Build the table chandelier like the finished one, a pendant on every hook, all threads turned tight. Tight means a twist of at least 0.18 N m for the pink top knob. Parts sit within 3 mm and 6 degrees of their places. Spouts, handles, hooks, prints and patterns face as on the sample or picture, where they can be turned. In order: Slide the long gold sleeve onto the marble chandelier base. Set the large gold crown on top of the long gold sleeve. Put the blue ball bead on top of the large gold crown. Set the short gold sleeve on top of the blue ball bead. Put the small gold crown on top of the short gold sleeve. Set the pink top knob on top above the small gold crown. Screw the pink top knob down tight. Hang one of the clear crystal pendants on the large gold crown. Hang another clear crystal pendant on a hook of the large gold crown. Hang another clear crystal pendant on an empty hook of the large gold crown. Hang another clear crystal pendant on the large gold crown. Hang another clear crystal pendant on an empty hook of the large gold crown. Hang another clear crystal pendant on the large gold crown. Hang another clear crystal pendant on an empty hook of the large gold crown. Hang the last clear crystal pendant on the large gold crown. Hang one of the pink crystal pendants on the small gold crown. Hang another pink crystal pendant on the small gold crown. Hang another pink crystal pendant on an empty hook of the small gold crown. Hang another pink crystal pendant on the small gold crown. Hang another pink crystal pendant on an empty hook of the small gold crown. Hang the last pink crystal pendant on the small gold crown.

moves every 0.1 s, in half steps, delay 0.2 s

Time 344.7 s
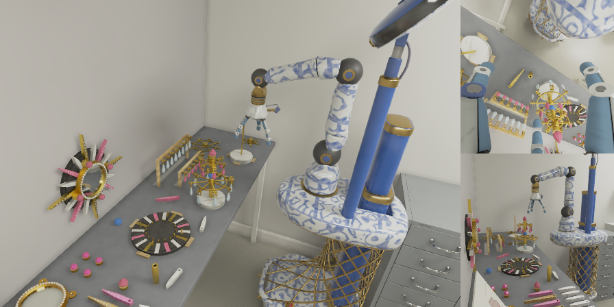C529 R535652570500600500472500404142t500418647i571541647m429541647e611572547

hold
Rt500506500i495497500m505497500
R500498500t500512500i490494500m510494500
Rt500511500i490494500m510494500
Rt500509499i491495499m509495499
Rt500506500i491495500m509495500
Rt500505500i490495500m510495500
Rt500506500i490494500m510494500
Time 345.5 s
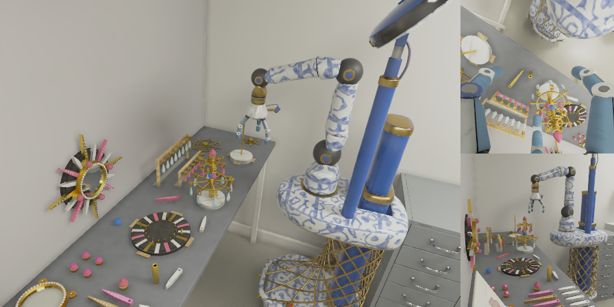C529 R535651570500600500472500404119t500432647i558534647m442534647e611572547

Rt500507500i490494500m510494500
Rt500508500i490494500m510494500
Rt500508500i490494500m510494500
Rt500508500i490494500m510494500
Rt500508500i490494500m510494500
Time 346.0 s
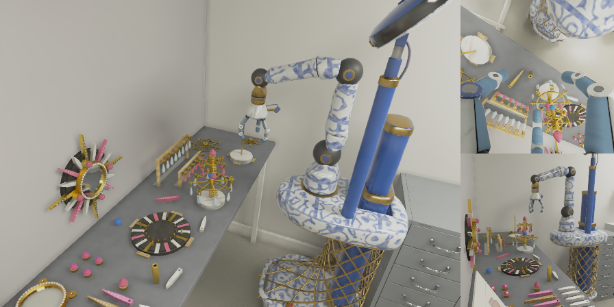C529 R535651570500600500472500404090t500442647i544525647m456525647e611572547

Rt500509500i489494500m511494500
Rt500510500i489494500m511494500
Rt500512500i489494500m511494500
Rt500512500i495497500m505497500
Rt500512500i495497500m505497500
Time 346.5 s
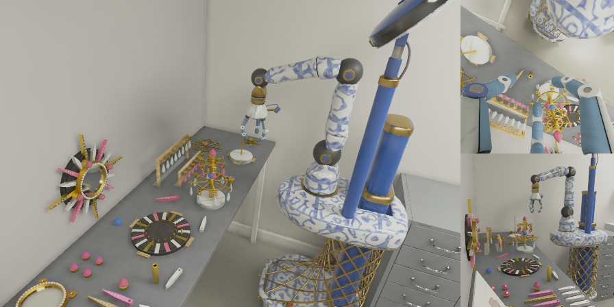C529 R535651570500600500472500404058t500456647i529517647m471517647e611572547

Rt500513500
Rt500504499i493496498m507496498
Rt500514494i479488490m521488490
Rt500503500i499500500m500499500
Rt500510497i492495496m508495496
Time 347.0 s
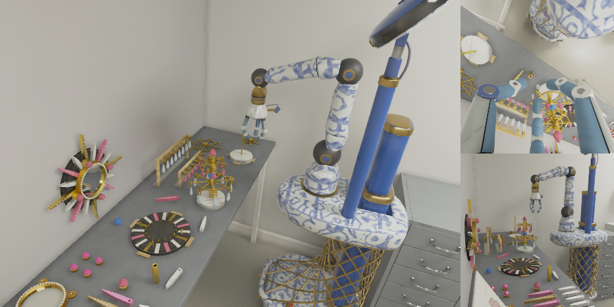C529 R535651570500600500472500404034t500471646i520512646m480512646e611572547

Rt500497503i511506505m490506505
hold
Rm492505503
hold
hold
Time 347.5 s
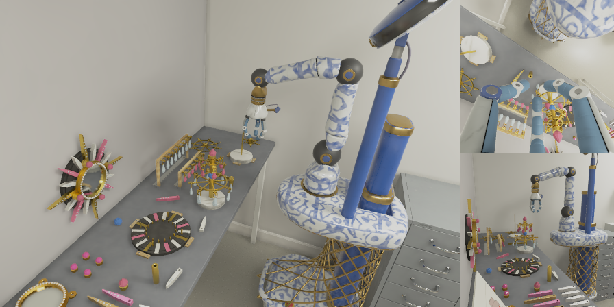C529 R535651570500600500472500404030t500476646i520511646m481511646e611572547

B503503499
B509512497
B518524494
B527534491
B533541489
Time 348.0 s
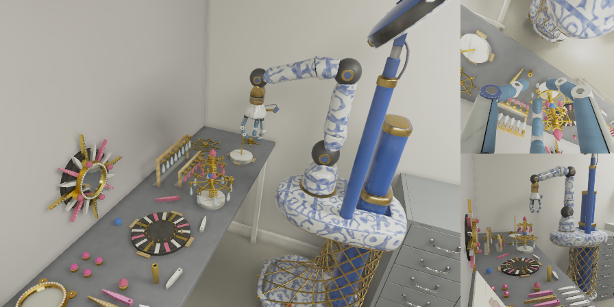C529 R532651569500600500471500404034t500475647i522512647m478512646e609572546

B536544488
B537545488
B534542489
B530537490
B522529492
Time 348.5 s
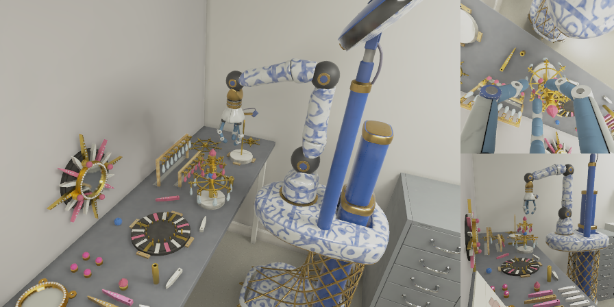C529 R505651555500600500467500406034t500475647i522513647m478513646e580572528

B514518495
hold
hold
hold
hold
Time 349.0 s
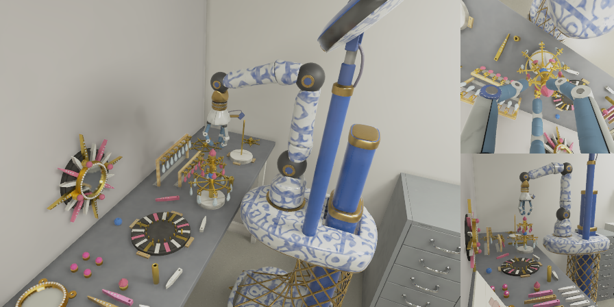C529 R496651550500600501465501406034t500475647i522513647m478513646e571572522

hold
hold
hold
hold
R492490491
R484482478
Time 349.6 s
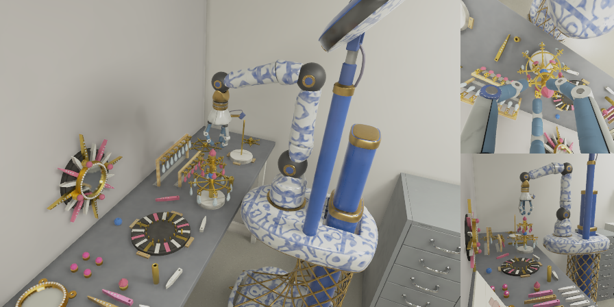C529 R497651550500600500465500406034t500475647i522513647m478513646e571572522

R470484457500498502500
R459492440501496504500
R453508427501492506500
R447520418501488508500
R448530414502484512500
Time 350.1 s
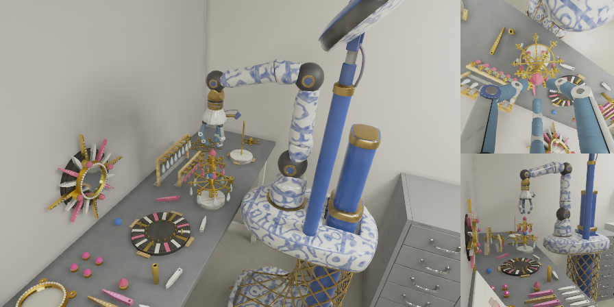C529 R491648542499600501467500406034t500475647i522512647m478513646e569572522

R450536415502482514500
R453540417504482513500
R453544421504482513500
R455546419504482513500
R459546416504482513500
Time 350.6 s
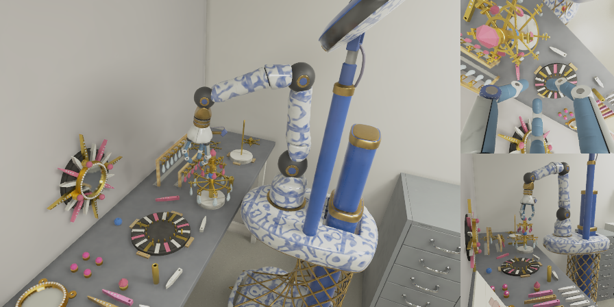C529 R477657519489599504480501402034t500475647i522513647m478513646e561573522

R465546415504482513500
R468546412506482513500
R472546410506482513500
R476546411506482513500
R482546408506482513500
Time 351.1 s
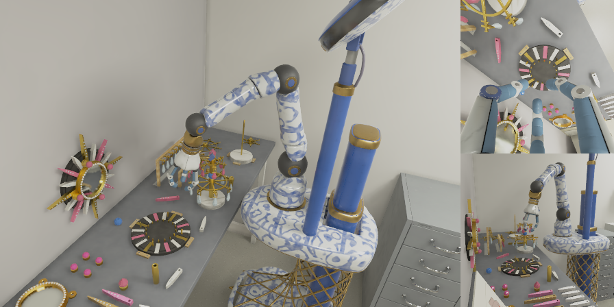C529 R465669495477597506497506400034t500475647i522513647m478513646e548575520

R485546405508482513500
R491544406508482513500
R497544405508482513500
R504542406508482513500
R506542406508484513500
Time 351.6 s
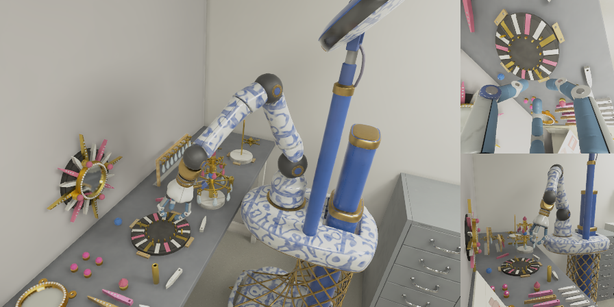C529 R460682470465593509512514402034t500475647i522513647m478513646e535581510

R507542403508488509500
R506540410505492507500
R505534424503494506500
R503528438
R501522457
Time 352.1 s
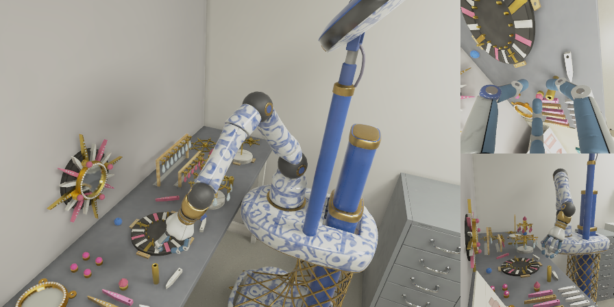C529 R461693443456589511522523405034t500475647i522513647m478513646e526591492

R497514474
R498506488
hold
hold
hold
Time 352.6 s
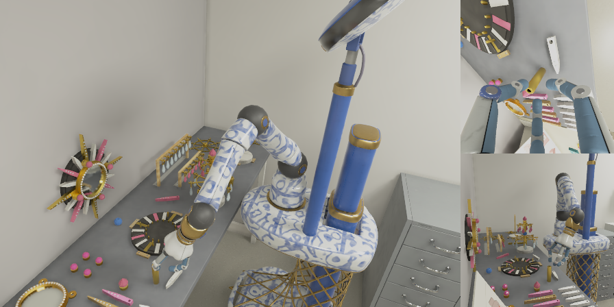C529 R461698433455588511523524406034t500475647i522513647m478513646e524597484

hold
hold
R489500498500498500500
R479504496
R480512500
R486520502
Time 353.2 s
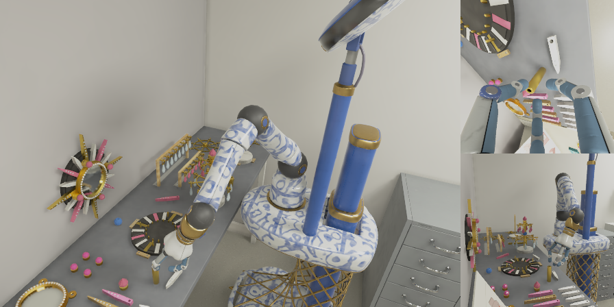C529 R460698433454588510524523406034t500475647i522513647m478513646e523598484

R490520502
R490518502
R492514503
R494510501
hold
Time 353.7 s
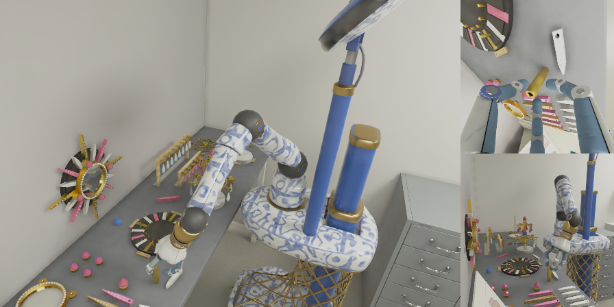C529 R456703433455588510524523406034t500475647i522513647m478513646e520601483

R500502500
Rt500503500i497498500m502499500
Rt500505500i495497500m504498500
Rt500505500
Rt500505500i495497499m504498500
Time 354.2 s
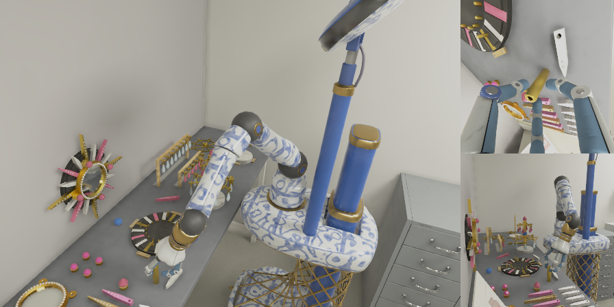C529 R455705433454588510524523406032t500476647i521512647m479512646e519602482

Rt500505500i496498499m504497500
Rm504497500
Rt500503498i496498498m504498498
hold
Rt500504498i496497498m505496497
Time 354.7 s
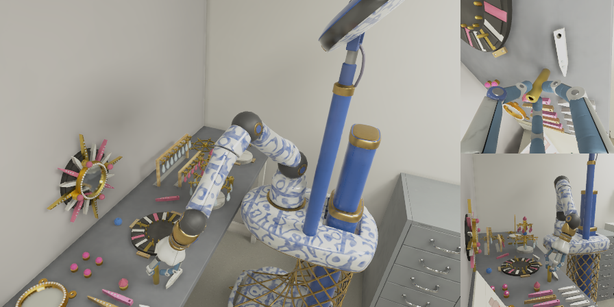C529 R455705433454588510524523406020t500482647i514508646m483510647e519602482

hold
Ri498499500
hold
hold
R504488499
R510474498
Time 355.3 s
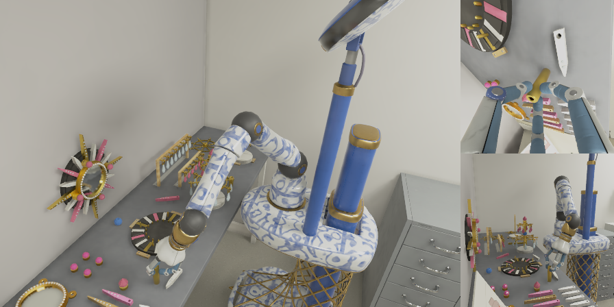C529 R455705433454588510524523406017t500482646i512507645m484511646e519602482

R512454498i498499499m503495499
R515440503500502500500
R532440529498506498500
R551446558498508498500
R562454574495512497500
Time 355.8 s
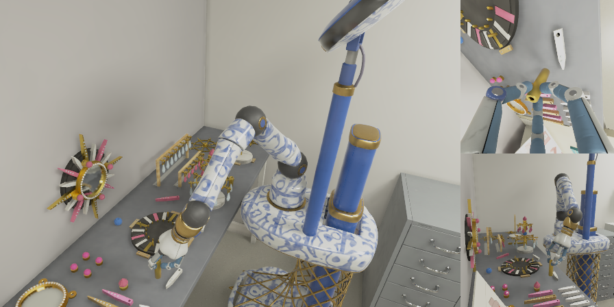C529 R459694433454588510523523405017t500482646i511507645m484510647e525594487

R567462580495518495500
R567468581493522493500
R565470578492526491500
R565472578492530489500
R564474576492534489500
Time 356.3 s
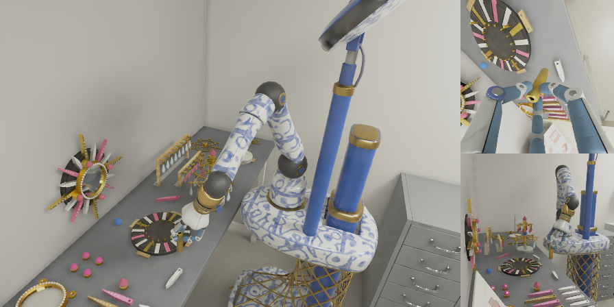C529 R474684452458590511512517402017t500482646i511506645m484510647e538581500

R565474578492536489500
R562474576492536489500i499500500m504494498
R562476576492536489500
R563476578494536491500
R563476578494538491500
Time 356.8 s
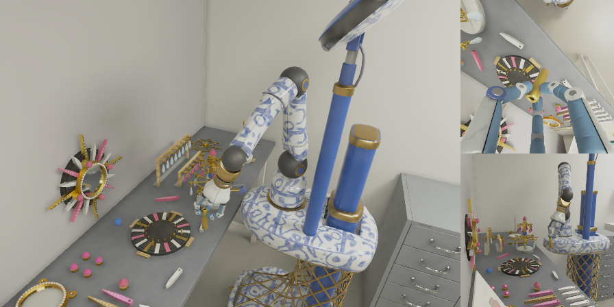C529 R492677473470594513483508402017t500482646i511506645m484510647e558573514

R561476579496538491500
R557476581496536491500
R553476582496536491500
R550474585498538490500
R548474587500538490500
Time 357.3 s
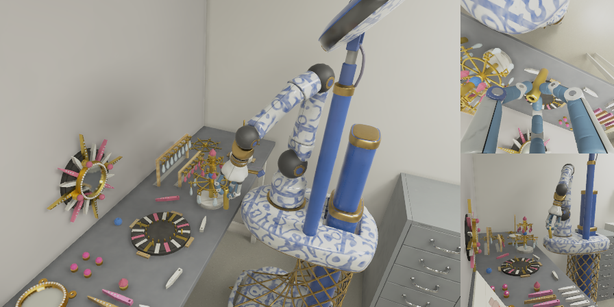C529 R509670494482597515452505413017t500482647i511507645m483510647e582573525

R544474586501536492500
R540474590503538491500
R537474593503538491500
R533474594505538491500e530512497
R529472596505538491500
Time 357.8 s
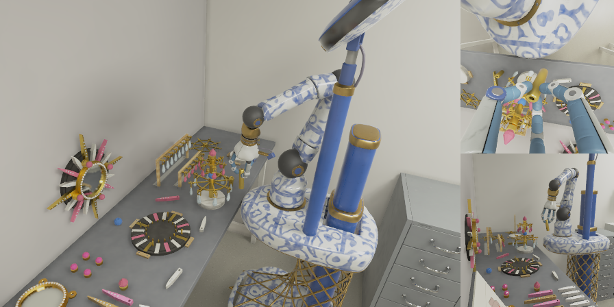C529 R522663518494598517425507434017t500482647i511507645m483510647e600578529

R523472597505536493500i499499499m505495497
R519474598507536493500
R516474599509538492500
R512474600511538492500
R508472600511536492500
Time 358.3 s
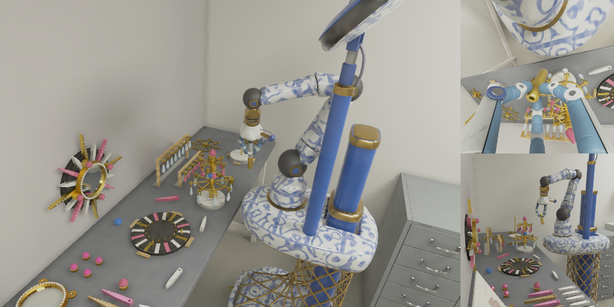C529 R530656544507598519408514463017t500482647i510506645m484510647e605580526

R502472601511536494500
R498474602511536494500
R496474604513536494500
R492474603515536493500
R488476602515536493500
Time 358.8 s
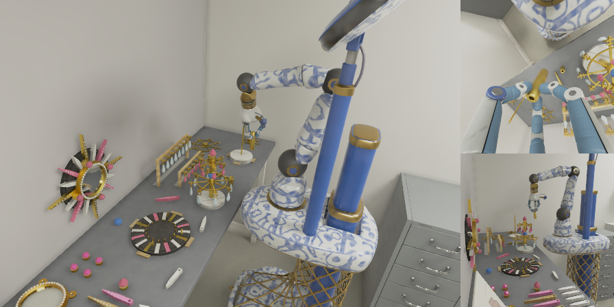C529 R532649571520596521402521497017t500482647i510506645m484510647e592575523

R486478602515534495500
R488478604515530495500
R488478606515528495500i500500501
R487480608513524496500
R487482612511520496500
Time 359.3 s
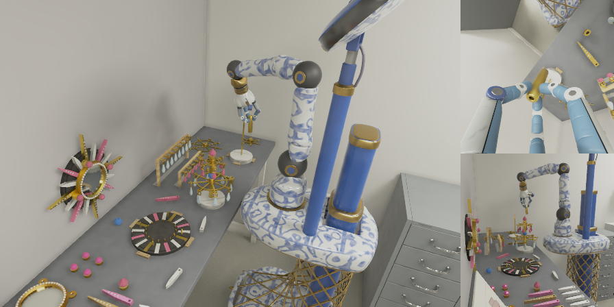C529 R530642601533591523409525534017t500482647i510506645m484510647e562573530

R489488612512514498500
R489494608510510498500
R490506591506506499500
R493516574504504499500
R496520547
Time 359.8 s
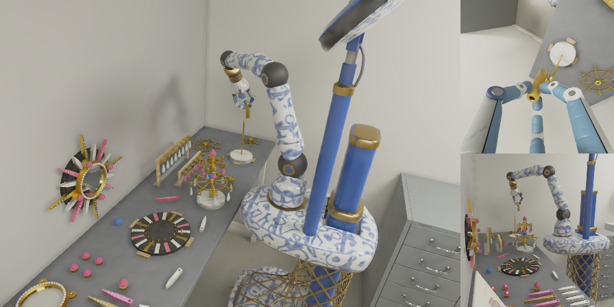C529 R526638628539589524416524548017t500482647i511506646m484510647e542579542

R498522523
R499514508
Ri499499499
hold
hold
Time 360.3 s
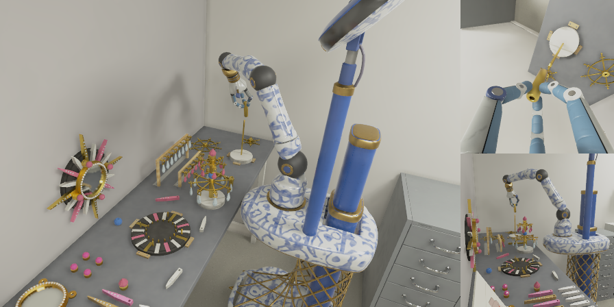C529 R525643639540589524417523550017t500482647i511506646m484510647e535584550

R500502498
R500506498
R500508498500498502500
R499510496
R501510496
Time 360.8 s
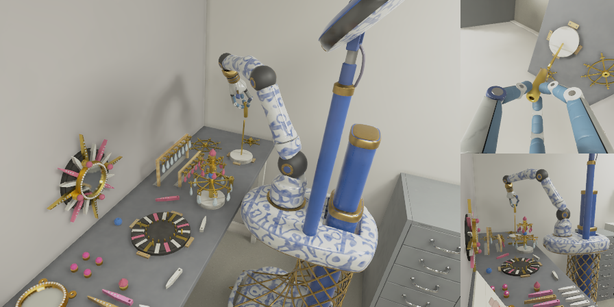C529 R525644639540588525417523550017t500482647i511506645m484510647e535584550

R500510498
R500510500
R502510500
R502510500
R500510500
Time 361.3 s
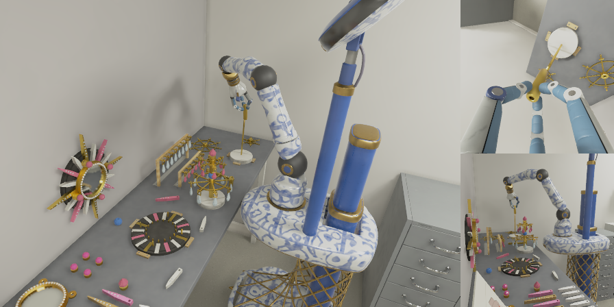C529 R525647638539589525416522550017t500482647i511506645m484510647e536584549

R500498500
hold
hold
hold
hold
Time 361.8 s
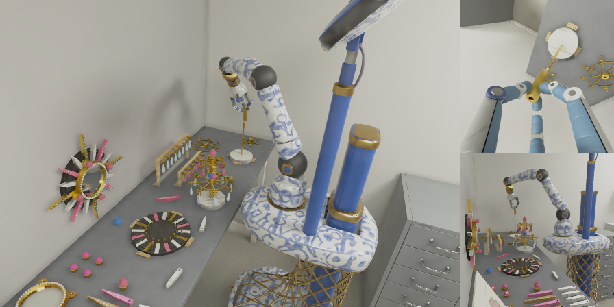C529 R525648638539589525416523550017t500482647i511506645m484509647e536584549

hold
R500494500
R498488502
R499484508
R499484514
R498488513
hold
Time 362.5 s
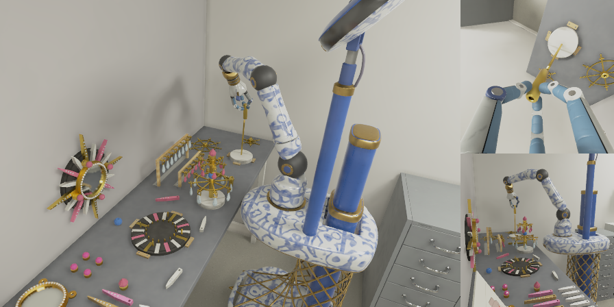C529 R525646639539589525416522550017t500482647i511506645m484509647e536584550

hold
hold
R502502498498500502500
R501504494499500504500
R503506491499500506500
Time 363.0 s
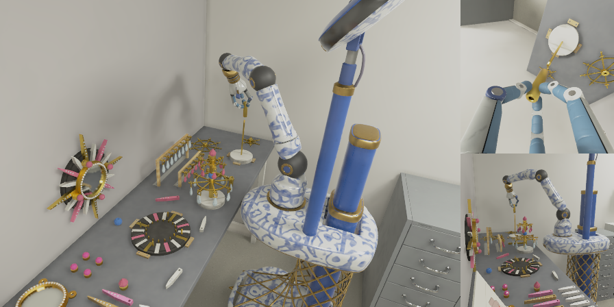C529 R525644640538589525416522549017t500482647i511506645m484509647e535585551

R500506490499500506500
R501504492499500506500
R501506494499500506500
R501508496
R500510500
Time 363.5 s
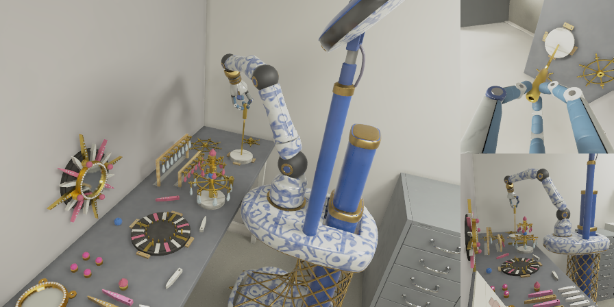C529 R525646638533591524415518549017t500482647i511506645m484509647e538583549

R498510500
R500510500
R502508500
hold
hold
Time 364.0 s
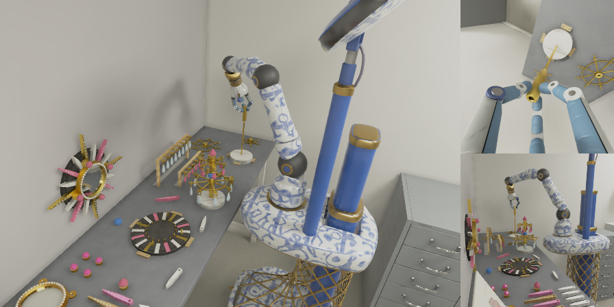C529 R525649638532592524415517549017t500482647i511506645m484509647e538583549

hold
R500508500
R500518500
R500532498
R500546498
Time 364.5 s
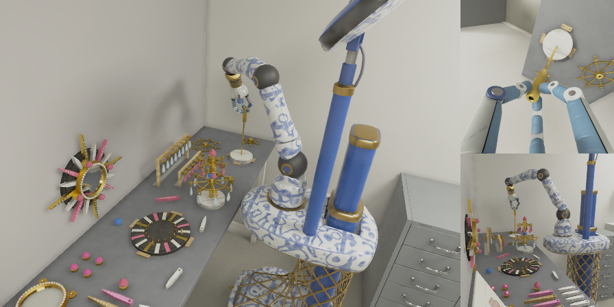C529 R525651638532592524415517549017t500482647i511506645m484509647e538583549

R500560500
R500568498
R502574498
R502578498500500498500
R500580498502500498500
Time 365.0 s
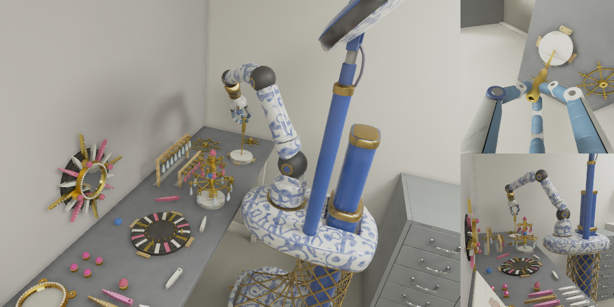C529 R525666638533592524415518549017t500482647i511506645m484509647e535585551

R500580498502500498500
R500578498502500498500t500504499i499501500
R500572498
R502562498
R502550498
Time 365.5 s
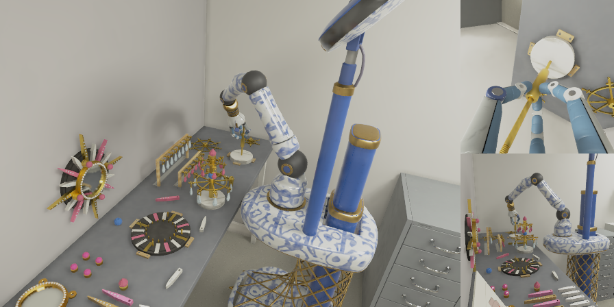C529 R525688638535590524415519549017t500482647i510506645m483510647e528591556

R500534498
R500522498t500502499i499499499m504496498
R500510500t500501500i500499500m502499499
Rt500499500i501500500m500500499
Rt500498500i502501500m499500500
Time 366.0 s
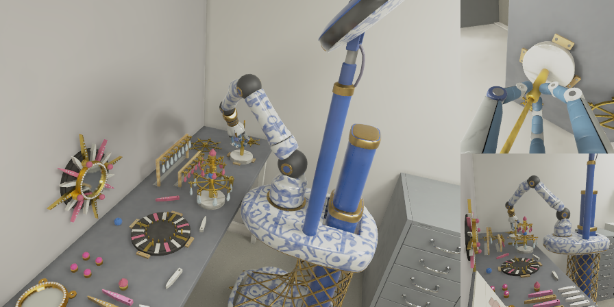C529 R525699638535590524415519549017t500482647i510507645m483510647e523596559

Rt500498500i502502500m498500500
Rt500497500i503502500m498501500
Rt500495500i506504501m496502500
Ri507503501
Rt500498500m499501500
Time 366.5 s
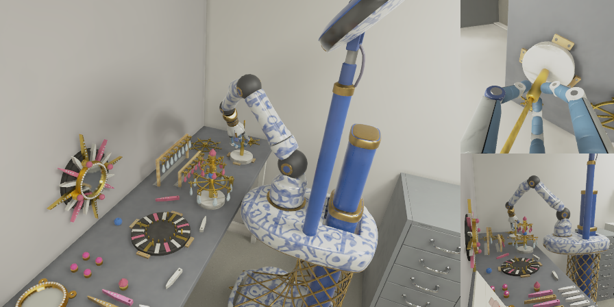C529 R525699638535591525415519549023t500479647i513509645m481511647e524596559

Ri504501501m501499500
hold
hold
R493494495
R486486490
R475474484
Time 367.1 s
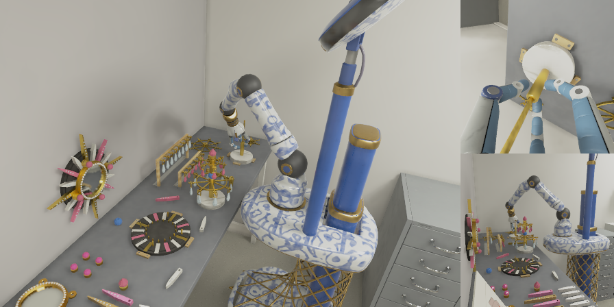C529 R525699638535591525415519549031t500476647i520511647m479512647e524596559

R468462481t500498500i502501500m499501500
R464442482t500496500i505503500m496502500
R462432493501500504500
R449456519499498508500i503502500
R435490548498494513500
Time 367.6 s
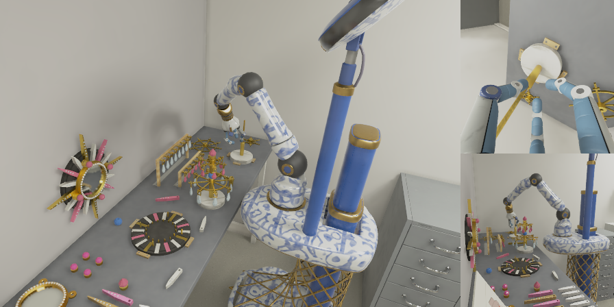C529 R517688633534591525415518549036t500474647i522513647m478513647e524592554

R428516562497492517500
R430524561500492520500
R432530561502492522500
R433534559500492520500
R433538559500492520500
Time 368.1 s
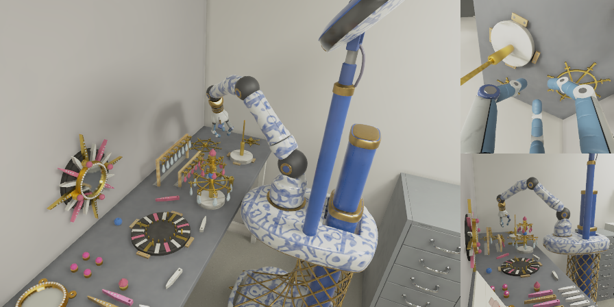C529 R497689648518595525410505544040t500472647i524514647m476514647e522601565

R435542558502492522500
R443548555502492520500
R448552552501494518500
R459552544502496512500
R473548533501496508500
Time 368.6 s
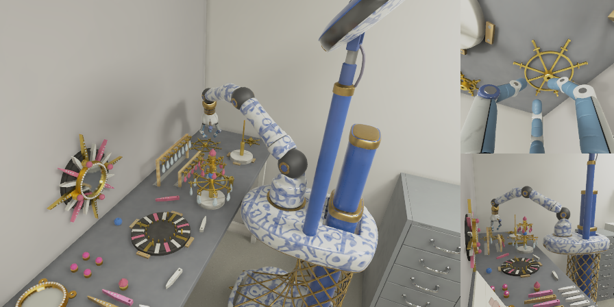C529 R481699662502597525408492538040t500472647i524514647m476514647e520614577

R485538521
R496526511
R499512504
hold
R500500500
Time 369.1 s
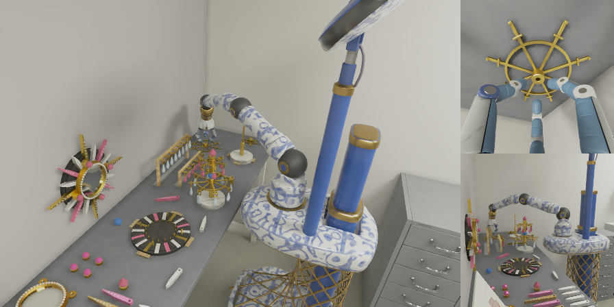C529 R476709668497597525408487536040t500472647i524514647m476514647e519629585

hold
R500500500
R498504500
R498510502502498500500
R499516504
R499520504
R499522506
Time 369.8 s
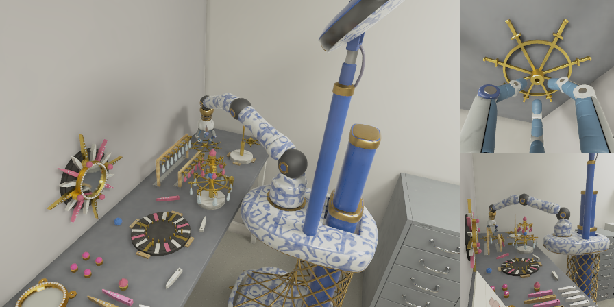C529 R475710668496597526407487536040t500472647i524514647m476514647e519629585

R499518506
R499512504
R500510502
hold
R500502500
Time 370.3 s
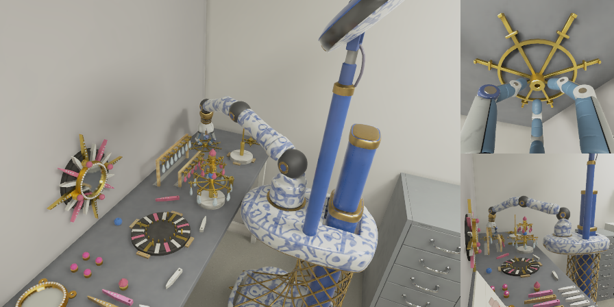C529 R475715670497596526407487535040t500472647i524514647m476514647e518634586

Rt500504500i497498500m504498500
Rt500506500i496497500m506497500
Rt500506500i496497500
Rt500505500i495497500m505497500
Rt500502499i498499499m502499499
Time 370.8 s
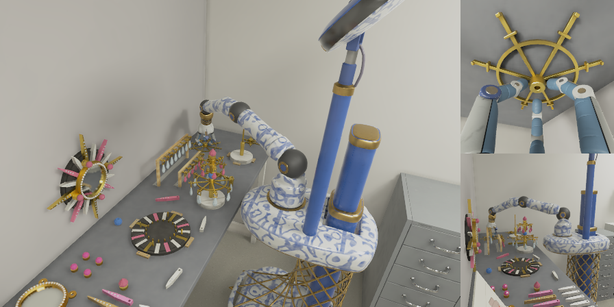C529 R475716670496596526407487535032t500477647i522512647m479512647e518634587

Rt500505497i494497497m506497497
Rt500506497i494496497m506497497
Rm506497498
Ri495494498m503498499
hold
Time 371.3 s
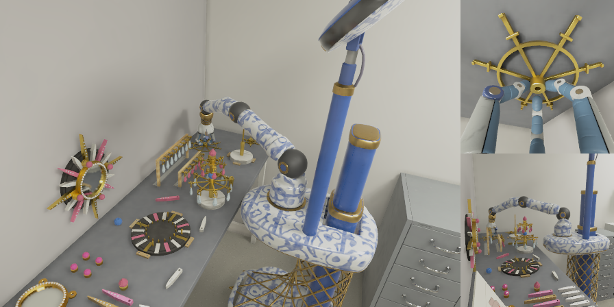C529 R475716670496596526407487535024t500479646i519512646m485509645e518634587

hold
hold
hold
R500496498
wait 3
R502488498
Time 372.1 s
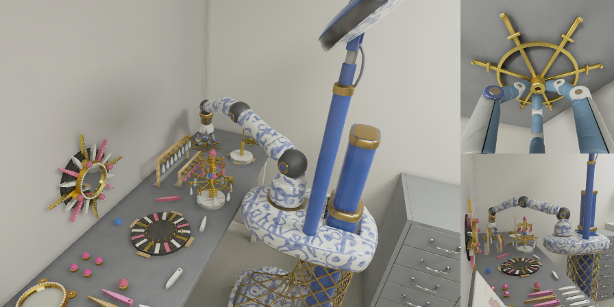C529 R475716670496596526407487535022t500479646i519512647m488507644e518634586

R501476496
R501458496i495493497
R505440493498502500500
R516424489498508500500
R532414484498516500500
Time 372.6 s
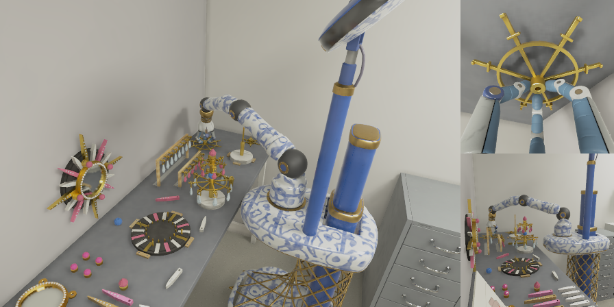C529 R475711669496596526407487535022t500479646i519512647m488507644e519631585

R543412480498522500500
R553416476496528499500e512436465
R554420474496532499500e512442465
R554420472498532498500
R558420473498532498500
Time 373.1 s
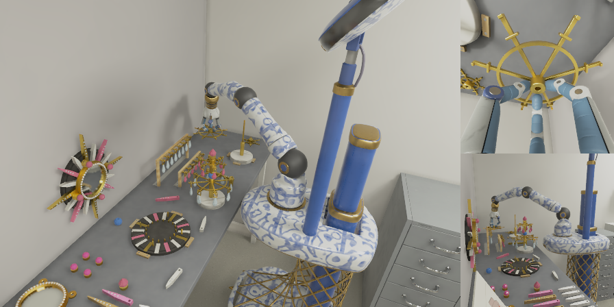C529 R485689665500597525415487550022t500479646i519512647m488507644e522613579

R556422474498532498500
R558422473498534498500
R560422473500532498500
R560424473500532498500
R560426471500532498500
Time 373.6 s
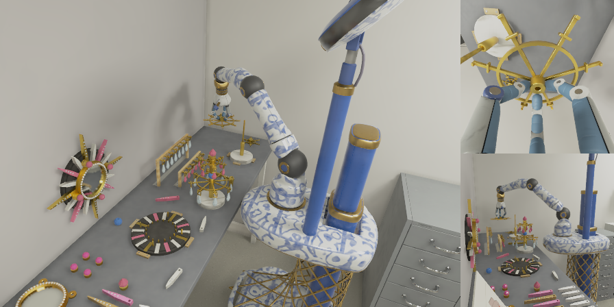C529 R500668657507597522434488574022t500479646i519512647m488507644e528599569

R563430468500532498500
R567436468500532498500
R573456465500528498500
R575480464501522496500
R554514474502514498500
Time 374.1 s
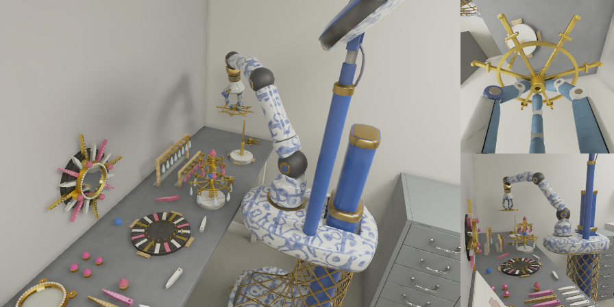C529 R518648649514597520459487590022t500479646i519512647m488507644e536588560

R528540487500508498500
R509540496
R502528500
R502514498
hold
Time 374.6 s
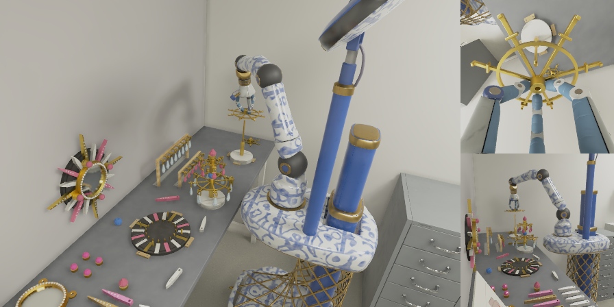C529 R530653643518597519470487594022t500479646i519512647m488507644e541583554

hold
hold
R498502498
R497504494500498502500
R497506492
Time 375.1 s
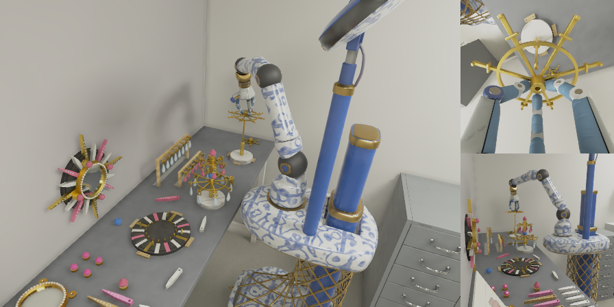C529 R530655643518597519470487594022t500479646i519512647m488507644e541583554

R496506491502500502500
R495506493
R497506492
R497506492500498502500
R497508492
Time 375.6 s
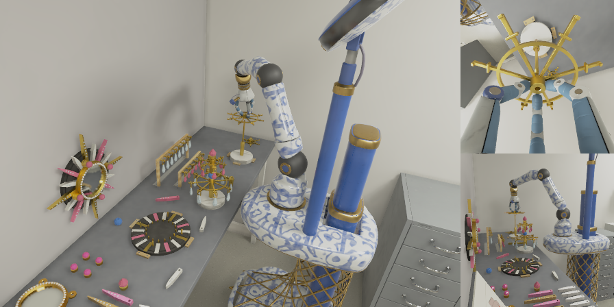C529 R529657641517597520469486594022t500479646i519512647m488507644e541582552

R499508496
R500508500
R500510500
R500510500
R500510500
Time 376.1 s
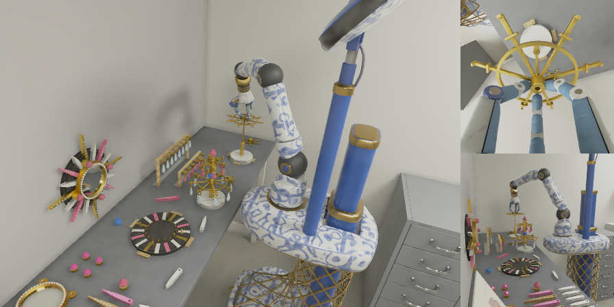C529 R528659640516597520468486594022t500479646i519512647m488507644e541582551

hold
hold
hold
R500502500
R500506500
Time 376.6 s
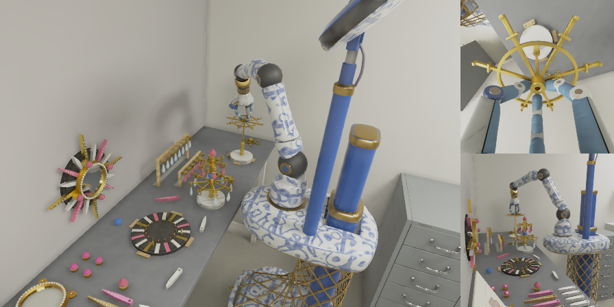C529 R528661640516597520468486594022t500479646i519512647m488507644e541582552

R502514500
R502522500498500502500
R502528500491500508500
R502534502486500515500
R503540504478500522500
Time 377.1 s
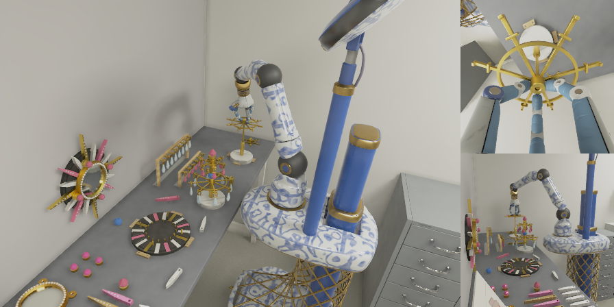C529 R529665640515597519469486594022t500479646i519512647m488507644e541583553

R505542505470500528500
R505546505465500533500
R505548505464500535500
R505546505467500532500
R505546503471500530500
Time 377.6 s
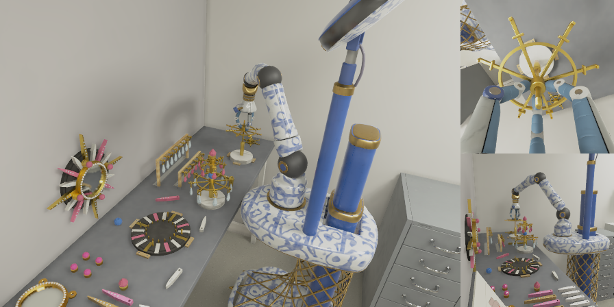C529 R529676641494600496470502595021t500479646i518512646m488507644e543589566

R502542502480502522500
R502538502486502515500
R500532500493500507500
R500526500
R500518500
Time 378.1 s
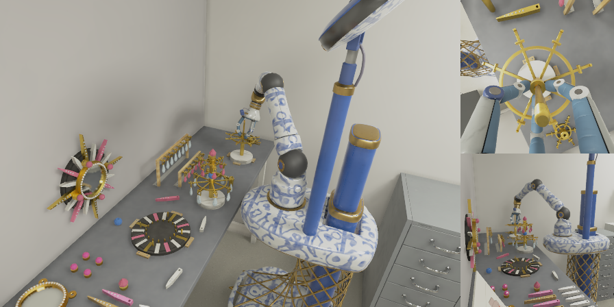C529 R529688641472592473468517593020t500479646i519512646m489506643e549600582

R502510500
hold
R500502498t500505499i495493497m498502502
hold
hold
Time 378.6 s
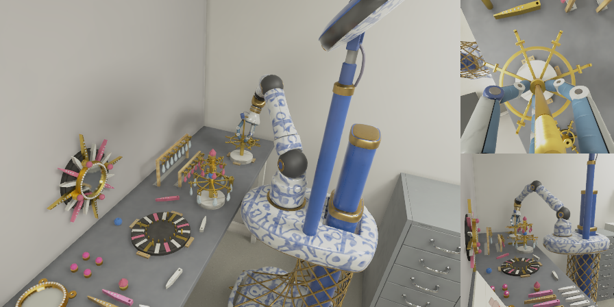C529 R529692641471592473468518593020t500479646i519511647m490506643e549602584

R500502500498498500500
Rt500504499i496495498
R500504500500498500500t500501499i499498499m499501500
Rt500499500i501500500m499500500
Rt500499500i501501500m498501500
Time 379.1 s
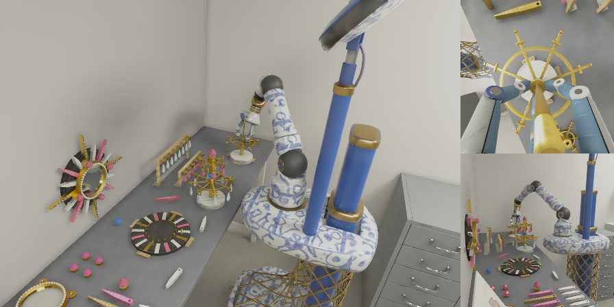C529 R529692641471591472467518593020t500479647i519511647m490505643e549602584

Rt500498500i501501500m497502501
Ri501501500
R500500498t500498500i502501500m496503502
R500496500t500495500i504502500m488507504
R500494500i503501500m484509505
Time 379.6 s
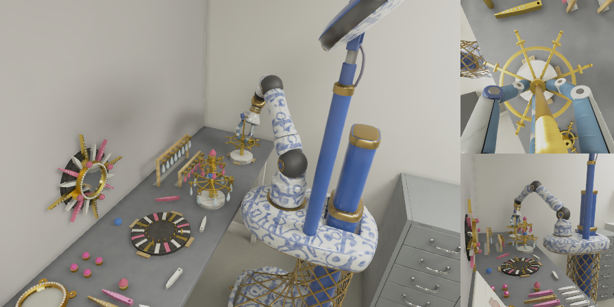C529 R529693641471592472467518593023t500477647i521513647m491505641e549602584

R500494500t500497499i501500500m482510505
Rm483510505
Rm495502502
Rm502499500
Rm504497499
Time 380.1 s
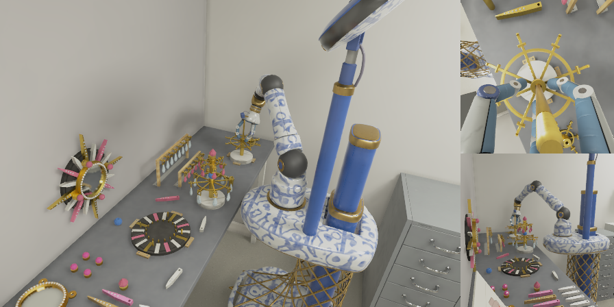C529 R529692641471592472467518592041t500472647i524514647m474515647e549602584

hold
R500498500
R505492507m501500500
R513482514
R520464521
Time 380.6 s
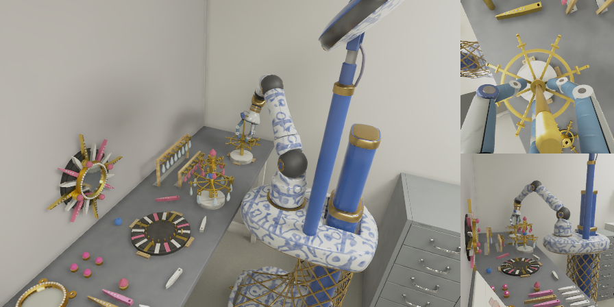C529 R529691641471592472466518592039t500472646i523514647m476513646e549602584

R523446524t500497500i503502500m497502500
R523426524500498500500
R520408523500496502500i503502500
R513398514503494504500
R502398502505492503500
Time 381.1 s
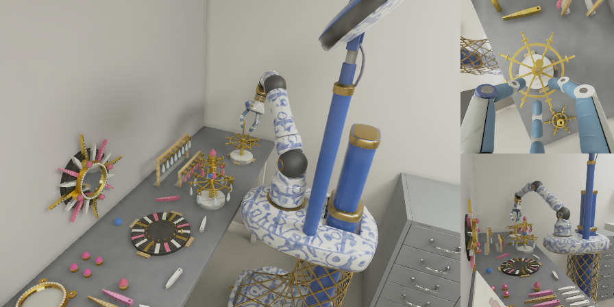C529 R535676647472592472466518592044t500470646i525515647m474515646e552602585

R477414472507488503500
R452436446507484505500
R436462426509480505500e477446429
R431484421509476505500e478448423
R431498419511474506500e487454427
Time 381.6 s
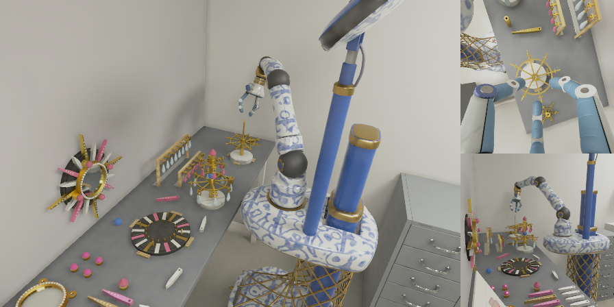C529 R529654640471592474455511589046t500469646i527516647m473516647e554594578

R431506419511474506500
R431512419513472506500
R433514420513472506500
R433516420511472506500
R433518420511472506500
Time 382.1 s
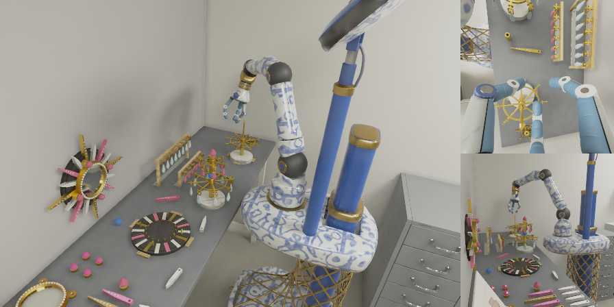C529 R510655618472594478434498575046t500469646i527516647m473516647e550582557

R433520422511472504500
R433522420513472504500
R434522424513474506500
R433524422511472506500
R433526422511472504500
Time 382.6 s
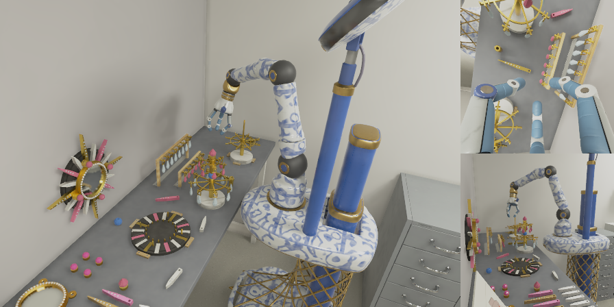C529 R491661596473595482417487554046t500469646i527516647m473516647e551577544

R435526422513474504500
R435526422513472504500
R435526422511472504500
R433528422511472504500
R434528424513472504500
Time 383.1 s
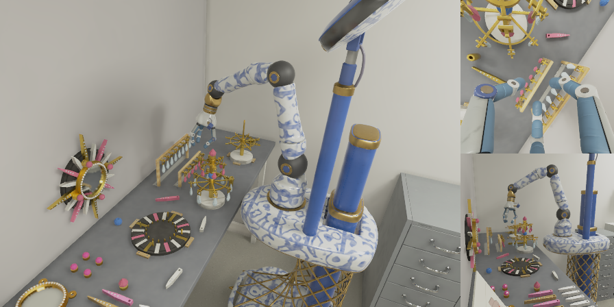C529 R473669575474596487406479528046t500469646i527516647m473516647e549576538

R433528422513472504500
R436528424511472504500
R434530424513472504500
R434530424513472502500
R433532422513470502500
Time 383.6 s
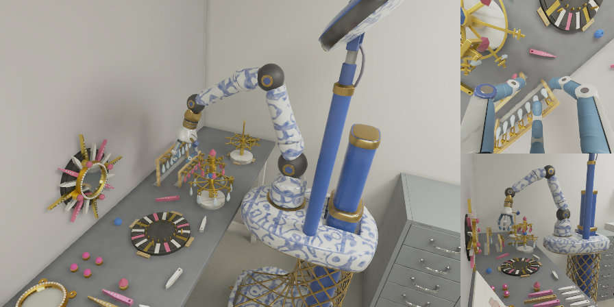C529 R455677553474596491403474499046t500469646i527516647m473516647e540578536

R436532426511472502500
R434532424511472502500
R436532424511472502500
R436534424511474502500
R434536424511476502500
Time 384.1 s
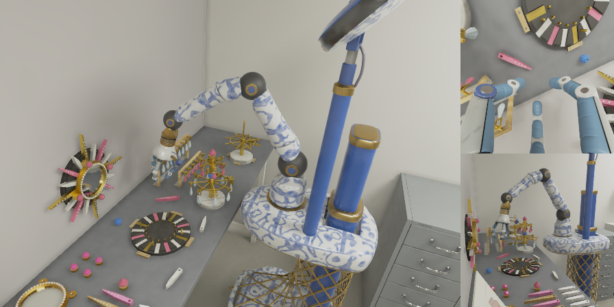C529 R436686532476597495408475470046t500469646i527516647m473516647e524586531

R434536426509480503500
R434538426506484501500
R434542428504486501500
R435546432504490501500
R445544445502494502500
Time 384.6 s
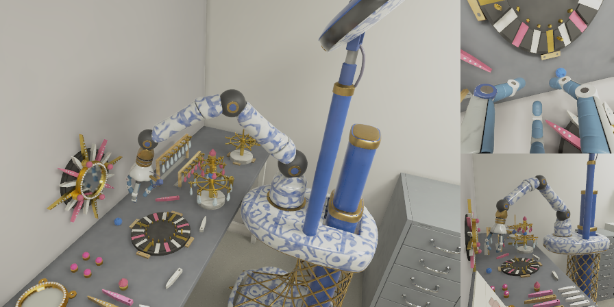C529 R418696511476597498416479451046t500469646i527516647m473516647e508599522

R458538461
R471530477
R484524489500500502500
hold
R500502500
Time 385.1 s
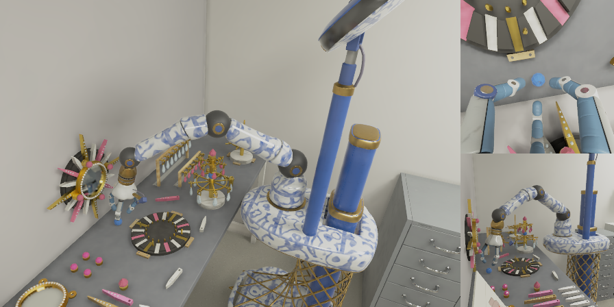C529 R406707499476597499418479447046t500469646i527516647m473516647e496616514

hold
hold
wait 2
R496506503
R492514503
R492520501
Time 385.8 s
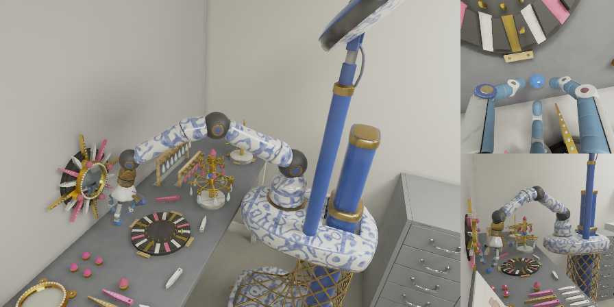C529 R406708499476597499418479447046t500469646i527516647m473516647e495617514

R492524499
R494526499
R494524501
R496516501
R498512500
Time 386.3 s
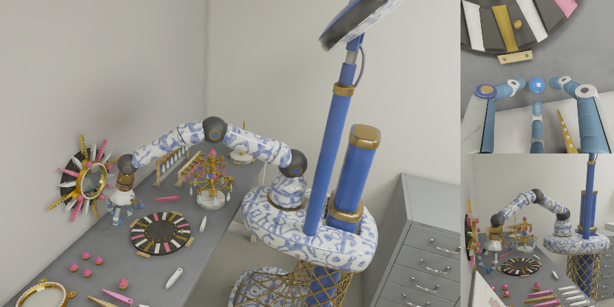C529 R404714499476597499418479447046t500469646i527516647m473516647e493622514

hold
R500502500
Rt500502500i497498500m502499500
Rt500504500i495497500m504498500
Rt500504500
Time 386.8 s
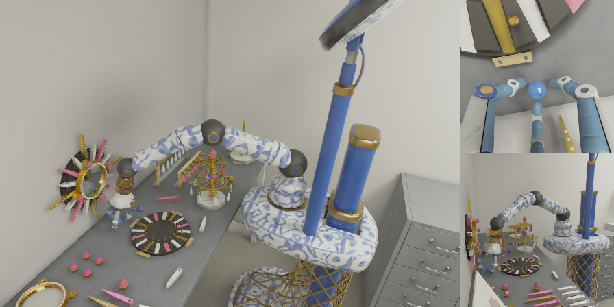C529 R403717499476597499418479447046t500469646i527516647m473516647e492624514

Rt500504500i495497500m504498500
Rt500504500i495497500m504497500
Rt500504500i495497500m504497500
Rt500504500i495497500m504497500
Rt500504500i495497499m504498500
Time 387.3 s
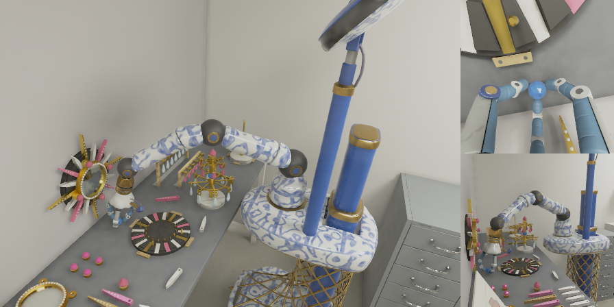C529 R403717499476597499418479447032t500475646i520512647m479512647e492624514

Rt500500501i498499499m501500500
Rt500503499i495496497m505498498
Rt500504498i494496497m506497497
hold
hold
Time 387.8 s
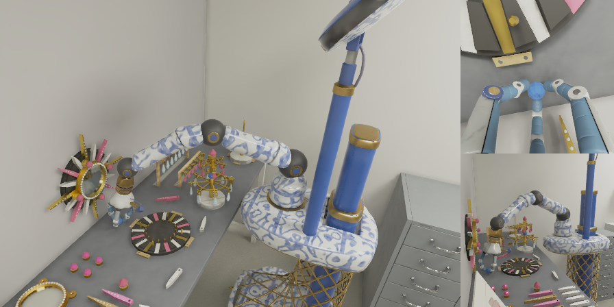C529 R403716499476597499418479447027t500477647i517510647m481511647e492624514

hold
R502488500
R504474499
R506454499
R511440504500502500500
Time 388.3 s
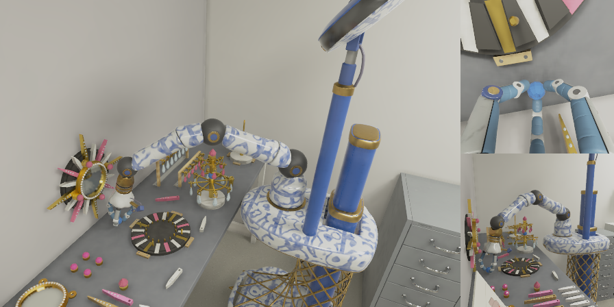C529 R403715499476597499418479447027t500477647i517510647m481511646e492623514

R530438529500504500500
R548444554500508498500
R561450570500510498500
R566458574499514496500
R566462576499518496500
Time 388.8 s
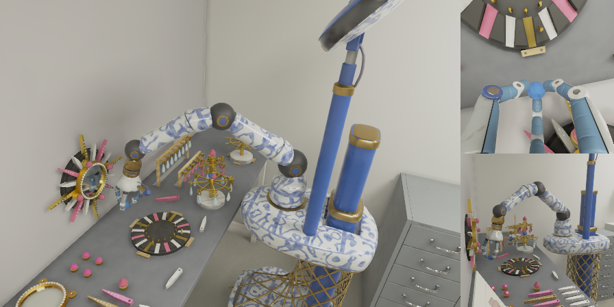C529 R411700507475597500416479450027t500477647i517510647m481511646e499610517

R566464576499520496500
R566464576499524496500
R566466576499526496500t500504498m504497498
R569466577499526496500
R569466577499524496500
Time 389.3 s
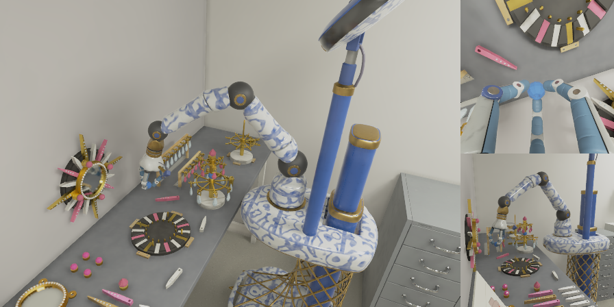C529 R429690528478597503408480467027t500477647i517510647m481511646e514593525

R569466577499524496500
R566468576499526496500
R566468576501526496500
R566470576501524496500
R566470576500524498500
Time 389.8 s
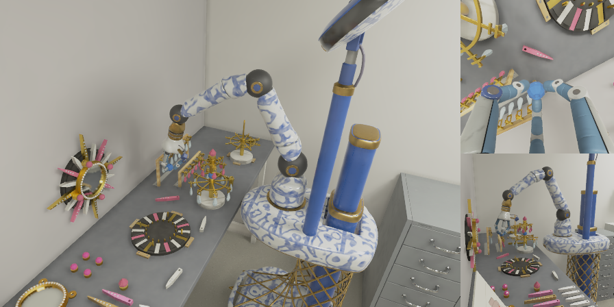C529 R450680551481598508402482492027t500477646i517510647m481510646e532581530

R567468578500526498500
R566468576502526498500
R566470576502526498500
R566470576502524498500
R566470576502524498500
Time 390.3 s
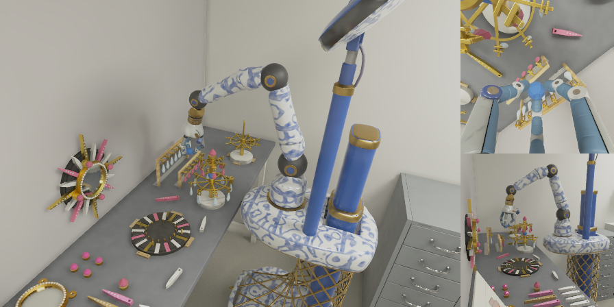C529 R467672570484598512402483514027t500477646i517510647m481510646e543577532

R566470576502526500500
R566472576502526500500
R566472576502524500500
R567472578504524499500
R566474576504524499500
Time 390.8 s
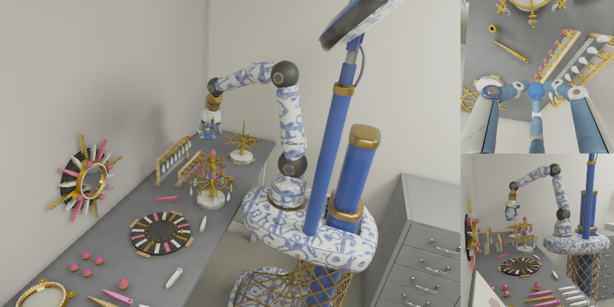C529 R485664591487598516408482536027t500477646i517510647m481510646e552575533

R566474576502524500500
R567474578502524500500
R567476578504524501500
R569478577504520501500
R569480577502516502500
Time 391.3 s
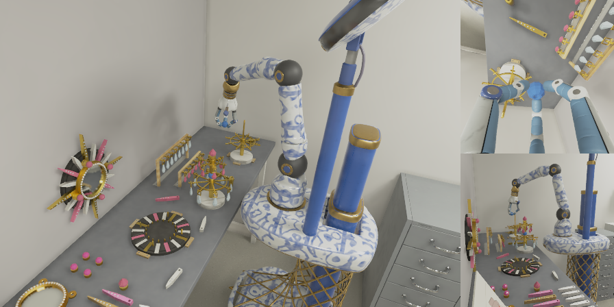C529 R504657613491598520419481556027t500477646i517510647m481510646e555574536

R569484579502514500500
R567488578502510500500
R559496567502506500500
R548506552i496496498
R530514533502502500500
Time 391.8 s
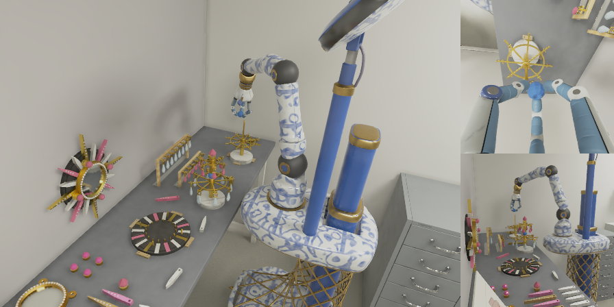C529 R523652634493597522427480565027t500477646i517510647m481510646e553576543

R515516518
R505512505
hold
hold
R500498500
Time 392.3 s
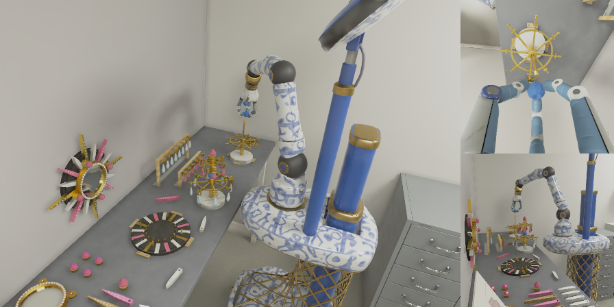C529 R528656641493597523428479566027t500477646i517509647m481510646e552578549

hold
R497502496
R497506494
R495508493
R495508493500498500500
R495508495
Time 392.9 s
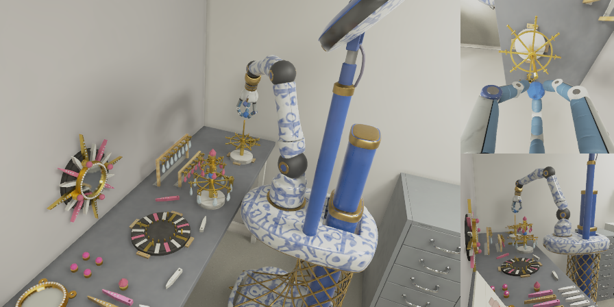C529 R528657640493597523428479566027t500477646i517509647m481510646e552578548

R495508495
R497510496
R500510498
R500512500
R500512500
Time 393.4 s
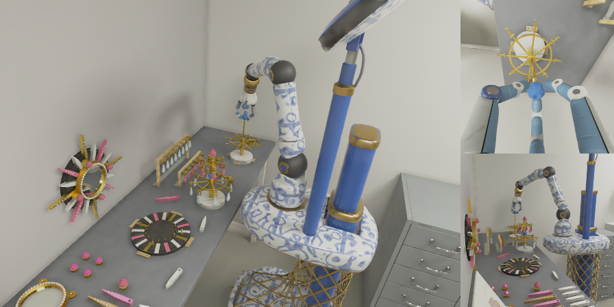C529 R527659638493597523427479565027t500477646i517509647m481510646e552578548

R500510500
Rt500505498i495498498m504497498
Rt500504499i497499499m503498499
hold
Ri497498499
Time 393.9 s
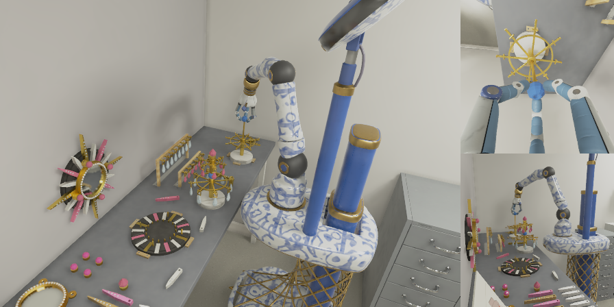C529 R527661639493597523427479565027t500477646i517510647m481510646e551578549

R500500500
R500506500
R500516500
R500526500
R500536500
R500546500502500500500
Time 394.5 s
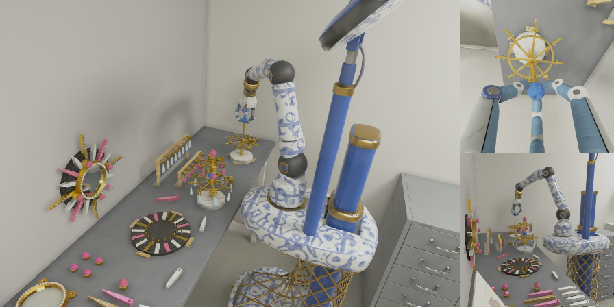C529 R527664639493597523427479565027t500478646i517510647m480511646e551578549

R502552500
R502552500
R502552500
R500546500
R500540500
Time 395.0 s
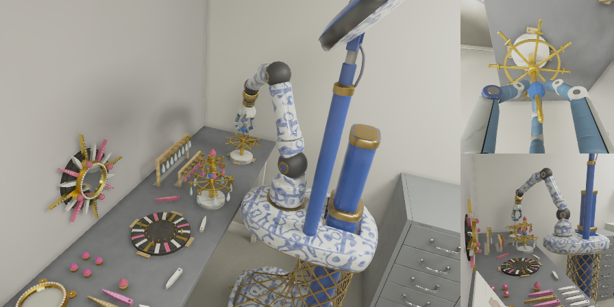C529 R527679639493597524427479565027t500478646i517511647m481511646e548581554

R500530500
R500518500t500502499i498498499m503498499
R500510500t500501500i499499500m501499500
Rt500499500i501500500m499500500
Rt500499500i501501500m499501500
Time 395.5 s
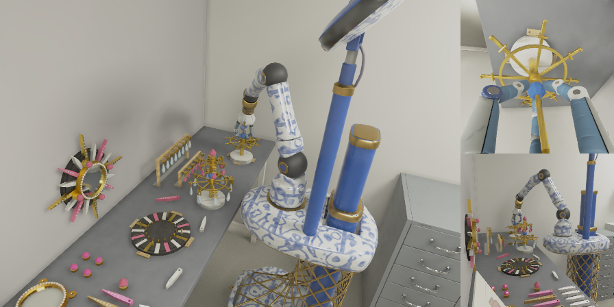C529 R527686639493597524427479565027t500477646i517510647m480511646e546583556

Rt500498500i502501500m498501500
Rt500497500i502502500m498501500
Rt500494500i506504500m495503500
Rt500496500i507504500
hold
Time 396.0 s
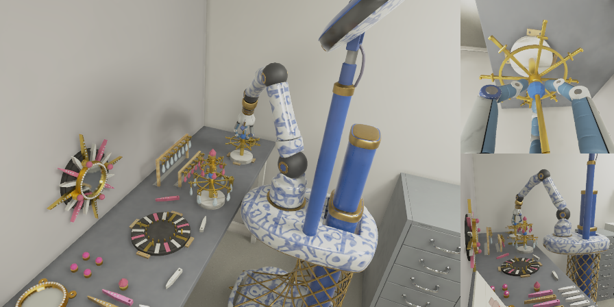C529 R527686639493597524427479565033t500474647i519512647m478512647e546583557

Ri503501500
Ri501500499
hold
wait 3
Re491502497
hold
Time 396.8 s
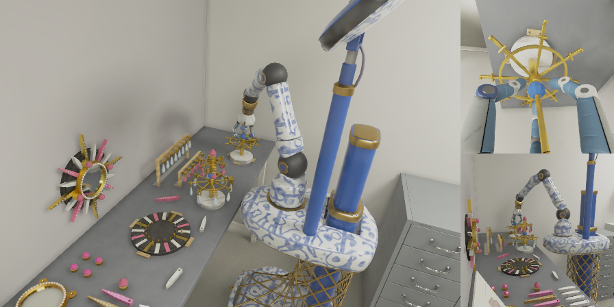C529 R527686639493597524427479565043t500471647i525515646m474514647e546583557

hold
hold
R500490500
R500476500
R500458500
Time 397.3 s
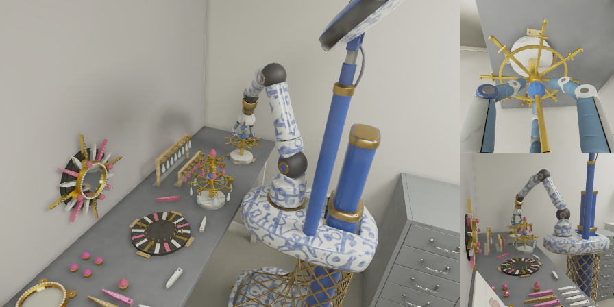C529 R527686639493597524427479565043t500471647i526515646m474514647e545583556

R500442500t500502500i498499500m503499500
R498420500t500504499i496498499m505498498
R498406502t500512496i486492495m515491494
R500398500498498500500t500502500i499499500m502499500
R499404494498494498500t500508497i491494496m510494496
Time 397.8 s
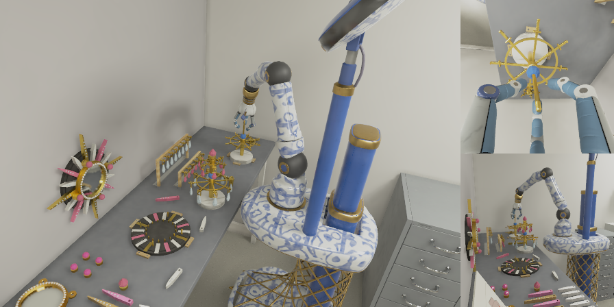C529 R527670639493597524427478565037t500474646i523514646m478513646e549580551

R491452461497486494500t500494502i506503503m493504503
R483502426497476492500
R480532412494468491500
R483542416492462489500
R481548418490460490500
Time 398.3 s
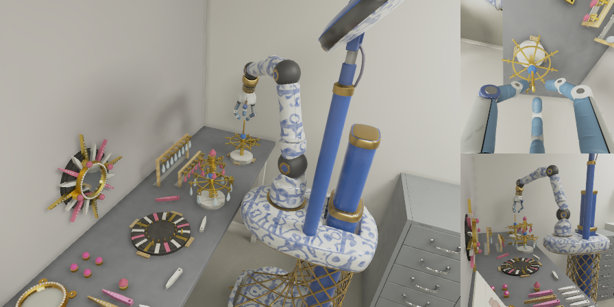C529 R524658625494598521416484552035t500474646i522513646m478512646e556575540

R482550420490460492500
R483552418490460492500
R484550422491460494500
R484552422491460494500
R484554424491460494500
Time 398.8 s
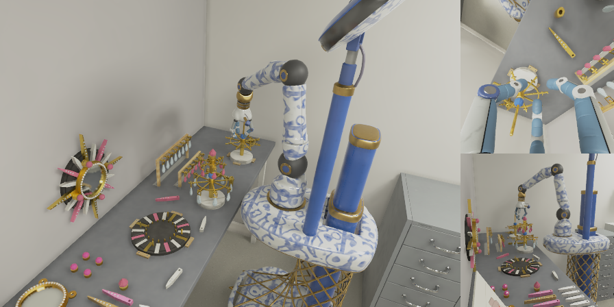C529 R520671605496599512402494521037t500473646i523513647m477513646e559574535

R485556426491460494500
R485558427491462495500
R485562429491466497500
R486564435491472497500
R491562451494480499500
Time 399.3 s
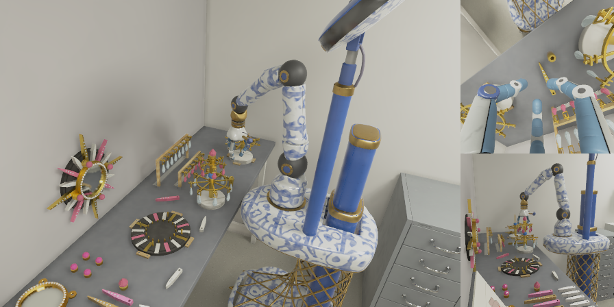C529 R516687584499600504401500484037t500473646i523513647m477513646e558574533

R494556465496488501500
R498540480498496500500
R499526492500500500500
R500514498
hold
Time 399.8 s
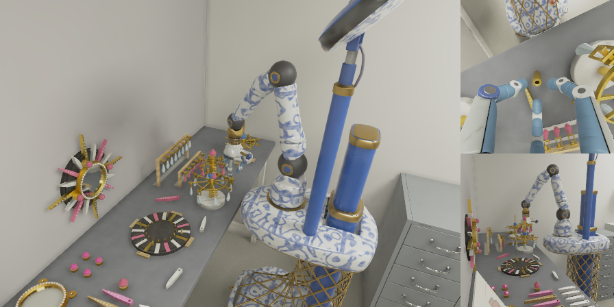C529 R514701574500600500404500471037t500473646i523513647m477513646e550576537

hold
R500506502
R499516504
R499524504
R498528502
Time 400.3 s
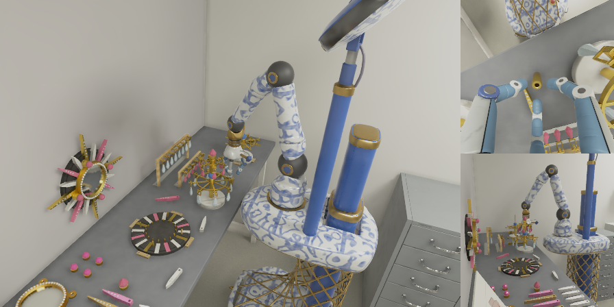C529 R514703574500600500404500471037t500473646i523513647m477513646e548576538

R500528500
R502526500
R502518500
R500512500
R500508500
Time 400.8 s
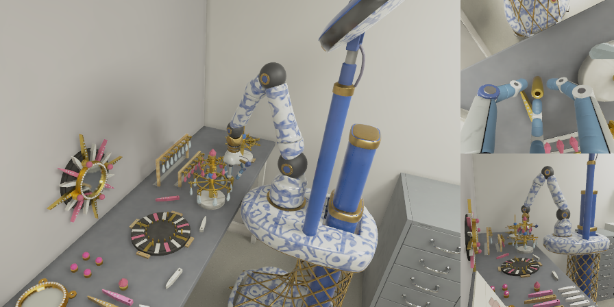C529 R513711574500600500404500471037t500473646i523513647m477513646e542579543

hold
hold
Rt500502500i497499500m502499500
Rt500505500i495497500m504498500
hold
Rt500505500i495497500m504498500
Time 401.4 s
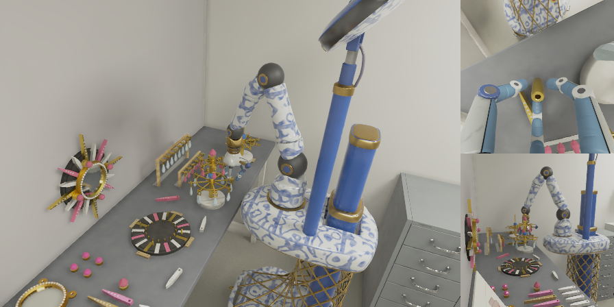C529 R513712574500600500404500471035t500474646i522513647m478513646e541580543

Rt500504500i495497500m504498500
Rt500504500i495497500m504498500
Rt500504500i495497500m504498500
Rt500504500i495497500m504497500
Rt500505500i499499499m502499500
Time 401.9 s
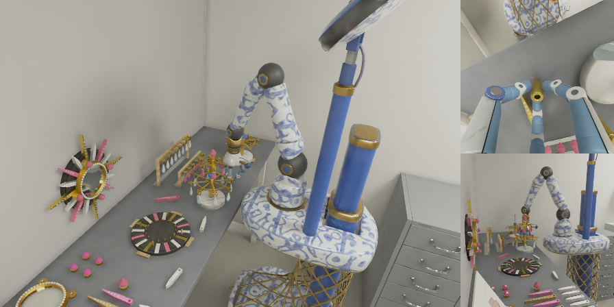C529 R513712574500600500404500471021t500481646i515509647m483510647e541580543

Rt500502499i496498498m503498498
Rt500504498i493496496m506497497
hold
hold
R500488500i494497497m506497497
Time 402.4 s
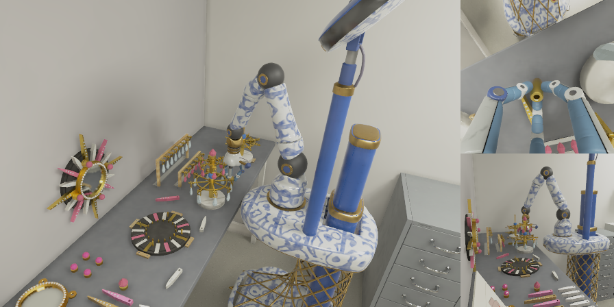C529 R513712574500600500404500471017t500483647i513507647m484509647e541580543

R498476500
R498458498
R499440504500502500500
R504428524500506500500
R508420545500510500500
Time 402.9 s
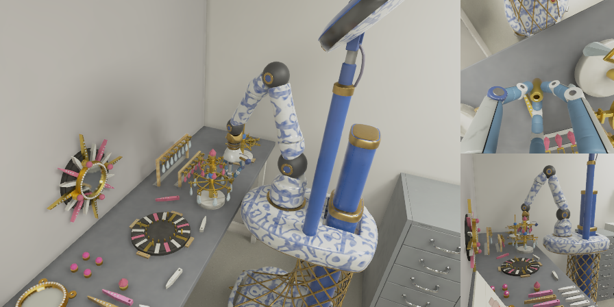C529 R513703574500600500404500471017t500483647i513507647m485509646e548576538

R511422563500516498500
R513424575500520498500
R514428579500520500500
R516430578500520500500
R516432580500520500500
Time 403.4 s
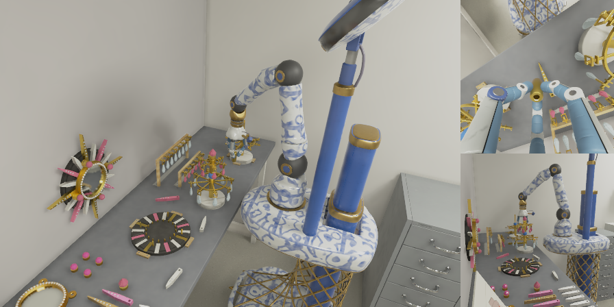C529 R516684589500600500401500484017t500483647i513507647m485509646e555574536

R514434581500522500500
R515434583500522498500
R515434583502520498500
R515436585502520500500
R517438584500520500500
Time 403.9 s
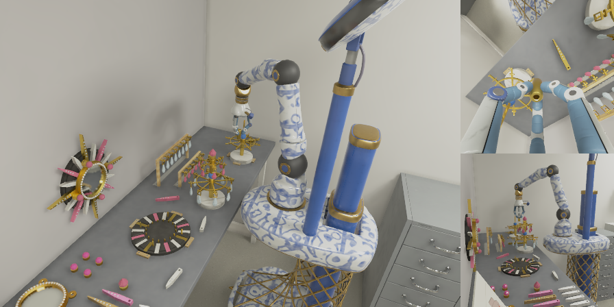C529 R520664611500600499400500504017t500483647i513507647m485509646e554576541

R518442588500520500500
R515450587502516500500t500504498m505496498
R514468577502510500500
R513488563
R507508541
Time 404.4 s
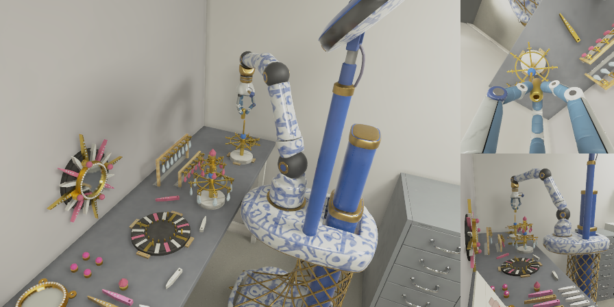C529 R525648634500600500402500521017t500483646i513507647m485509646e548581554

R503518518
R501512504
hold
hold
hold
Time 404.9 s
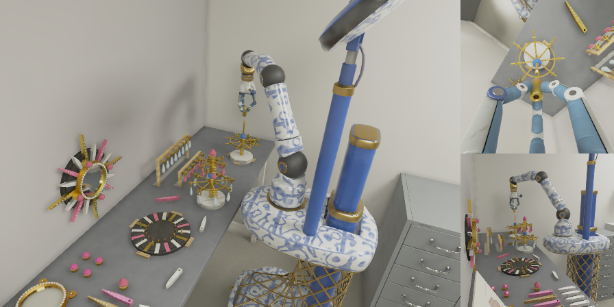C529 R526650641500600500402500522017t500483646i513507646m485509647e545586563

Ri495498498
R500504498
R501508494502502500500
R501508492
R503506491
R501508494
R501510494
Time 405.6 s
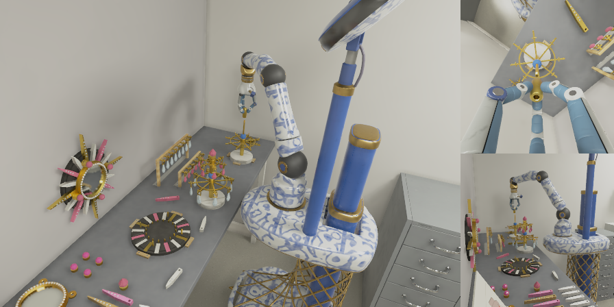C529 R526652640500600501403500523017t500483646i513508647m485509647e546585561

R501508494
R501508496
R502510500502500498500
R500510500
R500510500
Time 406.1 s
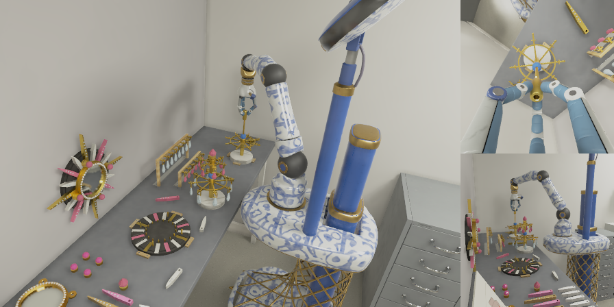C529 R527654639501600501403500523017t500483646i513508647m485509647e546584560

R500510500
R500506500
hold
hold
R500506500
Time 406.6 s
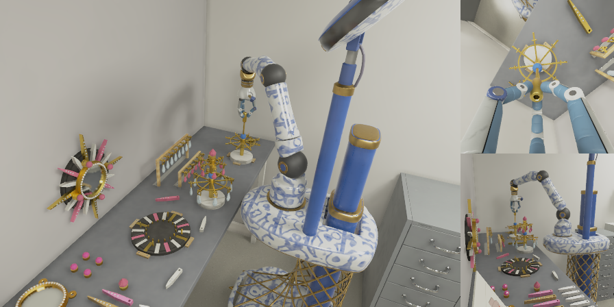C529 R527657639502600502403501522017t500483646i513508647m485509647e546584560

R500516500
R500528500
R500536500
R500542500
R500546500
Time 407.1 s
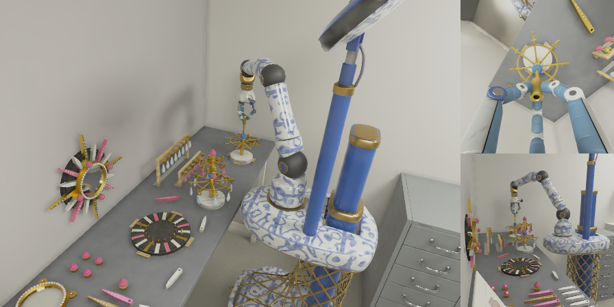C529 R527661639502600501403501522017t500483646i513508647m485509647e545585560

R500542500
R500538500e489506504
R502530500
R500520498t500503499i497498499m504497498
Rt500501499i499499499m501499499
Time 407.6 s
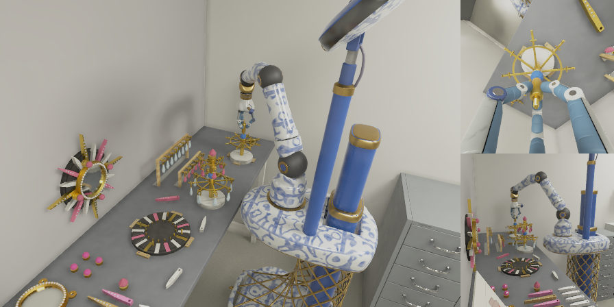C529 R527673639501600501403501522017t500483646i513507647m485509647e543587562

R500502500t500499500i501500500m499500500
Rt500499500i501501500m499501500
Rt500498500i502501500m498501500
Rt500497500i502502500m498501500
Rt500494500i506504500m495503500
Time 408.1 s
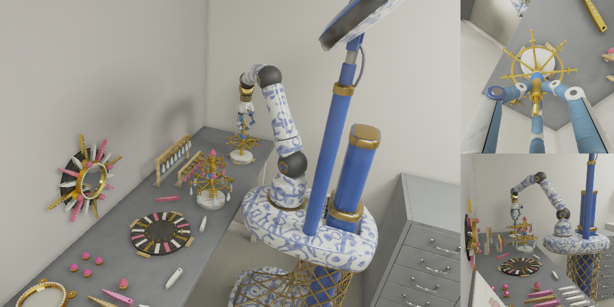C529 R527675639501600502403501522020t500482646i514508647m483510647e542587563

Ri507504500
Rt500496500
hold
hold
hold
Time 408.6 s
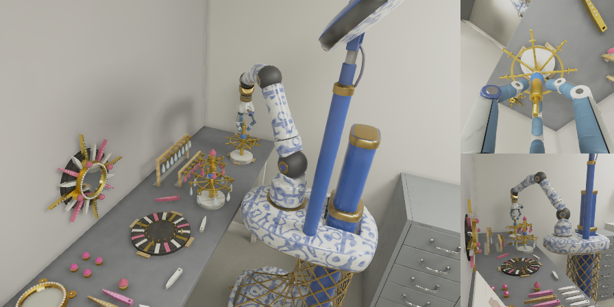C529 R527675639501600501403501522033t500476646i521512647m479512647e542587563

R500488500
R500474502
R502458512
R505454528t500497500i502502500m498501500
R510478557t500496500i503502500m497502500
R515510583502500502500
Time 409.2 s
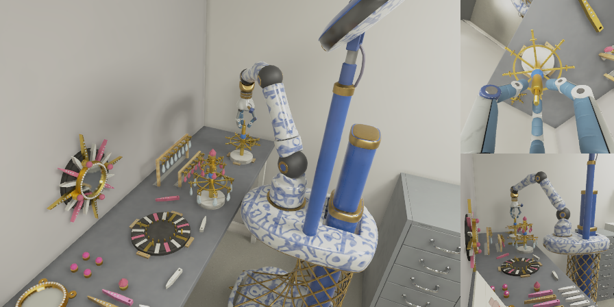C529 R527669640501600502403501522034t500475646i522512647m478513647e543587562

R518538592506496501500
R521554586512492500500
R524568575514490500500
R528576566516490499500
R532582563516490499500
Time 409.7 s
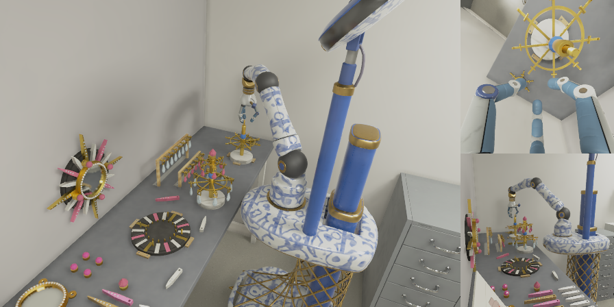C529 R531673660501600506402500520041t500471646i524514647m475514647e542598578

R533582559516490499500
R531584560516490499500
R528582556516490497500
R520574543512494498500
R512564530508496499500
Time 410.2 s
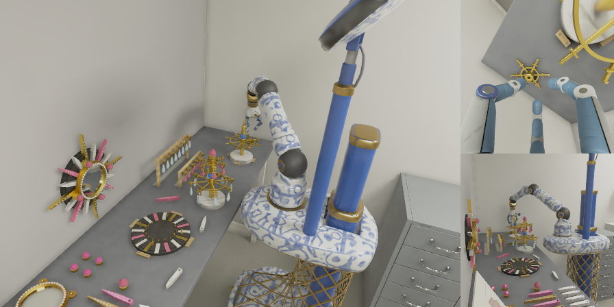C529 R539695678501598518401499510041t500471646i525514647m475514647e545610589

R507546517
R503530508
R501514504
hold
hold
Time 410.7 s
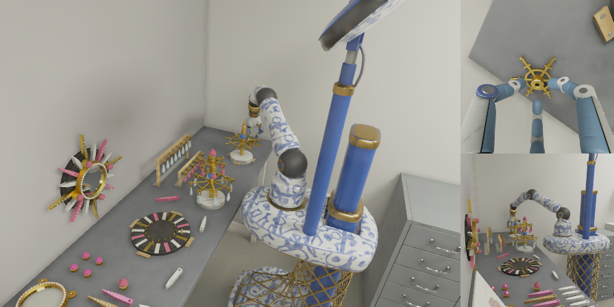C529 R542710686502597524400500506041t500471646i525514647m475514647e546620595

hold
R498504502
R497510505500498500500
R497518507
R499520506
R501520506
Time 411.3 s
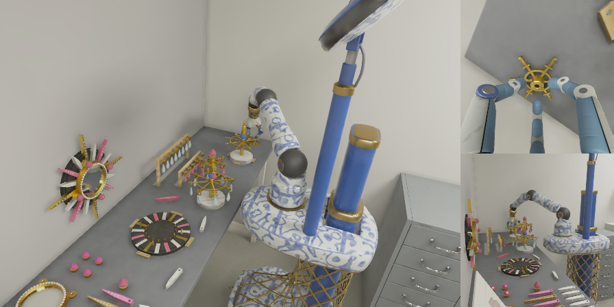C529 R542712687501597524400500506041t500471646i525514647m475514647e546622597

R501518504
R501514504
R500512502
R500510502i504501502
Ri506502503
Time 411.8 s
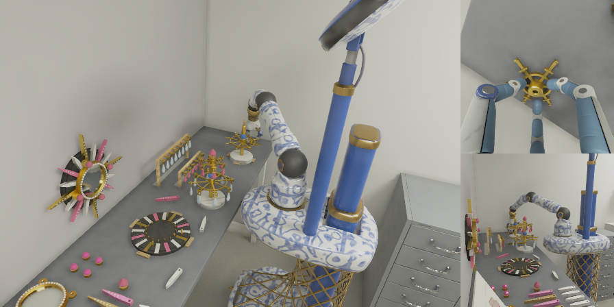C529 R542716688501597524400500506039t500471646i522513645m475514647e546625598

Rt500505500i500499502m505497500
R500508500
hold
Rt500505500i501500503m505497500
Rt500505500i501500503m505497500
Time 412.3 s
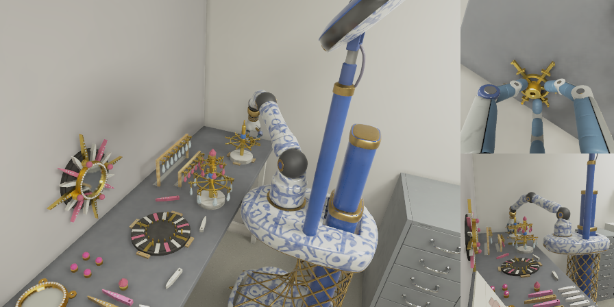C529 R542717688501597524400500506031t500475646i517511644m478513647e546626598

Ri501500503m501499500
Rt500499500i500500502m500500499
Ri500499502
Ri500499502
Ri500500503
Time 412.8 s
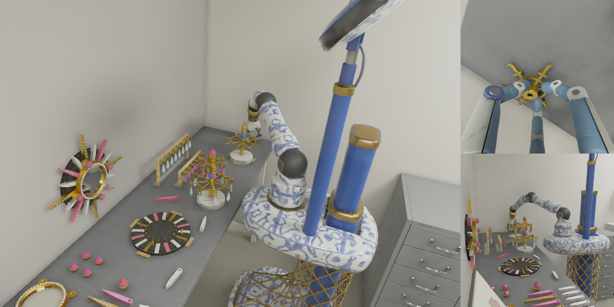C529 R542717688501597524400500506024t500478647i513508644m480512647e546626598

Ri500500502
Ri500500502
Ri499499502
Ri499499502
Ri499499502
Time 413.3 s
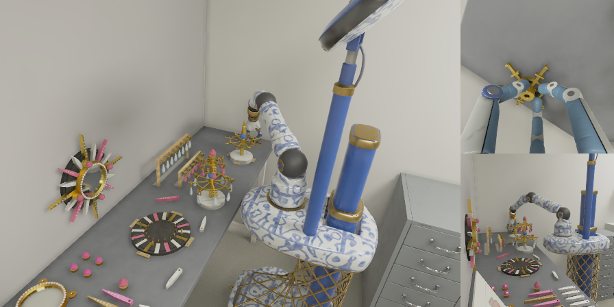C529 R542717688501597524400500506021t500477647i509505645m480512647e546626598

Ri498499502
Ri498499501
Rt500503499i500500499m503498499
Rt500507498i497498497m508495497
Ri497498497
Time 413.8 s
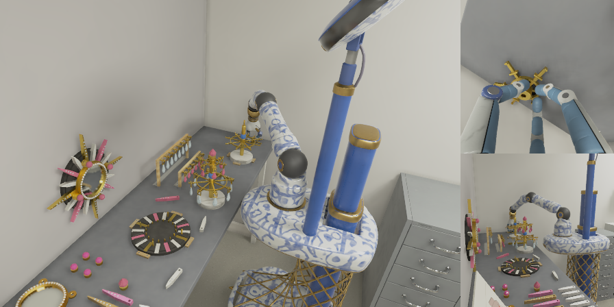C529 R542717688501597524400500506017t500477647i504502646m480512647e546626598

hold
Rt500503499i498499499m503498499
Rt500500502i503502504m498501503
Rt500501502i503502504m500500503
Rt500502501
Rt500504500m504498500
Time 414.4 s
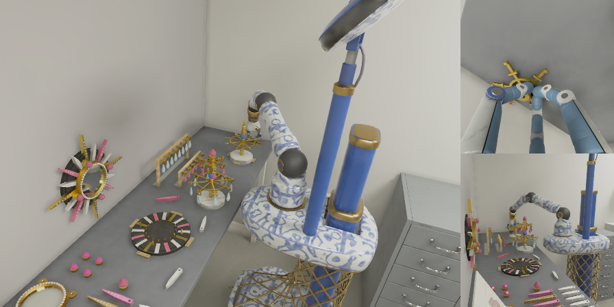C529 R542717688501597524400500506005t500484645i501500643m487507645e546626598

Rt500505500m505497500
Rt500499500m505497500
Rt500498500m505497500
Rm506497499
Rt500501500
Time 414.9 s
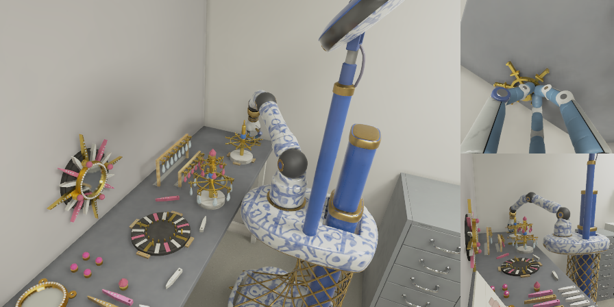C529 R542717688501597524400500506002t500487647i502501646m489506648e546626598

Rt500505498i496499498m506497496
R500504500500498500500m506497496
R502504502t500498499i503504500m499501498
R502504502t500489500i515511501m489507499
R500504500t500485501i522514502m484510500
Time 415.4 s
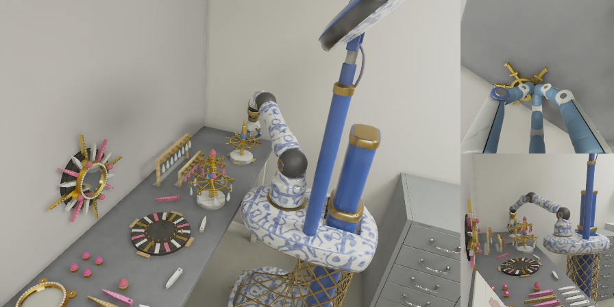C529 R542717688501597524400500505001t500487646i503500645m491504647e547626598

Rt500486501i524515502
Rt500489500i524514503m488506500
Rt500491501i521512503m495502500
R500504500i519511504m499501500
R500498498t500499500i508505504m504498499
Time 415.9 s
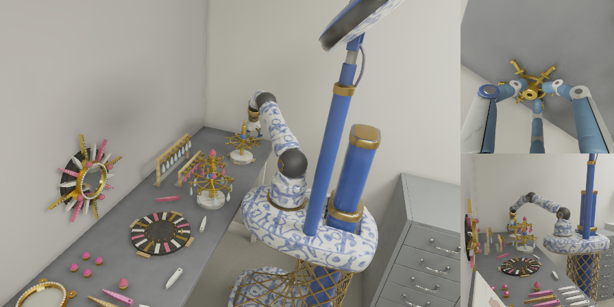C529 R542717689501597524400500505034t500472646i517510643m476514647e547626598

R497490496t500513496i491494499m514492494
R497478494t500525490i475485489m527484485
R499470492t500531485i464479477m533481476
R499478492t500492503i508505504m488507505
R499490496t500482508
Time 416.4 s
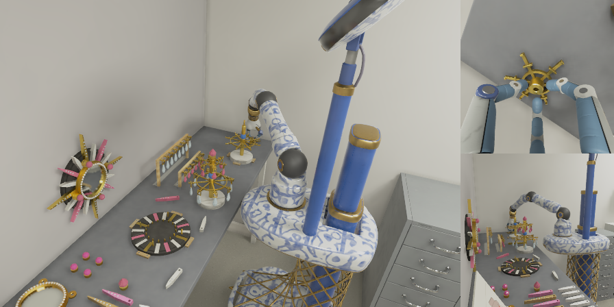C529 R542714688501597524400500505021t500479643i517510642m487508641e547624597

Rt500482508
Rm490506504
hold
hold
R500502500500510500500
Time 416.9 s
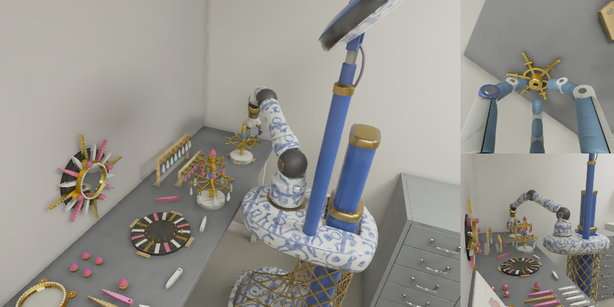C529 R542711687501597524400500505039t500472647i523514646m476514646e546621596

R502504500500518500500
R502506500500522500500
R500506500500520500500
R500512502500512500500
R503518504
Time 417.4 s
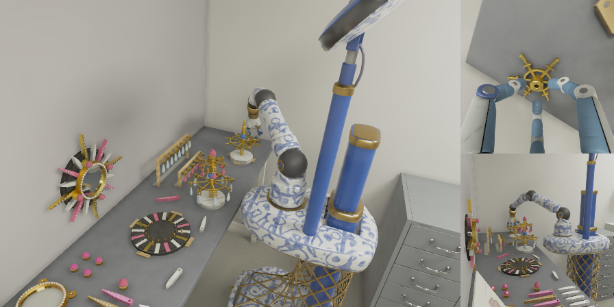C529 R542712687504597524402500518041t500471647i524514646m475514647e544623596

R503518506
R501516504
R500512502
R500510502
R500510502i504501502
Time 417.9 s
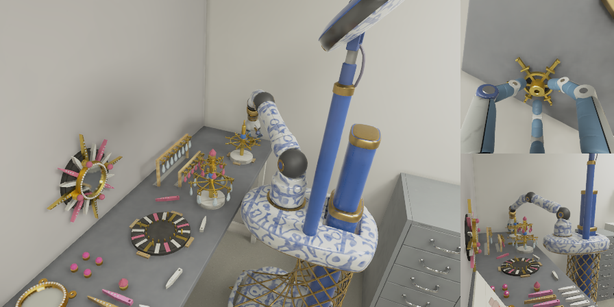C529 R542716688505597524402500521040t500471647i523514645m475514647e544626597

hold
Rt500503500i504501503m502499500
Rt500505500i501499503m504498500
Rt500505500
Rt500505500i501499503m504498500
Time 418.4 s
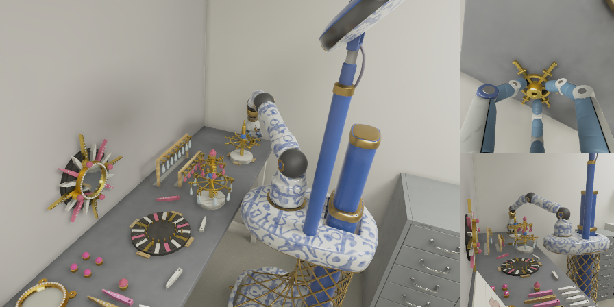C529 R542716688504597524402499521034t500474647i519512644m477513647e544626598

Rt500505500i500499502m504497500
Rt500505500i500500502m505497500
Rt500501500i500500502m500500499
Ri500500502m500500499
Ri500499502
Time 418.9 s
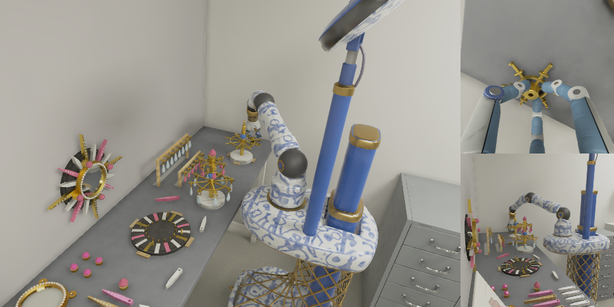C529 R542717688505597524402500521025t500479647i514509644m479512648e544626598

Ri500499502
Ri500500502
Ri500500502
Ri500500502
Ri500499502
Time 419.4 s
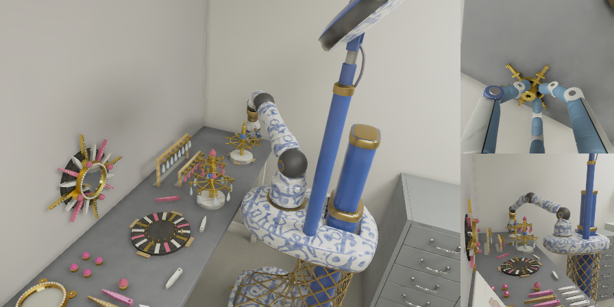C529 R542717688505597524402500521022t500479647i509506644m479512647e544626598

Ri499499502
Ri499499502
Ri499499502
Ri498499501
Rt500502499i501500500m502499499
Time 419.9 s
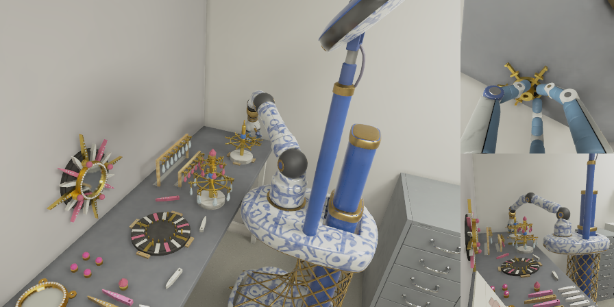C529 R542717688505597524402500521019t500479647i506503645m479512646e544626598

Rt500506498i497498498m507496498
Rt500507497i496498497m507496497
Rt500505498i497498498
Ri497499499m503498499
Rt500495503i505503504m496503503
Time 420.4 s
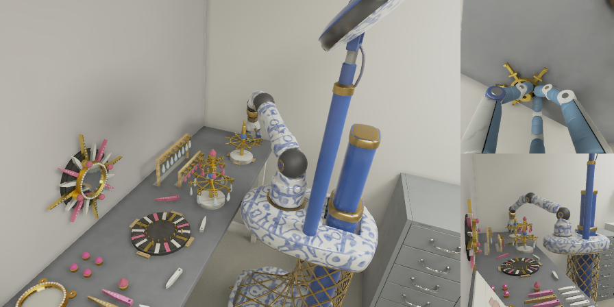C529 R542717688505597524402500521007t500485645i501501643m485509644e544627598

Rt500500503i503502504m499501503
Rt500501502m500500502
Rt500505500m503498500
Rt500506500m504497500
R500500502t500505500m504498500
Rt500501500m504498500
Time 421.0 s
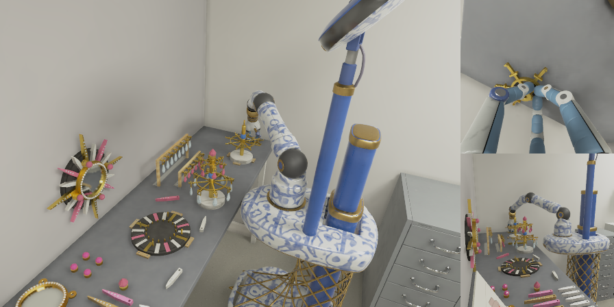C529 R542717688505597524402500521006t500486647i502501646m486508646e544626598

Rt500499499m504498500
Rm504497500
Rm505497500
R500502500i510505501m499500500
Rt500494500i517510500m494504499
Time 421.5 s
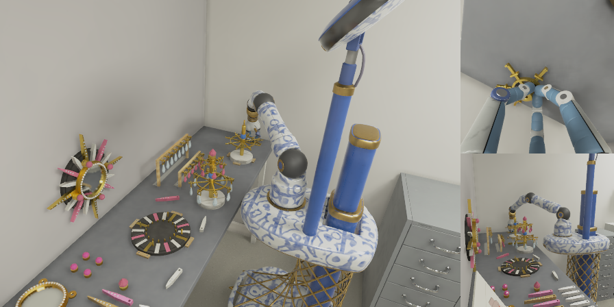C529 R542717688505597524402500521003t500487647i502502646m489506647e544627598

R500502500t500487500i525514499m489507499
R500502500t500480499i529517499m486508499
R500502500t500486500i516509501m489506500
Rt500492500i504502501
Ri499499503
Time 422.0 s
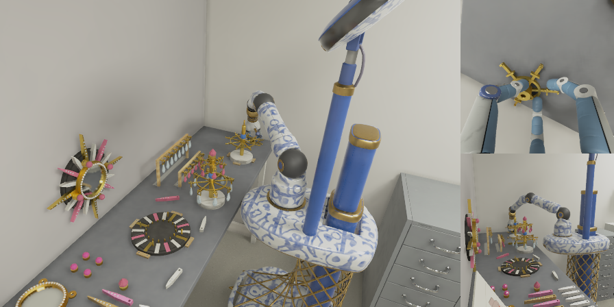C529 R542717688505597524402500521038t500472646i526515644m479512646e544627598

R500500500i498499503
R500494500t500502500
R500484498t500503500
R499472494i499499500
R499466492t500502500
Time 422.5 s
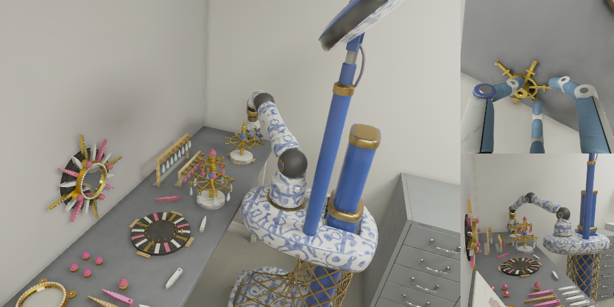C529 R542716688505597523402500521044t500469646i526515647m475514647e544626598

R499476494500500498500
R499488496
R500496498
hold
hold
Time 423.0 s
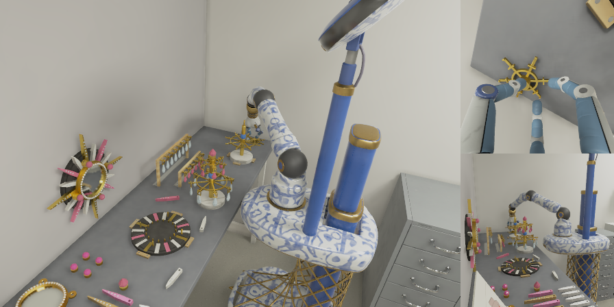C529 R542711687506597524402501521042t500471646i525514647m475514647e544622596

hold
R502494502500496502500
R505488503501492504500
R509488506499484508500
R514490510500476510500
R521494513500470512500
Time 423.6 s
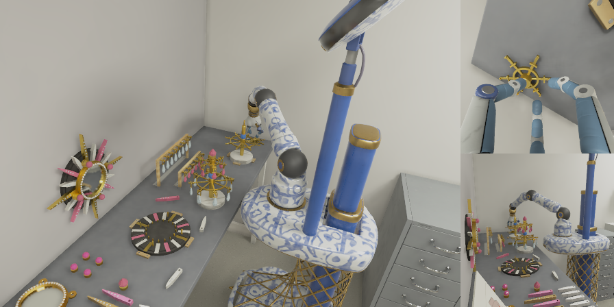C529 R543709687502597524401499516042t500471646i525514647m475514647e545621596

R521496513500468514500t500499500i498499499
R521498513500472512500t500503499i494497498m505497498
R516500511502478510500t500501501i499500500m501500500
R512506510501488506500t500503499i495497498m505497498
R510510508500496502500t500499501i502501501m498501501
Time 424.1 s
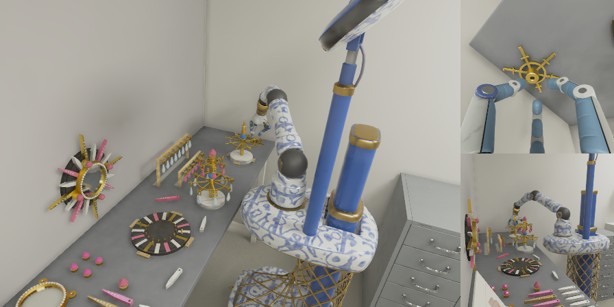C529 R548708690486596522401488490038t500472646i522513646m477513646e558622599

R503506508
hold
hold
hold
R502506500
R502512500
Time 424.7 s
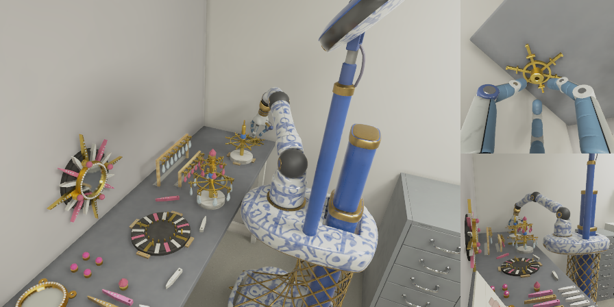C529 R549709692483596522402486486040t500472647i523514647m476514647e561625601

R498518502500498500500
R497520505
R497520505
R497516505
R496512503
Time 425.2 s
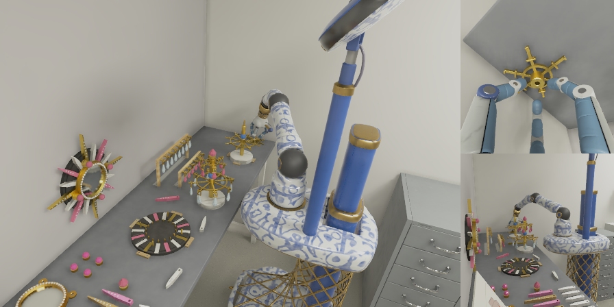C529 R549713693483596522402486485040t500472647i524514647m476514647e561627602

R498510502
hold
R500502500
Rt500503500i497498500m502499500
Rt500505500i495497500m504498500
Rt500505500
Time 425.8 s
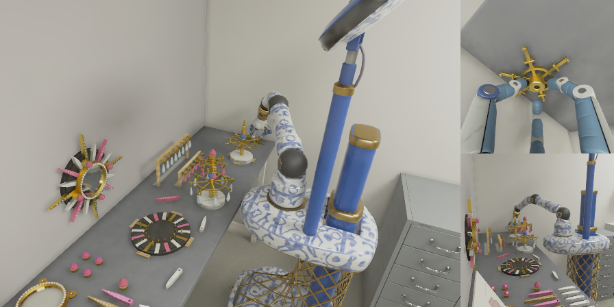C529 R548716694483596522402486485039t500472647i524514647m476514647e561630603

Rt500505500i495497500m504498500
Rt500505500m504498500
Rt500501499i498499499m501500499
Rt500504498i494496497m504498498
Rt500505497i493494496m505497497
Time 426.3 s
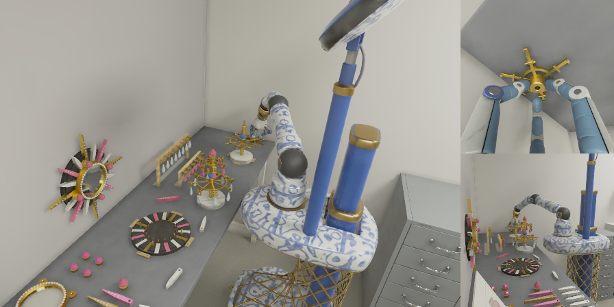C529 R548716693483596522402486485028t500478647i519512648m481511647e561630603

hold
Rm503498499
hold
hold
R502488498
R503474495
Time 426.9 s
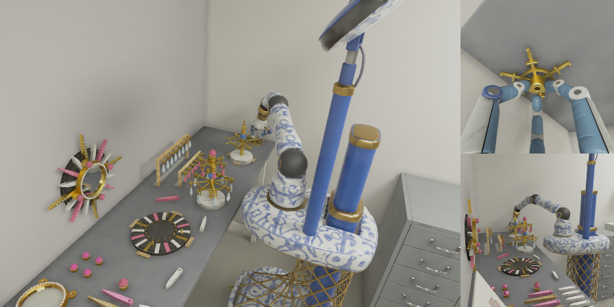C529 R548716693483596522402486485023t500478646i517512646m486508644e561630603

R503454495
R503436493500502500500i496493497
R495420481
R484410464500504500500
R477408453500506500500
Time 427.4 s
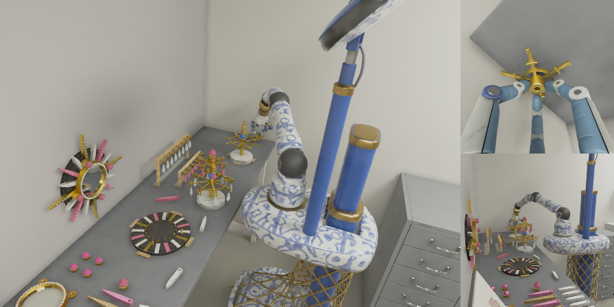C529 R549707692483596522402486486023t500478646i517512646m486508644e561624600

R474408448500506500500
R472408444498508500500
R469412440498508500500
R471412440498508498500
R471412440498508498500
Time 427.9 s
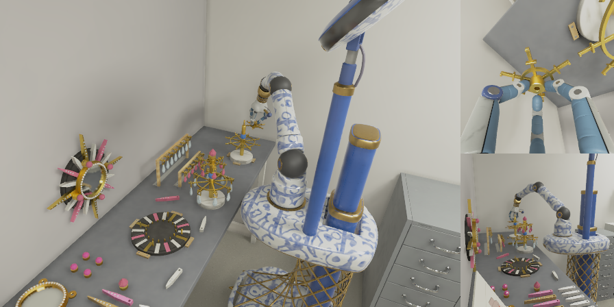C529 R543682680484596524401486491023t500478646i517511646m486508644e558602586

R469414440498508500500
R469416439498506500500
R468418435498506500500
R465424431498508500500
R460440426500508500500
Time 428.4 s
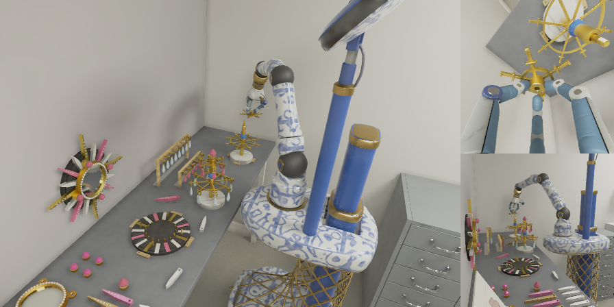C529 R535659663486596525401486499023t500478646i517511646m486508644e555587568

R460464424500506500500
R471506442
R486540468
R494544489
R497530496
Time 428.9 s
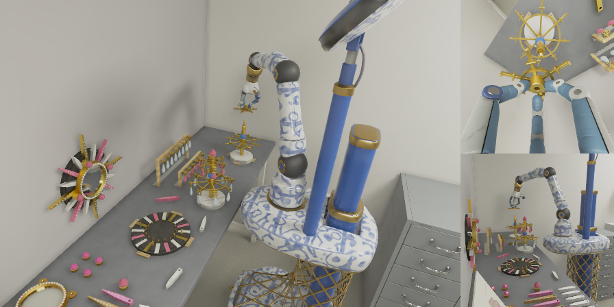C529 R526648644487596526401486504023t500478646i517511646m486508644e556578551

R500514498i496493497
hold
hold
hold
R500502498
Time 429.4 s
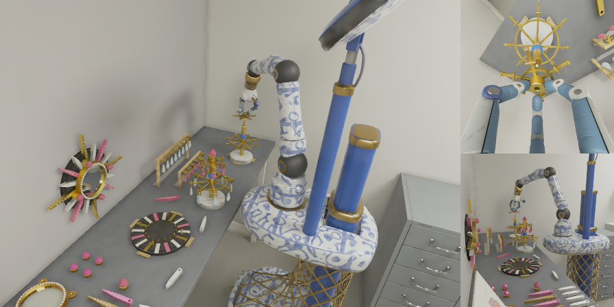C529 R525655643487596525401486504023t500478646i518511646m486508644e556578551

R501504496
R503506493500498498500
R503506493500496498500
R503506493500496500500
R503508491500496500500
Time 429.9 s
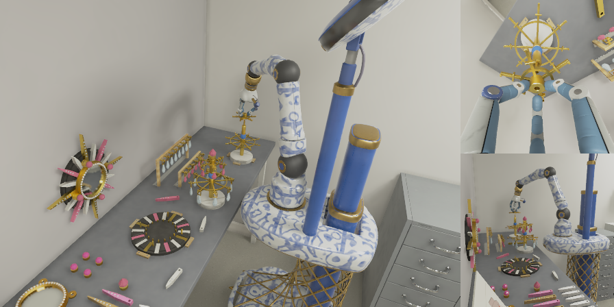C529 R526656642488596525401486504023t500478646i518511646m486508644e556578550

R503508491
R502508498
R502510500
R500510500
R500510500
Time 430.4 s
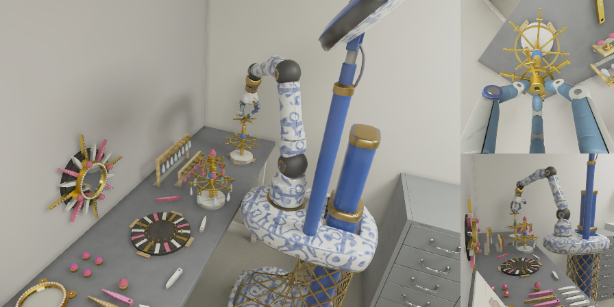C529 R526658641487596525401487501023t500478646i518511646m486508644e557577550

R500508500
R500504500
hold
hold
R500504500
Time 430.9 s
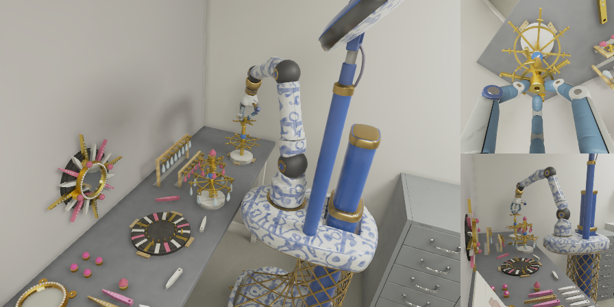C529 R526661641487596525401487501023t500478646i518511646m486508644e556578550

R502510500
R502516498
R500520498
R500518500
R500514500t500504499i497495498
Rt500501500i499498500
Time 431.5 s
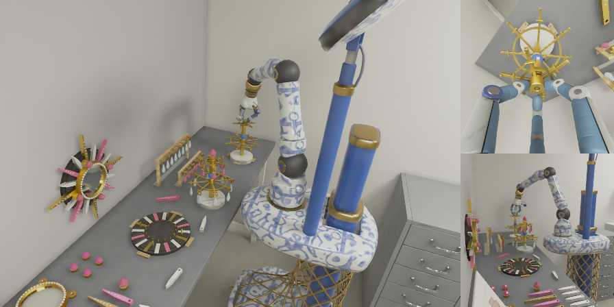C529 R526664640487596525401487501023t500478646i518511646m486508644e556578551

Rt500499500i501500500
Rt500499500i501501500m499501500
Rt500499499i501501499m498501500
hold
Rt500499500i502500500m498501500
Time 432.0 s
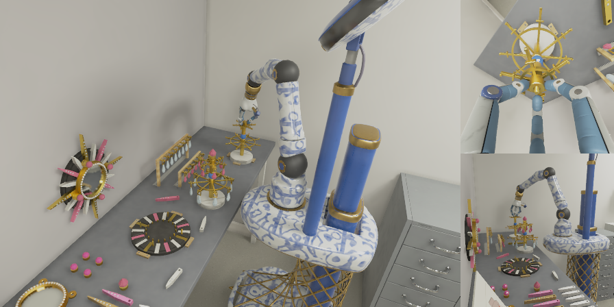C529 R526666641487596525401487501025t500476647i519512647m486508644e556578552

R500498500t500497500i503501500m497502500
R500494500
R500494500i503502500m495503501
R500496500m495503502
hold
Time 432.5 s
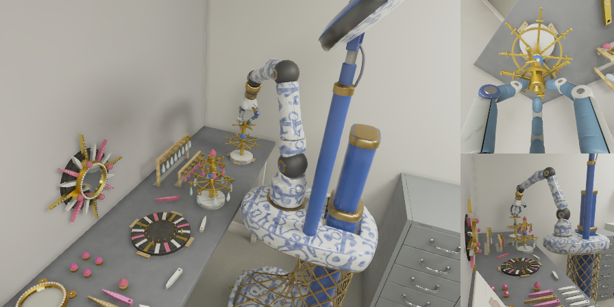C529 R526666641487596525401487501031t500474646i521513646m483510644e556578552

R500498500m497502502
Rm498501501
hold
R500498500
R500488498
R497476496
R486460490
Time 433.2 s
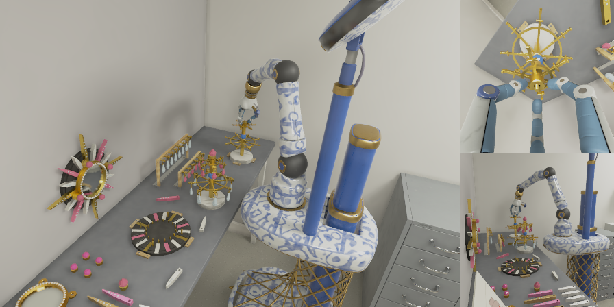C529 R526665640487596525401487501038t500473646i523514646m477514646e556578551

R474448480t500497500i503501500m497502500
R457444461502496500500
R444446447502490498500
R437462432499484496500
R437482422499480496500
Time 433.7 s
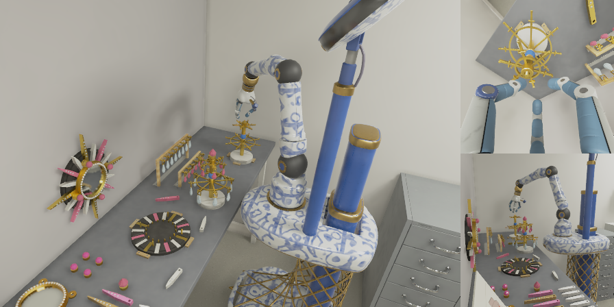C529 R521654635487596525401487500042t500471646i525514646m475515646e557576545

R438492416499474494500
R442500413499468492500
R445506416499464492500
R446506416499460494500
R449508418499456494500
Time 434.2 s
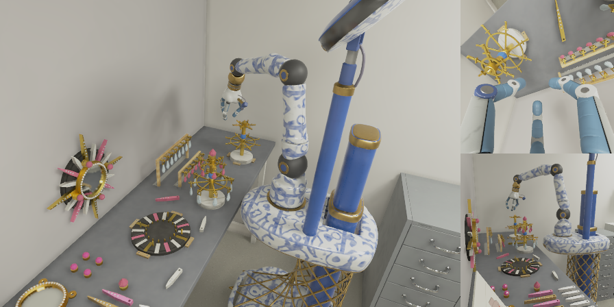C529 R504648614487596523403492478044t500470646i526515646m474515646e559574535

R451512417501454492500
R449512418501454492500
R449512418499456494500
R453514421499456494500
R453514419499454494500
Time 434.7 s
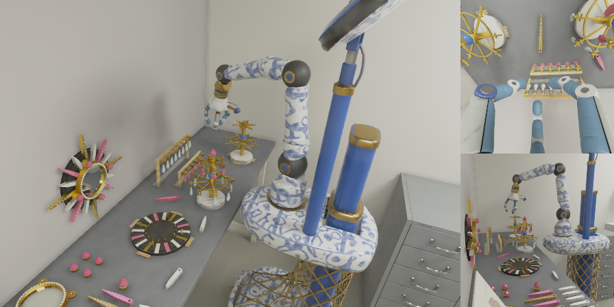C529 R488651588486597518422500438044t500470646i526515646m474515646e560573530

R453516417499454496500
R455516417501454496500
R457516418501454496500
R457520416499454496500
R459522416500454498500
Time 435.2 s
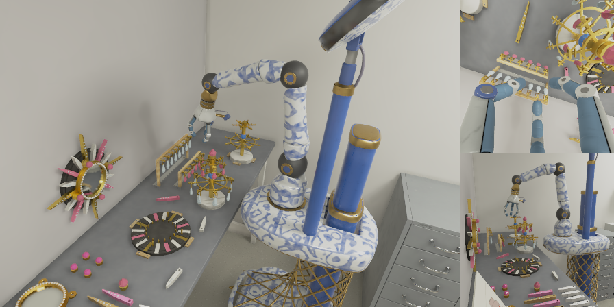C529 R475656565485598513456505411044t500470646i526515646m474515646e557573528

R459520416502454498500
R461522416502454498500
R463524417500456500500
R467526415500456500500
R466526413502454500500
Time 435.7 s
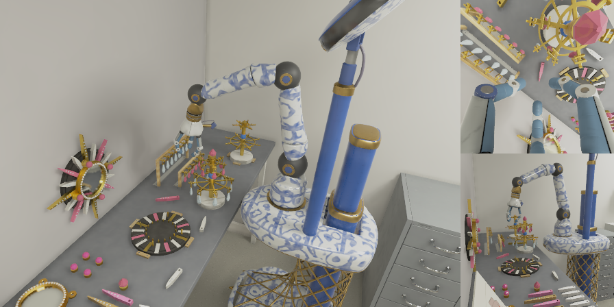C529 R465661544484598508494507400044t500470646i526515646m474515646e551574528

R467528415502452500500
R468530414500454500500
R473530415500456502500
R475532415502454502500
R474532413502454502500
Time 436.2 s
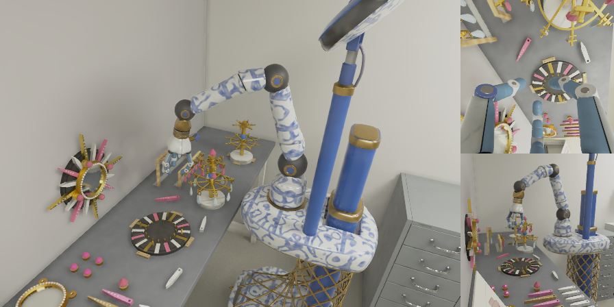C529 R456669520483599502537508408044t500470646i526515646m474515646e541577528

R477534415503454504500
R477534415501454504500
R478536412501454504500
R477536415503456504500
R479534414503456506500
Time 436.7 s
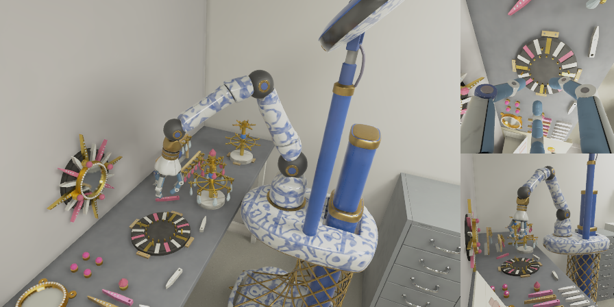C529 R448679494482598496576512436044t500470646i526515646m474515646e526584525

R479534414501456506500e456532471
R479534414501456506500
R478536412503458506500
R478536409503464506500
R477536407501468506500
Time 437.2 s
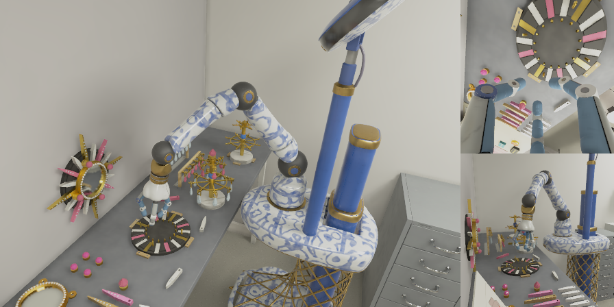C529 R443688472481598492594516470044t500470646i526515646m474515646e515592519

R477536407501472504500
R477536405501480504500
R478536409501486504500
R480530420499492504500
R483524436498496502500
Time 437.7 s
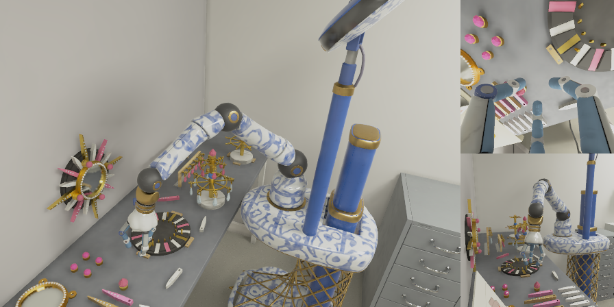C529 R436698446481597489598519498044t500470646i526515646m474515646e503607505

R488516455
R493510471
R496504487
hold
hold
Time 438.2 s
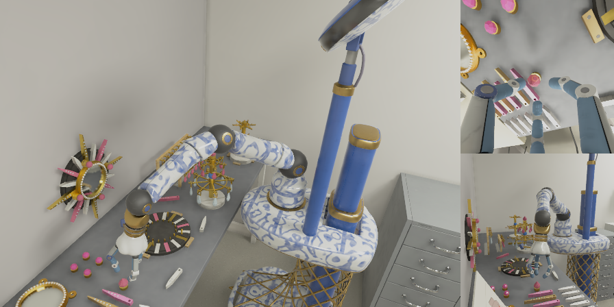C529 R433705429480597488598520503044t500470646i526515646m474515646e499620493

R500498502
R500500502
R498508498
R493518497
R491528497
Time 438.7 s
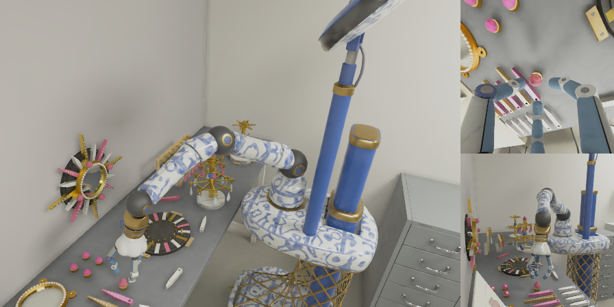C529 R432705429480597487598521502044t500470646i526515646m474515646e499620493

R491534497
R493532495
R495530495
R495524497
R496516499
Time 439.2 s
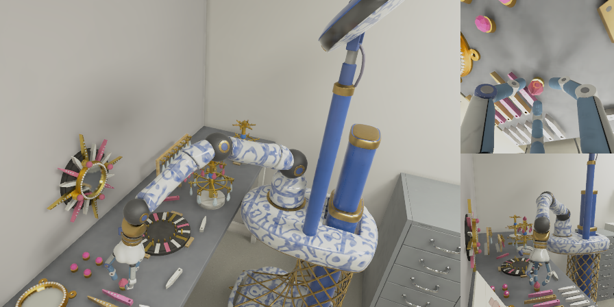C529 R430712428480597488598521502044t500470646i526515646m474515646e497626491

R498508498
R500504500
hold
Rt500502500i498499500m502498500
Rt500504500i496498500m504497500
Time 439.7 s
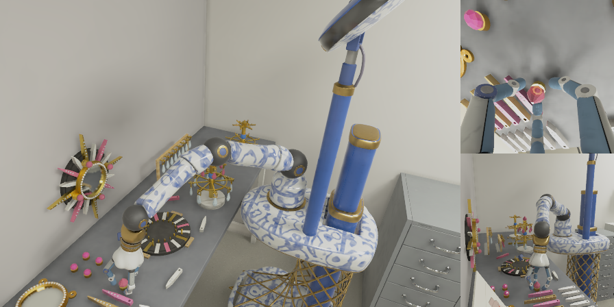C529 R429717427480597487598521502044t500470646i526515646m474515646e497629490

hold
Rt500504500i496498500m504498500
Rt500504500i496498500m504498500
Ri496498500m504498500
Rt500504500i496498500m504498500
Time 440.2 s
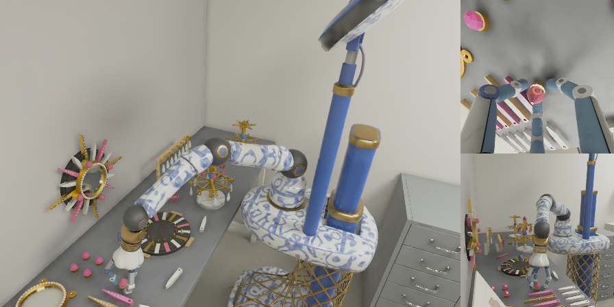C529 R429717428480597487598521502035t500475646i522513646m478513646e496629490

Rt500504500i496498500m504498500
Ri496498500m504498500
Rt500499500i496498500m500499500
Rt500502499i498498499m503498498
Rt500506498i494496497m507496496
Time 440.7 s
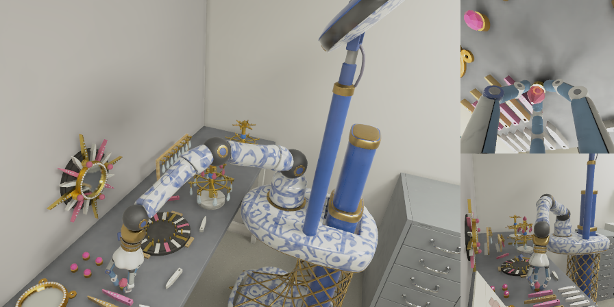C529 R429716428480597487598521502026t500479647i518510647m482511647e496629490

Rt500506498i496498497m507497497
Rt500504499i497498498m504498498
Rt500503499m504497499
Ri496498498
hold
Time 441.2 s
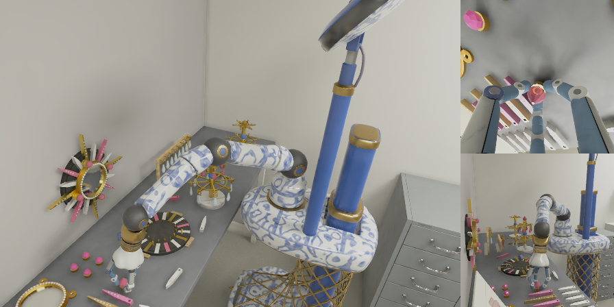C529 R429717428480597487598521502024t500479646i517510646m483511646e496629490

R500498500
R502488502
R504472501
R504452501
R503434504500502500500
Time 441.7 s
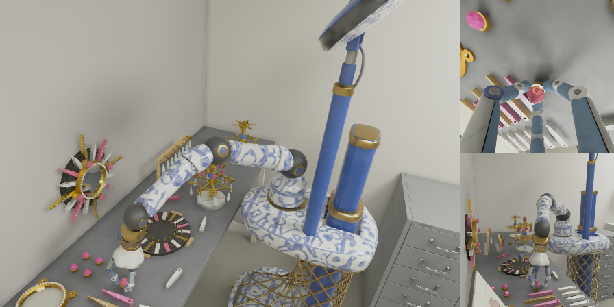C529 R430715428480597488598521502024t500479646i517510646m483510647e497628490

R504414511500504500500
R508404523500506500500
R515416550500510498500m505496497
R518434578499514496500t500504498i495497498m506496497
R521450594499516496500t500505498
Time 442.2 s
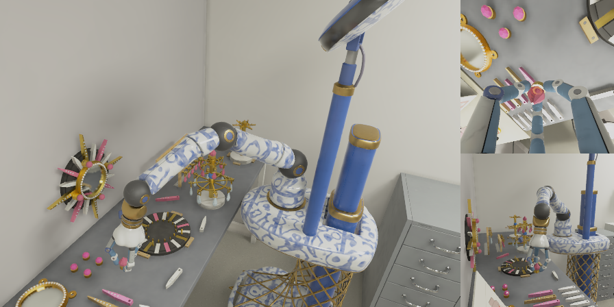C529 R431694432479597488598521499024t500479646i517510646m483510647e500617494

R524460599501520494500
R524466601501524494500m506496497
R524470603501526494500i494497498
R524474603501526494500
R524476601501528494500
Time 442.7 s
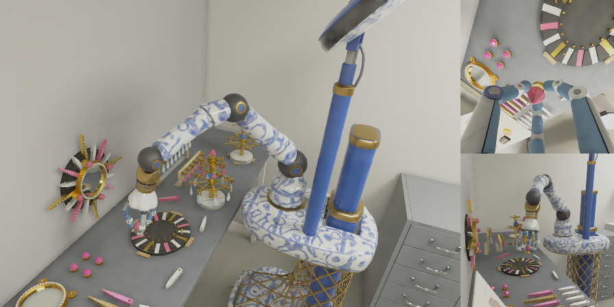C529 R437682458480598491596518480024t500480646i517510646m483510646e509598511

R524478603501528496500
R527478605501528496500
R527478605501528496500
R526480601501528496500
R528480601501528496500
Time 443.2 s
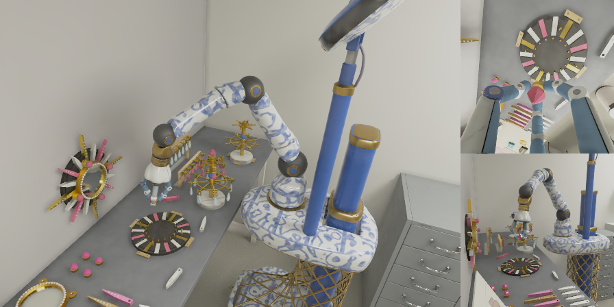C529 R444675486482598496589515456024t500480646i517510646m483510646e522587523

R530480600503528495500
R534480600503528495500
R536480599502528498500
R538480599502528498500
R540480597502528498500
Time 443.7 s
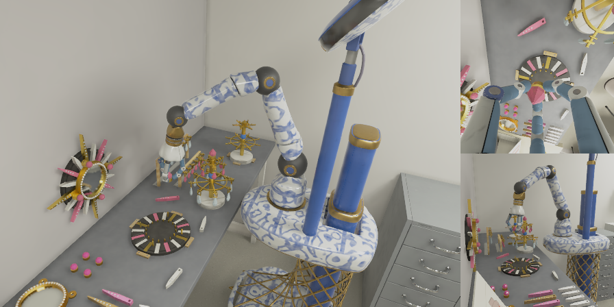C529 R453670514484599502574513434024t500480646i517510646m483510646e536579529

R541482596504528497500
R543480596504528497500
R543480596502528500500
R547482595502528500500
R549480593504528499500
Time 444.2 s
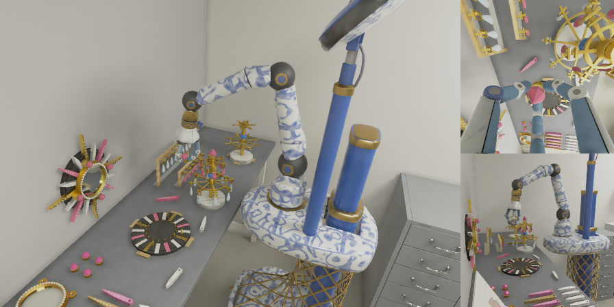C529 R464664542486599507554513417024t500480646i517510646m483510646e548575531

R549480591504528499500
R553482592504528499500
R553482592504528499500
R555480590502528502500
R556480588502528502500
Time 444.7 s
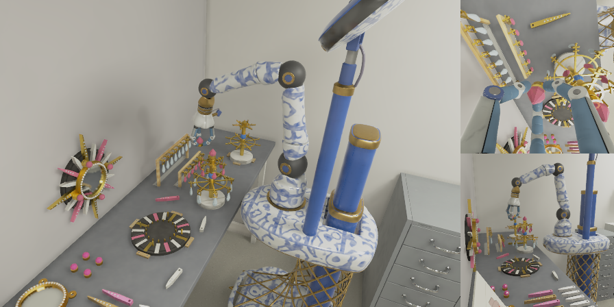C529 R480659570489599513527515405024t500480646i517510646m483510646e558573530

R558482587504528501500
R558484587504528501500
R560484587504528501500
R560484587504526501500
R560484589504524501500
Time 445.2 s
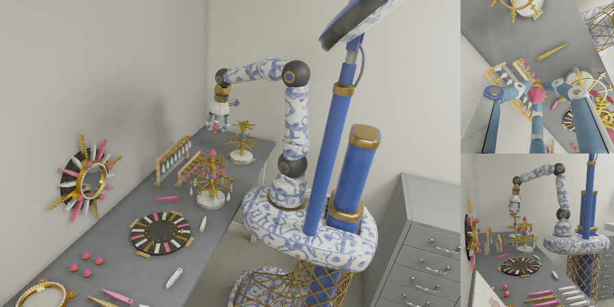C529 R496654594490598517501518402024t500480646i517510646m483510646e561573531

R560486587504522501500
R560490589504520501500
R561492591502516502500
R563498590502512502500
R560502585502508502500
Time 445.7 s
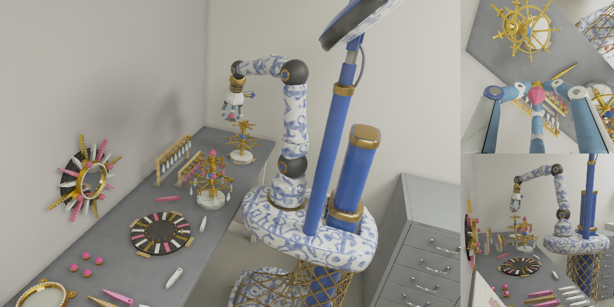C529 R511651617492597521482520404023t500480646i517510646m483509646e560574536

R551510572502506502500
R541520558
R525524536
R511522516
R503514504
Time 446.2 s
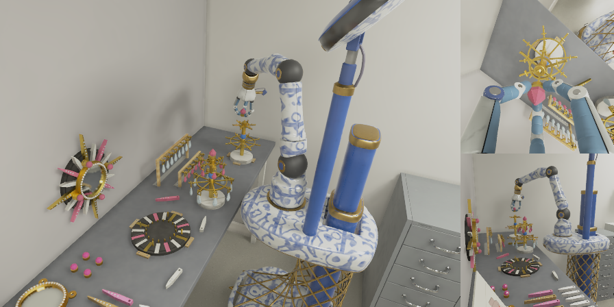C529 R525654637492597522477520405023t500480646i517510646m483509646e558577549

hold
Ri494496497m505497498
hold
R500500500
R502502502496500499500
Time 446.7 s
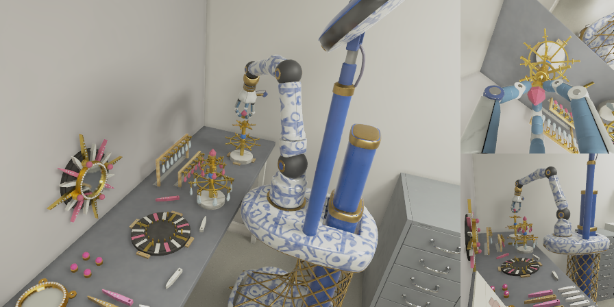C529 R526656638492597523477520405023t500480646i517509646m483509646e558577549

R505506505489500498500
R505508507485500497500
R505508505485500497500
R507508503487500498500
R505510503494500499500
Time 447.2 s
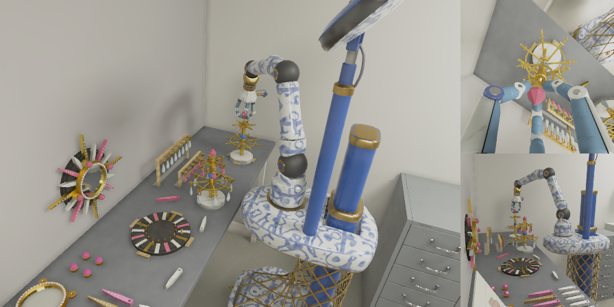C529 R527658639494599515477513404023t500480646i517509646m483509646e556579553

R500510502
R500510500m506498498
R500510498
R500510500
R500510500
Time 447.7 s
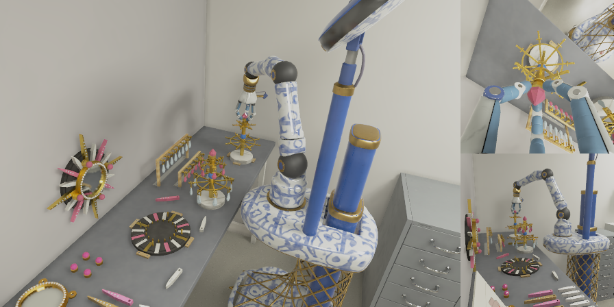C529 R527661639495599511477509403023t500480646i517509646m483510646e555581557

R500498500
hold
hold
R500500500
hold
hold
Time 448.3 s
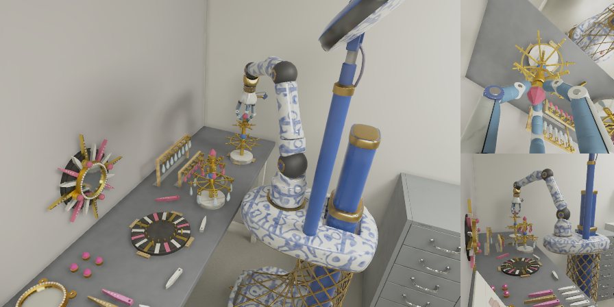C529 R527661639495599511477509403025t500479646i518510646m483510646e555581557

Rt500503499i496498498m504499499
Rt500501500i499499500m501500500
Rt500499500i501500500m499500500
Rt500499500i501501500m499501500
Rt500498500i502501500m498501500
Rt500497500i502501500m498502500
Rt500495500i505503500m495503500
hold
Rt500497500
hold
R500500500498500498500m499501500
R498500502488500492500
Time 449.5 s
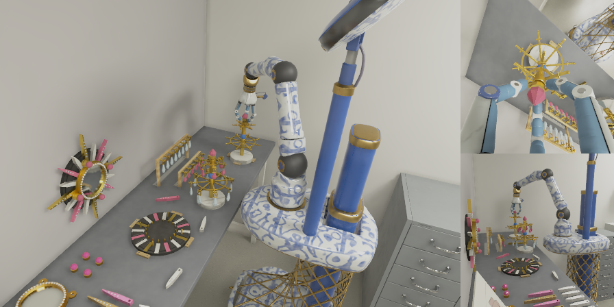C529 R527661639495599511477509403036t500474646i523513646m478513646e555581557

R498500502480500489500
R498502502
R500500500496500499500
hold
hold
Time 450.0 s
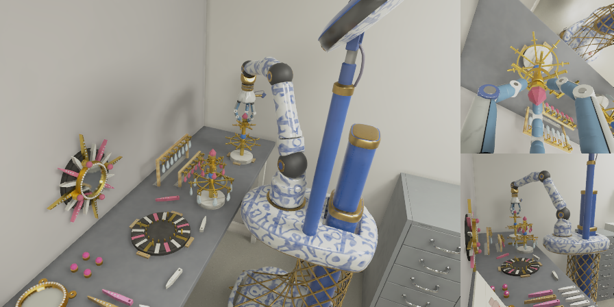C529 R527661639500600501477501403038t500473646i523513646m477514646e553584562

hold
R500500500
Rt500504500i496498500m503498500
hold
Rt500504500m503498500
Rt500504500i496498500m503498500
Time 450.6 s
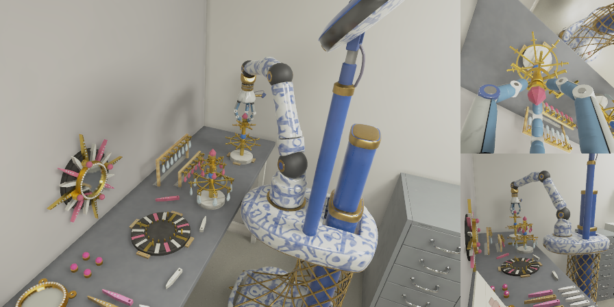C529 R527661639500600501477501403035t500475646i522512646m478513646e552584563

Rt500504500m503498500
Rt500504500i496498500m504498500
Rt500499500i496498500m504498500
R500500500t500499500i501500500m504498500
Rt500502499i499499499m501499499
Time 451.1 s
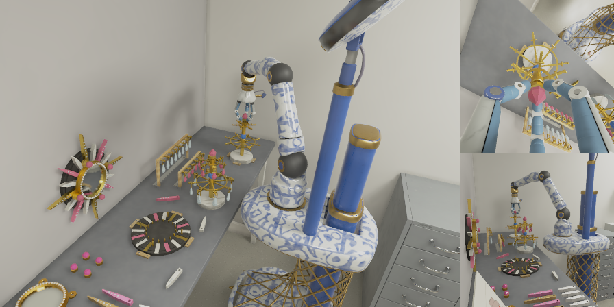C529 R527661639500600501477501403025t500479647i517510647m483510647e552584563

Rt500507498i494497497m505497497
Rt500508497i491495496m507496496
hold
R500500500500532500500t500506498
R500502500500580500500
R500502500500608500500m507495497
R500504500500616500500t500507497i491495496m508495496
R500504500500618500500t500508496i490494495m509494495
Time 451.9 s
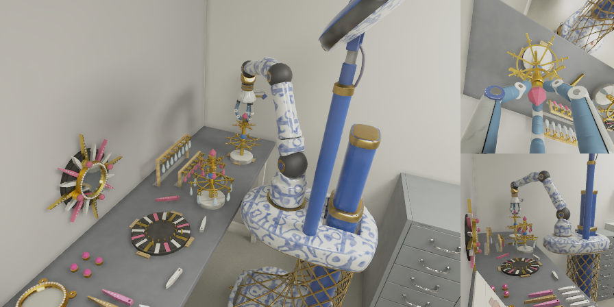C529 R527661639500600501451501413022t500481646i517510646m484510646e551584563

R500504500500616500500i489494495m510494495
R502504500500620500500t500508497
R500504500500618500500
R500504500500616500500m509494496
R500504500500618500500
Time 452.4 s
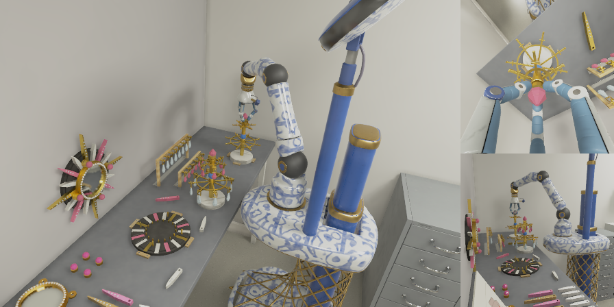C529 R527662639501600501400500505022t500481646i516510646m484510646e547585561

R502504500500618500500
R502504500500618500500
R500504500500616500500
R500502500502616500500
R500502500502616500500e472508493
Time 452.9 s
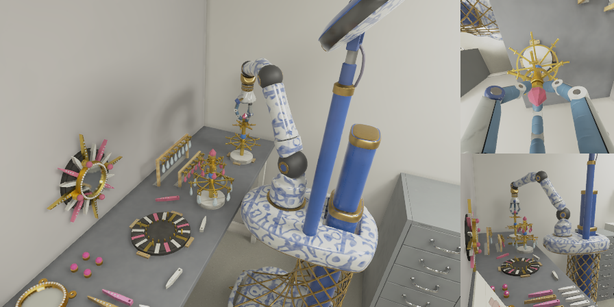C529 R527662639501600500461500592022t500481646i516510646m484510646e542586560

R502504500500618502500
R502504500500618502500
R502502500500616500500
R500502502500618500500
R500504502500618500500
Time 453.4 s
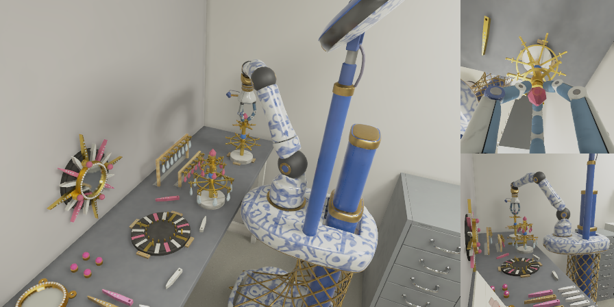C529 R527662639500600501565499576022t500481646i516510646m484510646e536588559

R500502500502616500500
R502502500502616500500e464518494
R502502500500618500500
R500500502500618500500
R502498502500616500500
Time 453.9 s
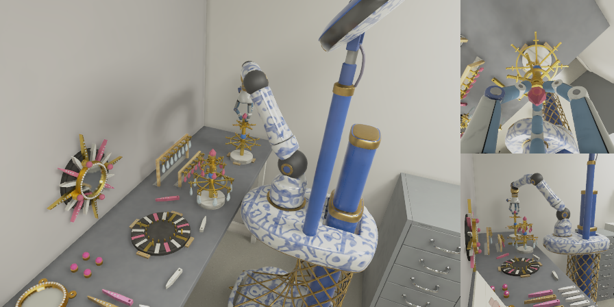C529 R527662639500600501593500464022t500481646i516509646m484509646e526593558

R502498500500616500500m510496496
R502498500500586500500t500504498i495497498m505498498
R500498500500538500500t500500499i501500500m501500500
Rt500499500i501501500m499500500
R502498500t500498500i501501500m498501500
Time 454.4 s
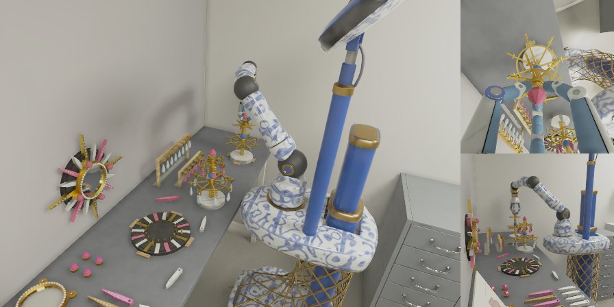C529 R527662639500600500529500404022t500480646i516510646m484510646e521597558

Rt500498500i501501500m498501500
Rt500498500i502501500m498501500
hold
Rt500501500i501500500
R500500500500468500500t500497500i503502500m497502500
R500500500500420500500i503502500m497502500
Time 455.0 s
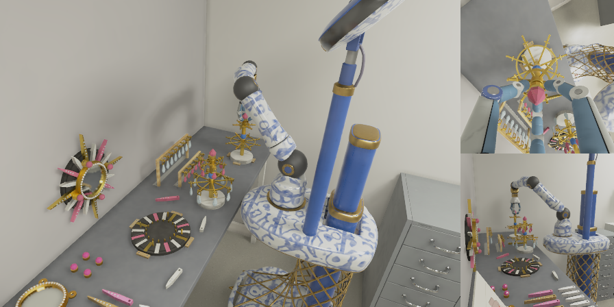C529 R527662639500600500525500403029t500477647i519511646m481511646e521597558

R500500500500394500500i503502500
R500500500500384500500m498501500
R498500498500382498500e524482500
R500500498500384498500
R500500498500382500500
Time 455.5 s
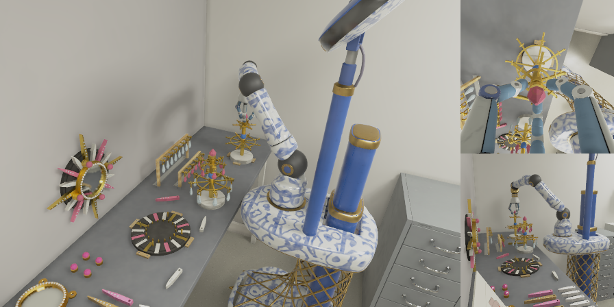C529 R527662639500600501588500453036t500474647i522513647m478513647e528592558

R500498500498382500500
R500498500498382500500
R498500500500384500500
R500500500500382500500
R502500500500382498500
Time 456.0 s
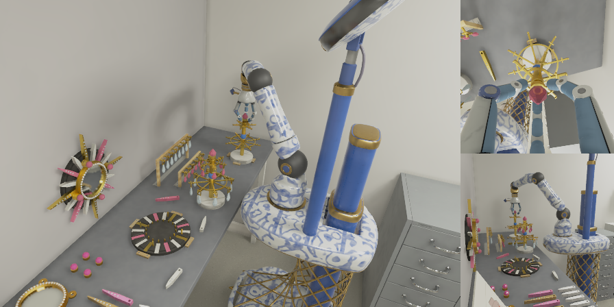C529 R527662639501600500587499549037t500474647i523513647m477513647e534589559

R500500500500382500500
R500500500498384500500
R500498500498386498500
R500500500500386500500e513498504
R500500500500382500500
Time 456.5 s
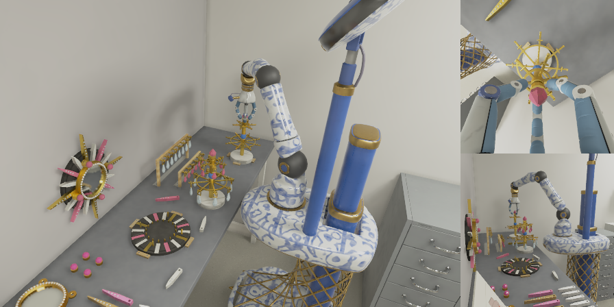C529 R527662639501600501483499598037t500474647i523513647m477513647e542586560

R500500500500382498500
R500500500498384498500
R500500500498384500500
R500500500500382500500
R500500500500384500500
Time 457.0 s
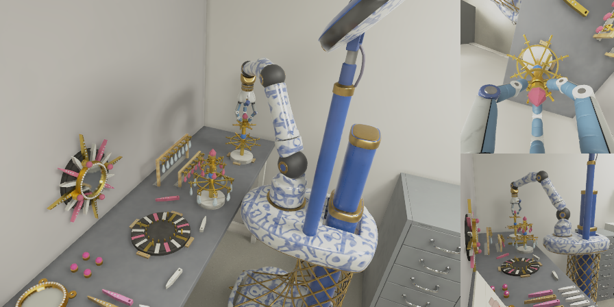C529 R527662639501600501408501538037t500474647i523513647m477513647e545585561

R500498500500384500500
R500498500500382500500t500501500
R500500498500382500500t500502499i498499499m502499499
R500500500500384498500t500505499i494496498m506496498
R500500500500414498500t500501500i499499500m501499500
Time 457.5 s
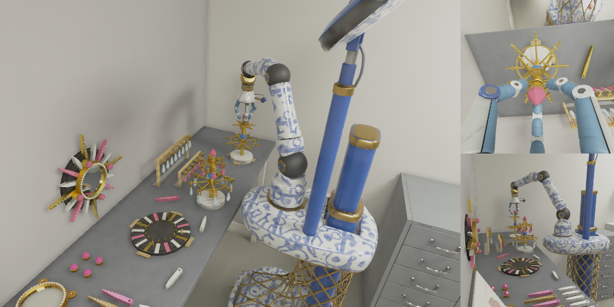C529 R527662639500600501425501434037t500474647i523513647m477513647e551584562

R500500500500462500500t500503499i496497499m504497499
Rt500498501i502501501m499501501
Rm499501501
hold
hold
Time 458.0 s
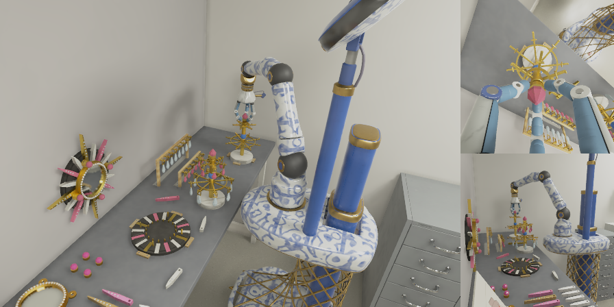C529 R527662639501600501477501403030t500476646i520511646m480511646e553584563

R502498502498500502500t500501500
Rt500505500i496498500m504497500
R502500502500500500500
R500500500t500505500m504497500
Rt500501500i496498500m505498500
Rm500500499
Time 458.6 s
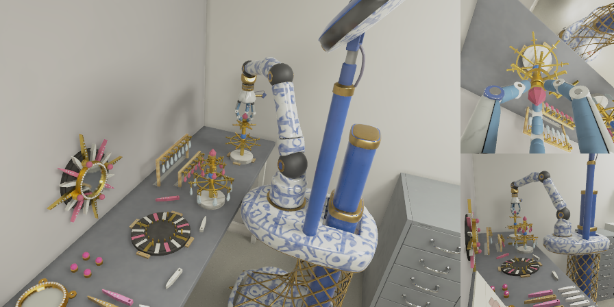C529 R528662639500600500477500403026t500479647i518510646m482510647e553584563

Rt500502499i499500500m502499499
Rt500506498i496498498m506497497
Rt500509496i492495495m510494495
R500500500500530500500t500508497i493496496m509495496
R500502500500578500500
R500502500500608500500i493496497m508494496
R500504500500618500500t500508497i492495496m509493496
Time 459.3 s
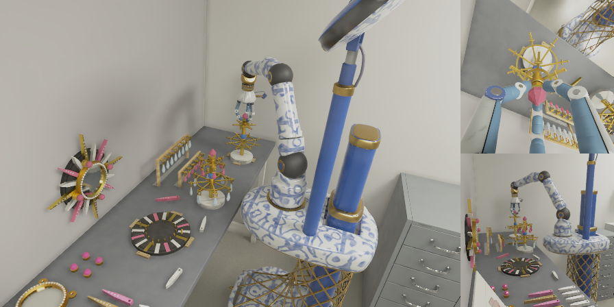C529 R528662640500600501460501408022t500481647i516509646m484510646e553584563

R500504500500616500500t500509497i490495496m510492495
R500504500498618500500t500509496i490494495m511492495
R500504500498618500500
R500504500500616500500e477504494
R502504500500618500500i490495495m510492495
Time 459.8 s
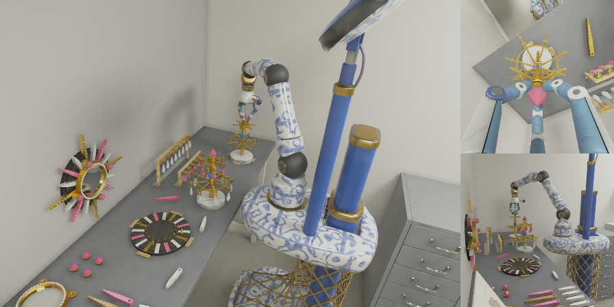C529 R527662639500600500400500494022t500481646i516509646m484510646e549585562

R502504500500618500500
R500504500498616500500
R500504500498618500500
R502504500500616500500
R502504500500616500500
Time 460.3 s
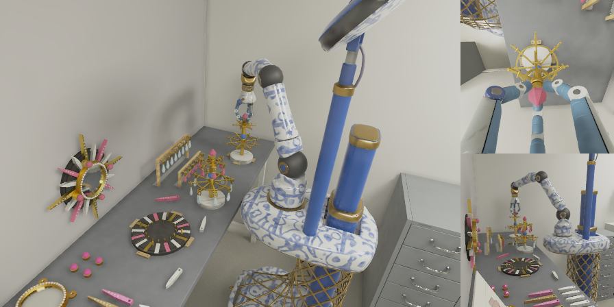C529 R527662639500600500451499587022t500482646i516510646m484510646e543586561

R502502500500616500500
R502502502500618500500i489495495m510491495
R502504500500618500500
R502504500498616500500e467512498
R502502500498618500500
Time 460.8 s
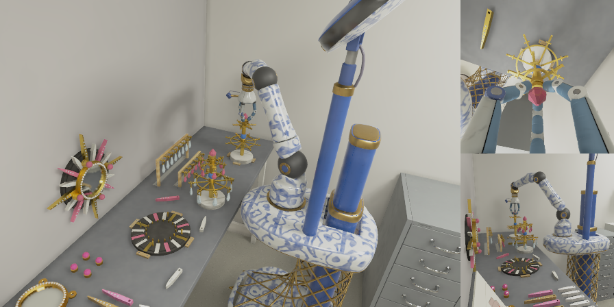C529 R527662639500600501557499582022t500481646i517509646m484510646e538587559

R502502500500616500500
R502502500500616500500
R502502500500618500500
R502502500500620498500
R502500500500616500500
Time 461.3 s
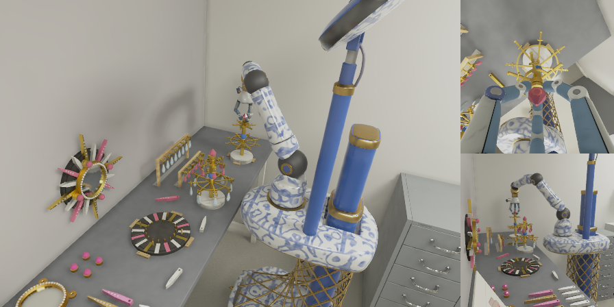C529 R527662639499600500599501486022t500481646i516509646m484509646e530591559

R502498500500616500500
R502498500500618500500i490496496m509492495e465528500
R502498500500586500500t500504498i495498498m505496497
R500496500500538500500t500500499i501500500m501500500
Rt500499500i501500500m500501500
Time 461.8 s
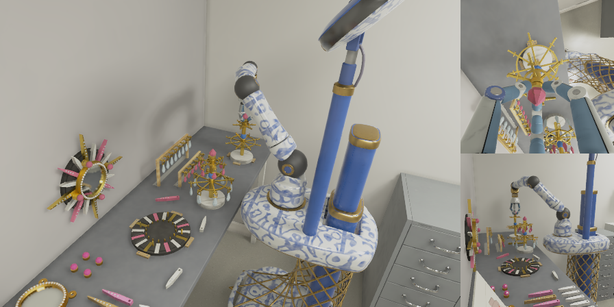C529 R527662639500600501528501404022t500480647i516509646m483509647e521597558

Rt500499500i502501500m499501500
Rt500498500i502501500m498501500
Rt500497500i503501500
Rt500498500i501501500
Ri501501500m498501500
Ri501501500
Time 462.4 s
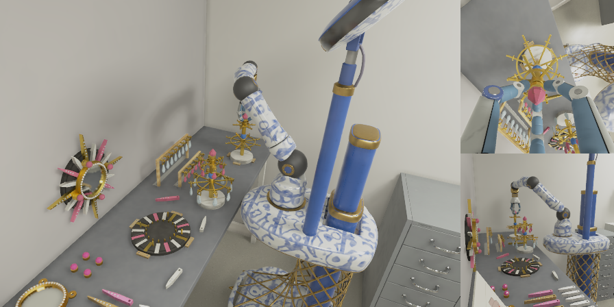C529 R527662639500600500525500403029t500477647i519511646m481511647e520597558

Rm499500500
R500500500500468500500t500497500i503502501m497502500
R500500500500420500500
R502500500500392498500
R500500500500386498500
R500500500500382500500
R500500500500382500500i501500500
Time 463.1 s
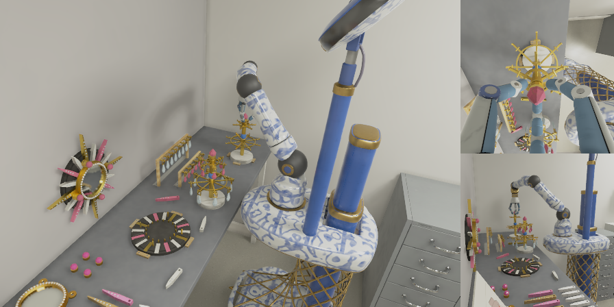C529 R528662639500600500568500427036t500474647i522513647m477513647e524594558

R500500498500384500500
R500500500500386500500
R500500500500384500500e521490502
R500500500500382500500
R498500498500384500500
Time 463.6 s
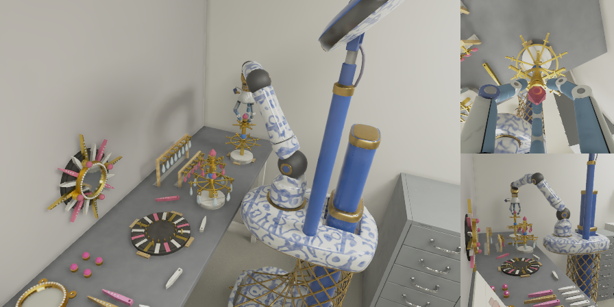C529 R528662639500600500592499540037t500473647i523513647m477513647e534589559

R500498500500384500500
R500498500498384500500
R500500500498382500500
R500500500500382500500
R500500500500382500500
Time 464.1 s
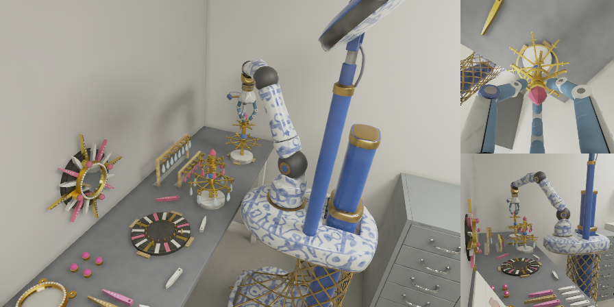C529 R527662639500600500516500599037t500473647i523513647m477513647e539587560

R500500500500384500500
R500500500500382500500
R500500500500384500500
R500500500500384500500
R500500500500382500500
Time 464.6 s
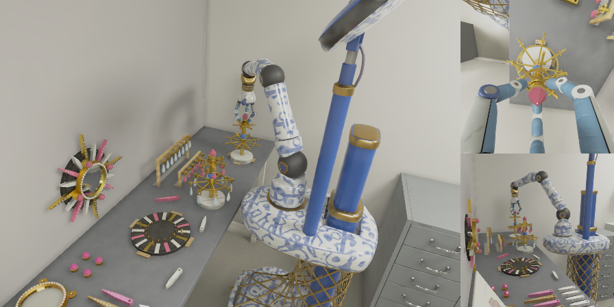C529 R527662639500600500418500557037t500473647i523513647m477513647e545585561

R500500500500384500500
R500498500500386500500
R500498500500384500500t500501500i498499500m502499500
R500500500500384500500t500502499i496498498m504498498e509498503
R500500500500384500500t500506498i492496497m508495497
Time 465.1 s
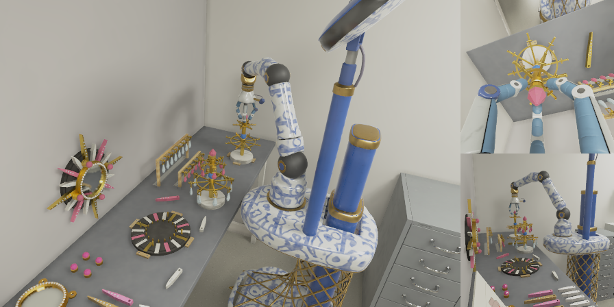C529 R527662640500600500412500452037t500473647i523513647m477513647e550585563

R500500498500414500500t500502499i497499499m503498499
R502498500500460500500t500504499i495498499m505497499
R500500500t500498501i504502501m497502501
Ri504502501m497502501
R500500500i503501501m498501501
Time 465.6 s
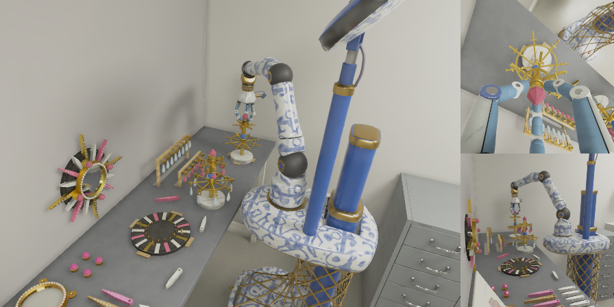C529 R528662639500600500477500403027t500477645i517510645m482510645e553584564

Rt500504501i498499501m503499501
hold
Rt500505500i496498500m504498500
Rt500501500i496497500m505497500
Ri496497500m501499500
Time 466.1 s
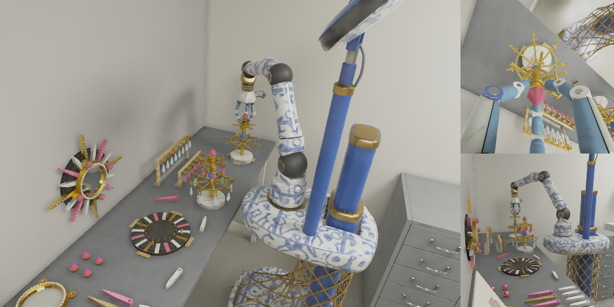C529 R528662639500600500477500403027t500478647i519511647m482511647e552584564

Rt500503499i498499499m503498499
Rt500507497i494497497m506496496
Rt500510496i491495495m510494494
R500500500500532500500t500508497i493496496m508495496
R500502500500580500500
R500502500500608500500i493496496m508494496
R500504500500616500500t500508497i491495496m509493495
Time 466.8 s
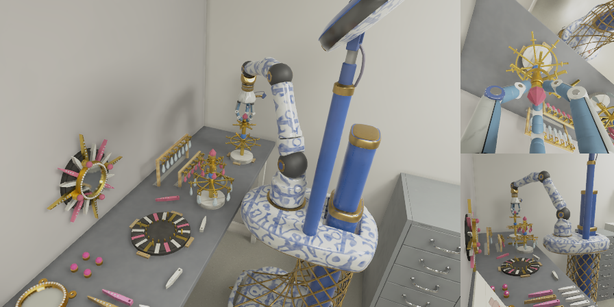C529 R528662640500600500468500405022t500480647i516509646m484510646e552584564

R502504500500618500500t500509496i490494495m510493494
R502504500500616500500m511492494
R502504500500618500500
R502502498500616500500
R500502498498616500500
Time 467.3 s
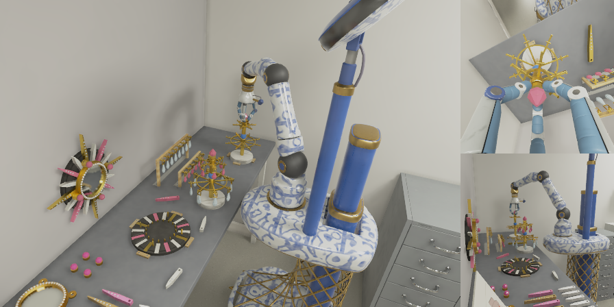C529 R527662640500600501400500495022t500481646i516510646m484510646e547585562

R502502500498618500500
R502502500500618500500
R502502500500618500500
R502502500500616500500
R502502500500618500500e473510495
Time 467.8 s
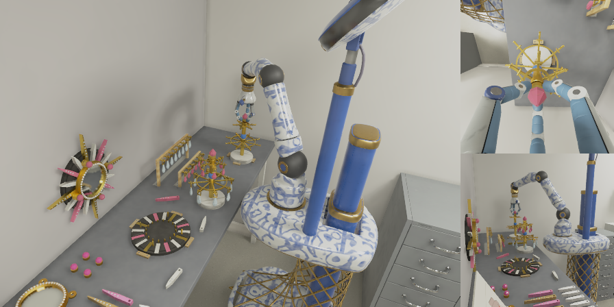C529 R527662640500600501451499587022t500481646i516510646m484510646e543586561

R502502498498616500500
R502502498498618500500
R502502500500616500500
R502502500500618500500
R502502500500616500500i489495495m509492495
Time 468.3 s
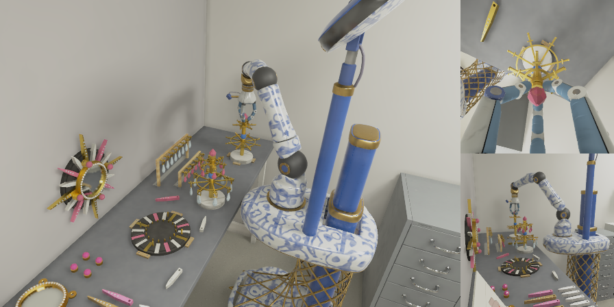C529 R527662639500600500557500582022t500481646i516509646m485510646e536588559

R502502500500618500500
R500502500500616500500
R500502500500616500500e463518496
R500500500500618500500
R500500502500618500500
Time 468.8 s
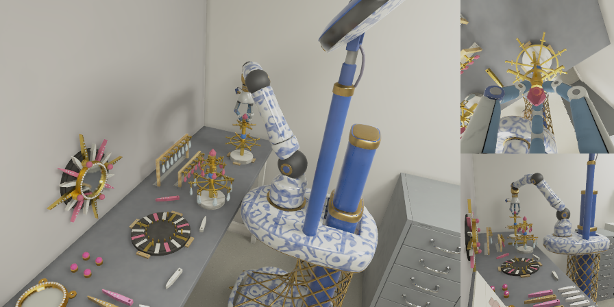C529 R527663639500600500600500497022t500480646i516509646m484509646e531591559

R502498502500616500500
R502496502500618500500i491495496
R500496500500588500500t500504499i496498498m505496498
R500496500500538500500t500500499i501500500m501500500
R500496500500508500500t500499500m499501500
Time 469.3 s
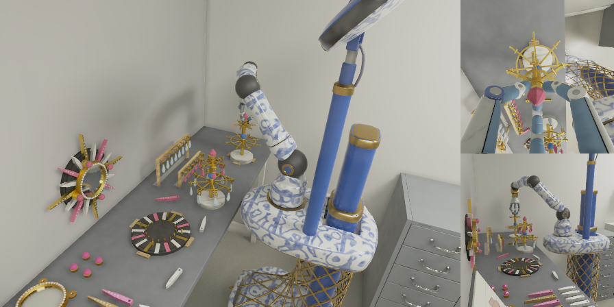C529 R528663640500600501541501409022t500480646i515509646m484509646e522596558

Rt500499500i501501500m499501500
Rt500498500i501501500m498501500
Ri502501499m498501499
hold
Rt500499500i502501500m498501500
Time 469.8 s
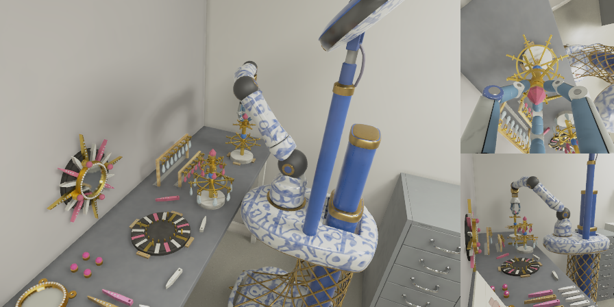C529 R527662640500600501525501403028t500477647i518511646m481511646e521597558

Ri502501501
hold
R500500498500468500500t500497500i503502501m497501500
R500500498500420498500i503502500
R502500500500392498500
R500500500500384500500
R500500500500384500500e527484501
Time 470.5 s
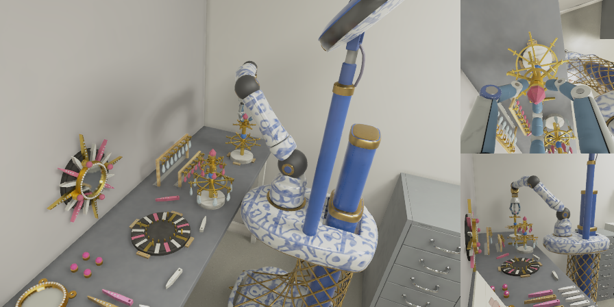C529 R527662639500600501551500414035t500474647i521513647m478513647e523595558

R500500500500384500500
R500500500500382500500
R500498500500382500500
R500500498500382500500
R498500500500382500500
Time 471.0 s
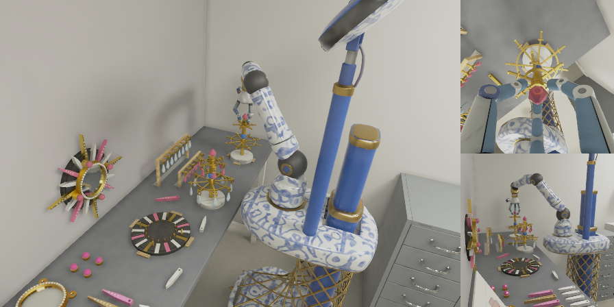C529 R528662639500600501598500518037t500473647i523513646m477513647e532590559

R500500500500384500500
R500500500500382500500
R500498500500382500500
R500500500500384500500
R500500500500384500500
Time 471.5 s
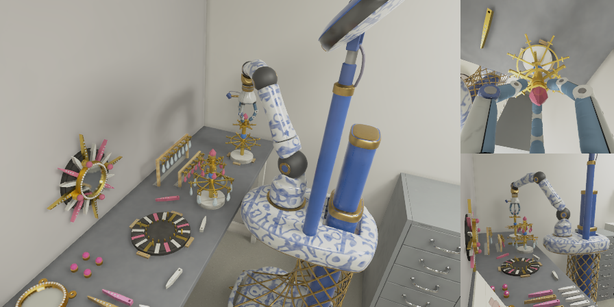C529 R528662639500600501537499593037t500473647i523513646m477513647e538587559

R500500498500384500500
R500500500500382498500e511498504
R500498500500384498500
R498500500500384500500
R500500500500384500500
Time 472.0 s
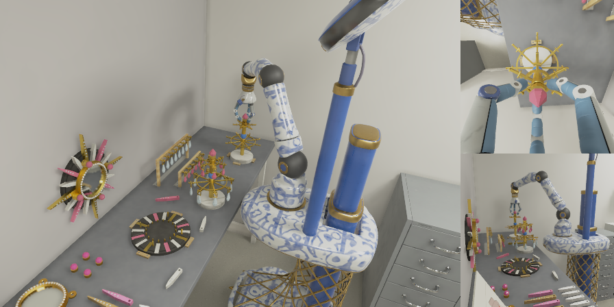C529 R528662639500600501433499574037t500473647i523513646m477513647e544586561

R500500500500384500500
R500500500500384500500
R500500500500382500500
R500500500500384500500t500501500
R500498498500384500500t500502499i499499499m502499499
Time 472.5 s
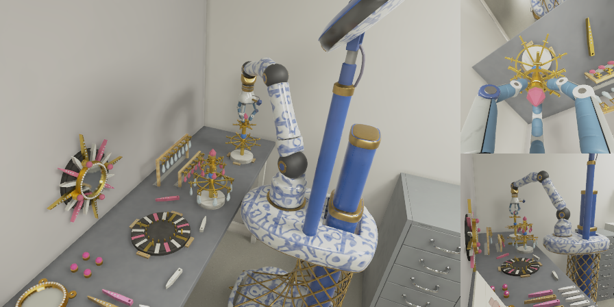C529 R528662640500600501404500472037t500473647i523513646m477513647e549585562

R500498498500384500500t500505498i494496498m506496498
R500500500500414500500t500501500i499499500m501499500
R500500500500462500500t500503499i496498499m504498499
Rt500506498i493496497m507496497
Rt500508497i491495496m509495496
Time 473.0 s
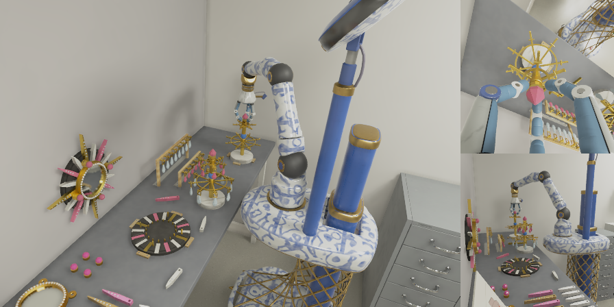C529 R528662639500600500473500404030t500476646i520511645m481511645e553584564

Rt500498501i503502502m497502502
R500498502t500497502i506503503m494503503
R501498504t500496502i506503503m494503503
R501500504502500500500t500502500i498499500m502499500
Rt500507497i492495497m509495496
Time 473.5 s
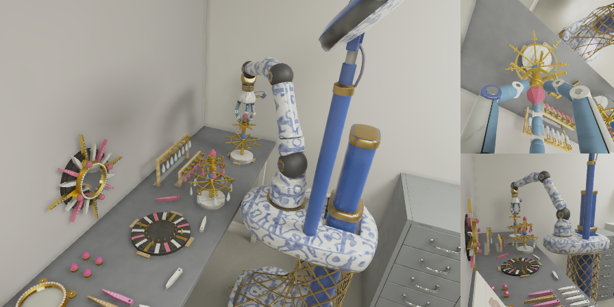C529 R528662640500600500477500403031t500476647i520511646m480511646e553585564

Rt500504500i498499500m503499500
Rt500504501i500500501m501500501
Rt500499501i499500500m501500500
Rt500502498i494497497m506496497
Rt500505497i491495496m510494495
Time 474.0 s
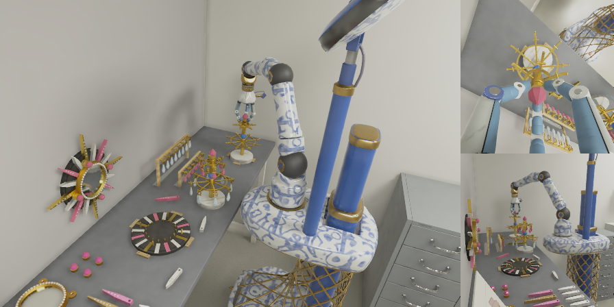C529 R528662640500600501477501403025t500480647i518510646m482510647e553584564

Rt500504498i494497498m507496497
R500500500500532500500
R500502500500580500500
R502504500500608500500t500504498i493497497m507496496
R502504500500616500500t500505498m508495496
R500504500500618500500i492496496m509495495
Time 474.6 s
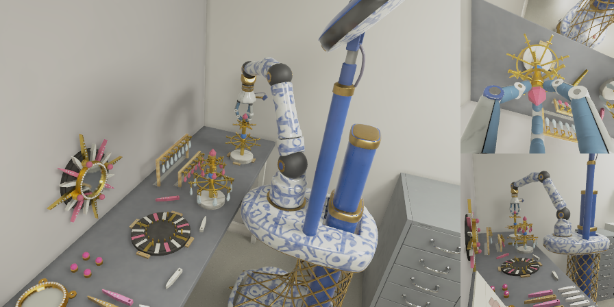C529 R528662640500600501442501419023t500480646i517509646m484509646e552585563

R500504500500616500500i492496496
R502504500500618502500t500505498
R502502500500618502500m509495496e477504494
R502502500498618500500i492497497
R500504500498616500500
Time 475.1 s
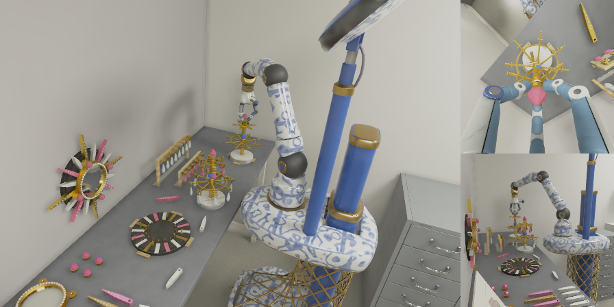C529 R528663640500600501404499527022t500481645i517509645m484510645e546585561

R502502500500616500500
R502502500500618500500
R500504500500618500500
R500502500500618500500
R502502500500616500500
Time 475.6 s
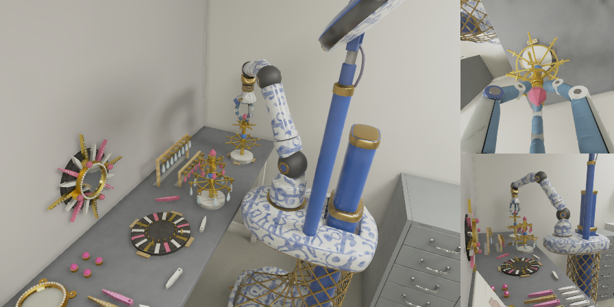C529 R528663640500600501472499596022t500481645i517509645m484510645e542586561

R502502500500616500500
R500502502500616500500
R500502502502618500500
R500502500502616500500e468512493
R502502500500616502500
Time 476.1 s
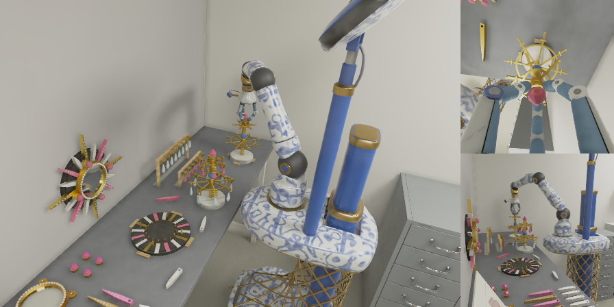C529 R528663640500600500574500568022t500480645i517509645m484509645e536589560

R502502502500618502500
R502502502500616500500
R502502502500618500500
R500500502500618500500t500507497i492498497m508495496
R502498502500616500500e465524500
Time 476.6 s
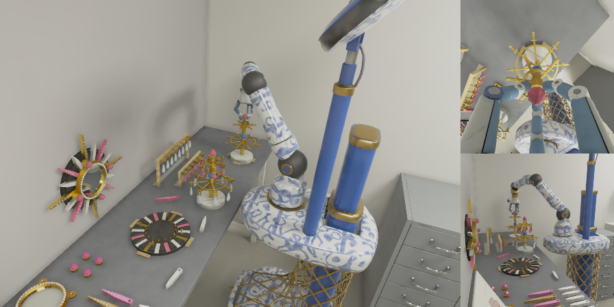C529 R528663640500600501593500464022t500480645i517509645m484509645e528592559

R502498502500618500500
R500498500500586500500t500503499i497499499m504497498
R502498502500538500500t500499500i500499500m501500500
Rt500498500i501500500m500501500
Rt500498500i502500500m499501500
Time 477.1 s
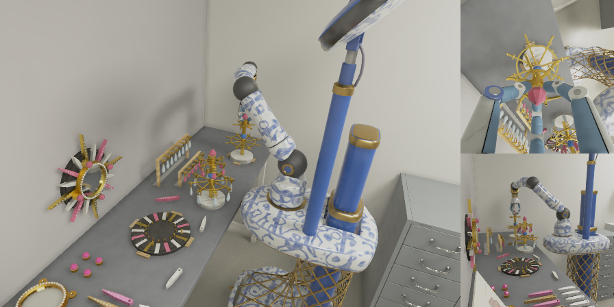C529 R527663640500600501525501403024t500480645i517510646m482509646e520598559

R500498500
Rt500501500i501500500m502499499
R500500500500472500500t500498500i503501500m499500499
R500500500500426500500m499501499
R502500500500398498500
R500500500500390498500t500498500i502501500m499502500
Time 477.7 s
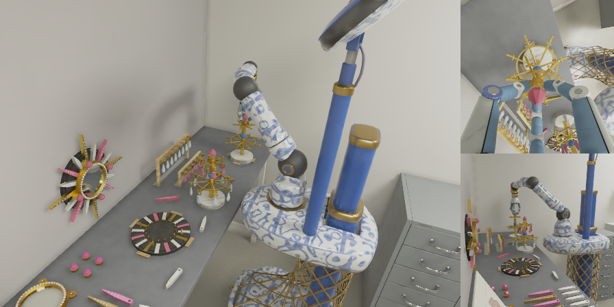C529 R528662640500600501540501408028t500478645i519510646m480510646e522596559

R498500498500390500500t500498501i502502501m498502501
R500500500500390500500t500498501e524484500
R502498500500390500500t500498501
R500500500500390500500i501501500
R500500498500390500500
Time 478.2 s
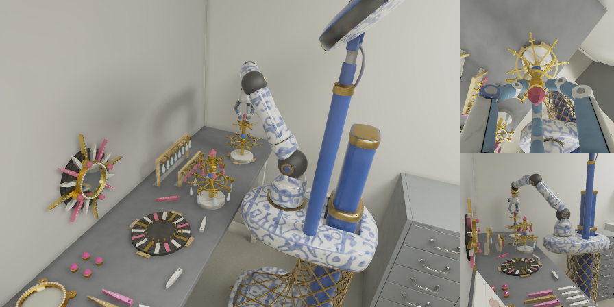C529 R528662640500600501598500478034t500475646i522512646m478512646e528592559

R500500500500392498500
R500500500500392498500
R500498500500392500500
R500498500500392500500
R500500500500388500500
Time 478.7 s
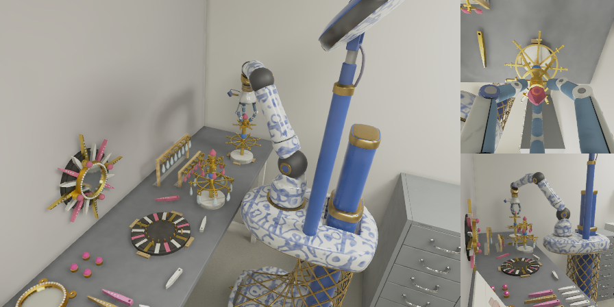C529 R528663640501600501568499574036t500474647i523513646m478513646e536588559

R500500500498390500500
R500500500498392498500
R500500500500392498500
R500500498500392500500e513496502
R500500498500390500500
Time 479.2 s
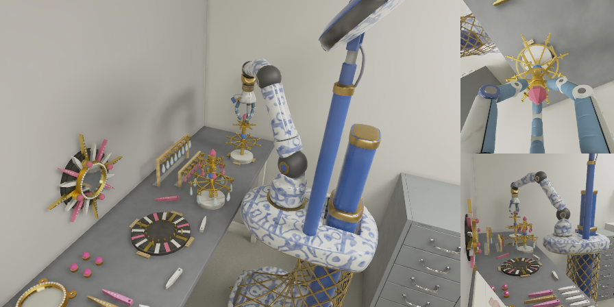C529 R528662640500600501470500595036t500474647i523513646m478513646e542586561

R498500500500392500500
R500498500500392500500
R500498500500392500500t500501500
R500500500500390498500t500502499i498499499m502499499
R500502500500392498500t500505498i493496498m506496498
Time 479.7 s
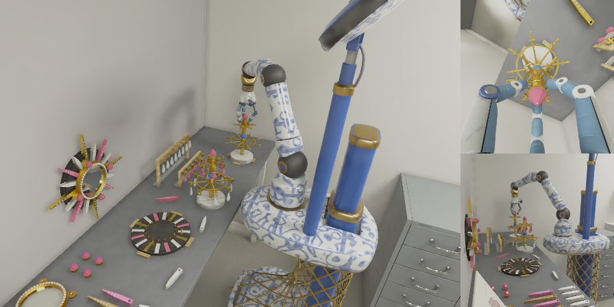C529 R528662640500600501403500523036t500474647i523513646m478513646e546585562

R500500500500418500500t500501500i498499500m501499500
R500498500500464500500t500503500i496498499m504498499
Rt500497501i502501501m498502501
R500500500t500499501i502501501
Ri502501501m498501501
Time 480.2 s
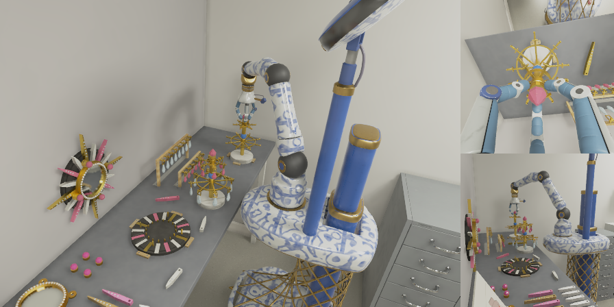C529 R528662640500600501415501447029t500477646i519511646m481511645e550585563

Rt500504501i497498501m502498501
Rt500505500
Rt500506500i496498500m504498500
Rt500506500i495497500m505498500
Rt500501499i498499499m501500499
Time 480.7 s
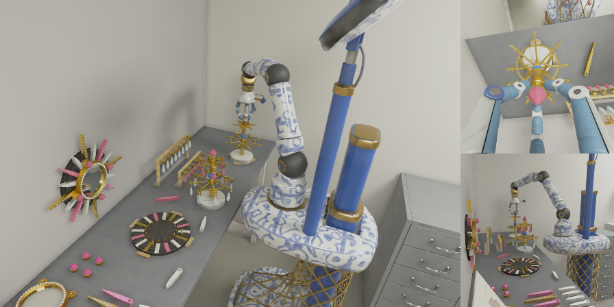C529 R528662640500600501415501447026t500479647i518510647m482510647e550585563

Rt500509496i488493494m511493495
Rt500517491i479488487m520488488
Rt500522488i473484482m526485483
R500502500i474485482
R500508500
R500514498
R500520498
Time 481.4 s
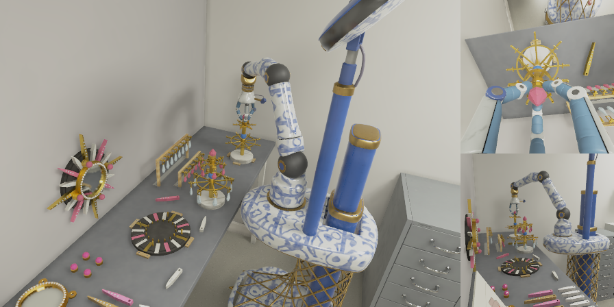C529 R528663640500600501415501447020t500482646i516509646m484509646e550585563

R500522500
R500522500
hold
hold
R498522500498510500500
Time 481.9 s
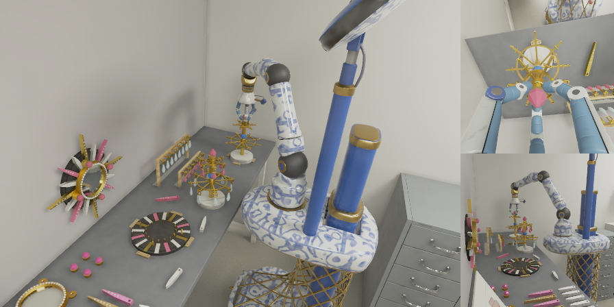C529 R528663640500600502415501447020t500483646i515509645m483509645e550585563

R498522500498550500500
R498524500498588500500
R498524500498604500500
R498524500498610500500
R500526500498610500500
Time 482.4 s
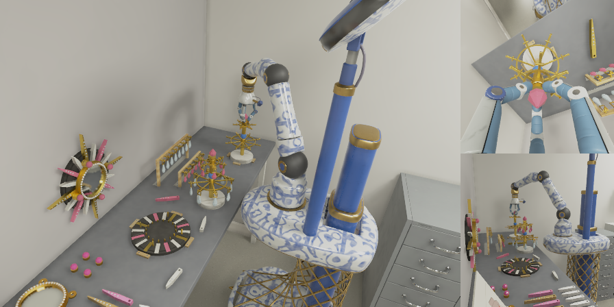C529 R528663640500600502401500490020t500483645i515509645m483509645e548585562

R500526502498610500500
R498524502498610500500
R498524502498608500500
R500524502498608500500
R500526502498604500500
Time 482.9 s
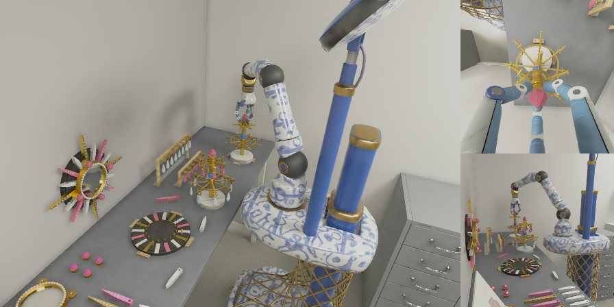C529 R528663640500600502440498580020t500483645i516510645m484509645e544586561

R500526502498592500500
R500524502498580500500
R500526502498570500500
R500526502498558498500
R500524502498550498500
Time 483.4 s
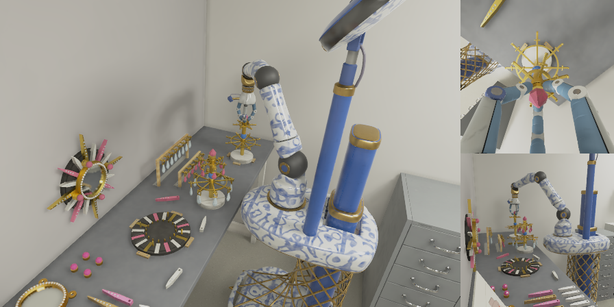C529 R528664640500600502522499598020t500483645i517509645m485510645e540587560

R500524502500546500500
R500526502500544500500
R501526504498544498500
R501524504498544498500
R501524504498542498500
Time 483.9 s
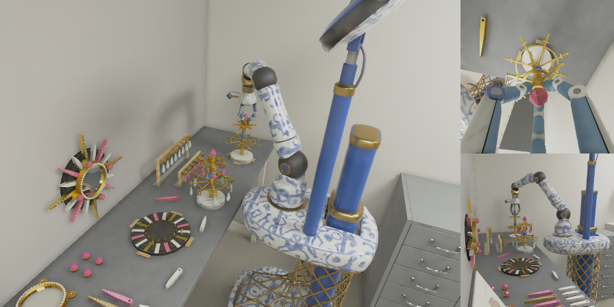C529 R528664640499600502562499579020t500483645i518507645m487512644e537588559

R501524504500542498500
R501526504500544498500
R501526504498544498500
R501524504498544498500
R501524504500544498500
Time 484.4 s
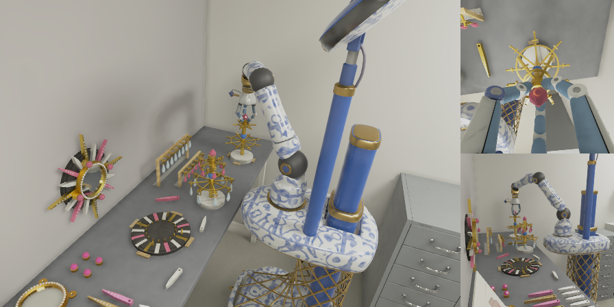C529 R528664639499600502587500549020t500483645i520504645m490513643e535589559

R501526506500544498500
R501524506498544498500
R501524506498542498500
R501526506498532498500
R501524506498522498500
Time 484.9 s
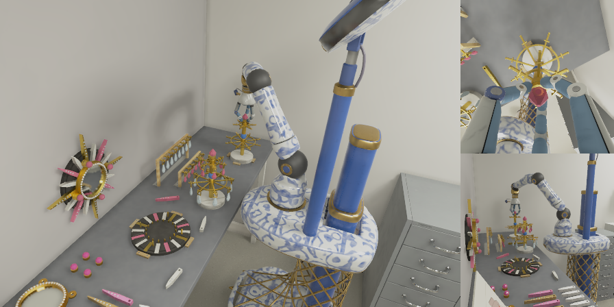C529 R527664639499600501599501512021t500483645i521502645m492514643e532590559

R503524508500516498500
R503526508500516498500i469494485m514480488
R503526508498516498500
R503524508498516498500
R503524508497518496500
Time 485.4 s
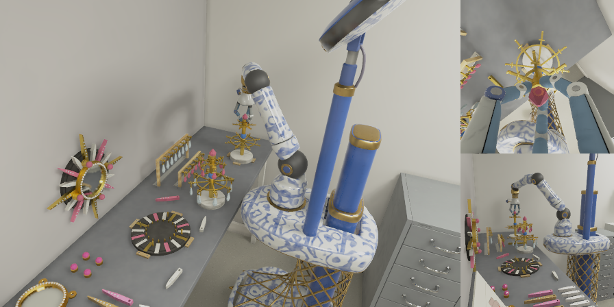C529 R527664639499600502600501494021t500483645i522500644m494515642e531590558

R499502504500498500500
hold
R503506504
hold
Ri469493484m515482487
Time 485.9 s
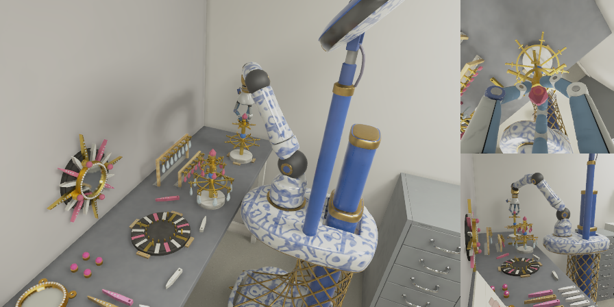C529 R527664640498600502600502492021t500482646i522501645m493514643e531590558

R505506503498498498500t500524487i465491480m519480484
R502504502498488498500t500530481i459487471m525476475
R502500502500480500500t500524486i466489479m522482482
R502500502500486500500t500508496i488496495m508493495
Rt500499500i501500500m499500500
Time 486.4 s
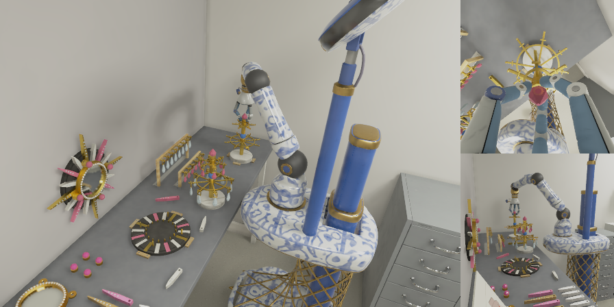C529 R527664640498600502600502500021t500482646i522501645m493514643e532590558

Rt500498500i501500500m499500500
R500502502t500498500i501501500m499501500
Rt500498500i502501500m499501500
Rt500495499i504505500m493503500
Rt500493500i502508501m489501502
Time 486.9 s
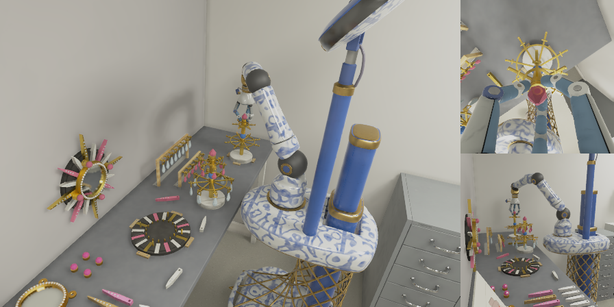C529 R527664640499600502600501502026t500479646i524501645m491515644e532590558

Ri500509501m488499502
R500500500t500497501i499507501m491498502
Ri499505501m494498502
hold
hold
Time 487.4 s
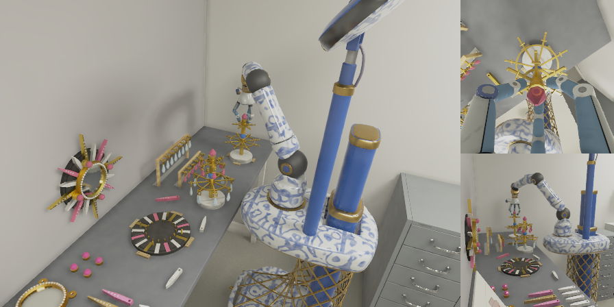C529 R527664640499600502600501502038t500472646i525511646m479515645e532590559

hold
R498490500
R498478502
R496460503
R490450500500498500500t500503500i497499500m502498500
R459462495500496502500t500505500i495498500m504497500
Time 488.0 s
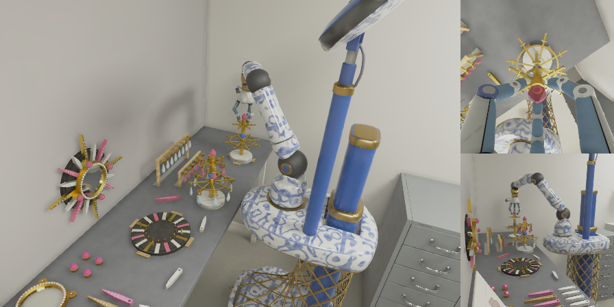C529 R527661640499600502600501502040t500472647i525513647m476514647e532590558

R428486493499492504500t500505500i495498500m504497500
R415516489499482508500t500502500i498499500m502499500
R418540486500472512500t500508497i489494495m511494495
R424550483503468516500t500502500i498499500m502499500
R426552483503466518500t500507497i491495496m509495496
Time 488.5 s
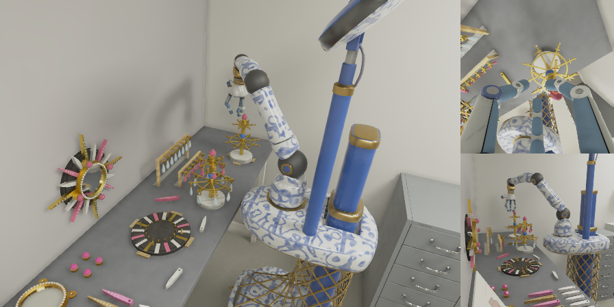C529 R513655639496600501599504510031t500477647i520512647m480512647e530590558

R425550479503466518500t500498501i503502502m496502502
R423546479505466517500t500498501
R421540479507466517500
R421536478507468517500m498501501
R419532478507470515500
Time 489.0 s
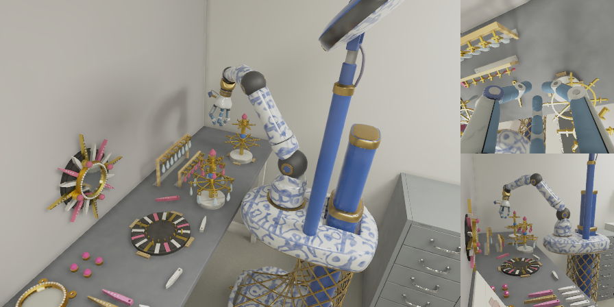C529 R492669633480598500589518541022t500480646i516509646m484510646e527592557

R421530479507472515500
R430526482506480511500i501500500
R443522486503490508500
R459514489
R474510492
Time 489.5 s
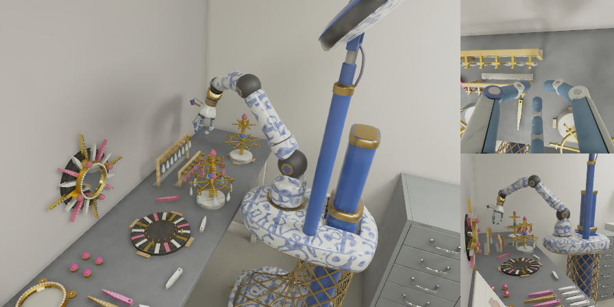C529 R468678627468595499572525565026t500479646i518510646m482511646e522596558

R489504498
hold
R500500500
hold
R500500500
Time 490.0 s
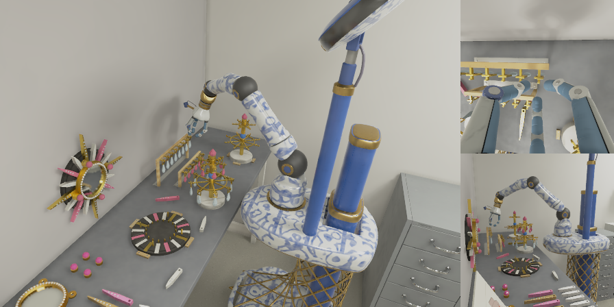C529 R463680626467594499571526565027t500479646i519510646m482511646e520597558

R496506503502498500500
R492514503
R491518504500498498500
R492518503
R494518503
R498516500
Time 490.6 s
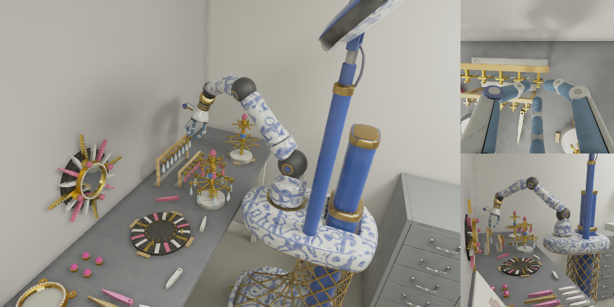C529 R462683626467595499571525566027t500479646i519510646m482511646e519599559

R500510500
R500506500
R500504500
hold
hold
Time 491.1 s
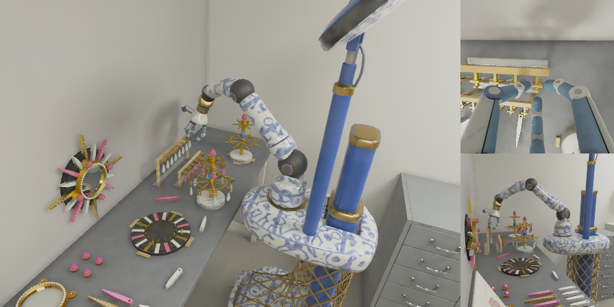C529 R461687626468595499571525566027t500479646i519510646m482511646e517601560

Rt500504500i496498500m504498500
Rt500502499i497498499m503498499
Rt500501500i499499500m501499500
Rt500501500i499499500m501499500
Rt500502500i497499499m502499499
hold
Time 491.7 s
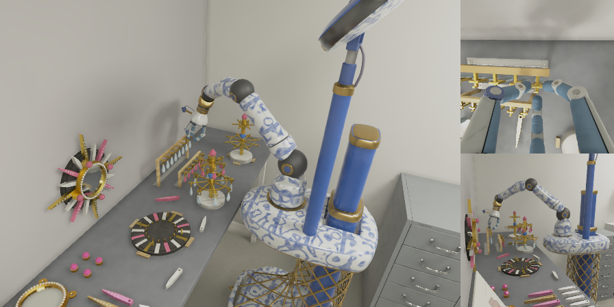C529 R461687626467595499571525566022t500480646i516509646m484509646e517601560

Rt500502499i497498499m502499499
hold
hold
R502494500e497498492
R506488497i499497499
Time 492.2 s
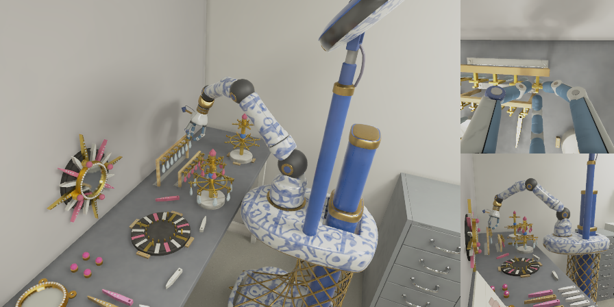C529 R461687626467595499571525566019t500482646i515510646m486508645e517601560

R511488494
R517490493
R521488492
R521480492
R523470492500502500500
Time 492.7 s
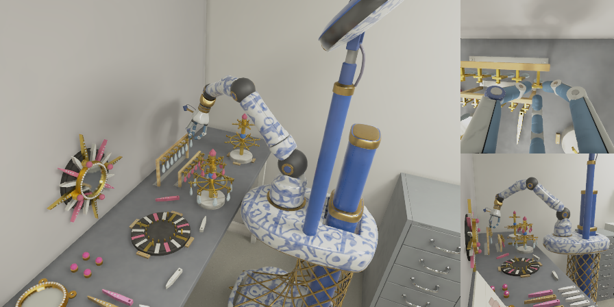C529 R463685626467595499571525566019t500482646i515509646m486508645e518599558

R530466488
R555484478500508498500
R582506467499516496500
R591518462499528496500
R589522462499538494500
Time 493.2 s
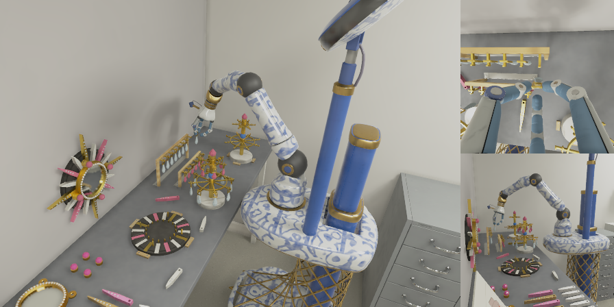C529 R473679622467595500573525564019t500482646i515509646m486508645e525591553

R585522463499542494500
R585522465501544494500
R587518464501544496500
R585516467502544498500
R589516474502546498500
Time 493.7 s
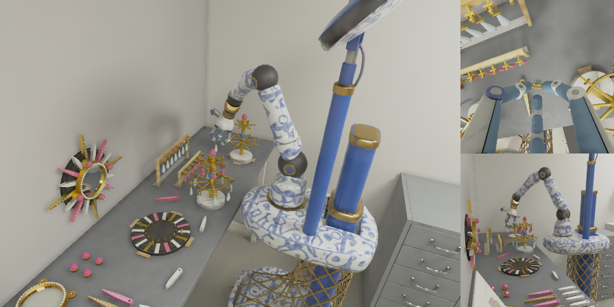C529 R497684613472595511591522535019t500482646i515509646m486508645e537581541

R591516484504544497500
R589516500504540499500
R587514511504536501500
R574514517502524500500
R558514516500512500500
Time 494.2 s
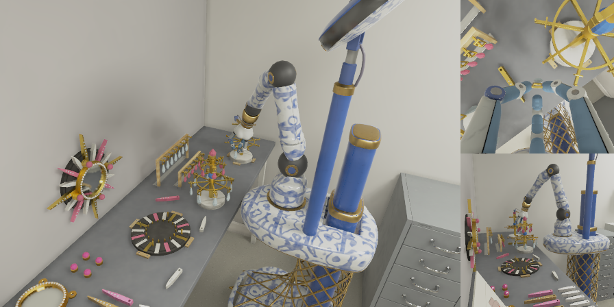C529 R522689608479595523597522496019t500482646i515509646m486508645e550575535

R537514514500506498500
R522512510
R509508505
hold
R500500500
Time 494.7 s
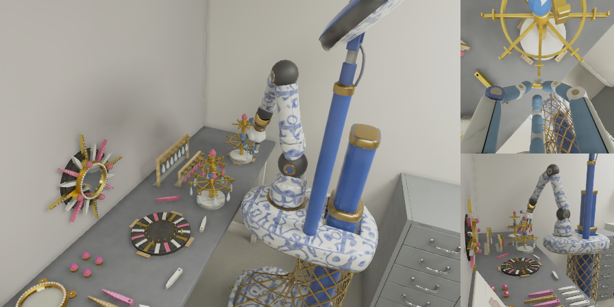C529 R536693611482595526596523484019t500482646i515509646m486508645e552575538

hold
hold
R497498505502500500500
R494498509
R494498509502500498500
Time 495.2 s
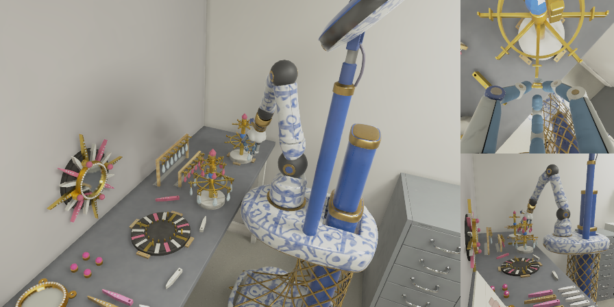C529 R536693612482595527596522484019t500482646i515509646m486508645e551575539

R495498509
R495498509
R496500511
R498500511
R498500511
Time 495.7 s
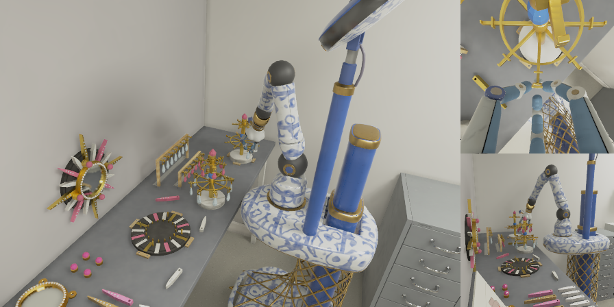C529 R534693614483595528596522485019t500482646i515509646m486508645e549576539

R497502509
R497504507
R497506507
R499508504
R500508502i499498499
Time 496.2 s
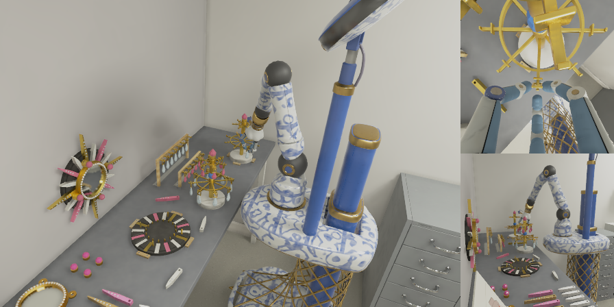C529 R534694617483595528596521485019t500482646i515509646m486508645e546577542

Rt500501500i500499500
Rt500499500i501500500
R500500500i501501500m499501500
Rt500498500i502501500m498501500
Rt500497500i502501500m497502500
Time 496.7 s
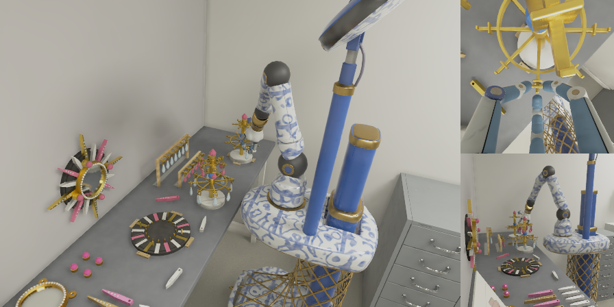C529 R534695617483595528596522485020t500481646i516509647m486508645e546578543

Rt500497500i503502500m496502500
Rm496502501
Ri502501500
Rt500499500m497502501
hold
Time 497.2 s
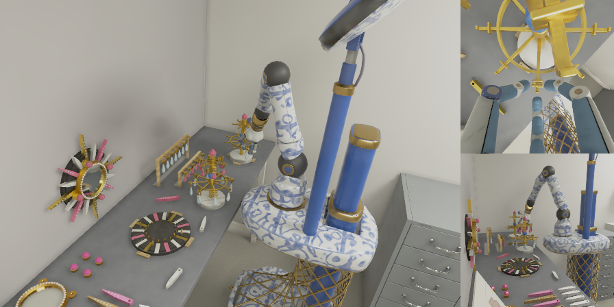C529 R534695617483595528596522485028t500477646i519511646m482510646e546578543

hold
hold
R501490496
R499478494
R480472491500498500500
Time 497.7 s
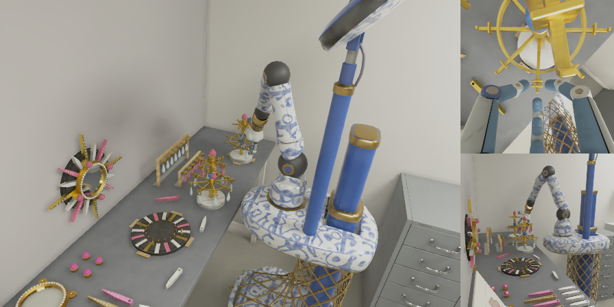C529 R534695617483595528596522485030t500477646i520511647m480512646e546578543

R455474490500496500500t500502500i499499500m502499500
R431482480500488500500t500505498i493496497m507496497
R419494470498478498500t500501500i499499500m501499500
R415500466495468497500t500506498i492495496m508495497
R413498469494460499500t500512495i484491491m515491492
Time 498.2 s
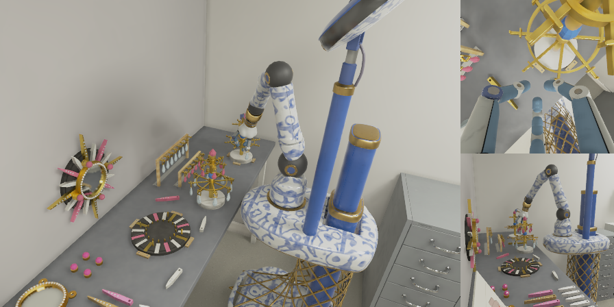C529 R523689613482595526597521491024t500480645i517510645m483510645e547576537

R411494481494458501500t500500501i499499500m501500500
R410490498496458501500t500495503i507504504m493504504
R406488511496458503500
R407486516497458505500m494504503
R410484522497458505500e454530528
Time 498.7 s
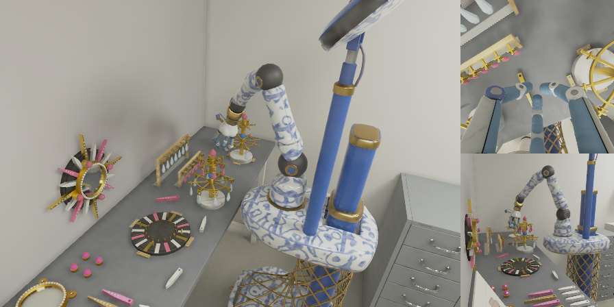C529 R498687608476596515594519527018t500481646i514508645m486508645e539579537

R411482524497458507500t500499500i501501500
R409482524499460508500
R413484526499466508500
R423486524501476506500
R438488519501488504500
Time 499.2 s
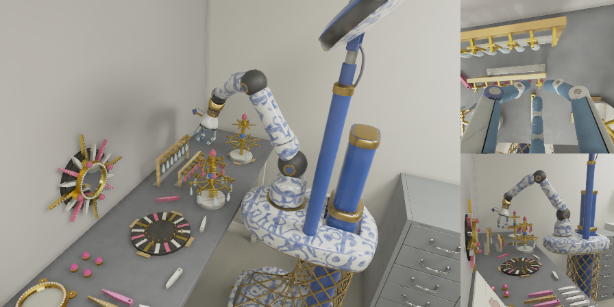C529 R473683613469595502577524560026t500479647i518510646m482511647e527587545

R460490515
R475494510
R489496506500500502500
hold
R500500500
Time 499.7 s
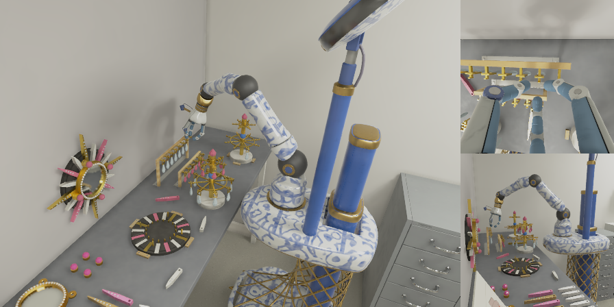C529 R460680617468595499571525566026t500479647i518510646m482511647e520594551

hold
R500502500
R496506503
R493514505
R491518506
R491518506
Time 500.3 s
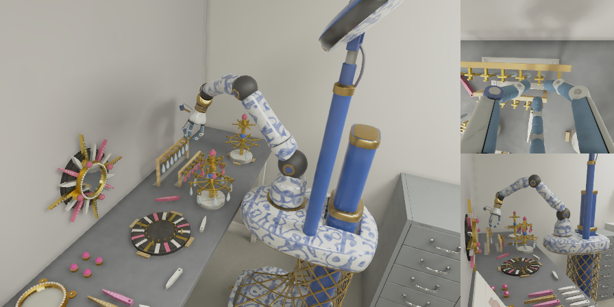C529 R459682617467594499571525566026t500479647i518510646m482511647e519595552

R494516503
R498514500
R500510498
R500508500
hold
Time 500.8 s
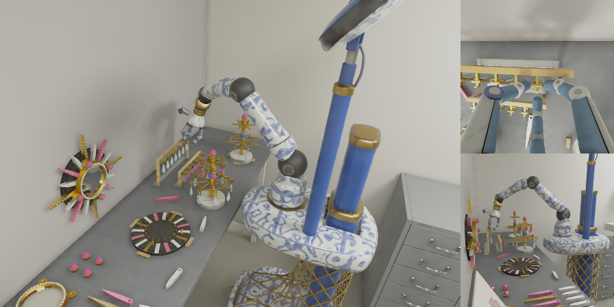C529 R458686618467594499571525566026t500479647i518510646m482511647e517597553

hold
Rt500503500i498499500m503498500
Rt500502499i498499499m503498499
Rt500503499i497498499m504497498
Rt500503500i497499500m502499500
Rt500502499i498499499m502498499
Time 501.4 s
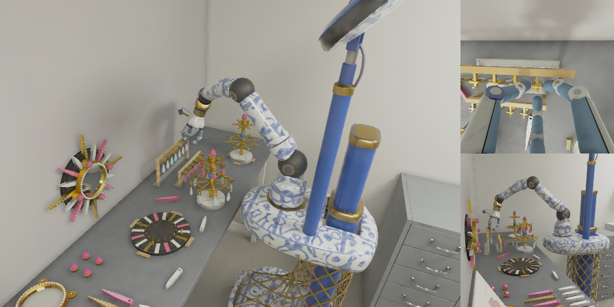C529 R458687618467594499571525566022t500481646i517510646m484510646e517598554

hold
Rt500502499i498498499m502498499
hold
hold
R502494498m501500500
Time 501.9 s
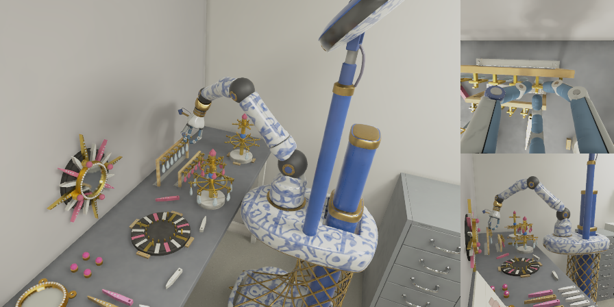C529 R458687618467594499571525566018t500482646i516510646m487507645e517598554

R506488497
R511488496
R517490493
R519488493
R521484492
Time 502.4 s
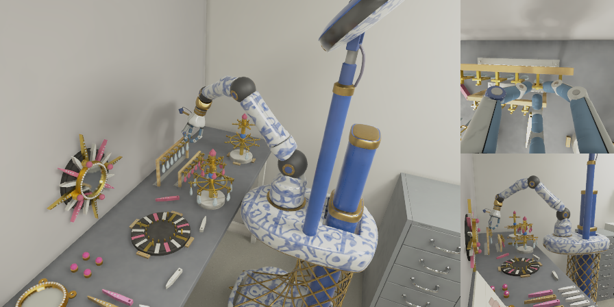C529 R459685617467594499571525566017t500482646i515510646m488507645e519595552

R522472496
R526466497
R552488497
R580518494
R596532491
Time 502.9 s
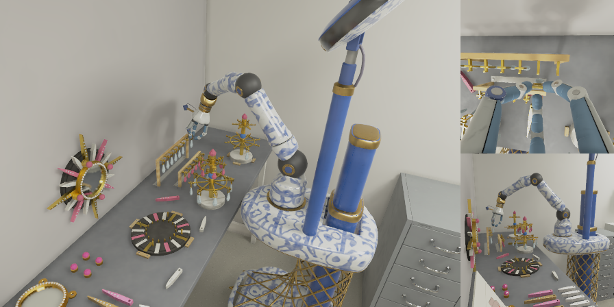C529 R465679616467594499571525566017t500482646i515510646m488507645e523591550

R600534488500502500500
R601528486500506498500
R603520486500506498500
R601512484500504498500
R603506484502504498500
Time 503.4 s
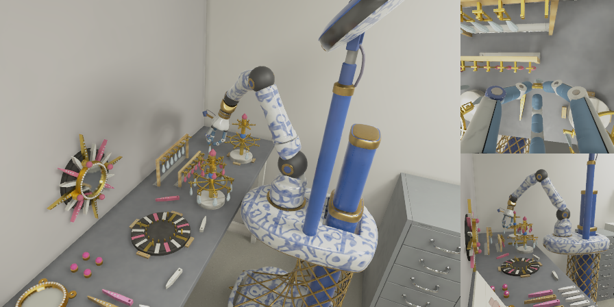C529 R490686614466594500572525564017t500482646i515510646m488507645e535584549

R603500484502506498500
R605498483500506498500
R604498490500504498500
R603498498500504498500
R601500510500506498500
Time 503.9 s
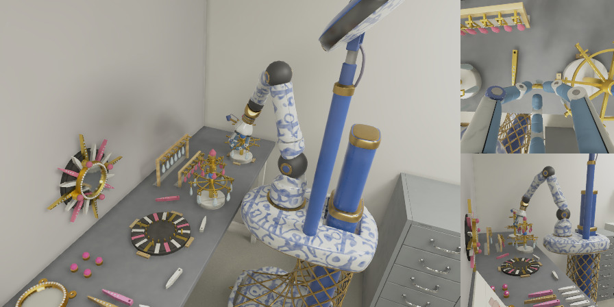C529 R522688609467594503575524561017t500482646i515510646m488507645e552577545

R598504527500506498500
R583510546500504498500i498497499e486518547
R570516561
R545520561502502498500
R525520550502502498500
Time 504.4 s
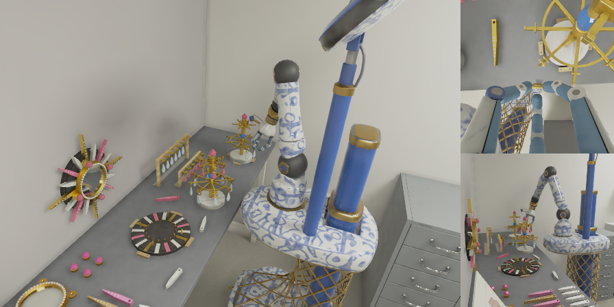C529 R546689615467594505578524558017t500482646i515510646m488507645e554578550

R510514535
R502510524
R500504512
hold
hold
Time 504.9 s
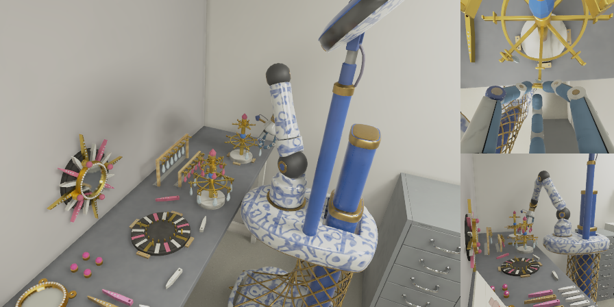C529 R553693627468595505579523557017t500482646i515509646m488507645e551585563

hold
R500500500
R500500500502502502500
R498498498505502503500
R496498499505502503500
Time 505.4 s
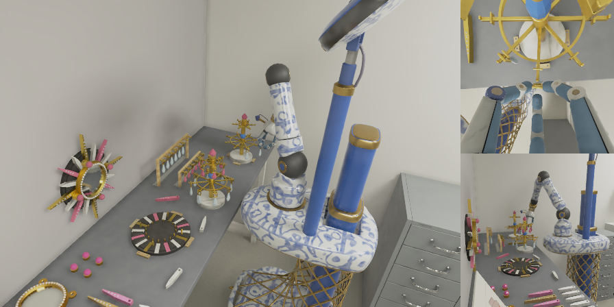C529 R553693627468595506579523557017t500482646i515509646m488507645e550585563

R492500501
R491500506
R491498506500500502500
R492500503
R492502503
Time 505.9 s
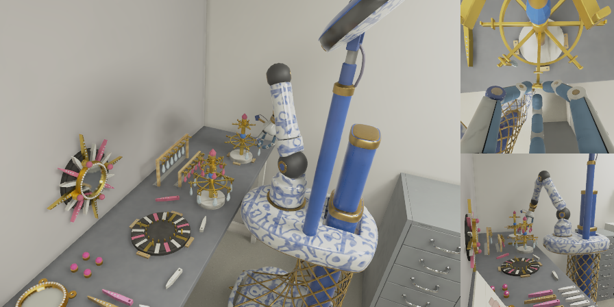C529 R551693628467594509579523557017t500482646i515509646m488507645e551584562

R491502506
R492504503
R496508503
R498510500
Rt500501500i499498500
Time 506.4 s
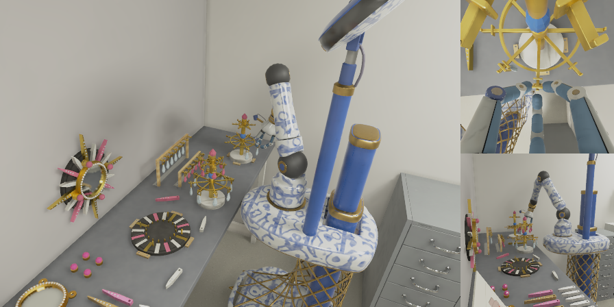C529 R549694629466594509579524557017t500482646i515509646m488507645e550585563

R500502500t500499500i499500500
Ri501501500m499501500
Rt500498500i502501500m498501500
Rt500498500i503501500m497502500
Rt500497500i503501500m497502500
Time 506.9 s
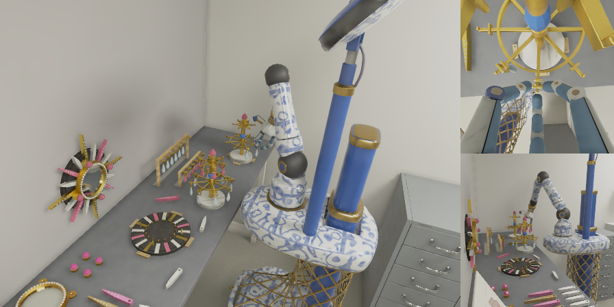C529 R549695629466593509579524557019t500481646i516510646m488507645e550585564

Rt500497500m495503501
Ri502501500m495503501
hold
Rt500499500m497502501
Ri501500500
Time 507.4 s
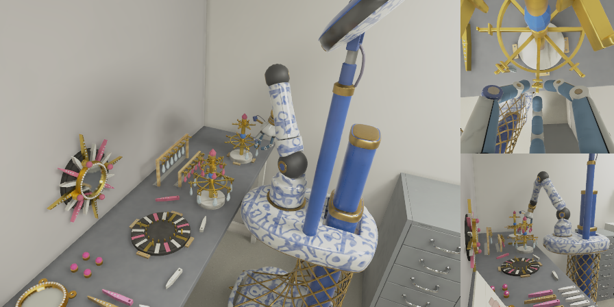C529 R549695629466593509579524557027t500477646i519511646m483510646e550585564

hold
hold
hold
hold
hold
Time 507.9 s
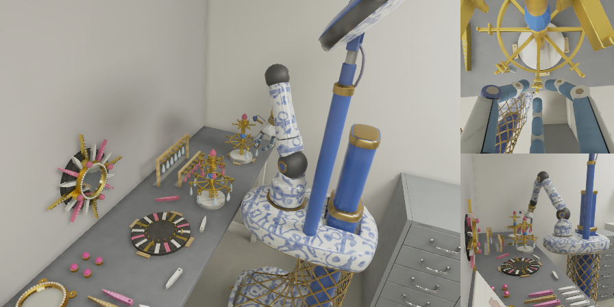C529 R549695629466593509579524557031t500477646i520512646m480512647e550585564

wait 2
R502492500
R506482499
R509468496
R509458496t500502500i498499500m501499500
R506460499t500505498i493496497m507496497
R502468500t500501500i499499500m501499500
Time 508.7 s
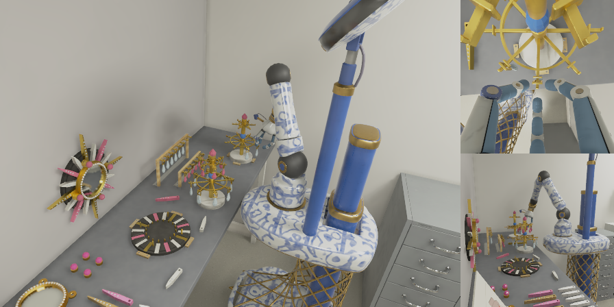C529 R550691629466593509579523557031t500477646i520512646m480512647e551584562

R500484500t500505498i493496497m508495497
R500496500t500512495i486492492m514492492
Rt500501500i498499500m502499500
Rt500495502i506504503m493504503
Rt500492504
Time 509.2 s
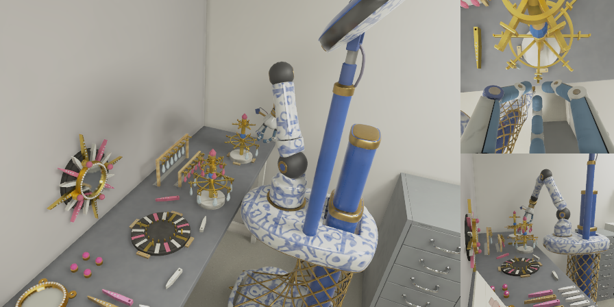C529 R551685629466594509579524557014t500483644i512507643m488507643e553582558

B499496500
B498489500
B496480500
B495473501
B494468501
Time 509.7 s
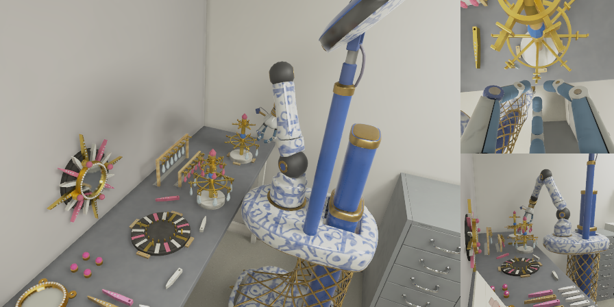C529 R552685631466594509579523557026t500479647i518511646m482511646e555582562

B492463500
B491458500
B491457501
B492456501
B492457501
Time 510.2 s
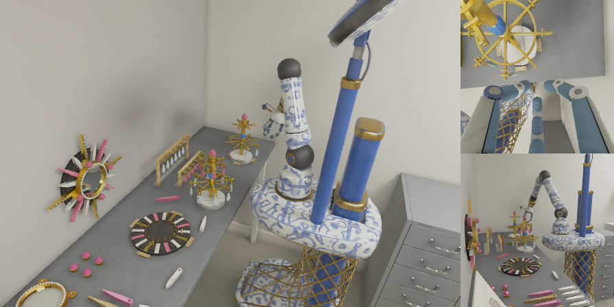C529 R562685646466594509579524557026t500479647i518511646m482511646e564582576

B492460500
B492464500
B494470500
B495476501
B497483501
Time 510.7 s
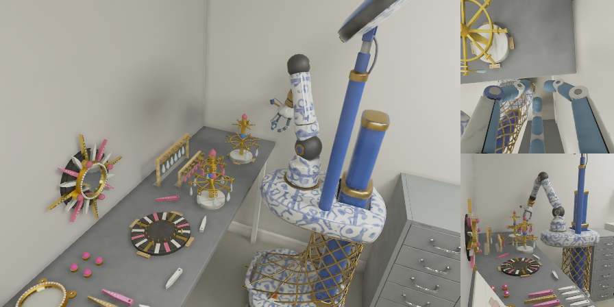C529 R574685666466594509579524557026t500479647i518511646m482511646e576582595

B498491500
hold
hold
hold
hold
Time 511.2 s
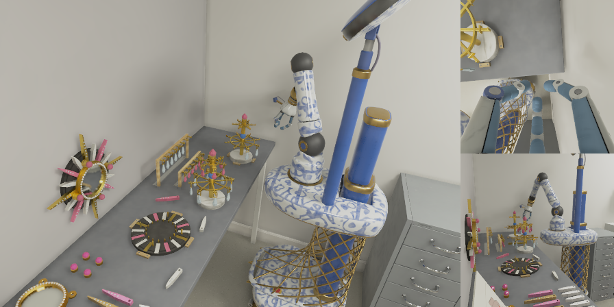C529 R578685673466594509579524557026t500479647i518511646m482511646e580582602

hold
R499484494
R496466487
R487454464
R477452441
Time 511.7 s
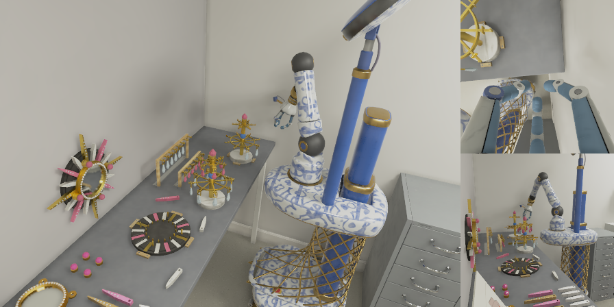C529 R577682672466594509579523557026t500479647i518511646m481511646e580581601

R472458420500498502500
R467464404498496502500
R466472398
R463480397498496500500
R457482398498496502500
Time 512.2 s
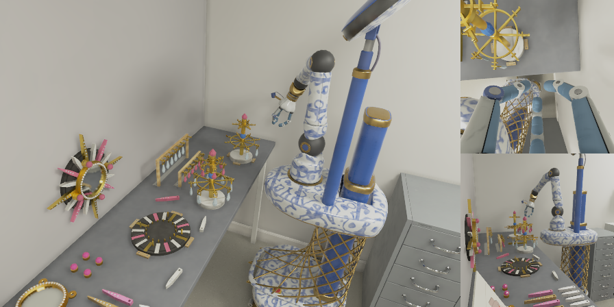C529 R571671652465593509578524558026t500479647i518511646m481511646e594573579

R452484401498496502500
R441486409496496503500
R430486417496496503500
R418486427
R410486437498496502500
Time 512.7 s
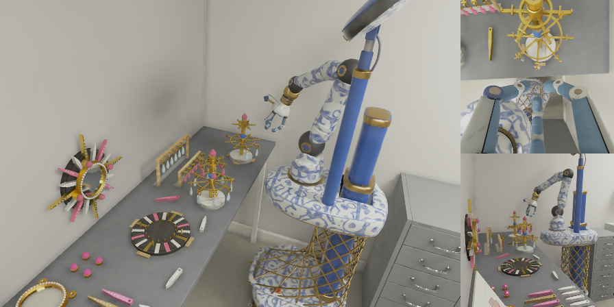C529 R557667625463593508576525560026t500479647i518511646m481511646e616575558

R404486452498494502500
R398486461
R391488471497496505500
R388490477
R388490485499496504500
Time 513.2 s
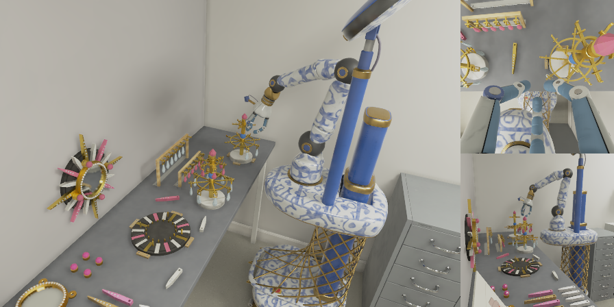C529 R532663611463593506574525563026t500479647i518511646m481511646e614574557

R387490492499496504500
R387492496499496504500
R388496498499496504500
R388500498499496504500
R386508498499496504500
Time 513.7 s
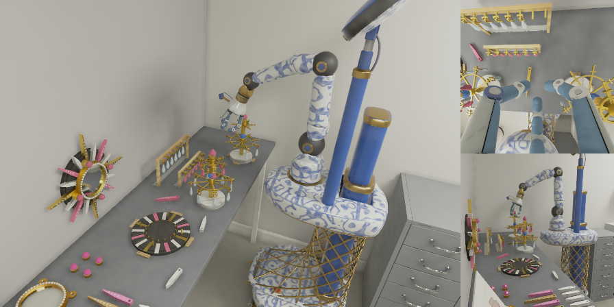C529 R501661608461592504571528565026t500479647i518511646m481511646e594572569

R388518500
R389528502501498504500
R397542502501498504500
R409556502
R433564502
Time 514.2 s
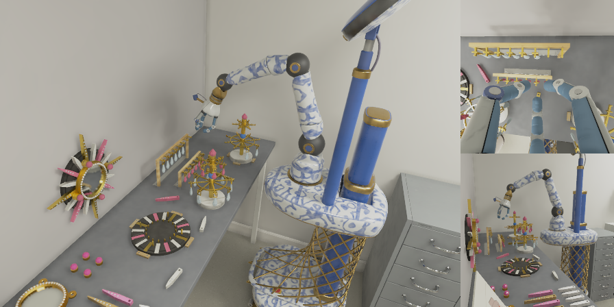C529 R471665607459591503569529567026t500479647i518511646m481511646e571577579

R456562504
R476548504
R489532504
R496516503
hold
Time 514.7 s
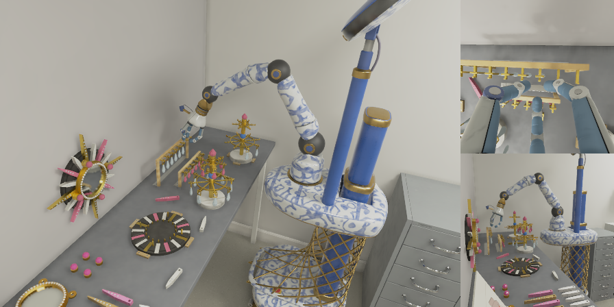C529 R458679608459591502568529567026t500479647i518511646m481511646e554586584

hold
hold
R494508503500498502500
R489516506
R487520506
R488518502
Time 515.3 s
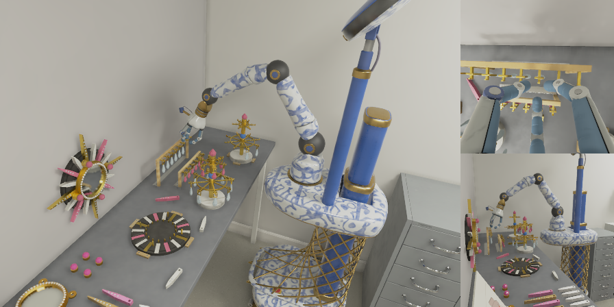C529 R457681608458591502568530567026t500479647i518511646m481511646e552587585

R494516501
R498512500
R500510500
R500508500
hold
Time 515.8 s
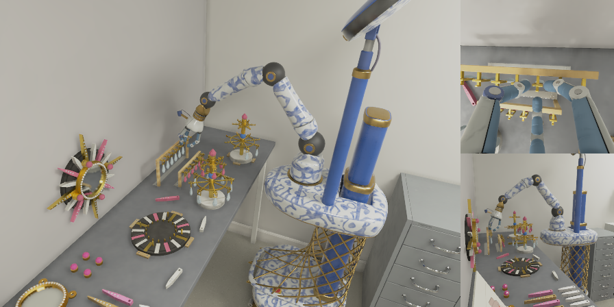C529 R455686609458590502567530567026t500479647i518511646m481511646e549590586

R500502500
Rt500503500i499499500m502499500
Rt500504500i497498500m504498500
Rt500501500i500499500m501500500
Rt500502499i497498499m503498499
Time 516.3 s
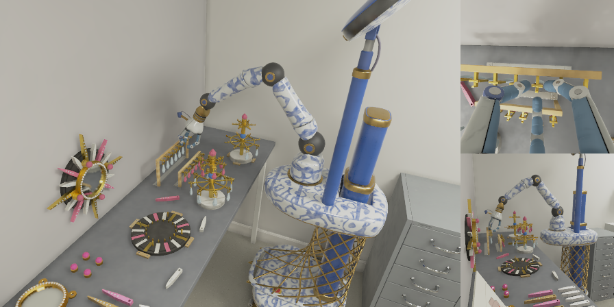C529 R455687609458590502567530567026t500479647i518511646m482511646e548590587

Rt500502499
Rt500503499i497498499
hold
hold
R502492500
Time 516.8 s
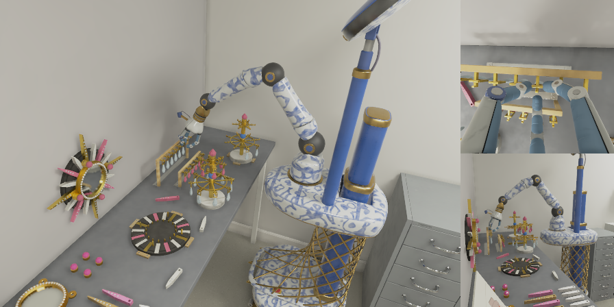C529 R455687609457590502567530567019t500482646i516510646m485508646e548590587

R506486499
R511488496
R517492493
R519488493498502500500
R519480495
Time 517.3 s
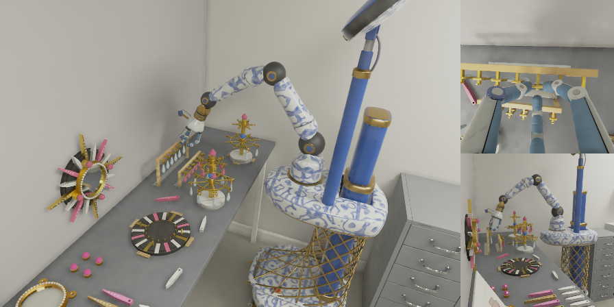C529 R456685609457590502567530567019t500483646i516510646m485508646e550589586

R511462496
R504444499502496498500
R508436501509482496500
R516438501519466495500
R525460502527450491500
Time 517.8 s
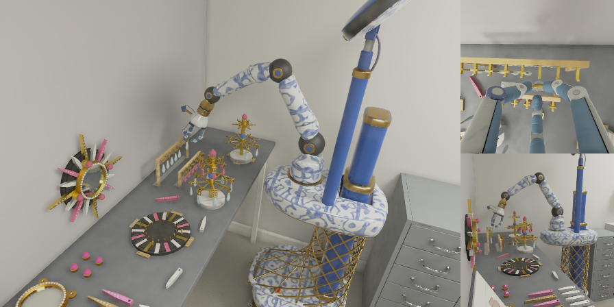C529 R460677608458591502567530568019t500483646i516510646m485508646e556585583

R531486501530440488500
R533502500532436486500
R531504501532436486500
R527504501530436487500
R527506501528436485500
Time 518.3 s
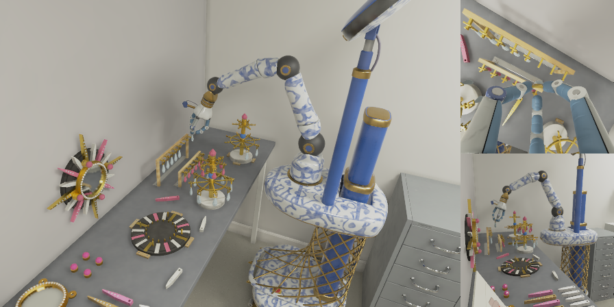C529 R467669608463593507529505596019t500483646i516510646m486508646e562581582

R527506501527436483500
R524506500525434483500
R527508501525434483500
R527508501525434483500
R526506499523434482500
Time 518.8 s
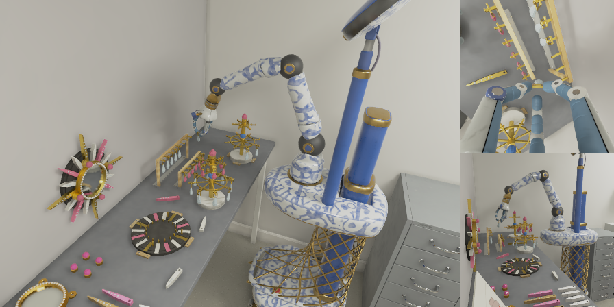C529 R474670608471595512467478592019t500483646i516510646m486508646e565580582

R524508500521436480500
R525508502521436480500
R527508501520434478500
R527508501520434478500
R524508500519434478500
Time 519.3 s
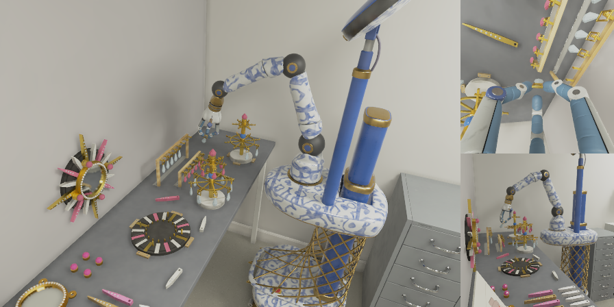C529 R482673609478596518416472547019t500483646i516510646m486508646e568579582

R524508500516434477500
R525508502516432475500
R527510501515434473500i498497499e504500509
R524510500514434473500
R525510502512434474500
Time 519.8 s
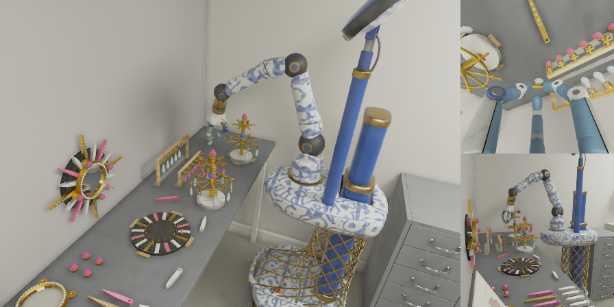C529 R489675610486596523402490483019t500483646i516510646m486508646e569578582

R525510502512432474500
R525510502511434472500
R525512502509436472500
R525514502507434470500
R525512502507434470500
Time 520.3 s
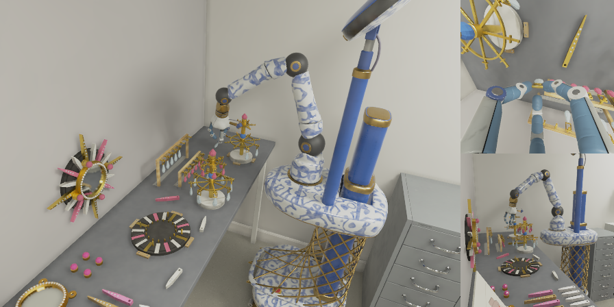C529 R496678610495595529432518429019t500482646i516509646m486508646e570578583

R523512502507436468500
R523514502505436469500
R523516502502436467500
R525518504502436467500
R527520505503438469500
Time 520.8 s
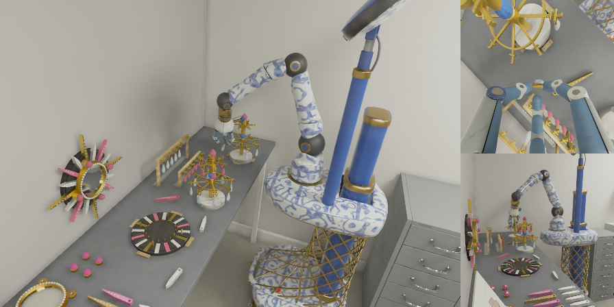C529 R503682611502594534494534406019t500482646i516509646m486508646e570579585

R530526507501442469500
R526530508500456476500
R524534508499470484500
R518528507501486492500
R511522506499494496500
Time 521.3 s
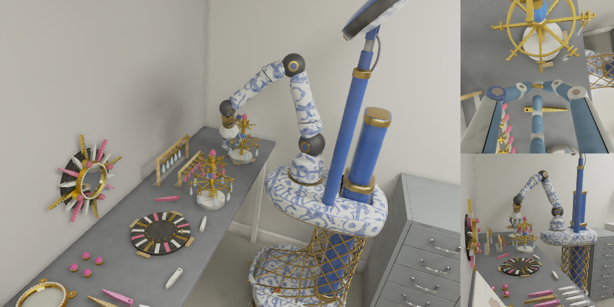C529 R510688613509592539552529420019t500482646i516509646m486508646e568580587

R503512504
hold
hold
hold
R501498504500506500500
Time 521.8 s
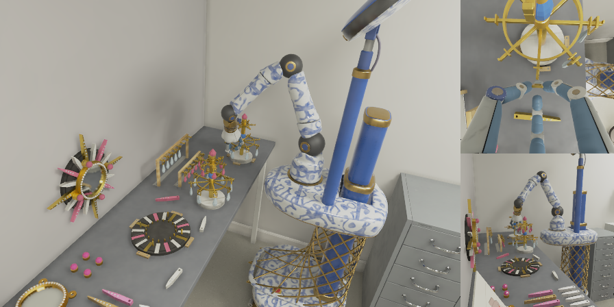C529 R513693614510591539559526424019t500482646i516509646m486508646e566581589

R500498510500508500500
R502498512500506500500
R504498509
R503500508
R504500509
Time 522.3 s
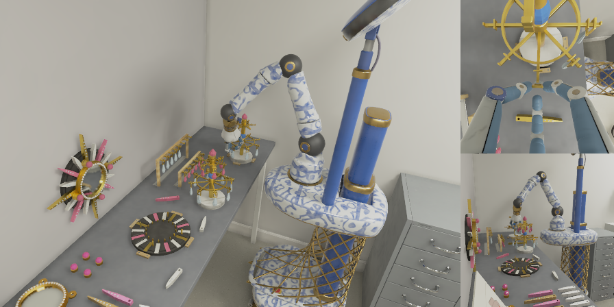C529 R513693616512591539556526421019t500482646i516509646m486508646e566581590

R504500509
R505500507
R505504507
R503506506
R503508504
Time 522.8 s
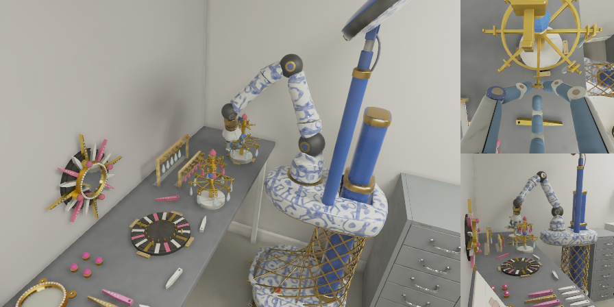C529 R514693618512591539556526421019t500482646i516509646m486508646e567581590

R502508502i499498499
R500506500t500501500i500499500
Rt500499500i501500500
Ri501501500m499501500
Rt500498500i502501500m498501500
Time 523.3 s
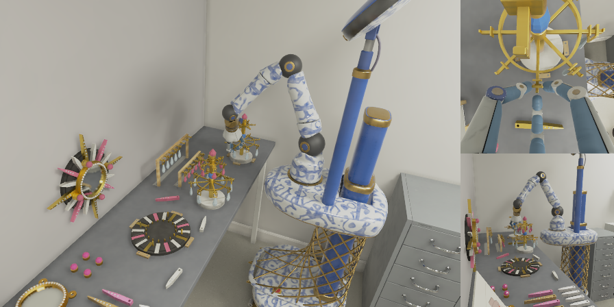C529 R515695619512591539556526421019t500482646i516510646m486508646e566582591

Rt500497500i502501500m497502500
Rt500497500i503501500m497502500
Rt500497500i502501500m497502501
Rt500498500m497502501
Rt500498500
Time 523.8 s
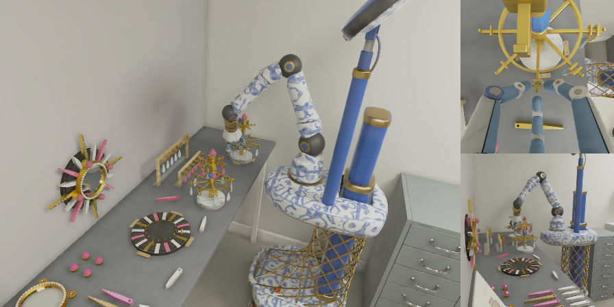C529 R515695619512591539556526421025t500479646i518511646m483510645e566582591

Ri501500500
hold
Rm499500500
hold
hold
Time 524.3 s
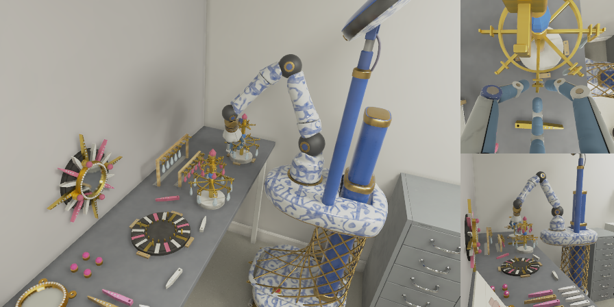C529 R515695619512591539556526421030t500476646i520511646m480512646e566582591

hold
hold
hold
R499490496
R499476492
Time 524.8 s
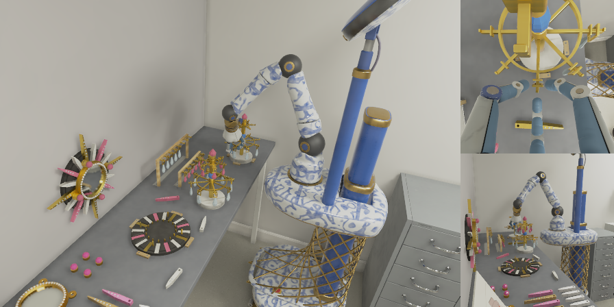C529 R515695619512591539556526421031t500476646i520511646m480511646e566582591

R496456491501504504500
R494444491499514508500t500502500i498499500m502499500
R486446492499534516500t500506498i493496497m507496497
R476456492500552524500t500502500i499499500m501499500
R470470491501560530500t500506498i492496497m508496497
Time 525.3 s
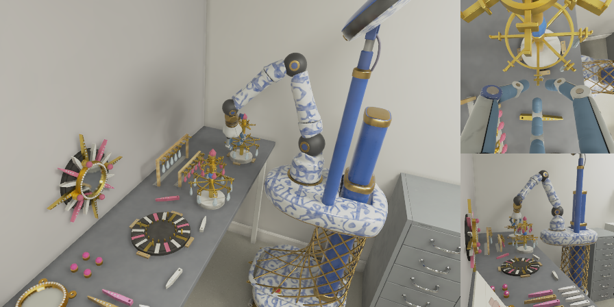C529 R514686617511592538551528419030t500477646i520511646m480511646e571579587

R470480491499564531500t500512495i485492493m515492493
R472486493497566531500t500498501i502502501m498501501
R472490493497566531500
R472492491497568529500i510506505
R470492491495568529500t500497501m495503502
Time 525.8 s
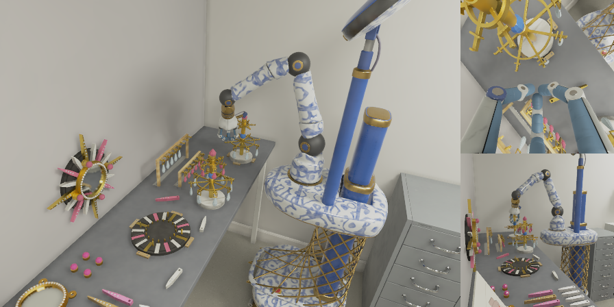C529 R506678614505594533491533406005t500487643i508505642m492505642e572578584

R470492493495568527500e495502505
R472492493493568528500e495504505
R472494493493568528500e494502501
R470492491492568526500
R472492491490570524500
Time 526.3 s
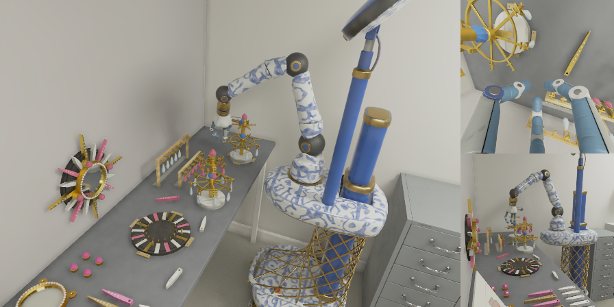C529 R498676612499596527429518432026t500479646i518511647m482510646e570578584

R472494493488570524500
R472494493488568522500
R470494491488568522500
R470496491487568521500
R472494491485570521500
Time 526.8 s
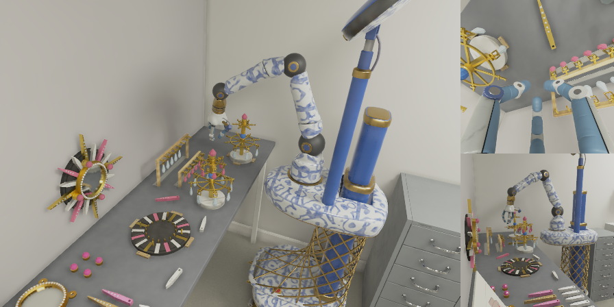C529 R490674609492597521401494490026t500479646i518511647m482510646e568579584

R472496493485570521500
R470496493485568519500
R470496491483568517500
R472496491481570518500
R472496491481570518500
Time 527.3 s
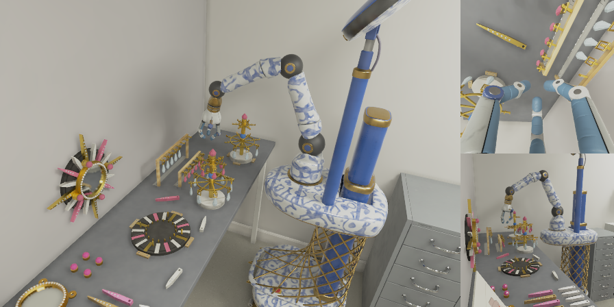C529 R482673606485598515419479554026t500479646i518511647m482510646e565580583

R470496493480568516500
R470498493478568514500
R470500491478570514500
R472498493478570514500
R472500493476568512500
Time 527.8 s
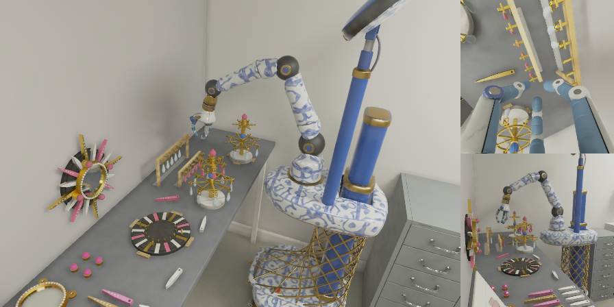C529 R474673604478597509473486595026t500479646i518511647m482510646e561582582

R470502493473568511500
R468504493473566511500e485510505
R464506492473566511500e481512505
R460510491475562508500e474516501
R458518491479550506500
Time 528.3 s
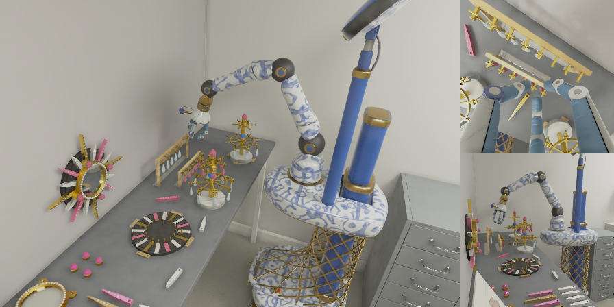C529 R465673602471596502538509592026t500479646i518511647m482510646e557584582

R460526495484536503500
R471526497492520503500
R484522501498506502500
R494512501
hold
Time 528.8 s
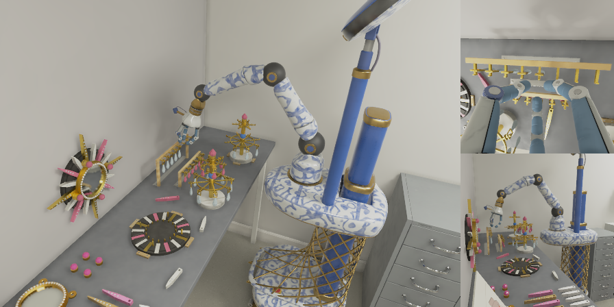C529 R454678600467594499571526566026t500479646i518511647m482510646e548589582

hold
hold
R496508503
R492516503
R491518504
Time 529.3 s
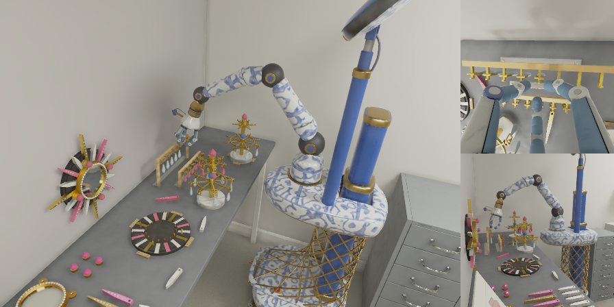C529 R454680600467594499570526566026t500479646i518511647m482510646e547590582

R492518503
R496516503
R498514500
R500510500
R500508500
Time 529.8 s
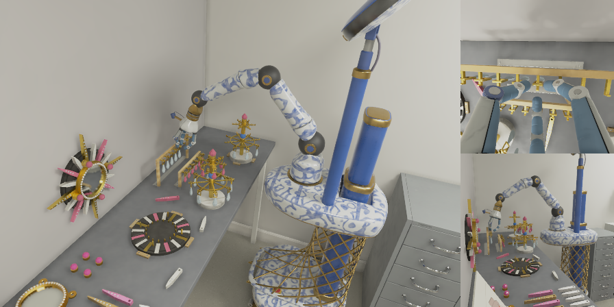C529 R452685601467594499570526566026t500479646i518511647m482510646e544592583

hold
R500502500
Rt500503500i498498500m502499500
Rt500501499i498498499
Rt500502499i497498499m503498499
Rt500503500i498499500m503499500
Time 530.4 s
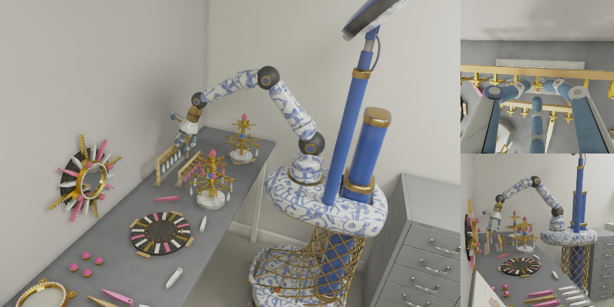C529 R451687601467594499570526566025t500479646i518511647m482510646e544593583

Rt500502500i497499499m502499499
Ri498498499
Rt500502499i496497498m502499499
Ri497497499
hold
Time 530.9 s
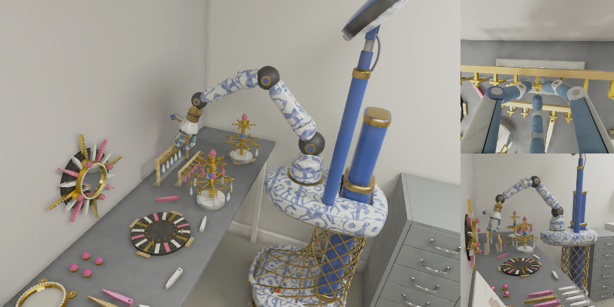C529 R451687601467594499570526566020t500482646i515510646m485509646e544593583

Ri498498499
hold
R502498500
R502492500
R504488497
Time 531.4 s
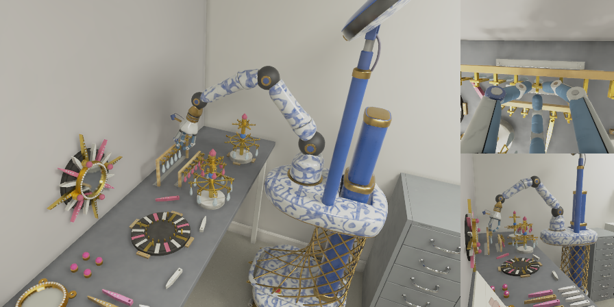C529 R452687601467594499570526566018t500482646i514509646m487508645e544593583

R511488496500502500500
R519490493i499497499
R521488492
R517480493
R505462493
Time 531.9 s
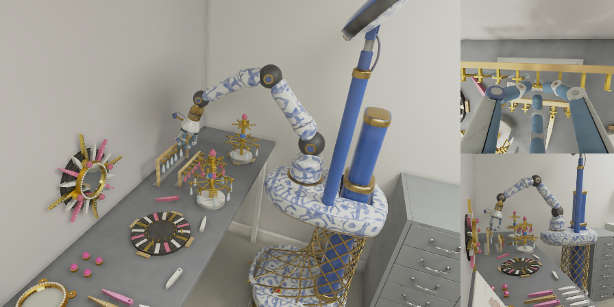C529 R454684600466594499571526566018t500482646i514509646m487508645e546591582

R499446494500500498500
R519452493
R551466491500496500500
R582478494502492500500
R599488499502490498500
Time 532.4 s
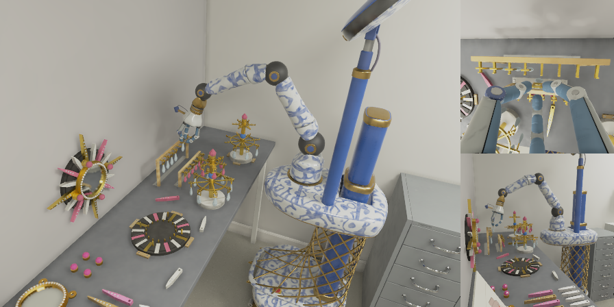C529 R457674598467594499571526565018t500482646i515509646m487508645e552586580

R606492500500486498500
R608494503499484496500
R609496505501482496500
R606496503502482498500
R609496505502482498500
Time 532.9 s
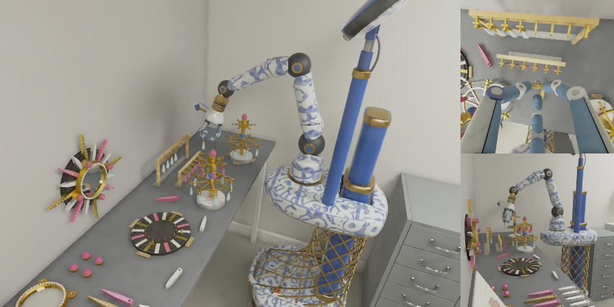C529 R484670597467594496564525573018t500482646i515509646m487508645e574576576

R607496509499482496500
R608498513499482496500
R605498518502482498500
R606498524502482498500
R601500533500482498500
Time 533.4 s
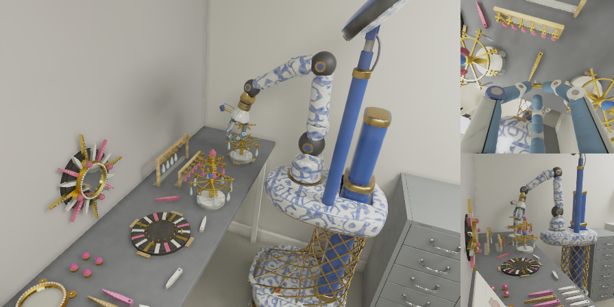C529 R513670599469595492550523583018t500482646i515509646m487508645e595572568

R597500544500480498500
R591502555500480498500
R581504569502482498500
R571506581502482498500
R557508593502482498500
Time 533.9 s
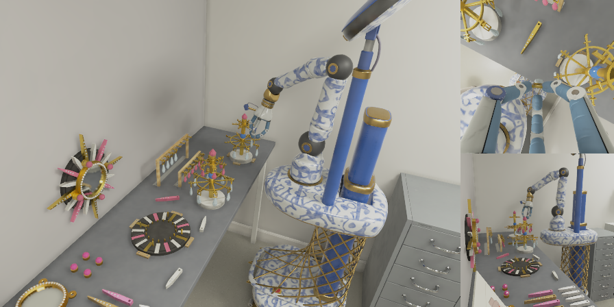C529 R541669609470595487535523591018t500482646i515509646m487508645e607573563

R542514600502484498500
R533522604502486498500
R526532603502488498500
R516550589
R506566570502496500500
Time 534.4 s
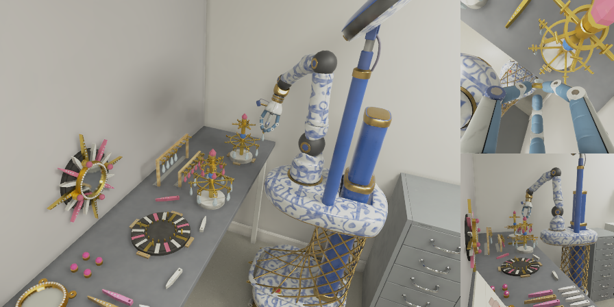C529 R556673637473595483519523596018t500482646i515509646m487508645e589574582

R500568545
R494558521
R493542505
R494528501
R496512501
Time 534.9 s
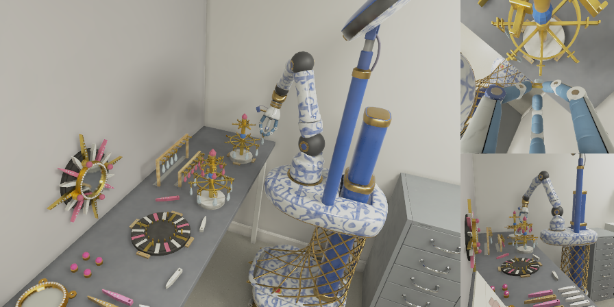C529 R556689650474595482516523596018t500482646i515509646m487508645e577580597

hold
R500500498
hold
hold
R498504500500500502500
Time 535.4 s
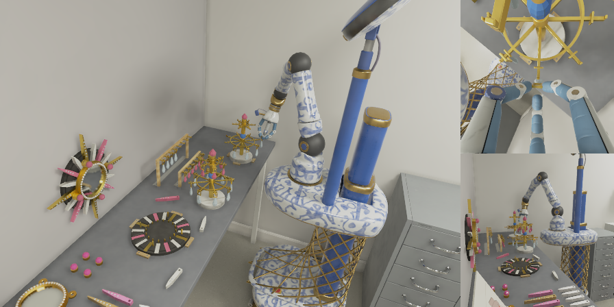C529 R555692650474595483516522596018t500482646i515509646m487508645e577581598

R494506501499498504500
R492506499499498504500
R491502497
R491500497
R489500498
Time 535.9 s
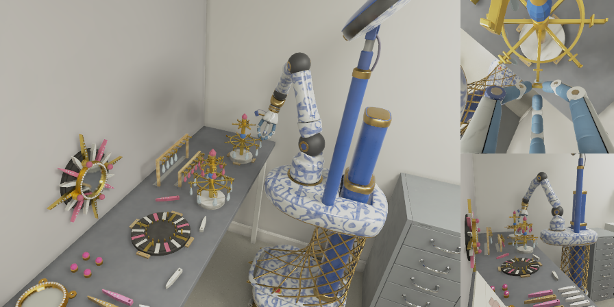C529 R554693649472594482515523596018t500482646i515509646m487508645e576581599

R489500498
R491500495
R491502497
R491506497
R496508499
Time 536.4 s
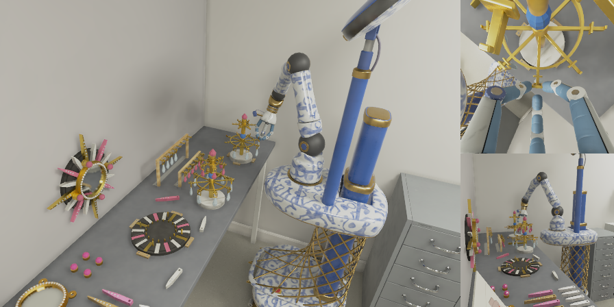C529 R551693649472594482515523596018t500482646i515509646m487508645e576581599

R500508498
R500506500t500501500i500499500
Rt500499500i499500500
Ri501500500m499501500
Rt500498500i502501500m498501500
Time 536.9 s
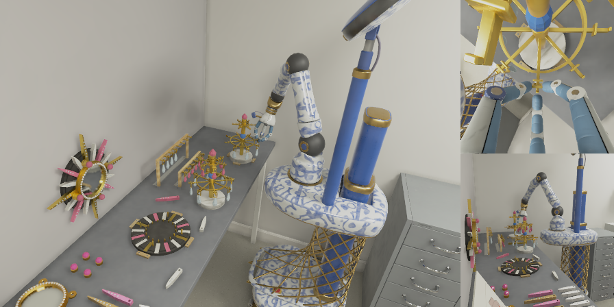C529 R550695648471594482515523596018t500482646i515509646m487508645e575582599

Rt500498500m497502500
R500500500t500497500i503502500m497502500
Ri503502500m496502501
Rt500498500i503501500m496502501
hold
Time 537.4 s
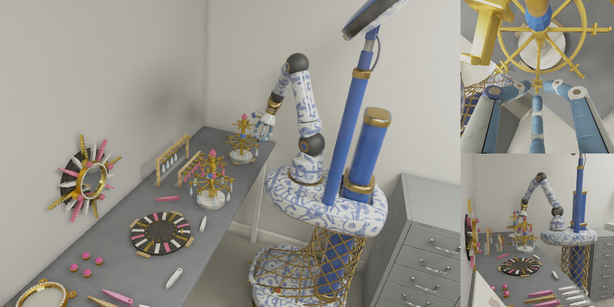C529 R550695648471594482515523596024t500479646i517510646m484509645e575582599

hold
Rm498501501
hold
hold
R502488502
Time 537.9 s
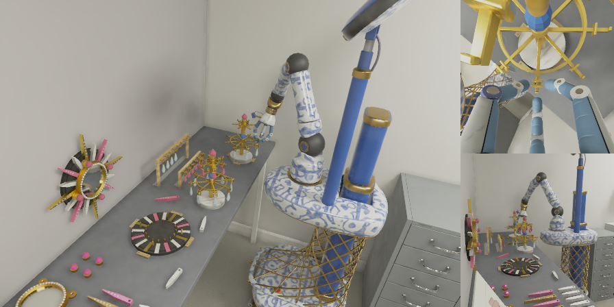C529 R550695648471594482515523596030t500477646i520511647m481511646e575582599

R505474503
R507456503
R507438503t500502500i498499500m502499500
R505418503500502500500t500505498i493496497m507496497
R500404502500504500500t500502500i499499500m502499500
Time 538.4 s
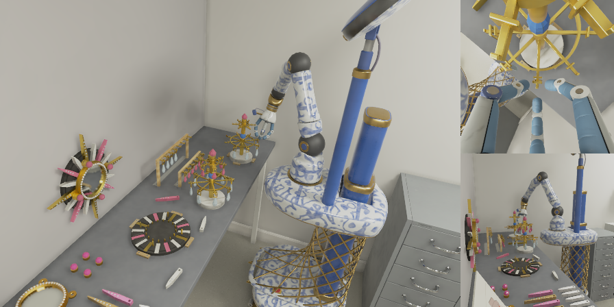C529 R551690649472594482515523596030t500477646i520511647m480512647e577580597

R494396499498506500500t500505498i493496497m508495497
R486396492498510498500t500498501i502501501m498501501
R464410480498512498500t500498501
R441422466498514498500
R425438454498514498500
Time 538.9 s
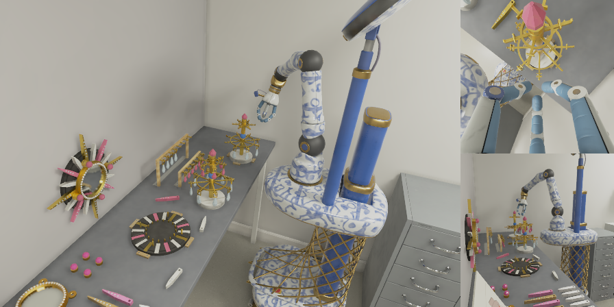C529 R551664648471594484520522595019t500481645i515508645m486508645e586575585

R418454450498514500500i501501501
R411464447498514500500
R411472447500514500500
R409478447500516500500
R409482445498516500500
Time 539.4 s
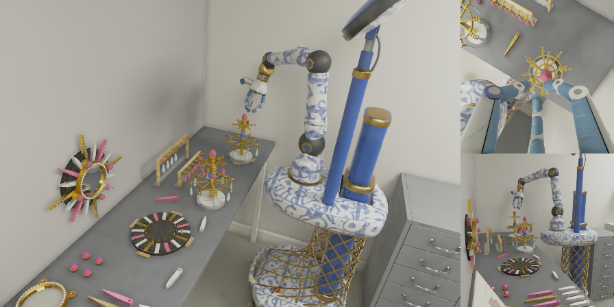C529 R531648636471595487533523591026t500479646i518511647m482510646e590573576

R407486445498516500500
R409488445498516502500
R409492443498516502500
R409496445498514500500
R409502447500514500500
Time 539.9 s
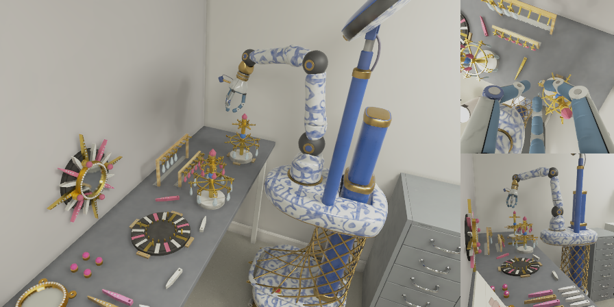C529 R505643621470595491547523585026t500479647i518511647m482510646e586573575

R407506447500516502500
R409512447498516502500
R412522449498514502500
R412536451498514502500
R415546454498516502500
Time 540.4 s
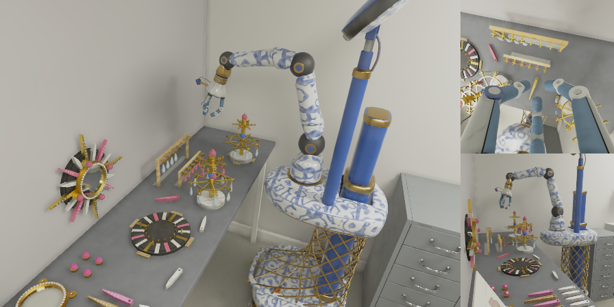C529 R480644606469595495559524577026t500479647i518511647m482510646e573576575

R424560461500514502500
R433572465500512502500
R447584475498510502500
R461590485500508502500
R474584492500504502500
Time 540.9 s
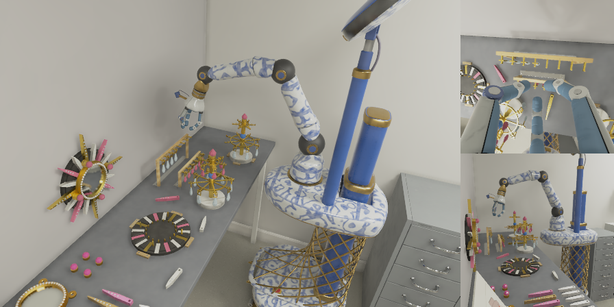C529 R456660592468595498569525568026t500479647i518511647m482510646e552586573

R486570499
R494550503
R498532502
R500516500
hold
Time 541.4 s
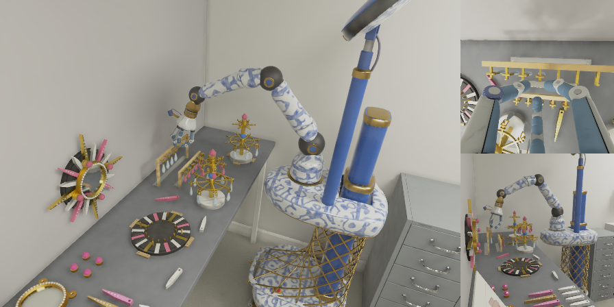C529 R450679591468595498571525566026t500479647i518511647m482510646e544591573

hold
hold
R497506505
R493512507
R491516506500502500500
R492516503
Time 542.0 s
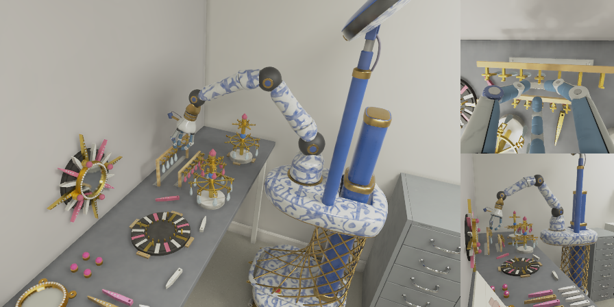C529 R450681591467594499571526566026t500479647i518511647m482510646e544591574

R496516501
R498516500
R500512500
R500508500
hold
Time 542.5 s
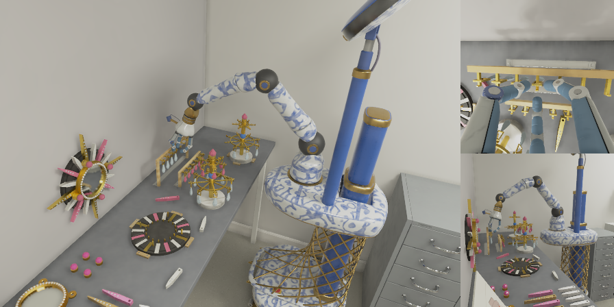C529 R448685592467594499571525566026t500479647i518511647m482510646e541594574

hold
Rt500503500i497498500m502499500
Rt500502500i498498499m501499500
Rt500502499i496498498m503498499
Rt500503500i498499500m502499500
Rt500502499i497498499m502499499
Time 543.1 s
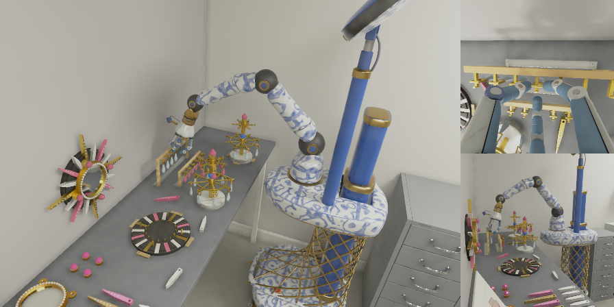C529 R448687592467594499571526566023t500480647i517509646m483510646e541594574

hold
Rt500502499i497497498m502499499
Ri497498499
Ri498498499
hold
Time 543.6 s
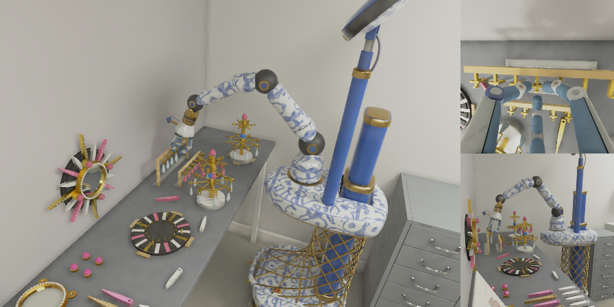C529 R448687592467594499571526566019t500481646i515509646m486508645e541594574

hold
R502494500
R506488499
R513488496
R519490493
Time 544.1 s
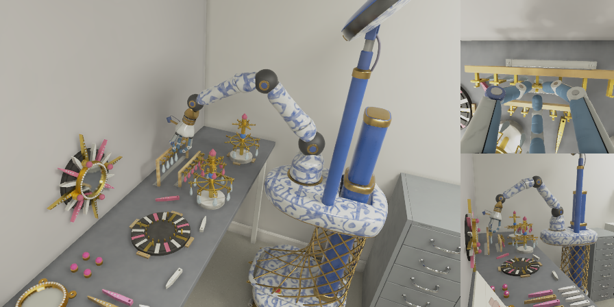C529 R449686592467594499571526566018t500482646i515509646m486508645e541594574

R519486493
R517478495500498500500
R511458496
R506440499502496500500i499496499
R510436508508480497500
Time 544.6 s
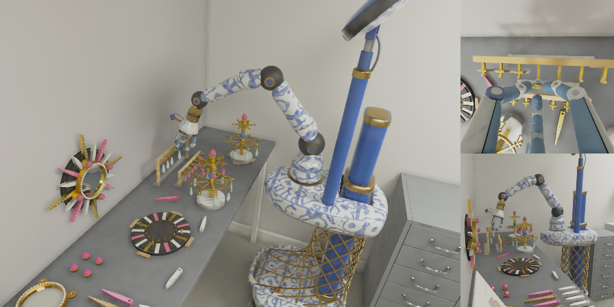C529 R453681590467594499570526566018t500482646i515509646m486508645e546590573

R518444519515462493500
R525466528521446490500
R530492529522438488500
R527504528520434488500
R527506526520432486500
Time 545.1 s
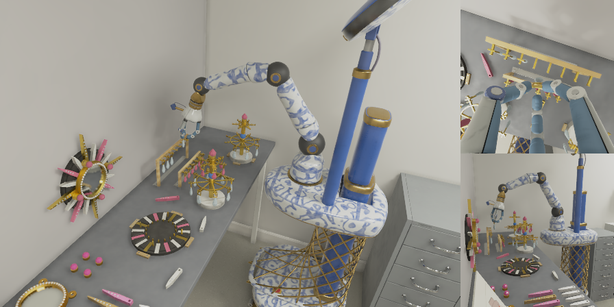C529 R458668595472596501546513588019t500482646i515508646m486508645e551586574

R527506526520430486500
R525508524518432487500
R525508524516432485500
R524508522514432485500
R525510524512430486500
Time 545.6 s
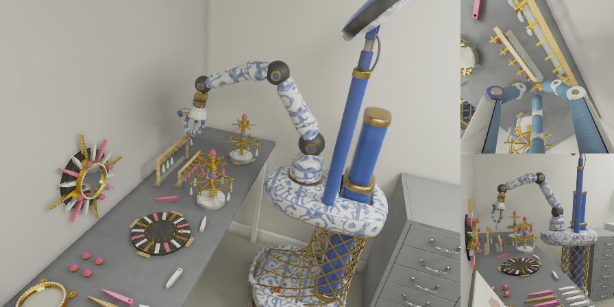C529 R466670602483598504483493598019t500482646i515508646m486508645e552586579

R525510524511430484500e500504524
R525510524511430484500
R525510524509430484500
R525510524507430482500
R525512524505430483500i497498499
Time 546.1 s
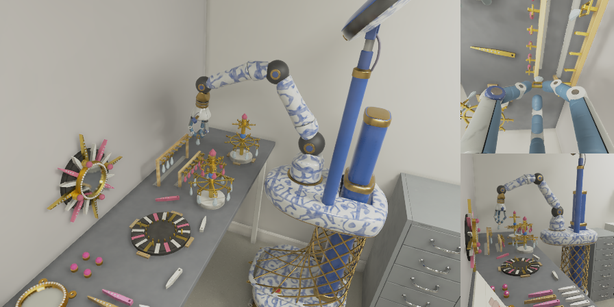C529 R474673610494599508420490559019t500482646i515508646m486508645e552587585

R525512524503430481500
R524512522503430481500
R524512522501430482500
R524512522500430480500
R525514524498430480500
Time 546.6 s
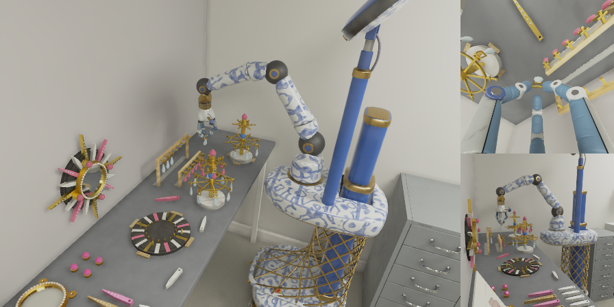C529 R481676616505599511400505497018t500482646i515509646m486508645e552589590

R522514522496432480500
R524514522494432479500
R524516520494432479500
R524518522492432479500
R524520522490432477500
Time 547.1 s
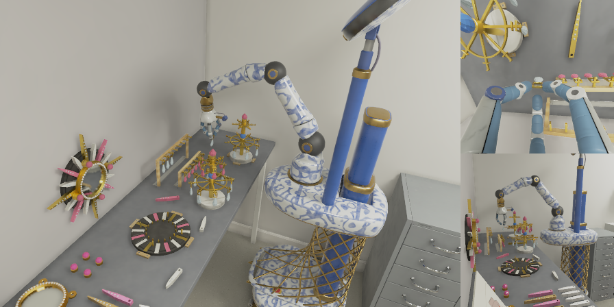C529 R487680623516598515426522436018t500482646i515509646m486508645e551591595

R527524524490434477500
R531528523490440479500
R530532521491454485500
R526534520494470491500
R521530513497484494500
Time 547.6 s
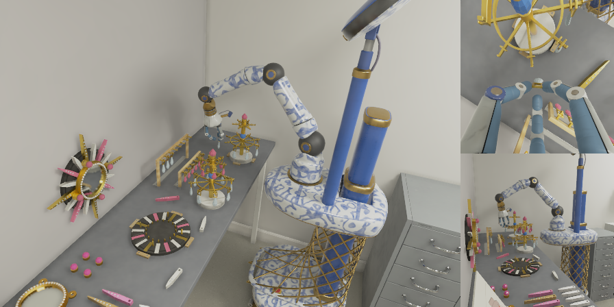C529 R495687628525595518474524407018t500482646i515509646m486508645e551593599

R513522506
R507512503
hold
R500500500
hold
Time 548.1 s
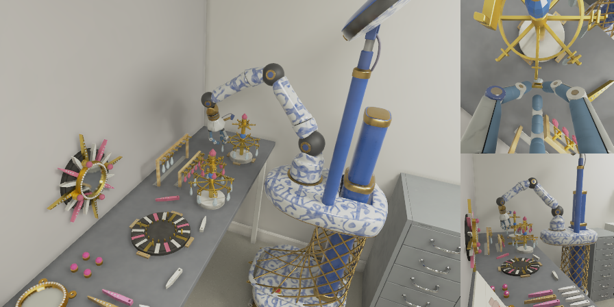C529 R498693631526595519484523404018t500482646i515509646m486508645e551595602

hold
R503498504498500498500
R505498507497500494500
R507500507
R509500503
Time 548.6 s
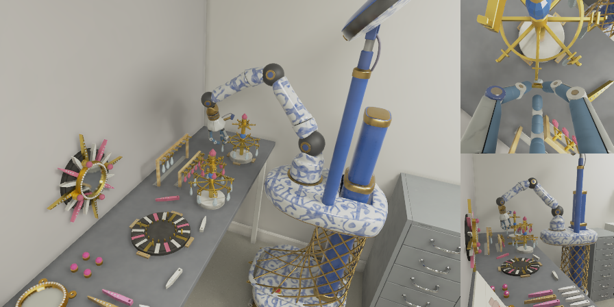C529 R499693632527595518485522404018t500482646i515509646m486508645e551595602

R511498502
R509500505
R509502505
R511502502
R508504501
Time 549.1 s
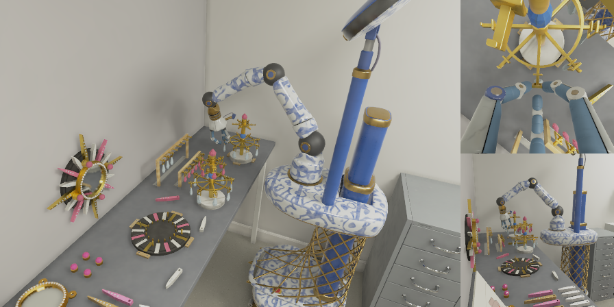C529 R501693633529594517485522404018t500482646i515509646m486508645e552595603

R506506501
R502508502
R500508500t500501500i499498499
R500504500i500499500
Rt500499500i501500500
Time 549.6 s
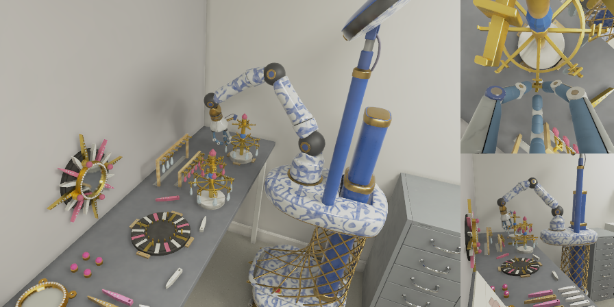C529 R503694633529594517485522404018t500482646i515509646m486508645e552594603

Rt500499500i501501500m499501500
Rt500498500i502501500m498501500
Rt500497500i502501500m497502500
Ri503502500m497502500
Rt500498500i503502500m496502501
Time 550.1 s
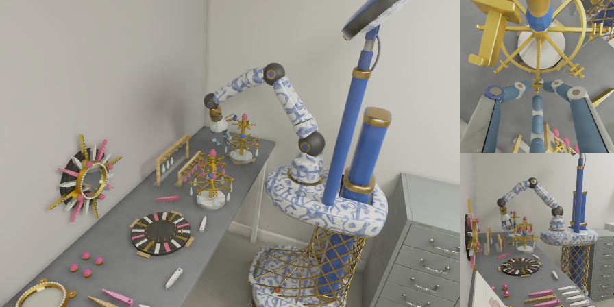C529 R503695633529594517485522404022t500480647i516510646m485509645e552595603

Ri503501500
Rt500499500m497501501
Rm498501501
hold
hold
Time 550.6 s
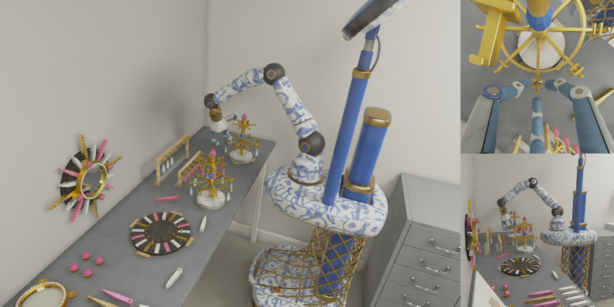C529 R503695633529594517485522404030t500477647i520512647m481511646e552595603

hold
hold
hold
R498490498
R495476497500502500500
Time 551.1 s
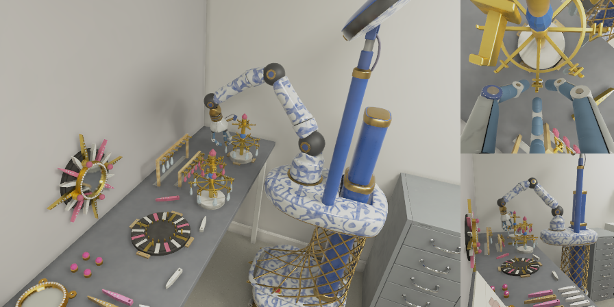C529 R503695633529594517485522404030t500477647i520512647m480511646e552595603

R493458495500504502500
R491444494503510504500t500502500i498499500m501499500
R483440485506528509500t500505498i494496497m506497497
R473450474511548516500t500502500i499499500m501499500
R470468471513560518500t500505498i493496497m507496497
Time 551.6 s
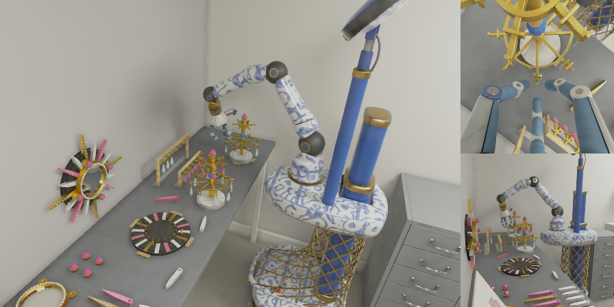C529 R501685632527595517478523405029t500478647i519511647m481511646e554592601

R468480471512564520500t500499501i502501502m498501502
R471486473510566521500i502501501
R472490470510568521500
R472490470508568521500
R473492472505568519500
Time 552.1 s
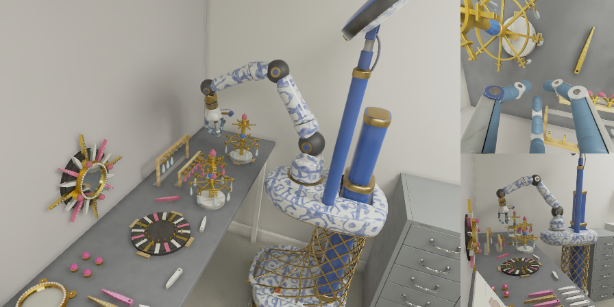C529 R492677624518597514425523437024t500480646i517510646m483510646e555589594

R473492472505568519500
R471492473504566520500e502496487
R472492470502568520500e502496489
R473494472501568518500
R473494472499568518500
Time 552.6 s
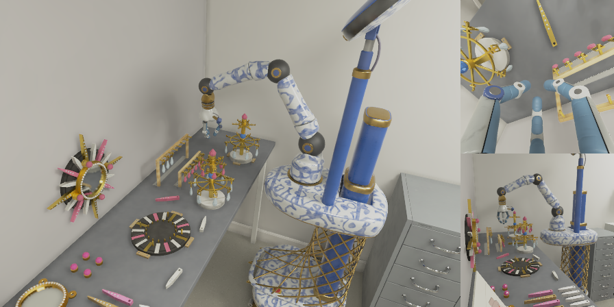C529 R484675615507599511400507497026t500479647i519510646m482510647e554587589

R473494472497568517500
R473494472495568517500
R470496471495568517500
R472496470493568516500
R473494472493570516500
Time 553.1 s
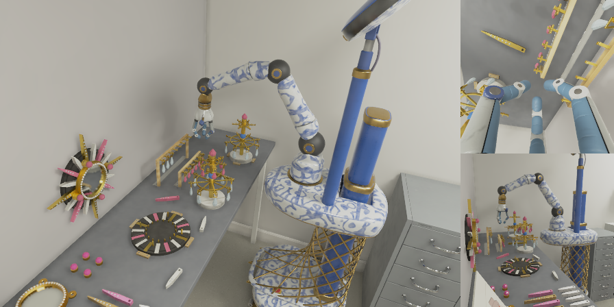C529 R476674607496600507419493559026t500479647i519510646m482510647e554586585

R471496473491568516500
R470496471489568516500
R471496473486570515500
R471498473486570515500
R470500471484568515500
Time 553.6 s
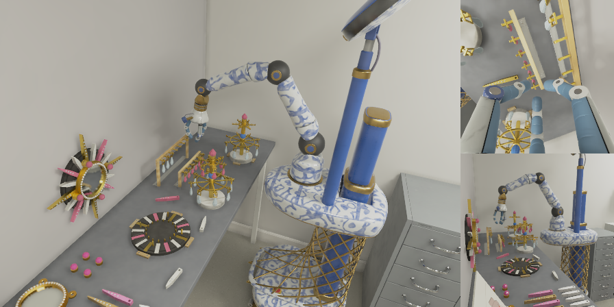C529 R468673599486599504473492596026t500479647i519510646m482510647e552586580

R470500471482568513500
R471500473482568513500
R468502471480566514500
R466506469480562512500
R460512469479560510500
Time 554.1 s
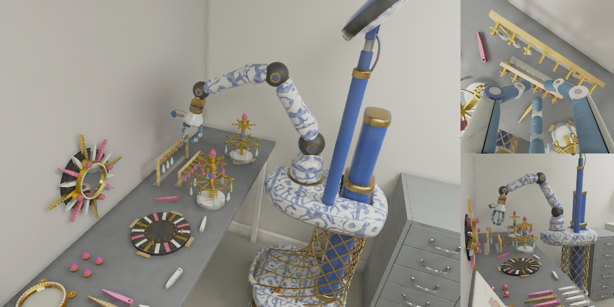C529 R459673591474597501537509592026t500479647i519510646m482510647e551586575

R458520469483546507500
R461526472489528506500
R473526485495514505500
R485524495
R494512499
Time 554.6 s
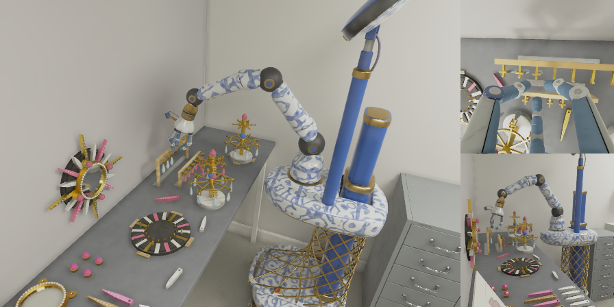C529 R448678583467595499571525566026t500479647i519510646m482510647e543591570

R498502500500500500500
hold
hold
R498506500
R494514503
R492518503
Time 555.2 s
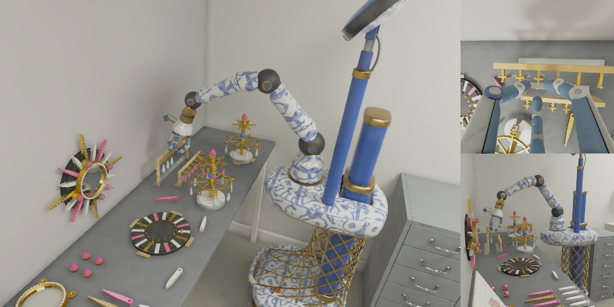C529 R447680583467594499571526565026t500479647i519510646m482510647e542592570

R492518503
R496518503
R498516500
R500510500
R500508500
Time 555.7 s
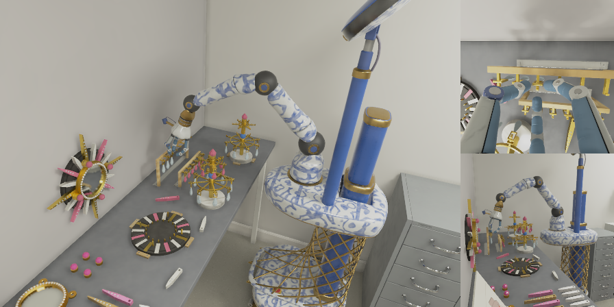C529 R445685583467594499571526566026t500479647i519510646m482510647e540595570

hold
hold
Rt500503500i498499500m503498500
Rt500502500m503499499
Rt500502499i497498499m504498498
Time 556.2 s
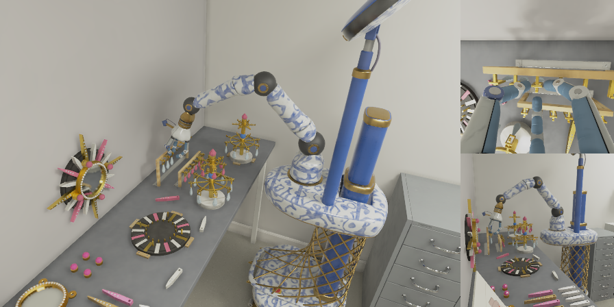C529 R445687583467594499571526566026t500479647i519510646m482510647e539595571

Rt500502500i497499500m502499500
Rt500502499i497499499m503498499
hold
Rt500502499i498498499
hold
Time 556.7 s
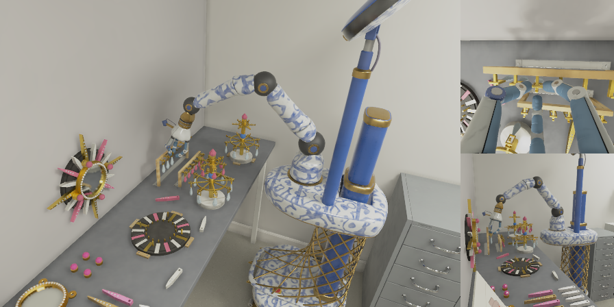C529 R445687583467594499571526566020t500482646i516510647m485508646e539595571

Ri499497499
hold
hold
R504494499
R506488497
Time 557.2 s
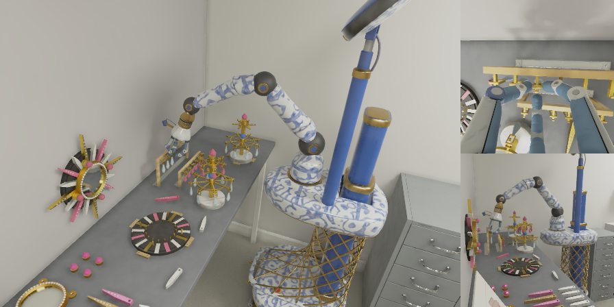C529 R445687583467594499571526566018t500482646i516509646m487507645e539595571

R511488496
R517490495
R521486492
R519478493502498500500
R508458501
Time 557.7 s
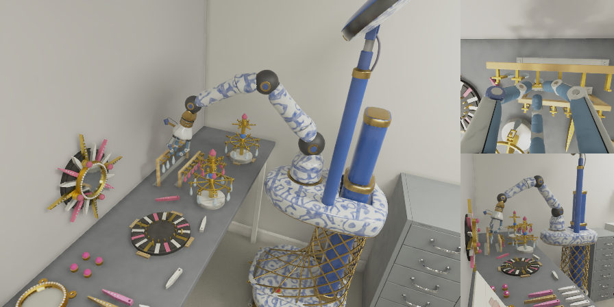C529 R448684582467594499571526566018t500482646i516509646m487507645e542593570

R502440510500500500500
R506428532
R518426554500498500500
R540434566500492498500
R559446569502488498500
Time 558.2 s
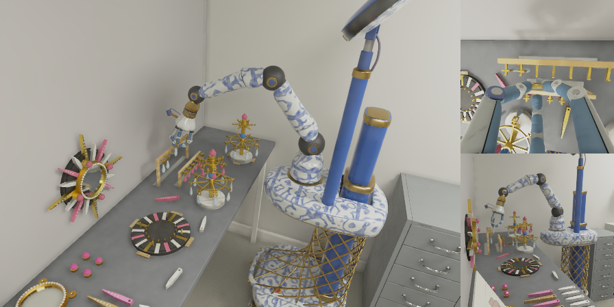C529 R451669586467594499570526566018t500482646i516509646m487507645e549587571

R569454569502486498500
R573458568501482496500
R575462568501476496500
R575462566503474495500
R577462566503472493500
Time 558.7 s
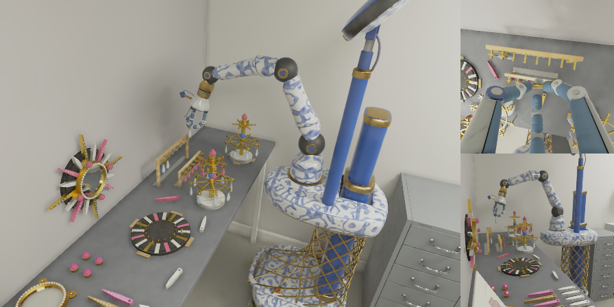C529 R466657603468595496563524574018t500482646i516509646m487507645e560581577

R578466563501472494500
R578468563501472496500
R580468563501472496500
R580468561502472498500
R582470559502472498500
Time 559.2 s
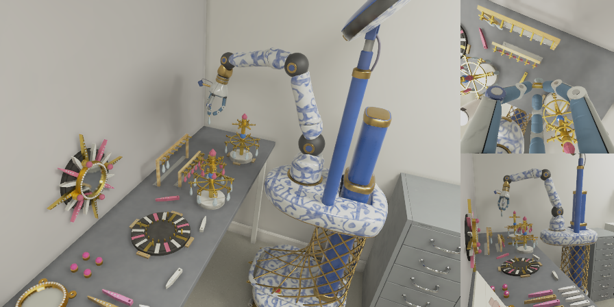C529 R488647621473596491542520589018t500482646i516509646m487507645e571577581

R583472556501472496500
R583474558499470496500
R585474558500470498500
R587476556500472498500
R589476555500472498500
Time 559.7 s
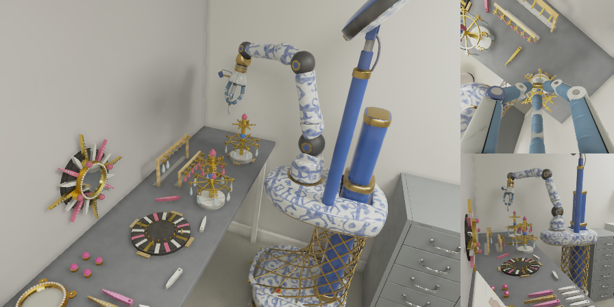C529 R513638639479596484514519597018t500482646i516509646m487507645e578576586

R587480556500472498500
R587486556498472498500
R587498554498472500500
R581522555498470500500
R566548553498470500500
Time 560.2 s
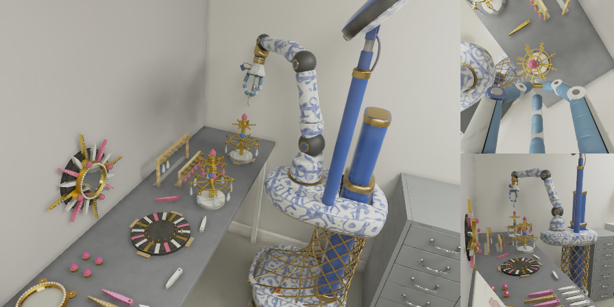C529 R536633652483596479490519598018t500482646i516509646m487507645e580578592

R543574545498472500500
R522592535500472500500
R504602524500472500500
R491604516498474502500
R481606509498478502500
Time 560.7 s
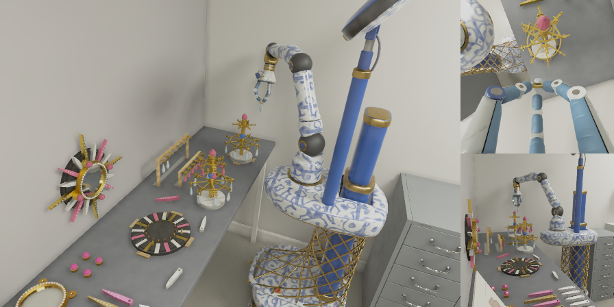C529 R551648665489596473464521591018t500482646i516509646m487507645e578583603

R475604507498482502500
R470598503500486502500
R470594501500490500500
R473578499
R478560500
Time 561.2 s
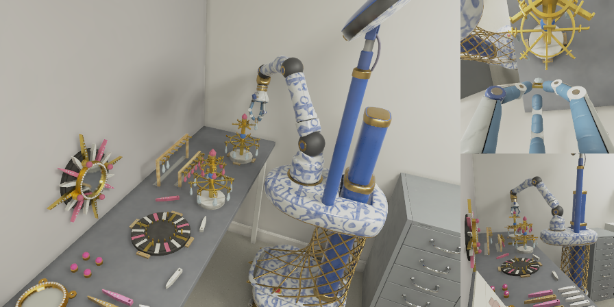C529 R546677668493595469446522581018t500482646i516509646m487507645e572591614

R486540499502500502500
R489526498
R494512499
hold
hold
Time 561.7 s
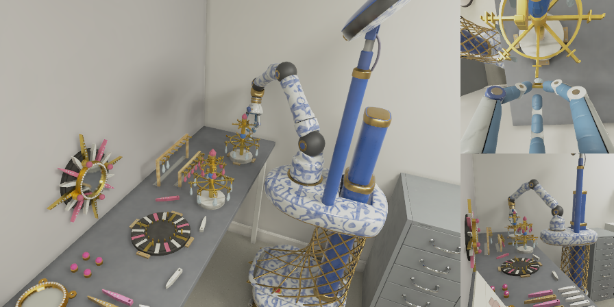C529 R540692668493595469444522580018t500482646i516509646m487507645e568596618

hold
R502498498
R503500493500502500500
R504500489500504502500
R500500490
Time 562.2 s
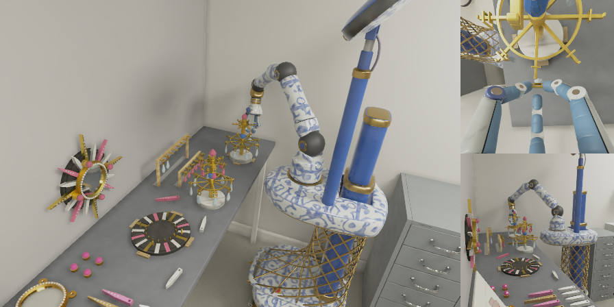C529 R540693668493595469444522580018t500482646i516509646m487507645e567596618

R498498490
R494500491
R494500491
R496500491
R496500491
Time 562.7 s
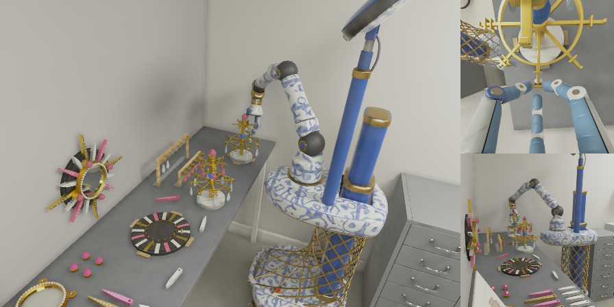C529 R540693665492595470445521581018t500482646i516509646m487507645e568594617

R497502492
R497506494
R497508496
R500508498
R500506500t500501500i499499500
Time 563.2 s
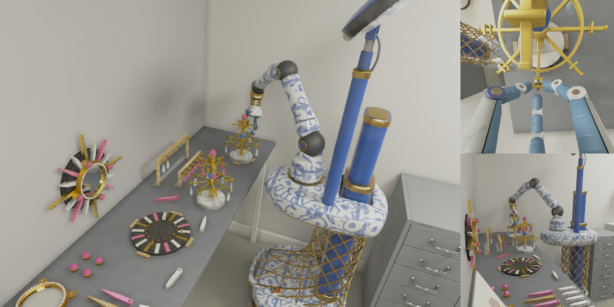C529 R539694663492595470445521581018t500482646i516509646m487507645e568594616

Rt500499500i501500500
Ri501501500m499501500
Rt500498500i502501500m498501500
Rt500497500i502501500m497502500
Rt500497500i503501500m497502500
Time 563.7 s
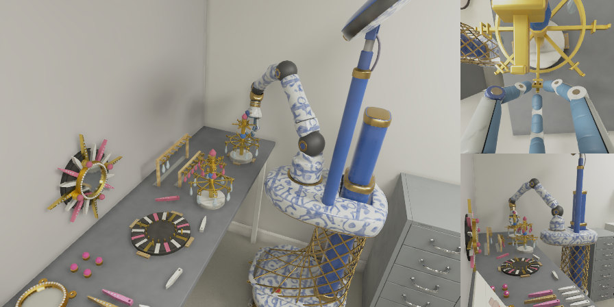C529 R539695663492595470445521581019t500481646i517510647m487507645e567594616

Rt500497500i502501500m495503501
Ri502501500
Rm496502501
hold
hold
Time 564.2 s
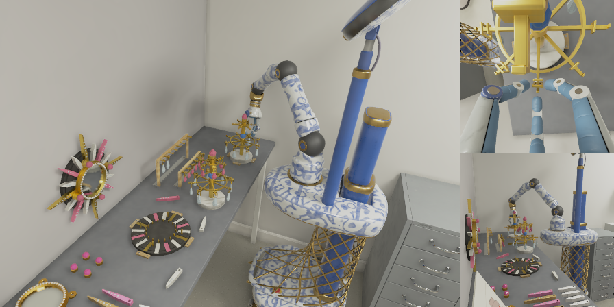C529 R539695663492595470445521581029t500477646i520511647m482511646e567594616

hold
hold
hold
R500488502
R501474504
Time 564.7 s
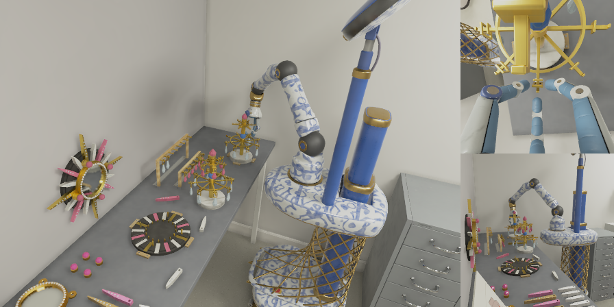C529 R539695663492595470445521581030t500477646i520512647m480511646e567594616

R501454506
R501436508t500502500i498499500m501499500
R501414506500504498500t500505498i493496497m506497497
R498400502502510498500t500501500i498499500m501499500
R491394495502514498500t500505498i493496497m507496497
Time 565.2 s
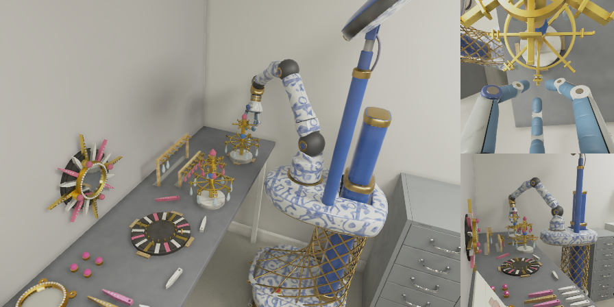C529 R539685664492595470445521581030t500477646i520511647m480511646e569592614

R483398485502518498500t500511495i486492492m514492493
R465414466502524498500t500501500i498499500m501499500
R448428446502528498500t500495502i506504503m494504503
R438446438502528498500t500492504
R431458431502530498500
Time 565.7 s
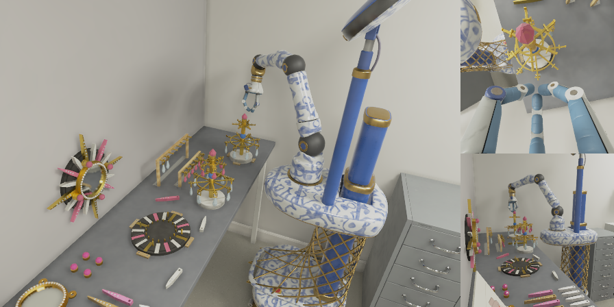C529 R535658660489596474459520589006t500487643i508504641m491505641e573584603

R428466427500530498500m498501501
R426472426500530500500
R426478426500530500500
R428484425500530500500
R426488426500530500500
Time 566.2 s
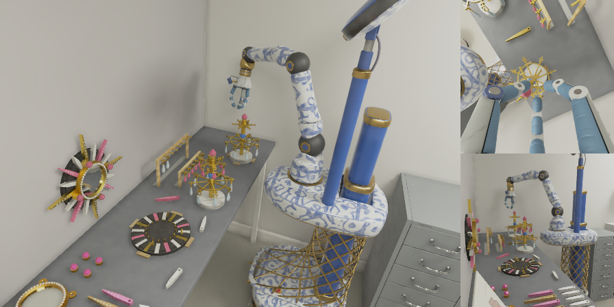C529 R516647641484597479486519597026t500479647i518511646m482511646e574579590

R426488426500530500500
R423490422500532502500
R426492424500530502500
R428496425500530502500
R424500426498532502500
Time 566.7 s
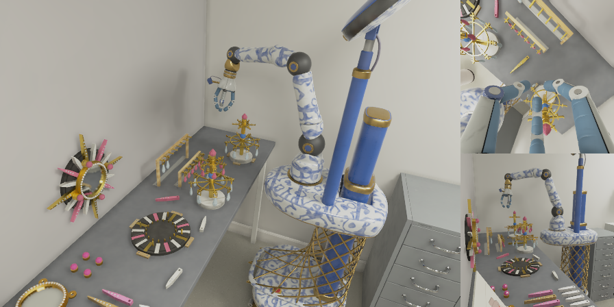C529 R495643620479597485515518597026t500479647i518511646m482511646e573577581

R424504424498530502500
R426508426499530504500
R426516428499530504500
R424522428499530504500
R427532430497530505500
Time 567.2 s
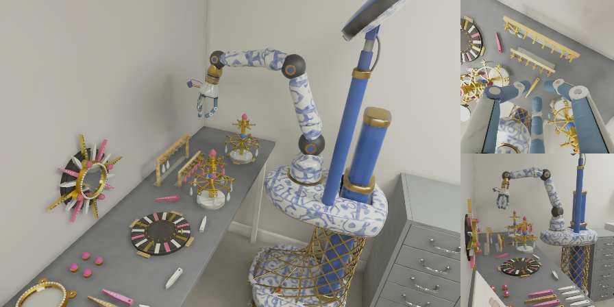C529 R474644600475596491541519589026t500479647i518511646m482511646e566579576

R432542435497530505500
R435556441497528505500
R440570448499524504500
R450582460499518504500
R460592471499514504500e460530491
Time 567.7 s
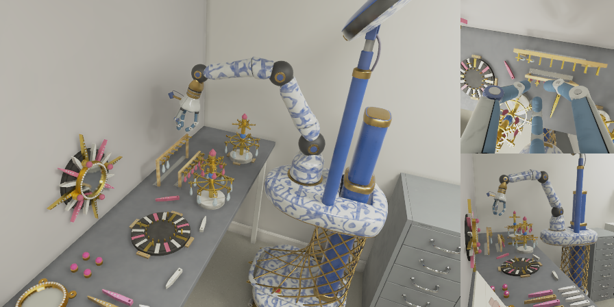C529 R454654581470595497564522574026t500479647i518511646m482511646e553585570

R475586484499508504500
R485572495
R494552499500502502500
R496534503
R500516502
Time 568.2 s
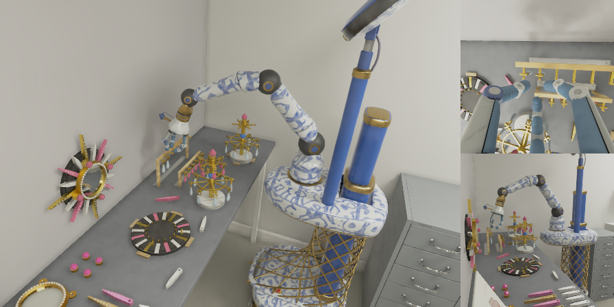C529 R444676573468595499571525566026t500479647i518511646m482510646e542593567

hold
hold
hold
R497504505
R493510505498500500500
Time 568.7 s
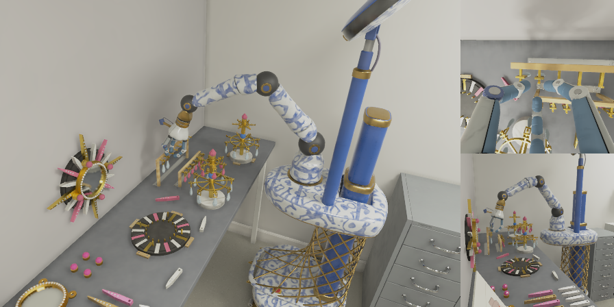C529 R444681573467594499571525566026t500479647i518511646m482510646e541594566

R491514506
R492516503
R494518501
R498514500
R500510500
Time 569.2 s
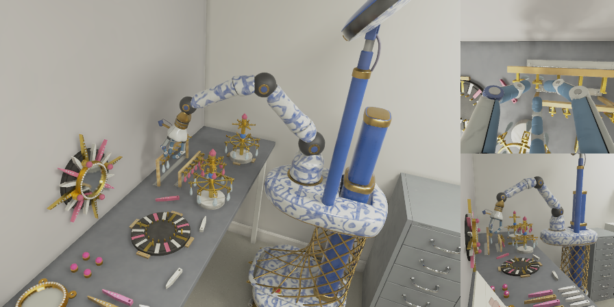C529 R442684575467594499571526566026t500479647i518511646m482510646e538596567

R500508500
hold
R500502500
Rt500503500i498499500m502499500
Rt500502499i499499499
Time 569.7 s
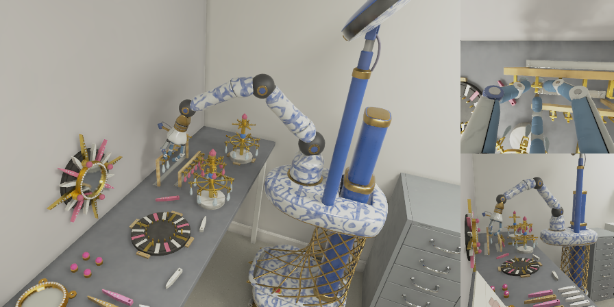C529 R442686575467594499571526566026t500479647i518511646m482510646e537597568

Rt500502499i497498499m503498499
Rt500502500i498498500m503499500
Rt500502500i498499500m502499499
hold
Rt500502499i498498499m502499499
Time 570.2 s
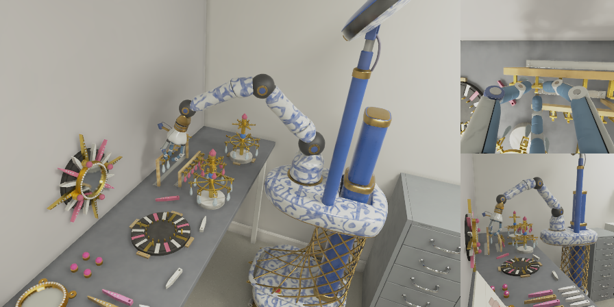C529 R442687575467594499571526566021t500481646i516510646m484509646e537597568

hold
hold
R504492499i498498499
R506486497
R511488496
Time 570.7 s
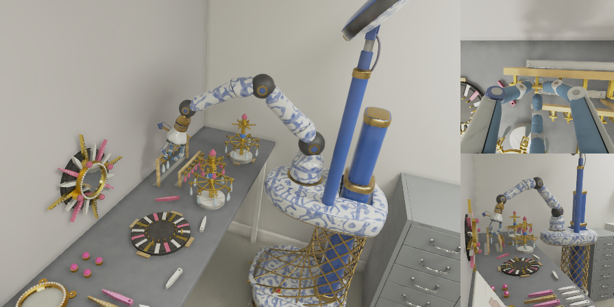C529 R442687575467594499571526566019t500482646i516510646m487508645e537597568

R517490493
R521486492
R519478495
R510460498
R504442501500498498500
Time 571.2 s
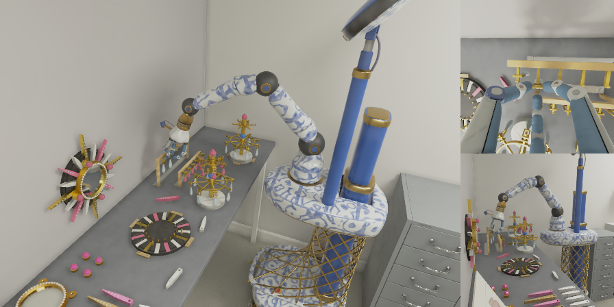C529 R445683573467594499571526566018t500482646i516510646m487508645e541593567

R511436518503488495500
R523440539507478495500
R532466555511464492500
R536490563514450489500
R535506561514442487500
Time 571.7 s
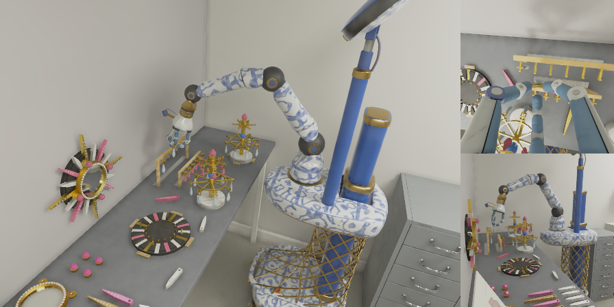C529 R450668579470595498563521575018t500482646i515510646m487508645e548588570

R534508557514436487500
R532506555512436488500
R530508554510438488500
R529510552508436486500
R529508552508436486500
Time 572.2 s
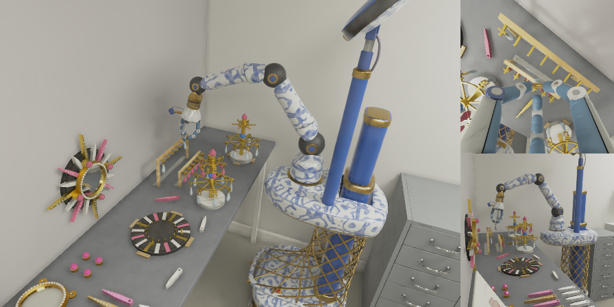C529 R459669593480598497519506598018t500482646i515510646m487508645e549588578

R532510553506436489500
R532510553504436489500
R530510554502434489500
R530512554502436487500
R532512553500436488500
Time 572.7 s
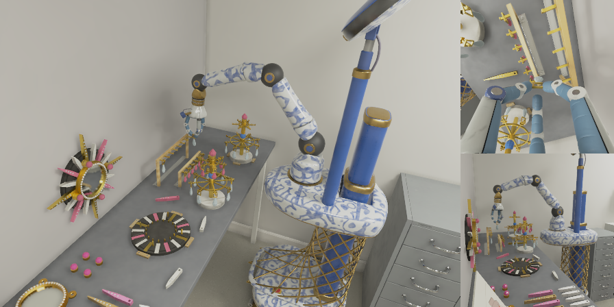C529 R468672608494600496459501591018t500482646i515510646m487508645e548591587

R531512551496436489500
R529512552496436489500
R529512552494436489500
R531514551492436489500
R532516553490436490500
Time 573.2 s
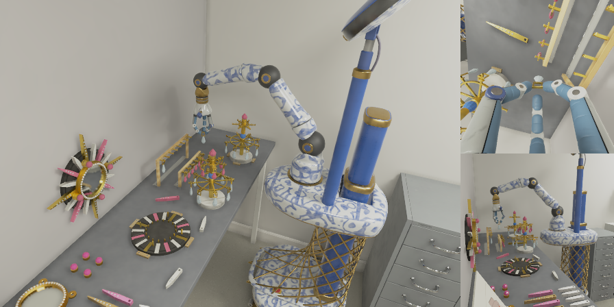C529 R477675623508600495414509550018t500482646i515510646m487508645e546596596

R531516551488436490500
R531516549488436490500
R533518549486438490500
R535522551484440491500
R538528556484444493500
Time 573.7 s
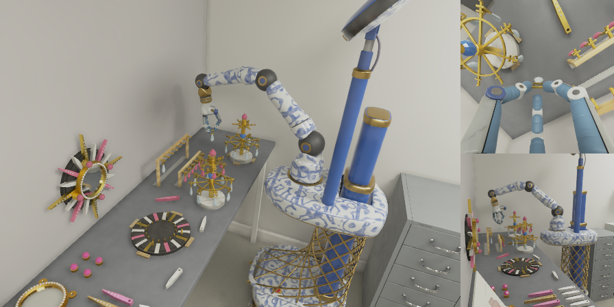C529 R486679637521598494403520490018t500482646i515510646m487508645e545603606

R541534558487454494500
R539538546491468494500
R532538531495484497500
R521530517500494500500
R513520506
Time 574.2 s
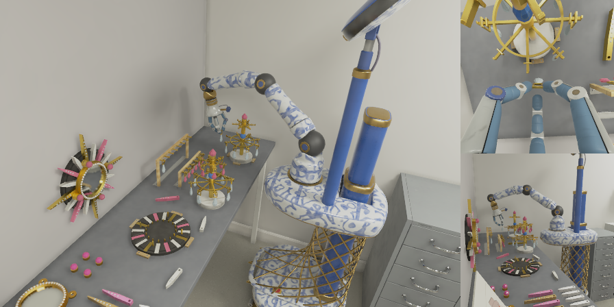C529 R497688652531595493419522445018t500482646i515510646m487508645e546610615

R506510501
R502502500500500500500
hold
hold
hold
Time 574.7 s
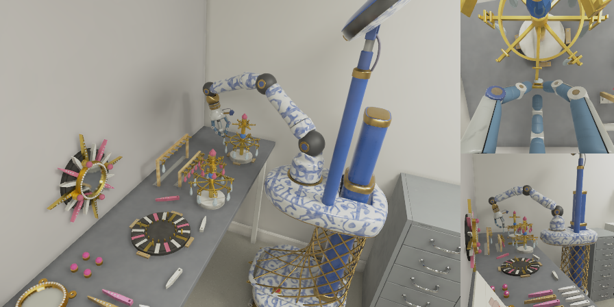C529 R500693654531595494421522443018t500482646i515510646m487508645e547610617

R504500501498504500500
R508498501496506501500
R510498498
R509500496500502500500e509496506
R509500496
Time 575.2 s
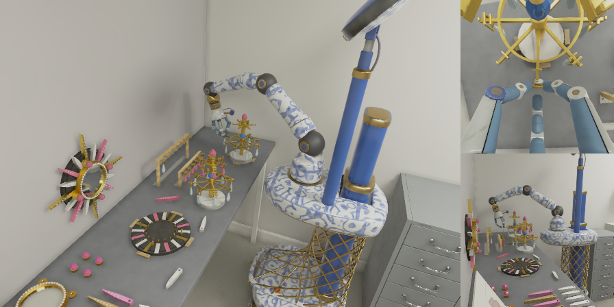C529 R501693654531595491419521445018t500482646i515510646m487508645e548610618

R509498496
R507500495
R507502495
R508504497
R506506497
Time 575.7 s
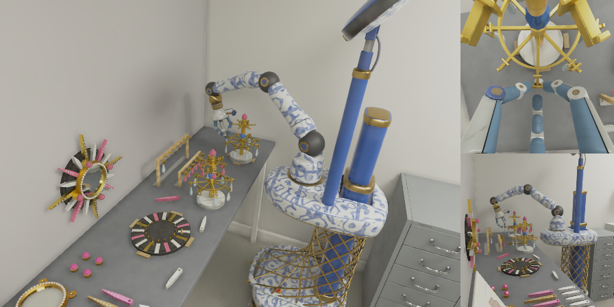C529 R504693653531595491419521445018t500482646i515510646m487508645e550608618

R504508499
R502508500t500501500
Rt500501500i499499500
Rt500499500i501500500
R500500500t500499500i501501500m499501500
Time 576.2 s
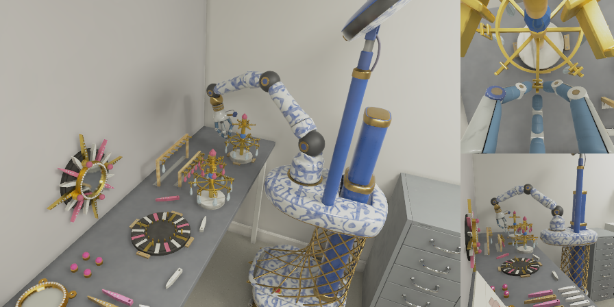C529 R505695652531595491419521445018t500482646i515510646m487508645e551607618

Rt500498500i502501500m498501500
Rt500497500i503501500m497502500
Ri503501500m496502500
Rt500497500m496502501
Ri502501500m496502501
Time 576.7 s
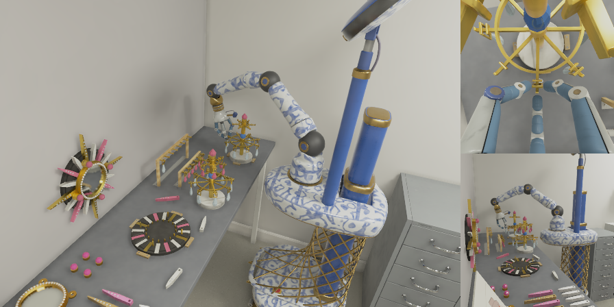C529 R505695652531595491419521445022t500480646i517511646m485509645e551608618

hold
Rm498501501
hold
hold
R496488501
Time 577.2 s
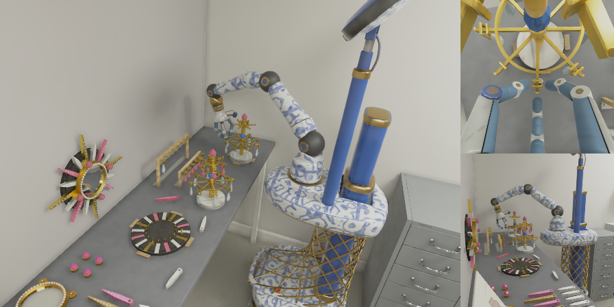C529 R505695652531595491419521445030t500477646i520512646m481511646e551608618

R494476503
R492458503500502500500
R489444498502506500500t500502500i498499500m501499500
R477442476506518501500t500505498i494496497m507496497
R467448451511530504500t500501500i499499500m501499500
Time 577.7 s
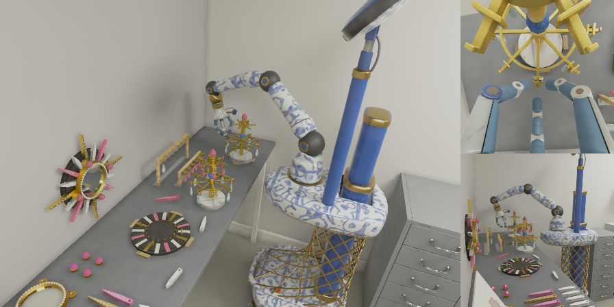C529 R504690653531595491419521446030t500477646i520512646m480512647e551607617

R461464440515544505500t500505498i493496497m507496497
R461478438517554505500t500511496i486492494m514492493
R461486442518558507500t500501500i499499500m502499500
R463488442518562509500t500495502i506503503m494504503
R466490443516562509500m490506505
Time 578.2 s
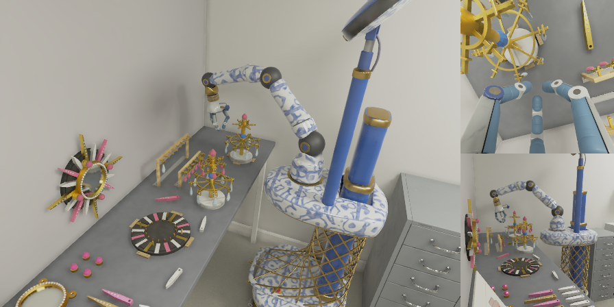C529 R495678641525597493405523477014t500484644i513507644m488507644e550600608

R464490444514562510500
R464490445512562510500
R466492445510562512500
R466492443510562512500
R464492444508564511500
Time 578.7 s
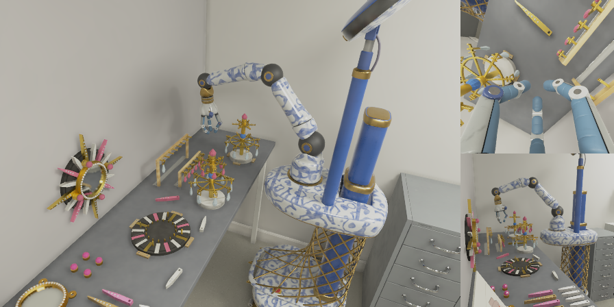C529 R484675624511599497410512542026t500479646i518510646m482511647e550593595

R464492445506562511500
R466494445506562513500
R466494445504562513500
R464494444502562514500
R464496445500562514500
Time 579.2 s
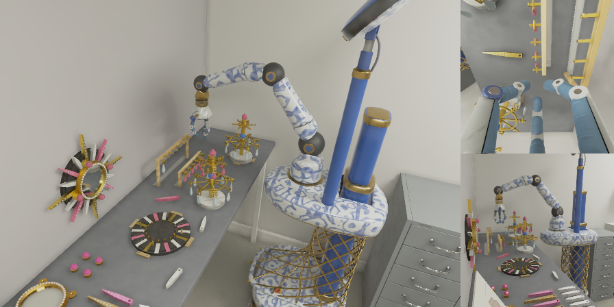C529 R474674610500600501444499583026t500479646i518510646m482511647e549590586

R466494445499562516500
R464494445499562516500
R464498445497562515500
R464500445495562515500
R464500445493562518500
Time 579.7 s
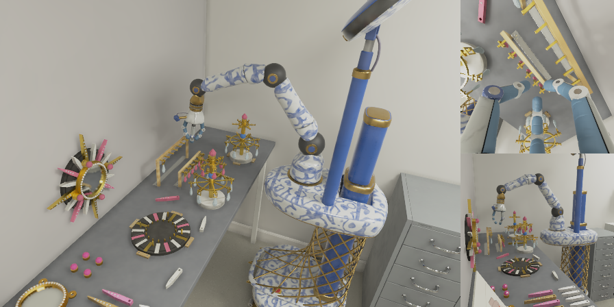C529 R464672594488599505501495600026t500479646i518510646m482511647e548588576

R462500444493560518500
R459502442493558518500e488506468
R454506437491554516500
R450512436490546514500
R451522442494532511500
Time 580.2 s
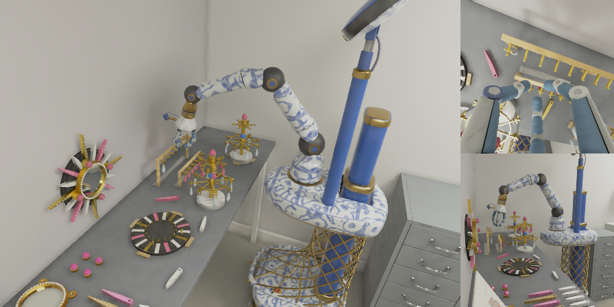C529 R453672579477597509556506583026t500479646i518510646m482511647e546590566

R459526454497518507500
R473526474
R484522491
R493512497
R500502500498500502500
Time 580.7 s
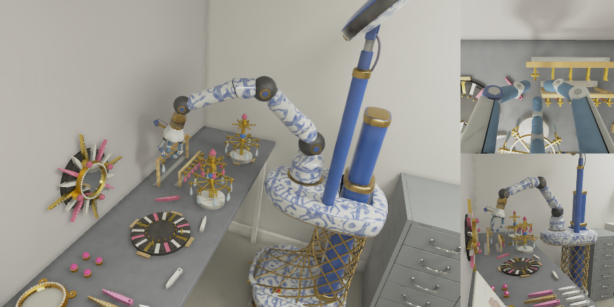C529 R441678565472595511574515565026t500479646i518510646m482511647e538597559

hold
hold
R496508503
R492516503502500500500
R491520504
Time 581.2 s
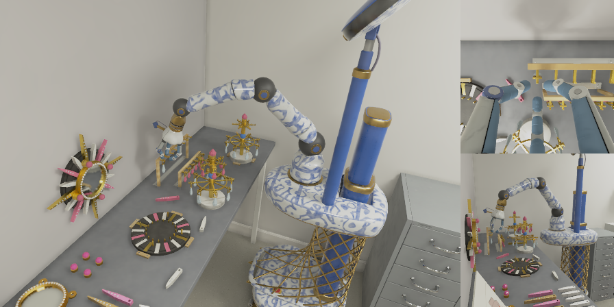C529 R441680565471595510574516565026t500479646i518510646m482511647e537598559

R492520503
R494516503
R498514500
R500512500
R500508500
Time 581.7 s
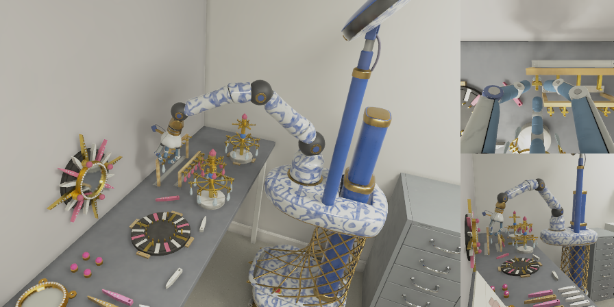C529 R439684566471595511574515565026t500479646i518510646m482511647e534600558

R500504502
hold
R500500500
Rt500502500i498499500m502498500
Rt500504500i496498500m503498500
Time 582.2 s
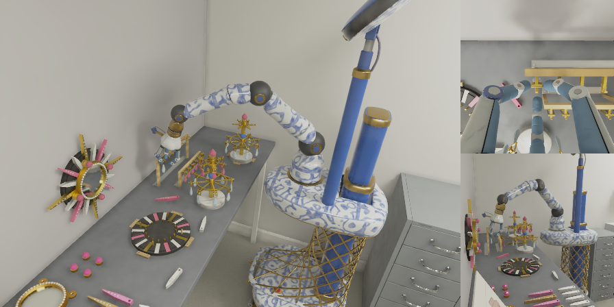C529 R439687566471595511574515565026t500479646i518510646m482511647e534601558

Rt500500501i499500500m501499500
Rt500502500i497498499m503498499
hold
Rt500503499i497498499m504498499
Ri497498499
hold
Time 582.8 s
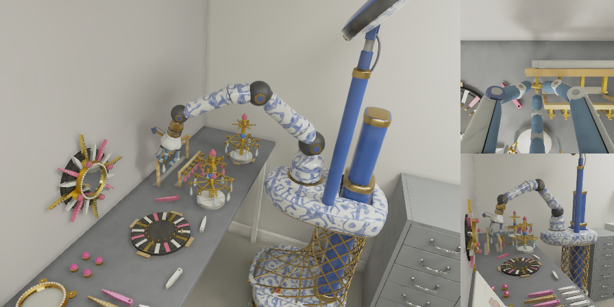C529 R439687566471595511574515565020t500481647i515509646m485508646e534601558

hold
R502492500
R506486499
R513488496
R519492493
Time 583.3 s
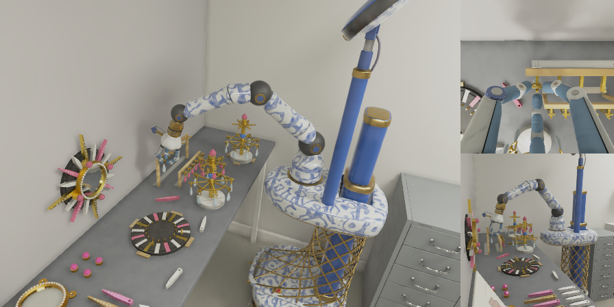C529 R439685566471595511574515565017t500482646i514509646m488507646e534601558

R519486493
R517478495
R509458496
R504438499500498498500
R500416500500496498500
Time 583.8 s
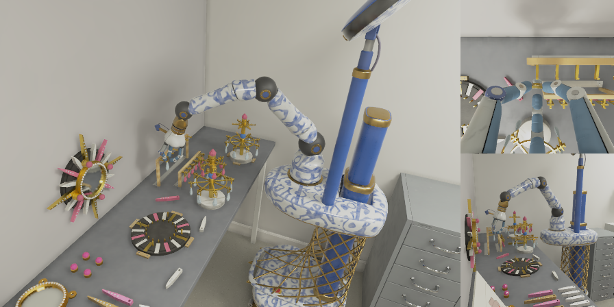C529 R443681564471595511574515565017t500482646i514509646m488507646e538596558

R501406506502492498500
R507414529503482493500i499497499
R512434559503472491500
R517462582503464491500
R522490590502460489500
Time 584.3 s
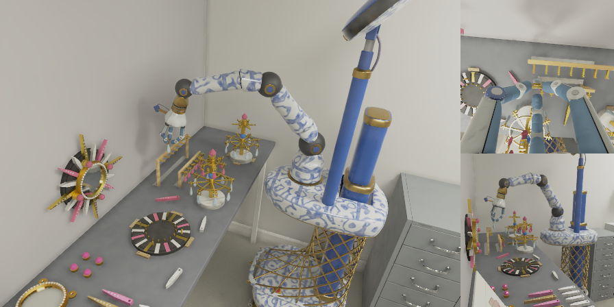C529 R445658568473596509567512573017t500482646i515509646m488507646e542592560

R522506591502456489500
R522514591500454490500
R524518591500452490500
R524520587501452492500
R526522587501452494500
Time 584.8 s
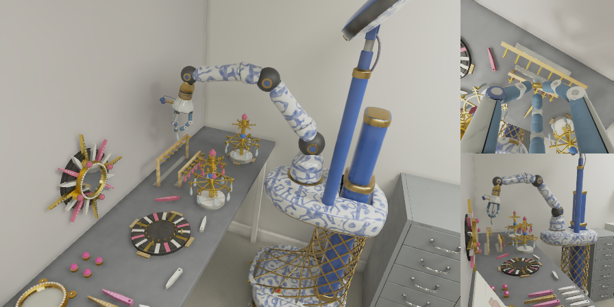C529 R451658593480598501533506594017t500482646i515509646m488507646e543592574

R532524588499452494500
R537522585497452494500
R541522584497452494500
R545522579497452494500
R548522577497452496500
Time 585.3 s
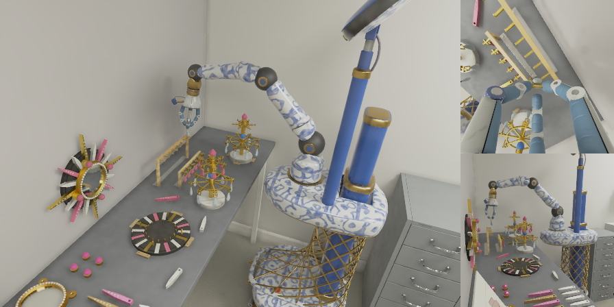C529 R460664617488599492488506599017t500482646i515509646m488507646e542596589

R554520576495452497500
R557520571493452497500
R559520567494452499500
R562520564494452499500
R566520565492452499500
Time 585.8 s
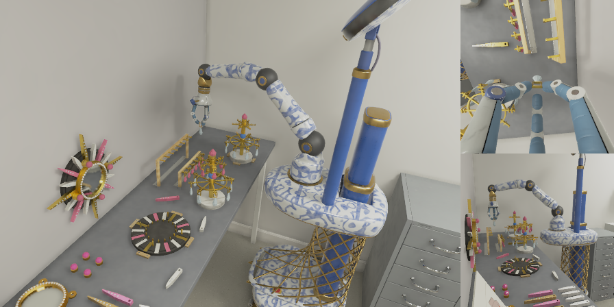C529 R474670637496599484446511583017t500482646i515509646m488507646e545600603

R568520561490452502500
R569522559490452502500
R571522558491452504500
R573526558491456504500
R577530557491462504500
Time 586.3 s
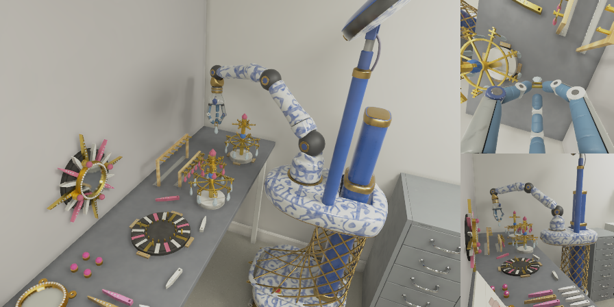C529 R493675654504597476415516550017t500482646i515509646m488507646e551605616

R577538553492470501500e533520539
R571542546496478501500
R557544533498486500500
R540542517498492500500
R523534504
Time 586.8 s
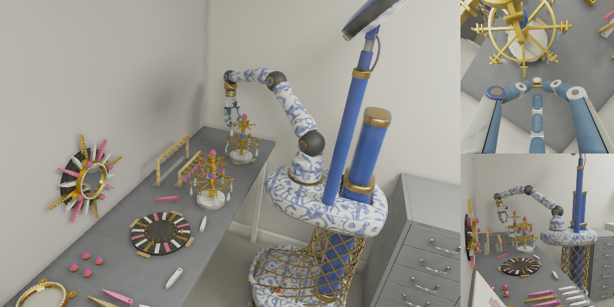C529 R513686669509595471404516521017t500482646i515509646m488507646e559610626

R512524498
hold
R500502498
hold
hold
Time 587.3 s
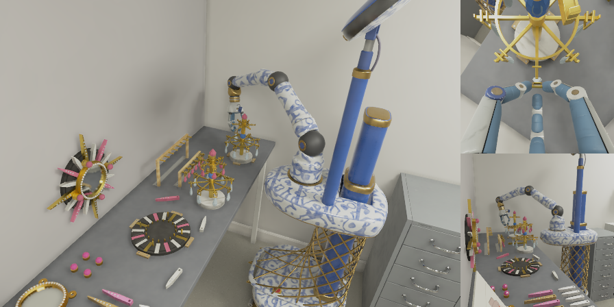C529 R518692670510595470403516519017t500482646i515509646m488507646e562610629

hold
R501500496504498499500
R503500491508496501500
R502500487
R504500489502500500500
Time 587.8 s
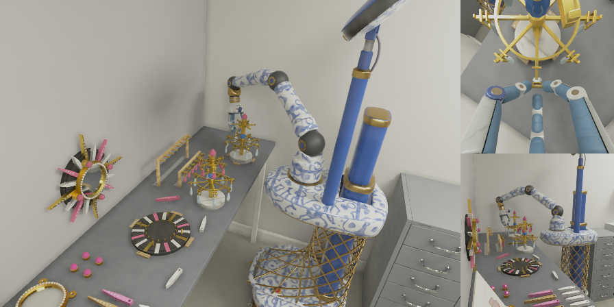C529 R518693669510596472403516518017t500482646i515509646m488507646e562609628

R503500491
R503500491
R502500489
R504500489
R503502491
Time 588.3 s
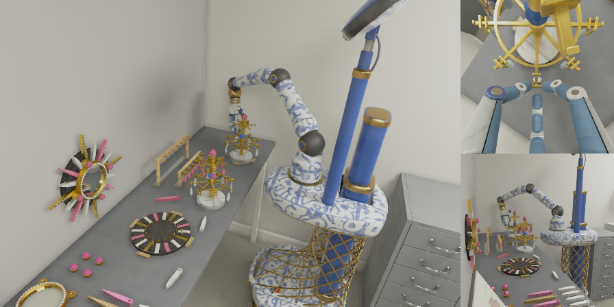C529 R519693666510596474403515518017t500482646i515509646m488507646e563606625

R503506493
R502508498
R502508500
R500506500t500501500i500499500
Rt500499500i501500500
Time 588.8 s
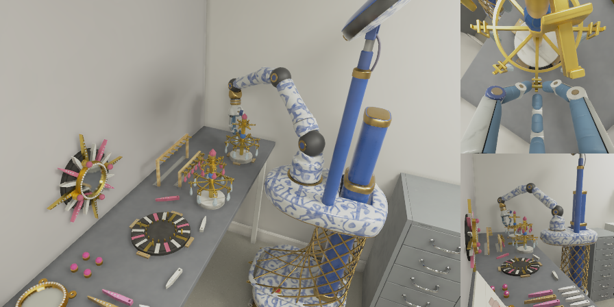C529 R519694665510596474403515518017t500482646i515509646m488507646e563604625

Ri501501500m499501500
Rt500498500i502501500m498501500
Rt500497500i502501500m497502500
Rt500496500i503502500m496502500
Ri503502500m494503501
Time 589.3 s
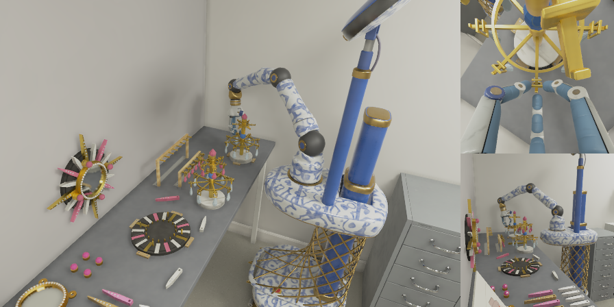C529 R519695665510596474403515518021t500479647i517510646m486508645e563605625

Rm495503501
Rm496502501
Ri501500500
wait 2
R500490502
R499476504
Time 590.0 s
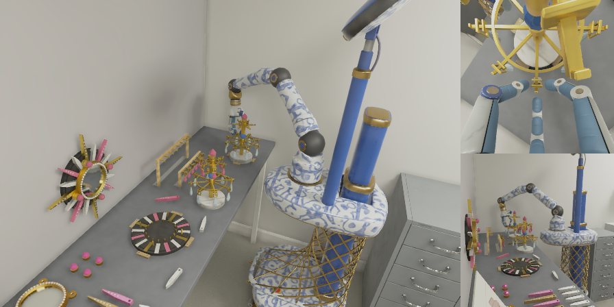C529 R519695665510596474403515518030t500476647i520512646m480511646e563605625

R499456504
R499440504502504500500t500502500i498499500m501499500
R499420504504514499500t500505498i494496497m507496497
R499408504504526497500t500502500i499499500m501499500
R498406500506538497500t500506498i493496497m507496497
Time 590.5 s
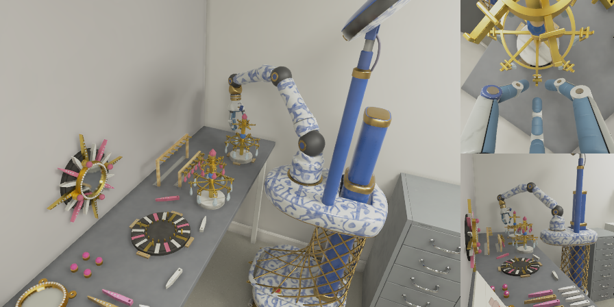C529 R519686666510596475403515520030t500477647i520511646m480511647e564602623

R497414496508548499500t500499501i502501502m498502502
R491422483508554499500
R484430468506556499500m496502502
R473452452506556499500
R465472439506556499500
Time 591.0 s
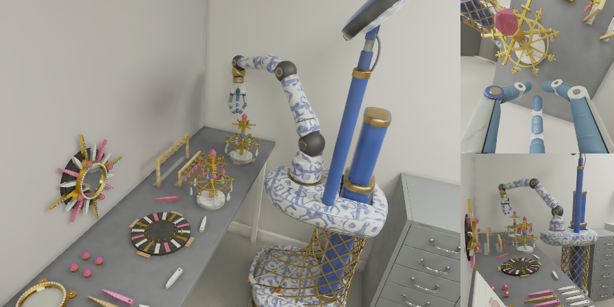C529 R518662664502598479418514555023t500480646i517509646m484510646e567594615

R462492434504556499500
R461504432502556502500
R461512432500556502500
R462518434499556504500
R462524436499556504500
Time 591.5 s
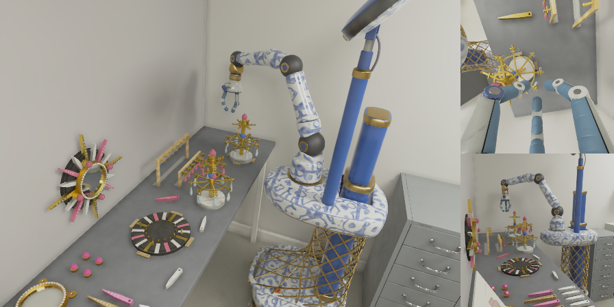C529 R508656648492599485458510590026t500479647i518510647m481510647e569584600

R464526435499556504500
R464530433497556505500
R464534437495556507500
R466538443495556507500
R466544443493556507500
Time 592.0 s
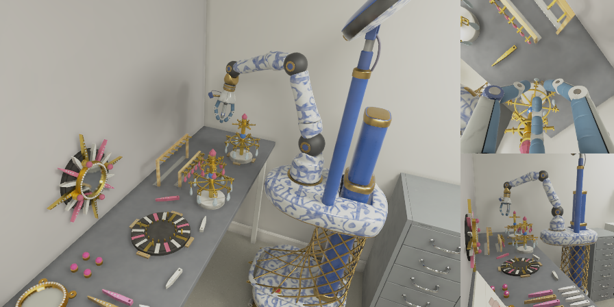C529 R497663630482598491510511599026t500479647i518510647m481510647e571579589

R466550445492554510500
R467558451492554510500
R468568459493548507500
R471576464493538507500
R477572476495526505500e466516514
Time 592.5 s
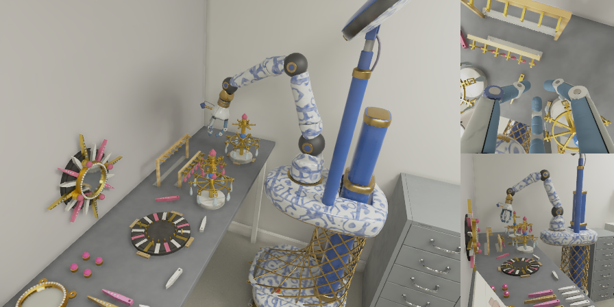C529 R486678614470596497560521577026t500479647i518510647m481510647e567579583

R486562488496514503500e469518518
R491546497
R496528499
R498514500500500502500
hold
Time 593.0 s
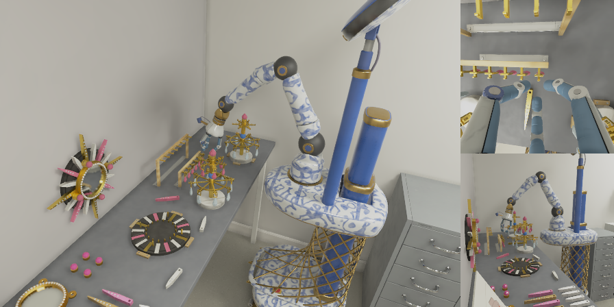C529 R482694609468595499571525565026t500479647i518510647m481510647e560583586

hold
hold
R496508501
R491514504500498500500
R489518504
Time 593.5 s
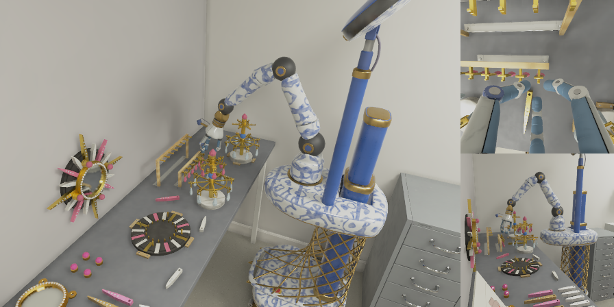C529 R481696609467594499571526565026t500479647i518510647m481510647e559584586

R491518504
R496516501
R498514500
R500510500
R500508500
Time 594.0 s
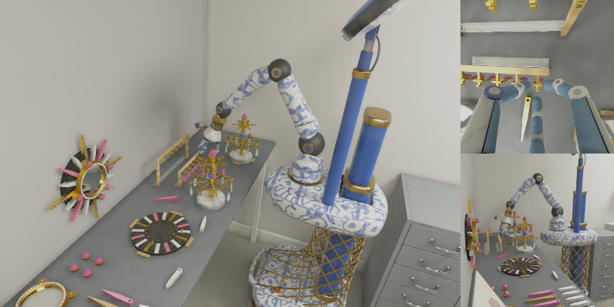C529 R479700610467594499571526566026t500479647i518510647m481510647e555586588

hold
R500502500
Rt500503500i497499500m503499500
Rt500502500i497498499m503498499
Rt500503499i496498498m504498498
Rt500501500i499499500m501499500
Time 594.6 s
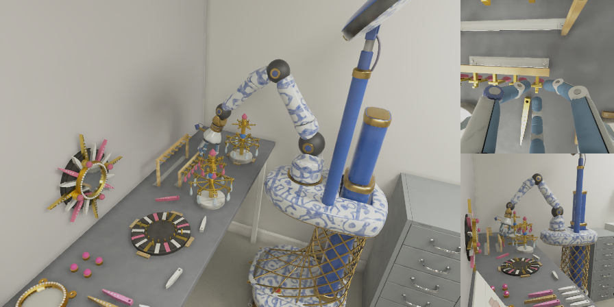C529 R479702610467594499571526566026t500479647i518510647m482510647e554587589

Rt500503499i497498499m503499499
Rt500502499
Rt500502499
hold
hold
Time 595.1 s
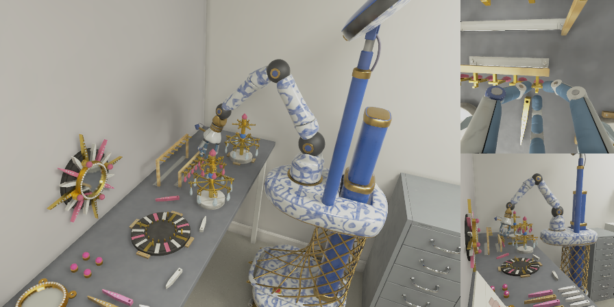C529 R479702610467594499571526566019t500482646i515509646m486508646e554587589

R502492500
R506486497
R511488494
R517492493
R519488495
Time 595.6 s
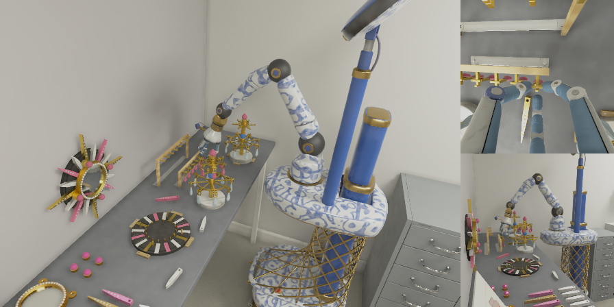C529 R479701610467594499571526566018t500482646i515509646m487508645e555586588

R519478495
R511458496
R504442497502496498500
R500434502507478495500
R501436508515460491500
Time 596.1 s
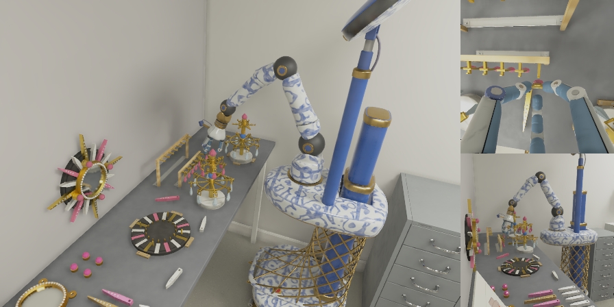C529 R484695608467594499571526566018t500482646i515509646m487508645e561582585

R504450513518444489500
R507466515520436488500
R509476517520434486500
R509478517518432487500
R509482519516432487500
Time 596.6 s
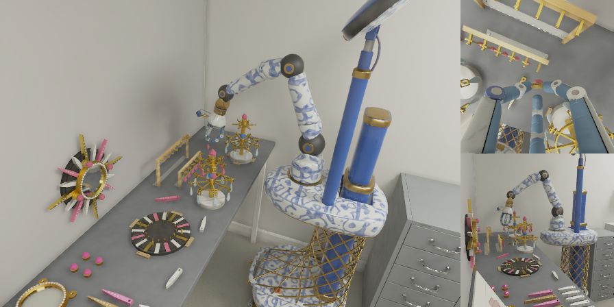C529 R485680611474597500540510591018t500482646i515509646m487508645e566580583

R509482519514430485500i498497499
R509484519512432486500
R509484519512432486500
R512484520509432484500
R512484520507430484500
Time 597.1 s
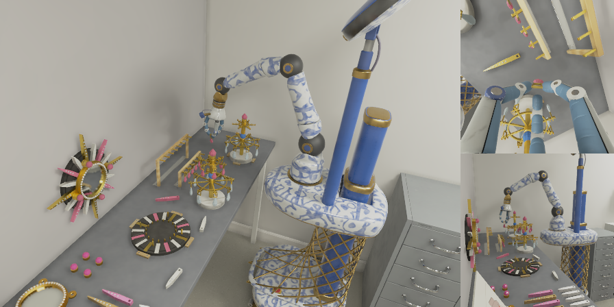C529 R488675616486599502475494597018t500482646i515509646m487508645e566580586

R512484520505430485500
R512484520503430485500
R512484520503430483500
R510486521501430484500e494510523
R510486521499430484500
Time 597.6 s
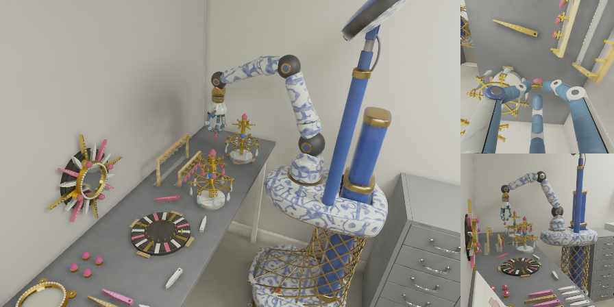C529 R492670622499600505420496560018t500482646i515509646m487508645e564582589

R512486522497432484500
R512486520497430482500
R512488520495430481500
R514488520493432481500
R514490522491432481500
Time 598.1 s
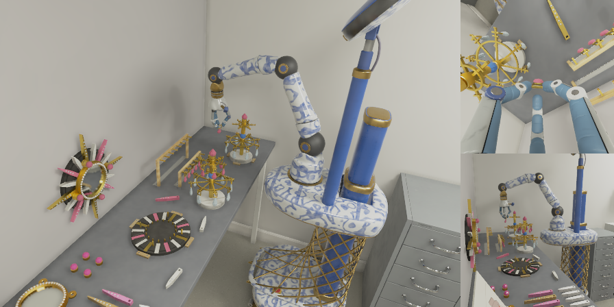C529 R496666628511599507401511498018t500482646i515509646m487508645e562585595

R514490522489430482500
R514494522489432482500
R519496525487434482500
R521500527485440482500
R525510524487452486500
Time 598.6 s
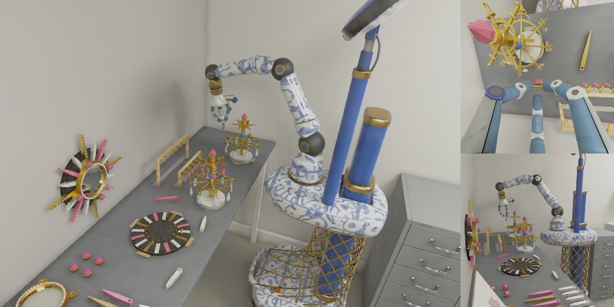C529 R500663634523597509426524437018t500482646i515509646m487508645e560588600

R524520520492466491500
R518522511497482494500
R513520506
hold
R502502500
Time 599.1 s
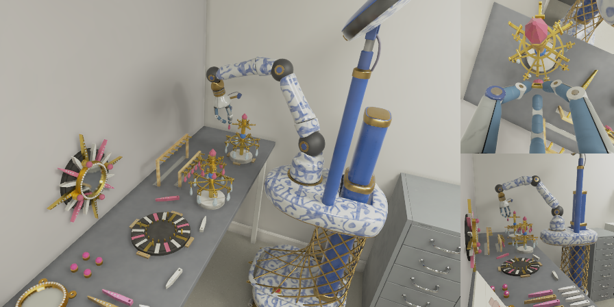C529 R506667639531595511459523412018t500482646i515509646m487508645e560590604

hold
hold
R500500500498500500500
R502500500496500501500
R506500501496500501500
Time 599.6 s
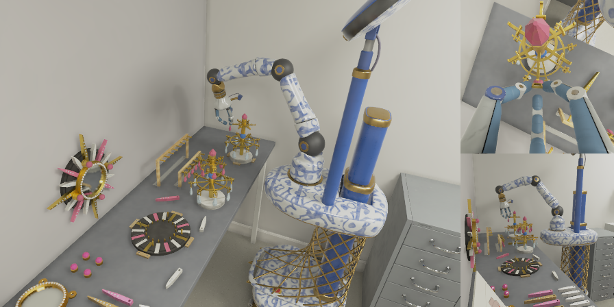C529 R507668640531594511460523412018t500482646i515509646m487508645e561590604

R509500503
R511500502
R510500500
R510500500
R510500500
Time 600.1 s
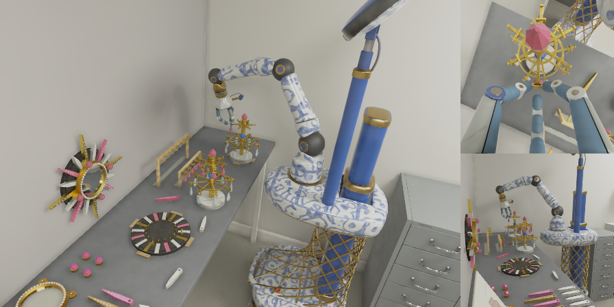C529 R509669640531595509459521411018t500482646i515509646m487508645e562589604

R510500500
R508504501
R506506499498502500500
R504508499
R502508500t500501500
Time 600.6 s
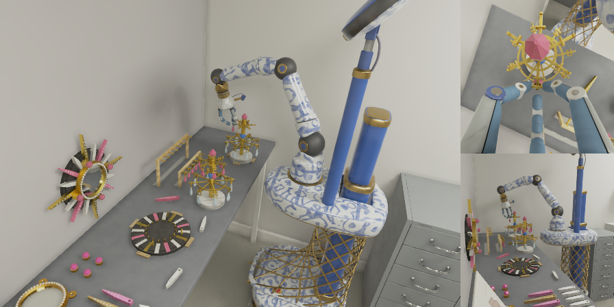C529 R511669640530595509460521411018t500482646i515509646m487508645e564588603

R500506500i500499500
Rt500499500i501500500m499500500
Rt500499500i501501500m499501500
Rt500498500i502501500m498501500
Rt500497500i502501500m497502500
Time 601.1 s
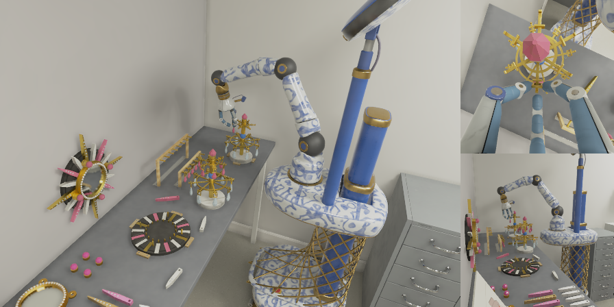C529 R511671640531595508459520411020t500481646i516509647m487508645e564588604

Ri503502500m496502500
Rt500498500i503502500m496502501
Rm496502501
Rt500499500
Ri501500500
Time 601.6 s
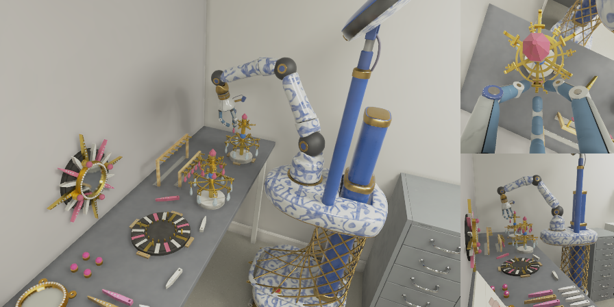C529 R511671640530595508459520411027t500478646i519511647m483510645e564588604

hold
hold
hold
hold
hold
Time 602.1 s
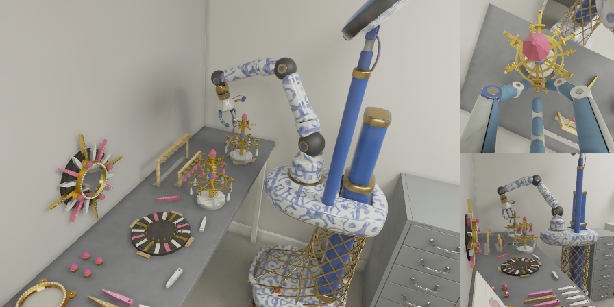C529 R511671640530595508459520411030t500477646i520512647m480512646e564588604

R498488498
R494476499
R491458497502502500500
R491448495504510501500t500502500i498499500m501499500
R485454486507530507500t500505498i493496497m505497498
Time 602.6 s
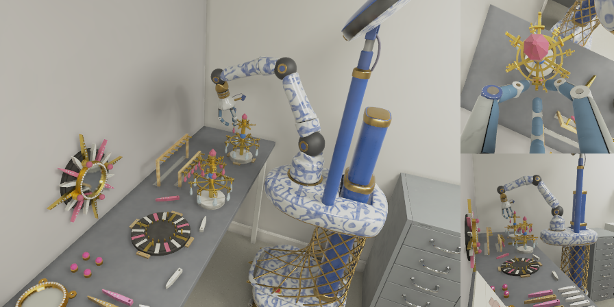C529 R511668640530595508459520411030t500477646i520512647m480512646e564588603

R480470477512550512500t500502500i498499500m501499500
R477490472515560514500t500505498i493496497m506496498
R478506469515564514500t500510496i487493494m513493494
R479514471513568514500t500498501i502501501m498501501
R481516473513568514500e502494489
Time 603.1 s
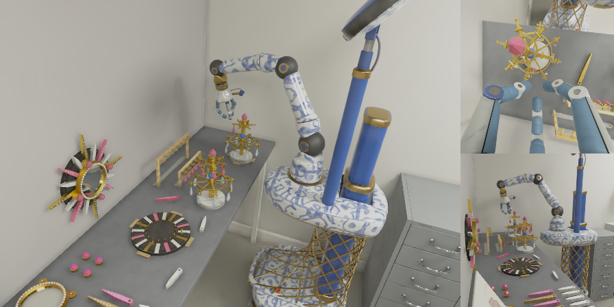C529 R506659635525596507431523432023t500480646i516509646m483510645e564586599

R481518473511568514500
R481518475509568515500m496502502
R481516475508568513500
R481516475506568513500
R481518475504568513500
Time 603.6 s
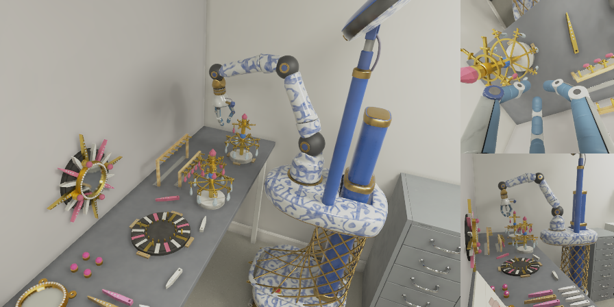C529 R500663627516599504402516490026t500479647i517510646m482510646e564584595

R483520475504570513500
R481520475504570513500
R481518475502570512500
R481518475498568513500
R481520475498570513500
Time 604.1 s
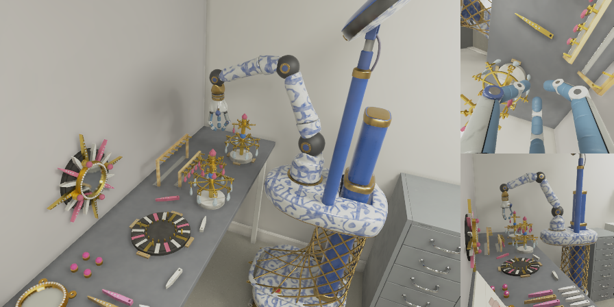C529 R495669620506600503416503554026t500479647i518510646m481511647e564583590

R484520477498568511500
R484520477496568511500
R482522477494570511500
R484522478492568512500
R484522478492568510500
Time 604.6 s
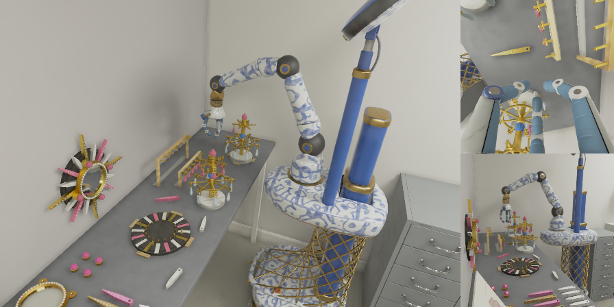C529 R489675613494600500473499596026t500479647i518510646m481510647e562582586

R484524477490568510500
R482524479490568510500
R482524481487568508500
R482530479487566508500
R480538477487562508500e486508499
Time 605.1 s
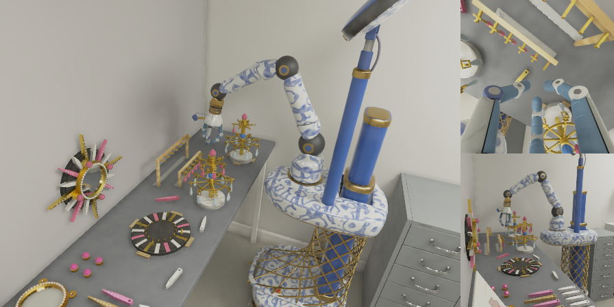C529 R484681607485599498531507595026t500479647i518510646m481510647e561582583

R480542479489548506500
R481542485491532504500
R486536492496516503500
R493528497
R498514498
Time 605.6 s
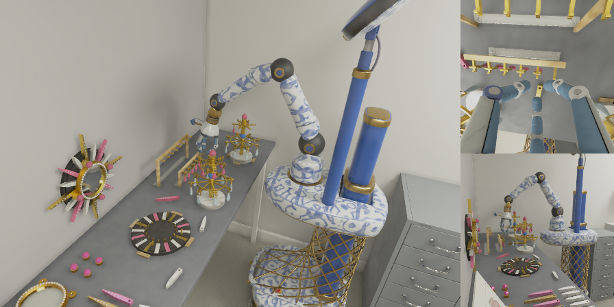C529 R478692601478597496572519567026t500479647i518510646m481510647e556585583

hold
hold
hold
R496504503498500500500
R492510503
R492516503
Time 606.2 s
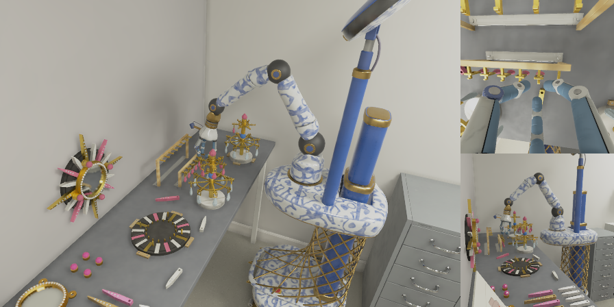C529 R477695601477597496573520566026t500479647i518510646m481510647e554586583

R494518501
R498516500
R500514500
R500512500
R500510500
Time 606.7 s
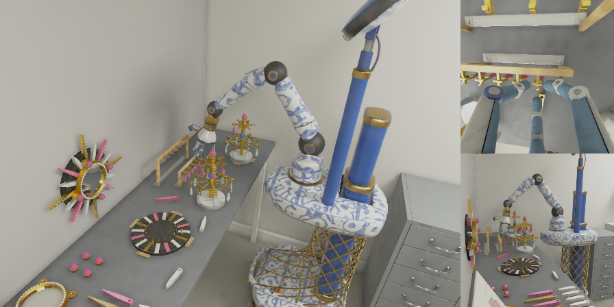C529 R476699602477597495573520565026t500479647i518510646m481510647e551588585

hold
hold
Rt500503500i498499500m503499500
Rt500502499i498499499m503499499
Rt500503499i497498499m504498499
Rt500501500i499500500m501500500
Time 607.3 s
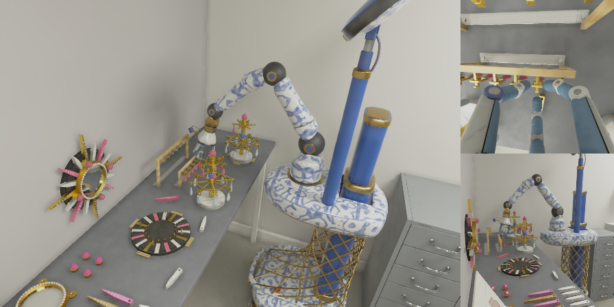C529 R476701601477597495573521565026t500479647i518510647m482510647e550589585

Rt500502500i498499499m502498499
Rm502499499
Ri498498499
hold
hold
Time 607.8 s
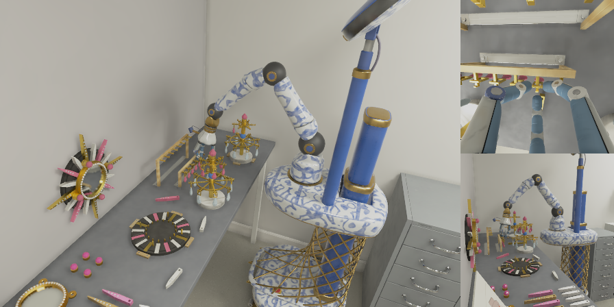C529 R476701601477597495573521565020t500482646i516510646m486508645e550589585

R502494500t500502499
R504488499
R511488496500502502500
R519492493
R521486492
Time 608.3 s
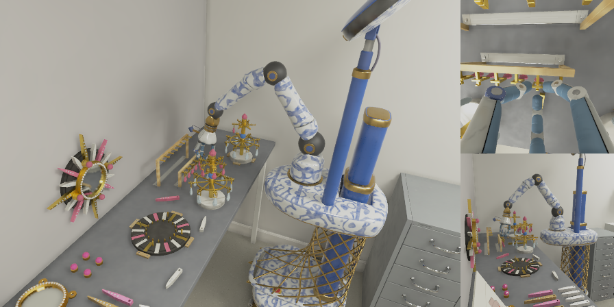C529 R476700601477597495573521565019t500482646i515510646m486508645e551588585

R517478493
R509458496
R506440501500498498500
R509428515502484498500
R513426528505468495500
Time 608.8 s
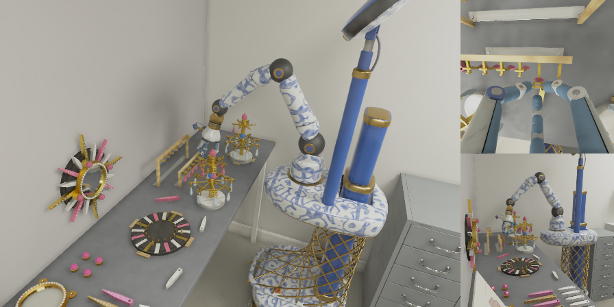C529 R480694600476597496573521565019t500482646i515510646m486508645e557584582

R520442541507454493500
R525460548509442492500
R525472550509436494500
R525478550507434493500
R525480548507432493500
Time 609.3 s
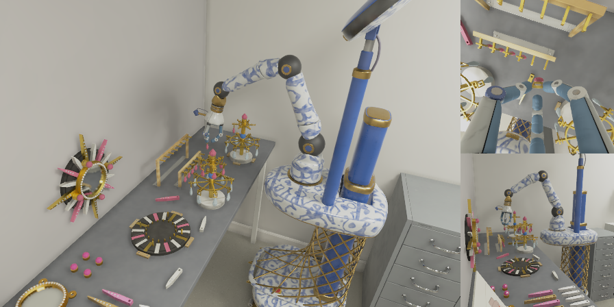C529 R485677608482598494548514587019t500482646i515510646m486508645e564581584

R525480550505432493500
R527482548503434493500
R525482548503432495500
R525482548501432496500
R527482550499432494500
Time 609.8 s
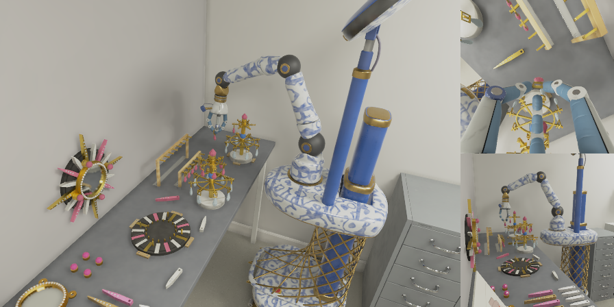C529 R493672622493599491487508599019t500482646i515510646m486508645e564582590

R525484550499432494500
R525484550497432496500
R527484550495432497500e501516538
R529486550493432495500
R527488550491434495500
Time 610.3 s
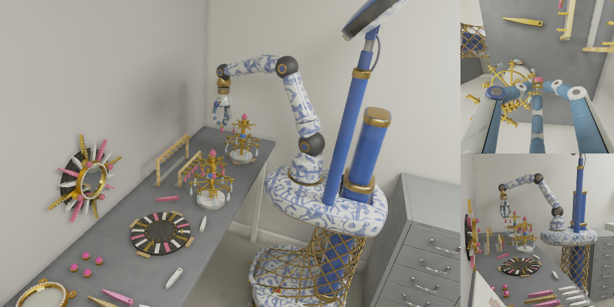C529 R500667635503599490430510571019t500482646i515510646m486508645e564585598

R527490550491434497500
R534492555491436497500
R538498556491444497500
R537510548493460497500
R533520535496476499500
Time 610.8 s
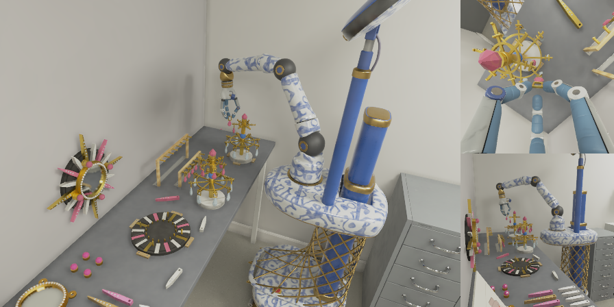C529 R509663650514598487402516515019t500482646i515510646m486508645e564591609

R522522519
R511520504500498500500
R504512497
hold
hold
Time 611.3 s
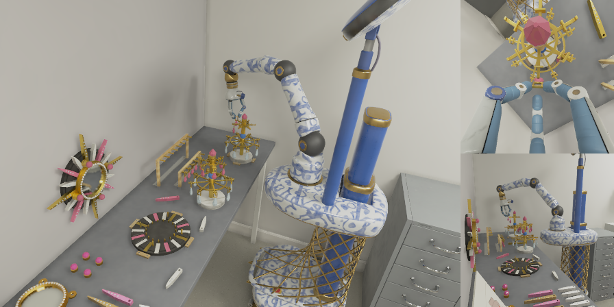C529 R516668658518598487402517494019t500482646i515510646m486508645e566593613

hold
hold
R502498498498498498500
R503498493
R505500491498500498500
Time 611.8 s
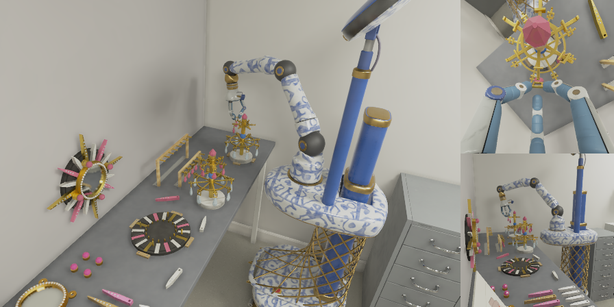C529 R516668658518598487402517494019t500482646i515510646m486508645e566593613

R505500491
R505500493
R506500491
R506500491
R505502493
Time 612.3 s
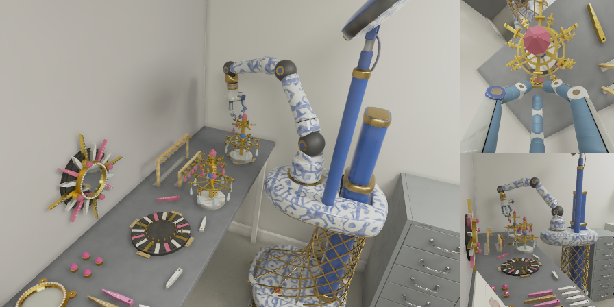C529 R517668656519597485402518493019t500482646i515510646m486508645e566592613

R503504493
R503506495
R502508498
R500508500t500501500i499499500
Rt500501500i499500500
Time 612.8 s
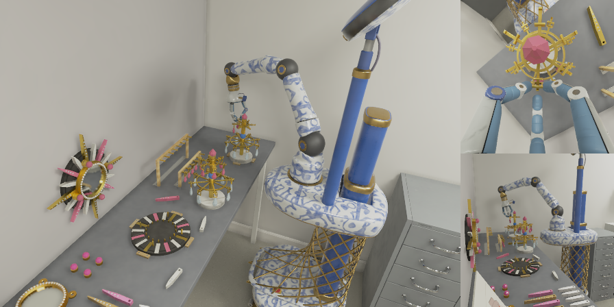C529 R519669654519597485402518493019t500482646i515510646m486508645e567591611

Rt500499500i501500500m499501500
Rt500498500i502501500m498501500
Rt500497500i503501500m497502500
Rt500497500m497502500
Rt500497500i502501500m496502501
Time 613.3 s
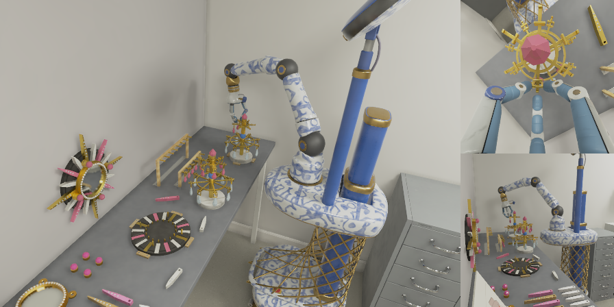C529 R519670654519597485402518493021t500481646i516510646m486509645e567591611

Ri502501500
Rt500498500m497501501
hold
hold
hold
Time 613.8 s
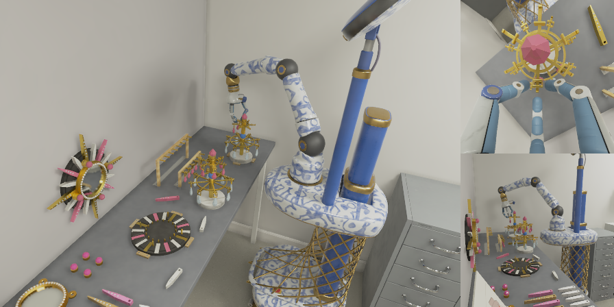C529 R519670654519597485402518493029t500477646i519512646m481511646e567591611

hold
hold
hold
R498490502
R496476503
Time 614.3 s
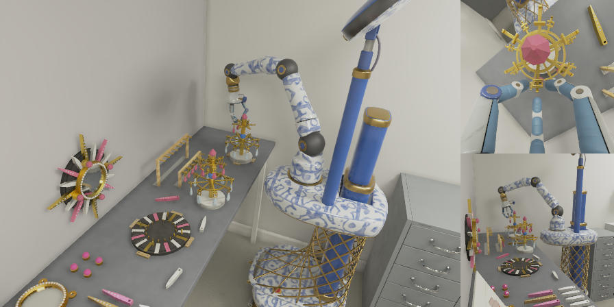C529 R519670654519597485402518493030t500476646i520512646m480511646e567591611

R496460503
R494446499502504500500t500502500i499499500m501500500
R482450479504518501500t500503499i496497498m504498498
R470462455507534503500t500511495i486491493m514492493
R466482443509546503500t500502499i498498499m502499499
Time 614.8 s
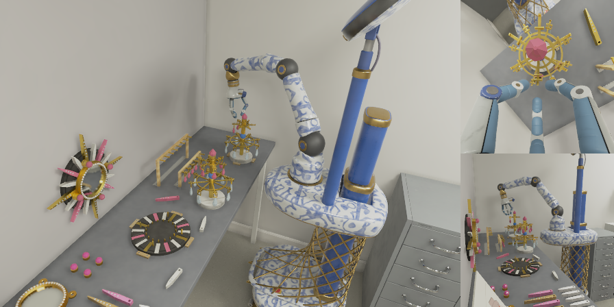C529 R518662654519597486402518494030t500477646i520512646m480511646e567590610

R465498441511554504500t500508497i491494496m509495496
R466506443509558505500t500495503i507504504m493504504
R467510443507560505500t500500501i498499500m501499500
R468512445507560507500t500494503i507505504m493504504
R468512445505560507500i505503502
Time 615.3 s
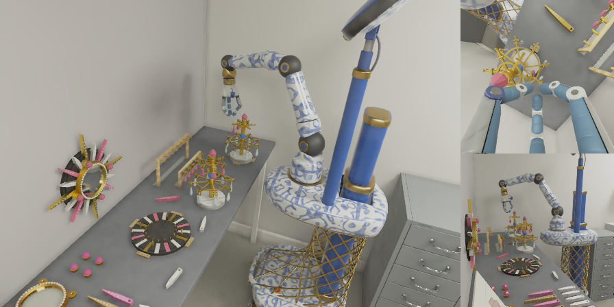C529 R508658639509599488409513539011t500485644i511506643m489506643e568585600

R468512445503560508500
R466514447501562508500
R468514445501562506500
R468514447499560508500
R468518447497560509500
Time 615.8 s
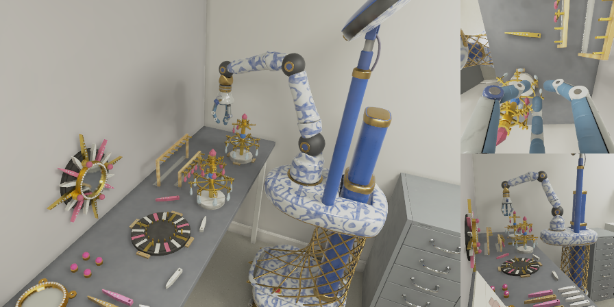C529 R499662624497600491445506583026t500479646i518510646m482510647e569580590

R468520447495562509500
R467524449495562509500
R469526451494560509500
R469530451492560512500
R469534453492560512500
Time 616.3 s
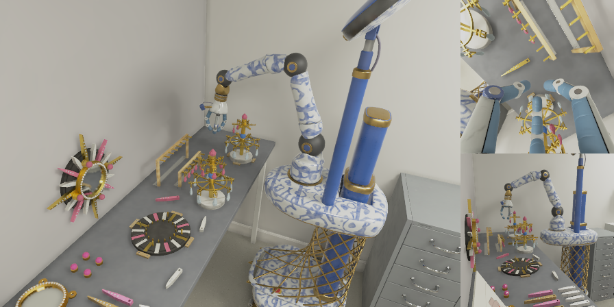C529 R489667609485599494499506600026t500479647i518511646m482510647e569579584

R470538459490560510500
R473544460488558510500e485504497
R473556464488554510500
R474564470490546510500
R478564478493532507500
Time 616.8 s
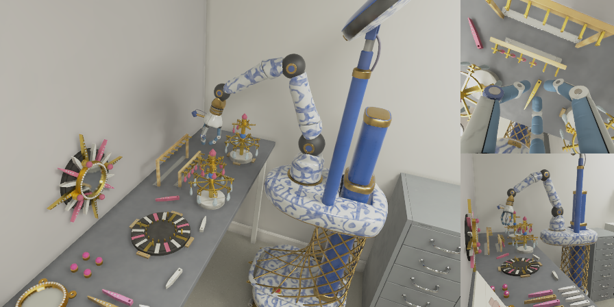C529 R480678597473596497552517584026t500479647i518511646m482510647e566579580

R485558486495516505500
R493544495498506502500
R494528501500502502500
R498512500
hold
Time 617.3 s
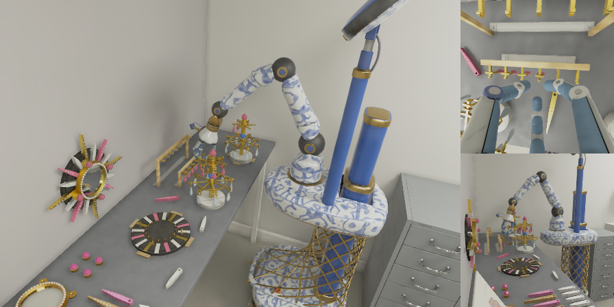C529 R475694592467595499570525566026t500479647i518511646m482510647e557583580

hold
hold
R494506501
R489514504500502498500
R489518504
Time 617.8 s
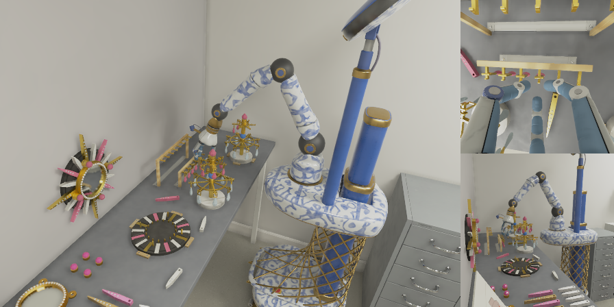C529 R475696592467594499570526566026t500479647i518511646m482510647e556584580

R492516503
R496516503
R498514502
R500512500
R500508500
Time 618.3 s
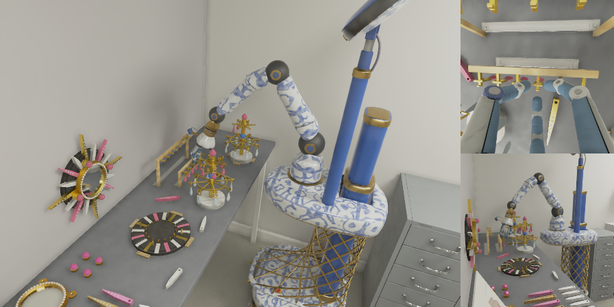C529 R472700593468595499571525566026t500479647i518511646m482510647e552586581

hold
R500500500
Rt500503500i498499500m502499500
Rt500502499i498499499m502499499
Rt500502499i497498499m503498499
Rt500502500i497498500m502499500
Rt500502500i498499499m502499499
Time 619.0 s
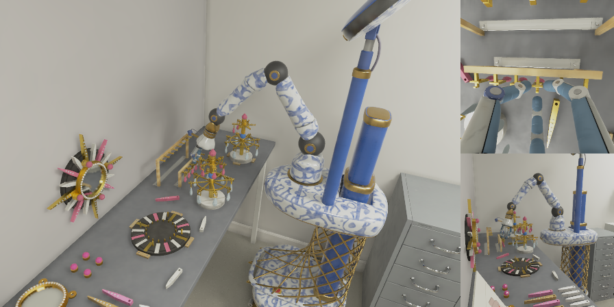C529 R472702593468595499571525566023t500481646i517510646m483510646e551587582

hold
Rt500502499i498499499m502499499
hold
hold
R502494500i498498499
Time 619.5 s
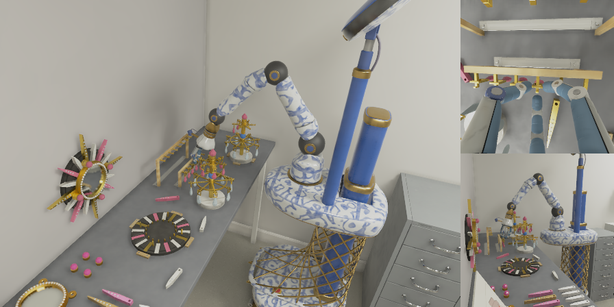C529 R472702593468595499571525566019t500482646i516510646m486508645e551587582

R506488499
R513488496
R519490493
R519486493
R517478493
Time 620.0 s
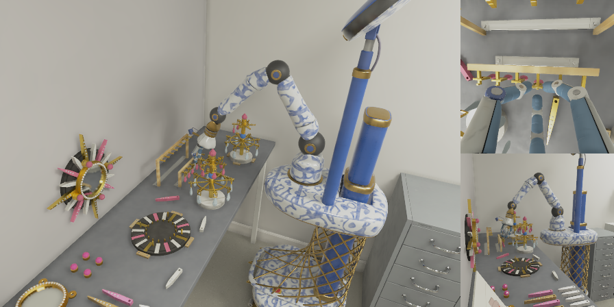C529 R474700592467595499571525566018t500482646i515510646m487508645e554585581

R509456496
R504438499500496500500
R505432503508476499500
R510436508519454495500i499497500
R514454512525440493500
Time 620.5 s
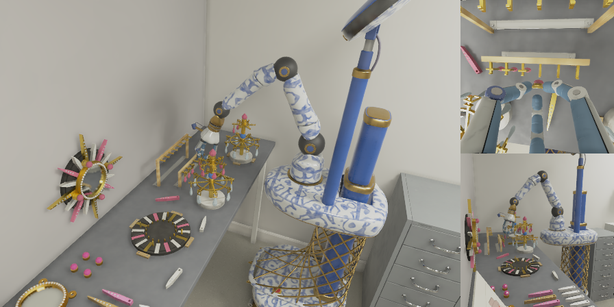C529 R477688591467594499568525569018t500482646i515510646m487508645e563580578

R519468513525432493500
R519478515525430492500
R519482513525430490500
R519486513525430490500
R519486515525430490500
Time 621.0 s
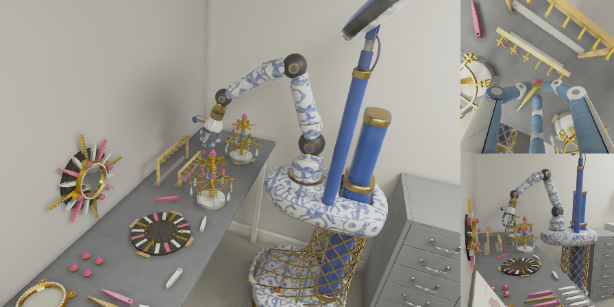C529 R482678594472596503524504597018t500482646i516509647m487508645e568578578

R519486513523430490500
R519486513520430488500
R519486513520430486500
R519486515520430486500
R519488513520428486500
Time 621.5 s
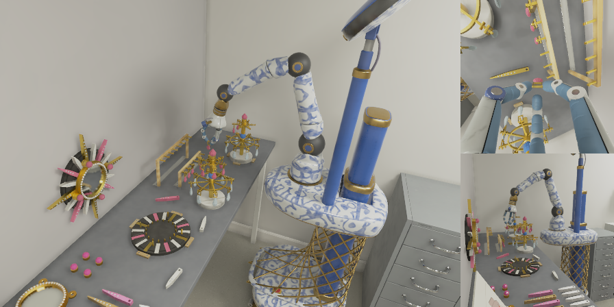C529 R487675598478597508458483589018t500482646i516509647m487508645e572577578

R519488515518428485500
R519488515516430485500
R519488515518428485500
R521488513515428483500t500501500i497498498
R521488513515430481500
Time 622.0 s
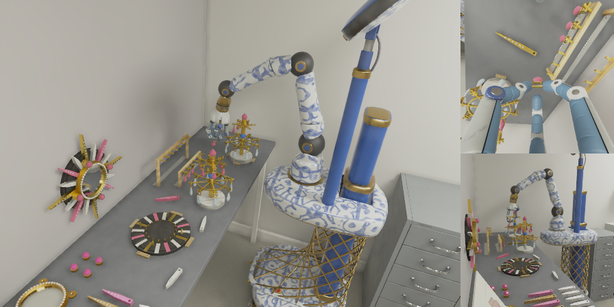C529 R493671602484598513410480538018t500482646i516509647m487508645e575576578

R519488517515428481500
R519488515513428481500
R521490515511430480500t500502499i499498499
R521490515511430480500
R519490515511430480500
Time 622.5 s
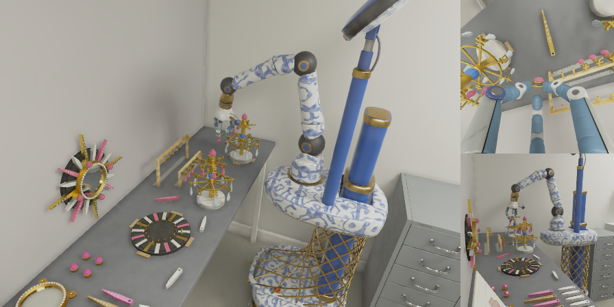C529 R498668606490598518405496470018t500481646i515509646m487508645e577575578

R519490515510428478500
R521490515508428476500
R521492515508428476500
R521492517508430476500
R521494517506430477500
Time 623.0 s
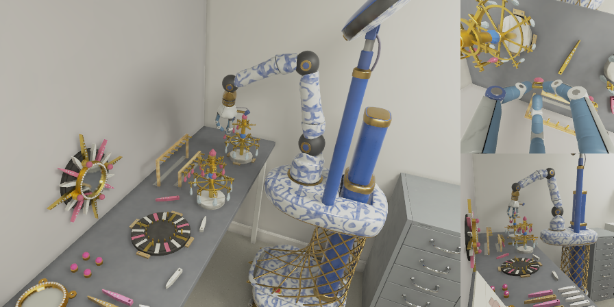C529 R504665611496597523446517417018t500482646i515509646m487508645e579574577

R521494517504430475500
R524496518503432473500
R526500520503432473500
R529504523504436475500
R529510525502448479500
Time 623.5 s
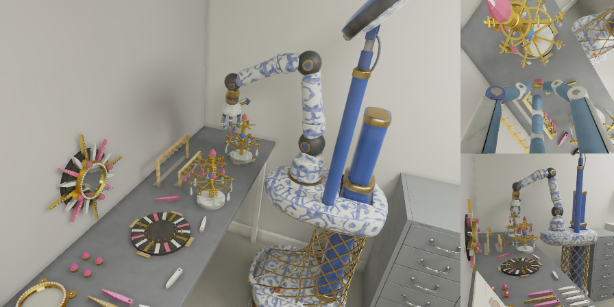C529 R511664616503596528521527406018t500482646i515509646m487508645e582574577

R525518524501464486500
R518522519501482492500
R510520512
R505512505i500498499
hold
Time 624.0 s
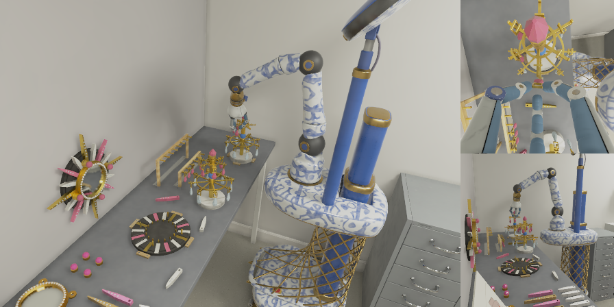C529 R517667622507595531555522420018t500482646i515509646m487508645e582574577

hold
hold
hold
R499498504500500502500
R497498507
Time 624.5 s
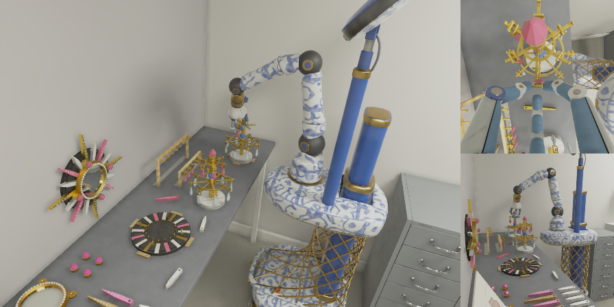C529 R518669622507595531555523420019t500482646i516509645m487508645e582574577

R499500508
R504500509
R506498509
R505498507
R503502508
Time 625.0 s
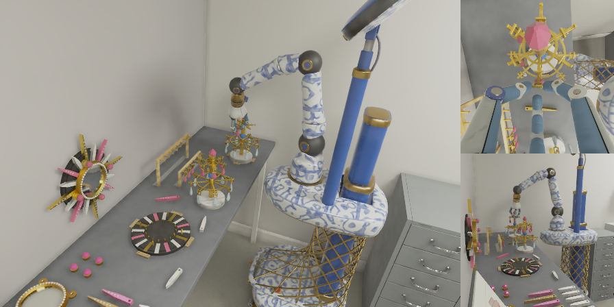C529 R518669624506595531555523420019t500482646i516509645m487508645e582574578

R504502509
R505504507
R505506505
R503508504
R500508502i499499500
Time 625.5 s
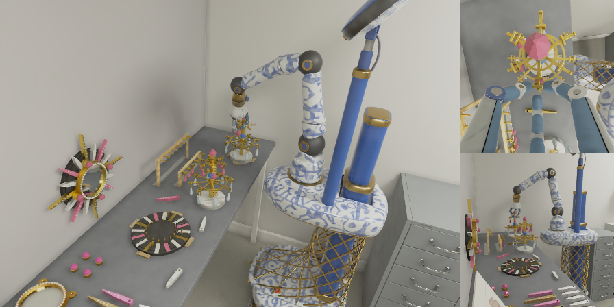C529 R519669626506595531555523420019t500482646i516509645m487508645e582574578

R500506500t500501500
Rt500499500i501500500
Rt500498500i501501500m499501500
Rt500497500i502501500m498501500
Rt500497500i503501500m497502500
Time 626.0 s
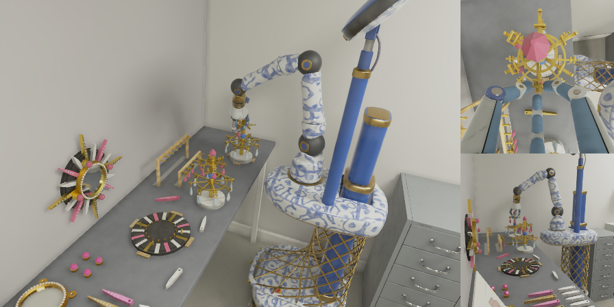C529 R519671627506595531555523420019t500482646i517509646m487508645e582574579

Rt500497500i502501500m496502501
Rm495503501
Rm496502501
Ri501501501
hold
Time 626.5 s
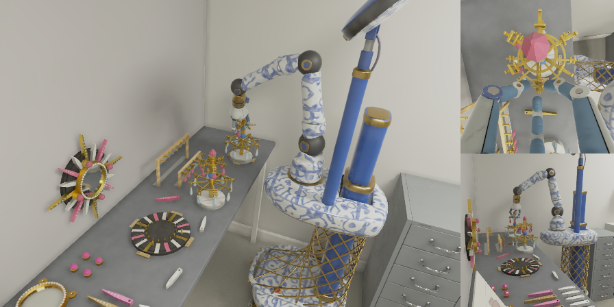C529 R519671627506595531555523420027t500478646i519511646m483510646e582574579

Rt500499501
hold
R500498500
R499488496
R499476494
R499458492498504502500
R496446491499512504500t500502500i498499500m501499501
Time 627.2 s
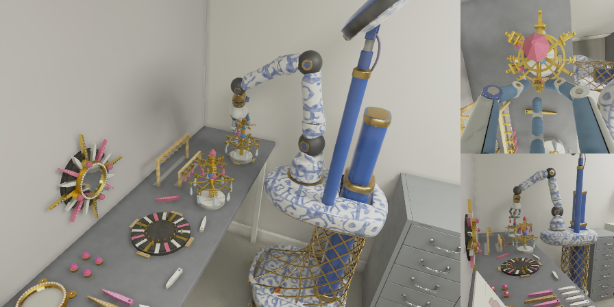C529 R519669626506595531555523420030t500476647i520512647m481511646e582574578

R485452482498532513500t500505498i494497498m504498499
R473470474497552519500t500502500i498499500m501500501
R469490473498564523500
R469504473498568525500m499501501
R471510475496568523500
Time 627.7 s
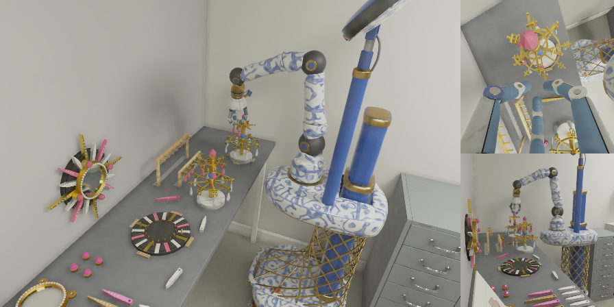C529 R515658621504596529526527407025t500479646i517510646m482510646e585573575

R474512478494570523500
R476512480494570523500
R478512480494570521500e492504512
R478514478493570519500e490504514
R476514480492572522500
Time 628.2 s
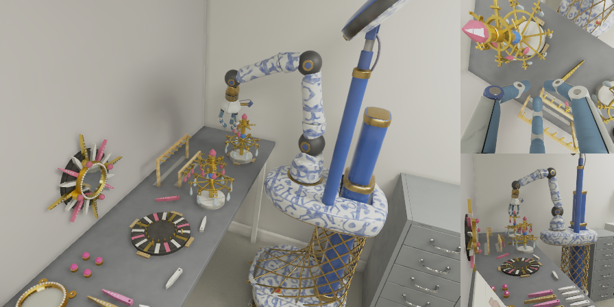C529 R508661615499597524459521411026t500479647i518510647m482511647e582574576

R476514478491570520500
R478514480491570518500
R476514480491570518500
R476514480491572518500
R478514480489572516500
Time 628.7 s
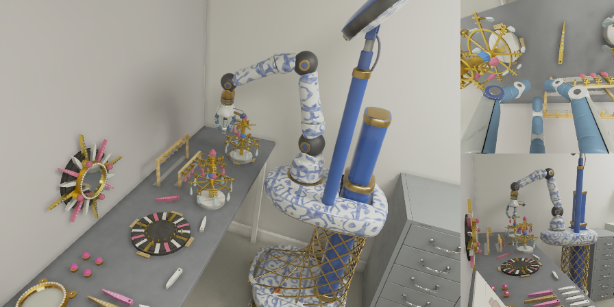C529 R501665609495598518410503457026t500479647i518510647m482511647e578575579

R476514478489572516500
R476514480489572516500
R478514480488572514500
R478516480486570513500
R478516478486570513500
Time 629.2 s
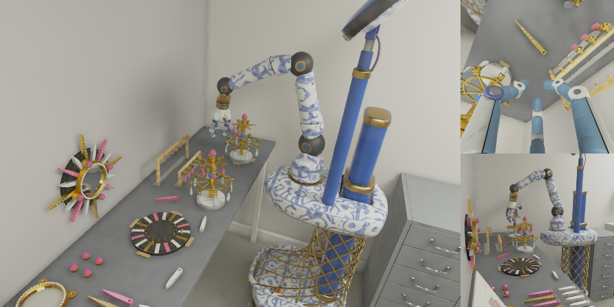C529 R494669603490599513404487525026t500479647i518510647m482511647e574576580

R478516480486572513500
R478516480484572511500
R476516482484570511500
R476516482483570509500
R478516480483572509500
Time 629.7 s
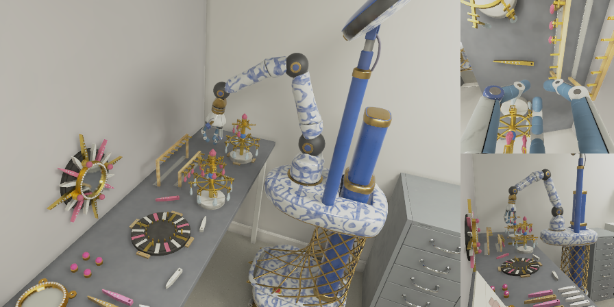C529 R488674597486599507443487581026t500479647i518510647m482511647e570578580

R478518481483572507500
R478518481483572507500
R478518481481570507500
R478520481481570505500
R476522482480570504500e478510504
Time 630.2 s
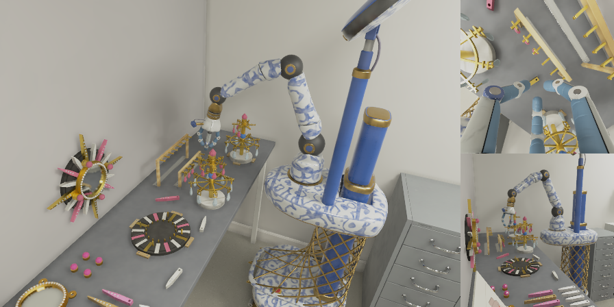C529 R481679591481598502508500600026t500479647i518510647m482511647e564579579

R472528481480568504500
R472534479480564504500
R472540479484550503500
R475542484490534502500
R482536491494518501500
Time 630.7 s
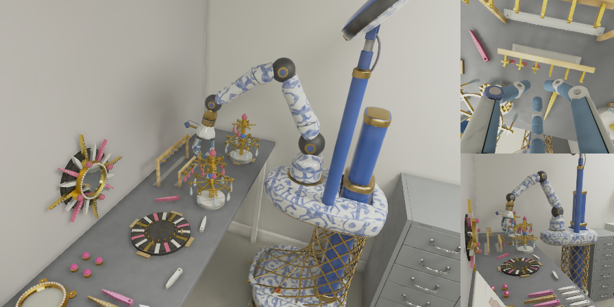C529 R474687585478597496565518574026t500479647i518510647m482511647e557583578

R489526496
R496512499500500502500
hold
hold
hold
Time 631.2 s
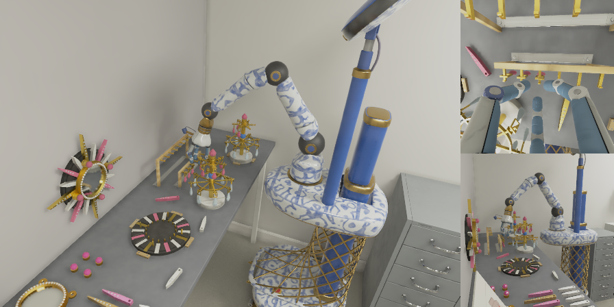C529 R470694583476597495573521565026t500479647i518510647m482511647e551586578

R498510502
R497518505
R495520505
R496520503
R498518500
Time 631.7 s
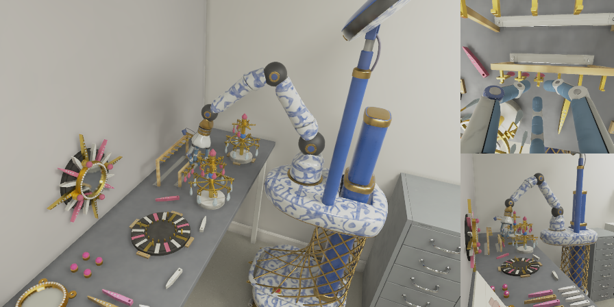C529 R470697584476597495573521565026t500479647i518510647m482511647e550587579

R498514500
R500510500
R500508500
hold
R500502500
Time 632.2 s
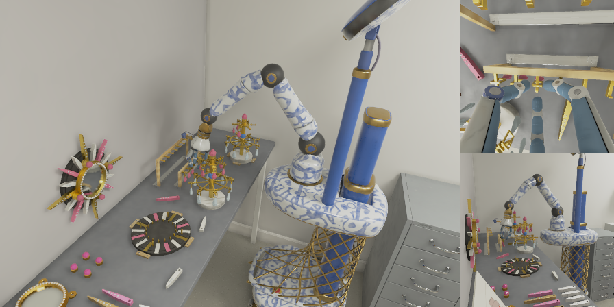C529 R469701584476597495573521565026t500479647i518510647m482511647e547589579

Rt500504500i497498500m503498500
Rt500504498i496498498m504497498
Rm504497498
Rt500502499i499499499m502499499
Rt500503500i498498500m502499500
Rm502499500
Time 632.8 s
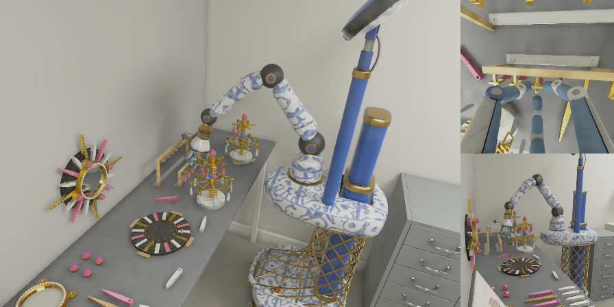C529 R469702584476597495573521565020t500482646i515510646m485509646e547590579

Ri498497499
Ri497497498
hold
hold
R502494500
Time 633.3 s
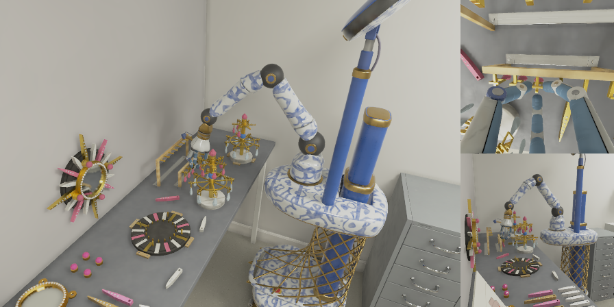C529 R469702584476597495573521565018t500483647i515510646m487508646e547590579

R506488497
R511488496500502500500
R515490495
R519488493i499497500
R519482493
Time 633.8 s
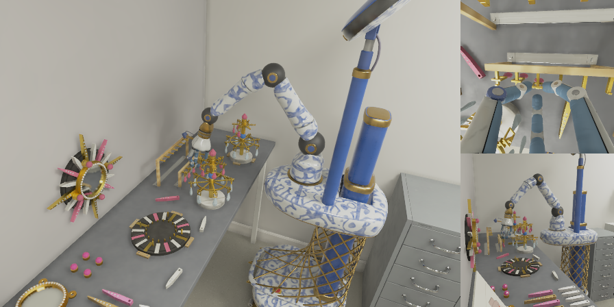C529 R471700584476597495573521565017t500482647i515510646m487507646e549588578

R511464496
R502446500
R491426504500498498500
R484416513502494498500
R493422542502488498500
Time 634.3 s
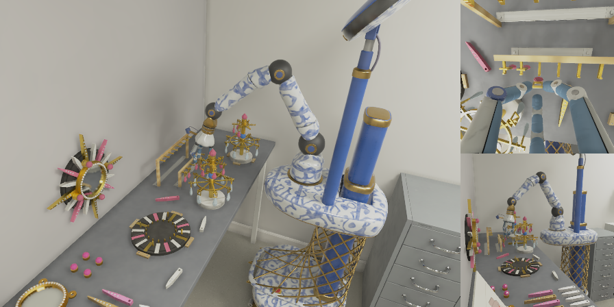C529 R474692582476597495573521565018t500483647i516509647m487507646e555584577

R506438570502480498500
R515448587502472498500
R518458588502468498500i497497498
R522464590504464497500
R524468591504462497500
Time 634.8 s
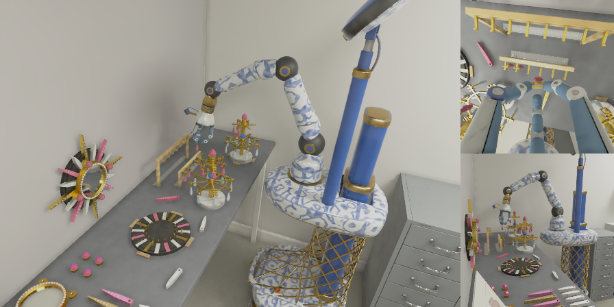C529 R475671598479597493561519577018t500482647i516509647m487507645e561582582

R530468590502462498500
R538468587502464498500
R543468582502464498500
R549468579502462498500e515508538
R554468574502462498500
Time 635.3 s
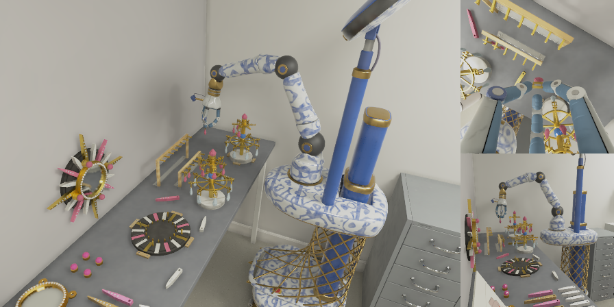C529 R482663620483598489534516593017t500482647i515509646m487507645e562583590

R562468572500462498500
R565470566500462500500
R568470561500462500500
R573470558498464500500
R575472556498464500500
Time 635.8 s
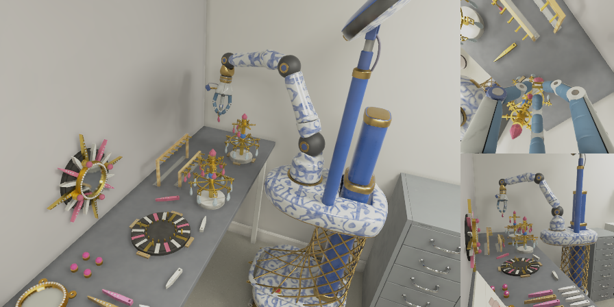C529 R498654641489598485499515599017t500482647i515509646m487507645e567584599

R579478553498462500500
R580486551498462500500
R583506544498466500500
R582528536498468500500
R566552519498474500500
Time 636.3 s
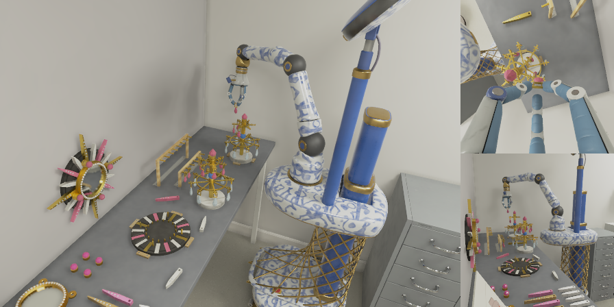C529 R519648656494598480464517592017t500482647i515509646m487507645e574585605

R549570503498482500500
R529568491500490500500
R514556487
R506538489
R503524491
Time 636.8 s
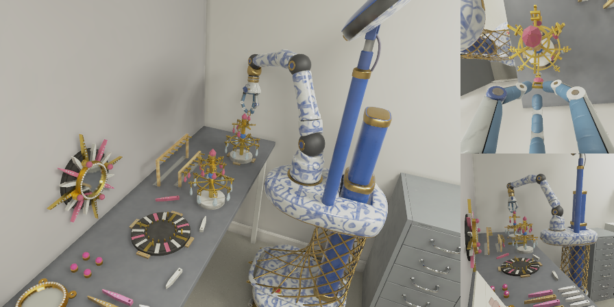C529 R535662660498597478446518582017t500482647i515509646m487507645e579584607

R499512496
hold
hold
hold
hold
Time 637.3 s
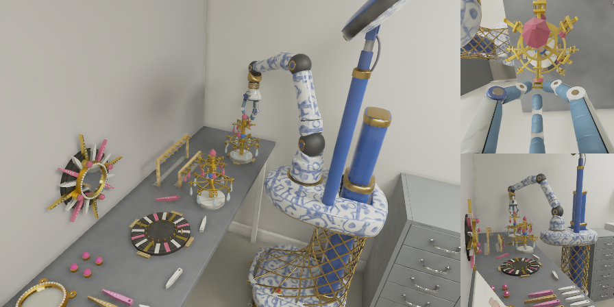C529 R536668658498598478446517582017t500482647i515509646m487507645e579584606

R499500496498498502500
R499500494
R499500492
R496500491
R494500491
R494498491
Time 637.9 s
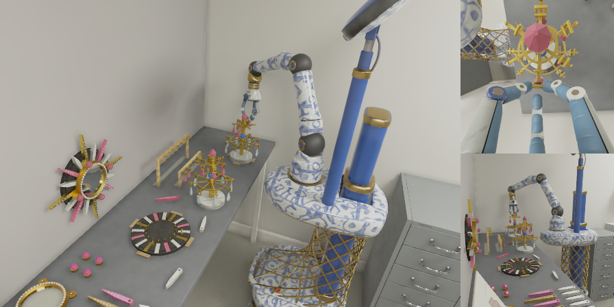C529 R536668657497597477445517581017t500482647i515509646m487507645e580584606

R497500492
R497502492
R497504492
R497506494
R499508496
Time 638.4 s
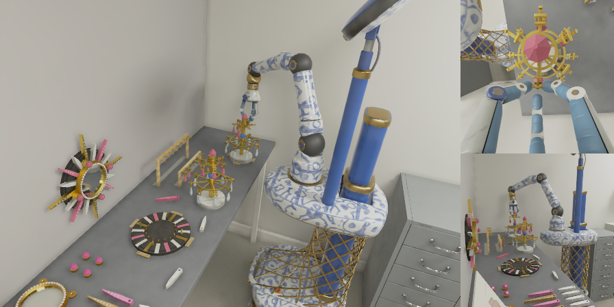C529 R534669655497597477445517581017t500482647i515509646m487507645e579583605

R500508498i499497499
R500504500t500501500i500499500
Rt500499500i501500500
Rt500498500i501501500m499501500
Rt500498500i502501500m498501500
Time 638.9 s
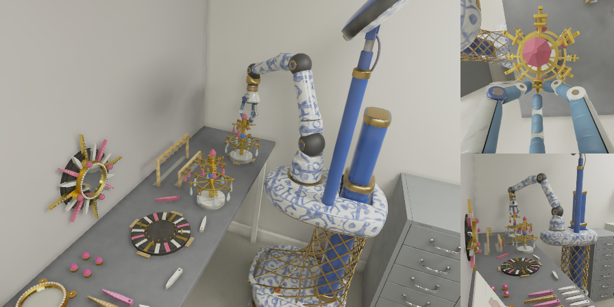C529 R534670654497597477445518581018t500482647i516509647m487507645e579583605

Rt500497500i502501500m497502500
Rt500496500i503502500m495503501
Rm495503501
Ri502501500m496502501
hold
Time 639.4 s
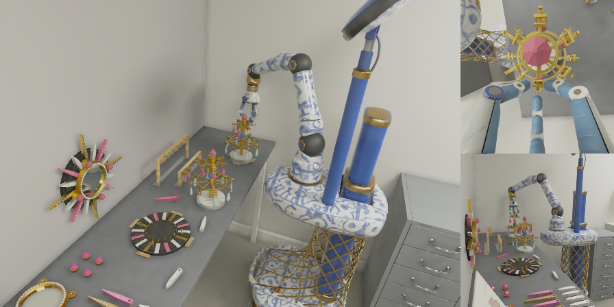C529 R534670654497597477445517581026t500478647i518511647m484510646e579583605

Ri501500500m498501500
hold
hold
hold
hold
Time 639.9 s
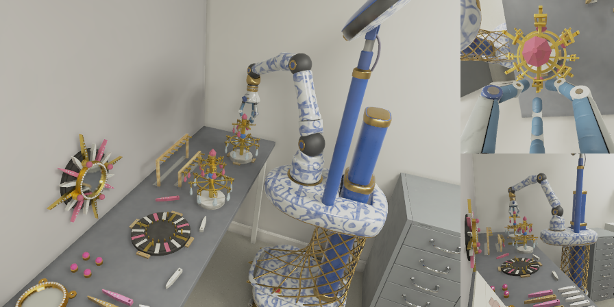C529 R534670654497597477445517581030t500477647i520512647m480512646e579583605

hold
R500490502
R501476504
R501456506
R499440506500502500500t500502500i498499500m502499500
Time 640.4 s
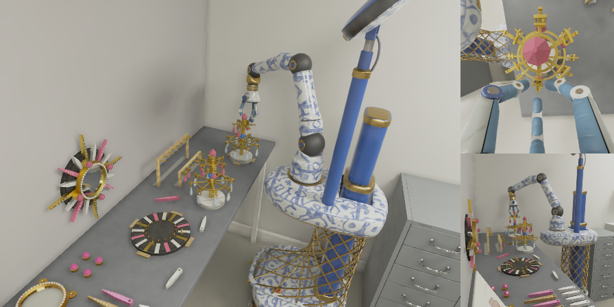C529 R534669654497597477445517581031t500477647i520512647m480512646e579583604

R496420503500508500500t500505498i495497498m505497498
R490412492500514500500t500502500i498499500m501499500
R471432463502522498500
R450466436502528498500m499501501
R437490422502534498500i501500500
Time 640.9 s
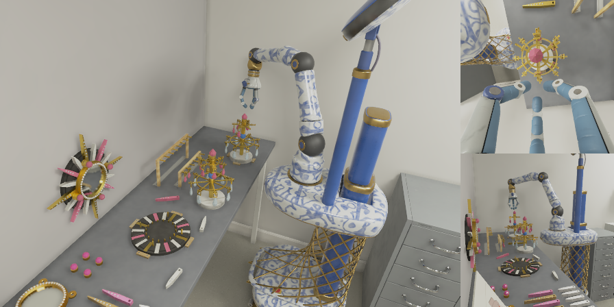C529 R533649653495598478452517586024t500480646i517510646m482510646e580581601

R437506422502536498500
R439514421502538498500
R440518423500538500500
R440520425500538500500
R440524423500540500500
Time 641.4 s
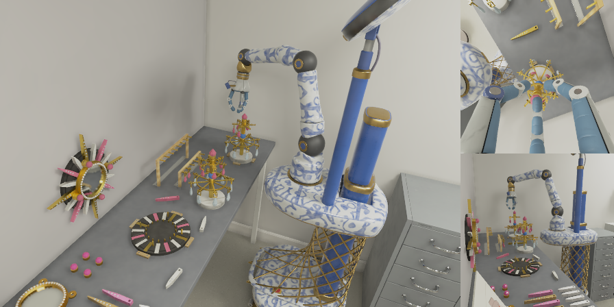C529 R516649632491598483483515597027t500479647i518510646m482511646e580577589

R439526421500538500500
R440526423500538502500
R440528425498538502500
R442530427498538502500
R440534427498540502500e479504498
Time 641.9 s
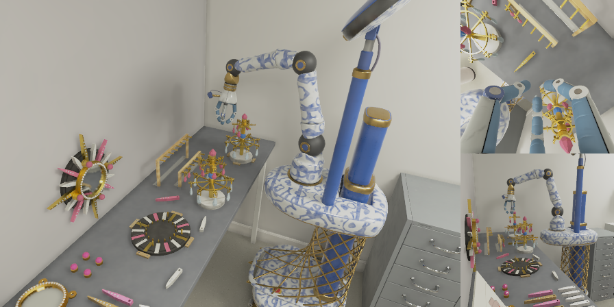C529 R499656611486598487519515597027t500479647i518510646m482511646e578576582

R442538427498538502500
R443542431498538502500
R445546433496538503500
R446552436497538505500
R447560440497534505500
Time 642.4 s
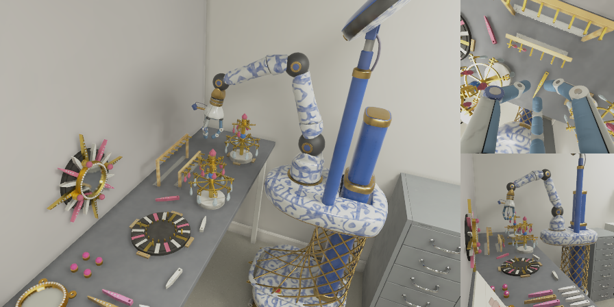C529 R483667591481598492552517584027t500479647i519510646m482511646e571577581

R452570446496528503500
R457576455498522502500
R470572471500514502500
R481562485500506502500
R489548494
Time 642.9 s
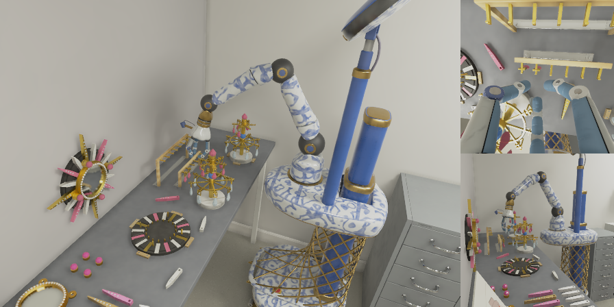C529 R469685576477597495572520567027t500479647i519510646m482511646e556584578

R494530499
R500514500
hold
hold
hold
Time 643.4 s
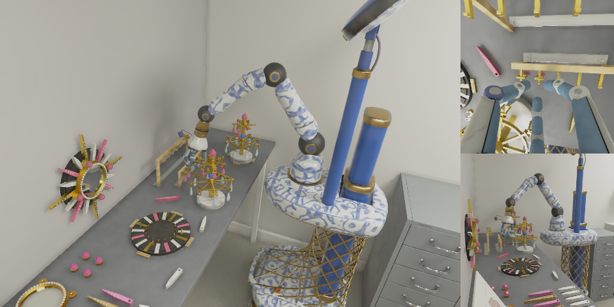C529 R467694575476597496573521565027t500479647i519510646m482511646e549588578

R496508503500502500500
R495516505
R494520503
R494518503
R496516501
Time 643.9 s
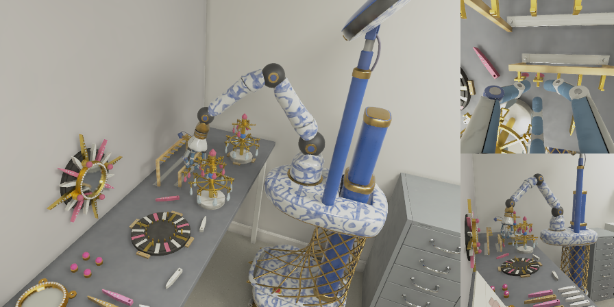C529 R466697576476597496573521565027t500479647i519510646m482511646e547589578

R498514500
R500512500
R502508500
hold
R500502500
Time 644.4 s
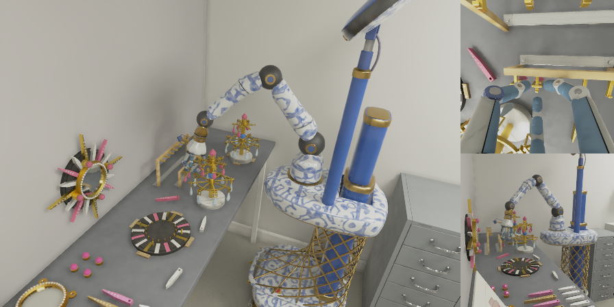C529 R466701576476597496573521565027t500479647i519510646m482511646e545591578

Rt500503500i498499500m502499500
Rt500502499i498499499m502499499
Rt500503499i497498499m503498499
Rt500502500i497499500m503498500
Rt500502499i498499499m502499499
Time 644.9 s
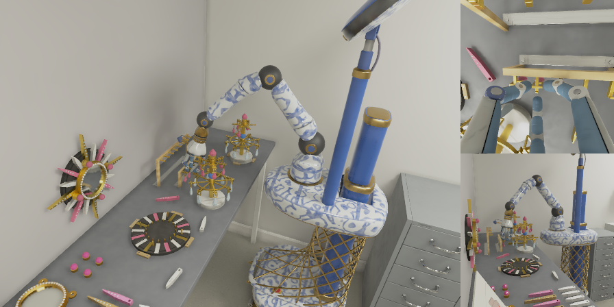C529 R466702576476597496573521565023t500481646i517510646m483510646e545591578

hold
Rt500503499i498498499m501499499
hold
hold
R502492500e506498509
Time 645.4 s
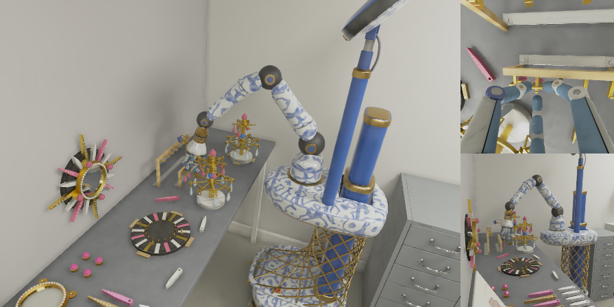C529 R466702576476597496573521565019t500483646i516510646m486509645e545591578

R506488499e511494506
R512488498
R515490493
R519488493
R521484492
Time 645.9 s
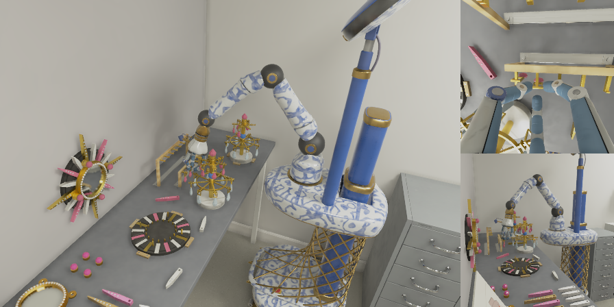C529 R468699575476597496573521565019t500483646i516510646m486508645e547590579

R513466494
R504448499
R507432507500502500500
R521422515500506500500
R546432530500512498500
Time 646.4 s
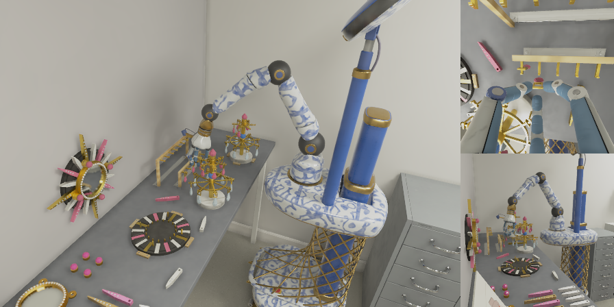C529 R471690574476597496573521565019t500483646i516510646m486508645e553585577

R567448545499516496500
R576462551499522496500
R580468553501526496500
R583472554502526498500
R585472556502526498500
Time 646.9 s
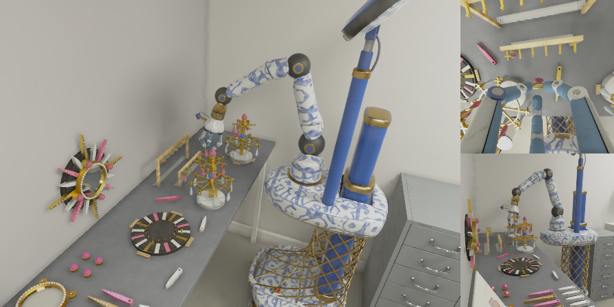C529 R489674586477597500584520551019t500483646i516510646m486508645e574576574

R583474554501526496500
R581476555501528496500
R583478556502526498500
R583478556502526498500
R583482558502528498500
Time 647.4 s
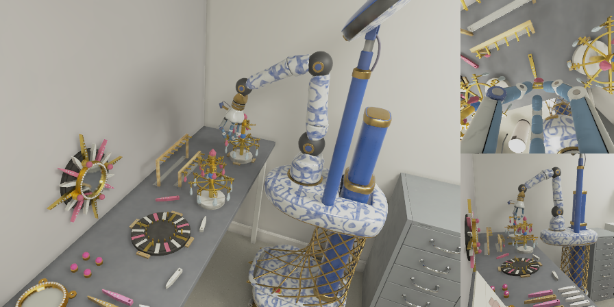C529 R509667600479598506593519531019t500483646i516510646m486508645e590573570

R582486559504526497500
R578492559504520497500
R573500558502516500500
R556512551500512500500
R538522540
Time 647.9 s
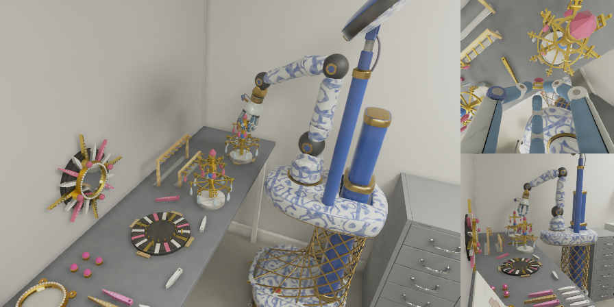C529 R531664616480597511598518510019t500483646i516510646m486508645e603573563

R517522525502502498500
R506520513
hold
hold
R500500500
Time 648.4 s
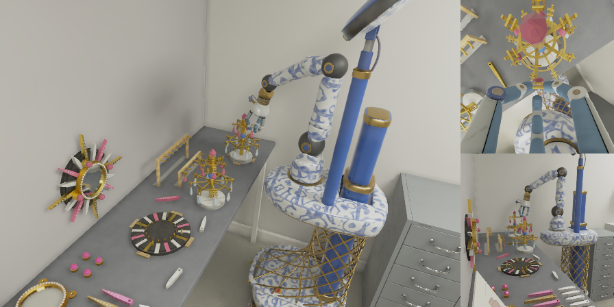C529 R538669623481597512598518506019t500483646i516510646m486508645e603573564

hold
R498500500
R494498503502502500500t500501500i497497499
R491498504502504498500
R491498504502504498500
R491500506502502498500
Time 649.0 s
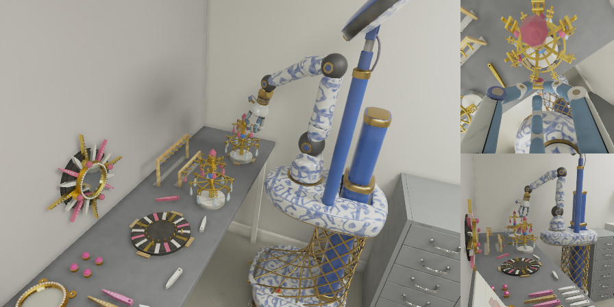C529 R538668624482597514598518505019t500483646i516510646m486508645e602572565

R493500507
R495500509
R495500509
R495500509
R495502509
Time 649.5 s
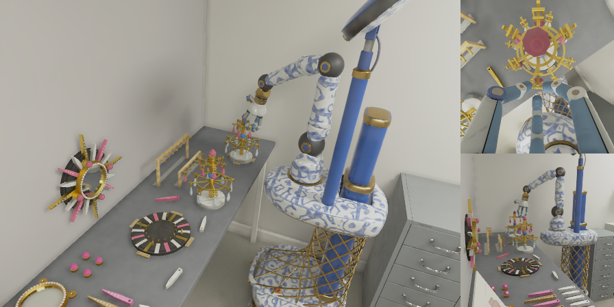C529 R536668626483598514599516504019t500482647i515509646m486508645e600572566

R495504507
R495506505t500503499i499497499
R498508502
R500508502t500502499i499498499
Rt500501500i499499500
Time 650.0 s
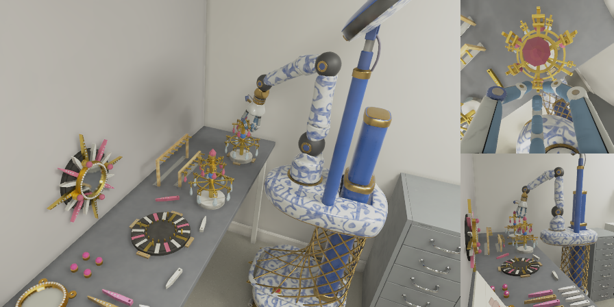C529 R534670627483598514599516504019t500482647i515509646m486508645e597572568

R500502500t500499500i500501500
Rt500498500i501501500m499501500
Rt500497500i501501500m498501500
Rt500497500i502501500m497502500
Rt500496500i503501500m496502500
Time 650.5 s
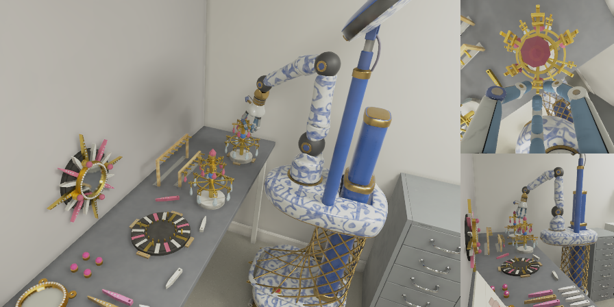C529 R534671628483598514599516504021t500481647i516510646m485509645e597572569

Ri503501500m497502501
Rm497502501
hold
Ri501500500m498501501
hold
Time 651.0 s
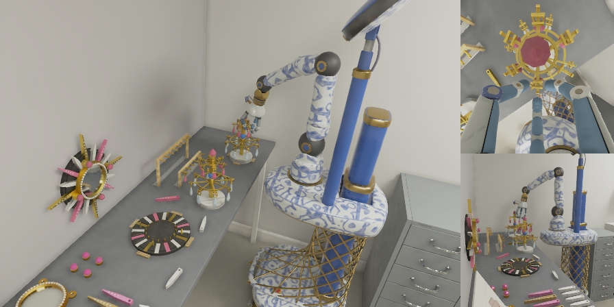C529 R534671628483598514599516504029t500477647i519512647m481511646e597572569

hold
hold
hold
hold
R502488498
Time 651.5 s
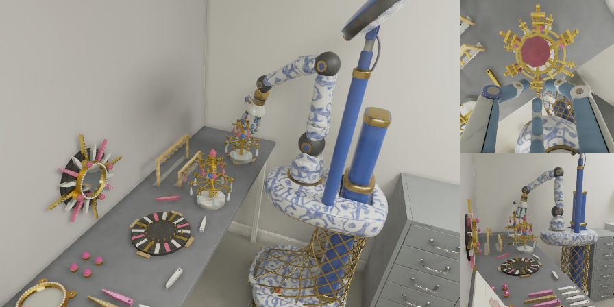C529 R534671628483598514599516504030t500477647i520512647m480512646e597572569

R504474497
R504456497
R499444492500498500500t500502500i498499500m502499500
R475454472500494500500t500505498i494497498m505497498
R447474453502490498500t500502500i498499500m501499500
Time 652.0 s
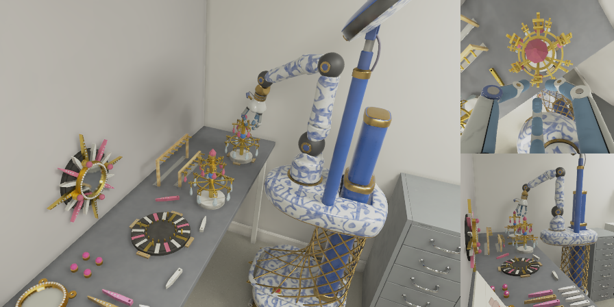C529 R535663627483597515599516504030t500477647i520512647m480512646e600572566

R431500441502484498500
R423518434500478498500i502501501m499501501
R423526432500478498500
R423530430500476500500
R423532430500476500500
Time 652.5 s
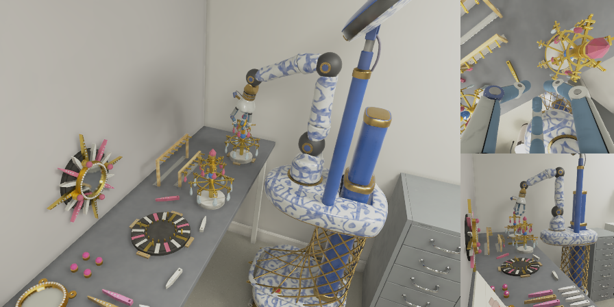C529 R519661612483598513597514518026t500479647i518510646m482511646e598572567

R423532434502476500500
R421534433502476500500
R423536432500476500500
R425536434500476500500
R423538434500476500500
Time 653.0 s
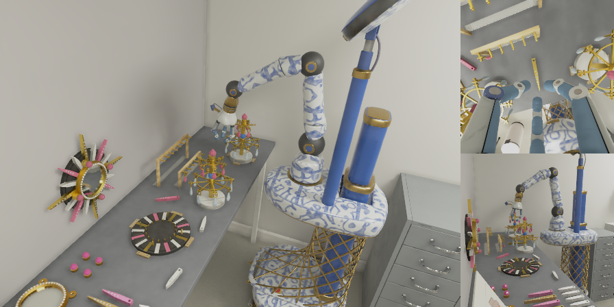C529 R497670593483598511591512540026t500479647i518511647m482511646e582574572

R424540436502476502500
R426544438502476502500
R429548442500478500500
R429552446500482500500e423540503
R442552458500490502500
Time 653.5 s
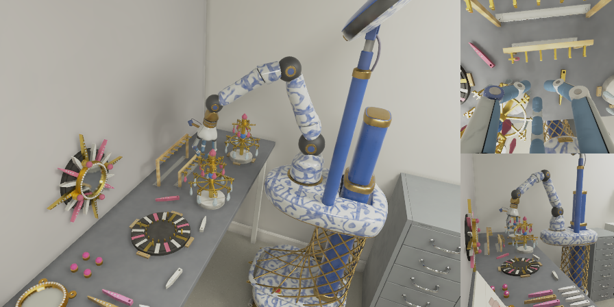C529 R475683573482598508579510561026t500479647i518511647m482511646e557582574

R457548473500494502500
R475538486
R487528496
R496514501
hold
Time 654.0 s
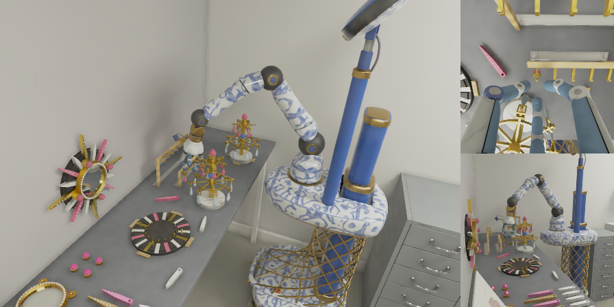C529 R465694566481598507575509565026t500479647i518511647m482511646e545590573

hold
R496506503498500502500
R492512503
R492516503
R494518501
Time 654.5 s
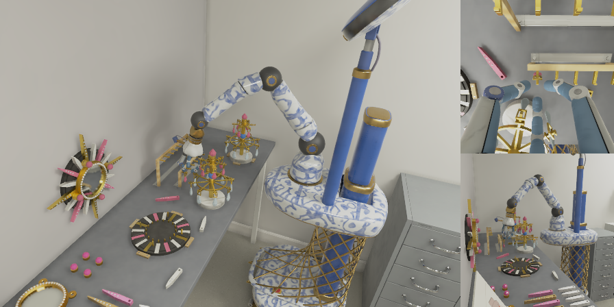C529 R464696566480598507575511565026t500479647i518511647m482511646e544591573

R496518501
R498516500
R500512502500502500500
R502508502
hold
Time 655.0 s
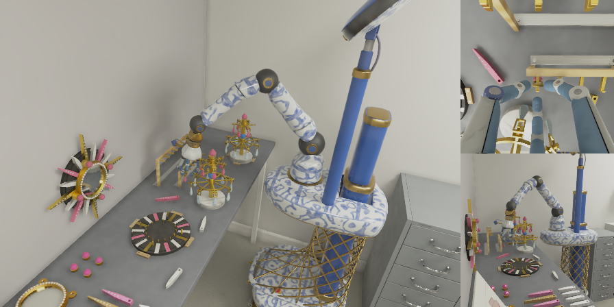C529 R462700567480598507575511565026t500479647i518511647m482511646e541593573

hold
R500500500t500503500i498499500m502499500
Rt500502499i498499499m502499499
Rt500503499i497498499m503498499
Rt500502500i497498500m503498500
Rt500502499i498499499m502499499
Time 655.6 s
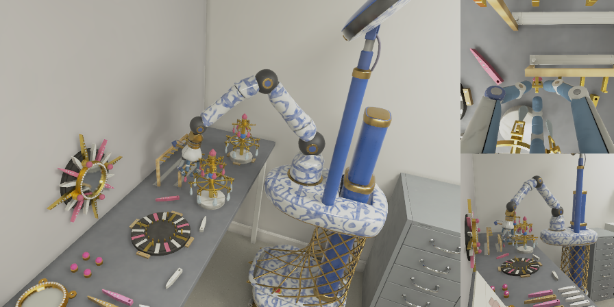C529 R463701567480598507576511564023t500481646i517510646m483510646e541594573

Ri498499499
Rt500503499i498498499m501499499
hold
Rt500502500
hold
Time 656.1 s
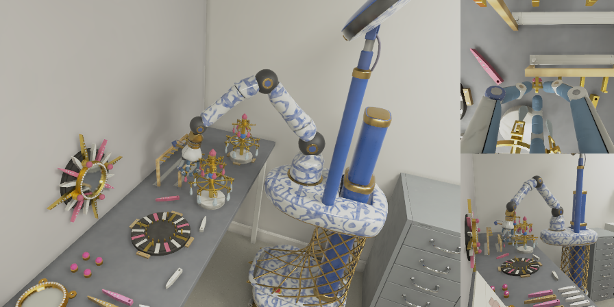C529 R463701567480598507576511564019t500483646i516510646m486508645e541594573

Ri498497499
R500498500
R502494498
R504488497
R511488496
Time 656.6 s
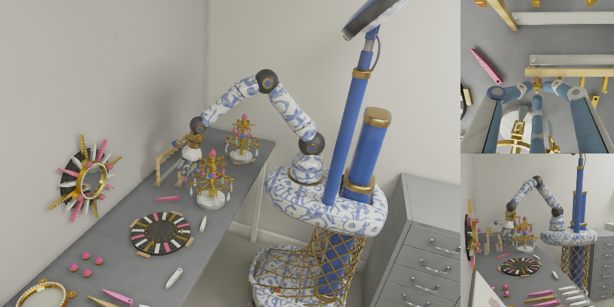C529 R463701567480598507576511564019t500483646i516509646m486508645e541594573

R519490495
R521486492
R517478493
R509458496
R506440501500498500500
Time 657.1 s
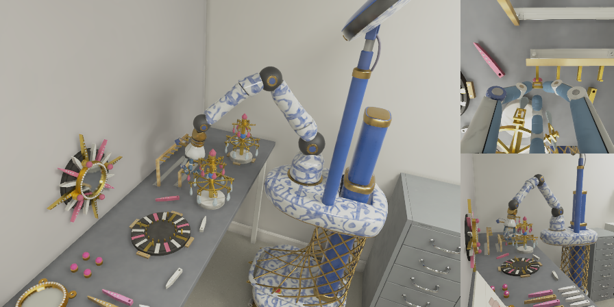C529 R467697565480598507576511564019t500483646i516509646m486508645e545590572

R520426511
R540426519500498498500
R566440531500494498500
R585460542500492498500
R596472546500490498500
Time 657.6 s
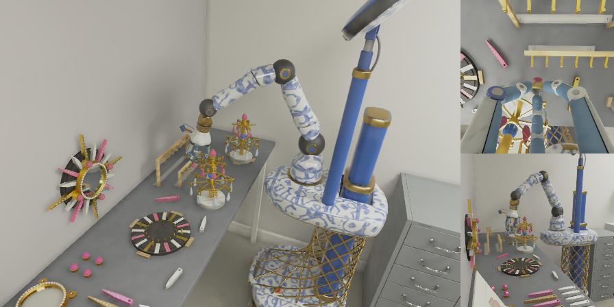C529 R474680568479598506574511566019t500482646i516509646m486508645e556583572

R600478547500490498500
R598482548502490498500
R596482550502488498500
R595482552500488498500
R593482555500488498500
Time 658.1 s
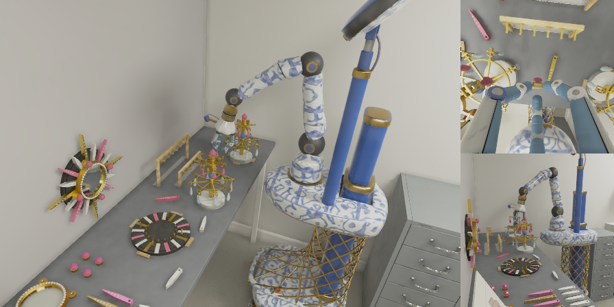C529 R500673581479598505568511573019t500482646i516509646m486508645e581574571

R590482561500488498500
R585482566500488498500
R580480571502488498500
R577478578502488498500
R570480583502488498500
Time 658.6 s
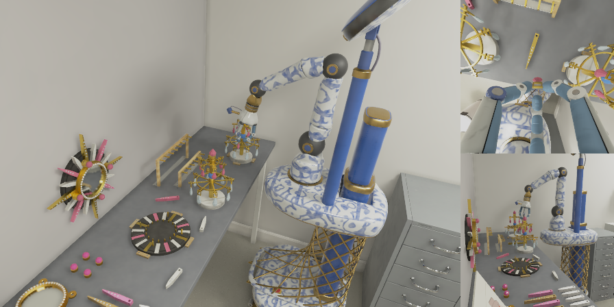C529 R524668597478598502559511580019t500482646i516509646m486508645e602572563

R560480589502488498500
R554480596502490498500
R546482599502490498500
R540490601502492498500
R536500597502494498500
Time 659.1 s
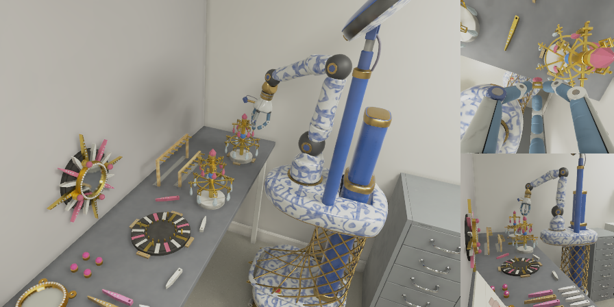C529 R541662620478598500550511586019t500482646i516509646m486508645e606573563

R522516577
R509530553502498500500
R501530528
R496524511
R496514503
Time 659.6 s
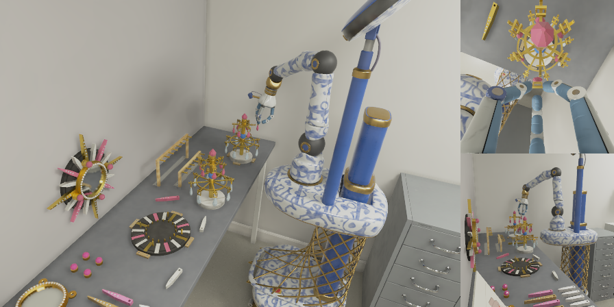C529 R547666641479598499545511588019t500482646i516509646m486508645e594573575

hold
hold
hold
hold
R498500498498502500500
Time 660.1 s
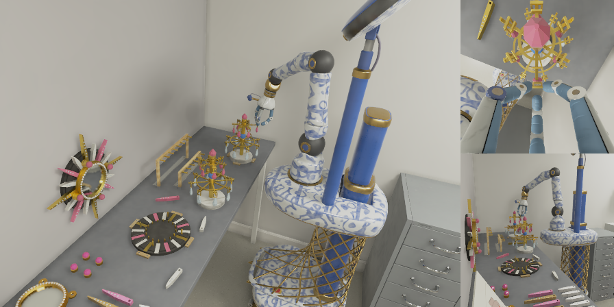C529 R547668641479598500546510588019t500482646i516509646m486508645e593573576

R496500499496502503500
R492500499
R490500500498500500500
R490500500
R490500500
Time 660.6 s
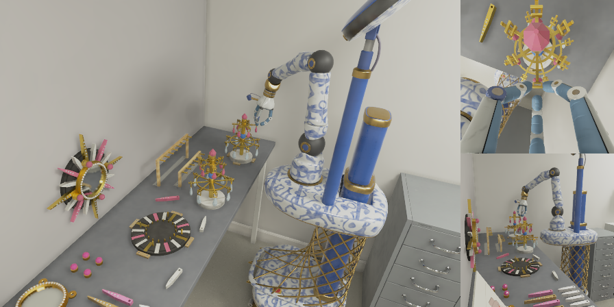C529 R545668641478598498546512588019t500482646i516509646m486508645e592573576

R490500500
R490502500
R492504499
R494506501
R496508501
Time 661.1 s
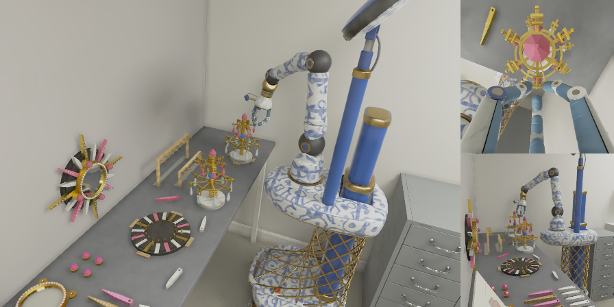C529 R543668641478598498546513588019t500482646i516509646m486508645e591573577

R498508500i499498499
Rt500501500i500499500
Rt500499500i501500500
Rt500498500i501501500m499501500
Rt500498500i502501500m498501500
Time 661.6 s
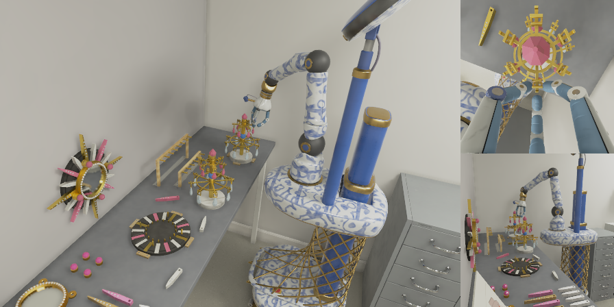C529 R542670641478598498546513588019t500482647i516510646m486508645e590573578

Rt500497500i502501500m497502500
Rt500496500i503501500m496502501
R500502500
Ri502501500m497502501
R500500500
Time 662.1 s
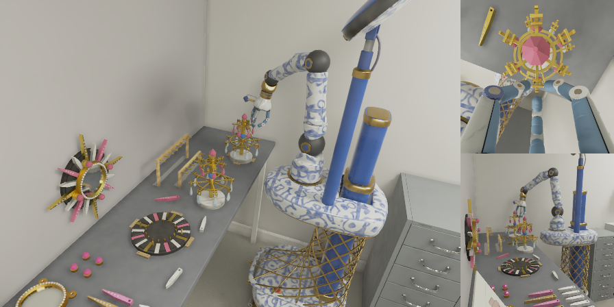C529 R542670641478598498546513588026t500478647i519511646m483510645e590573578

Rm498501501
hold
hold
hold
hold
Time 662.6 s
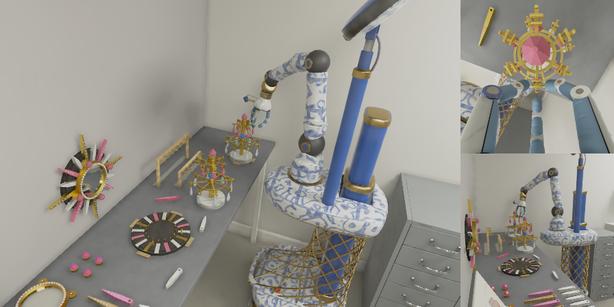C529 R542670641478598498546513588030t500477647i520512646m480511646e589573578

R502490500
R506478501t500497500i503501500m497502500
R512462500
R521448502i502501500
R541440503t500496500i504502500m496502500
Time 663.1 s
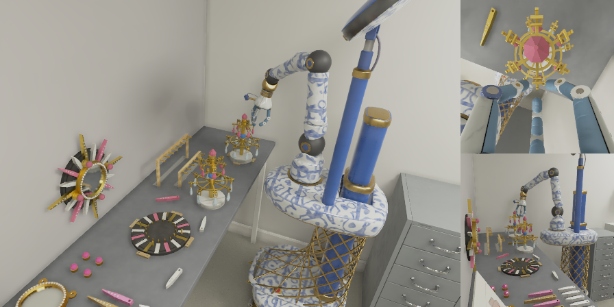C529 R543667641478598498546513588033t500475647i521512646m479512647e591573577

R560438504t500497500i502502500m498501500
R559446502t500494500i505503500m495503500
R549456501t500498500i502502500m498501500
R533470500t500494500i506503500m494503500
R518480501t500498500i502501500m498501500
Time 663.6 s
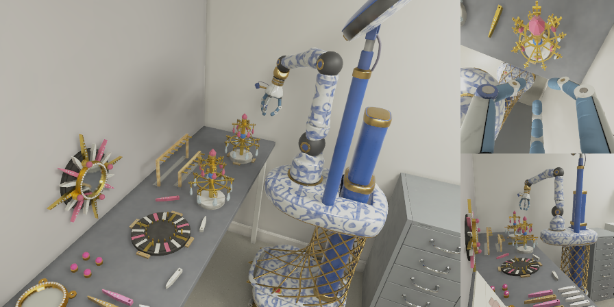C529 R556652642478597498546512588044t500470647i526515646m474515647e599572570

R508490501t500493500i506504500m494504500
Rt500489500i510506500m490506500
R500500500t500486500i513508500m487508500
Rt500489500m490506500
Ri506503500
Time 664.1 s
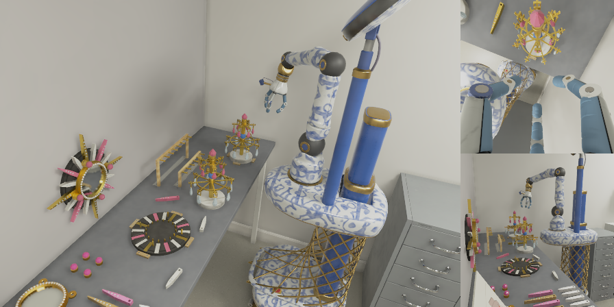C529 R560648641478598498546512588064t500460647i534520647m466520647e602572568

hold
hold
hold
hold
hold
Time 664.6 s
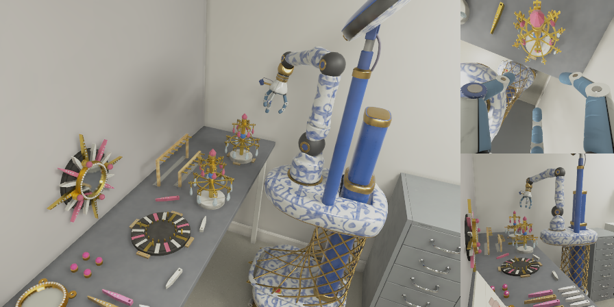C529 R560648642478598498546512588081t500451647i542524647m458524647e601572568

hold
hold
hold
hold
hold
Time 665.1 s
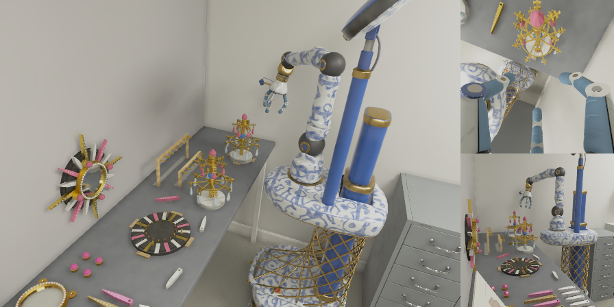C529 R560648642478598498546512588081t500451647i542524647m458524647e601572568

done
